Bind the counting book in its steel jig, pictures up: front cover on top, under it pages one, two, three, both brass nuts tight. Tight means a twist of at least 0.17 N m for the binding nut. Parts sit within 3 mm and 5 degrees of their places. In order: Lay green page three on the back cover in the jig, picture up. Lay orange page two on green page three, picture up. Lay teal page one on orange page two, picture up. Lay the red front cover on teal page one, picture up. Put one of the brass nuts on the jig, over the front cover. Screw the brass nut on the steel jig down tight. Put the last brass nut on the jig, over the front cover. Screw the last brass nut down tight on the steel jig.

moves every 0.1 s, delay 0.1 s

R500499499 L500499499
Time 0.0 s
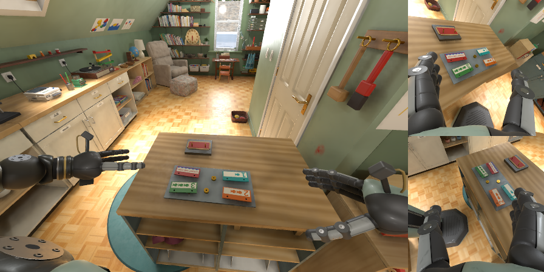C537 R562579297430558541547496588126t500425645i523574647m500574647r477574647e641556198 L440589340574543552567460438126t500576645i523426647m500426647r477426647e381494259

B504504494
B514512480
B526522463
B535529452
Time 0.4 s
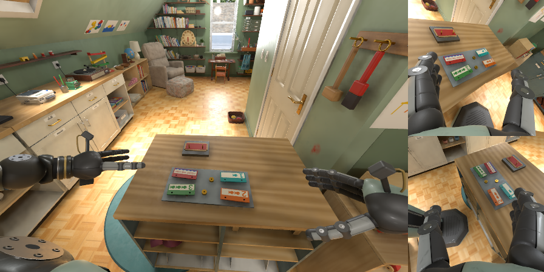C536 R562579297430558541547495588126t500425645i523574647m500574647r477574647e641556201 L439588341574542552567460437126t500576645i523426647m500426647r477426647e380495258

B536530451
B531526457
B519517472
hold
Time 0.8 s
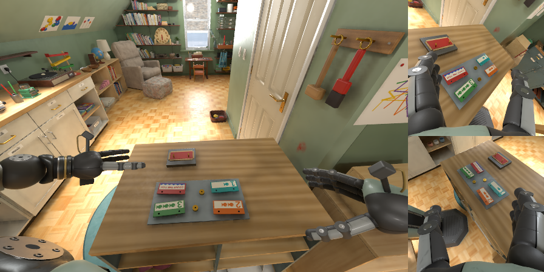C537 R562579296430559540547496588126t500425645i523574647m500574647r477574647e643556196 L440590339574543552567459438126t500576645i523426647m500426647r477426647e382494254

hold
hold
hold
hold
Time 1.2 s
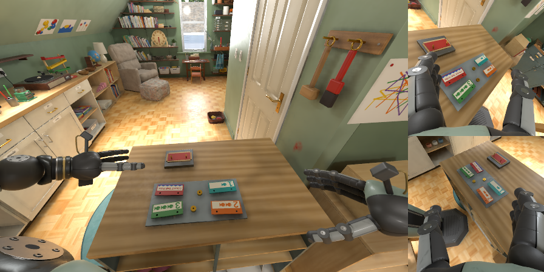C536 R562579297430558541547495588126t500425645i523574647m500574647r477574647e640556200 L439588340574542552567460437126t500576645i523426647m500426647r477426647e380494261

hold
hold
hold
L500498496
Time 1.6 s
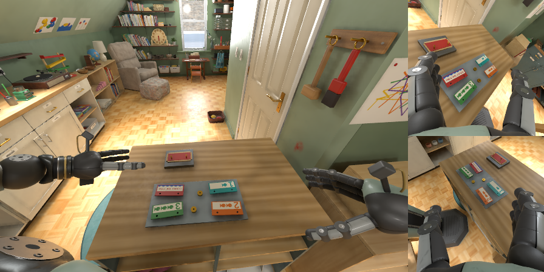C537 R562579296430559540547496588126t500425645i523574647m500574647r477574647e641556198 L440589340574543552567460438126t500576645i523426647m500426647r477426647e381494259

hold
Li500499500r500499500
Li500493497r500493497
Li500486493r500486493
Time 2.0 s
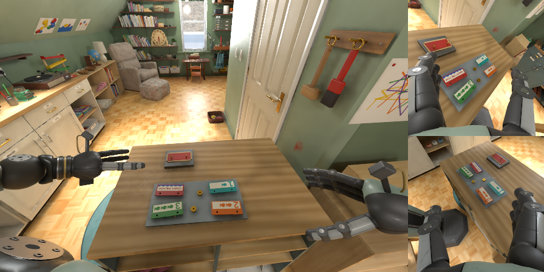C537 R562579297430559540547496588126t500425645i523574647m500574647r477574647e641556198 L440589340574543552567460438126t500576645i523425646m500426647r477425646e381494259

Li500482490r500482490
Li500479487r500479487
Li500485489r500485489
Li500489492r500489492
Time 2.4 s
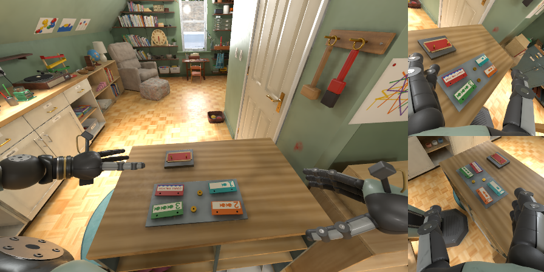C537 R562579297430559540547496588126t500425645i523574647m500574647r477574647e641556198 L439589340574543552567460438126t500576645i523403634m500426647r477403634e381494259

hold
hold
hold
L500500499499499499500
L501502499496498498500e496504498
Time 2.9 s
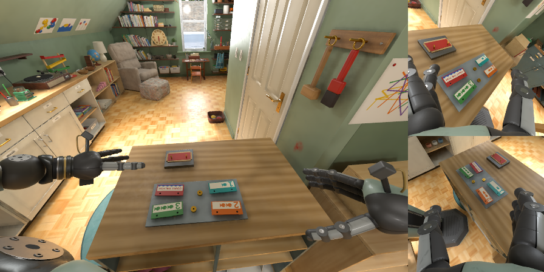C537 R562579297430559540547496588126t500425645i523574647m500574647r477574647e641556198 L439589340574543552567460438126t500576645i523397629m500426647r477397629e380495259

L501504498493497496500e493508496
L501506498491496494500e491511494
L502508498488495492500e489514494
L504510498484493491500e487518493
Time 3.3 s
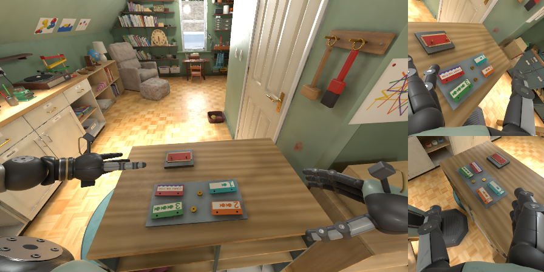C537 R562579297430559540547496588126t500425645i523574647m500574647r477574647e641556198 L440591340574543551567450445126t500576645i523397629m500426647r477397629e378497258

L505512497481492489500e485521492
L508513496479492488500e484524493
L510514496477492488500e483527494
L512514496474491488500e483530495
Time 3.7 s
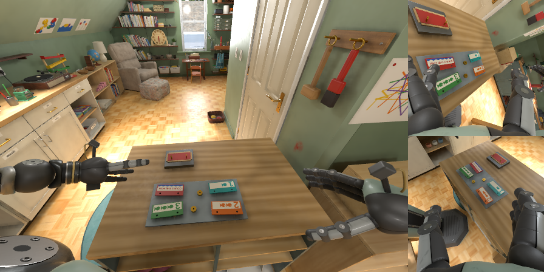C537 R562579297430559540547496588126t500425645i523574647m500574647r477574647e641556198 L443596339576545547562428469126t500576645i523397629m500426647r477397629e371506255

L514515495472491488500e483533497
L516514495471491488500e484535500
L518513495470491489500e486536504
L519512494469490491500e488536507
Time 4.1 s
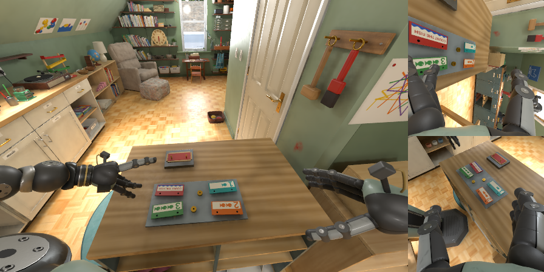C537 R562579297430559540547496588126t500425645i523574647m500574647r477574647e641556198 L449603337578549538549413510126t500576645i523397629m500426647r477397629e364521254

L519511494468490493500e490535511
L518509493469491495500e492535514
L517508493469491497500e494534518
L515505494471490500500e496529521
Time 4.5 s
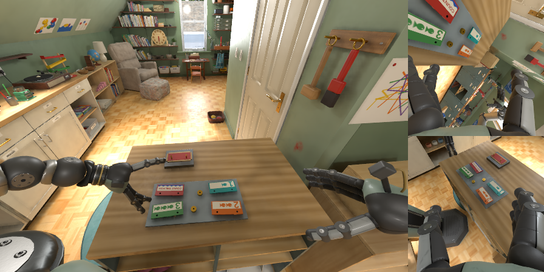C537 R562579297430559540547496588126t500425645i523574647m500574647r477574647e641556198 L458609334579556523534428561126t500576645i523397629m500426647r477397629e359539260

L512504495472489503500e498525524
L510503495474489504500e500522525
L507502496476488506500e501519526
L503499497479488508500e503515526
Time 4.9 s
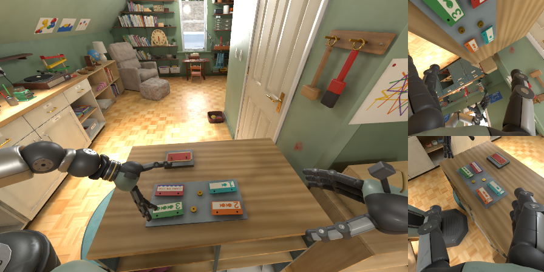C537 R562579297430559540547496588126t500425645i523574647m500574647r477574647e641556198 L463611332575565512525456586126t500576645i523397629m500426647r477397629e359547267

L501497498481488508500
L498497499484487509500e504509525
L496497500486487509500
L495495502489488508500
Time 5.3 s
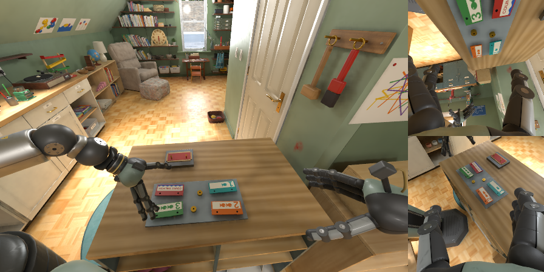C537 R562579296430559540547496588126t500425645i523574647m500574647r477574647e641556198 L463611331564576504511485598126t500576645i523397629m500426647r477397629e361552277

L495496501491489508500
L495495501494491507500e505502516
L495495501495492506500
L495495501496494504500
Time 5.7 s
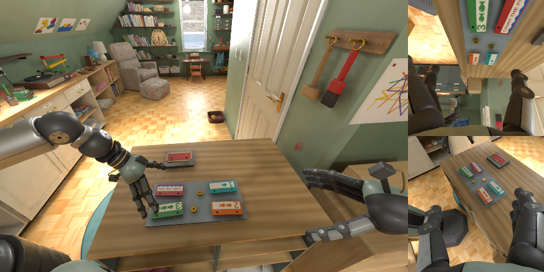C537 R562579296430559540547496588126t500425645i523574647m500574647r477574647e641556198 L460609332553584503494500600126t500576645i523397629m500426647r477397629e363553285

L497497500498496503500
hold
hold
L500499499500500500500
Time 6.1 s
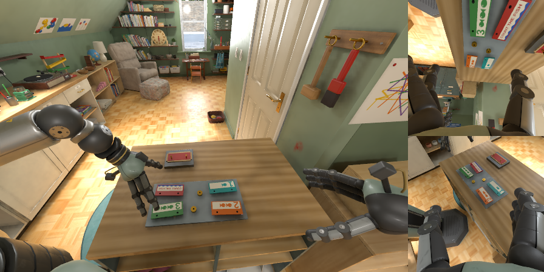C537 R562579296430559540547496588126t500425645i523574647m500574647r477574647e641556198 L459608332550587503489502599126t500576645i523397629m500426647r477397629e364553287

hold
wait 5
L499508498t500497500m500503500
L499517498t500493500m500507500
L500522499t500491500m500510500
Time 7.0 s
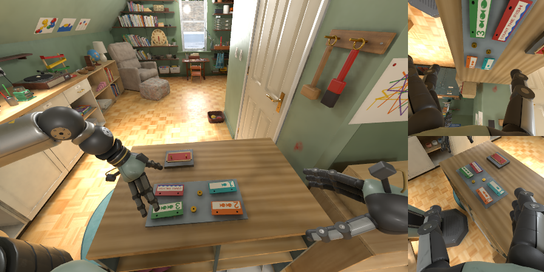C537 R562579296430559540547496588126t500425645i523574647m500574647r477574647e641556198 L459612332550587503489503599125t500573645i523397629m500429647r477397629e363553286

L500522500t500489500m500510500
L499523499t500490500m500510500
L499523498t500492500m500511500
L500523498t500494500m500511500
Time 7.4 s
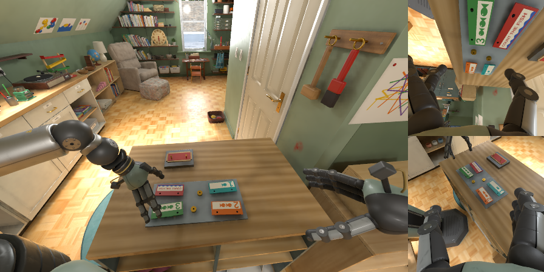C537 R562579296430559540547496588126t500425645i523574647m500574647r477574647e641556198 L459622332550587503489503599101t500561646i523397629m500442647r477397629e363553286

L500523499t500494500m500511500
L500523499t500494499m500511500
L500523500t500493499m500504500
L500522499t500492499m500504500
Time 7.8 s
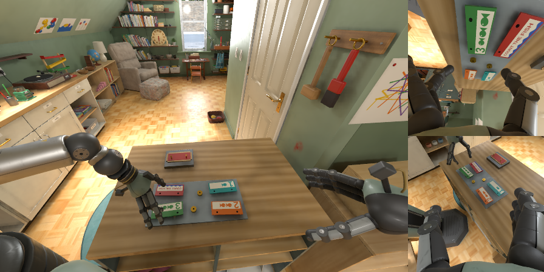C537 R562579296430559540547496588126t500425645i523574647m500574647r477574647e641556198 L459632332550587503489503599083t500555645i523397629m500454647r477397629e364554288

L499522499t500492500m500504500
L499520499t500491500
L500518499t500495500i500502502m500513499r500502502
L500516499t500502500i500500499m500501500r500500499
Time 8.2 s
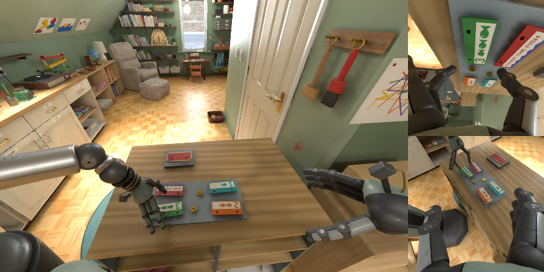C537 R562579296430559540547496588126t500425645i523574647m500574647r477574647e641556198 L459641332550587503489503599072t500547645i523397629m500457647r477397629e365554289

L500513499t500501500i500500499m500499500r500500499
L500507499t500498500i500499499r500499499
Lt500496500
hold
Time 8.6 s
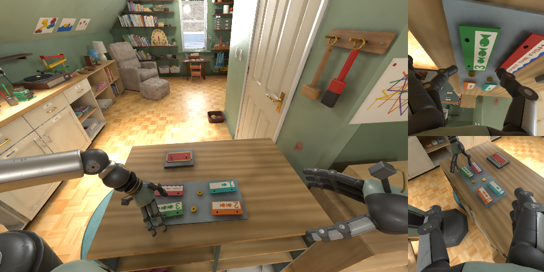C537 R562579296430559540547496588126t500425645i523574647m500574647r477574647e641556198 L459646332550587503489502599070t500547645i523397629m500459647r477397629e365555291

hold
hold
hold
L502509499
L504519499500499500500
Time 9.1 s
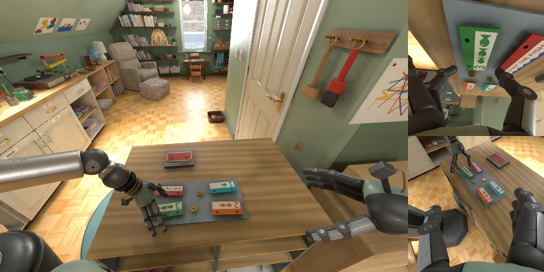C537 R562579296430559540547496588126t500425645i523574647m500574647r477574647e641556198 L459647332550587504489502599068t500544645i523397629m500458647r477397629e366555292

L503522499
L501518500
L499510499
L499503499500500499500
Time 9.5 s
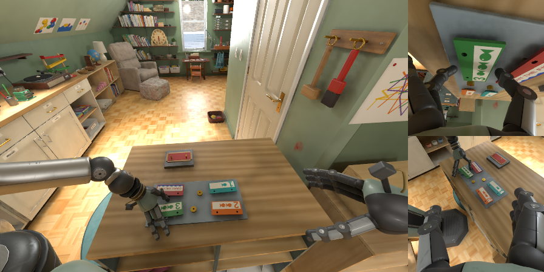C537 R562579296430559540547496588126t500425645i523574647m500574647r477574647e641556198 L460655332550587504488502599068t500544645i523397629m500458647r477397629e367557294

hold
L500499499t500499500m500502500
Lt500495500m500505500
Lt500492500m500509500
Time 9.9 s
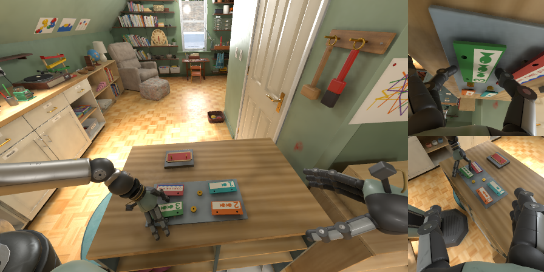C537 R562579296430559540547496588126t500425645i523574647m500574647r477574647e641556198 L460655332550586504488503599067t500544645i523397629m500459647r477397629e367557295

Lt500489500m500505500
Lt500495500m500505500
Lt500500499m500501500
Lt500497499i500502502m500509498r500502502
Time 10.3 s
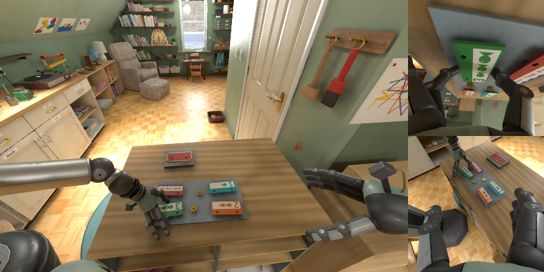C537 R562579296430559540547496588126t500425645i523574647m500574647r477574647e641556198 L460655332550586504488503599055t500537645i523397629m500464647r477397629e367557295

Lt500492499i500506505m500516497r500506505
Lt500488498m500520496
Lt500487498i500506505m500518496r500506505
Lt500486497i500506505m500518496r500506505
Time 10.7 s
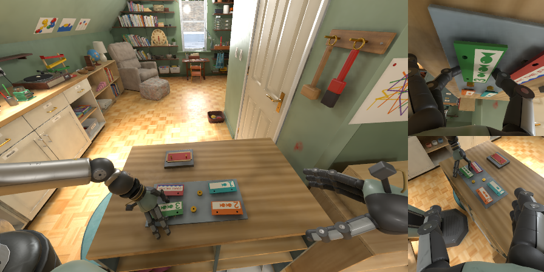C537 R562579296430559540547496588126t500425645i523574647m500574647r477574647e641556198 L460655332550586504488503599053t500538645i523402633m500467646r477402633e367557295

Li500506505r500506505
Li500507505r500507505
L500497499t500487498
L500488499
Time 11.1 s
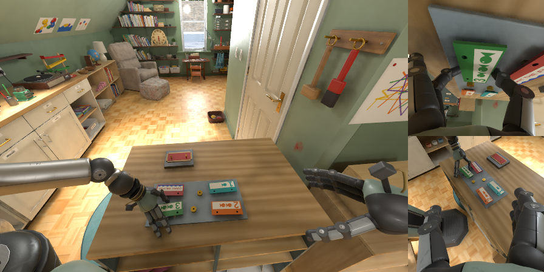C537 R562579296430559540547496588126t500425645i523574647m500574647r477574647e641556198 L460655332550586504488503599052t500537645i523410639m500467646r477410639e367557294

L500477502i500504502m500519496r500504502
L501470515
L501469531500501501500i500504503r500504503
L503475546i500505503r500505503
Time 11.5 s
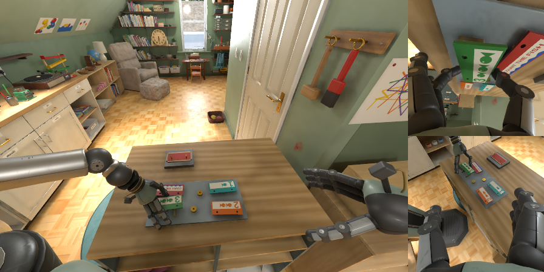C537 R562579296430559541547496588126t500425645i523574647m500574647r477574647e641556198 L460645337550586504488502599052t500537645i523414641m500467646r477414641e367556294

Re500501500 L504483555e519496534
L504487559500501500500i500499499r500499499
L504487559i500499499r500499499
L504489558500501500500i500500499r500500499
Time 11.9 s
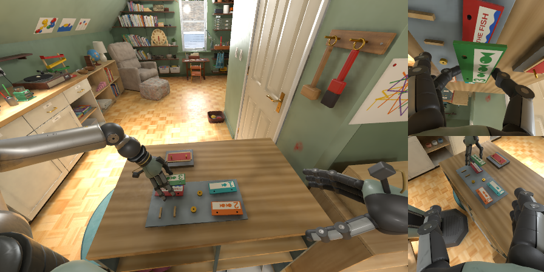C537 R562579296430559540547496588126t500425645i523574647m500574647r477574647e641556198 L462638364550587502490503599052t500537645i523416643m500467646r477416643e377554310

L504490559
L504492559501501500500i500503502r500503502e536495536
L504493560501501500500i500505502r500505502e540493538
L503494559501501500500e546494536
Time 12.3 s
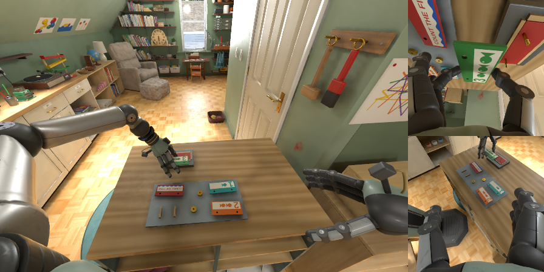C537 R562579296430559541547496588126t500425645i523574647m500574647r477574647e641556197 L464635387550586502492503600052t500537645i523418643m500467646r477418643e388553321

L503496556i500502501r500502501e552496534
L503499553500500499500i500501500r500501500e560498534
L503502548e566498530
L501506537501500500500e559505522
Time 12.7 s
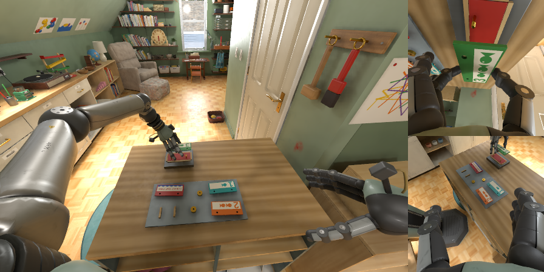C537 R562579296430559541547496588126t500425645i523574647m500574647r477574647e640556197 L466634410552586500493504600052t500537645i523422645m500467646r477422645e410551335

L500511521e539512511
L499513508
hold
hold
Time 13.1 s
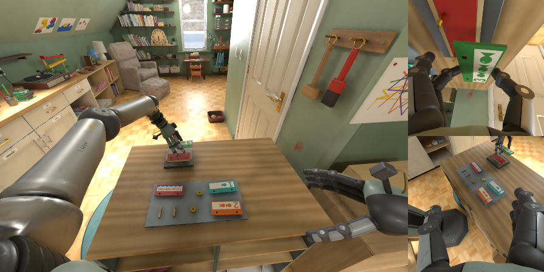C537 R562579296430559540547496588126t500425645i523574647m500574647r477574647e640556197 L467638419551586501494503600052t500537645i523423645m500467646r477423645e428554341

hold
L499500498
L499502497
L498503495
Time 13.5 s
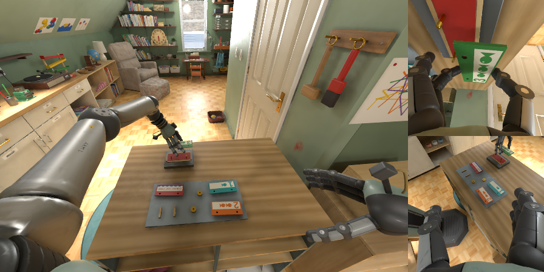C537 R562579296430559540547496588126t500425645i523574647m500574647r477574647e640556197 L467638419551586501494503600052t500537645i523423645m500467646r477423645e428554341

L496505490
L495505486
L494505484
L495505484500499500500
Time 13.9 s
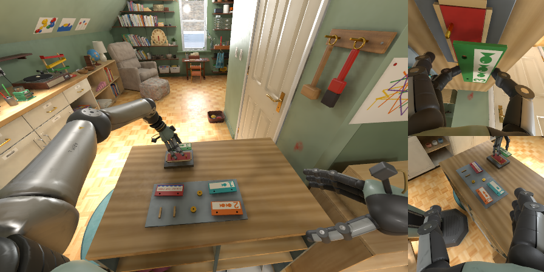C537 R562579296430558540547496588126t500425645i523574647m500574647r477574647e640556197 L465641415551586501493503600052t500537645i523423645m500467646r477423645e422554339

L495506485
L496505488
L498504493
L499503496
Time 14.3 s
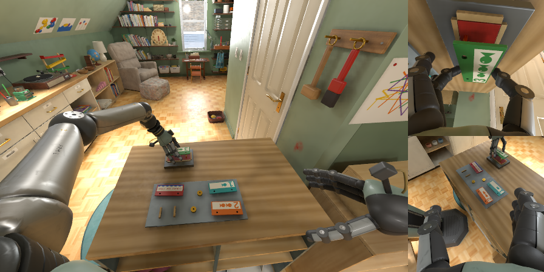C537 R562579296430559540547496588126t500425645i523574647m500574647r477574647e640556197 L464644410551586501492503600052t500537645i523423645m500467646r477423645e413555336

L500502497
L500502498
L500503499
L500503499
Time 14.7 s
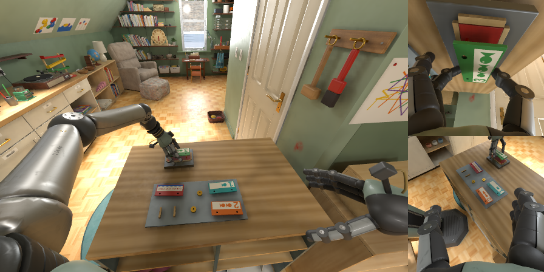C537 R562579296430559540547496588126t500425645i523574647m500574647r477574647e640556197 L463645410551586501492503600052t500537645i523423645m500467646r477423645e412555336

hold
hold
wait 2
L499503498
L499507498
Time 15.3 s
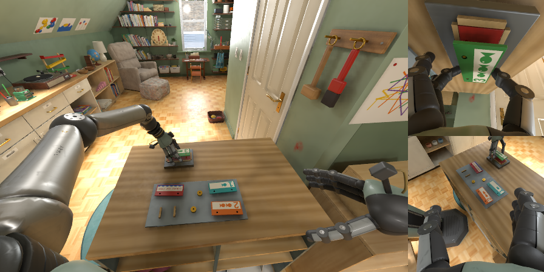C537 R562579296430559540547496588126t500425645i523574647m500574647r477574647e640556197 L463646410551586501493503600052t500537645i523423645m500467646r477423645e413556336

L500509499
L501508499t500490498m500514497
L500506499t500497500m500505500
Lt500501500m500499500
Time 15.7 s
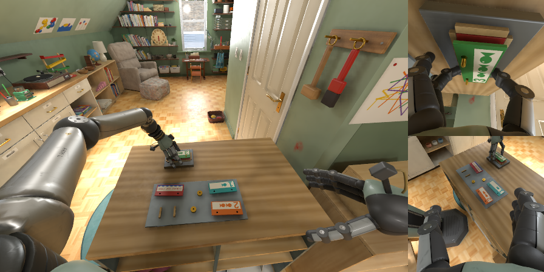C537 R562579296430559540547496588126t500425645i523574647m500574647r477574647e640556197 L463650409551586501493503600053t500537645i523423645m500467646r477423645e413558336

hold
Lt500501500
Lt500501500m500500499
Lt500503500i500498499m500498500r500498499
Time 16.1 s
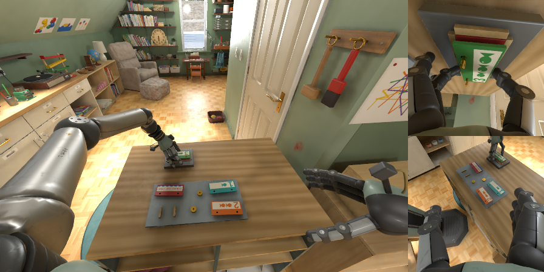C537 R562579296430559540547496588126t500425645i523574647m500574647r477574647e640556197 L463650409551586501493503600056t500538645i523423645m500464647r477423645e414558337

Lm500497500
Lt500509501i500476485m500503500r500476485
Lt500503500i500481489m500511498r500481489
Lt500512500i500480487m500499500r500480487
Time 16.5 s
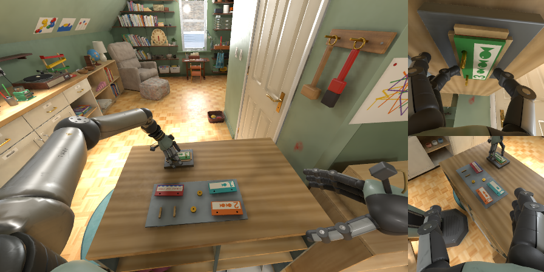C537 R562579296430559540547496588126t500425645i523574647m500574647r477574647e640556197 L463650409551586501493503600060t500544645i523407636m500466646r477407636e414558336

Lt500506499i500491493r500491493
Lt500501499
Lt500494499
Lt500494500m500498500
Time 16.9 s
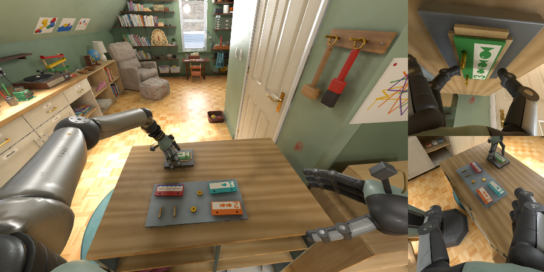C537 R562579296430559540547496588126t500425645i523574647m500574647r477574647e640556197 L463650409551586501493503600067t500548645i523400631m500463646r477400631e414558336

Lt500495500
Lt500495500
Li500498498m500507499r500498498
L500497498t500494500m500510499
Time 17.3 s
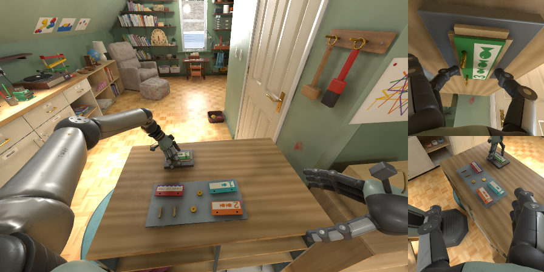C537 R562579296430559540547496588126t500425645i523574647m500574647r477574647e640556197 L463650409551586501493503600063t500543645i523400632m500462646r477400632e414558336

L500488498t500497500m500506499
L500477497t500501500i500496496m500496500r500496496
L505468491t500504500i500496496m500489501r500496496
L514465481500501500500i500497498r500497498
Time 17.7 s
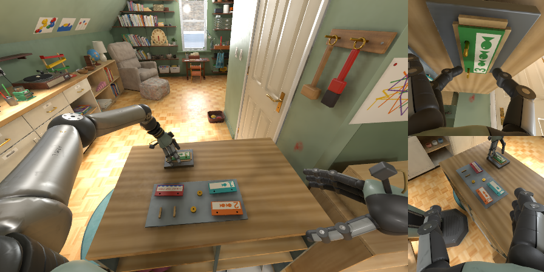C537 R562579296430559540547496588126t500425645i523574647m500574647r477574647e640556197 L464642408551586502492503600058t500541645i523401633m500464646r477401633e410554335

L524477468
L532493458500502500500i500496496r500496496
L536502453
L537503453500502500500i500498498r500498498
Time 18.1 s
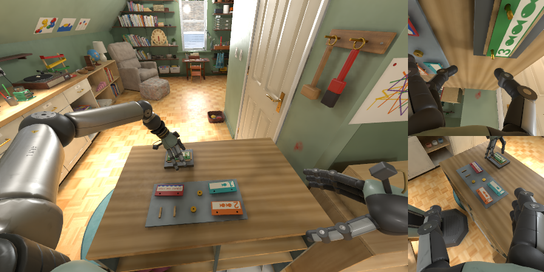C537 R562579296430559540547496588126t500425645i523574647m500574647r477574647e641556197 L477637392551586501494503600067t500543645i523398630m500459647r477398630e400552330

L537503453e493502497
L536503453e497500499
L536502454500502500500e502504502
L536503453e506504505
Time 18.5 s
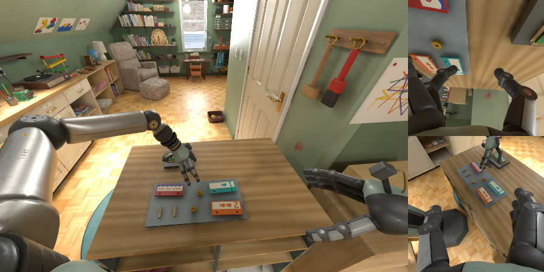C537 R562579296430559540547496588126t500425645i523574647m500574647r477574647e640556197 L491638374551586500496502600067t500543645i523397629m500459647r477397629e398553329

L536503453500502500500
L536503453
L537503453500502500500
L536502454
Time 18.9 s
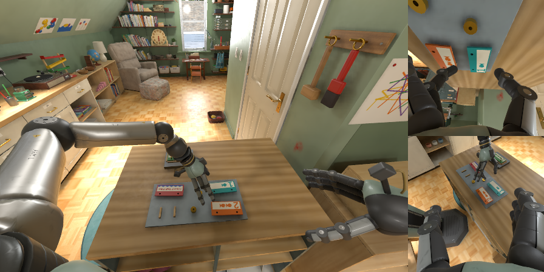C537 R562579296430559540547496588126t500425645i523574647m500574647r477574647e640556197 L506640354550587499498502600067t500543645i523397629m500459647r477397629e401555331

L534503456500502500500
L531504460e525506512
L521509472e520505509
L511512484499501499500
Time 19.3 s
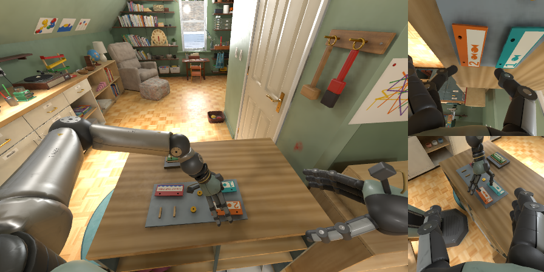C537 R562579296430558540547496588126t500425645i523574647m500574647r477574647e640556197 L520642336550587498500502600067t500543645i523397629m500458647r477397629e411558336

L504508493
L500502498
hold
hold
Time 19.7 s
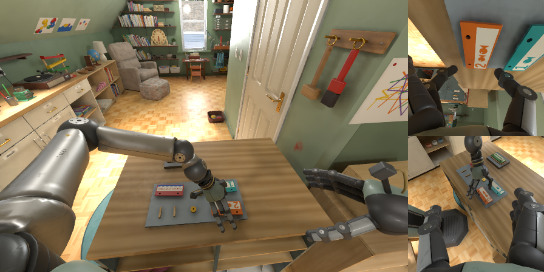C537 R562579296430558540547496588126t500425645i523574647m500574647r477574647e640556197 L522645333550586497501503600067t500543645i523397629m500458647r477397629e414560337

hold
hold
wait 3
L499506500
L500513500
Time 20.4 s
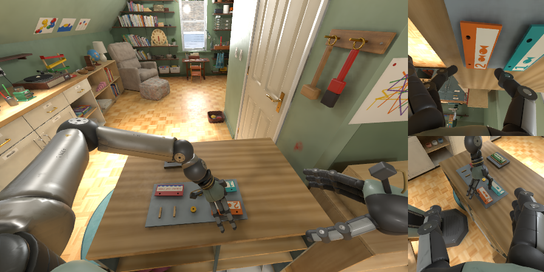C537 R562579296430558541547496588126t500425645i523574647m500574647r477574647e640556197 L522646333550586497501503600067t500543645i523397629m500458647r477397629e414560337

L500517500
L500517501
L499516500
L499512499
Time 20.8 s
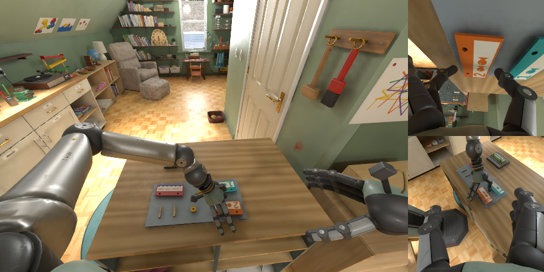C537 R562579296430558540547496588126t500425645i523574647m500574647r477574647e640556197 L522653334550586497501503600067t500543645i523397629m500458647r477397629e415564337

L499507499
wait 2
Lt500498500m500502500
Lt500495500m500505500
Lt500491500m500509500
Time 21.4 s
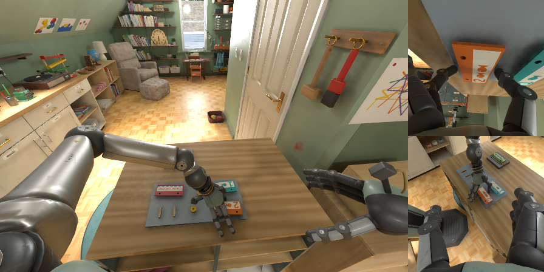C537 R562579296430558541547496588126t500425645i523574647m500574647r477574647e640556197 L522656334550586497501503600066t500543645i523397629m500459647r477397629e416566337

Lt500495500m500505500
Lt500495500m500505500
Lt500499500
Lt500494499i500503503m500510498r500503503
Lt500489498i500506505m500517496r500506505
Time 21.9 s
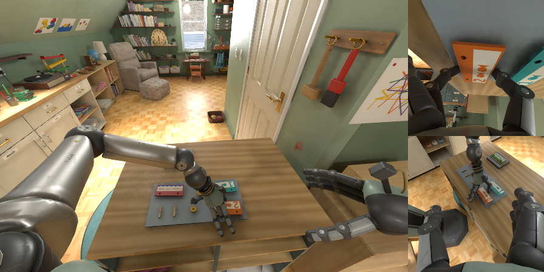C537 R562579296430558540547496588126t500425645i523574647m500574647r477574647e640556197 L522655334550586497501503600055t500538645i523397629m500465647r477397629e416566337

Lt500487498i500506505m500519496r500506505
Lt500487498i500506505m500519496r500506505
Lt500487498i500506505r500506505
Li500507505r500507505
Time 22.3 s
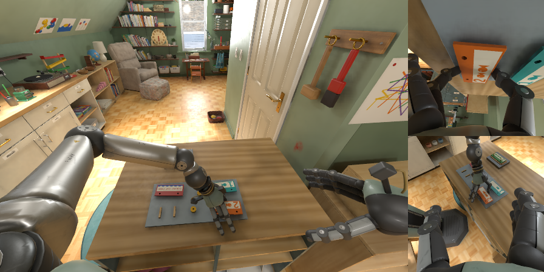C537 R562579296430558540547496588126t500425645i523574647m500574647r477574647e640556197 L522655334550586497501503600052t500537645i523404634m500466646r477404634e416566337

Li500507505r500507505
L499497499i500507504r500507504
L499488499i500507504r500507504
L497477502
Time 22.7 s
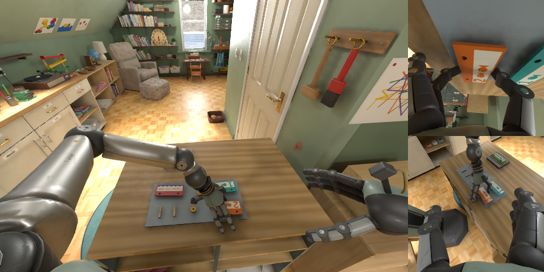C537 R562579296430558540547496588126t500425645i523574647m500574647r477574647e640556197 L522655333550586497501503600052t500537645i523412640m500466646r477412640e416566337

L489470514500499500500i500506503r500506503
L480470527e484479495
L472476539500499501500i500505502r500505502
L467485546i500504502r500504502
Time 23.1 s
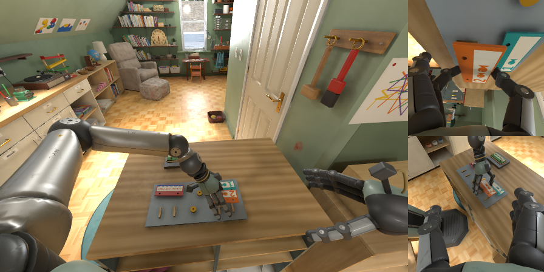C537 R562579296430558541547496588126t500425645i523574647m500574647r477574647e640556197 L517643342550586498500503600052t500537645i523418643m500466646r477418643e410559336

L465489550500499500500
L465489551501498500500
L466490549501498500500
L466490550500498500500e497492499
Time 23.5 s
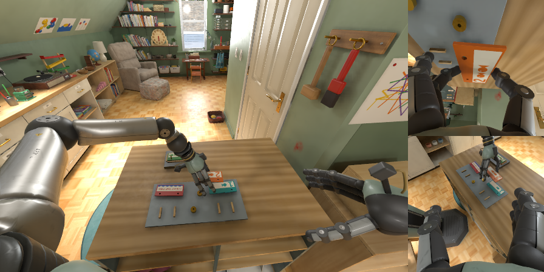C537 R562579296430558540547496588126t500425645i523574647m500574647r477574647e640556197 L502638364550587499498502600052t500537645i523421645m500466646r477421645e403555332

L466492550e503491502
L465493550501499500500
L466494549501498500500
L466495550
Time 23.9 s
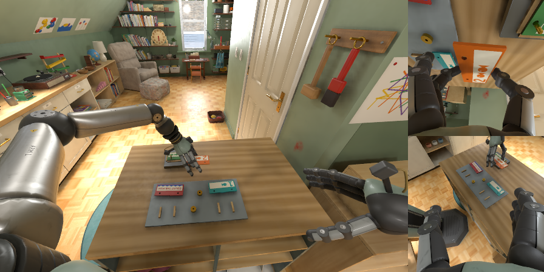C537 R562578296430559540547496588126t500425645i523574647m500574647r477574647e640556197 L486634389550586500496502600052t500537645i523422645m500466646r477422645e403551332

L466497550500498500500
L466498549
L467500547500498500500
L470502544501498500500e547501518
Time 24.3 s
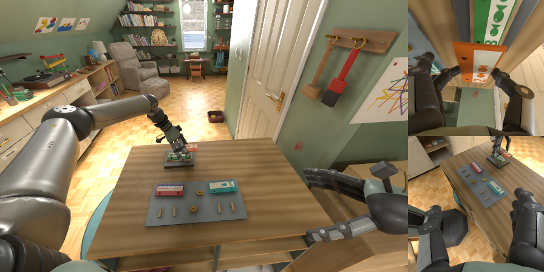C537 R562578296430559541547496588126t500425645i523574647m500574647r477574647e640556197 L473634409551586501494503600052t500537645i523422645m500466646r477422645e412550336

L480509530
L489513515
L495511504
L498503500
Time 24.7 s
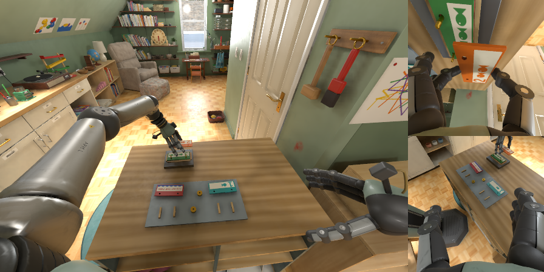C537 R562579296430559540547496588126t500425645i523574647m500574647r477574647e640556197 L466638420551586502493502600052t500537645i523422645m500466646r477422645e428554341

hold
hold
hold
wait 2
L500499497
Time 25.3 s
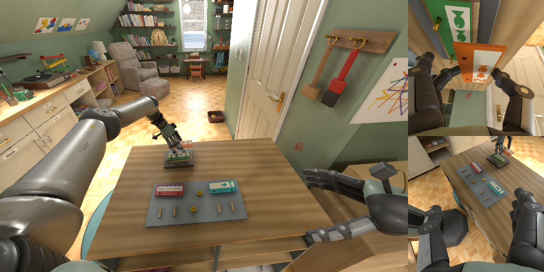C537 R562579296430559540547496588126t500425645i523574647m500574647r477574647e640556197 L466639420551586502493502600052t500537645i523422645m500466646r477422645e428554341

hold
hold
hold
L499501497
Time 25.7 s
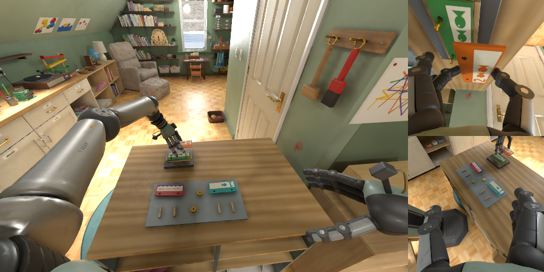C537 R562579296430559540547496588126t500425645i523574647m500574647r477574647e640556197 L466639420550586502493502600052t500537645i523422645m500466646r477422645e428554341

L499502494
L497504490
L496504486
L495505483
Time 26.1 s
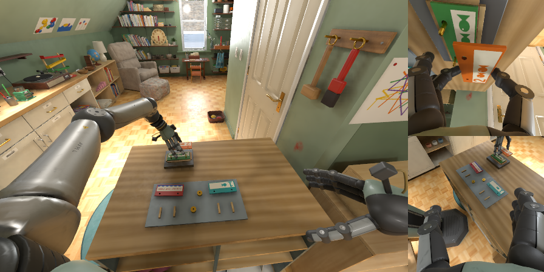C537 R562579296430558540547496588126t500425645i523574647m500574647r477574647e640556197 L465640417550586502493502600052t500537645i523422645m500466646r477422645e424554340

L495505482
L495505484
L497504487
L498503492
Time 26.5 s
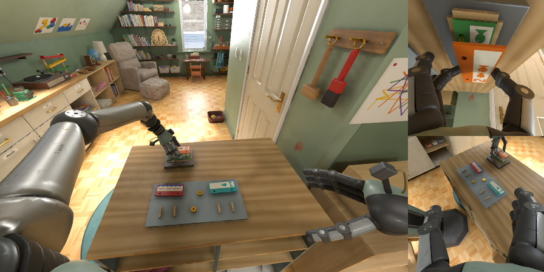C537 R562579296430559540547496588126t500425645i523574647m500574647r477574647e641556197 L464643411551586502492502600052t500537645i523422645m500466646r477422645e414554337

L499503495
L500502497
L500502498
L500502499
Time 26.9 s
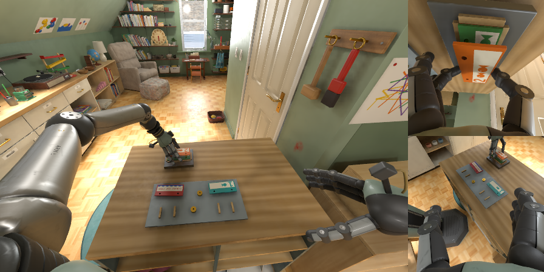C537 R562579296430559540547496588126t500425645i523574647m500574647r477574647e640556197 L463645409551586502493502600052t500537645i523422645m500466646r477422645e411555336

L500503499
hold
hold
hold
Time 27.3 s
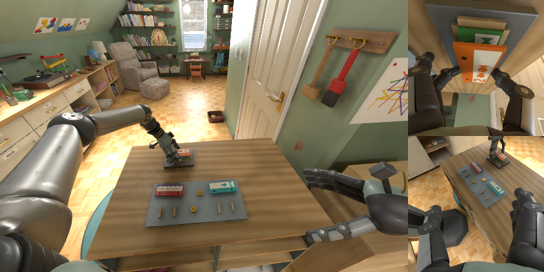C537 R562579296430559540547496588126t500425645i523574647m500574647r477574647e640556197 L463646409551586502493502600052t500537645i523422645m500466646r477422645e412555336

hold
hold
L500498499
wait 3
L499503499
L499508499
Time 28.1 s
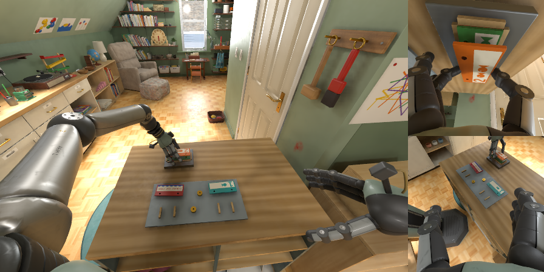C537 R562579296430559540547496588126t500425645i523574647m500574647r477574647e640556197 L463646410551586502493502600052t500537645i523422645m500466646r477422645e412555336

L500510499
L500509499t500490498i500501500m500514498r500501500
Lt500497500i500501500m500505500r500501500
L500501498t500501500i500499500m500499500r500499500
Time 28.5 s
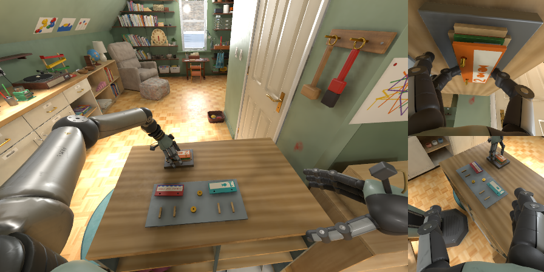C537 R562579296430559540547496588126t500425645i523574647m500574647r477574647e640556197 L463650409551586502493502600053t500537645i523422645m500466646r477422645e413558336

Li500499500r500499500
Lt500501500
Lt500501500m500500499
Lt500503500m500498500
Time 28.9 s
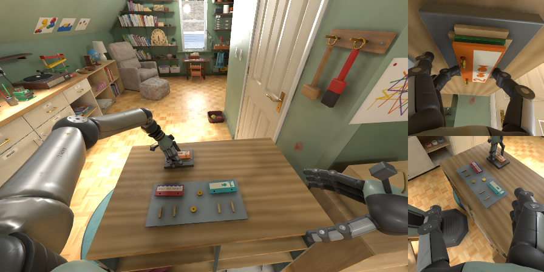C537 R562579296430559540547496588126t500425645i523574647m500574647r477574647e640556197 L463650409551586502493502600056t500538645i523421645m500464646r477421645e413558336

Lm500498500
L500497499i500499499m500498500r500499499
L499487499t500504500i500488493m500495500r500488493
L500476498500499499500i500486492r500483490
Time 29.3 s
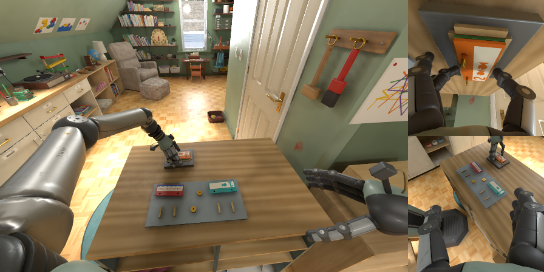C537 R562579296430559540547496588126t500425645i523574647m500574647r477574647e640556197 L463649409551586502493502600060t500540645i523421645m500462646r477421645e413558336

L505468493501491498500i500486492r500484490
L511466488501482497500i500487491r500487491
L515473483501474496500i500489492r500491493
L519485480502469494500r500494495
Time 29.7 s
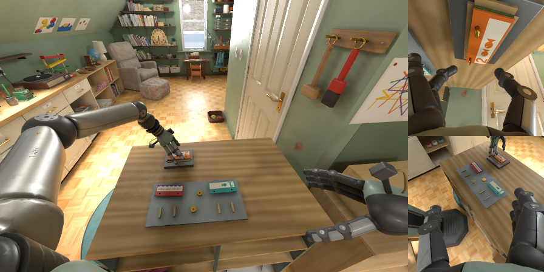C537 R562579296430558540547496588126t500425645i523574647m500574647r477574647e640556197 L466637407552585512474501597067t500544645i523404635m500458646r477402633e402554331

L522494478503466494500i500496496
L524496478504466494500r500498498
L524497478504466495500i500498498r500497497
L523497479504465496500i500498498e505503505
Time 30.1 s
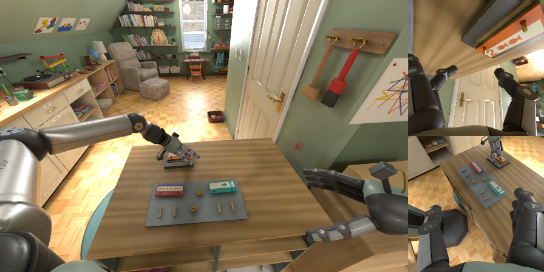C537 R562579296430559540547496588126t500425645i523574647m500574647r477574647e641556197 L476634398545579541431501572068t500544645i523401632m500458646r477400632e389557322

L524498479502465497500
L523498480500467499500r500496496
L523499482498468500500r500497497
L522499483496469501500i500497498
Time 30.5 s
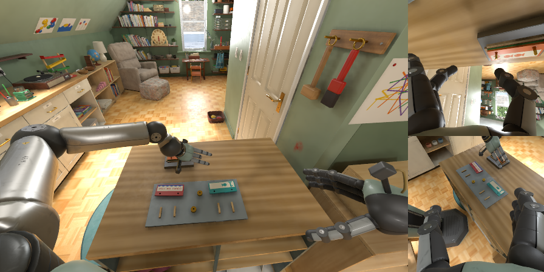C537 R562579296430559540547496588126t500425645i523574647m500574647r477574647e641556198 L485634390521578559405502530068t500544645i523402633m500458646r477400632e396559328

L522499483492469500500e574494533
Re500501501 L523500483488467500500i500496496r500497498e580475528
Re500501501 L521501483486467499500i500497497e576460519
L519500484485467497500r500497497e564463509
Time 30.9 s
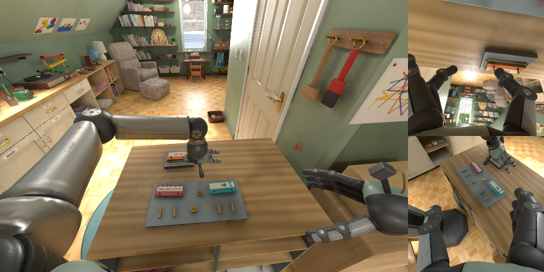C537 R562579296430558540547496588126t500425645i523574647m500574647r477574647e640556197 L495635381492586550402503478068t500544645i523399630m500458646r477399631e433550342

L516501485483469494500e546472502
L516502485481470491500e531479499
L515503486481472487500e516483498
L515503487483473485500
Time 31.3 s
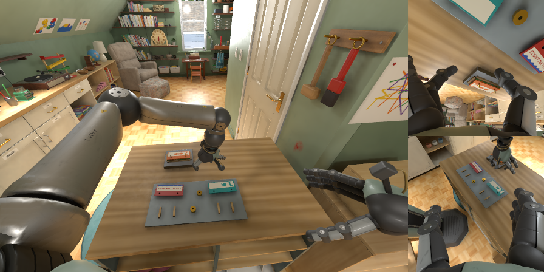C537 R561579296430558541547496588126t500425645i523574647m500574647r477574647e640556197 L502635375485596524419502441068t500544645i523398629m500458646r477397629e445541342

L514503487484474482500
L512505487485475480500
L512505487487476478500
L512505486489476477500
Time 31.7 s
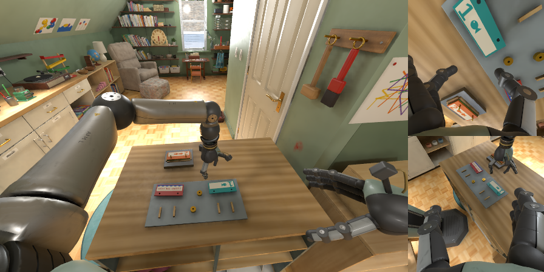C537 R561579296430558541547496588126t500425645i523574647m500574647r477574647e640556197 L509637369507600499449503414068t500544645i523398629m500458646r477397629e440544342

L512505486491475476500
L512505486493475475500
L512507485496476475500
L512508485499477476500e454530479
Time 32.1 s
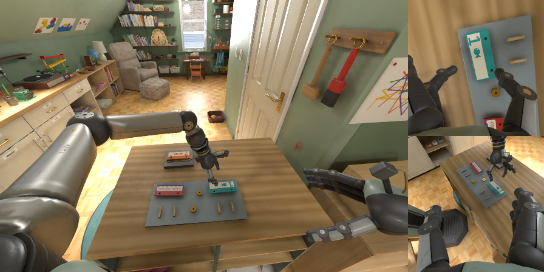C537 R562579296430558541547496588126t500425645i523574647m500574647r477574647e640556197 L516640363543590496485502401068t500544645i523398629m500458646r477397629e420557339

L510509488500481480500e467523482
L507511492500487486500e480518487
L503510495501493493500e492514493
hold
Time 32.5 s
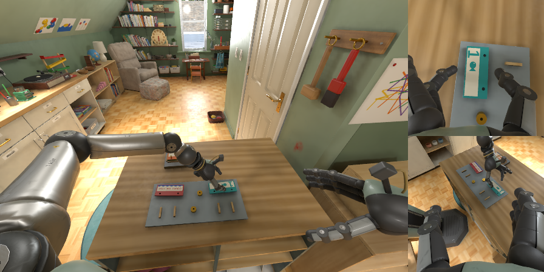C537 R562579296430558541547496588126t500425645i523574647m500574647r477574647e641556198 L520644359563577508510502401068t500544645i523398629m500458646r477397629e406567332

L500500499
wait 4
L499500499
hold
hold
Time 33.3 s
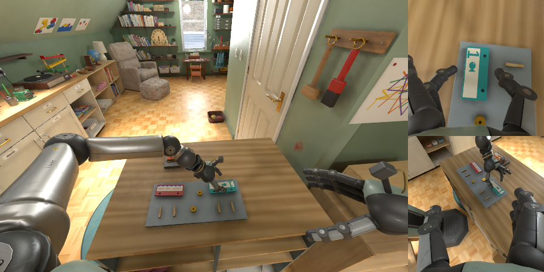C537 R562579296430558540547496588126t500425645i523574647m500574647r477574647e640556197 L520645359563577509511503401068t500544645i523398629m500458646r477397629e405569331

L500501500
L500506500500501499500
L500512499
L500517499
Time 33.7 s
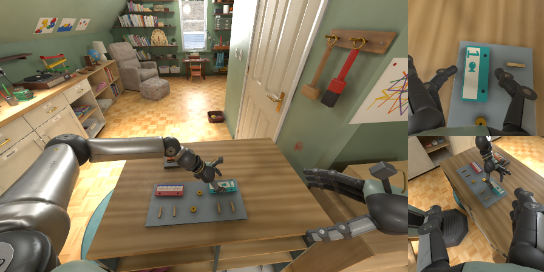C537 R562579296430558541547496588126t500425645i523574647m500574647r477574647e640556198 L520648359564576508510502401068t500544645i523398629m500458646r477397629e405570331

L500518499
L500517499
L500513499
L500507499
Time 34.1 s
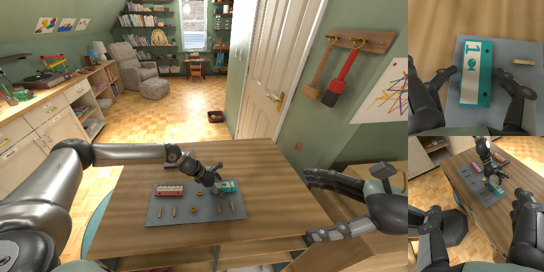C537 R562579296430558540547496588126t500425645i523574647m500574647r477574647e640556197 L520655359564576508510502401068t500544645i523398629m500458646r477397629e406574331

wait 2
Lt500498500m500502500
Lt500495500m500505500
Lt500492500m500509500
Lt500490500m500505500
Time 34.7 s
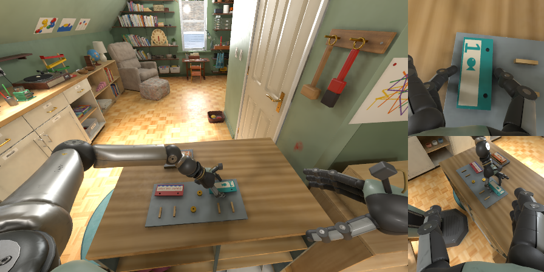C537 R562579296430558540547496588126t500425645i523574647m500574647r477574647e640556197 L521656359564576508510503401065t500543645i523398629m500460646r477397629e407574331

Lt500495500m500505500
Lt500500499m500501500
Lt500497499i500502502m500509499r500502502
Lt500492498i500506505m500516497r500506505
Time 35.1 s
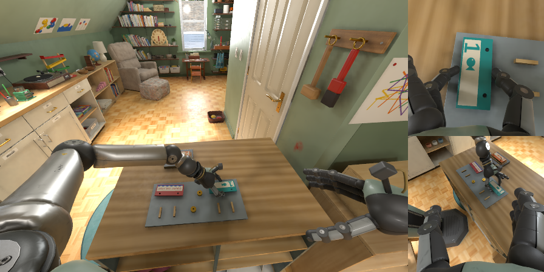C537 R562579296430558540547496588126t500425645i523574647m500574647r477574647e640556197 L521656359564576508510503401055t500537645i523398629m500464646r477397629e407574331

Lt500488498m500520496
Li500506505m500518496r500506505
Lt500486498i500506505m500518496r500506505
Li500507505r500506505
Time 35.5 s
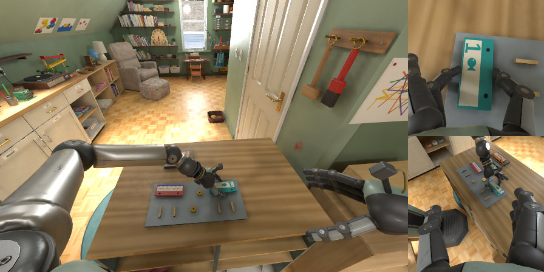C537 R562579296430558540547496588126t500425645i523574647m500574647r477574647e640556197 L520656359564576508510503401053t500537645i523403634m500467646r477403634e407574331

Li500507505r500507505
L499497499t500487498i500507504r500507504
L499487499i500507504
L497475502i500506504r500505503
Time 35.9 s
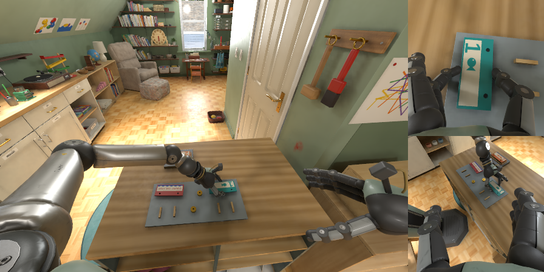C537 R562579296430558540547496588126t500425645i523574647m500574647r477574647e640556197 L520655359564576508510502401052t500537645i523412640m500467646r477412640e406573331

L486468513i500506503r500507504e490481499
L474468524e485479496
L462474535e484482494
L457482541i500503501e486485494
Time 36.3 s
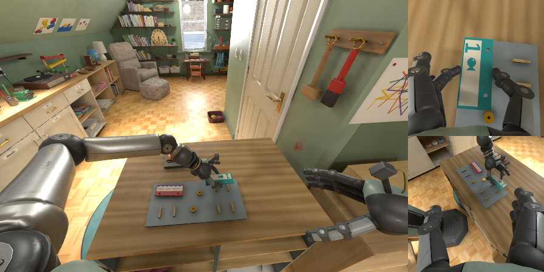C537 R562579296430558541547496588126t500425645i523574647m500574647r477574647e640556197 L515644365564576509510503401052t500537645i523418644m500467646r477418643e402567330

L455487543
L454489544
L455490544
L454493544
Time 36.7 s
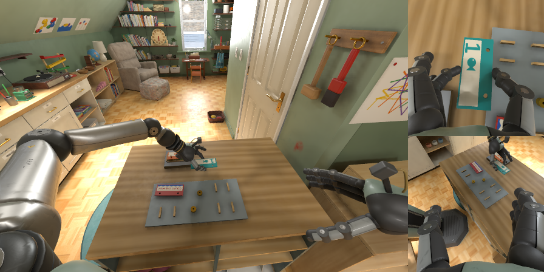C537 R562579296430559540547496588126t500425645i523574647m500574647r477574647e640556197 L496637383564576508510502401052t500537645i523421644m500467646r477419644e396562327

L454497544
L455500544e517492512
L457503542
L460505539
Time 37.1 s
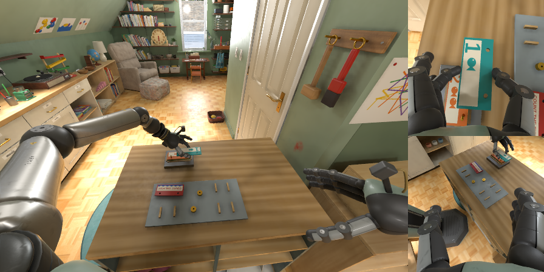C537 R562579296430559541547496588126t500425645i523574647m500574647r477574647e641556197 L477636403564576508510502401052t500537645i523421644m500467646r477419644e400560330

L472513526
L486516513
L495512504
hold
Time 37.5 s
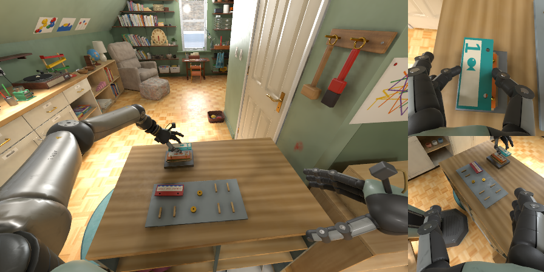C537 R562579296430559540547496588126t500425645i523574647m500574647r477574647e640556197 L465641415564576508510502401052t500537645i523421644m500467646r477419644e410561335

hold
hold
hold
hold
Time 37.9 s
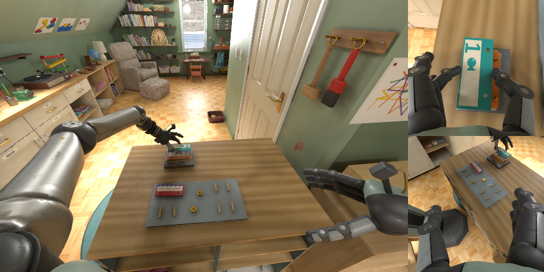C537 R562579296430559540547496588126t500425645i523574647m500574647r477574647e640556197 L465642416564576509510503401052t500537645i523421644m500467646r477419644e411561335

L499500497
L499501495
L498502491
L497502488500501500500
L497501488
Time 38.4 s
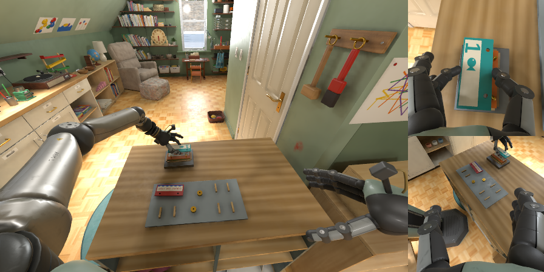C537 R562579296430559540547496588126t500425645i523574647m500574647r477574647e640556197 L464643414564576509510503401052t500537645i523421644m500467646r477419644e408562334

L498501490
L499501492499500501500
L499501495
L500502497500500500500
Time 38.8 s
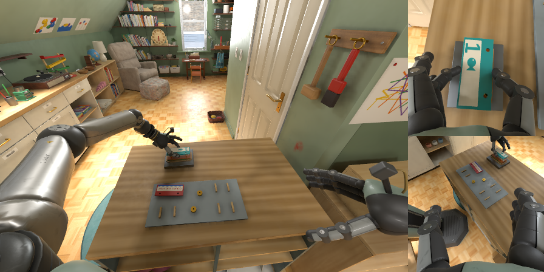C537 R562579296430559540547496588126t500425645i523574647m500574647r477574647e641556197 L463644410564577508509502400052t500537645i523421644m500467646r477419644e404562332

L500503498
L500503499
L500502499
L500501499
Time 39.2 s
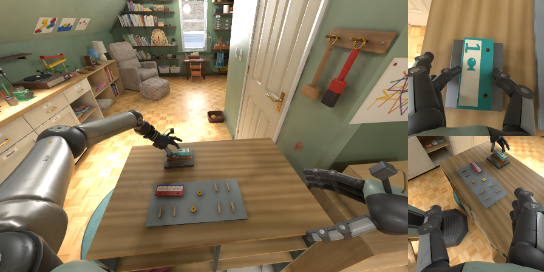C537 R562579296430559540547496588126t500425645i523574647m500574647r477574647e641556197 L463646410564577508509502400052t500537645i523421644m500467646r477419644e404563332

hold
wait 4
L501498498
hold
hold
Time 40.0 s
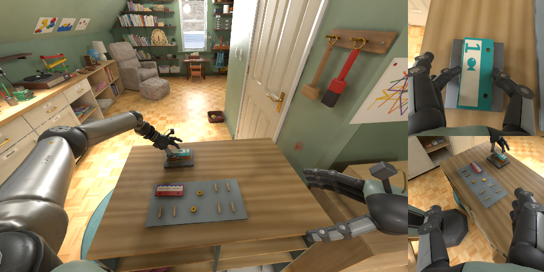C537 R562579296430559540547496588126t500425645i523574647m500574647r477574647e640556197 L463646410564577508509502400052t500537645i523421644m500467646r477419644e404563332

hold
L499503499
L500507499
L500508499
L500508499t500490498i500501500m500514497r500501500
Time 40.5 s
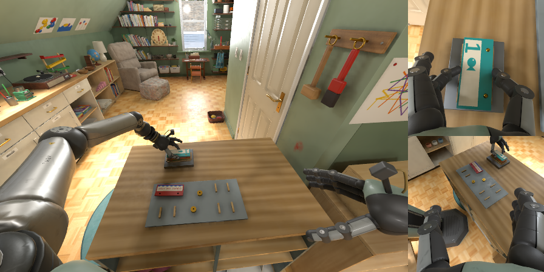C537 R562579296430559540547496588126t500425645i523574647m500574647r477574647e640556197 L463648410564577508509502400052t500537645i523421644m500467646r477419644e405564332

Lt500497500m500505500
Lt500501500i500499500m500499500r500499500
Li500499500r500499500
Lt500503500m500497500
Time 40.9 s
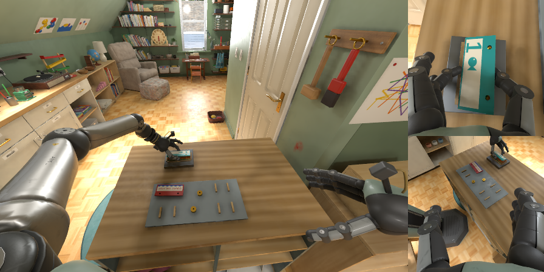C537 R562579296430559541547496588126t500425645i523574647m500574647r477574647e640556197 L463650410564577508509502400050t500536645i523422645m500468646r477420644e406565332

Lm500498500
Lt500503500m500497500
Lt500503500
hold
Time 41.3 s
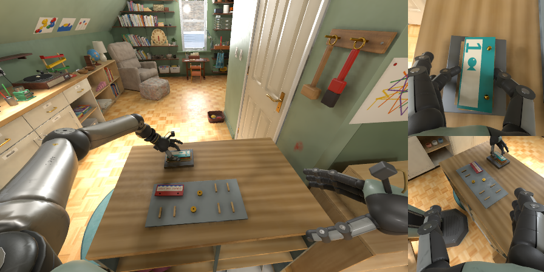C537 R562579296430559540547496588126t500425645i523574647m500574647r477574647e640556197 L463650410564577508509502400056t500539645i523421645m500465646r477419644e406565332

hold
L500497499i500490494m500498500r500490494
L500489499t500503500i500485491m500495500r500488493
L500479497i500483490r500487492
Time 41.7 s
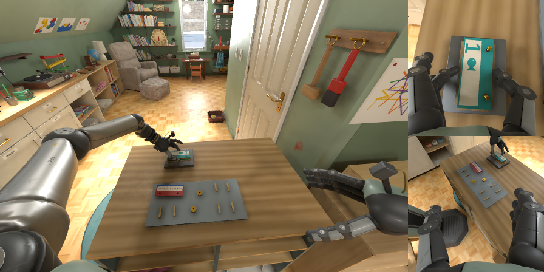C537 R562579296430559540547496588126t500425645i523574647m500574647r477574647e640556197 L463650410564577508509502400060t500541645i523420644m500463646r477418644e405565332

L498469489i500486490r500490492
L497466478500501500500i500490493
L496479463500502500500r500496496e466488479
Re500498501 L495495450500503500500
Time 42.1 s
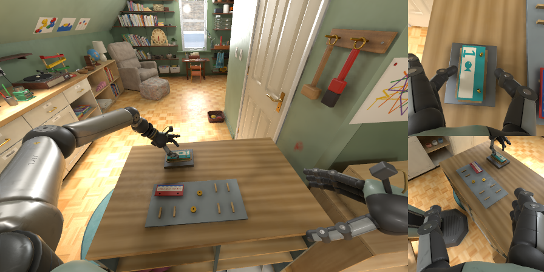C537 R562579296430558540547496588126t500425645i523574647m500574647r477574647e640556197 L463638406564577508509502400066t500543645i523402633m500459646r477405636e397560328

L494505444500503500500i500496496r500495496
L494506443500503499500
L495506443500504499500i500496496
L495506444i500498498r500496497
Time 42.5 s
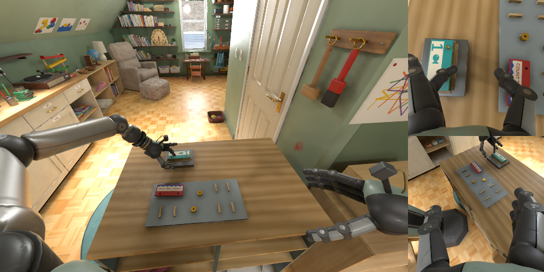C537 R562579296430559540547496588126t500425645i523574647m500574647r477574647e641555197 L460639383564577506505503400067t500543645i523401632m500459646r477404635e381558314

L495506446499503500500r500496497
L496507453499503500500r500496497
L497510466r500496496
L498512482500501500500i500497498
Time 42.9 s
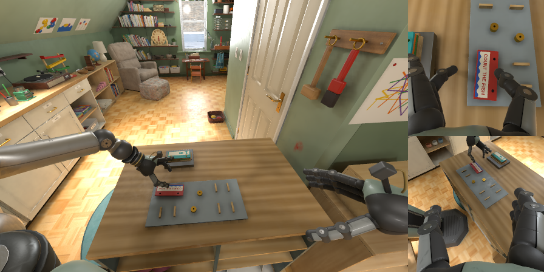C537 R562579296430559540547496588126t500425645i523574647m500574647r477574647e641555197 L458642361564577503501502400067t500543645i523402633m500459646r477401632e371557301

L499509493
Li500496496
hold
L500499498
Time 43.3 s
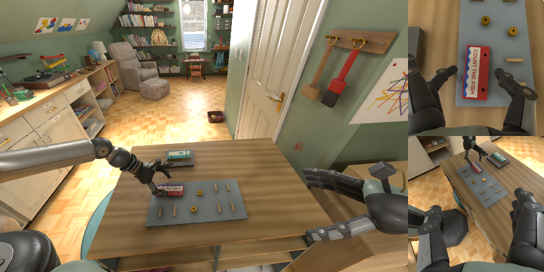C537 R562579296430559540547496588126t500425645i523574647m500574647r477574647e641555197 L457645356564577502500502400067t500543645i523400631m500459646r477398629e370557299

L500500498
L501505499
L502512499
L502516499500501499500
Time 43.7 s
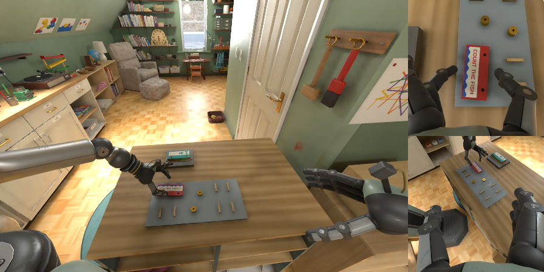C537 R562579296430559540547496588126t500425645i523574647m500574647r477574647e641555198 L458646356564577502500502400067t500543645i523398629m500459646r477397629e370558300

L501517500
L500516499
L500512499
L500506498
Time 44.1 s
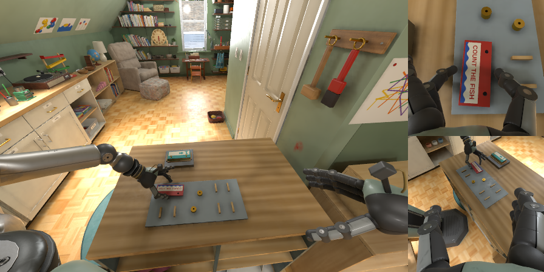C537 R562579296430559540547496588126t500425645i523574647m500574647r477574647e641555197 L458654356565576501499502400067t500543645i523398629m500459646r477397629e372560302

hold
hold
Lt500498500m500502500
Lt500495500m500505500
Lt500491500m500509500
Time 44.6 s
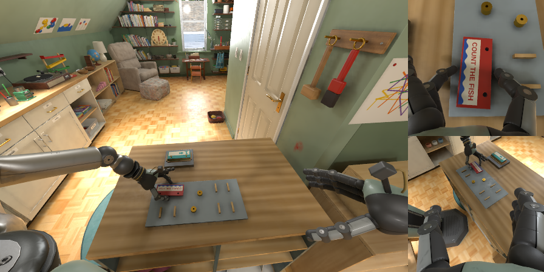C537 R562579296430559540547496588126t500425645i523574647m500574647r477574647e641555197 L458655356565576501499502400066t500543645i523398629m500459646r477397629e372560302

Lt500495500m500505500
Lt500495500m500505500
Lt500499500
Lt500494500i500503503m500510499r500503503
Lt500489499i500505504m500517497r500506505
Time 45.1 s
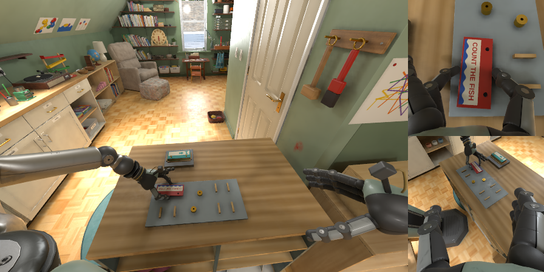C537 R562579296430559540547496588126t500425645i523574647m500574647r477574647e641555197 L458655356565576501499502400055t500538645i523398629m500465646r477398629e372560302

Lt500488498i500506505m500518496r500506505
Lt500486498i500506505m500519496r500506505
Li500506505r500506505
Li500507505r500507505
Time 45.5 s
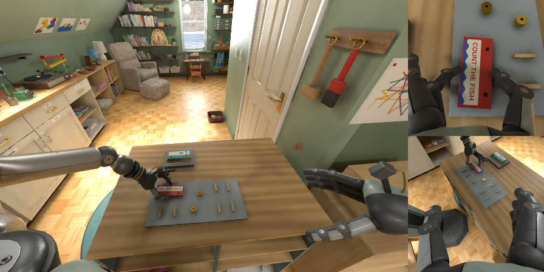C537 R562579296430559540547496588126t500425645i523574647m500574647r477574647e641555197 L458655356565576501499502400052t500536645i523404634m500466646r477404634e372560302

Li500507505r500507505
L500498499i500507504r500507504
L500488499i500507504r500507504
L500477502i500507504m500520496r500506504
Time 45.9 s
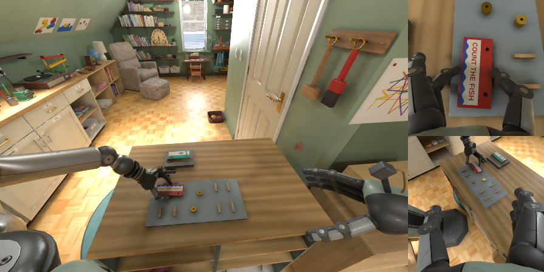C537 R562579296430559540547496588126t500425645i523574647m500574647r477574647e641555197 L458655356565576501499502400052t500536645i523412640m500466646r477412640e372560302

L501468514500499500500i500507504r500507503
L502465528
L504471543500498501500i500504502r500502501
L506479553500498501500r500503501e523499533
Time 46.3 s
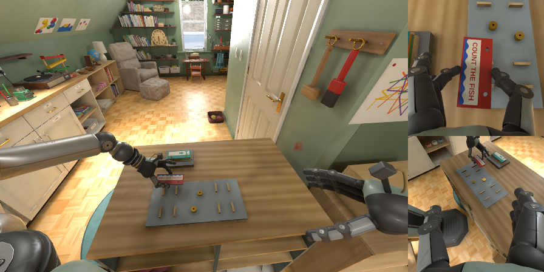C537 R562579296430559541547496588126t500425645i523574647m500574647r477574647e641555198 L459642365565576502501502400052t500536645i523419644m500466647r477420644e372558303

L506485558500498500500e529498539
L506487559500497500500
L506493557500497500500i500502500
L506496557500497500500
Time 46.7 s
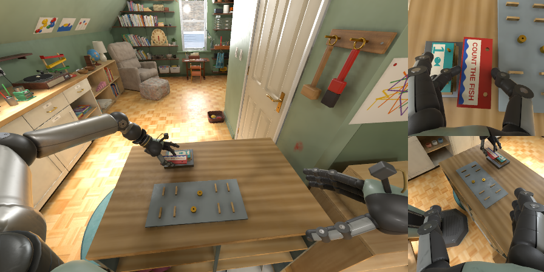C537 R562579296430559540547496588126t500425645i523574647m500574647r477574647e641555197 L462636390564576504504501400052t500536645i523421645m500466647r477422645e384558317

L505501556500497500500
L505506551e557499535
L503512534501498500500e544504524
L501514517e527508512
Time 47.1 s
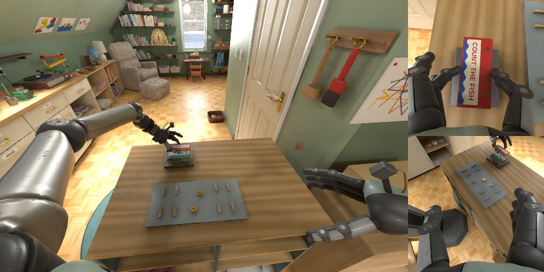C537 R562579296430559540547496588126t500425645i523574647m500574647r477574647e640555197 L464637413565576505507501400052t500536645i523423645m500466647r477423645e406558333

L498512504
hold
hold
hold
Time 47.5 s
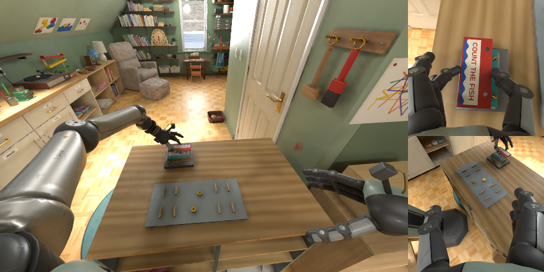C537 R562579296430559540547496588126t500425645i523574647m500574647r477574647e641555197 L464641416565576506508502400052t500536645i523423645m500466647r477423645e412561336

L500501497
L499502495
L498502491
L497502488
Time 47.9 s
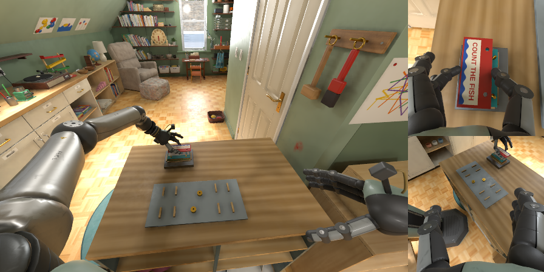C537 R562579296430559540547496588126t500425645i523574647m500574647r477574647e640555197 L464643414564576507508502400052t500536645i523423645m500466647r477423645e410561335

L496503488500499500500
L497502489
L498502492
L499501495
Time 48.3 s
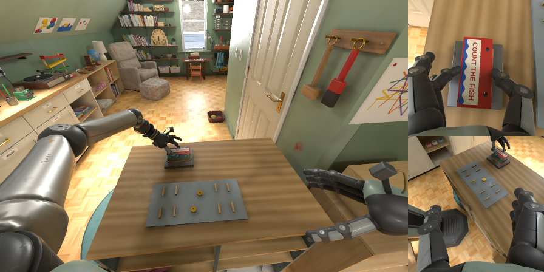C537 R562579296430559540547496588126t500425645i523574647m500574647r477574647e641555197 L463644410564576507509502400052t500536645i523423645m500466647r477423645e405562332

L500502497
L500502498
L500503499
L500503499
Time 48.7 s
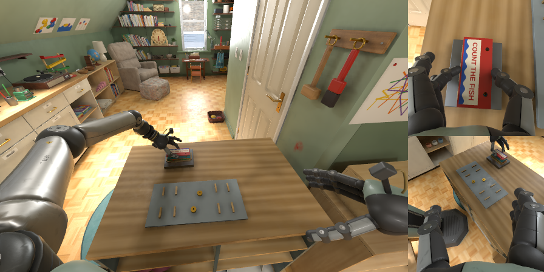C537 R562579296430559540547496588126t500425645i523574647m500574647r477574647e640555197 L463645410564576507509502400052t500536645i523423645m500466647r477423645e404562332

hold
hold
hold
L500494499
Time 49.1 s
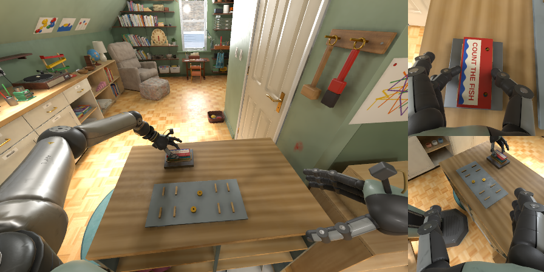C537 R562579296430559540547496588126t500425645i523574647m500574647r477574647e640555197 L463646410564576507509501400052t500536645i523423645m500466647r477423645e404563332

L500490499
hold
L500497498
hold
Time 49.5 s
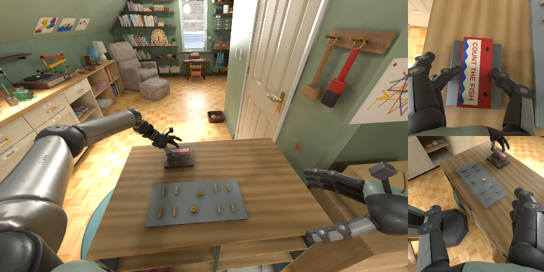C537 R562579296430559540547496588126t500425645i523574647m500574647r477574647e640555197 L463644410564576507509502400052t500536645i523423645m500466647r477423645e404562332

hold
L499500499
L499501499
L500502499
hold
L500501498
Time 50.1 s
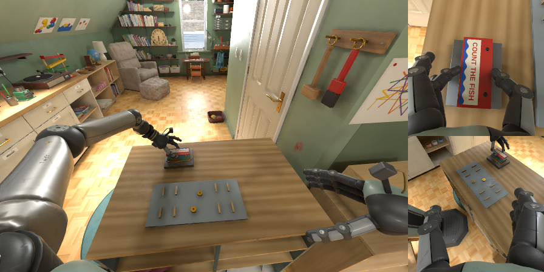C537 R562579296430559540547496588126t500425645i523574647m500574647r477574647e640555197 L462644410564576507509502400052t500536645i523423645m500466647r477423645e404562332

L500501498
L500501499
L500500499
L500500499
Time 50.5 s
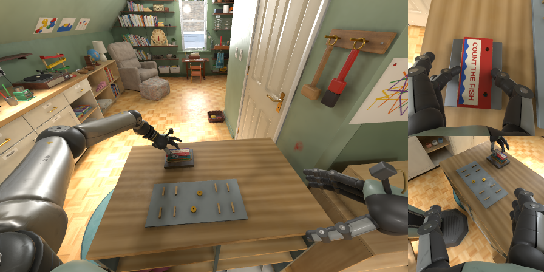C537 R562579296430559540547496588126t500425645i523574647m500574647r477574647e640555197 L462645410564576507509501400052t500536645i523423645m500466647r477423645e404563332

hold
hold
L501500498
L501502498
L501505499
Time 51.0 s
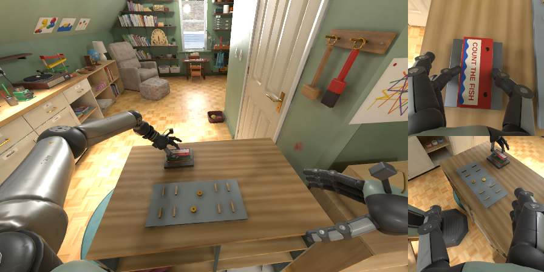C537 R562579296430559540547496588126t500425645i523574647m500574647r477574647e640555197 L463646410564576507509501400052t500536645i523423645m500466647r477423645e404563332

L500508499t500490498m500515497
L500506499t500497499m500505499
Lt500501500m500499500
hold
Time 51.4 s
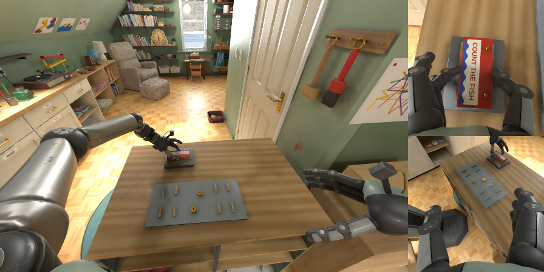C537 R562579296430559540547496588126t500425645i523574647m500574647r477574647e640555197 L463649410564576507509501400053t500537645i523423645m500466647r477423645e405565332

Lt500501500m500499500
Lt500501500
Lt500503500i500497499m500497500r500497499
hold
Lt500512500i500475484r500475484
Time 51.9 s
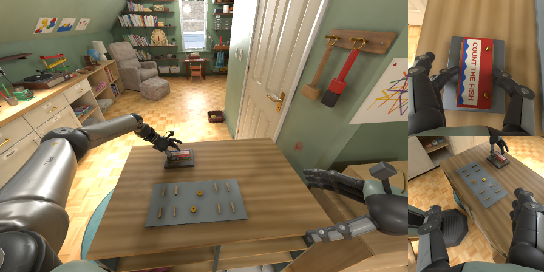C537 R562579296430559540547496588126t500425645i523574647m500574647r477574647e640555197 L463649410564576507509502400057t500538645i523422645m500463647r477422645e405565332

Lt500507500m500499500
Lt500502500i500481487
Lt500496500
Lt500501500i500498499m500505500r500498499
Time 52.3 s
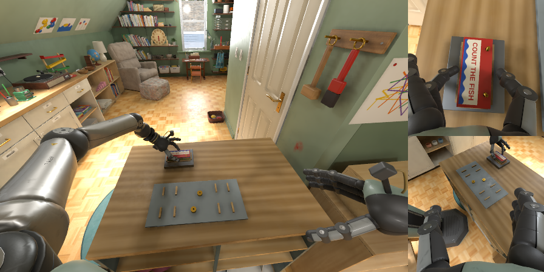C537 R562579296430559540547496588126t500425645i523574647m500574647r477574647e640555197 L463649410564576507509502400067t500546645i523400631m500461647r477400631e405565332

Lt500495499i500504504m500512498r500504503
Lt500498500i500501500m500499500r500501500
Lm500502500
L500497498t500499500m500499501r500495496
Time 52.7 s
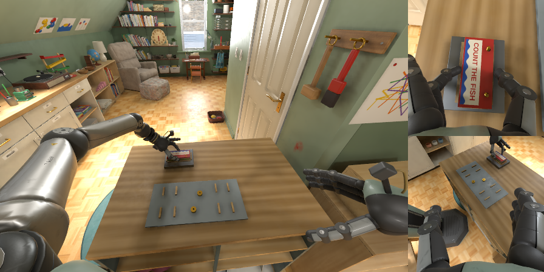C537 R562579296430559540547496588126t500425645i523574647m500574647r477574647e640555197 L463649410564576507509502400059t500542645i523401632m500465646r477402634e405565332

L500487498t500496500i500496497m500500501
L500476498500501501500t500493500m500499500
L504469492500508509500t500489500
L508469484500515518500t500488500
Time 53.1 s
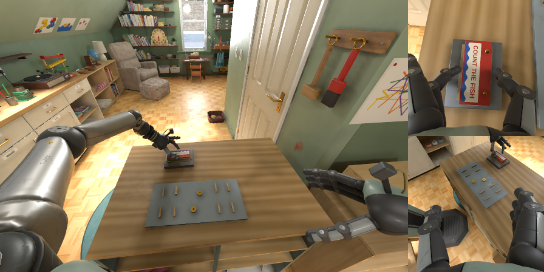C537 R562579296430559540547496588126t500425645i523574647m500574647r477574647e640555197 L463644409564577507509502400057t500540645i523399631m500465647r477399631e404562331

L511477479501520525500t500499499i500500499m500506499r500499499e530460516
L511489476503522529500t500496499i500503502m500514498r500501501
L510493475506524530500t500498500i500499500m500502500r500499499
L510495474508524529500t500496500m500502500
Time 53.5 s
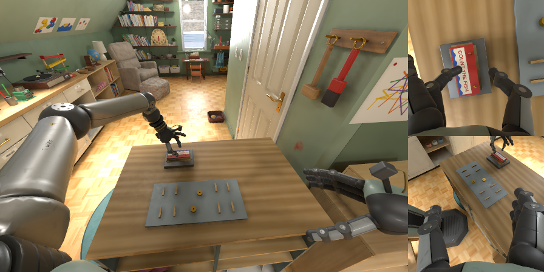C537 R562579296430559540547496588126t500425645i523574647m500574647r477574647e640555197 L466635402536593496481503402045t500533645i523399630m500469646r477399631e413547336

L510497473510524528500t500499500m500499501
L510497472513524528500t500497499i500501501m500508499r500499499
L510498472516525526500t500499500i500499500m500500501r500498498
L510499471517526522500m500501500e520484502
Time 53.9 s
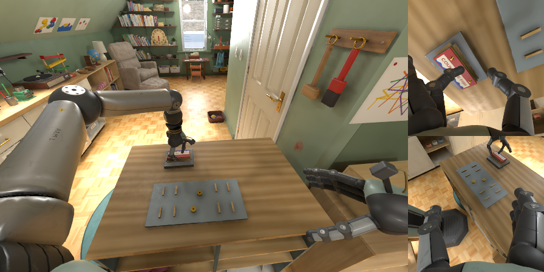C537 R562578296430559540547496588126t500425645i523574647m500574647r477574647e640555197 L470633389490599510443502418037t500529644i523398629m500474646r477399631e424536338

L510500469517528519500t500495500i500502502m500506499r500499499
L510500467517530515500t500500501i500501501m500501500r500498498
L510501465516532510500t500498500m500503500
L510503463513534507500t500501501i500498498m500497501r500496497
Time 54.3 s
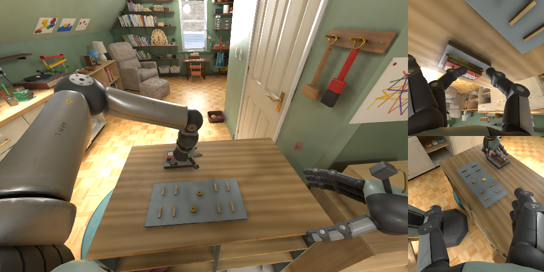C537 R562579296430558540547496588126t500425645i523574647m500574647r477574647e640555197 L473633378477589538416501446032t500527644i523399631m500477646r477400632e428532338

L509505462507536503500e486499496
L509505462501537501500e469503492
L509505463495536501500i500498498r500499499e448517487
L508507465489535502500e445521483
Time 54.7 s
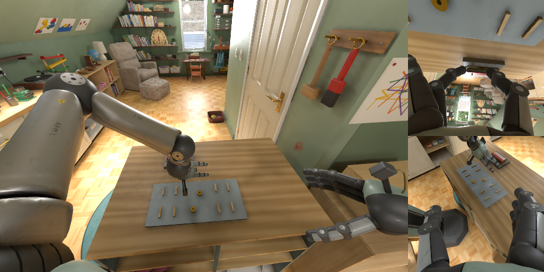C537 R562579296430558540547496588126t500425645i523574647m500574647r477574647e640555197 L478635363498583556400500496035t500528645i523399631m500475647r477397629e421532337

L508508469484534504500
L510507471481533507500
L511507471481532510500
L512508472482531512500
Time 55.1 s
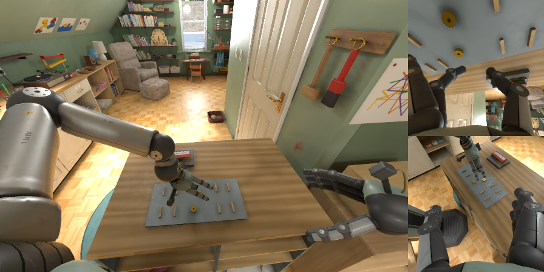C537 R562579296430559540547496588126t500425645i523574647m500574647r477574647e641555197 L483639348516593533411499546036t500528645i523399631m500474647r477397629e406537332

L511509472484529513500
L510510474487526513500e541493515
L507512481491519510500
L504512489495511506500
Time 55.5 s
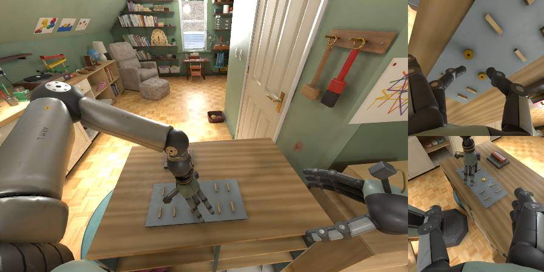C537 R562579296430559540547496588126t500425645i523574647m500574647r477574647e640555197 L486643336506600505439499579036t500528645i523399631m500474647r477397629e418535337

L500508495498505503500
hold
hold
L499499499
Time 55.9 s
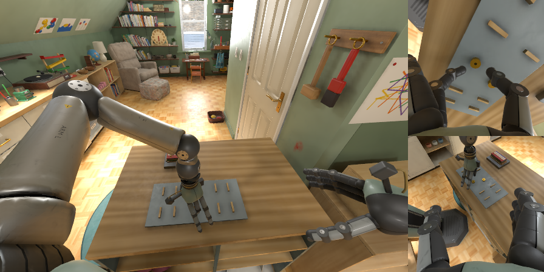C537 R562579296430558540547496588126t500425645i523574647m500574647r477574647e640555197 L487646333500600500448500586036t500528645i523399631m500474647r477397629e425535339

L500500499500499500500
L500503499500495499500
L500508500500492499500
L500512500500491500500
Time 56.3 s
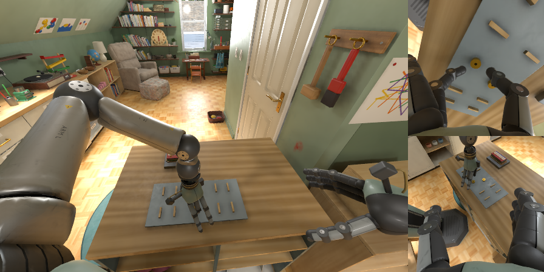C537 R562579296430558540547496588126t500425645i523574647m500574647r477574647e640555197 L487647333500600500446500584036t500528645i523399631m500474647r477397629e425536339

L501515499500492500500
L501515499
L499513499
L498507499
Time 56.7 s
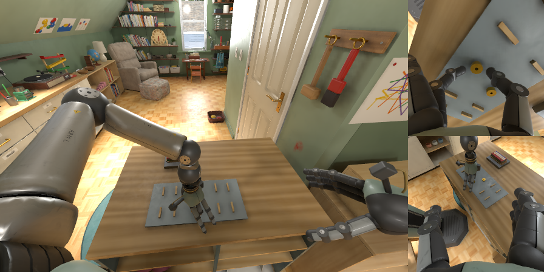C537 R562579296430559540547496588126t500425645i523574647m500574647r477574647e640555197 L488653333500600500437500578036t500528645i523399631m500474647r477397629e427541340

L499502499
hold
Lt500497500i500498498m500502500
Lt500494500m500505500
Lt500490500m500509500
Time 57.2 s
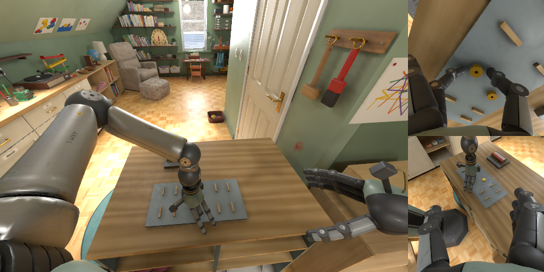C537 R562579296430558540547496588126t500425645i523574647m500574647r477574647e640555197 L488655333500600500437500578035t500528645i523399631m500474647r477397629e427542340

Lt500494500m500510500
Lt500494500m500505500
Lt500498499m500501499
Lt500493498i500499499m500507497r500502502
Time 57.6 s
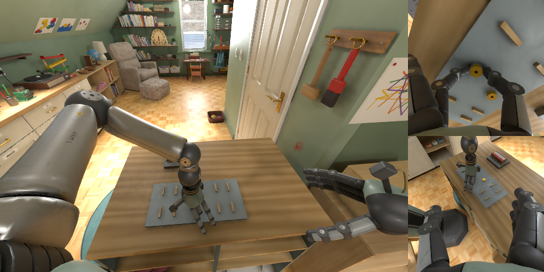C537 R562579296430558540547496588126t500425645i523574647m500574647r477574647e640555197 L488655333500600500437500578021t500521646i523400631m500482647r477397629e427542340

Lt500490496i500502502m500515494r500506505
Lt500487495i500505504m500519492
Li500507505m500518493r500506505
Li500507505m500518493r500506505
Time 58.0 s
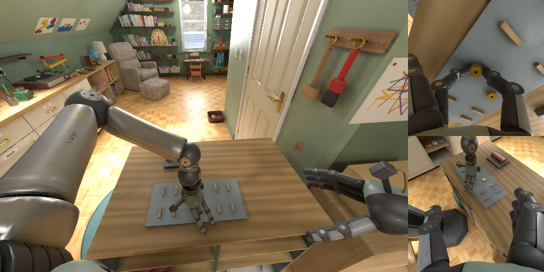C537 R562579296430558540547496588126t500425645i523574647m500574647r477574647e640555197 L488655333500600500437500578019t500519645i523402633m500482646r477401633e427542340

Li500507505r500506505
Li500507504r500507505
Li500507504
Lt500490497i500505503m500515495
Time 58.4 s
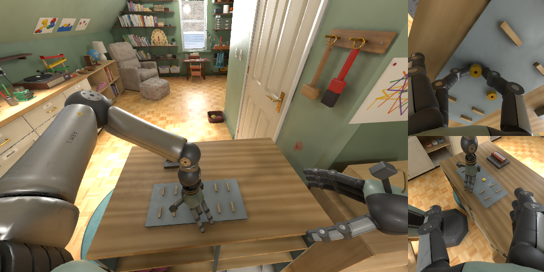C537 R562579296430558540547496588126t500425645i523574647m500574647r477574647e640555197 L488655333500600500437500578018t500519645i523411639m500483646r477408638e427542340

Lt500494498i500506503m500510497r500504502
L499500500t500495499m500508498
Li500503501m500509497
Lr500503501
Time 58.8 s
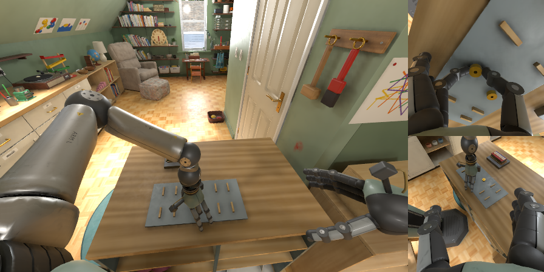C537 R562579296430558540547496588126t500425645i523574647m500574647r477574647e640555197 L488655333500600500437500578019t500519645i523418643m500482647r477414641e427542340

Lt500495498r500503501
hold
L498493500
L498482500500499500500e497487497
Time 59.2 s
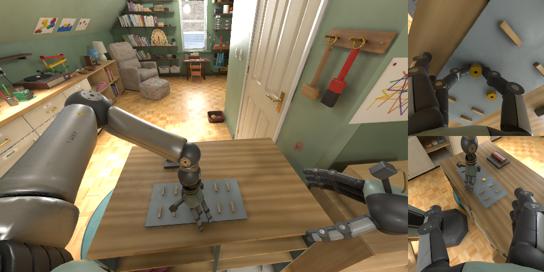C537 R562579296430558540547496588126t500425645i523574647m500574647r477574647e640555197 L488655333500600500437500578019t500519645i523419643m500482646r477417642e427542340

L498476506500492500500e494483496
L495477516500480500500
L493482526500470500500
L492488531499465500500
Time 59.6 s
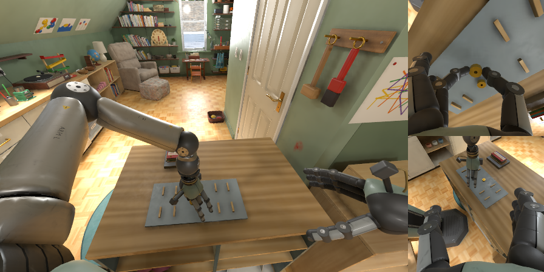C537 R562578296430558541547496588126t500425645i523574647m500574647r477574647e640555197 L487645338500600500423500564019t500519645i523419643m500482646r477417642e423536339

L492491533499462499500t500494498r500501501
L492492532500462500500t500493498i500501501m500511496r500503501e494499499
L492492532500462500500t500491497i500502501m500513495r500504502e499499500
L492492532500463500500t500490497i500503501m500515495e499501500
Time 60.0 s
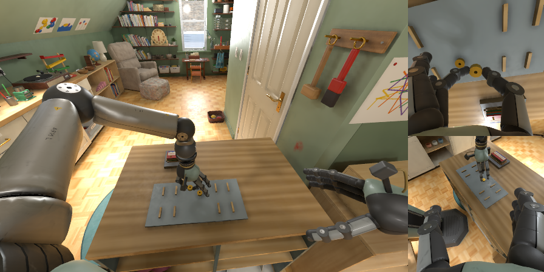C537 R562579296430559540547496588126t500425645i523574647m500574647r477574647e640555197 L484642352500600500401500513019t500519645i523419644m500482646r477419643e420537337

L492493532500462500500t500489496m500516494r500502501e501504501
L492493532500462500500t500488496i500502501m500518493e503504502
L493493533501462500500r500501501e504502502
L492494532501463500500
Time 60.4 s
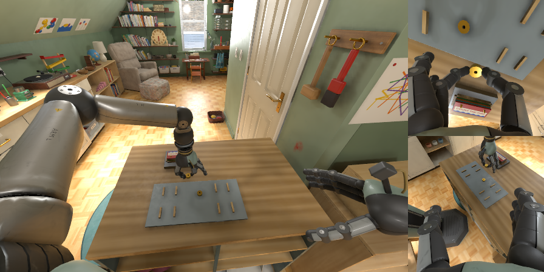C537 R562579296430559540547496588126t500425645i523574647m500574647r477574647e640555197 L481640367500600499410500457018t500519645i523422645m500483646r477421644e420538338

L492493532500463500500t500489496
L493494531500463499500
L493495532500462499500
L492495532500462500500
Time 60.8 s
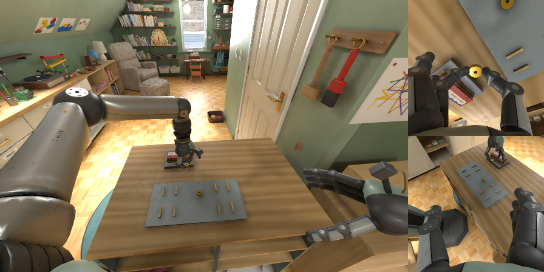C537 R562579296430559540547496588126t500425645i523574647m500574647r477574647e640555197 L478637381501600500447500415018t500518645i523422645m500482646r477422645e422540339

L492495532500463500500e518504505
L492494532501462500500e521502505
L493495531501463500500
L493497529500466500500
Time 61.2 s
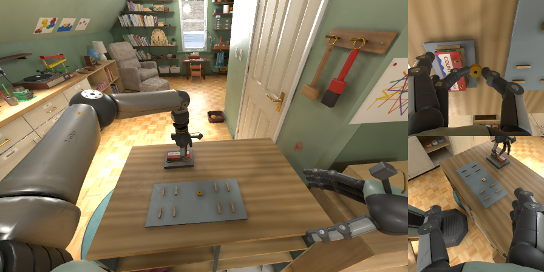C537 R562579296430559540547496588126t500425645i523574647m500574647r477574647e640555197 L475635396500600500501500400018t500518645i523422645m500482646r477422645e429542340

L494500523500472500500
L496504515500481500500
L497505508501489500500
Lt500493497m500513495r500501500
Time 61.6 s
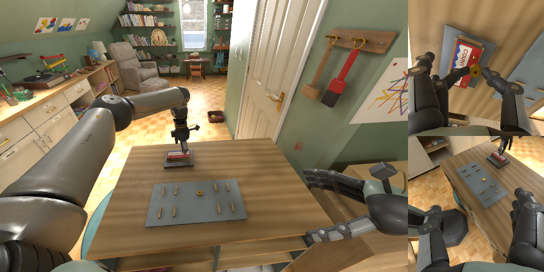C537 R562579296430559540547496588126t500425645i523574647m500574647r477574647e640555197 L474636405500600499537499407018t500518645i523422645m500482646r477422645e438546342

Lt500496498m500508497
L499498499i500498499r500498499
Li500497499r500497498
L500501500i500497498r500496498
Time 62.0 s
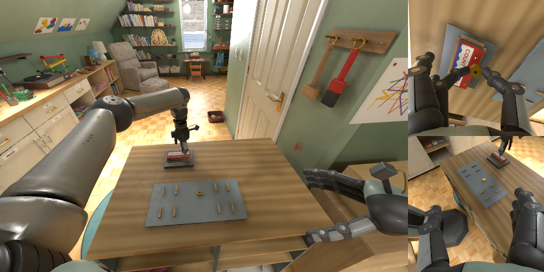C537 R562579296430559540547496588126t500425645i523574647m500574647r477574647e640555197 L473637405500600500539500408019t500520645i523422645m500482646r477422645e439546342

L501504500
L502506499
L503507499
L503507500i500498500r500499500
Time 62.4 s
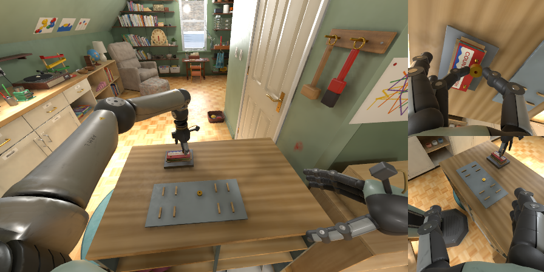C537 R562579296430559540547496588126t500425645i523574647m500574647r477574647e640555197 L475639406500600500539500408019t500520645i523419643m500482646r477419643e441548342

L502506500
L501505499
L500505499
L499505499
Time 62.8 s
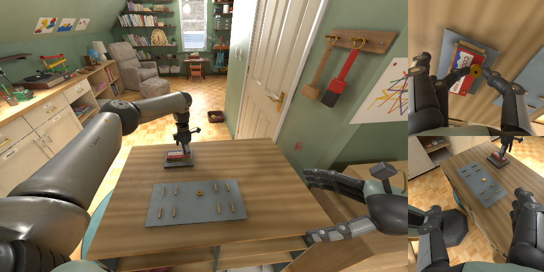C537 R562579296430558540547496588126t500425645i523574647m500574647r477574647e640555197 L475642406500600500539500408019t500520645i523417643m500482646r477418643e442550342

L499506498
L499505498
hold
hold
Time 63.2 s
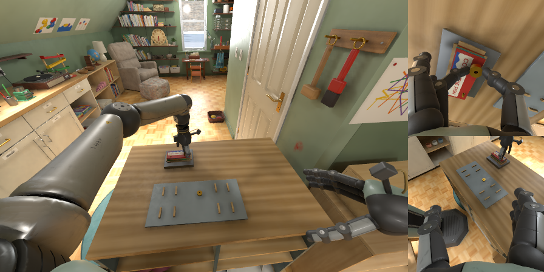C537 R562579296430559540547496588126t500425645i523574647m500574647r477574647e640555197 L475644406500600500539500408019t500520645i523417643m500483646r477418643e442551342

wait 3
L499499498
hold
hold
L499499498500509500500
L499499498500521500500
L499499498500536500500
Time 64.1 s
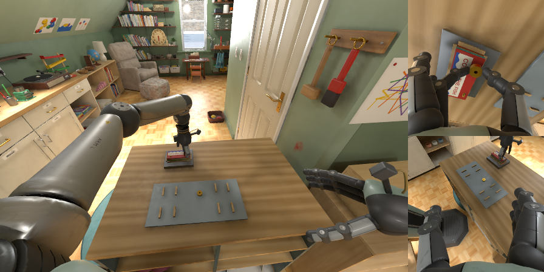C537 R562579296430559540547496588126t500425645i523574647m500574647r477574647e640555197 L475644406500600500534500406019t500519645i523417643m500482646r477418643e442551342

L500500498500547500500e506491501
L500500498500553500500t500494499m500509497
L500500498500554500500t500493498i500501500m500511496r500502500
L499500498500553500500t500492498m500513496r500502501
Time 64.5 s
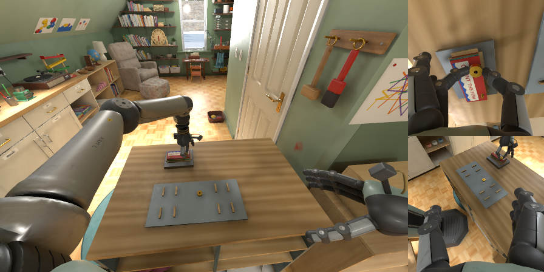C537 R562579296430559540547496588126t500425645i523574647m500574647r477574647e640555197 L475645406500600500470500404019t500519644i523417643m500482646r477418643e443548342

L499500498501553500500t500491497i500502501m500515495r500503501e503500499
L500500499501554500500t500490497i500503501m500516494e503504500
L499500499500554500500t500489496m500518493r500502501
L499500499500554500500i500503501e505501501
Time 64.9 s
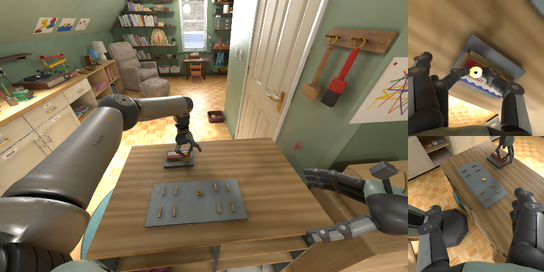C537 R562579296430559540547496588126t500425645i523574647m500574647r477574647e640555197 L475644406500600500411500455018t500519645i523419644m500483646r477421644e443545342

L500500498501554500500e502505500
L500500498501553500500
L499500499500554500500e504501501
L499500499500554501500e506504501
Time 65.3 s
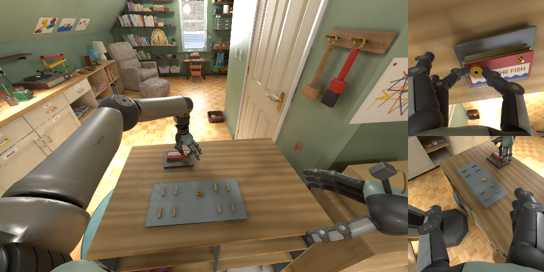C537 R562579296430559540547496588126t500425645i523574647m500574647r477574647e640555197 L475644406500600500405500532017t500519645i523422645m500484646r477422645e443545342

L500500498500554500500e503503501
L500500498500554500500e503503501
L500500499501554500500e503503500
L500500499501554500500e503502500
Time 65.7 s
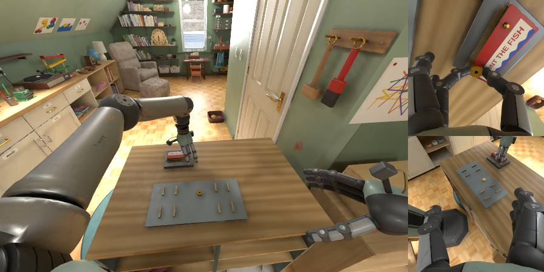C537 R562579296430558540547496588126t500425645i523574647m500574647r477574647e640555197 L475644406500600500457500590017t500519645i523422645m500484646r477422645e444546342

L500500499500552500500e505502501
L500500499500543500500
L500500498500531500500e502503501
L500500498500518500500
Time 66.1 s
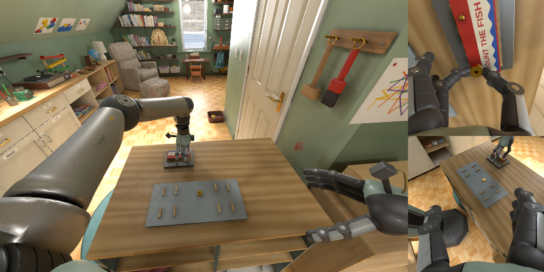C537 R562579296430559540547496588126t500425645i523574647m500574647r477574647e640555197 L475645406500600500529500596017t500519645i523422645m500484646r477422645e444545342

hold
hold
hold
L499499499500500500500
hold
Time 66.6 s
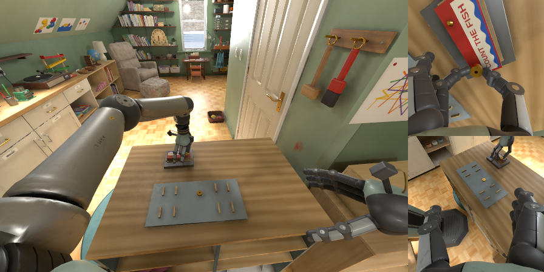C537 R562579296430559540547496588126t500425645i523574647m500574647r477574647e640555197 L475644406500600500544500590017t500519645i523422645m500484646r477422645e444546342

hold
hold
L500499498501494500500t500493498m500510497
L500499498501485500500t500499500m500502500
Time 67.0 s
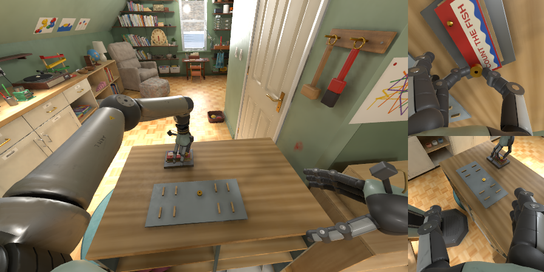C537 R562579296430559540547496588126t500425645i523574647m500574647r477574647e640555197 L475644406500600500544500590018t500519645i523422645m500484646r477422645e444546342

L499499499500469500500t500501500m500499500
L499500499499453499500
L500500498500446499500t500501499m500500499
L499499499500445500500m500500499
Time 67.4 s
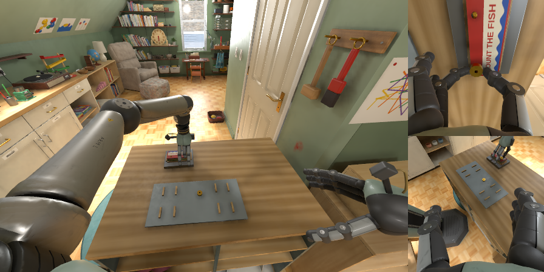C537 R562579296430558540547496588126t500425645i523574647m500574647r477574647e640555197 L475644406501600500491500600022t500521645i523422645m500481647r477422645e443548342

L499499499499445500500t500503499m500497499e507506501
Re500502503 L499499498499444500500t500503500m500496500e507502501
L499499498500444500500m500497500e503500500
L499499499500445500500i500488494m500498501r500488494
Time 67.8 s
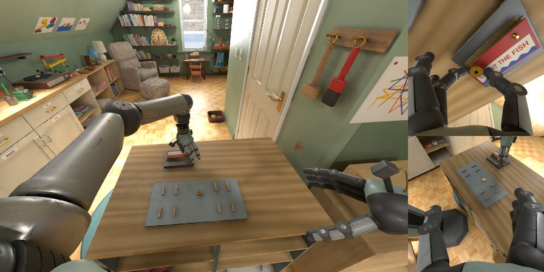C537 R562578296430558541547496588126t500425645i523574647m500574647r477574647e640556197 L476644406500600500421500561027t500523644i523422645m500479646r477422645e443551342

L499500498500445500500i500486492r500486492e504502500
L500499499500445500500i500484490r500483489
L499498500500445500500t500501500i500487491m500499500r500486490e506501501
L499500498500445499500i500490493r500489492e504499500
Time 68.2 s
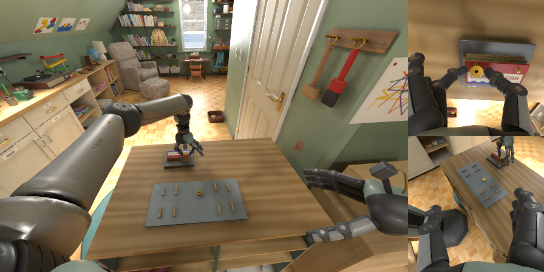C537 R562579296430559540547496588126t500425645i523574647m500574647r477574647e640555197 L476644406500600500401500483029t500524645i523408637m500477647r477407637e443551343

Re500501503 L499498499500445499500i500493495e502499499
L498499499500444500500i500495496r500497497
L498500498499445500500e505504500
L499498499500445499500t500499500m500501500e502499500
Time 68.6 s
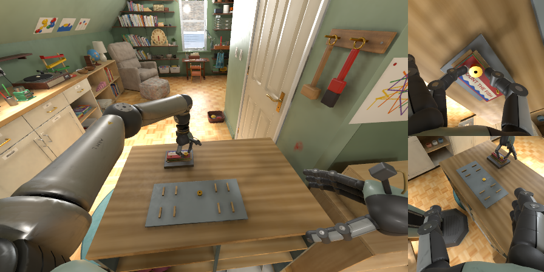C537 R562579296430558540547496588126t500425645i523574647m500574647r477574647e640555197 L476644406500600500446500416030t500525645i523399630m500477646r477399630e444552343

Re500502503 L499499498500445500500t500496500m500505500e503499500
L498500498500446500500
L499500499500456500500t500496500m500505500
L499498500500468500500t500496500m500505500
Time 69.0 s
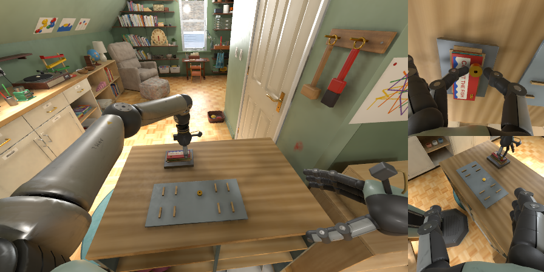C537 R562579296430558540547496588126t500425645i523574647m500574647r477574647e640555197 L475644406500600500522500402024t500522645i523398629m500480647r477401633e443552343

L499499498500487500500t500501500m500505500
L499499498500507500500t500498499m500503499
L499499498500530500500t500495498i500503503m500509496r500498498e504493501
L500500498500548500500t500490497i500506505m500514494r500502501
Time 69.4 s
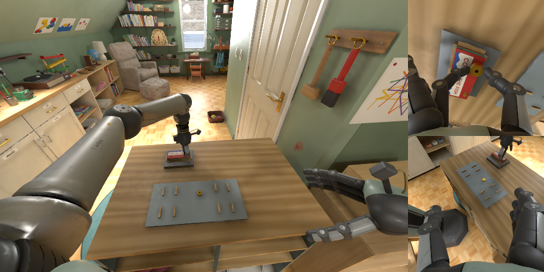C537 R562579296430559540547496588126t500425645i523574647m500574647r477574647e640555197 L475644406500600500521500402020t500521644i523398630m500483646r477402633e443551342

L500500498500556500500t500490497m500515494r500505504
L500500498500557500500t500490497i500506505r500505504
L499499498501557500500i500506505r500504503
L499500498501557500500i500507505
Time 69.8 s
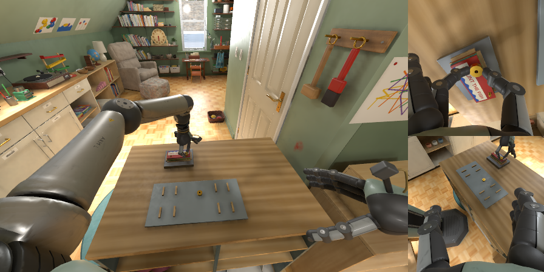C537 R562578296430558540547496588126t500425645i523574647m500574647r477574647e640555197 L475644406500600500450500413018t500520644i523404635m500483646r477408638e444548342

L499500498500557500500r500502501
L499500498500557500500e505498500
L499500498500557500500i500505503r500501501
L499500498500558500500i500505503r500504502e505501500
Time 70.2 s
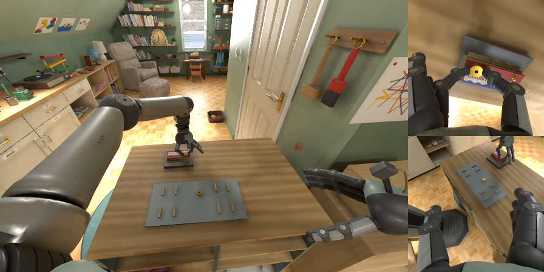C537 R562579296430558540547496588126t500425645i523574647m500574647r477574647e640555197 L475644406500600500400500491018t500519644i523411640m500483646r477411640e444545342

L499500498500557500500e503503501
L499500499501557500500i500504502r500503502e503504500
L499500498501558500500i500503502r500504502e502503500
L498500498500557500500e505502500
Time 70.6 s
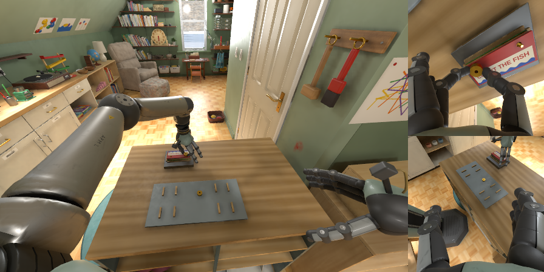C537 R562579296430558540547496588126t500425645i523574647m500574647r477574647e640555197 L475644406500600500421500561018t500520644i523416642m500483646r477414642e444545342

L498500498500557501500i500503501r500502501e504502501
L498500499501557501500i500501500r500502501
L499500499500558500500e503501501
L498499499500555500500i500502501r500502501e502506501
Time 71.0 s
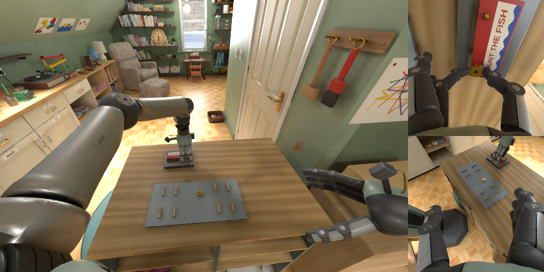C537 R562579296430558540547496588126t500425645i523574647m500574647r477574647e640555197 L475645406500600500495500600018t500520644i523419644m500484646r477417643e444545342

L498500499500545500500
L499500499500533500500e503503501
L499499499500518500500
hold
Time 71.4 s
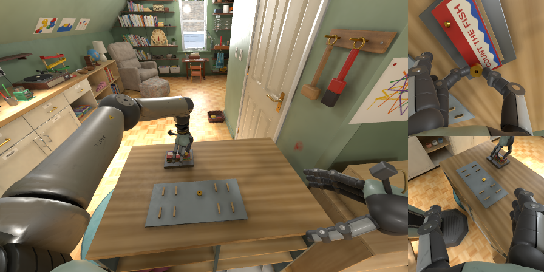C537 R562579296430558540547496588126t500425645i523574647m500574647r477574647e640555197 L475644406500600499553500585018t500520644i523420645m500484646r477419644e444545342

hold
L499499499501494500500t500493498m500511496r500501500
L499499499501485500500t500498499m500504499
L499499499500468500500t500501500m500499500r500499500
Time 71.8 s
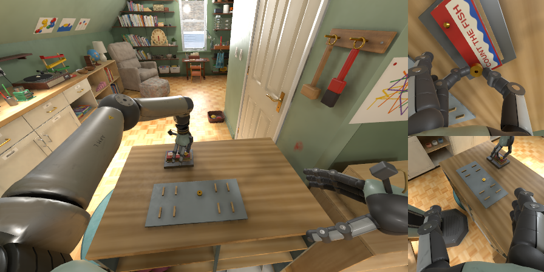C537 R562579296430558540547496588126t500425645i523574647m500574647r477574647e640555197 L475644406500600500545500590019t500520644i523420645m500483646r477420644e443546342

L499499499500452499500r500499500
L500499499500445499500t500501500m500499500
L499499499499443500500t500501500
L500499498499443500500t500503500m500498500
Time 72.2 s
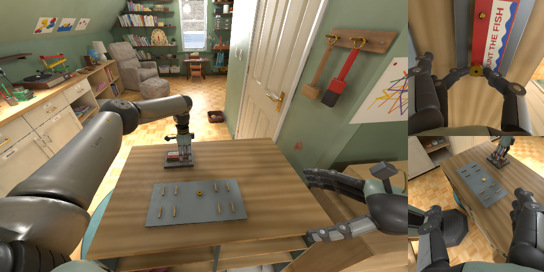C537 R562579296430559540547496588126t500425645i523574647m500574647r477574647e640555197 L475644406500600500480500598023t500522645i523420645m500481646r477418644e442549342

L500499498500442500500m500497500e503505501
L499499499500443500500t500502500i500498499r500499499e504499501
L499499499500443500500i500492496r500493496e506497500
L500499499500442500500t500501500i500487492m500498500r500488493
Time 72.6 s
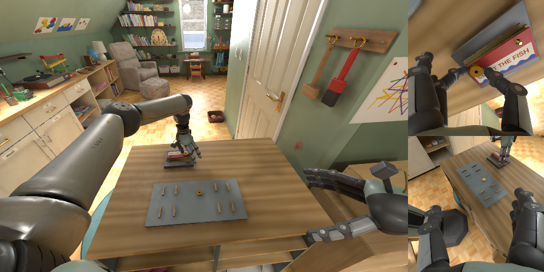C537 R562578296430558540547496588126t500425645i523574647m500574647r477574647e640555197 L475644406500600500413500549028t500524645i523420644m500478646r477418644e443551342

L500499498500442500500i500483489r500487492e505503500
L499500498500443499500i500486490r500490493e502501500
Re500502503 L499499499500443499500i500490492r500494495e502500499
L498499499500442499500i500495495r500496496
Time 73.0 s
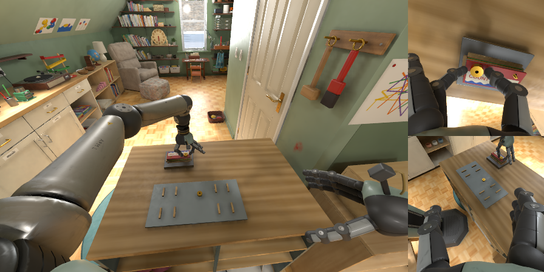C537 R562580296430558541547496588126t500425645i523574647m500574647r477574647e640556197 L475646406500600500406500466030t500525645i523402633m500477646r477405636e443553342

L499499498499442500500r500496496e506503500
L499497499500443500500i500498498e505498499
L499499499500443500500t500499500i500495495m500501500r500492493e504500501
L499500499500443500500t500496500m500505500
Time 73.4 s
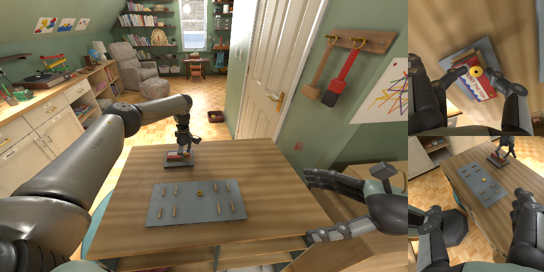C537 R562579296430558540547496588126t500425645i523574647m500574647r477574647e640555197 L475644406500600500464500407030t500525645i523403634m500477646r477405636e443551342

L499499499500444500500i500494495e505506501
L499499498500455499500t500496500m500505500
L499499498500469499500t500496500m500505500
L499500498500488500500t500496500m500501500
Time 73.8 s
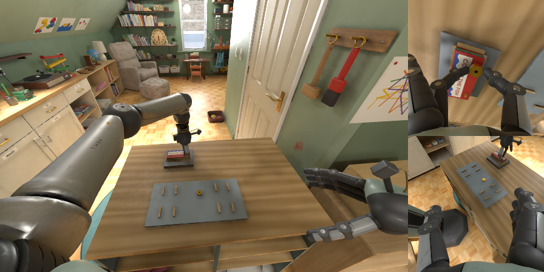C537 R562578296430558540547496588126t500425645i523574647m500574647r477574647e640555197 L475643406500600500536500407022t500521645i523399631m500481647r477401632e443552342

L499500498500506500500t500501500
L499500498500530500500t500497499i500501500m500507498r500497498
L499499499500548500500t500493498i500504503m500514495r500501500
L500499499501556500500t500490496i500506505m500518493r500504503e506490500
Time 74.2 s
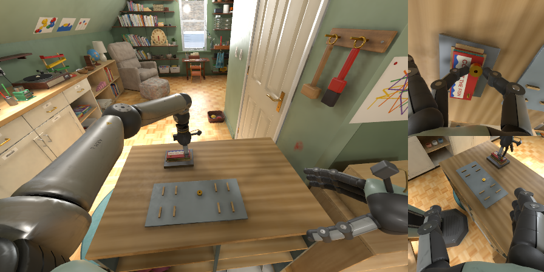C537 R562578296430558540547496588126t500425645i523574647m500574647r477574647e640555197 L475644406500600500514500401021t500520645i523399630m500482647r477400632e443552343

Re500499502 L500500498501557500500t500490496i500506505r500506505
L500500498500558500500t500489496i500506505r500506505
L499500498500558500500i500506505r500507505
L499499499500558500500i500507505r500507505e506488500
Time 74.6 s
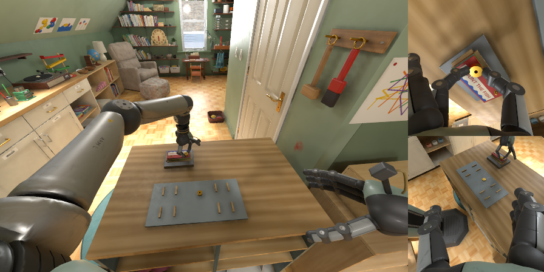C537 R562579296430559540547496588126t500425645i523574647m500574647r477574647e640555197 L476644406500600500434500425018t500519644i523405636m500483646r477406636e444549343

L499499498501558500500i500507504r500506504
L499499498501557500500i500505503r500506504e505496499
L499499498500557500500i500505503r500503502e505503500
L499500498500557500500i500507504r500502501e505503500
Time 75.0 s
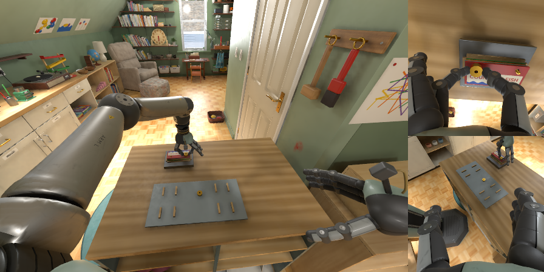C537 R562579296430558540547496588126t500425645i523574647m500574647r477574647e640555197 L475645406500600500400500501018t500519644i523412640m500483646r477413641e444545342

L499499498501557500500e502501500
L499499498501557500500e502502500
L498500498500558500500r500502501e503503501
L499499498500558501500e504503501
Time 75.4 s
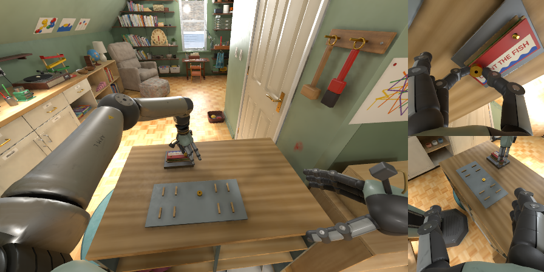C537 R562579296430559540547496588126t500425645i523574647m500574647r477574647e640555197 L475644406501600500435500576018t500519644i523419644m500483646r477414642e443544342

L499500499501557501500
L499500499500558500500i500501500r500502501e503500501
L499499498500556500500e502503501
L498500499500546500500
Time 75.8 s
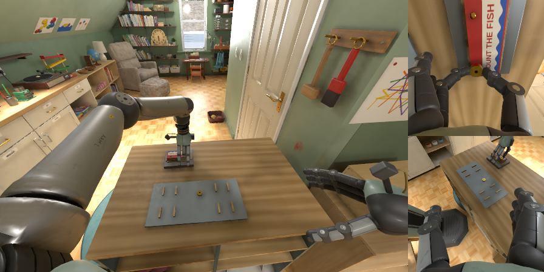C537 R562579296430558540547496588126t500425645i523574647m500574647r477574647e640555197 L475644406500600500516500599018t500519644i523420644m500483646r477416643e444544342

L498500499500532500500i500502501r500502501e502505501
L499499498500518500500
hold
hold
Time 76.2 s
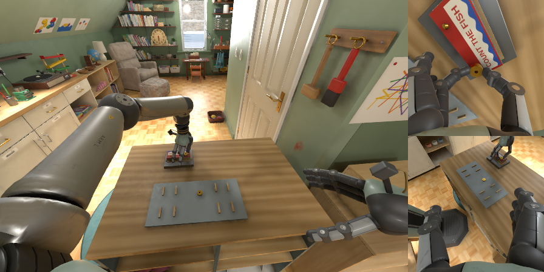C537 R562578296430558540547496588126t500425645i523574647m500574647r477574647e640555197 L475644406500600499554500584018t500519644i523421645m500483646r477418644e444545342

hold
L499499499501494500500t500495499m500508498
L499499499500485500500t500499500m500501500
L499499499500468500500t500501500m500499500
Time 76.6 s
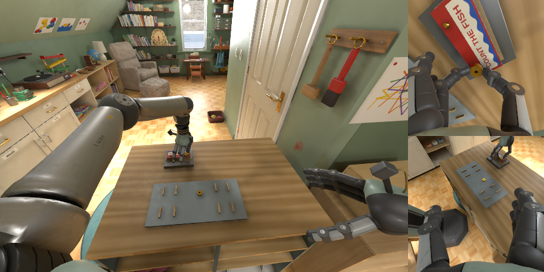C537 R562578296430558540547496588126t500425645i523574647m500574647r477574647e640555197 L475644406500600500548500588019t500520645i523422645m500483646r477418644e443545342

L499499499500452500500
L499499499500445500500t500501500m500499500
L500499498500442499500t500501500
L500499498500442499500t500504499m500497499
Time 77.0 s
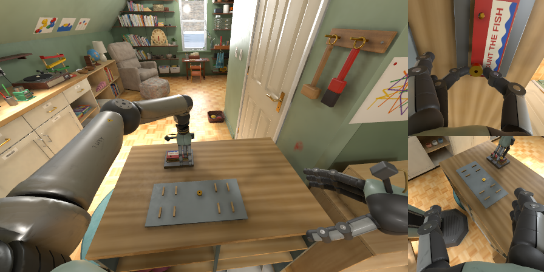C537 R562578296430559540547496588126t500425645i523574647m500574647r477574647e640555197 L475644406500600500480500598023t500522645i523422645m500481647r477418644e443549342

L499499499500443500500e505504501
L499499499499443500500m500498500e508500501
L500498499500443500500t500501500i500488493m500498500r500490494e506499501
L500499498500443500500t500500501i500484490r500487492e504501501
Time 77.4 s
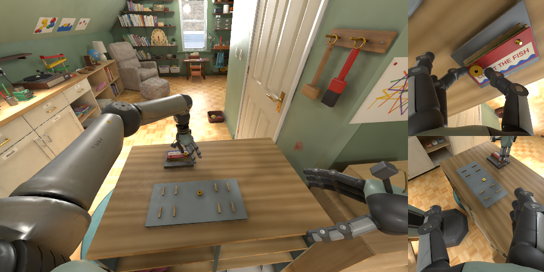C537 R562578296430559540547496588126t500425645i523574647m500574647r477574647e640555197 L475644406500600500412500548029t500525644i523422645m500478646r477418644e443551342

L499500498500443499500t500500501i500483489r500487491
L499500499500442499500i500488492m500499501r500489492e504503500
Re499501503 L499499499499443500500i500492495r500491492e508499501
L499499499500443500500i500494496r500493494
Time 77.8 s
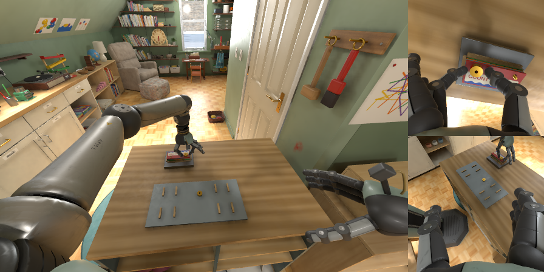C537 R562580296430559540547496588126t500425645i523574647m500574647r477574647e640556196 L476645406500600500406500466030t500525645i523404634m500477646r477403634e443553342

L499500499500442500500i500495496e504503500
L499498499500442499500r500497498e503499500
Re500503503 L499499498500443499500t500498500m500503500e503500500
L498500498500443500500t500495500m500506500e503502501
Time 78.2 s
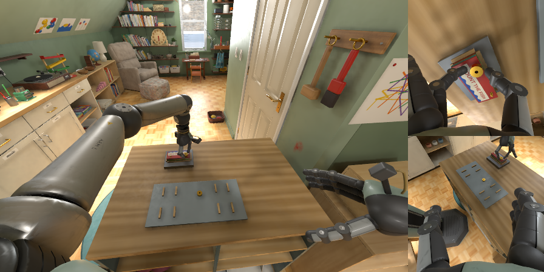C537 R562580296430558541547496588126t500425645i523574647m500574647r477574647e640556197 L475645406500600500475500403030t500525645i523398630m500477647r477397629e443552342

Re502505504 L499500498500444500500
L500498499500454500500t500495500m500506500
L499498499500469499500t500495500m500501499
L499500498500488499500t500499500m500503499
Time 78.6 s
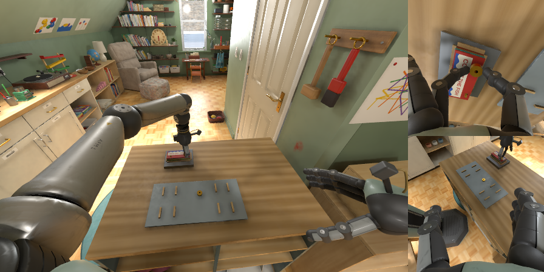C537 R562579296430558540547496588126t500425645i523574647m500574647r477574647e640555197 L475644406500600500536500407021t500521645i523398630m500482647r477397629e443553342

L498499498500506500500t500496499i500501500m500509497r500501501
L499499499500530501500t500492497i500504503m500516495r500505504
L500500499500548500500t500490496i500507506m500518493r500508506
L500500498500556500500i500506505e505491501
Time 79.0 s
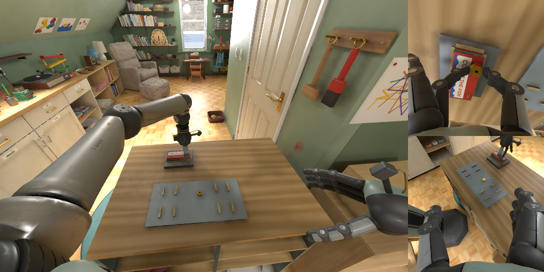C537 R562579296430559540547496588126t500425645i523574647m500574647r477574647e640555197 L475644406500600500504500400018t500520645i523405635m500484647r477402633e443552342

L499500498501558500500t500489496i500505503r500506505
L499500498500558500500i500504503r500507504
L499500498500557500500i500503502r500507504
L499500498500558500500i500505503r500507504
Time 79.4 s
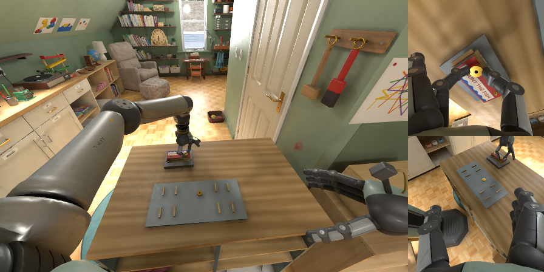C537 R562579296430559540547496588126t500425645i523574647m500574647r477574647e640555197 L475645406500600500427500432018t500519645i523409639m500484646r477410639e444548342

L499500498500558500500i500503502r500507504
L499500498501557500500i500503502r500507504e504496499
L499500498501558500500i500503501r500507504e504500499
L499500498500557500500i500502501r500506503e505503500
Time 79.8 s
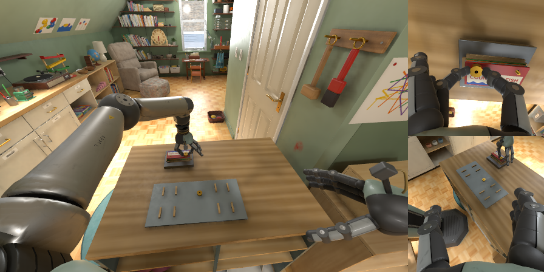C537 R562578296430558540547496588126t500425645i523574647m500574647r477574647e640555197 L475644406500600500401500511018t500519645i523414642m500484646r477418643e444545342

L499500499500558500500e504504501
L499500499501557500500i500503502r500503501
L499500498501558500500e502501500
L499500498500558500500i500502501e505504500
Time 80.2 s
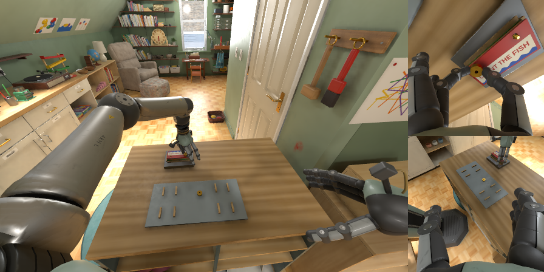C537 R562579296430558540547496588126t500425645i523574647m500574647r477574647e640555197 L475645406500600500435500576018t500519645i523416643m500484646r477422645e444545342

L499500499500558500500e503504501
L499500499501557500500e502502500
L499500499501555500500i500501500m500516494e503501500
L499499499500546501500e505503501
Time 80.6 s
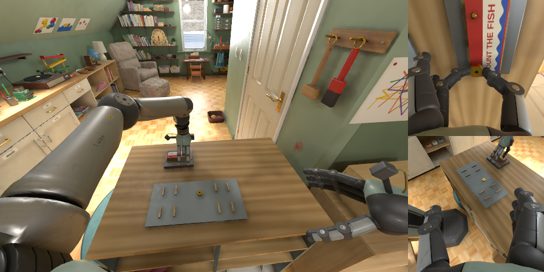C537 R562578296430559540547496588126t500425645i523574647m500574647r477574647e640555197 L475644406501600500525500597018t500519645i523417643m500484646r477422645e443544342

L499500499500533501500
L499500499500518500500t500489496i500503501e503504501
hold
hold
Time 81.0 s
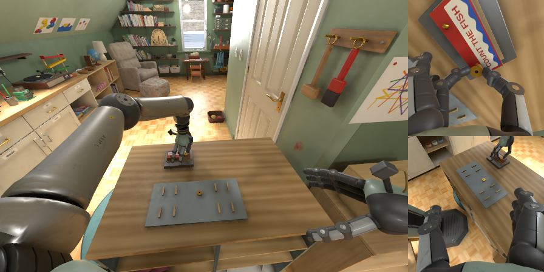C537 R562579296430558540547496588126t500425645i523574647m500574647r477574647e640556197 L475645406500600500553500585018t500519645i523420644m500484646r477422645e444545342

Li500502501
L499499498500499500500t500492497m500512496
L499499498500494500500t500497499i500501500m500504499
L499499499500486500500t500501500i500499500m500499500
L499499499500468500500
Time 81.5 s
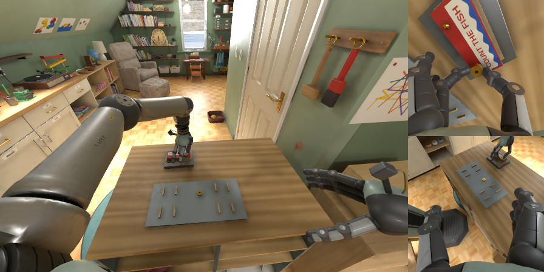C537 R562579296430558540547496588126t500425645i523574647m500574647r477574647e640555197 L475645406500600500550500586018t500520645i523422645m500484647r477422645e443545342

L499499499500452500500t500501500m500499500
L499499498500444500500t500501500
L499499499500443500500t500503500i500499499m500497500r500498499
L500500499500443500500t500505499i500491495m500495499r500491495
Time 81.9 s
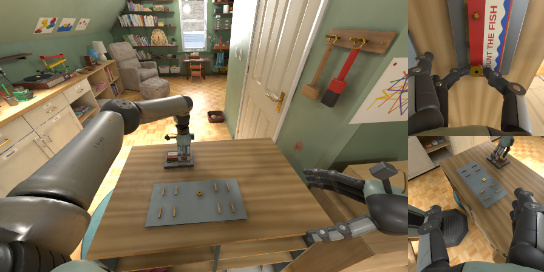C537 R562579296430558540547496588126t500425645i523574647m500574647r477574647e640555197 L475644406500600500479500598023t500522645i523421645m500481647r477422645e443550342

L500500499500443500500t500504500i500487492r500486493e504504501
Re500502503 L500499498500443500500t500502500i500486492m500497500r500482489e504499501
L499498499500443500500i500487491r500486491e504499501
Re500498502 L499498499500442499500i500489492r500489492
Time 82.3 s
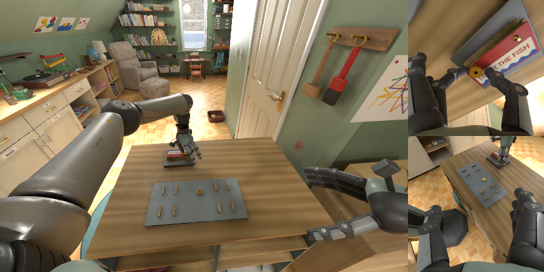C537 R562578296430559540547496588126t500425645i523574647m500574647r477574647e640555197 L475643406500600500419500558031t500525645i523410638m500477646r477410638e443550342

L499501498500443500500i500492494r500493495e505505500
L499498499500443500500r500496496e505501500
L499500498500442500500i500498498e504502500
L499499499500443499500i500498498e502502499
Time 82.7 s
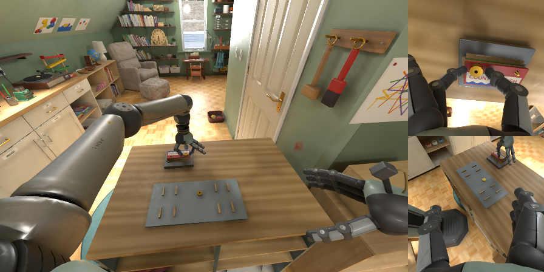C537 R562579296430559540547496588126t500425645i523574647m500574647r477574647e640555197 L475645406500600500403500476031t500526645i523399631m500476647r477398630e443551343

L499499499500443499500r500496496e503502499
L499499499500443500500i500497497r500496496e505501501
L499499499500442500500t500498500i500498498m500502500r500496496e505501499
L499499499500443500500t500495500m500505500
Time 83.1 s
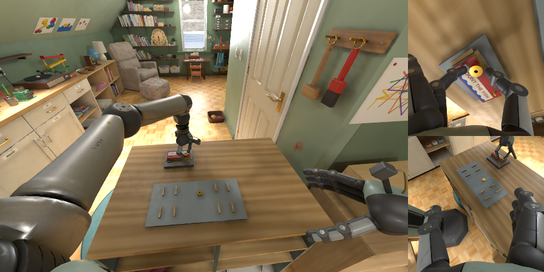C537 R562579296430559540547496588126t500425645i523574647m500574647r477574647e640555197 L475644406500600500455500411031t500526645i523399631m500476647r477401632e443551342

L499499499500445499500m500505500e502505501
L499500498500455499500t500495500m500505500
L499499498500468500500t500495500m500505500
L499499498500487500500t500499500m500501500
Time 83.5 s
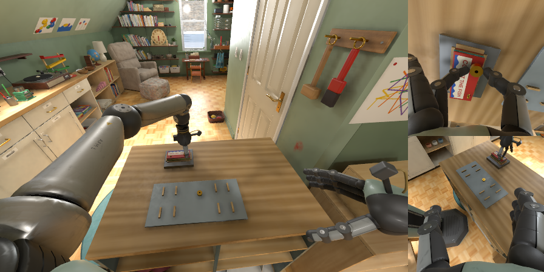C537 R562579296430558540547496588126t500425645i523574647m500574647r477574647e640555197 L475644406500600500530500405023t500521645i523400632m500481647r477402633e443553342

L500499498500506500500t500497499i500498498m500506498r500496497
L499500499500530500500t500493497i500501501m500512495r500499499
L499500499500549500500t500490496i500505504m500516493r500503503
L500499498500557500500i500507505m500515494r500507505
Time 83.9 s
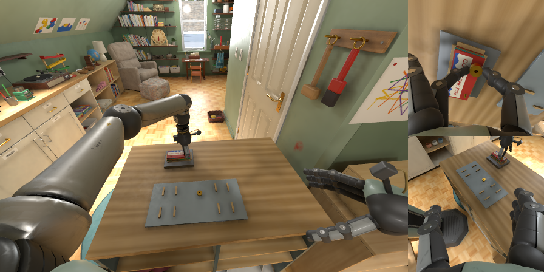C537 R562579296430559540547496588126t500425645i523574647m500574647r477574647e640555197 L475645406500600500524500403019t500520645i523401632m500483646r477400632e443553343

L500500498501557500500t500490496i500507505m500515494r500506505e503489499
L500499498501557500500i500507505r500507505
L499499498500557500500t500490497i500507504r500507504
L499500498500558500500i500507504
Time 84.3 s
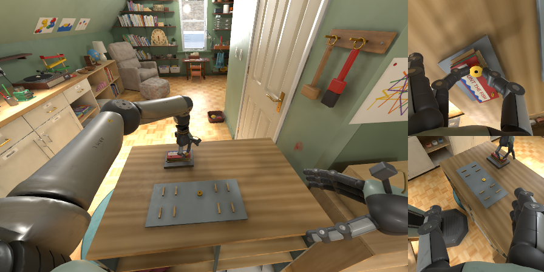C537 R562579296430558540547496588126t500425645i523574647m500574647r477574647e640555197 L475645406500600500443500418018t500519644i523408638m500483646r477407637e443548342

L499499498500558500500r500506503
L499499498500558500500i500506503r500507504e505497500
L499500498500557500500e503502501
L499500498501557500500i500505503r500507503e502502500
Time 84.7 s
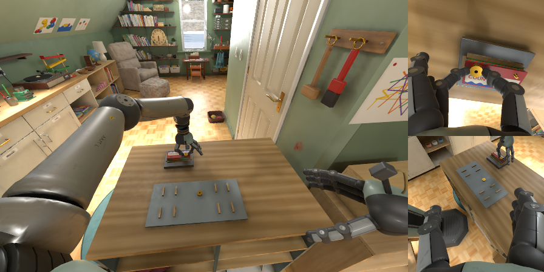C537 R562579296430558540547496588126t500425645i523574647m500574647r477574647e640555197 L475645406500600500400500490018t500519644i523416642m500483646r477415641e444545342

L499500498501558500500i500504502e502502500
L499500498500558500500e503503501
L498500498500558500500e505502500
L498500498500558501500e504502501
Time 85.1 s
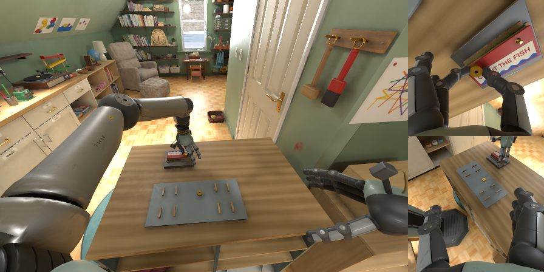C537 R562579296430558540547496588126t500425645i523574647m500574647r477574647e640555197 L475645406500600500436501576018t500519645i523421645m500484646r477422645e444545342

L498500498501558501500e503502500
L498500498501558500500e504503499
L498499499500555500500
L498500499500545500500e503503501
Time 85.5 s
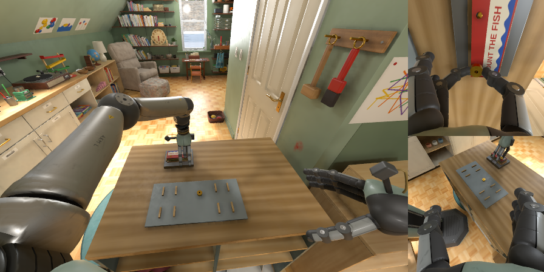C537 R562578296430558540547496588126t500425645i523574647m500574647r477574647e640555197 L475644406500600500516500599018t500519645i523422645m500484646r477422645e444544342

L498499499500532500500
L498500499500517500500e502505501
hold
L499499498500501500500
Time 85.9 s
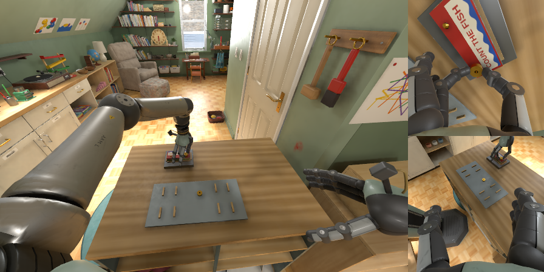C537 R562579296430558540547496588126t500425645i523574647m500574647r477574647e640555197 L475645406500600500553500585018t500519645i523422645m500484646r477422645e444545342

hold
L499500499500499500500t500492497m500511496
L499499499500494500500t500497499m500504499
L499499498500486500500t500501500m500499500
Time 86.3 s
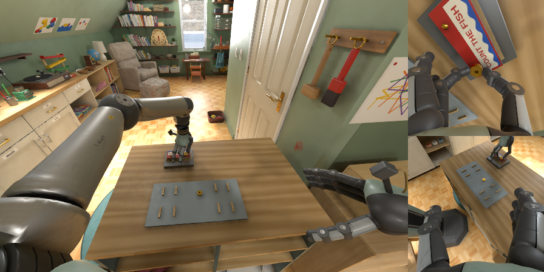C537 R562579296430558540547496588126t500425645i523574647m500574647r477574647e640555197 L475645406500600500553500585018t500519645i523422645m500484646r477422645e444545342

L499499499500468500500
L499499499500452500500t500501500m500499500
L499499499500445499500t500501500m500499500
L499499499500443499500t500503500i500498499m500498500r500498499
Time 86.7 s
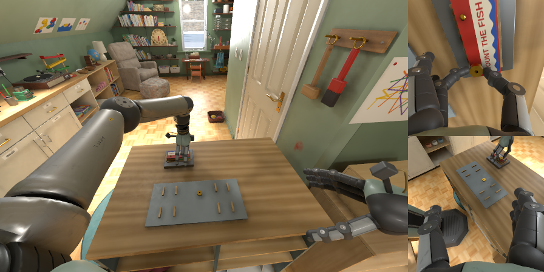C537 R562579296430558540547496588126t500425645i523574647m500574647r477574647e640555197 L475644406500600500512500599022t500521645i523422645m500481646r477422645e443548342

L499499498500442500500t500504500m500496500e503508501
L500499498500443500500t500503500i500497499m500497500r500497499
L500499499500443500500i500488493r500487493e506502501
L499499499499443500500i500486492m500499500r500484491e508499501
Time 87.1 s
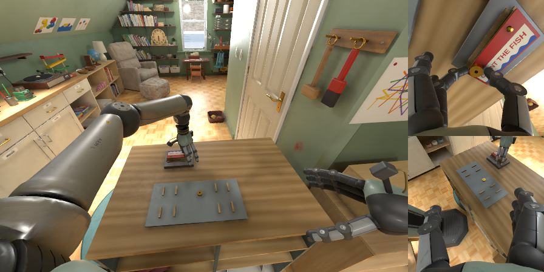C537 R562579296430559540547496588126t500425645i523574647m500574647r477574647e640555197 L475645406500600500433500574028t500524645i523420644m500478646r477420644e442551342

Re500501503 L500498499500443499500i500483489m500499500r500484490e506499500
L500499498500443499500i500487491r500488491e503502501
L499499499500443500500i500492493m500499500r500492494e504502500
Re501504503 L498501498499443500500i500495496r500495496e505503501
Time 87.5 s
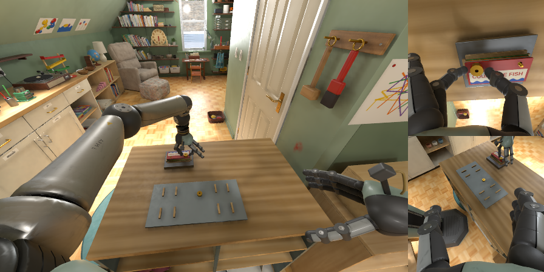C537 R562580296430558541547496588126t500425645i523574647m500574647r477574647e640557197 L475646406500600500400500499030t500525645i523402634m500477646r477403634e443553342

L499499499500443500500i500496496e504502500
L500497499500443499500i500496496r500499499e503501500
Re500502502 L499500498500443499500i500496496e503502499
L498500499500443500500t500498500i500497497m500501500e505500500
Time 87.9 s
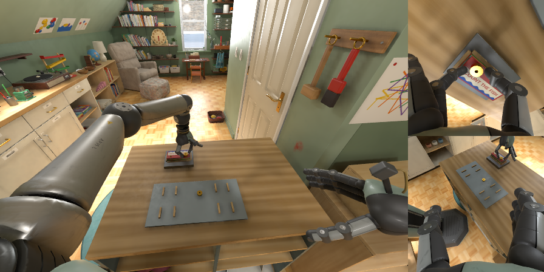C537 R562579296430559540547496588126t500425645i523574647m500574647r477574647e640555197 L475645406500600500435500424030t500525645i523400632m500477646r477399631e443552342

L499500498500443500500t500495500m500505500
L500497499500444499500
L498500498500454500500t500495500m500505500
L498499498500469500500t500495500m500505500
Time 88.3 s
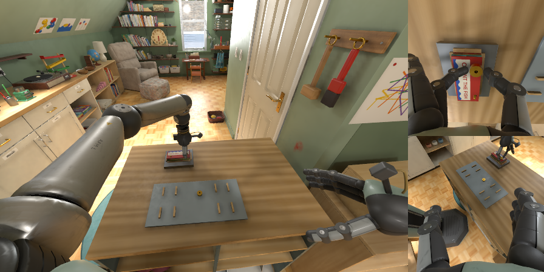C537 R562579296430558540547496588126t500425645i523574647m500574647r477574647e640555197 L475645406500600500514500401024t500522645i523401632m500480646r477399631e443553343

L499499499500488500500t500499500m500505500
L499499499500507500500t500498499m500504499
L500499499500530500500t500493497i500499499m500509496r500501501e506491501
L500500498500548500500t500489496i500502502m500515494r500504504e505486500
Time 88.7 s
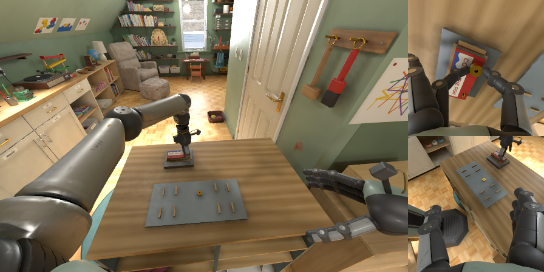C537 R562579296430559540547496588126t500425645i523574647m500574647r477574647e640555197 L475645406500600500535500406020t500520645i523401632m500482647r477399631e443554343

L499499498500555500500t500489496i500505504m500515494r500507506
L499500498500556500500t500489496i500506505m500515494r500508506
L499500499500557500500i500506504r500506505
L499499499500558500500i500505503r500506504
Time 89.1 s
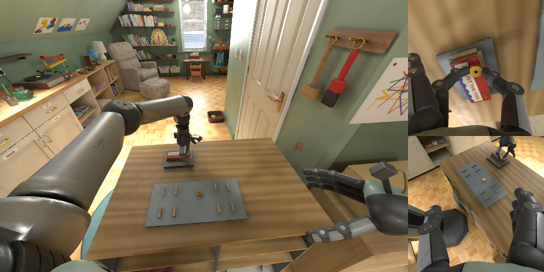C537 R562579296430558540547496588126t500425645i523574647m500574647r477574647e640555197 L475645406500600500460500408018t500519645i523405636m500483646r477405636e444549342

L499500498501558500500i500503502r500506504
L499500498501557500500
L499499498500557500500r500505503e504501500
L499500499500557500500e505506500
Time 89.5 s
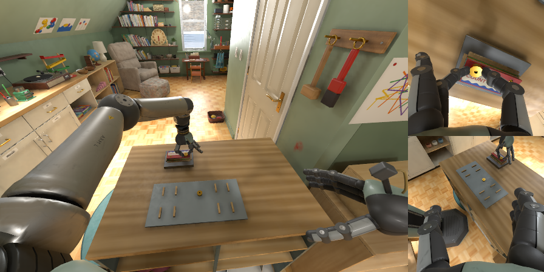C537 R562579296430558540547496588126t500425645i523574647m500574647r477574647e640555197 L475645406500600500402500481018t500519644i523414642m500483646r477412640e444545342

L499500499500557500500e502505501
L499499498500558500500i500498499r500503501e502503501
L499500498500557500500e505502500
L499500498500558500500r500503501e506499500
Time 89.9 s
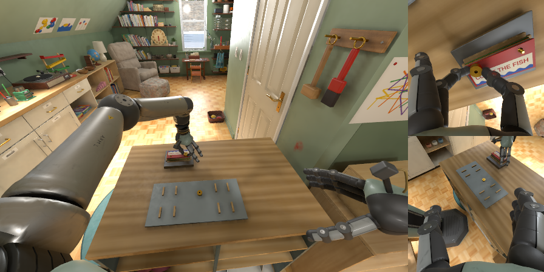C537 R562578296430558540547496588126t500425645i523574647m500574647r477574647e640555197 L475645406500600500415500553018t500519644i523413641m500483646r477415642e443545342

L499499498501557500500r500504502e505501499
L499499498501557500500r500505502e502502500
L499500498501558500500e502503500
L499500499500555500500e504503501
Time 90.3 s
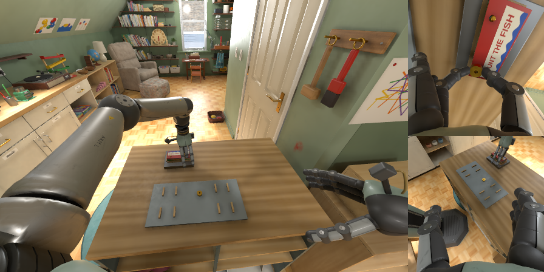C537 R562579296430558540547496588126t500425645i523574647m500574647r477574647e640555197 L475645406500600500484500599018t500519644i523412640m500483646r477420644e443545342

L498500499500545500500e503505501
L498499498500532500500e501507501
L498499498500517500500
L498500499500506500500
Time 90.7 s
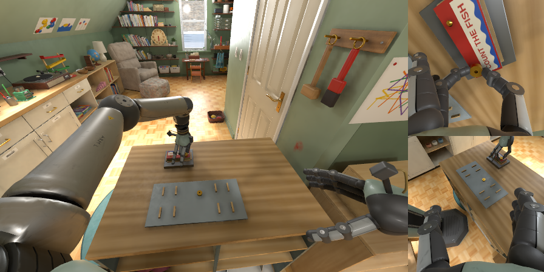C537 R562579296430558540547496588126t500425645i523574647m500574647r477574647e640555197 L475645406501600499551500586018t500519644i523412640m500483646r477422645e443546342

hold
hold
L499499498501494500500t500492498m500512496
L499499498500485500500t500497499m500504499
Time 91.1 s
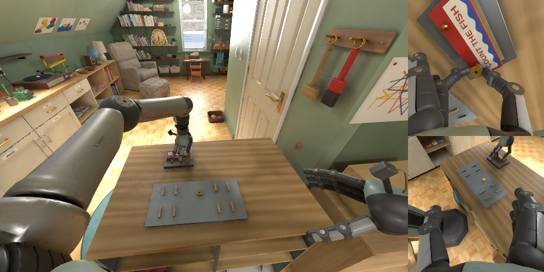C537 R561579296430558540547496588126t500425645i523574647m500574647r477574647e640555197 L475645406500600499553500585018t500519644i523412640m500483646r477422645e443546342

L499499498500468500500t500501500m500499500
L499499499500451500500
L499499499500444500500m500499500
L500499498499443500500t500500499m500499500
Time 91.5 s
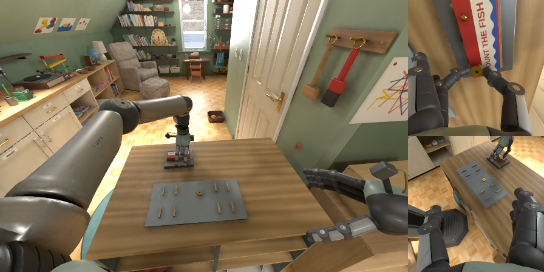C537 R562579296430558540547496588126t500425645i523574647m500574647r477574647e640555197 L475645406500600500510500599021t500521645i523412640m500482646r477422645e442549342

L500499498500442500500t500502500m500498500
L500499499500441500500t500504500m500497500e505505501
L499499499500441499500t500504500e505500500
Re501501503 L500499499500442499500i500496497r500493497e504499500
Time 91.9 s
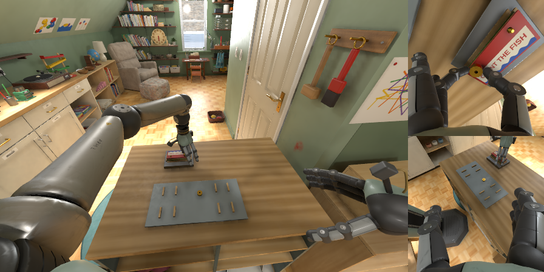C537 R562578296430559540547496588126t500425645i523574647m500574647r477574647e640555197 L475644406500600500431500572025t500522645i523412640m500480647r477422645e443552342

L499499499500441500500t500501500i500493495m500498500r500484491
L499500498499442500500i500490492r500483491e506503501
L500498499500442499500i500490492r500485490e503499500
L499499498500441500500i500496496r500489492e503499501
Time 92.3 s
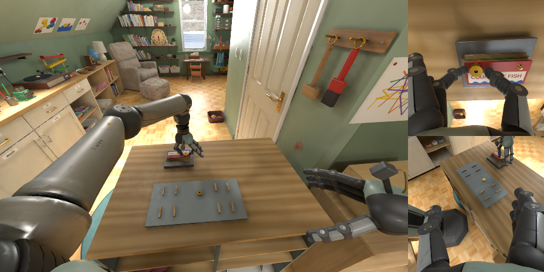C537 R562578296430558541547496588126t500425645i523574647m500574647r477574647e640555197 L475644406500600500400500494030t500525645i523405636m500477647r477410639e443552343

L498500498500441500500i500496497r500493494
L499500499500442500500i500496497r500495496e506503501
L499499499500442499500i500497498e504499501
Re499501502 L500499499500442499500i500496496
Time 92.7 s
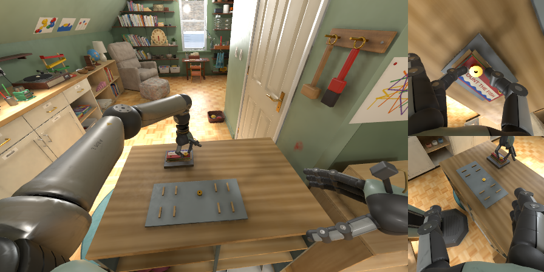C537 R562579296430558541547496588126t500425645i523574647m500574647r477574647e640555197 L475645406500600500450500414030t500525645i523401633m500477647r477398630e443553342

L499500498500442500500i500497497e504503500
L499500498499444500500i500496496
L499497499500454500500t500501500i500497498
L499500498500468500500
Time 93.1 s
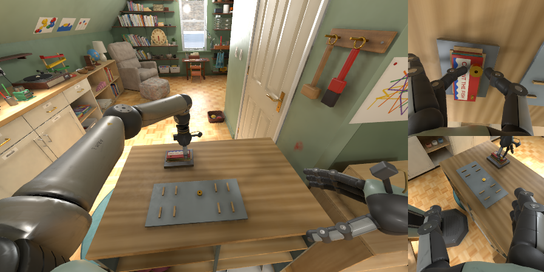C537 R562578296430558540547496588126t500425645i523574647m500574647r477574647e640555197 L475644406500600500522500402030t500525645i523402633m500477646r477398629e443553343

L499502498500483499500i500496496
L499505498500494499500
L498504499i500498498
hold
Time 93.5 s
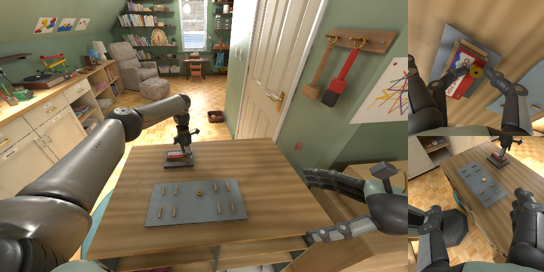C537 R562579296430558540547496588126t500425645i523574647m500574647r477574647e640555197 L475645406500600500551500414030t500525645i523398630m500477646r477398629e443555343

L499503498
Lm500498501
Lm500498502
L499500498
L499498498t500499500m500499501
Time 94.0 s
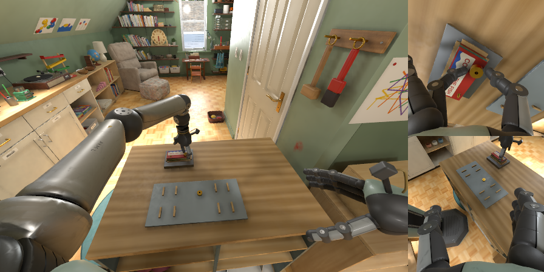C537 R562579296430558540547496588126t500425645i523574647m500574647r477574647e640555197 L475645406500600500551500414030t500525645i523397629m500478646r477398629e443555343

Lt500495500m500503500
Lt500492500m500507500
Lt500490500m500510500
Lt500493498i500502502m500511497r500501501
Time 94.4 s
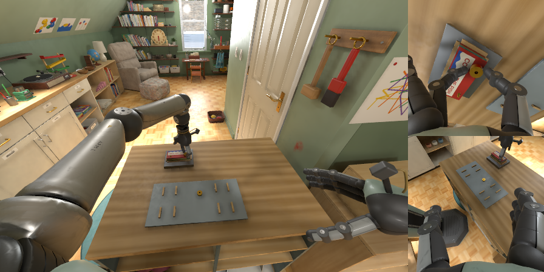C537 R562579296430558540547496588126t500425645i523574647m500574647r477574647e640555197 L475645406500600500551500414025t500522645i523397629m500479646r477398629e443555342

Lt500483493i500505504m500525488r500503503
Lt500473485i500506505m500539474r500506505
L499499499t500471483i500506505m500542471r500508506
L499499499500501500500t500469483i500506505m500543471r500507505
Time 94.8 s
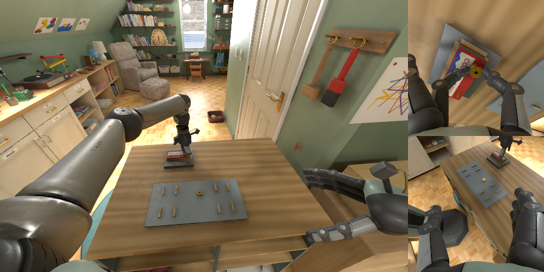C537 R562579296430559540547496588126t500425645i523574647m500574647r477574647e640555197 L475645406500600500550500414017t500518644i523401632m500484646r477400632e443555342

L499498498500508500500i500506505r500506505
L499498498500517500500t500470484i500507505r500507504
L499499499501531500500i500507504r500507504e503492501
L499499499501544500500i500506504r500507504e503486499
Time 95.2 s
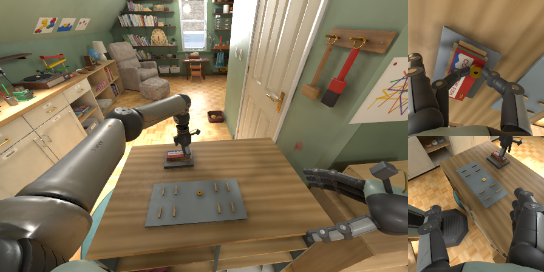C537 R562579296430558540547496588126t500425645i523574647m500574647r477574647e640555197 L475645406500600500539500408016t500518644i523408638m500484645r477408638e443555342

L499499498500550500500i500506503r500507504
L499499498500551500500i500506504r500507504
L499499499500551500500
L499499499500550500500
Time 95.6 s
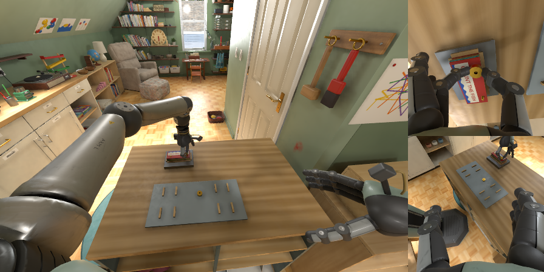C537 R562579296430559540547496588126t500425645i523574647m500574647r477574647e640555197 L475646406500600500470500404016t500518644i523415642m500484645r477417643e444550343

L499499499501550500500i500501500r500503501
L499499498501551500500i500498499
L498499500501551500500e503498500
L499500500500498500500i500501500m500542472r500501500e504502501
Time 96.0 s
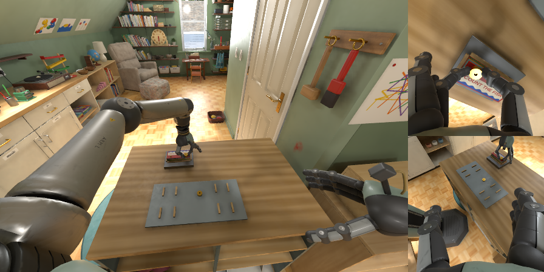C537 R561579296430558541547496588126t500425645i523574647m500574647r477574647e640556197 L476646405501600499409500459011t500516644i523417643m500487644r477422645e444547343

Li500500499m500538474
Lt500477487m500527482
Li500502501m500527483
Li500505502
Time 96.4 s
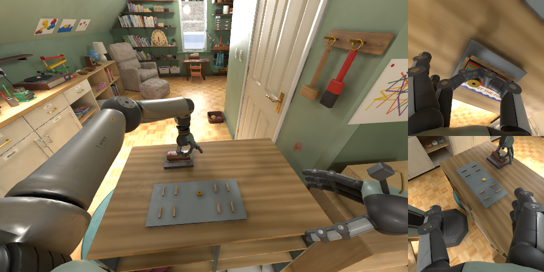C537 R561580296430558541547496588126t500425645i523574647m500574647r477574647e640556198 L476646405501600499413500450000t500510641i523417643m500499638r477423645e444547343

Lm500527482
L495503502t500480490i500500499m500522487r500496498
Lt500492497i500488493m500506498r500486493
L495502501t500507502i500482490m500486506r500480488
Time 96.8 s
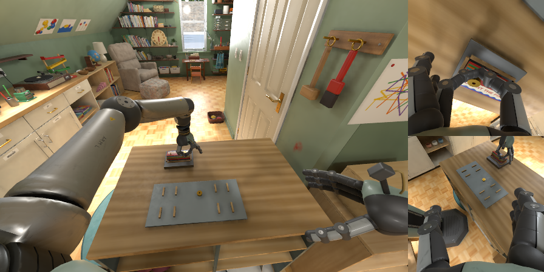C537 R561580296430558541547496588126t500425645i523574647m500574647r477574647e640556198 L476645405501600499413500450000t500510642i523422645m500500639r477422645e444547343

Lt500506503i500484490m500486507r500482489
L496502501t500508502i500488492m500483507r500486490
L497501501t500503501i500491493m500483507
Lt500505500m500477507
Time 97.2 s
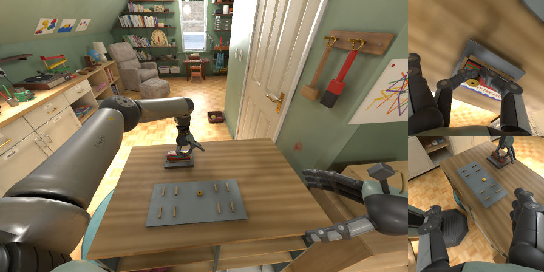C537 R562580296430558541547496588126t500425645i523574647m500574647r477574647e640556198 L476645405501600499413500450001t500516644i523404634m500497641r477401632e443546343

L499501501t500507501m500471507
Lt500508500m500466506
Lm500465505
Lt500504500m500466505
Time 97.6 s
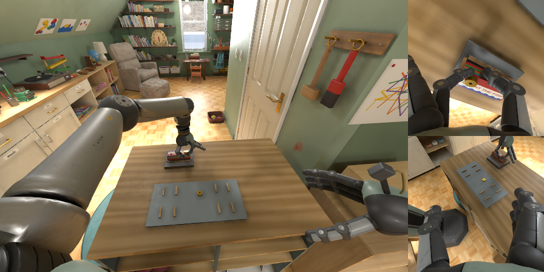C537 R562580296430558541547496588126t500425645i523574647m500574647r477574647e640556198 L476645404500600499413500450016t500522645i523398629m500488643r477398630e443546343

Lm500467504
Lm500468503
Lm500469503
Lm500470503
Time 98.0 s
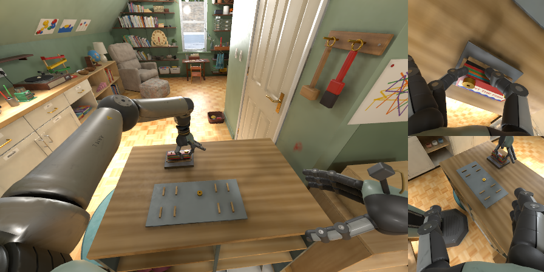C537 R562580297430558541547496588126t500425645i523574647m500574647r477574647e640556198 L476644404501600498413500451030t500526645i523398629m500478645r477398630e443546344

hold
Lm500473504
Lm500475504
hold
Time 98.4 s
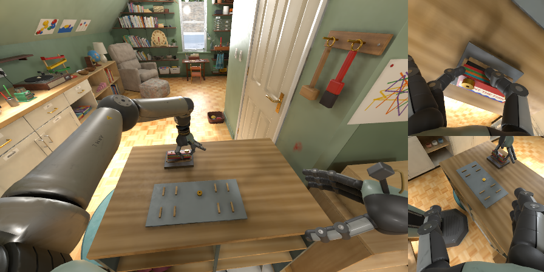C537 R562580297430558541547496588126t500425645i523574647m500574647r477574647e640556199 L477644404501600498413500451035t500526645i523398629m500473645r477398630e443546344

L496505504m500478503
L497504497m500504500
L497499495m500521498
L497499494m500523497
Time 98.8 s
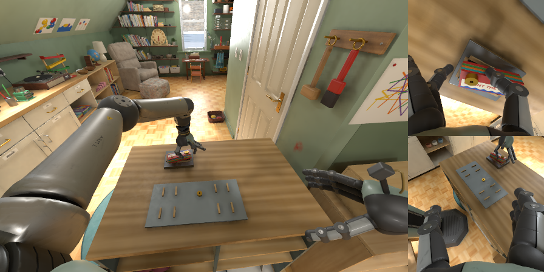C537 R562580296430558540547496588126t500425645i523574647m500574647r477574647e640555197 L476645403501600499414500450056t500526645i523398629m500452649r477398630e442546342

L498500494m500516497
L497500495t500498500m500506498
L496500496t500494499i500502501m500510497r500502501
L496500496t500490497i500505504m500516495r500505504
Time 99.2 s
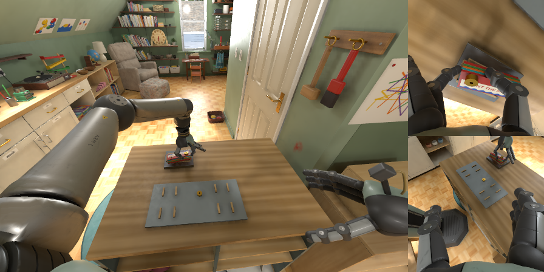C537 R561579296430558540547496588126t500425645i523574647m500574647r477574647e640555197 L476646402501600499414500450042t500526645i523398629m500466648r477398630e440546342

L496501496t500490497i500506505m500519495r500506505
L496500497t500491498i500506505m500518496r500506505
L495500497i500506505r500506505
L494500497t500496499i500506505r500507505
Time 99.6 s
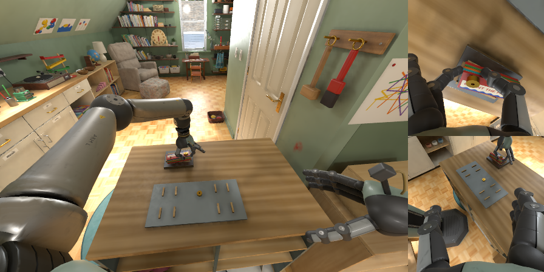C537 R561580296430558540547496588126t500425645i523574647m500574647r477574647e640555197 L476646400501600499413500450029t500517643i523403634m500470646r477403634e438545342

Lt500498499i500507505m500512497r500507505
Lt500502501i500506504m500508499r500507504
Lt500504501i500503502m500505499r500505503
Lt500505502m500503500r500502501
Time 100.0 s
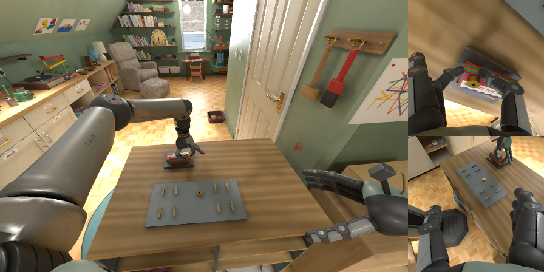C537 R561580296430558540547496588126t500425645i523574647m500574647r477574647e640555197 L476646400501600499413500450026t500515642i523411640m500471646r477411640e437545342

Lt500505502i500499499m500503500r500501500
Lt500502501i500497498m500506499r500499499
Lt500498499i500498498m500512497
Lt500494497i500501500m500518495r500502501
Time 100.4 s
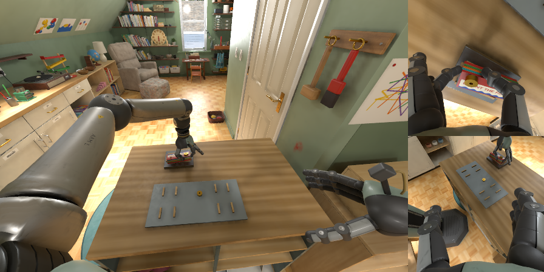C537 R561580296430558540547496588126t500425645i523574647m500574647r477574647e640555197 L476646400501600499413500450034t500519644i523411640m500467647r477414641e438545342

Lt500493497i500503502m500519495r500505503
Lt500494498i500507504m500518496r500507503
Li500507504r500506503
L494501500t500499500i500505503m500512498r500504502
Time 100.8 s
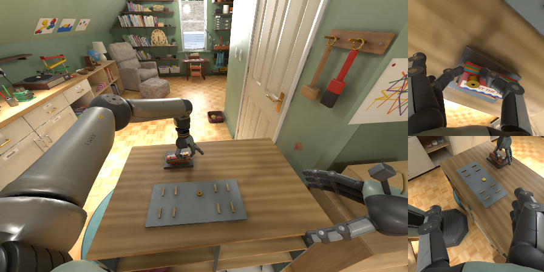C537 R561580296430558540547496588126t500425645i523574647m500574647r477574647e640555197 L476646400501600499413500450025t500515642i523412640m500471646r477417643e437545342

L494502500t500502501i500504502m500508499r500503501
L494503500t500503501m500506499r500500501
L495503500t500505502i500499499m500505500r500496498
L495503500i500497498m500505499r500494497
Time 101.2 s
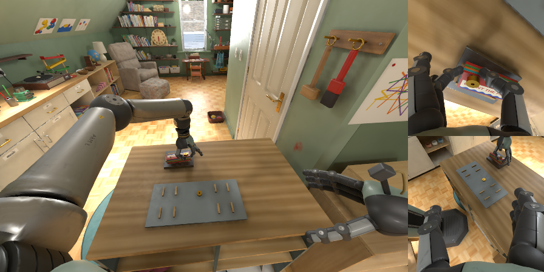C537 R561580296430558540547496588126t500425645i523574647m500574647r477574647e640555197 L476646400501600499413500450027t500515642i523419644m500470646r477421645e438546342

Lt500508502i500492495m500502500r500491495
Lt500516502i500487492m500497500r500486492
Lt500521501i500487491m500494500r500484489
L497501499t500519501i500488491m500494500r500488491
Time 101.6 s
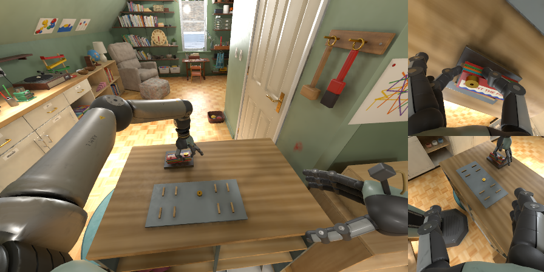C537 R561580296430558541547496588126t500425645i523574647m500574647r477574647e640555197 L476647400501600499414500450037t500522644i523412640m500467647r477411640e438546342

Lt500514500i500490492m500496500r500492493
Lt500506500i500494495m500497500
Li500496497m500499500r500494494
Lr500496496
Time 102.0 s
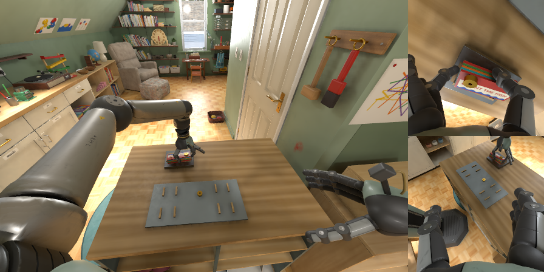C537 R562580296430559540547496588126t500425645i523574647m500574647r477574647e640555197 L476647400500600499414500449060t500540645i523399630m500462647r477401632e438546342

Lm500501500r500496496
hold
Lr500496496
hold
L499499498500501500500
L499499495500507500500
L499500492501514500500t500498500m500502500r500497497
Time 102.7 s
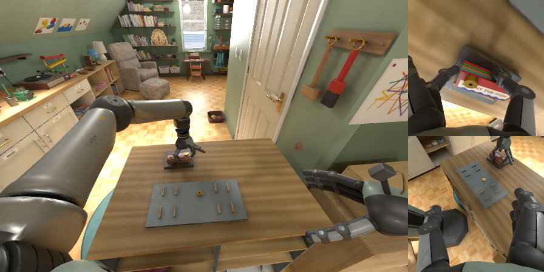C537 R562580296430558540547496588126t500425645i523574647m500574647r477574647e640555197 L476647400500600499414500450060t500540645i523397629m500462647r477401632e438546342

L499500488501521500500t500495500m500505500
L498500485501525500500m500505500
L492500486501522500500t500495500m500505500e486500498
L485501489501517500500t500495500m500505500
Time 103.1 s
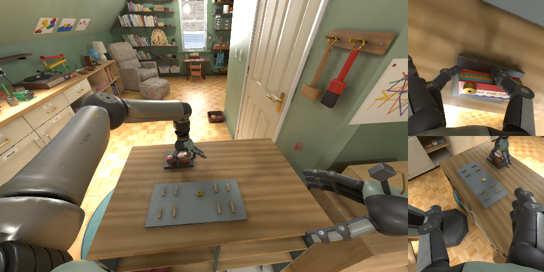C537 R562580296430558540547496588126t500425645i523574647m500574647r477574647e640555197 L476648395500600500403500476054t500537645i523397629m500465647r477401633e434544341

L479502493500509500500t500497499i500501501m500504499
L476502496t500493499i500504504m500510498r500498498
L477501498t500499500i500501500m500501500r500496496
L479500498t500496499i500501501m500506499r500497497
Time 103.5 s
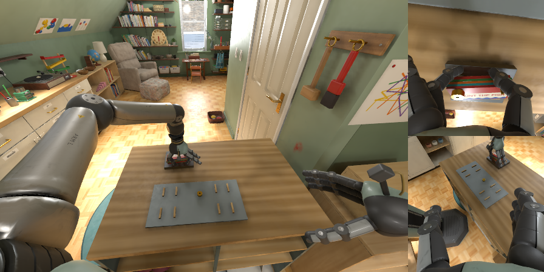C537 R562580296430558540547496588126t500425645i523574647m500574647r477574647e640555197 L468649392500600500400500492044t500532645i523398630m500471646r477402633e425544340

L488500498t500501500i500498498m500497501r500493494
hold
L500499499m500496501r500496496
hold
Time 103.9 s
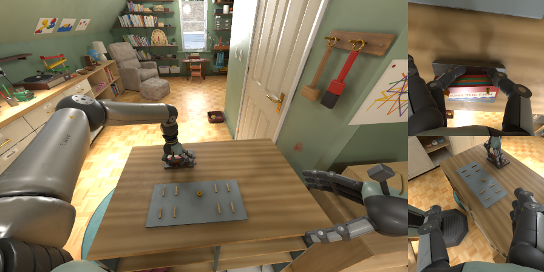C537 R562580296430559540547496588126t500425645i523574647m500574647r477574647e640555197 L462650392500600500400500492041t500531644i523398630m500472646r477399631e421544339

Lr500500499
Lr500496497
L499499499504500500500r500496496
L499499498510500501500
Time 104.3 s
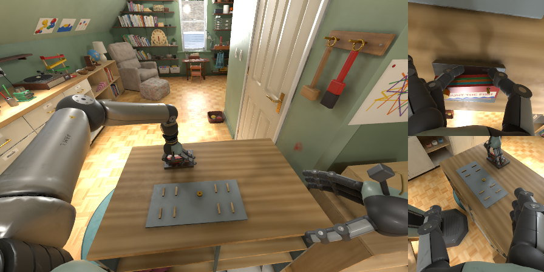C537 R562580296430558540547496588126t500425645i523574647m500574647r477574647e640555197 L462649392500600500400500492043t500531644i523398629m500470647r477401632e421544339

L499500497515500502500r500499499
L500500497518500502500e477504491
L500499498519500501500
L500499499519500501500
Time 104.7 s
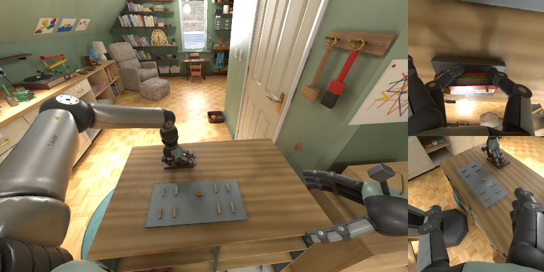C537 R562580296430558540547496588126t500425645i523574647m500574647r477574647e640555197 L462649392498598520400500492043t500531644i523398629m500470647r477397629e413544336

L500499499518500502500
L499501499517500502500
L499500501513500501500
L498500503
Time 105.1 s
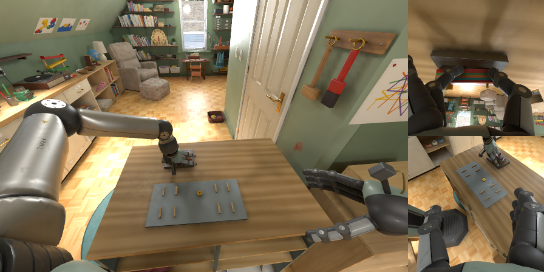C537 R562579296430558540547496588126t500425645i523574647m500574647r477574647e640555197 L463649392496589545400500492043t500531644i523398629m500470647r477397629e407545334

L498500504t500500501
L498500504
L498499505
L498499505
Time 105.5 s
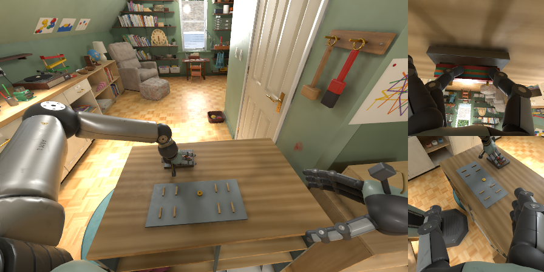C537 R562579296430559540547496588126t500425645i523574647m500574647r477574647e640555197 L462649394496587549400500492044t500532645i523398629m500470647r477397629e406546333

L498499504
L498499504
L498499505501500500500
L498499505
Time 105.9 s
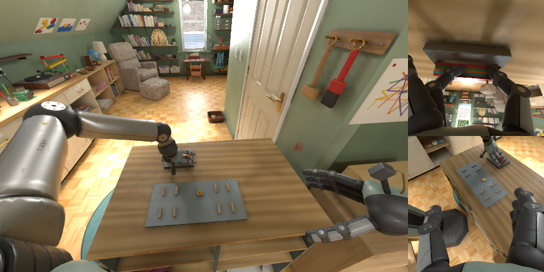C537 R562579296430559540547496588126t500425645i523574647m500574647r477574647e640555197 L461649397496587549400500492044t500532645i523398629m500470647r477397629e406546333

L498499504
L499499503
L499499503
L499499503t500500499
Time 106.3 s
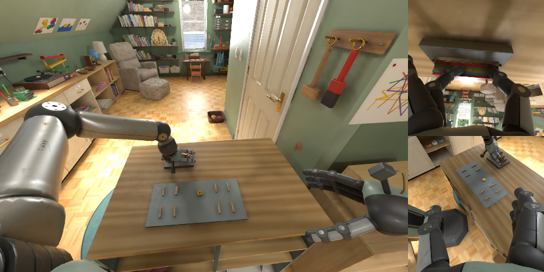C537 R562579296430559540547496588126t500425645i523574647m500574647r477574647e640555197 L461649399496586550400500492044t500531645i523398629m500470647r477397629e407547334

hold
L500499501
Lt500501500
hold
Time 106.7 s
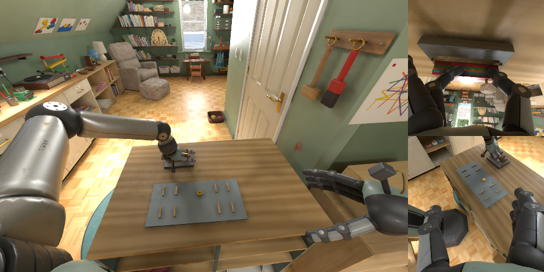C537 R562579296430559540547496588126t500425645i523574647m500574647r477574647e640555197 L461649400496587550400500492043t500531644i523398629m500470647r477397629e407547334

hold
L499501500500501500500
L499503499
L500502498
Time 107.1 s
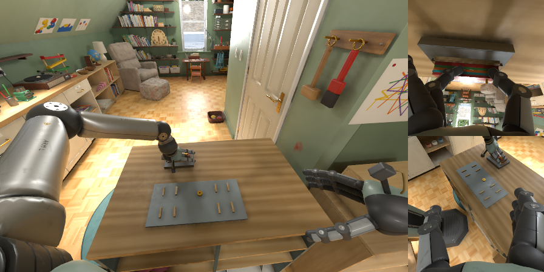C537 R562579296430558540547496588126t500425645i523574647m500574647r477574647e640555197 L461649400496587550400500492044t500532645i523398629m500470647r477397629e407547334

L500500496
L500497495
L500495495499500500500
L500489497495500499500
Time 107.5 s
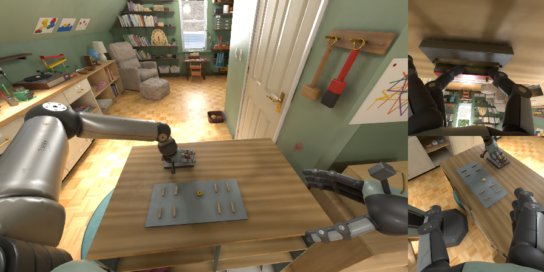C537 R562579296430559540547496588126t500425645i523574647m500574647r477574647e640555197 L461649398496587550400500492044t500532645i523398629m500470647r477397629e406547333

L501483500490499499500
L504479504486492498500
L507480505484484497500t500499500m500502500
L509486505487475496500t500495500m500505500
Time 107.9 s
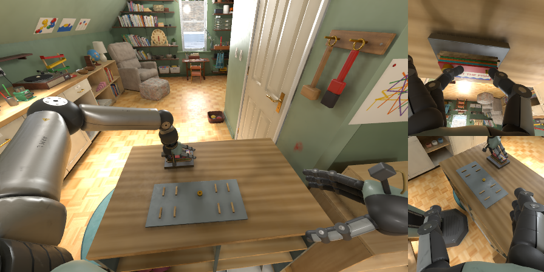C537 R562579296430559541547496588126t500425645i523574647m500574647r477574647e641555197 L462643399495594535401501484044t500532645i523398629m500470647r477397629e409544335

L509493505491468497500e539500514
L509498505493465497500t500499500m500501500e541502513
L509500504494465496500t500496499i500502501m500506498r500502501e536506510
L508501504495465496500t500499500i500499500m500501500r500500499e535506508
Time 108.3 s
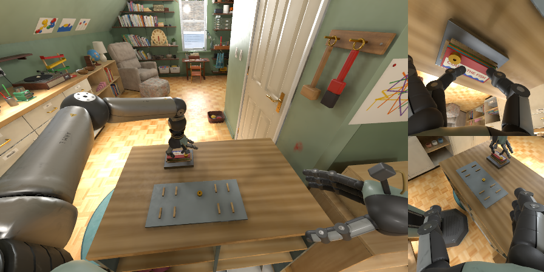C537 R562580296430559540547496588126t500425645i523574647m500574647r477574647e640555197 L466640401488598518419500441037t500528645i523398629m500474647r477397629e424543340

L508500505496465496500t500498500i500500501m500504499r500499500e535501506
L508500505497465495500t500494499i500502502m500508498r500502502e530501504
L508500505498465494500t500500501i500500501m500499501r500499500
L507500504498465494500m500497501
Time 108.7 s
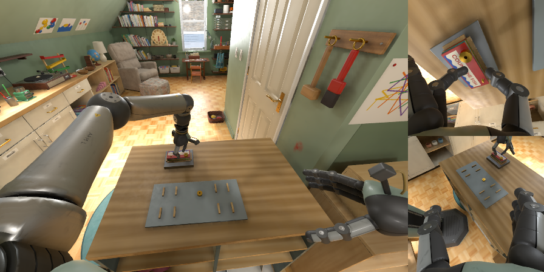C537 R562579296430559540547496588126t500425645i523574647m500574647r477574647e640555197 L470640403488599505461500408027t500525644i523399631m500480645r477399630e437544342

L506500504499465494500t500502501i500497497e518507501
L507500503500467494500e512506500
L507499504501469494500e505507501
L505500502501475495500
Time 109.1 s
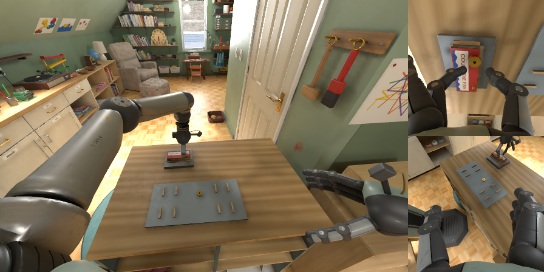C537 R562579296430559540547496588126t500425645i523574647m500574647r477574647e640555197 L474640405496600500511500401033t500526645i523398629m500476646r477397629e443547342

L502499501501483497500
L500500500500491498500
L500499500
hold
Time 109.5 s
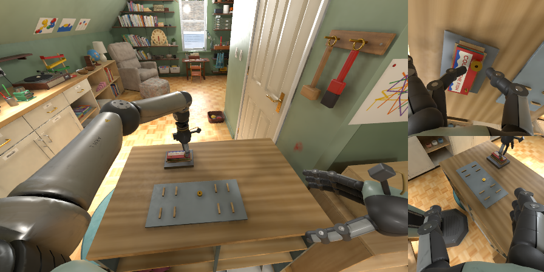C537 R562580296430559540547496588126t500425645i523574647m500574647r477574647e640555197 L475641406501600500533500406033t500526645i523397629m500475646r477397629e443550342

hold
L499500498500501500500t500499500m500501500
L499502498500503500500t500496499i500501501m500505499r500501501
L499504498500506500500t500499500i500500501m500501500r500501500
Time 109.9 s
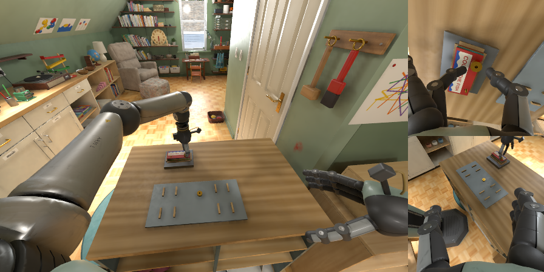C537 R562580296430558540547496588126t500425645i523574647m500574647r477574647e640555197 L475642406500600500531500405031t500526645i523397629m500476646r477397629e443550342

L500504499500508500500
L500504499501508500500r500499499
L500504499501507500500r500496496
L499503498500505500500i500499499r500496496
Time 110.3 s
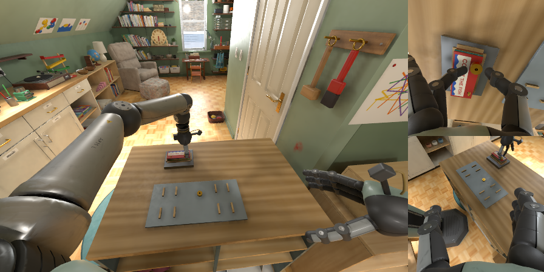C537 R562580296430558540547496588126t500425645i523574647m500574647r477574647e640555197 L475644406500600500520500402030t500525645i523399630m500477646r477400632e443551342

L500502498r500496496
L499502499500501500500r500498498
L499503499
L499503499
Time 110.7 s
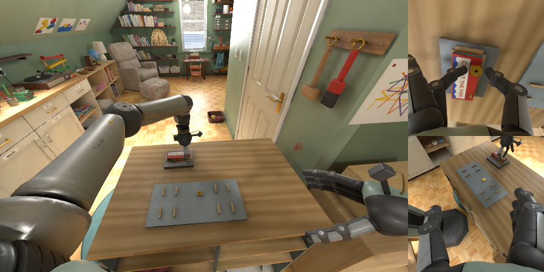C537 R562580296430558540547496588126t500425645i523574647m500574647r477574647e640555197 L476645406500600500517500401030t500525645i523399630m500477646r477401632e444551343

hold
hold
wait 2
L498499498t500498500m500501500r500496497
Lt500495500m500504500
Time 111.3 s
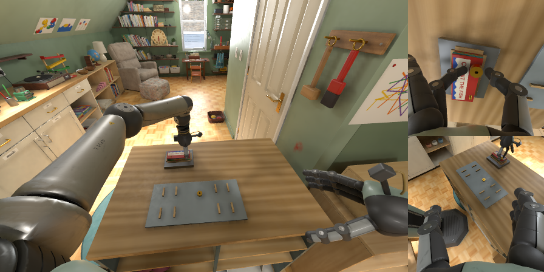C537 R562580296430558540547496588126t500425645i523574647m500574647r477574647e640555197 L476646406500600500517500401030t500525645i523399630m500477646r477401632e444552343

hold
Lt500495500m500504500
Lt500495500m500504500
Lt500500499m500504500
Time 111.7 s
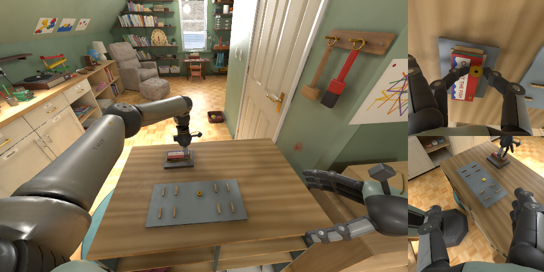C537 R562580296430558540547496588126t500425645i523574647m500574647r477574647e640555197 L475646406500600500517500401022t500521645i523399630m500481646r477398629e443552343

Lt500499500m500501500
Lt500495498i500500499m500506498r500502501
Lt500490497i500503502m500512495r500505504
Lt500488496i500506505m500516494r500506505
L499499499500501500500i500506505m500515494r500506505
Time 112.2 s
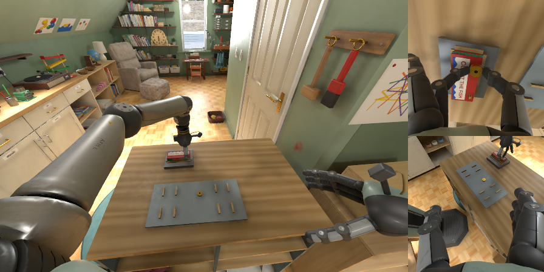C537 R562580296430558540547496588126t500425645i523574647m500574647r477574647e640555197 L475646406500600500517500401019t500519645i523403634m500482646r477400631e443552342

L499499499500510500500i500505503r500506505
L499499499500520500500i500504503r500507505
L499499499501530500500r500507504
L499499499501537500500i500505503r500507504e503492499
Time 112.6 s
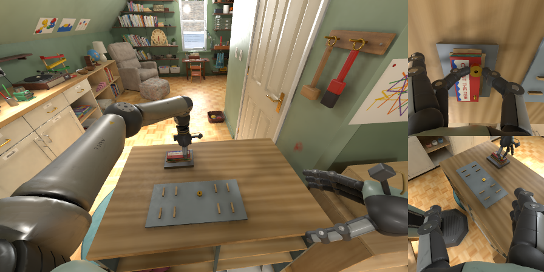C537 R562580296430558540547496588126t500425645i523574647m500574647r477574647e640555197 L475646406500600500490500401018t500519645i523409639m500483646r477409638e443551342

L499499498500539500500i500502501r500507504
L500499499500540501500r500507504
L500500499500541500500i500502501r500507504
L499499499500539500500i500504502r500507504
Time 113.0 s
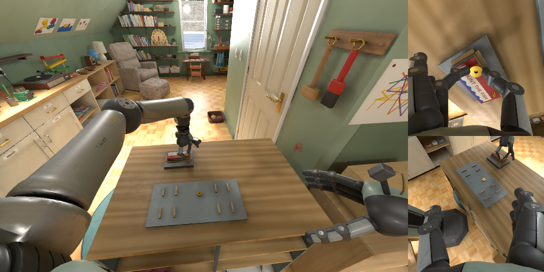C537 R562580296430558540547496588126t500425645i523574647m500574647r477574647e640555197 L475646406500600500436500424018t500519645i523412640m500483646r477417643e445547342

L499499499500535500500e503502501
L499499498500529500500i500504502
L499499498500516500500i500504502
hold
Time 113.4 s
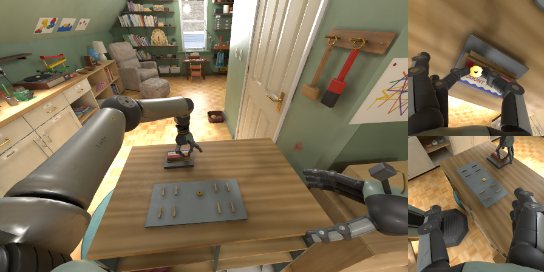C537 R562579296430558540547496588126t500425645i523574647m500574647r477574647e640555197 L475645406500600500410500455018t500519645i523417643m500483646r477422645e444546342

L500499499500501500500i500504502
hold
hold
Lt500486495i500501500m500519493r500499499
Lt500478490i500499499m500530485r500498499
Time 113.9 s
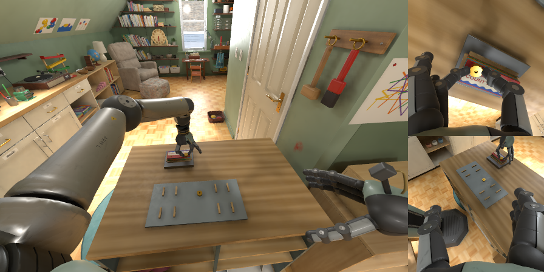C537 R562579296430558540547496588126t500425645i523574647m500574647r477574647e640555197 L475645406500600500410500456018t500519645i523420645m500483646r477422645e445546342

L499499499501505500500t500474488i500500499m500535481r500499499
L499499499501510500500t500474487m500535480
L499499499500514500500i500501501m500535480r500501500e503504501
L500499499500517500500i500501501
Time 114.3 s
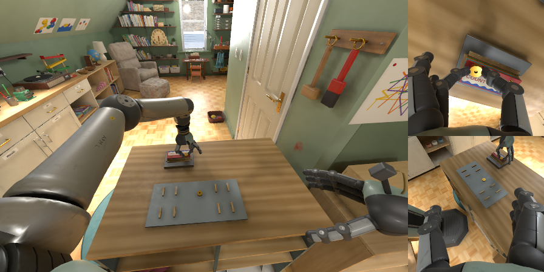C537 R562579296430558540547496588126t500425645i523574647m500574647r477574647e640555197 L475645406500600500407500462017t500518645i523421644m500483646r477421644e444546342

L500499499500518500500
L500499499500518500500e504504501
L500499499500517500500
L499499499500517500500
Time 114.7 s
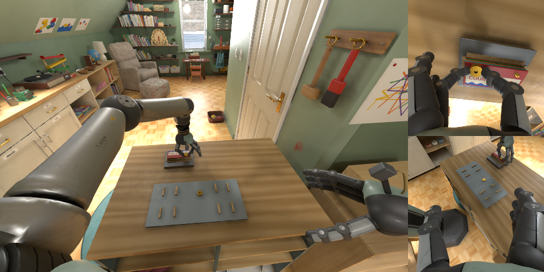C537 R562579296430558540547496588126t500425645i523574647m500574647r477574647e640555197 L475645406500600500401500487017t500518644i523422645m500483646r477422645e444546342

L500499498500518500500
L500499498500518500500e504503500
L500499499500518500500
L499499499500518500500
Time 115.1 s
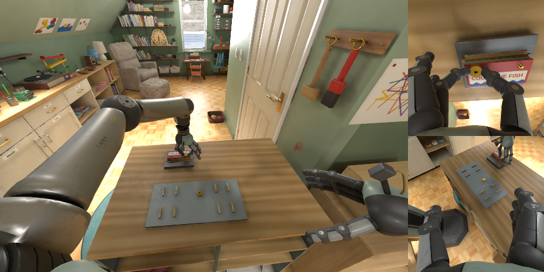C537 R562579296430559540547496588126t500425645i523574647m500574647r477574647e640555197 L475646406500600500401500516017t500518644i523422645m500483646r477422645e445547342

L500499499500518500500
L500499499500517500500e503504501
L500498499501517500500
L499499499501518500500
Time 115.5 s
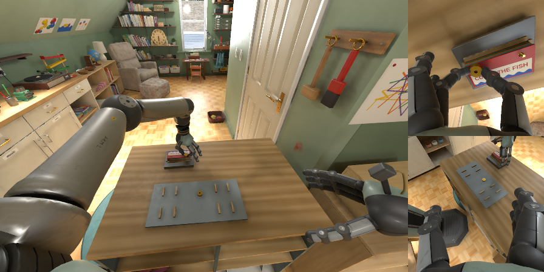C537 R562579296430559540547496588126t500425645i523574647m500574647r477574647e640555197 L475645406500600500407500538017t500518644i523422645m500483646r477422645e445546342

L500499499500518500500e503502502
L500499498500518500500
L500499499500518500500e504505501
L499499499500517500500
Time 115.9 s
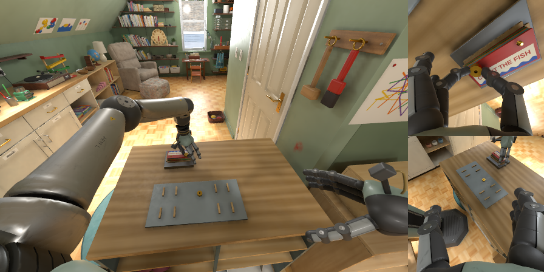C537 R562579296430559541547496588126t500425645i523574647m500574647r477574647e640555197 L476646406500600500421500561017t500518644i523422645m500483646r477422645e444546342

L499499499500513500500
L499499499500509500500
L500499499500507500500
L500499499500506500500
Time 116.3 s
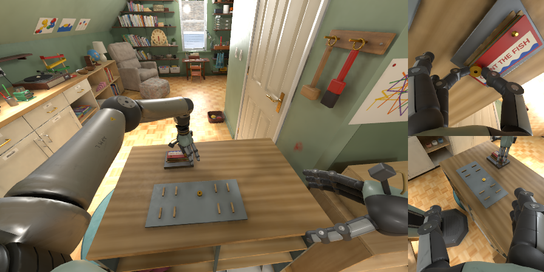C537 R562580296430558540547496588126t500425645i523574647m500574647r477574647e640555197 L475646406500600500433500575017t500518644i523422645m500483646r477422645e444547342

L500499498500506500500
L499499499500500500500
hold
hold
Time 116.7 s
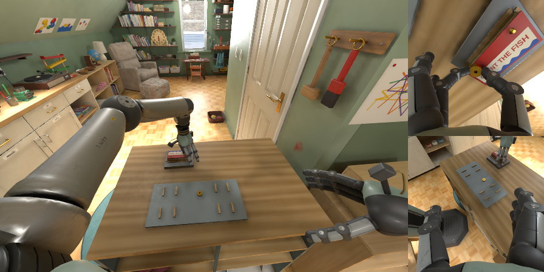C537 R562579296430559540547496588126t500425645i523574647m500574647r477574647e640555197 L475646406500600500437500578017t500518644i523422645m500483646r477422645e445546342

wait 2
Lt500476489m500535481r500501500
Lt500488496m500518493
Lt500501500m500501500r500499500
Lm500499500r500499500
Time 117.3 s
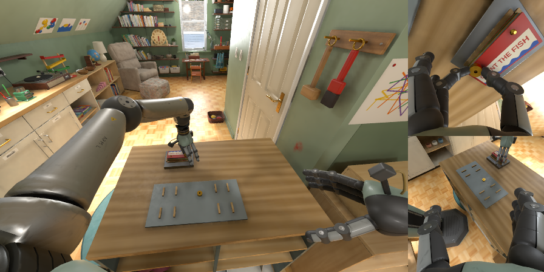C537 R562579296430558540547496588126t500425645i523574647m500574647r477574647e640555197 L475646406500600500436500577017t500518644i523422645m500483646r477423645e445547342

hold
Lt500500499
Lt500501499m500500499
Lt500503499m500498499
Lt500503500m500497500
hold
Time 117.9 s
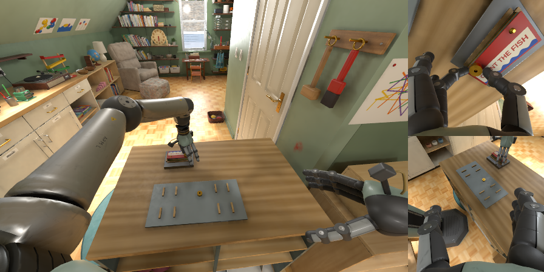C537 R562579296430558540547496588126t500425645i523574647m500574647r477574647e640555197 L475646406500600500437500577024t500522644i523422645m500480646r477421645e445546342

Li500490495r500490495
L499492498t500505500i500486492m500496500r500484491
L499480498i500486492r500484490
L501476492503504496500t500504500i500487491m500497500r500487491
L503481483507509490500i500488491r500490492e442491492
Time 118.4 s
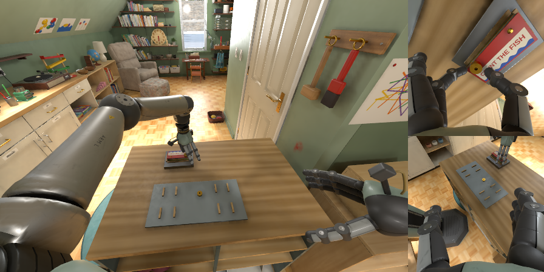C537 R562580296430559540547496588126t500425645i523574647m500574647r477574647e640555196 L475642406500600500437500577032t500526644i523410639m500476646r477409638e444544342

L503485478510512486500r500493494e428504487
L504488474512516481500i500494495r500495496
L507492467513521476500
L511496459511525475500
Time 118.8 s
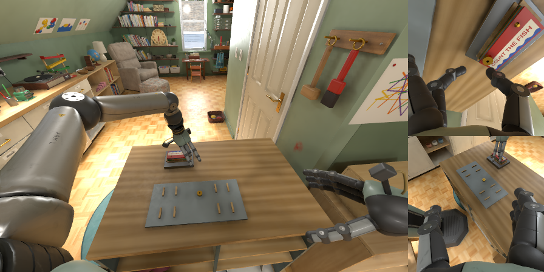C537 R562579296430558540547496588126t500425645i523574647m500574647r477574647e640555197 L478635398521597511451500587035t500527644i523399630m500475646r477399630e415543337

L514499453508529477500
L517504449503533488500
L520509447500535503500
L522513450501532517500
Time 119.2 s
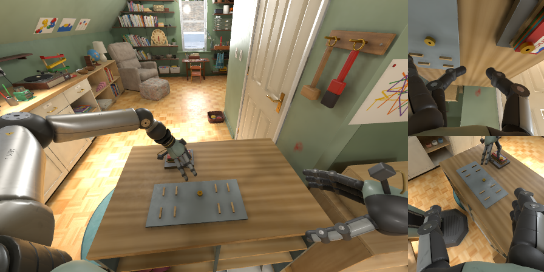C537 R562579296430559540547496588126t500425645i523574647m500574647r477574647e641555197 L484635379552585505491499600035t500527644i523398629m500475646r477397629e394549326

L521514456503527526500e551478529
L517514462506523528500e563478529
L514513465508521527500e564481524
L509514473508516520500
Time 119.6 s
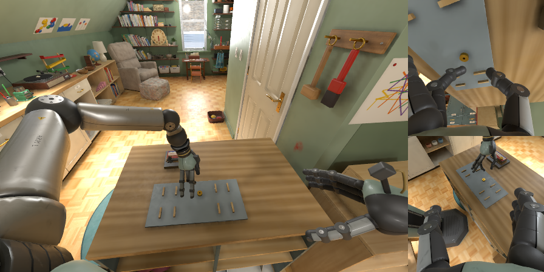C537 R562579296430558540547496588126t500425645i523574647m500574647r477574647e640556197 L492642357517598494537499593035t500527644i523398629m500475646r477397629e419540338

L504516484506509512500
L502511492503504506500
L499505497
hold
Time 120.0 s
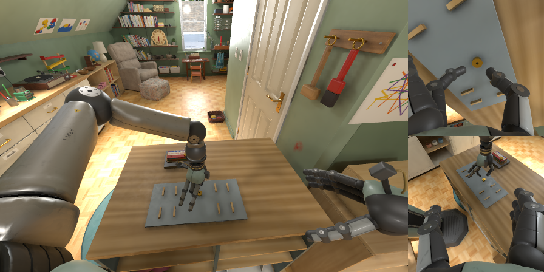C537 R562579296430558540547496588126t500425645i523574647m500574647r477574647e640555197 L493646351500600501548499588035t500527644i523398629m500475646r477397629e429540340

hold
hold
hold
L500500500
hold
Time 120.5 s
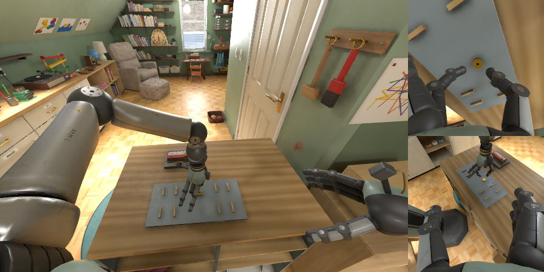C537 R562579296430558540547496588126t500425645i523574647m500574647r477574647e640555197 L494647351500600500548500588035t500527644i523398629m500475646r477397629e429540340

hold
L501509500500497500500
L503518500499494499500
L502520500
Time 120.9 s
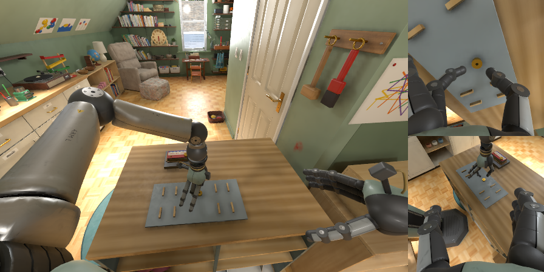C537 R562579296430558540547496588126t500425645i523574647m500574647r477574647e640555197 L494648352500600500547500588035t500527644i523398629m500475646r477397629e430541341

L500517500500498500500
L499510499
L499503499
hold
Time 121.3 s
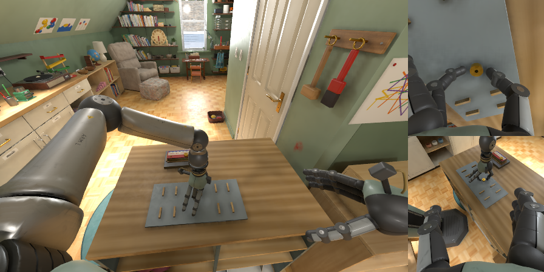C537 R562579296430558540547496588126t500425645i523574647m500574647r477574647e640555197 L495656352500600499543501590035t500527644i523398629m500475646r477397629e432546341

Lt500499500m500501500
Lt500496500m500504500
Lt500492500m500508500
Lt500490501m500510501
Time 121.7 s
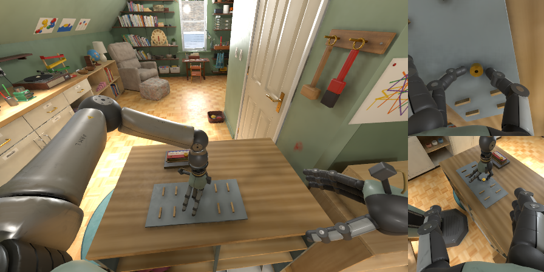C537 R562579296430558540547496588126t500425645i523574647m500574647r477574647e640555197 L495656352500600500543500590031t500526644i523398629m500476646r477397629e432546341

Lt500498500m500503499r500501501
Lt500494498i500504503m500509497r500504503
Lt500491497i500506505m500515494r500506505
Lt500489496i500506505m500517494r500506505
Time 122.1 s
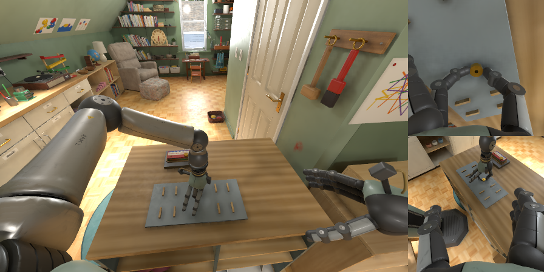C537 R562579296430558540547496588126t500425645i523574647m500574647r477574647e640555197 L495656352500600500543500590020t500520644i523400631m500483646r477400631e432546341

Lt500489496i500506505r500506505
Lt500489496i500506505r500506505
Li500507505r500507505
Li500507504r500507505
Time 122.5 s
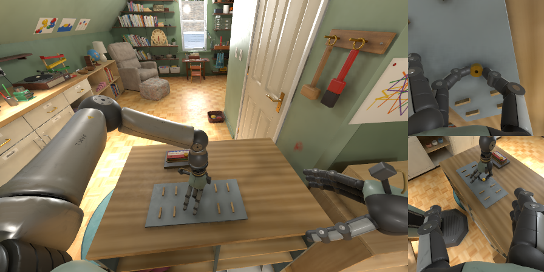C537 R562579296430558540547496588126t500425645i523574647m500574647r477574647e640555197 L495656352500600500543500590018t500519644i523407637m500484646r477407637e432546341

Li500506504
L499497500i500507504r500504503
L499489500i500507504
L497479501500498500500i500505503r500501500
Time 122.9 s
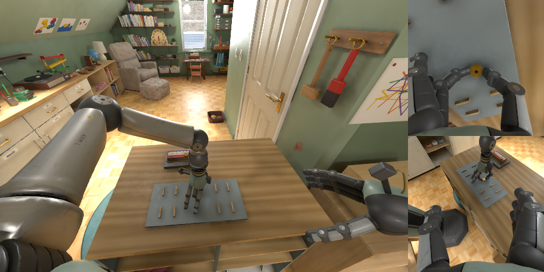C537 R562579296430558540547496588126t500425645i523574647m500574647r477574647e640555197 L495655352500600500543500590018t500519644i523414642m500484646r477412641e432546341

L490475510500491500500i500504502r500499499
L482476521500483500500
L474480533500474499500e483492495
L467483541500468499500e484494495
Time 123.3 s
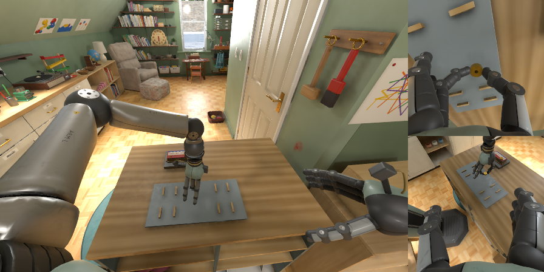C537 R562579296430558540547496588126t500425645i523574647m500574647r477574647e640555197 L490645359500600500526500596018t500519644i523419644m500484646r477416643e427541340

L465486544500465500500i500501500
L465488543500465500500
L465488544500465500500i500502500
L465489544500465500500
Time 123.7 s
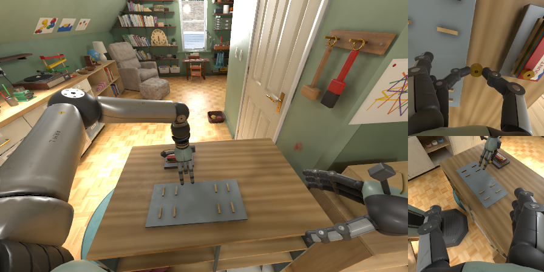C537 R562580296430559540547496588126t500425645i523574647m500574647r477574647e640555197 L476640378501600500474500597018t500519644i523421644m500484646r477416643e420540338

L466491543500465500500
L467492542500466500500
L471494537500471500500
L476496530500476500500
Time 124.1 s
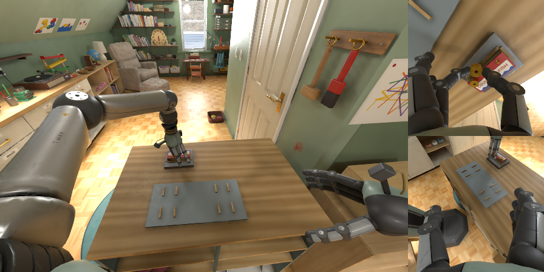C537 R562580296430559540547496588126t500425645i523574647m500574647r477574647e640555197 L460636399501600499427501568018t500519644i523422645m500484646r477416643e423543339

L484501520501483501500
L491504512501490501500
L495504504501496500500
hold
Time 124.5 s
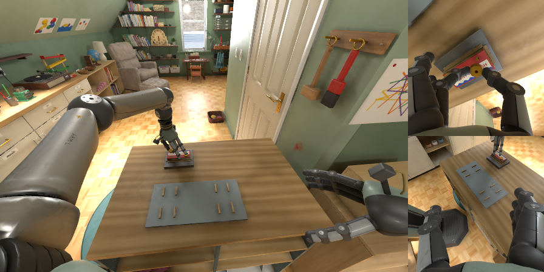C537 R562580296430559540547496588126t500425645i523574647m500574647r477574647e640555197 L456637405500600500416500554018t500519644i523422645m500484646r477416643e427545340

hold
hold
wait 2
L499504498
L499509497
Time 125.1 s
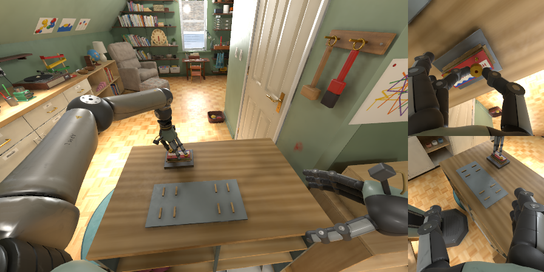C537 R562580296430559540547496588126t500425645i523574647m500574647r477574647e640555197 L455637406501600500416500554018t500519644i523422644m500484646r477416643e426545340

L498511496
L498509496
L498508497
L499506498
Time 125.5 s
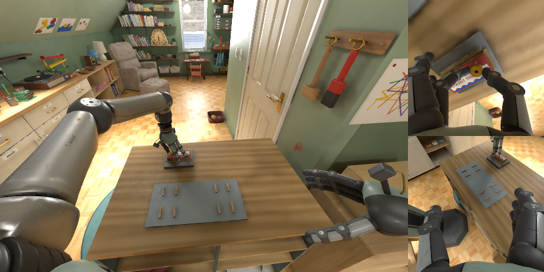C537 R562580296430559540547496588126t500425645i523574647m500574647r477574647e640555197 L455642405500600500416500554018t500519644i523422644m500484646r477416643e425547340

L500505499
L500505499
L500504499
hold
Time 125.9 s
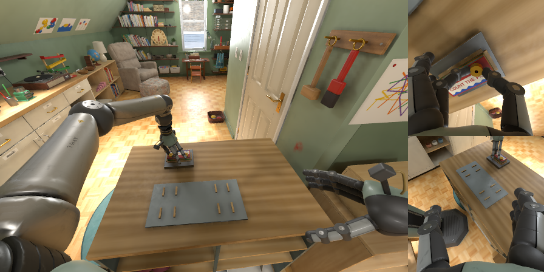C537 R562580296430559540547496588126t500425645i523574647m500574647r477574647e640555197 L455645405500600500416500554018t500519644i523422644m500484646r477416643e425549340

hold
L500500499500510500500
L500500499500521500500e506493501
L500500499500536501500
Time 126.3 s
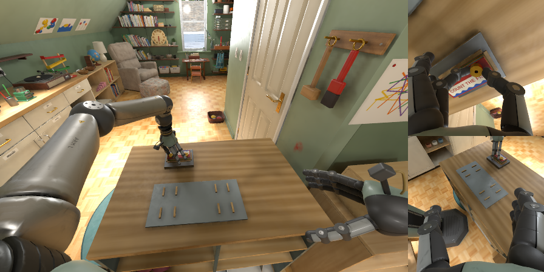C537 R562580296430559540547496588126t500425645i523574647m500574647r477574647e640555197 L455645405500600500419500559018t500519644i523422644m500484646r477416643e426549340

L500500498500549501500
L500500498500555500500
L500500498500556500500e501498500
L500500498501556500500e500503500
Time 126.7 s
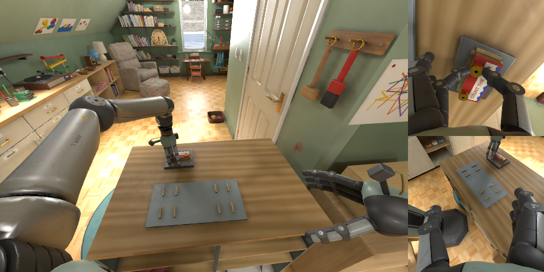C537 R562580296430558540547496588126t500425645i523574647m500574647r477574647e640555197 L455645404500600500472500596018t500519644i523422644m500484646r477416643e427545341

L500500498501555500500
L500500498500555500500e504501501
L500500499500556500500e503503501
L499500499500556500500e502504501
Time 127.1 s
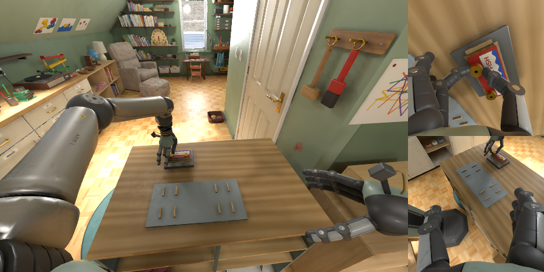C537 R562579296430559540547496588126t500425645i523574647m500574647r477574647e640555197 L455645404500600500552500586018t500519644i523422644m500484646r477416643e427544340

L499500499501555500500
L499500499501556500500e504501501
Re500502502 L499499499500556501500e503504502
L499500499500555500500
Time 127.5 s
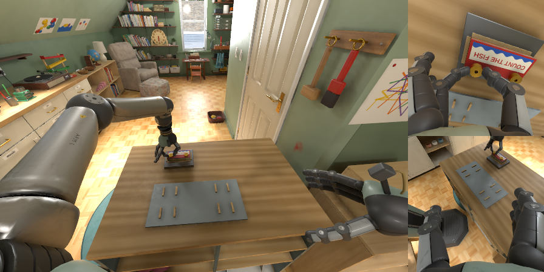C537 R562580296430558540547496588126t500425645i523574647m500574647r477574647e640555197 L454646404500600500598500519018t500519644i523422644m500483646r477416643e426545340

L500500499500554500500
L499500499501545500500
L499500499501532500500
L499500499500517500500
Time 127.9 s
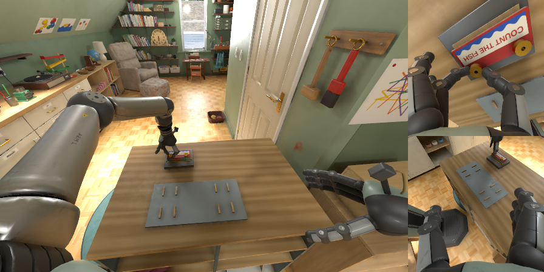C537 R562579296430558540547496588126t500425645i523574647m500574647r477574647e640556197 L454645404500600500584500446018t500519644i523422644m500483646r477416643e427542340

hold
hold
L499500499500494500500t500492497m500512496r500496498
L499499499500485500500t500497499m500504499r500499499
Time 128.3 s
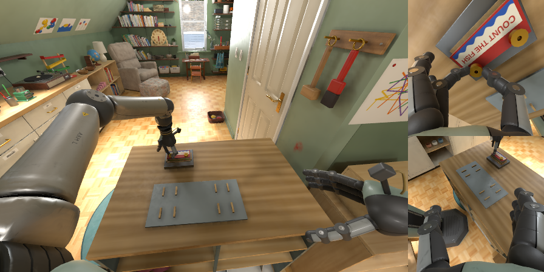C537 R562580296430558540547496588126t500425645i523574647m500574647r477574647e640556197 L454645404500600500575500434018t500519644i523422644m500483646r477416643e428541340

L499499499500468500500t500501500m500499500r500501500
L499499499500452500500r500501501
L499499499500444499500t500501500r500503502
L499500498500442499500t500501500m500499500
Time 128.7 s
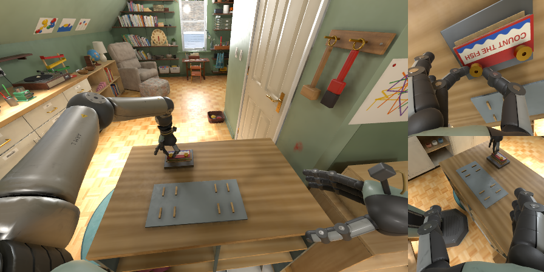C537 R562579296430558540547496588126t500425645i523574647m500574647r477574647e640556197 L454645404500600500596500472021t500521644i523422644m500482646r477416643e427544340

L499499498500442500500t500503500i500496498m500497500r500497498
L500499499500443500500t500503500m500496500
L500499499500442500500i500496498m500497500
L500499499500442499500i500489494m500498500r500491494e504505501
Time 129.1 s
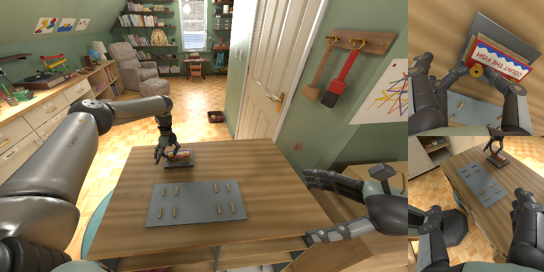C537 R562579296430559540547496588126t500425645i523574647m500574647r477574647e640556197 L454645404500600500584500555026t500523644i523420643m500479646r477415642e425549340

Re500500502 L500499499500443499500i500485492r500489492
L500499499500443500500m500499500r500490493e505500501
L499500498499443500500i500489492r500492493
L501496500500443499500i500492493m500501500r500493494e504498500
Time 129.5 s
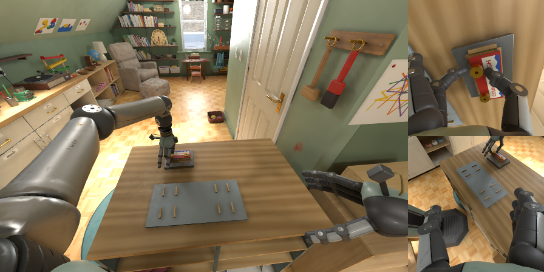C537 R562580296430559540547496588126t500425645i523574647m500574647r477574647e640555197 L454646404500600500513500599029t500524644i523405636m500477646r477405635e425551340

L499500498499442500500t500496500m500505500e505499502
L500499499500445500500
L500499499500455500500m500505500e504501501
L499499499500469500500t500496500m500505500
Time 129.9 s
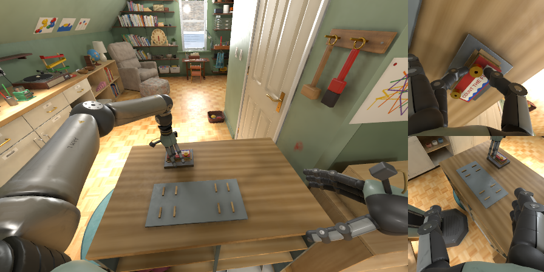C537 R562579296430559540547496588126t500425645i523574647m500574647r477574647e640555197 L455644404500600500435500576024t500522644i523401632m500480646r477398630e425550340

L500499499500487500500t500499500m500502499
L500500498500506500500t500496499i500498499m500508497r500502502
L499499498500530500500t500492497i500502502m500513494r500506505
L499499498500549500500t500490496i500506504m500515494e503490501
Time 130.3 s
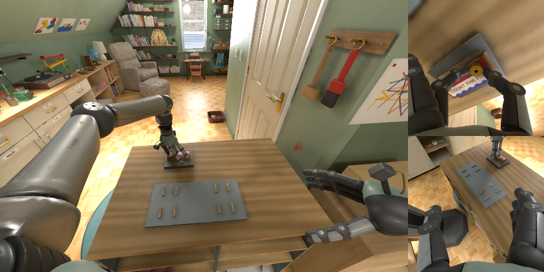C537 R562579296430559540547496588126t500425645i523574647m500574647r477574647e640555197 L455645404500600500420500559021t500521645i523400632m500482646r477398630e426550340

L500499499500557500500i500506505m500515495r500506505
L500499499500557500500t500490497i500506505r500506505
L500500499501557500500i500507505r500507505
L500499499501559500500i500506504r500507505
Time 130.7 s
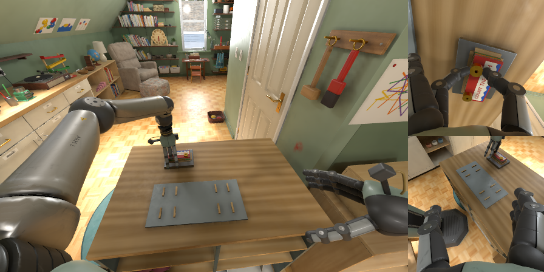C537 R562580296430559540547496588126t500425645i523574647m500574647r477574647e640555197 L455645404500600499485501599019t500520644i523405636m500483646r477405635e427546340

L499499499500559500500e505498501
L499500499500559500500i500504502r500504503
L500500499500558500500t500491497i500504503m500515494e503501501
L500500499501558500500i500505503r500501501e503504501
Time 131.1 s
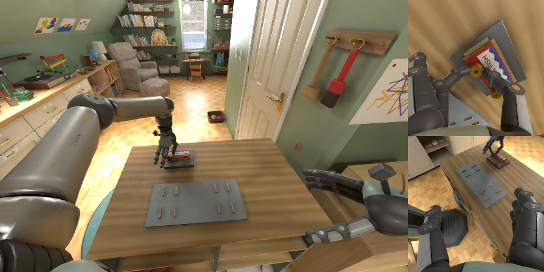C537 R562580296430559540547496588126t500425645i523574647m500574647r477574647e640555197 L454645404500600499566500575019t500520644i523412640m500483646r477411640e427543340

L499500500501558500500e503505501
L500499500501558500500i500500499r500499499
L500500500500558500500i500500499
L500500500500557500500i500501500
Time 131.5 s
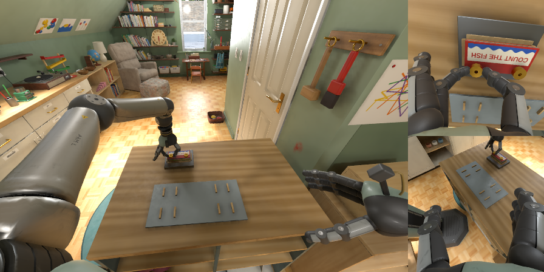C537 R562580296430559540547496588126t500425645i523574647m500574647r477574647e640555197 L455646404500600500600500499019t500520644i523417643m500483646r477413641e427544340

L500500500500546500500i500505502
L500500500501533500500i500506503
L500500499501517500500
L500500499500506500500
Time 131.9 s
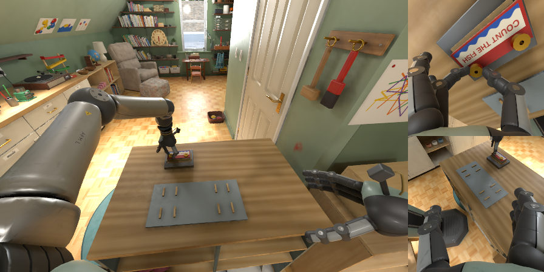C537 R562580296430558540547496588126t500425645i523574647m500574647r477574647e640555197 L454646405500600500577500436018t500520644i523420644m500483646r477416643e429540340

hold
hold
L501499499500494499500t500493498m500511496r500496498
L500499499500485499500t500498499m500504499r500499499
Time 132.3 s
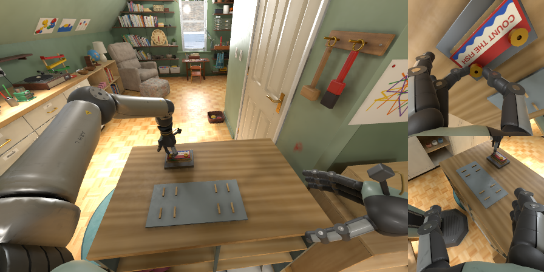C537 R562580296430558540547496588126t500425645i523574647m500574647r477574647e640555197 L454646405500600500573500432018t500520644i523422645m500483646r477416643e430540340

L500499499500468500500t500501500m500499500r500501500
L500499499500452500500r500501501
L499499499500444500500t500501500m500499500r500503502
L499499498500444500500t500501500
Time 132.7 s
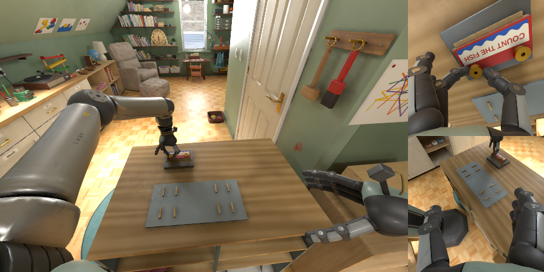C537 R562580296430559540547496588126t500425645i523574647m500574647r477574647e640555197 L455646404500600500595500470021t500521644i523422645m500481646r477416643e428542340

L499499498500444500500t500504500i500495498m500497500r500497498
L499499498500444499500t500503500m500497500
L500499498500444499500t500502500
L500499498500443500500t500501500i500489493m500498500r500490493
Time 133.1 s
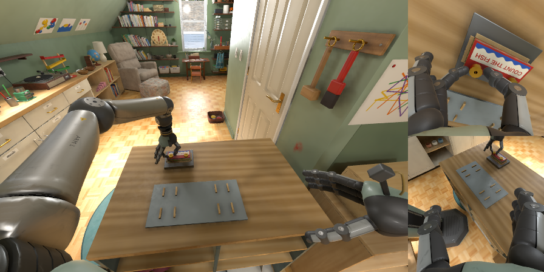C537 R562580296430559540547496588126t500425645i523574647m500574647r477574647e640555197 L454646404500600500586500550026t500523644i523419644m500479646r477415642e426547340

L499499499499444500500t500501500i500485490r500489492
L499499499499444500500i500484489r500489492e505506502
L500499499500444500500i500488492r500491493e503501502
L500499499500445500500t500499500i500492493m500501500r500493494
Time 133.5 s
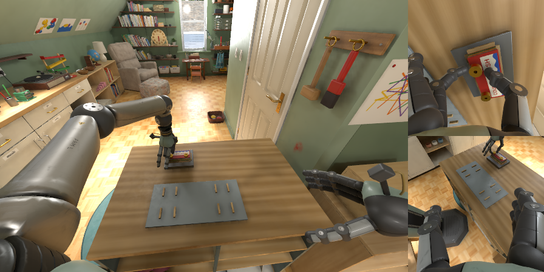C537 R562580296430559540547496588126t500425645i523574647m500574647r477574647e640555197 L455645404500600500519500598029t500524644i523406636m500477646r477404635e425550340

L500498499500444499500t500496500m500505500e503501500
L500500498500445500500
L500499499500456500500m500505500e503498502
L499500499500468500500t500496501m500499500
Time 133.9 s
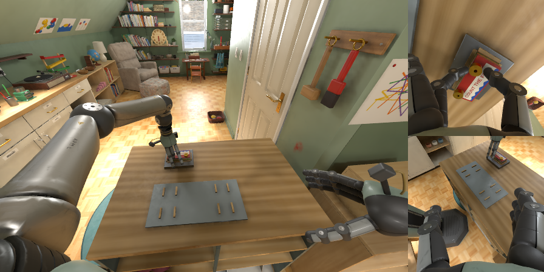C537 R562580296430559540547496588126t500425645i523574647m500574647r477574647e640555197 L455645404500600500441500581024t500522644i523401633m500480647r477399631e425551340

L499498499500488500500t500499500m500503499
L500499498500507500500t500495499i500498498m500509497r500501500
L500499498500529500500t500492496i500501501m500516494r500504503
L499499499500547500500t500491496i500504503r500506505
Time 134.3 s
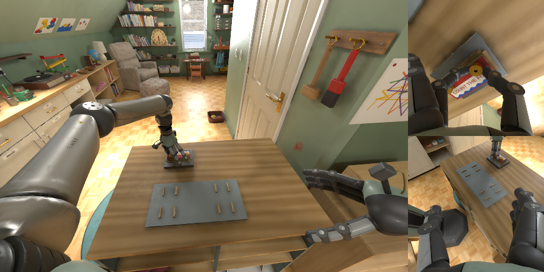C537 R562579296430559540547496588126t500425645i523574647m500574647r477574647e640555197 L455645404500600500425500566021t500520645i523402633m500482646r477400631e425550340

L499499499500555500500t500490496i500505504m500515494r500506504
L500500498500556500500i500506504m500515495r500504503
L500499499501556500500i500506504r500503502
L500499499501557500500r500505503
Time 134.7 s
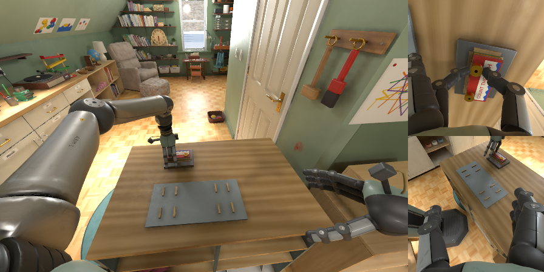C537 R562579296430559540547496588126t500425645i523574647m500574647r477574647e640555197 L455645404500600499491501600018t500520644i523407637m500483646r477408638e426547340

L500499499500557500500i500505503r500503502
L499499500500557500500i500505503r500503502e503500501
L499500500501557500500i500505503r500504502e501504501
L499500499501556500500i500504502r500503501e501504500
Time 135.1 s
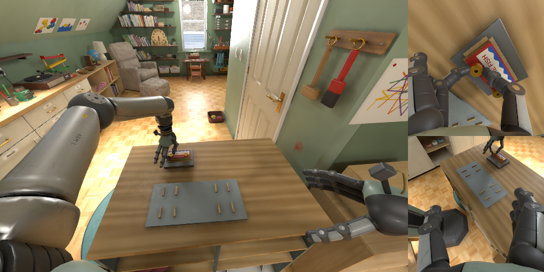C537 R562579296430559540547496588126t500425645i523574647m500574647r477574647e640555197 L455645404500600500569500573018t500519644i523413641m500483646r477412640e427544340

Re500502503 L499499500501556500500e502503500
L500499500500557500500i500502501r500503502
L500500500500556500500i500503501r500505503
L500500500501554500500
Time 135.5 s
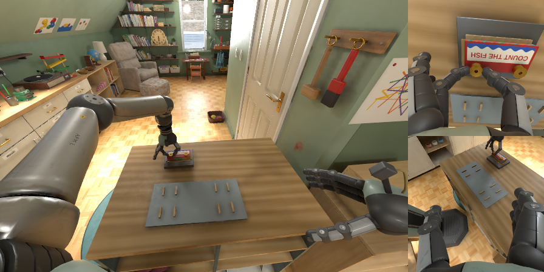C537 R562579296430558541547496588126t500425645i523574647m500574647r477574647e640555197 L454645404500600500600500497018t500519644i523417643m500483646r477415642e427544340

L500499500501545500500i500503501r500502501
L500500500500533500500i500503501
L500500500500518500500
hold
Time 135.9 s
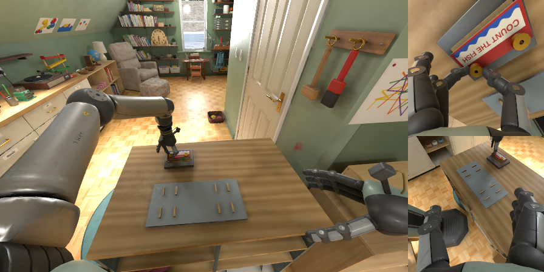C537 R562579296430559540547496588126t500425645i523574647m500574647r477574647e640555197 L454645405500600500577500436018t500519644i523421644m500483646r477419644e429541340

hold
L499499499500500500500
hold
hold
hold
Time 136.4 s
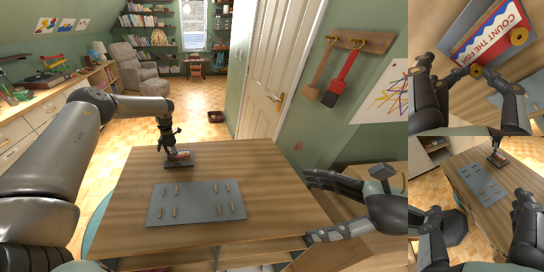C537 R562579296430559540547496588126t500425645i523574647m500574647r477574647e640555197 L454645404500600500573500432018t500520644i523422645m500484646r477419644e429540340

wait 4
L500499499500499500500t500491497
L500499499500494499500t500496499m500507498
L501499500500486499500t500501500m500501500
L500499500500468500500m500499500
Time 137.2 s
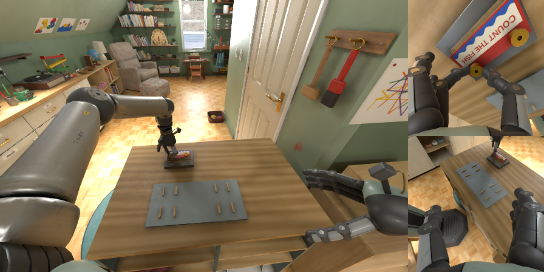C537 R562579296430559540547496588126t500425645i523574647m500574647r477574647e640555197 L454645404500600500576500435018t500520644i523422645m500483646r477419644e428540340

L500499499500451500500t500501500
L499500498500443500500t500501500m500499500
L499499497500441500500t500501500m500499500
L499499497500441499500t500503500m500498500
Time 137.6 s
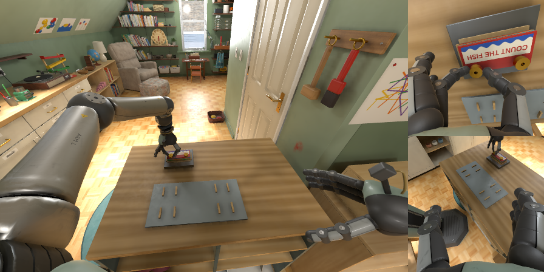C537 R562579296430559540547496588126t500425645i523574647m500574647r477574647e640555197 L454645405500600500600500493023t500521644i523422645m500481647r477419644e427544340

L500499498500442499500t500502500m500498499
L500499499499442500500
L500499499499441500500i500493497m500498500r500494497
L500499499500441500500t500501500i500488493r500488493
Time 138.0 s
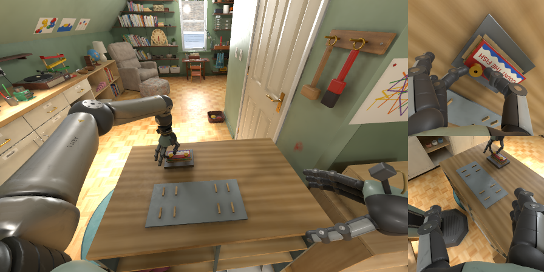C537 R562579296430559540547496588126t500425645i523574647m500574647r477574647e640555197 L455645404500600500569500572026t500523645i523422645m500479646r477419644e426549340

L499499498500442500500i500486492r500488492e502503500
L499499498500441500500t500501500i500487491m500498500r500491494
L500498499500442499500t500499500i500485489m500501500r500488490e503500500
L500500498500441499500t500496500m500505500e504499501
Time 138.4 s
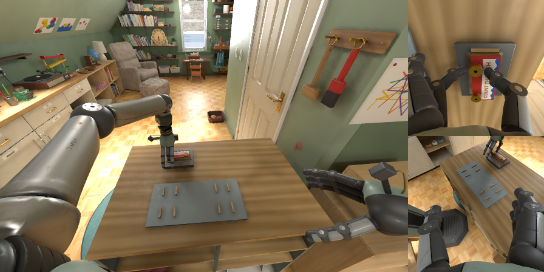C537 R562579296430559540547496588126t500425645i523574647m500574647r477574647e640555197 L455644404500600500489500599029t500524645i523409637m500478646r477407637e425551340

Re501501503 L500499499500443500500m500504500
L499500499500454500500t500496500m500504500e504502500
L499500498499468500500t500496500m500505500
L501496500500487499500t500496500m500500501
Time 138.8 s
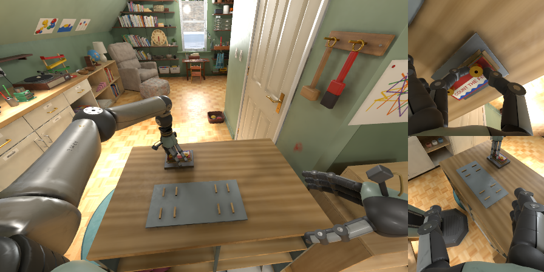C537 R562580296430559540547496588126t500425645i523574647m500574647r477574647e640555196 L455646404500600500418500557022t500520645i523398629m500481647r477402633e425552340

L500500498500506500500t500500501m500501500
L499500498500531500500t500496498i500501501m500506497r500497497
L500500498500550500500t500493497i500503503m500514494r500499500
L500500499501557500500t500489496i500506505m500517494r500503502
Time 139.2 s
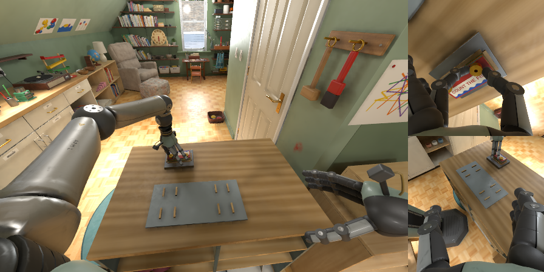C537 R562580296430559540547496588126t500425645i523574647m500574647r477574647e640555197 L455646404500600499433501574020t500520645i523398629m500482646r477402633e426551340

L500499499501559500500i500506505m500515494r500505504e505490500
L499499499501559500500i500506505r500506505
L499499499500558500500i500506505r500507505
L500499499500559500500i500507505
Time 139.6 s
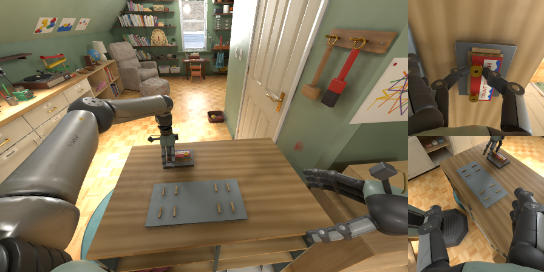C537 R562579296430559540547496588126t500425645i523574647m500574647r477574647e640555197 L455644404500600500503500600018t500519645i523404634m500483646r477406636e426546340

L500500499501560500500i500507504
L499499499501558500500i500507504r500504502
L499499500501557500500i500507504r500504502e504498501
L500500500501556500500i500507504r500504502e503503501
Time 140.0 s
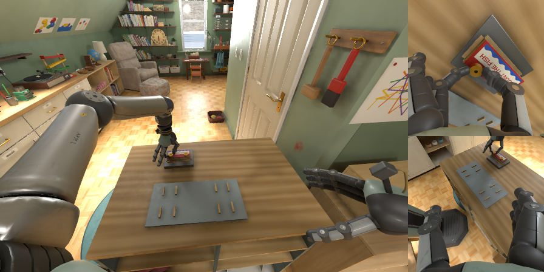C537 R562579296430559540547496588126t500425645i523574647m500574647r477574647e640555197 L455644404500600500579500561018t500519645i523412640m500483646r477412640e428541340

Re500499502 L500500500501556500500i500507504r500505503e504503501
L500499500500557501500
L500500500500557500500i500505502r500504502
L500499500501549500500
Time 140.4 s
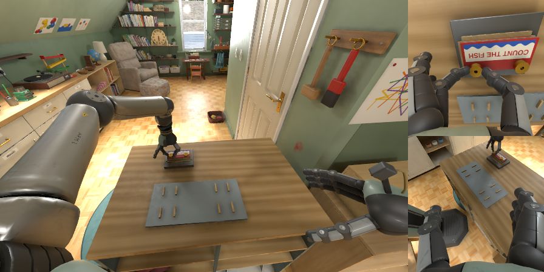C537 R562579296430559540547496588126t500425645i523574647m500574647r477574647e640555197 L455645405500600500598500482018t500519645i523419644m500483646r477417643e429541340

L500499500501536500500
L500500500500520500500
Lm500515495r500502500
hold
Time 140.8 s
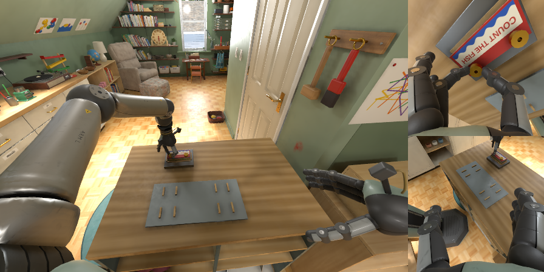C537 R562579296430559540547496588126t500425645i523574647m500574647r477574647e640555197 L454645405500600500574500433018t500519645i523423645m500483646r477420644e430538340

hold
L499499499500500500500
hold
hold
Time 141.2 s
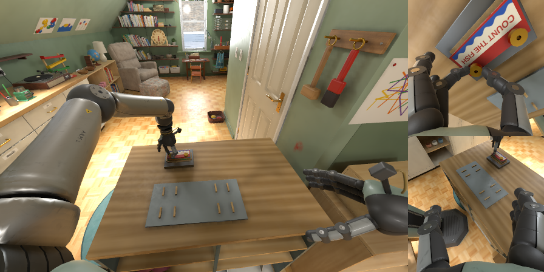C537 R562579296430559540547496588126t500425645i523574647m500574647r477574647e640555197 L454645405500600499573500432018t500519645i523423645m500483646r477422644e430538340

hold
L499499499500500500500
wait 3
L500499500501494499500t500492497m500512496
L501499500501485499500t500497499m500505499
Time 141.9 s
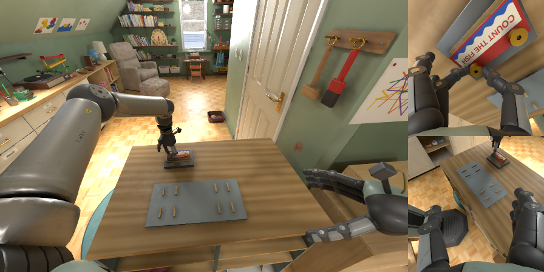C537 R562579296430558540547496588126t500425645i523574647m500574647r477574647e640555197 L454645405500600500575500434018t500519645i523423645m500483646r477422644e429538340

L501499500500467500500t500501500m500499500e499514502
L500499499500450500500
L499500498500442500500t500501500
L499499498499442500500t500501500m500500499
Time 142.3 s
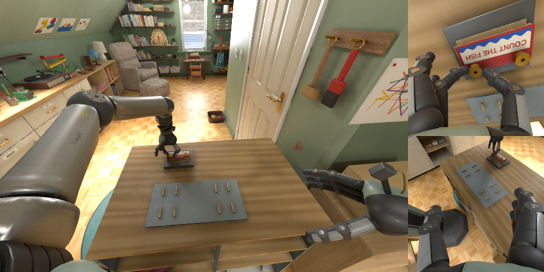C537 R562579296430559540547496588126t500425645i523574647m500574647r477574647e640555197 L455645405500600500600500493022t500520645i523423645m500480647r477422644e427543340

L499499498499443499500t500503500i500498499m500498500r500498499
L500499498500444499500t500504500m500496500
L500499498500443500500m500496500
L500499499500442500500i500492496m500498500r500492496
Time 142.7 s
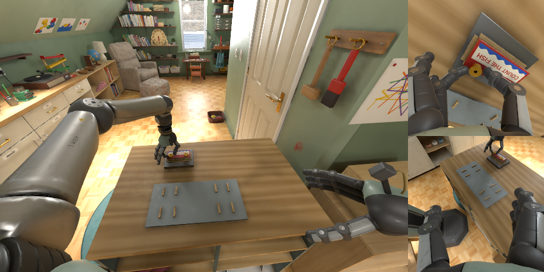C537 R562579296430559540547496588126t500425645i523574647m500574647r477574647e640555197 L455645404501600500578500562027t500523645i523422645m500478647r477421644e426547340

L499499499500441500500i500488494r500487493
L499499498500441500500t500501500i500486492r500485491e502507500
Re501502503 L500499498500441500500i500487491r500488493
L500499499500442499500t500499500i500486490m500501500r500488491e505500501
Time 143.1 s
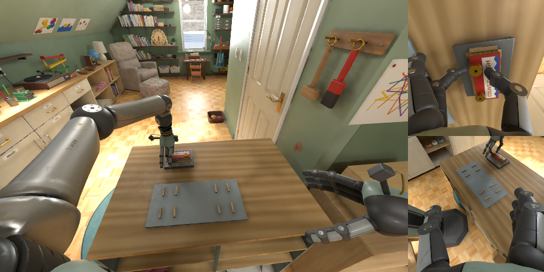C537 R562580296430558541547496588126t500425645i523574647m500574647r477574647e640555196 L455645404500600500502500600030t500524645i523409638m500477647r477408637e425552340

Re501505504 L499500498499442499500t500495500m500505500e505496500
L501497500500443500500
L500501498499452500500t500495500m500505500r500497497e506503500
L500498500500467499500t500495500m500505500
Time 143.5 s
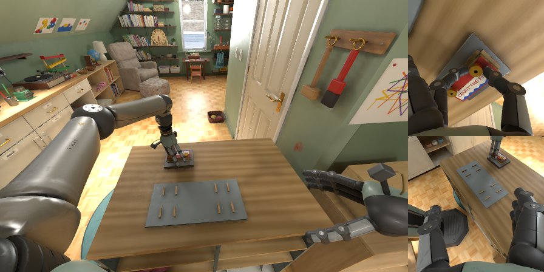C537 R562579296430559540547496588126t500425645i523574647m500574647r477574647e640555197 L455645404500600500426500567023t500521645i523398629m500481647r477401633e425552340

L499499498t500501500m500505500
L499499498500504500500t500496499i500501501m500506498r500497497
L499499498500528500500t500493497i500504503m500511495r500500499
L500500499500548500500t500488495i500506505m500515493r500503503
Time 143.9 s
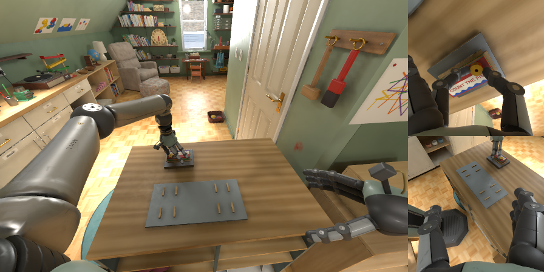C537 R562579296430559540547496588126t500425645i523574647m500574647r477574647e640555197 L455645404500600500419500559020t500521645i523398629m500483647r477402633e425551340

L500500499501557501500t500489496i500506505m500514494r500505504
L499499499501559500500t500488496i500506505m500515494r500505504
L499499499500559500500i500506505r500505503e506489501
L499499499501559500500i500507505r500504503
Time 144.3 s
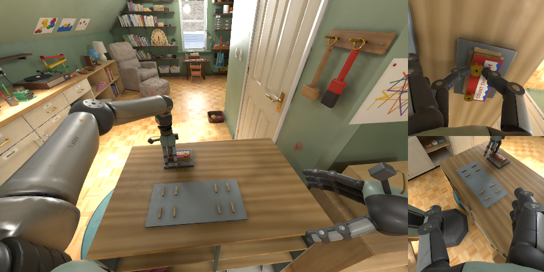C537 R562579296430559540547496588126t500425645i523574647m500574647r477574647e640555197 L455645404500600500501500600018t500519644i523405636m500483646r477408638e426546340

L500499499501558500500t500490496i500507504r500503502
L499500499500557500500i500504503r500504503
L499500500500557500500i500505503r500502501
L499499500501557500500i500506503e505500501
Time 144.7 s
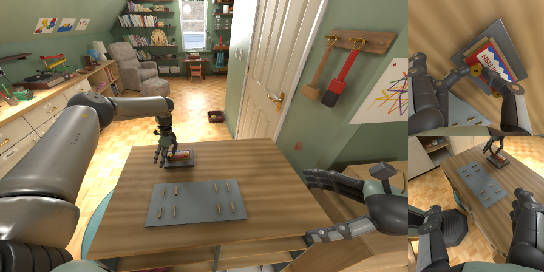C537 R562579296430559540547496588126t500425645i523574647m500574647r477574647e640555197 L455645404500600499569500572018t500519644i523411640m500483646r477411640e427543340

L500499500501556500500t500490497i500502501e502504501
L499500500501556500500i500502501e503504501
L500500500501557500500i500503502
L500500500501558500500
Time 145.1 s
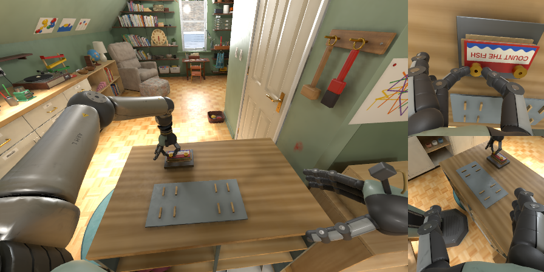C537 R562579296430559540547496588126t500425645i523574647m500574647r477574647e640555197 L455645404500600500600500497018t500519645i523415642m500483646r477416643e428542340

L500499501501551500500
L501499501500539500500i500500499
L501500500500524500500
Li500500499
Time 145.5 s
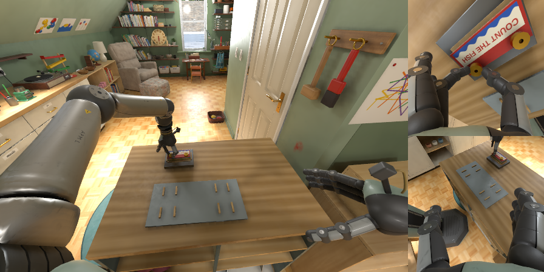C537 R562579296430559540547496588126t500425645i523574647m500574647r477574647e640555197 L454645405500600499576500435018t500519645i523419644m500483646r477416643e430539340

Li500503501
hold
L500499499500500500500
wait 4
L500499499500500500500
hold
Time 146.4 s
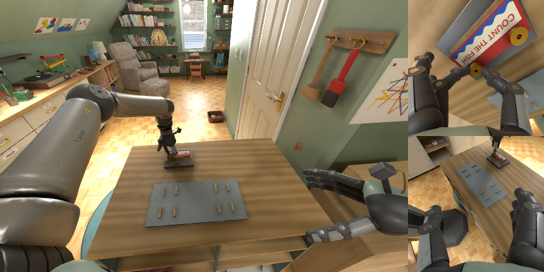C537 R562579296430559540547496588126t500425645i523574647m500574647r477574647e640555197 L454645404499600499573500432018t500519645i523421645m500483646r477416643e430538340

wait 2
L500499500501494499500t500493498m500510497r500497498
L501499501501485499500t500498499m500503499r500499500
L501499500500467500500t500501500m500499500e499514502
L500499500500451500500
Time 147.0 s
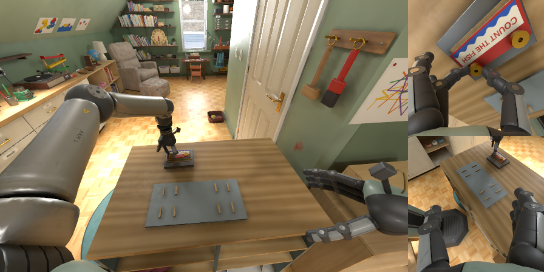C537 R562579296430559540547496588126t500425645i523574647m500574647r477574647e640555197 L455645405500600500580500440019t500519645i523421645m500483646r477417644e429539340

L499500499500442499500t500501500
L498499498500441499500t500501500m500500499r500501501
L499499497499441500500t500504500i500496498m500497500r500497498
L500499498499442500500t500504500
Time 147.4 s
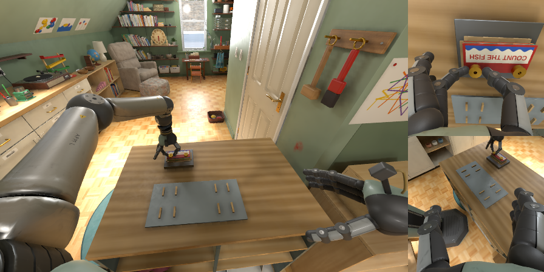C537 R562579296430559540547496588126t500425645i523574647m500574647r477574647e640555197 L454645404500600500599500515022t500520645i523421645m500480646r477416643e426545340

L500500498500442500500i500496498m500497500
L499499499500441500500
L499499499500441500500t500501500i500491495r500494496
L499500499500441500500t500501500i500486491m500499500r500489493e504507500
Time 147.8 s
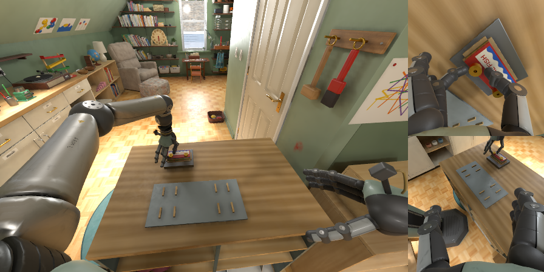C537 R562579296430559540547496588126t500425645i523574647m500574647r477574647e640555197 L455645404500600500552500585028t500524645i523418643m500478646r477417644e425550340

L500499499500442499500i500484490r500484488
L501498499500442499500t500498500i500486490m500501501r500483487e503499501
L499499498499442500500t500495500m500504501e506497502
L500499499500443500500m500504500
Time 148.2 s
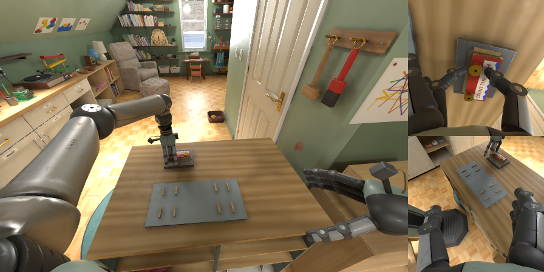C537 R562579296430559540547496588126t500425645i523574647m500574647r477574647e640555197 L455645404500600500468500595030t500524645i523401632m500477646r477406636e425551340

L500500498500454500500t500495500m500506500e503503500
L499500498500468500500t500495500m500506500
L500498499500487500500t500499500m500505500
L500499499500507500500t500496499m500505498
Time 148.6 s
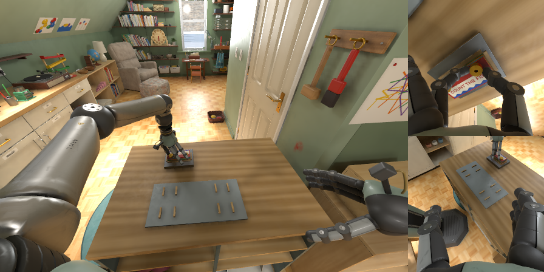C537 R562579296430559540547496588126t500425645i523574647m500574647r477574647e640555197 L455645404500600500414500551020t500520645i523398629m500482647r477399631e425551340

L500499499500531500500t500492497i500503503m500511495r500501501
L499499499500549500500t500489496i500507506m500516493r500505504
L499499499500557500500i500508506r500507506e506490501
L499499498500559500500t500488496i500507506m500516494r500508506
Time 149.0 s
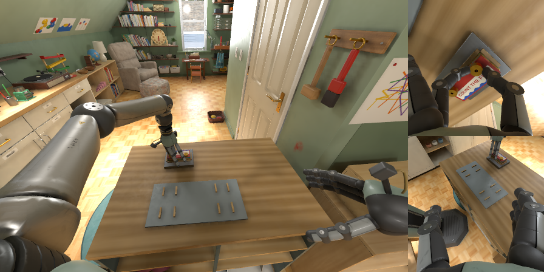C537 R562579296430559540547496588126t500425645i523574647m500574647r477574647e640555197 L455645404500600500442500581018t500519645i523400632m500483646r477401632e426550340

L500499498501559500500i500506505r500506505
L500499499501558500500i500507504r500506504
L500499499500558500500
L499500499500557500500
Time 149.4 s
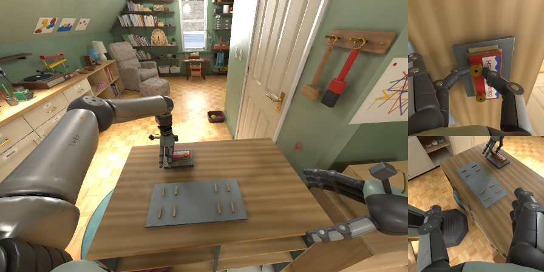C537 R562579296430559540547496588126t500425645i523574647m500574647r477574647e640555197 L455645404500600500525500597018t500519645i523408638m500483646r477409638e426545340

L499499500501556500500
L499499500501557500500e505499501
L500499500501556500500e503503501
L499500500500556500500e503503501
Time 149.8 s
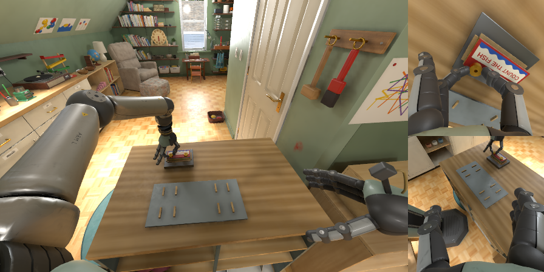C537 R562579296430558540547496588126t500425645i523574647m500574647r477574647e640555197 L454645405500600500589500545018t500518645i523417644m500483647r477416643e428542340

L499500500500557500500
L500500501501558500500
L500499501501550500500
L500499501500537500500
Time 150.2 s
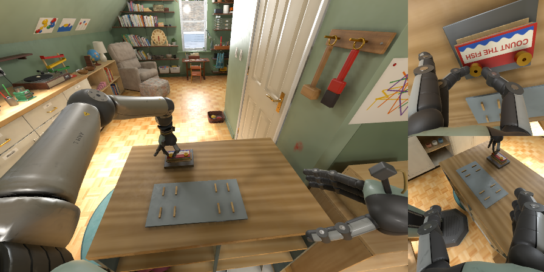C537 R562579296430558541547496588126t500425645i523574647m500574647r477574647e640555197 L454645405500600500589500454018t500518645i523417644m500483647r477416643e429540340

L500500500500522500500
L500500500501509500500
hold
hold
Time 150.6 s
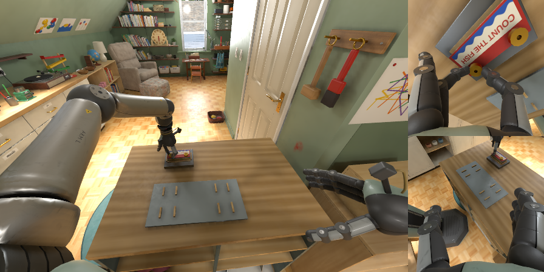C537 R562579296430558540547496588126t500425645i523574647m500574647r477574647e640555197 L454645405500600500573500432017t500518645i523417644m500483647r477416643e430538340

L499499499500500500500
hold
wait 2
L499499499500500500500
hold
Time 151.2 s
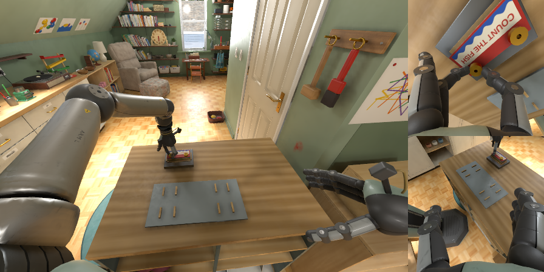C537 R562579296430559540547496588126t500425645i523574647m500574647r477574647e640555197 L454645404499600500573500431018t500518645i523417644m500483647r477416643e430538340

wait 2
L500499500500493499500t500491497i500495497m500514495
L501499501500484499500t500496499i500498499m500506498r500498499
L501499501500468500500t500501500i500500501m500500501r500499500e500513502
L500499500500452500500i500501501m500499500
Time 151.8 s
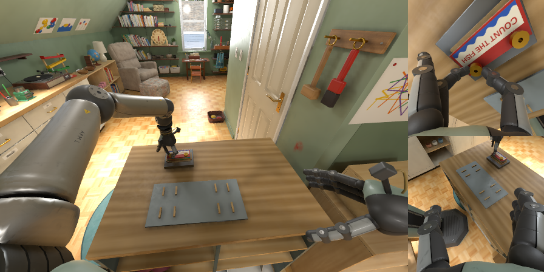C537 R562579296430559540547496588126t500425645i523574647m500574647r477574647e640555197 L454645404500600499580500440018t500519645i523416643m500483647r477416643e429539340

L499500499500443500500t500501500
L499500499500442500500i500502501m500500499r500501500
L499499498500442500500t500502499i500495497m500499499r500496497
L499498498500443499500t500505499i500492495m500495499r500492495
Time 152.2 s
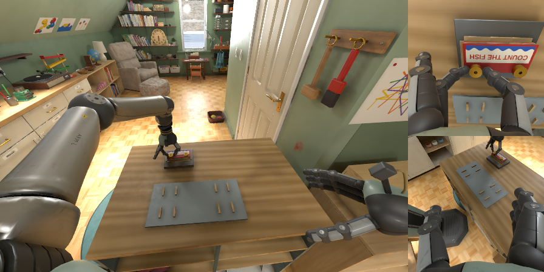C537 R562579296430559540547496588126t500425645i523574647m500574647r477574647e640555197 L455645405500600500599500514022t500521645i523417644m500480647r477416643e427545340

L500499498500442499500t500505500i500486491r500488492
L500499498500442500500i500488492m500497500r500488491
L500499498500442500500i500491493r500494495
L500499499500442500500i500492494r500496496e502506502
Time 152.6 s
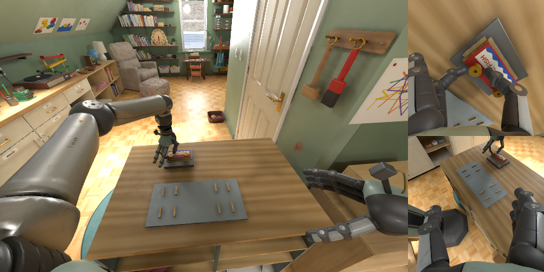C537 R562579296430559540547496588126t500425645i523574647m500574647r477574647e640555197 L455645404500600500545500589031t500525645i523405636m500476646r477406636e425550340

L499499499499442500500i500494495r500496496e506500502
Re500501503 L500499499499443499500t500498500i500496496m500501500r500492493e506499501
L500499499500442499500t500494500i500498498m500505500e502499501
L499499498500444500500m500508500r500492493e502500501
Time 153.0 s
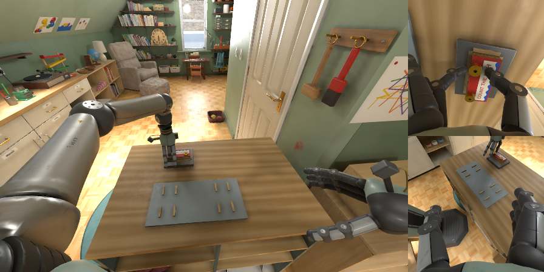C537 R562578296430559540547496588126t500425645i523574647m500574647r477574647e640555197 L455644404500600500472500596031t500525645i523399631m500476646r477405636e425549340

L499500498500455500500t500494500m500504500
L500499499500468500500t500494500m500501500e504501501
L500500499500487500500t500497499m500504499e506494501
L500499499500507500500t500494497i500500499m500511496r500499499
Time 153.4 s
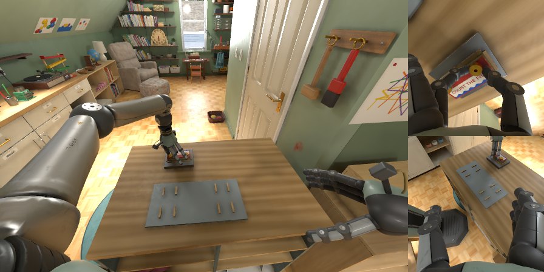C537 R562579296430559540547496588126t500425645i523574647m500574647r477574647e640555197 L455644404500600500418500557021t500520645i523400632m500481647r477401633e425550340

L500498498500530500500t500491496i500504503m500517494r500503502
L500499498500549500500t500490496i500506505r500505504
L500499499500556500500t500489496i500506504m500516494r500505504
L500499499501557500500i500504503r500503502
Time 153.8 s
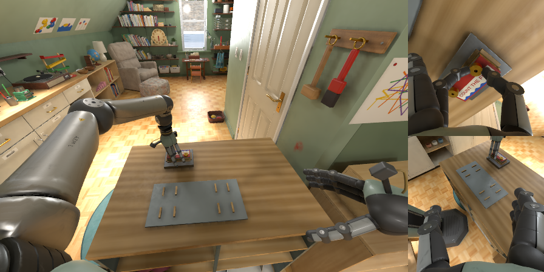C537 R562579296430559540547496588126t500425645i523574647m500574647r477574647e640555197 L455645404500600500445500584018t500519645i523406636m500483646r477406637e426547340

L500499499501558500500r500502502
L499499499500559500500i500505503r500502501e505496501
L499499499500558500500i500502501r500502501
L499500499501558500500e504502501
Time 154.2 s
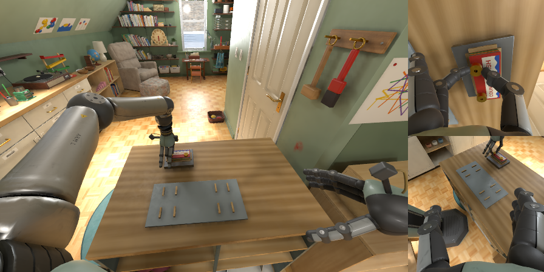C537 R562579296430559540547496588126t500425645i523574647m500574647r477574647e640555197 L455645404500600500528500596018t500519645i523410639m500483646r477410639e427544340

L499499500501558500500i500503501e502504501
L499499500501558500500e504504501
L499499500501558500500i500505503
L499499500501558500500i500506503e504496500
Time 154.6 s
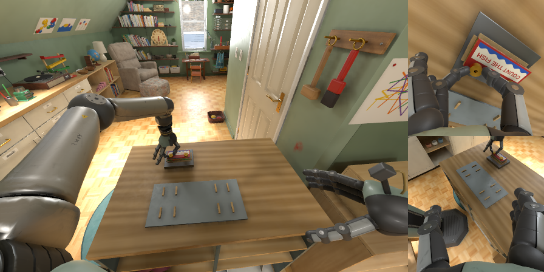C537 R562579296430559540547496588126t500425645i523574647m500574647r477574647e640556197 L455645404500600500591500541018t500518645i523415641m500483646r477416643e427544341

L500500500501558500500
L500500501500557500500
L500499501500546500500i500503501
L500499501501532500500
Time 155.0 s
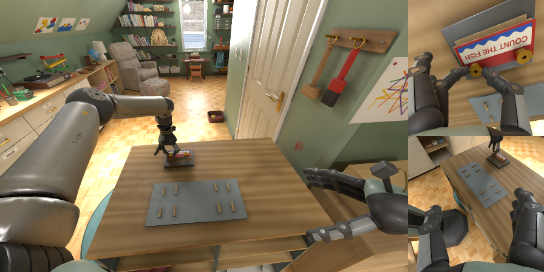C537 R562578296430558540547496588126t500425645i523574647m500574647r477574647e640556197 L455644405500600499591500458018t500519645i523420644m500483646r477416643e429540340

L500500500501517500500
L500499500500506500500
hold
hold
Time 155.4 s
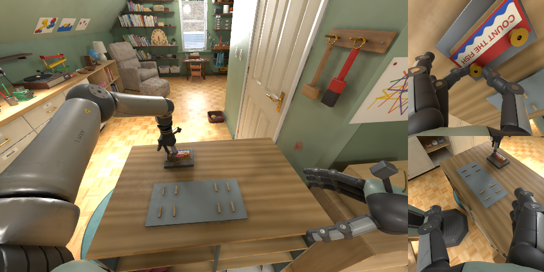C537 R562578296430558540547496588126t500425645i523574647m500574647r477574647e640556197 L455644405500600499573500432018t500519645i523422645m500483646r477416643e430538340

L500499500501494500500t500492497m500512496r500496498
L500499500501485500500t500497499m500504499r500499499
L500499500500467499500t500501500m500499500r500501500e498513502
L500499500500450499500r500501501
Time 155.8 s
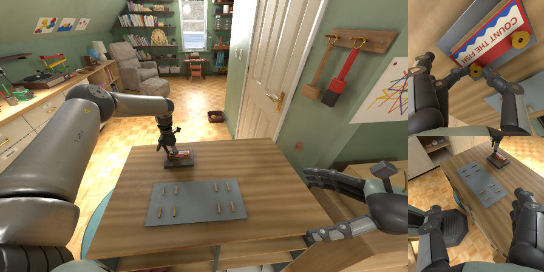C537 R562578296430558540547496588126t500425645i523574647m500574647r477574647e640556197 L454644405500600500580500439018t500519645i523422645m500483646r477414642e429538340

L499499499500442500500t500501500r500503502
L498499498500441500500t500501500m500500499
L499499498500442500500t500504500i500496498m500498500r500497499
L500499498500444500500m500496500r500495497
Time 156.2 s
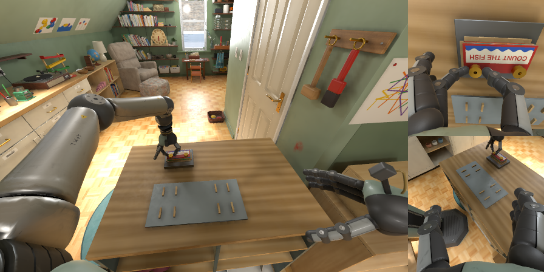C537 R562579296430559540547496588126t500425645i523574647m500574647r477574647e640555197 L454645405500600500599500515022t500520645i523422645m500480646r477417644e427545340

L500499498499443500500t500504500i500496498m500497500
L500499499500442499500t500502500
L500499499500442499500i500490495r500493495
L499499498500442500500t500501500i500485491r500490493e502506501
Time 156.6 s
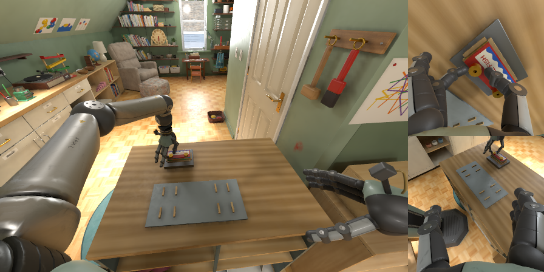C537 R562579296430559540547496588126t500425645i523574647m500574647r477574647e640555197 L455645405500600500553500585029t500524645i523418643m500477646r477413641e425550340

L499499498499441500500i500485490m500499500r500493495
L500499499500441500500t500498500i500487490m500500501r500488490e505501501
L500500499500442500500t500495500m500504501e505499500
L501498499500443500500m500504500
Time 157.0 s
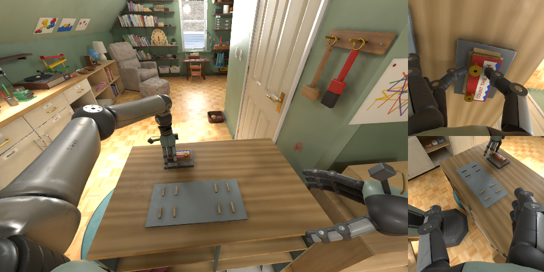C537 R562579296430559540547496588126t500425645i523574647m500574647r477574647e640555197 L455645404500600500469500595030t500525645i523403633m500477646r477405636e425552340

L500498499500453499500t500495500m500506500e503501500
L499499498500466499500t500495500i500499499m500506500
L499499498500485500500t500500499m500505500
L499500498500504500500t500497499i500501501m500506498
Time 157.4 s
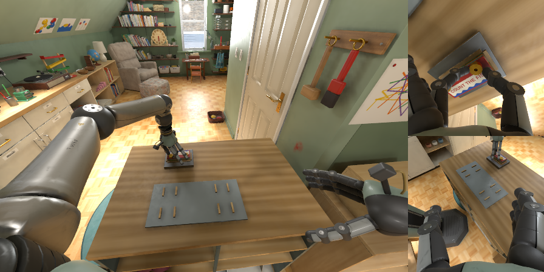C537 R562580296430558540547496588126t500425645i523574647m500574647r477574647e640556197 L455645405500600500415500553021t500520645i523398630m500481647r477402633e425552340

L500500499500528500500t500493497i500506505m500511495r500499499
L499500499500548500500t500489496m500515493r500503502
L499500499500557500500t500489496i500506505r500506504
L499500499501559500500t500488496i500506505m500515494r500506504
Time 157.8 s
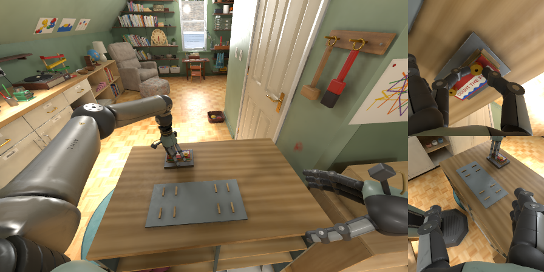C537 R562580296430559540547496588126t500425645i523574647m500574647r477574647e640556197 L455645404500600500439500580018t500519645i523402633m500483646r477403634e425551340

L499500499501560500500i500507505r500503502e507488500
L499500499501560500500t500490497i500507505
L499499499501559501500i500507504r500498499
L499500500500559501500i500507504
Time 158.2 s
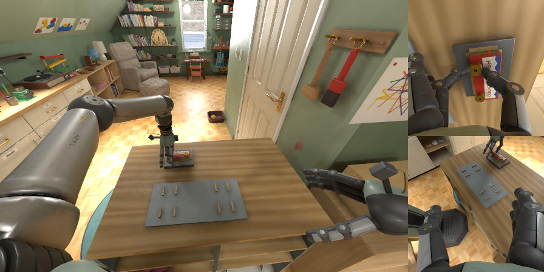C537 R562579296430558540547496588126t500425645i523574647m500574647r477574647e640555197 L455644405500600500523500597018t500518644i523409638m500483646r477413641e426545340

L499500500500558500500e506495501
L499500500501557500500i500506503m500516494r500499499e504499501
L499500501501556500500i500506503e503502501
L499500501500557500500e503503501
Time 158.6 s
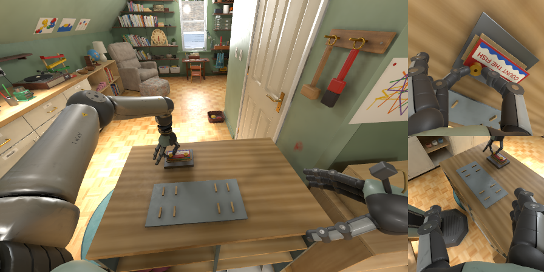C537 R562579296430558541547496588126t500425645i523574647m500574647r477574647e640556197 L454645404500600500589500546018t500518644i523416642m500483646r477411640e428542340

L500500501500557500500i500505502
L500500501501558500500
L500500501501550500500
L500500501501537500500
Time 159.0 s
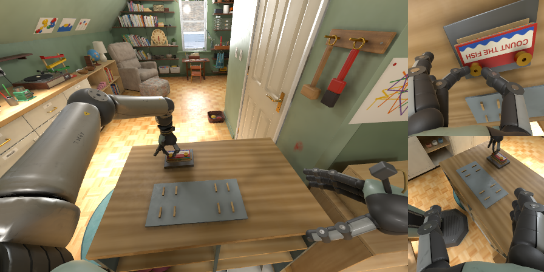C537 R562579296430558540547496588126t500425645i523574647m500574647r477574647e640556197 L454645405500600500593500463018t500518644i523422645m500483646r477416643e429540340

L501500501500522500500
hold
hold
hold
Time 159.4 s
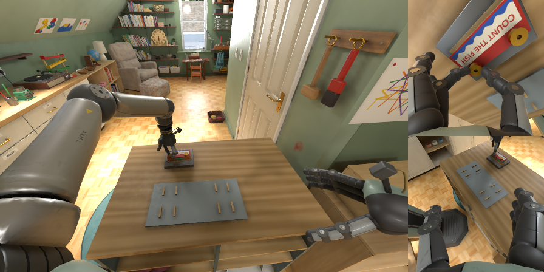C537 R562579296430558541547496588126t500425645i523574647m500574647r477574647e640556198 L454644405500600499573500432018t500518645i523423645m500483646r477416643e431538340

hold
hold
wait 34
L500499499500500500500
hold
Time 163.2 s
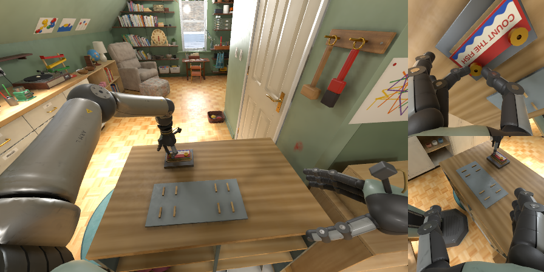C537 R562579296430558541547496588126t500425645i523574647m500574647r477574647e640556197 L454644405500600499573500432018t500518645i523423645m500483646r477416643e430538340

L500500500
hold
Lm500515495
L500500500501496499500t500495499m500507498r500498499
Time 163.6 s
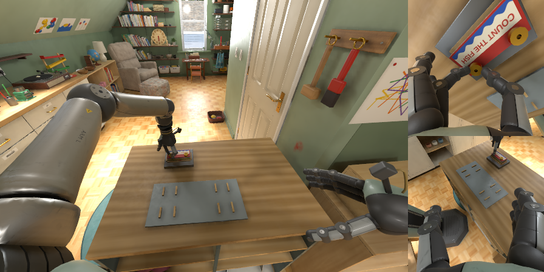C537 R562579296430558540547496588126t500425645i523574647m500574647r477574647e640556197 L454644404499600499573500432018t500518645i523423645m500483646r477416643e430538340

L501500501501490499500t500501500m500501500r500499500
L501499501501476500500m500499500
L501499501500460500500e498516502
L500500500500450499500t500501500m500499500r500501500
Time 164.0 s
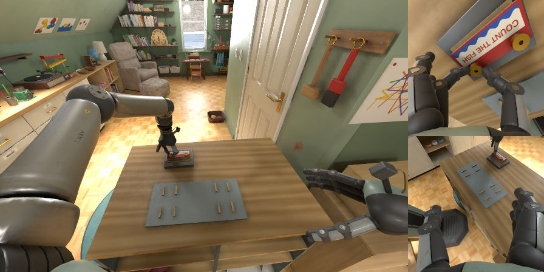C537 R562579296430559540547496588126t500425645i523574647m500574647r477574647e640556197 L455644405500600500588500452021t500520645i523423645m500481647r477415643e429541340

L498500498500447500500t500502500i500497499m500499500r500498499
L499499498500447500500t500504500i500495498m500496500
L500499498500447499500i500496498r500496498
L499499498500447499500i500494497r500496497
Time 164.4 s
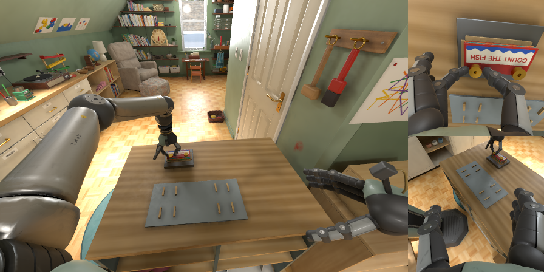C537 R562579296430559540547496588126t500425645i523574647m500574647r477574647e640555197 L455645405500600500598500519024t500522645i523420644m500479647r477414642e427545340

L500499498499447500500t500502500i500487492r500493495
L500499499499447500500i500484490r500491493
L500499499500448500500i500485490r500492494e504506500
L499499498500447500500i500490493r500488490
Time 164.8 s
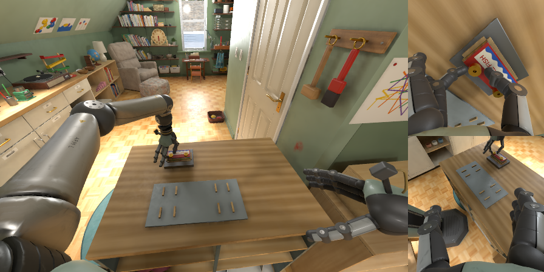C537 R562579296430559540547496588126t500425645i523574647m500574647r477574647e640555197 L455645405500600500547500588030t500524645i523406636m500477647r477409639e426550340

L500499498500448500500i500494495r500489491e502500502
L499500498500454500500
L500499499500464500500r500494495
L500501499500477499500i500498498e504500500
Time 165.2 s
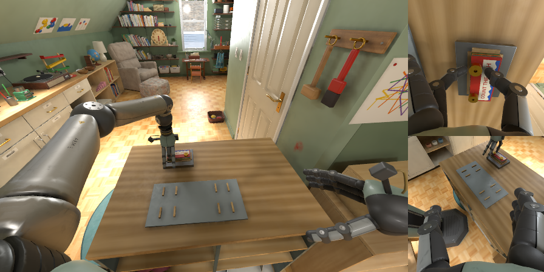C537 R562579296430559540547496588126t500425645i523574647m500574647r477574647e640555197 L455644405500600500478500597030t500525645i523399631m500477647r477401633e425551340

Re501502503 L500504499500490500500i500497497r500496497
L499504499500498500500e506499501
hold
Lr500499499
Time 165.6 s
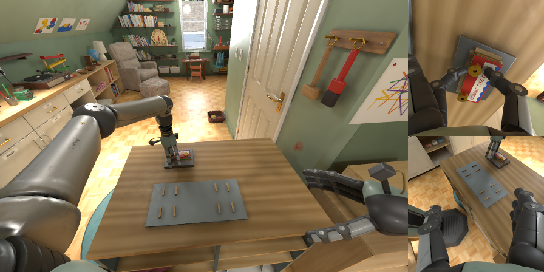C537 R562579296430559540547496588126t500425645i523574647m500574647r477574647e640555197 L455645405500600500463500593030t500524645i523400631m500477647r477398630e426550341

hold
Lt500501501
L499501498
L499499497t500502501
L498499496
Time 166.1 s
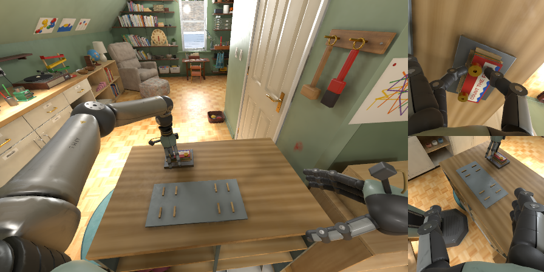C537 R562579296430558541547496588126t500425645i523574647m500574647r477574647e640555197 L455646405500600500464500593030t500524645i523400631m500477647r477397629e426550341

L498499497
Lt500501500
hold
hold
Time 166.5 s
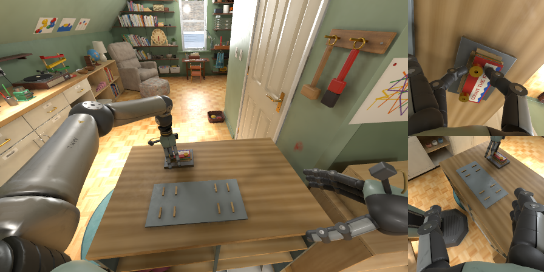C537 R562579296430559540547496588126t500425645i523574647m500574647r477574647e640555197 L454645404500600500464500593031t500526645i523400631m500477647r477397629e425549340

hold
L499498499
hold
Lt500499500
hold
L500499498
hold
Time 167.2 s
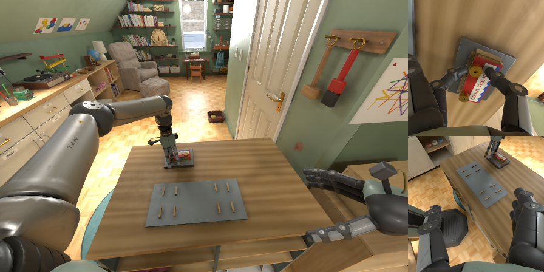C537 R562579296430559540547496588126t500425645i523574647m500574647r477574647e640555197 L454645404500600500464500593031t500526645i523400631m500477647r477397629e425549340

Lt500499500i500498498m500501500
Lt500496500m500504500
Lt500494500m500505500
Lm500505500
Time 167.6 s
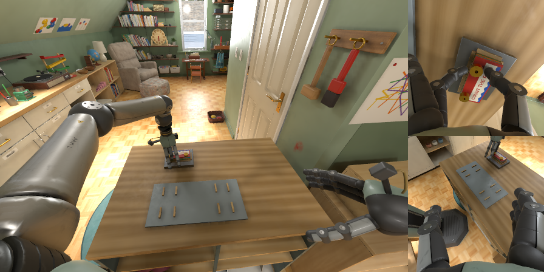C537 R562579296430559540547496588126t500425645i523574647m500574647r477574647e640555197 L454645404500600500464500593027t500524645i523400632m500479647r477397629e425549340

Lt500494500m500506500
Lt500498499m500502499
Lt500493497i500498498m500509496r500503502
Lt500489495i500502501m500517493r500506505
Lt500486494i500505504m500521491r500506505
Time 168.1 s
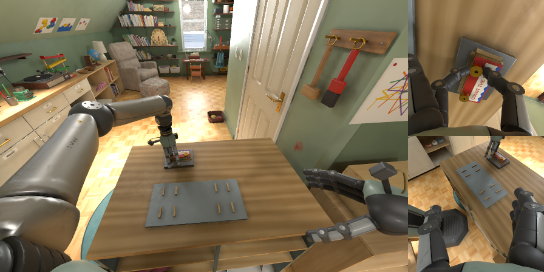C537 R562579296430559540547496588126t500425645i523574647m500574647r477574647e640555197 L454645404500600500464500593020t500520645i523401632m500482646r477399630e425549340

L500499499500505500500i500506505m500520492r500506505
L500499499500512500500t500486495i500504503r500506505
L499498498500524500500i500503502r500507505
L500498498501537500500r500507504
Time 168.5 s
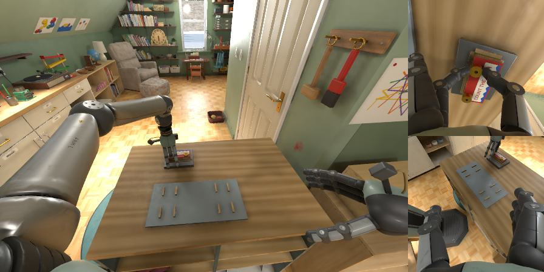C537 R562579296430559540547496588126t500425645i523574647m500574647r477574647e640555197 L454645404500600499476501597018t500519644i523408638m500483646r477406636e425549340

L500499499501544500500i500502501r500507504
L500499499500546500500i500503502r500507504
L500499499500545500500t500487495i500504502r500507504
L500499498501541500500i500504502r500507504
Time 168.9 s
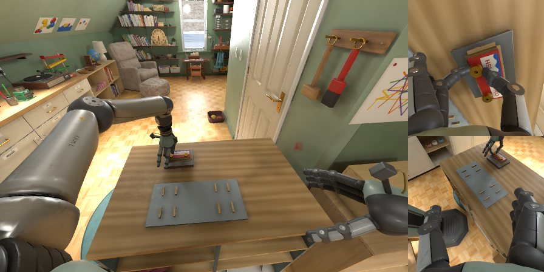C537 R562579296430559540547496588126t500425645i523574647m500574647r477574647e640555197 L454645404500600499540500592018t500519644i523411640m500483646r477414641e426546340

L500499498501534500500r500507503
L499498498500528500500i500504502e505502501
L499499499500523500500i500505502
L499499499500518500500e502504501
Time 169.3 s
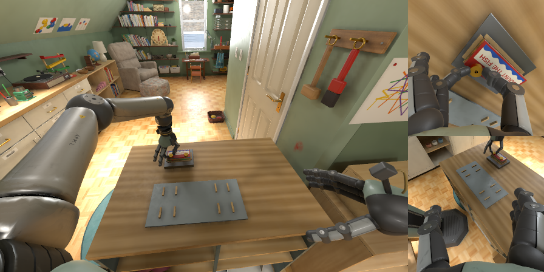C537 R562579296430559540547496588126t500425645i523574647m500574647r477574647e640555197 L454645404500600500580500560018t500519644i523417643m500484646r477422645e426544340

L500498499500512500500i500504502
L500499499500505500500
hold
hold
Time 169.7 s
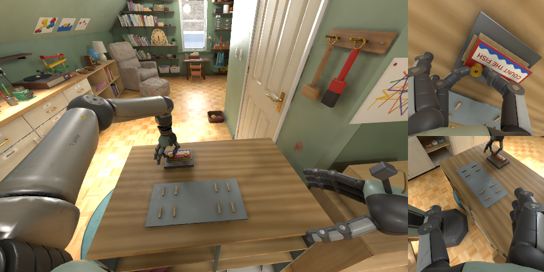C537 R562579296430559540547496588126t500425645i523574647m500574647r477574647e640555197 L454645404500600499586500550018t500519644i523421645m500484646r477422645e427545340

hold
hold
L499498498
hold
L500498498
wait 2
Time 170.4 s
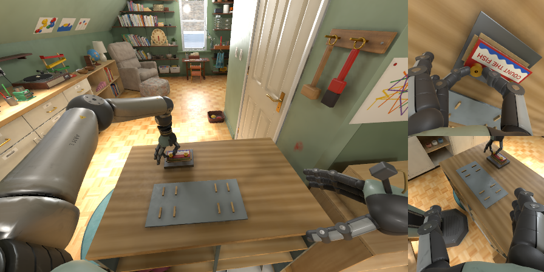C537 R562579296430559540547496588126t500425645i523574647m500574647r477574647e640555197 L454645404500600499586500551018t500519644i523421645m500484646r477422645e426545340

hold
Lt500480492m500529486r500499500
L499499498501501500500t500476489m500535481
L499499498501506500500t500475488i500501500m500535480
L500498499500510500500m500536480r500501500
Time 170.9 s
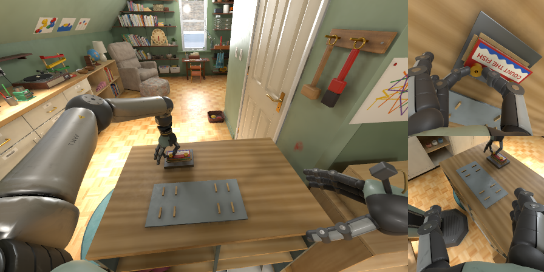C537 R562579296430559540547496588126t500425645i523574647m500574647r477574647e640555197 L454645404500600500587500549016t500518644i523421645m500484646r477421645e426545340

L500498499500513500500
L500498499500515500500
L499499498500516500500e502504501
L499499498500516500500
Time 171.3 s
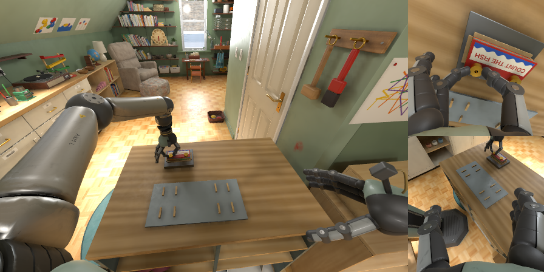C537 R562579296430559540547496588126t500425645i523574647m500574647r477574647e640555197 L454645404500600500595500531016t500518644i523422645m500484646r477423645e426544340

L499499499500516500500
L500498499500516500500
L500498499501516500500
L500499498501515500500e500501500
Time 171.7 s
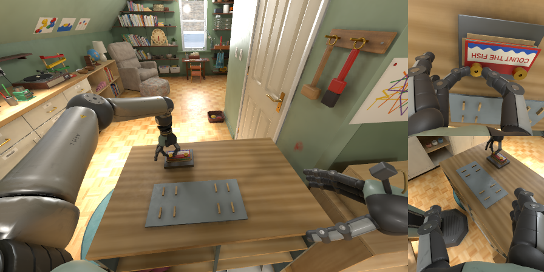C537 R562579296430559540547496588126t500425645i523574647m500574647r477574647e640555197 L454645404500600500600500505016t500518644i523422645m500484646r477422645e426543340

L500499498500515500500
L500499498500515500500e503504501
L500498499500512500500
L499499499500508499500
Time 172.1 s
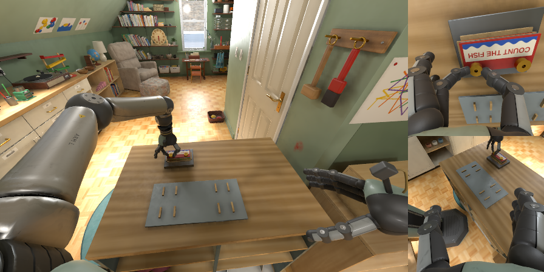C537 R562579296430559540547496588126t500425645i523574647m500574647r477574647e640555197 L454645404500600500599500487016t500518644i523422645m500484646r477422645e426544340

L500498499500506499500
L500498499500506500500
L500498498500506500500
L500499498500506500500
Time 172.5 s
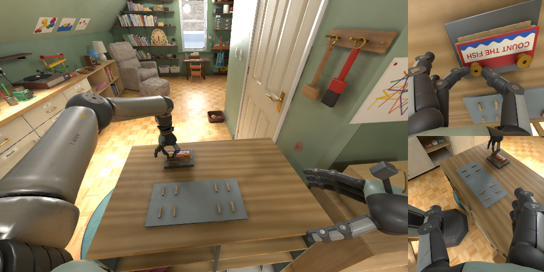C537 R562579296430559540547496588126t500425645i523574647m500574647r477574647e640555197 L454645404500600500597500477016t500518644i523422645m500484646r477422645e426543340

L500499498500506500500
L500499499501505500500
L500498499501506500500
L500498499500506500500
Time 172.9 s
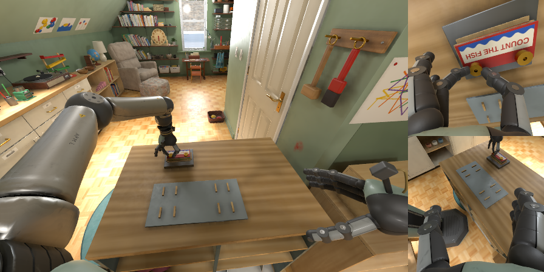C537 R562579296430559540547496588126t500425645i523574647m500574647r477574647e640555197 L454645404500600500596500471016t500518644i523422645m500484646r477422645e426543340

L500499499500506500500
L500499498500506499500
L500498498500506499500
L500498499500506500500
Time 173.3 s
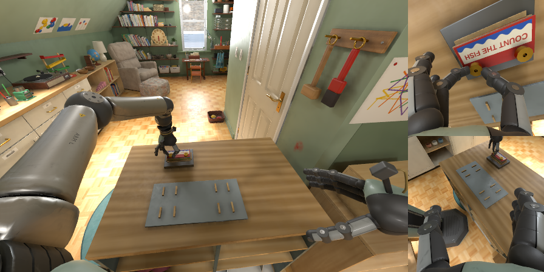C537 R562579296430559540547496588126t500425645i523574647m500574647r477574647e640555197 L454645404500600500593500463017t500518644i523422645m500484646r477422645e426543340

L500498499500506500500
L500498498500506500500
L500499498500506500500
L500499499500499500500
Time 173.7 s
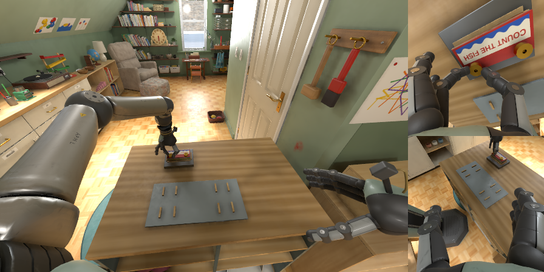C537 R562579296430559540547496588126t500425645i523574647m500574647r477574647e640555197 L454645404500600500589500455017t500518644i523422645m500484646r477422645e427542340

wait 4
Lt500483493m500527487
Lt500495498m500509497
Lt500501500m500500501
Lm500499500
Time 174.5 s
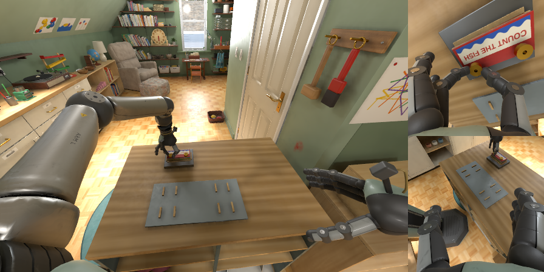C537 R562579296430559540547496588126t500425645i523574647m500574647r477574647e640555197 L454645404500600500591500459017t500518644i523422645m500483646r477422645e427543340

Lt500501500
Lt500501500m500500499
Lt500504500i500497499m500498499r500497499
Lt500505500m500497499
Lt500503500m500497499
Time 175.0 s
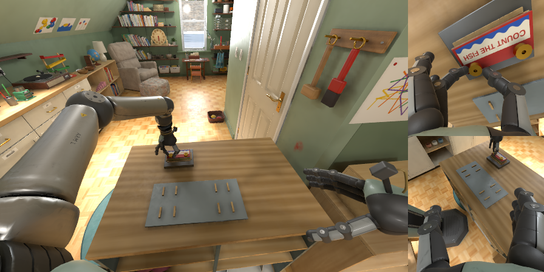C537 R562579296430559540547496588126t500425645i523574647m500574647r477574647e640555197 L455645404500600500591500458024t500521644i523421644m500480646r477421644e427542340

Lt500501500i500495497m500498500r500495497
L499497499t500502500i500487492m500497500r500487493
L499489498t500506500i500486492m500495500r500484490
L499479497501500500500t500509500i500485490m500491500r500485490
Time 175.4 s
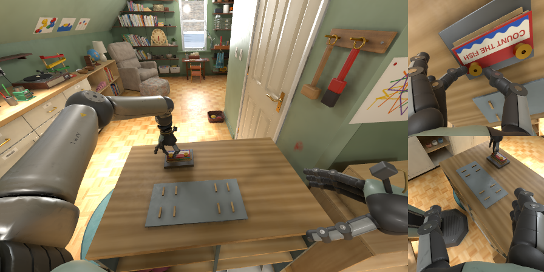C537 R562579296430559540547496588126t500425645i523574647m500574647r477574647e640555197 L454643404500600500591500458031t500525645i523409638m500476646r477410638e427541340

L498470493506499499500t500512500i500489492m500489500r500489492
L497466487512499499500t500513500m500488500r500493494
L497469481518499499500t500511500m500490500
L498477477522499499500i500497497r500499499
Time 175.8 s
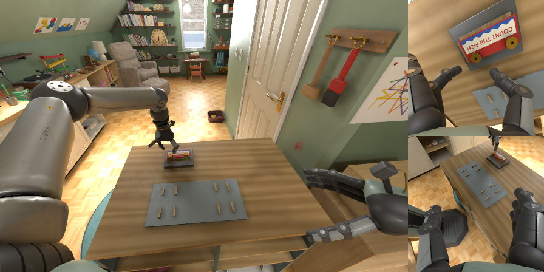C537 R562579296430558540547496588126t500425645i523574647m500574647r477574647e640555197 L454631401501599512591504459053t500536645i523400631m500465646r477399630e416535335

L499482476523499498500e448507471
L500483477523500498500r500498498e456513473
L498484478523501499500i500497497r500496496
L499484479521501500500i500497497
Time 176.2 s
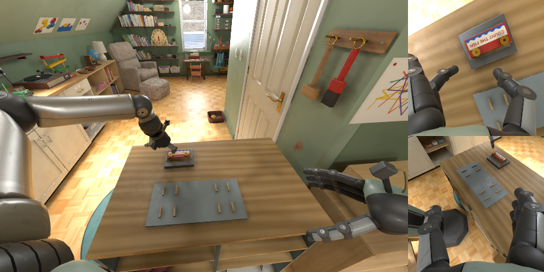C537 R562579296430558540547496588126t500425645i523574647m500574647r477574647e641555197 L453623392503589545592515463063t500541645i523401632m500460646r477401632e393536324

L500487482517501500500i500497497r500497498
L500491488512501500500
L499496494i500497498r500496496
Lr500498498
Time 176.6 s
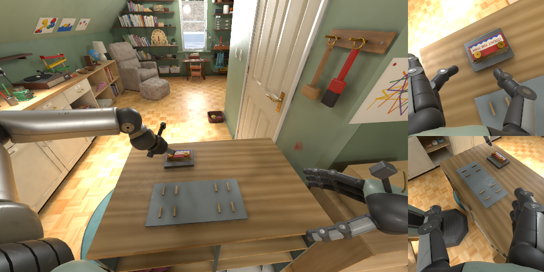C537 R562579296430558540547496588126t500425645i523574647m500574647r477574647e641556198 L453618386504577564591523466063t500541645i523401632m500460646r477399631e383540316

L500500499500500500500i500496496
Li500498498
hold
hold
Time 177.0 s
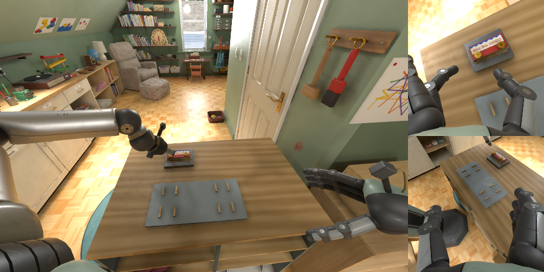C537 R562579296430559540547496588126t500425645i523574647m500574647r477574647e640556197 L453619386504577564591523466063t500541645i523398629m500460646r477398629e383540315

hold
hold
hold
hold
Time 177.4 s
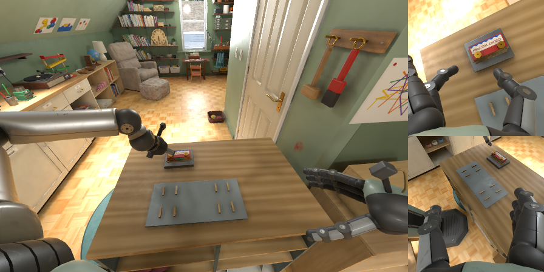C537 R562579296430559540547496588126t500425645i523574647m500574647r477574647e641555197 L453619386504577564591523466063t500541645i523397629m500460646r477398629e383540315

hold
hold
hold
hold
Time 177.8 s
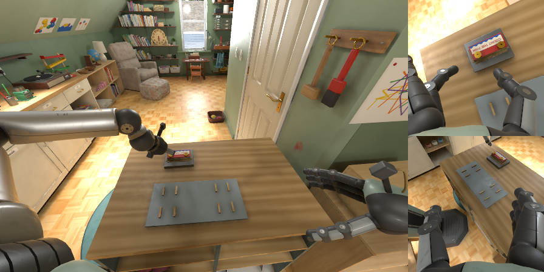C537 R562579296430559540547496588126t500425645i523574647m500574647r477574647e640555197 L453619386504577564591523466063t500541645i523397629m500460646r477398629e383540315

done
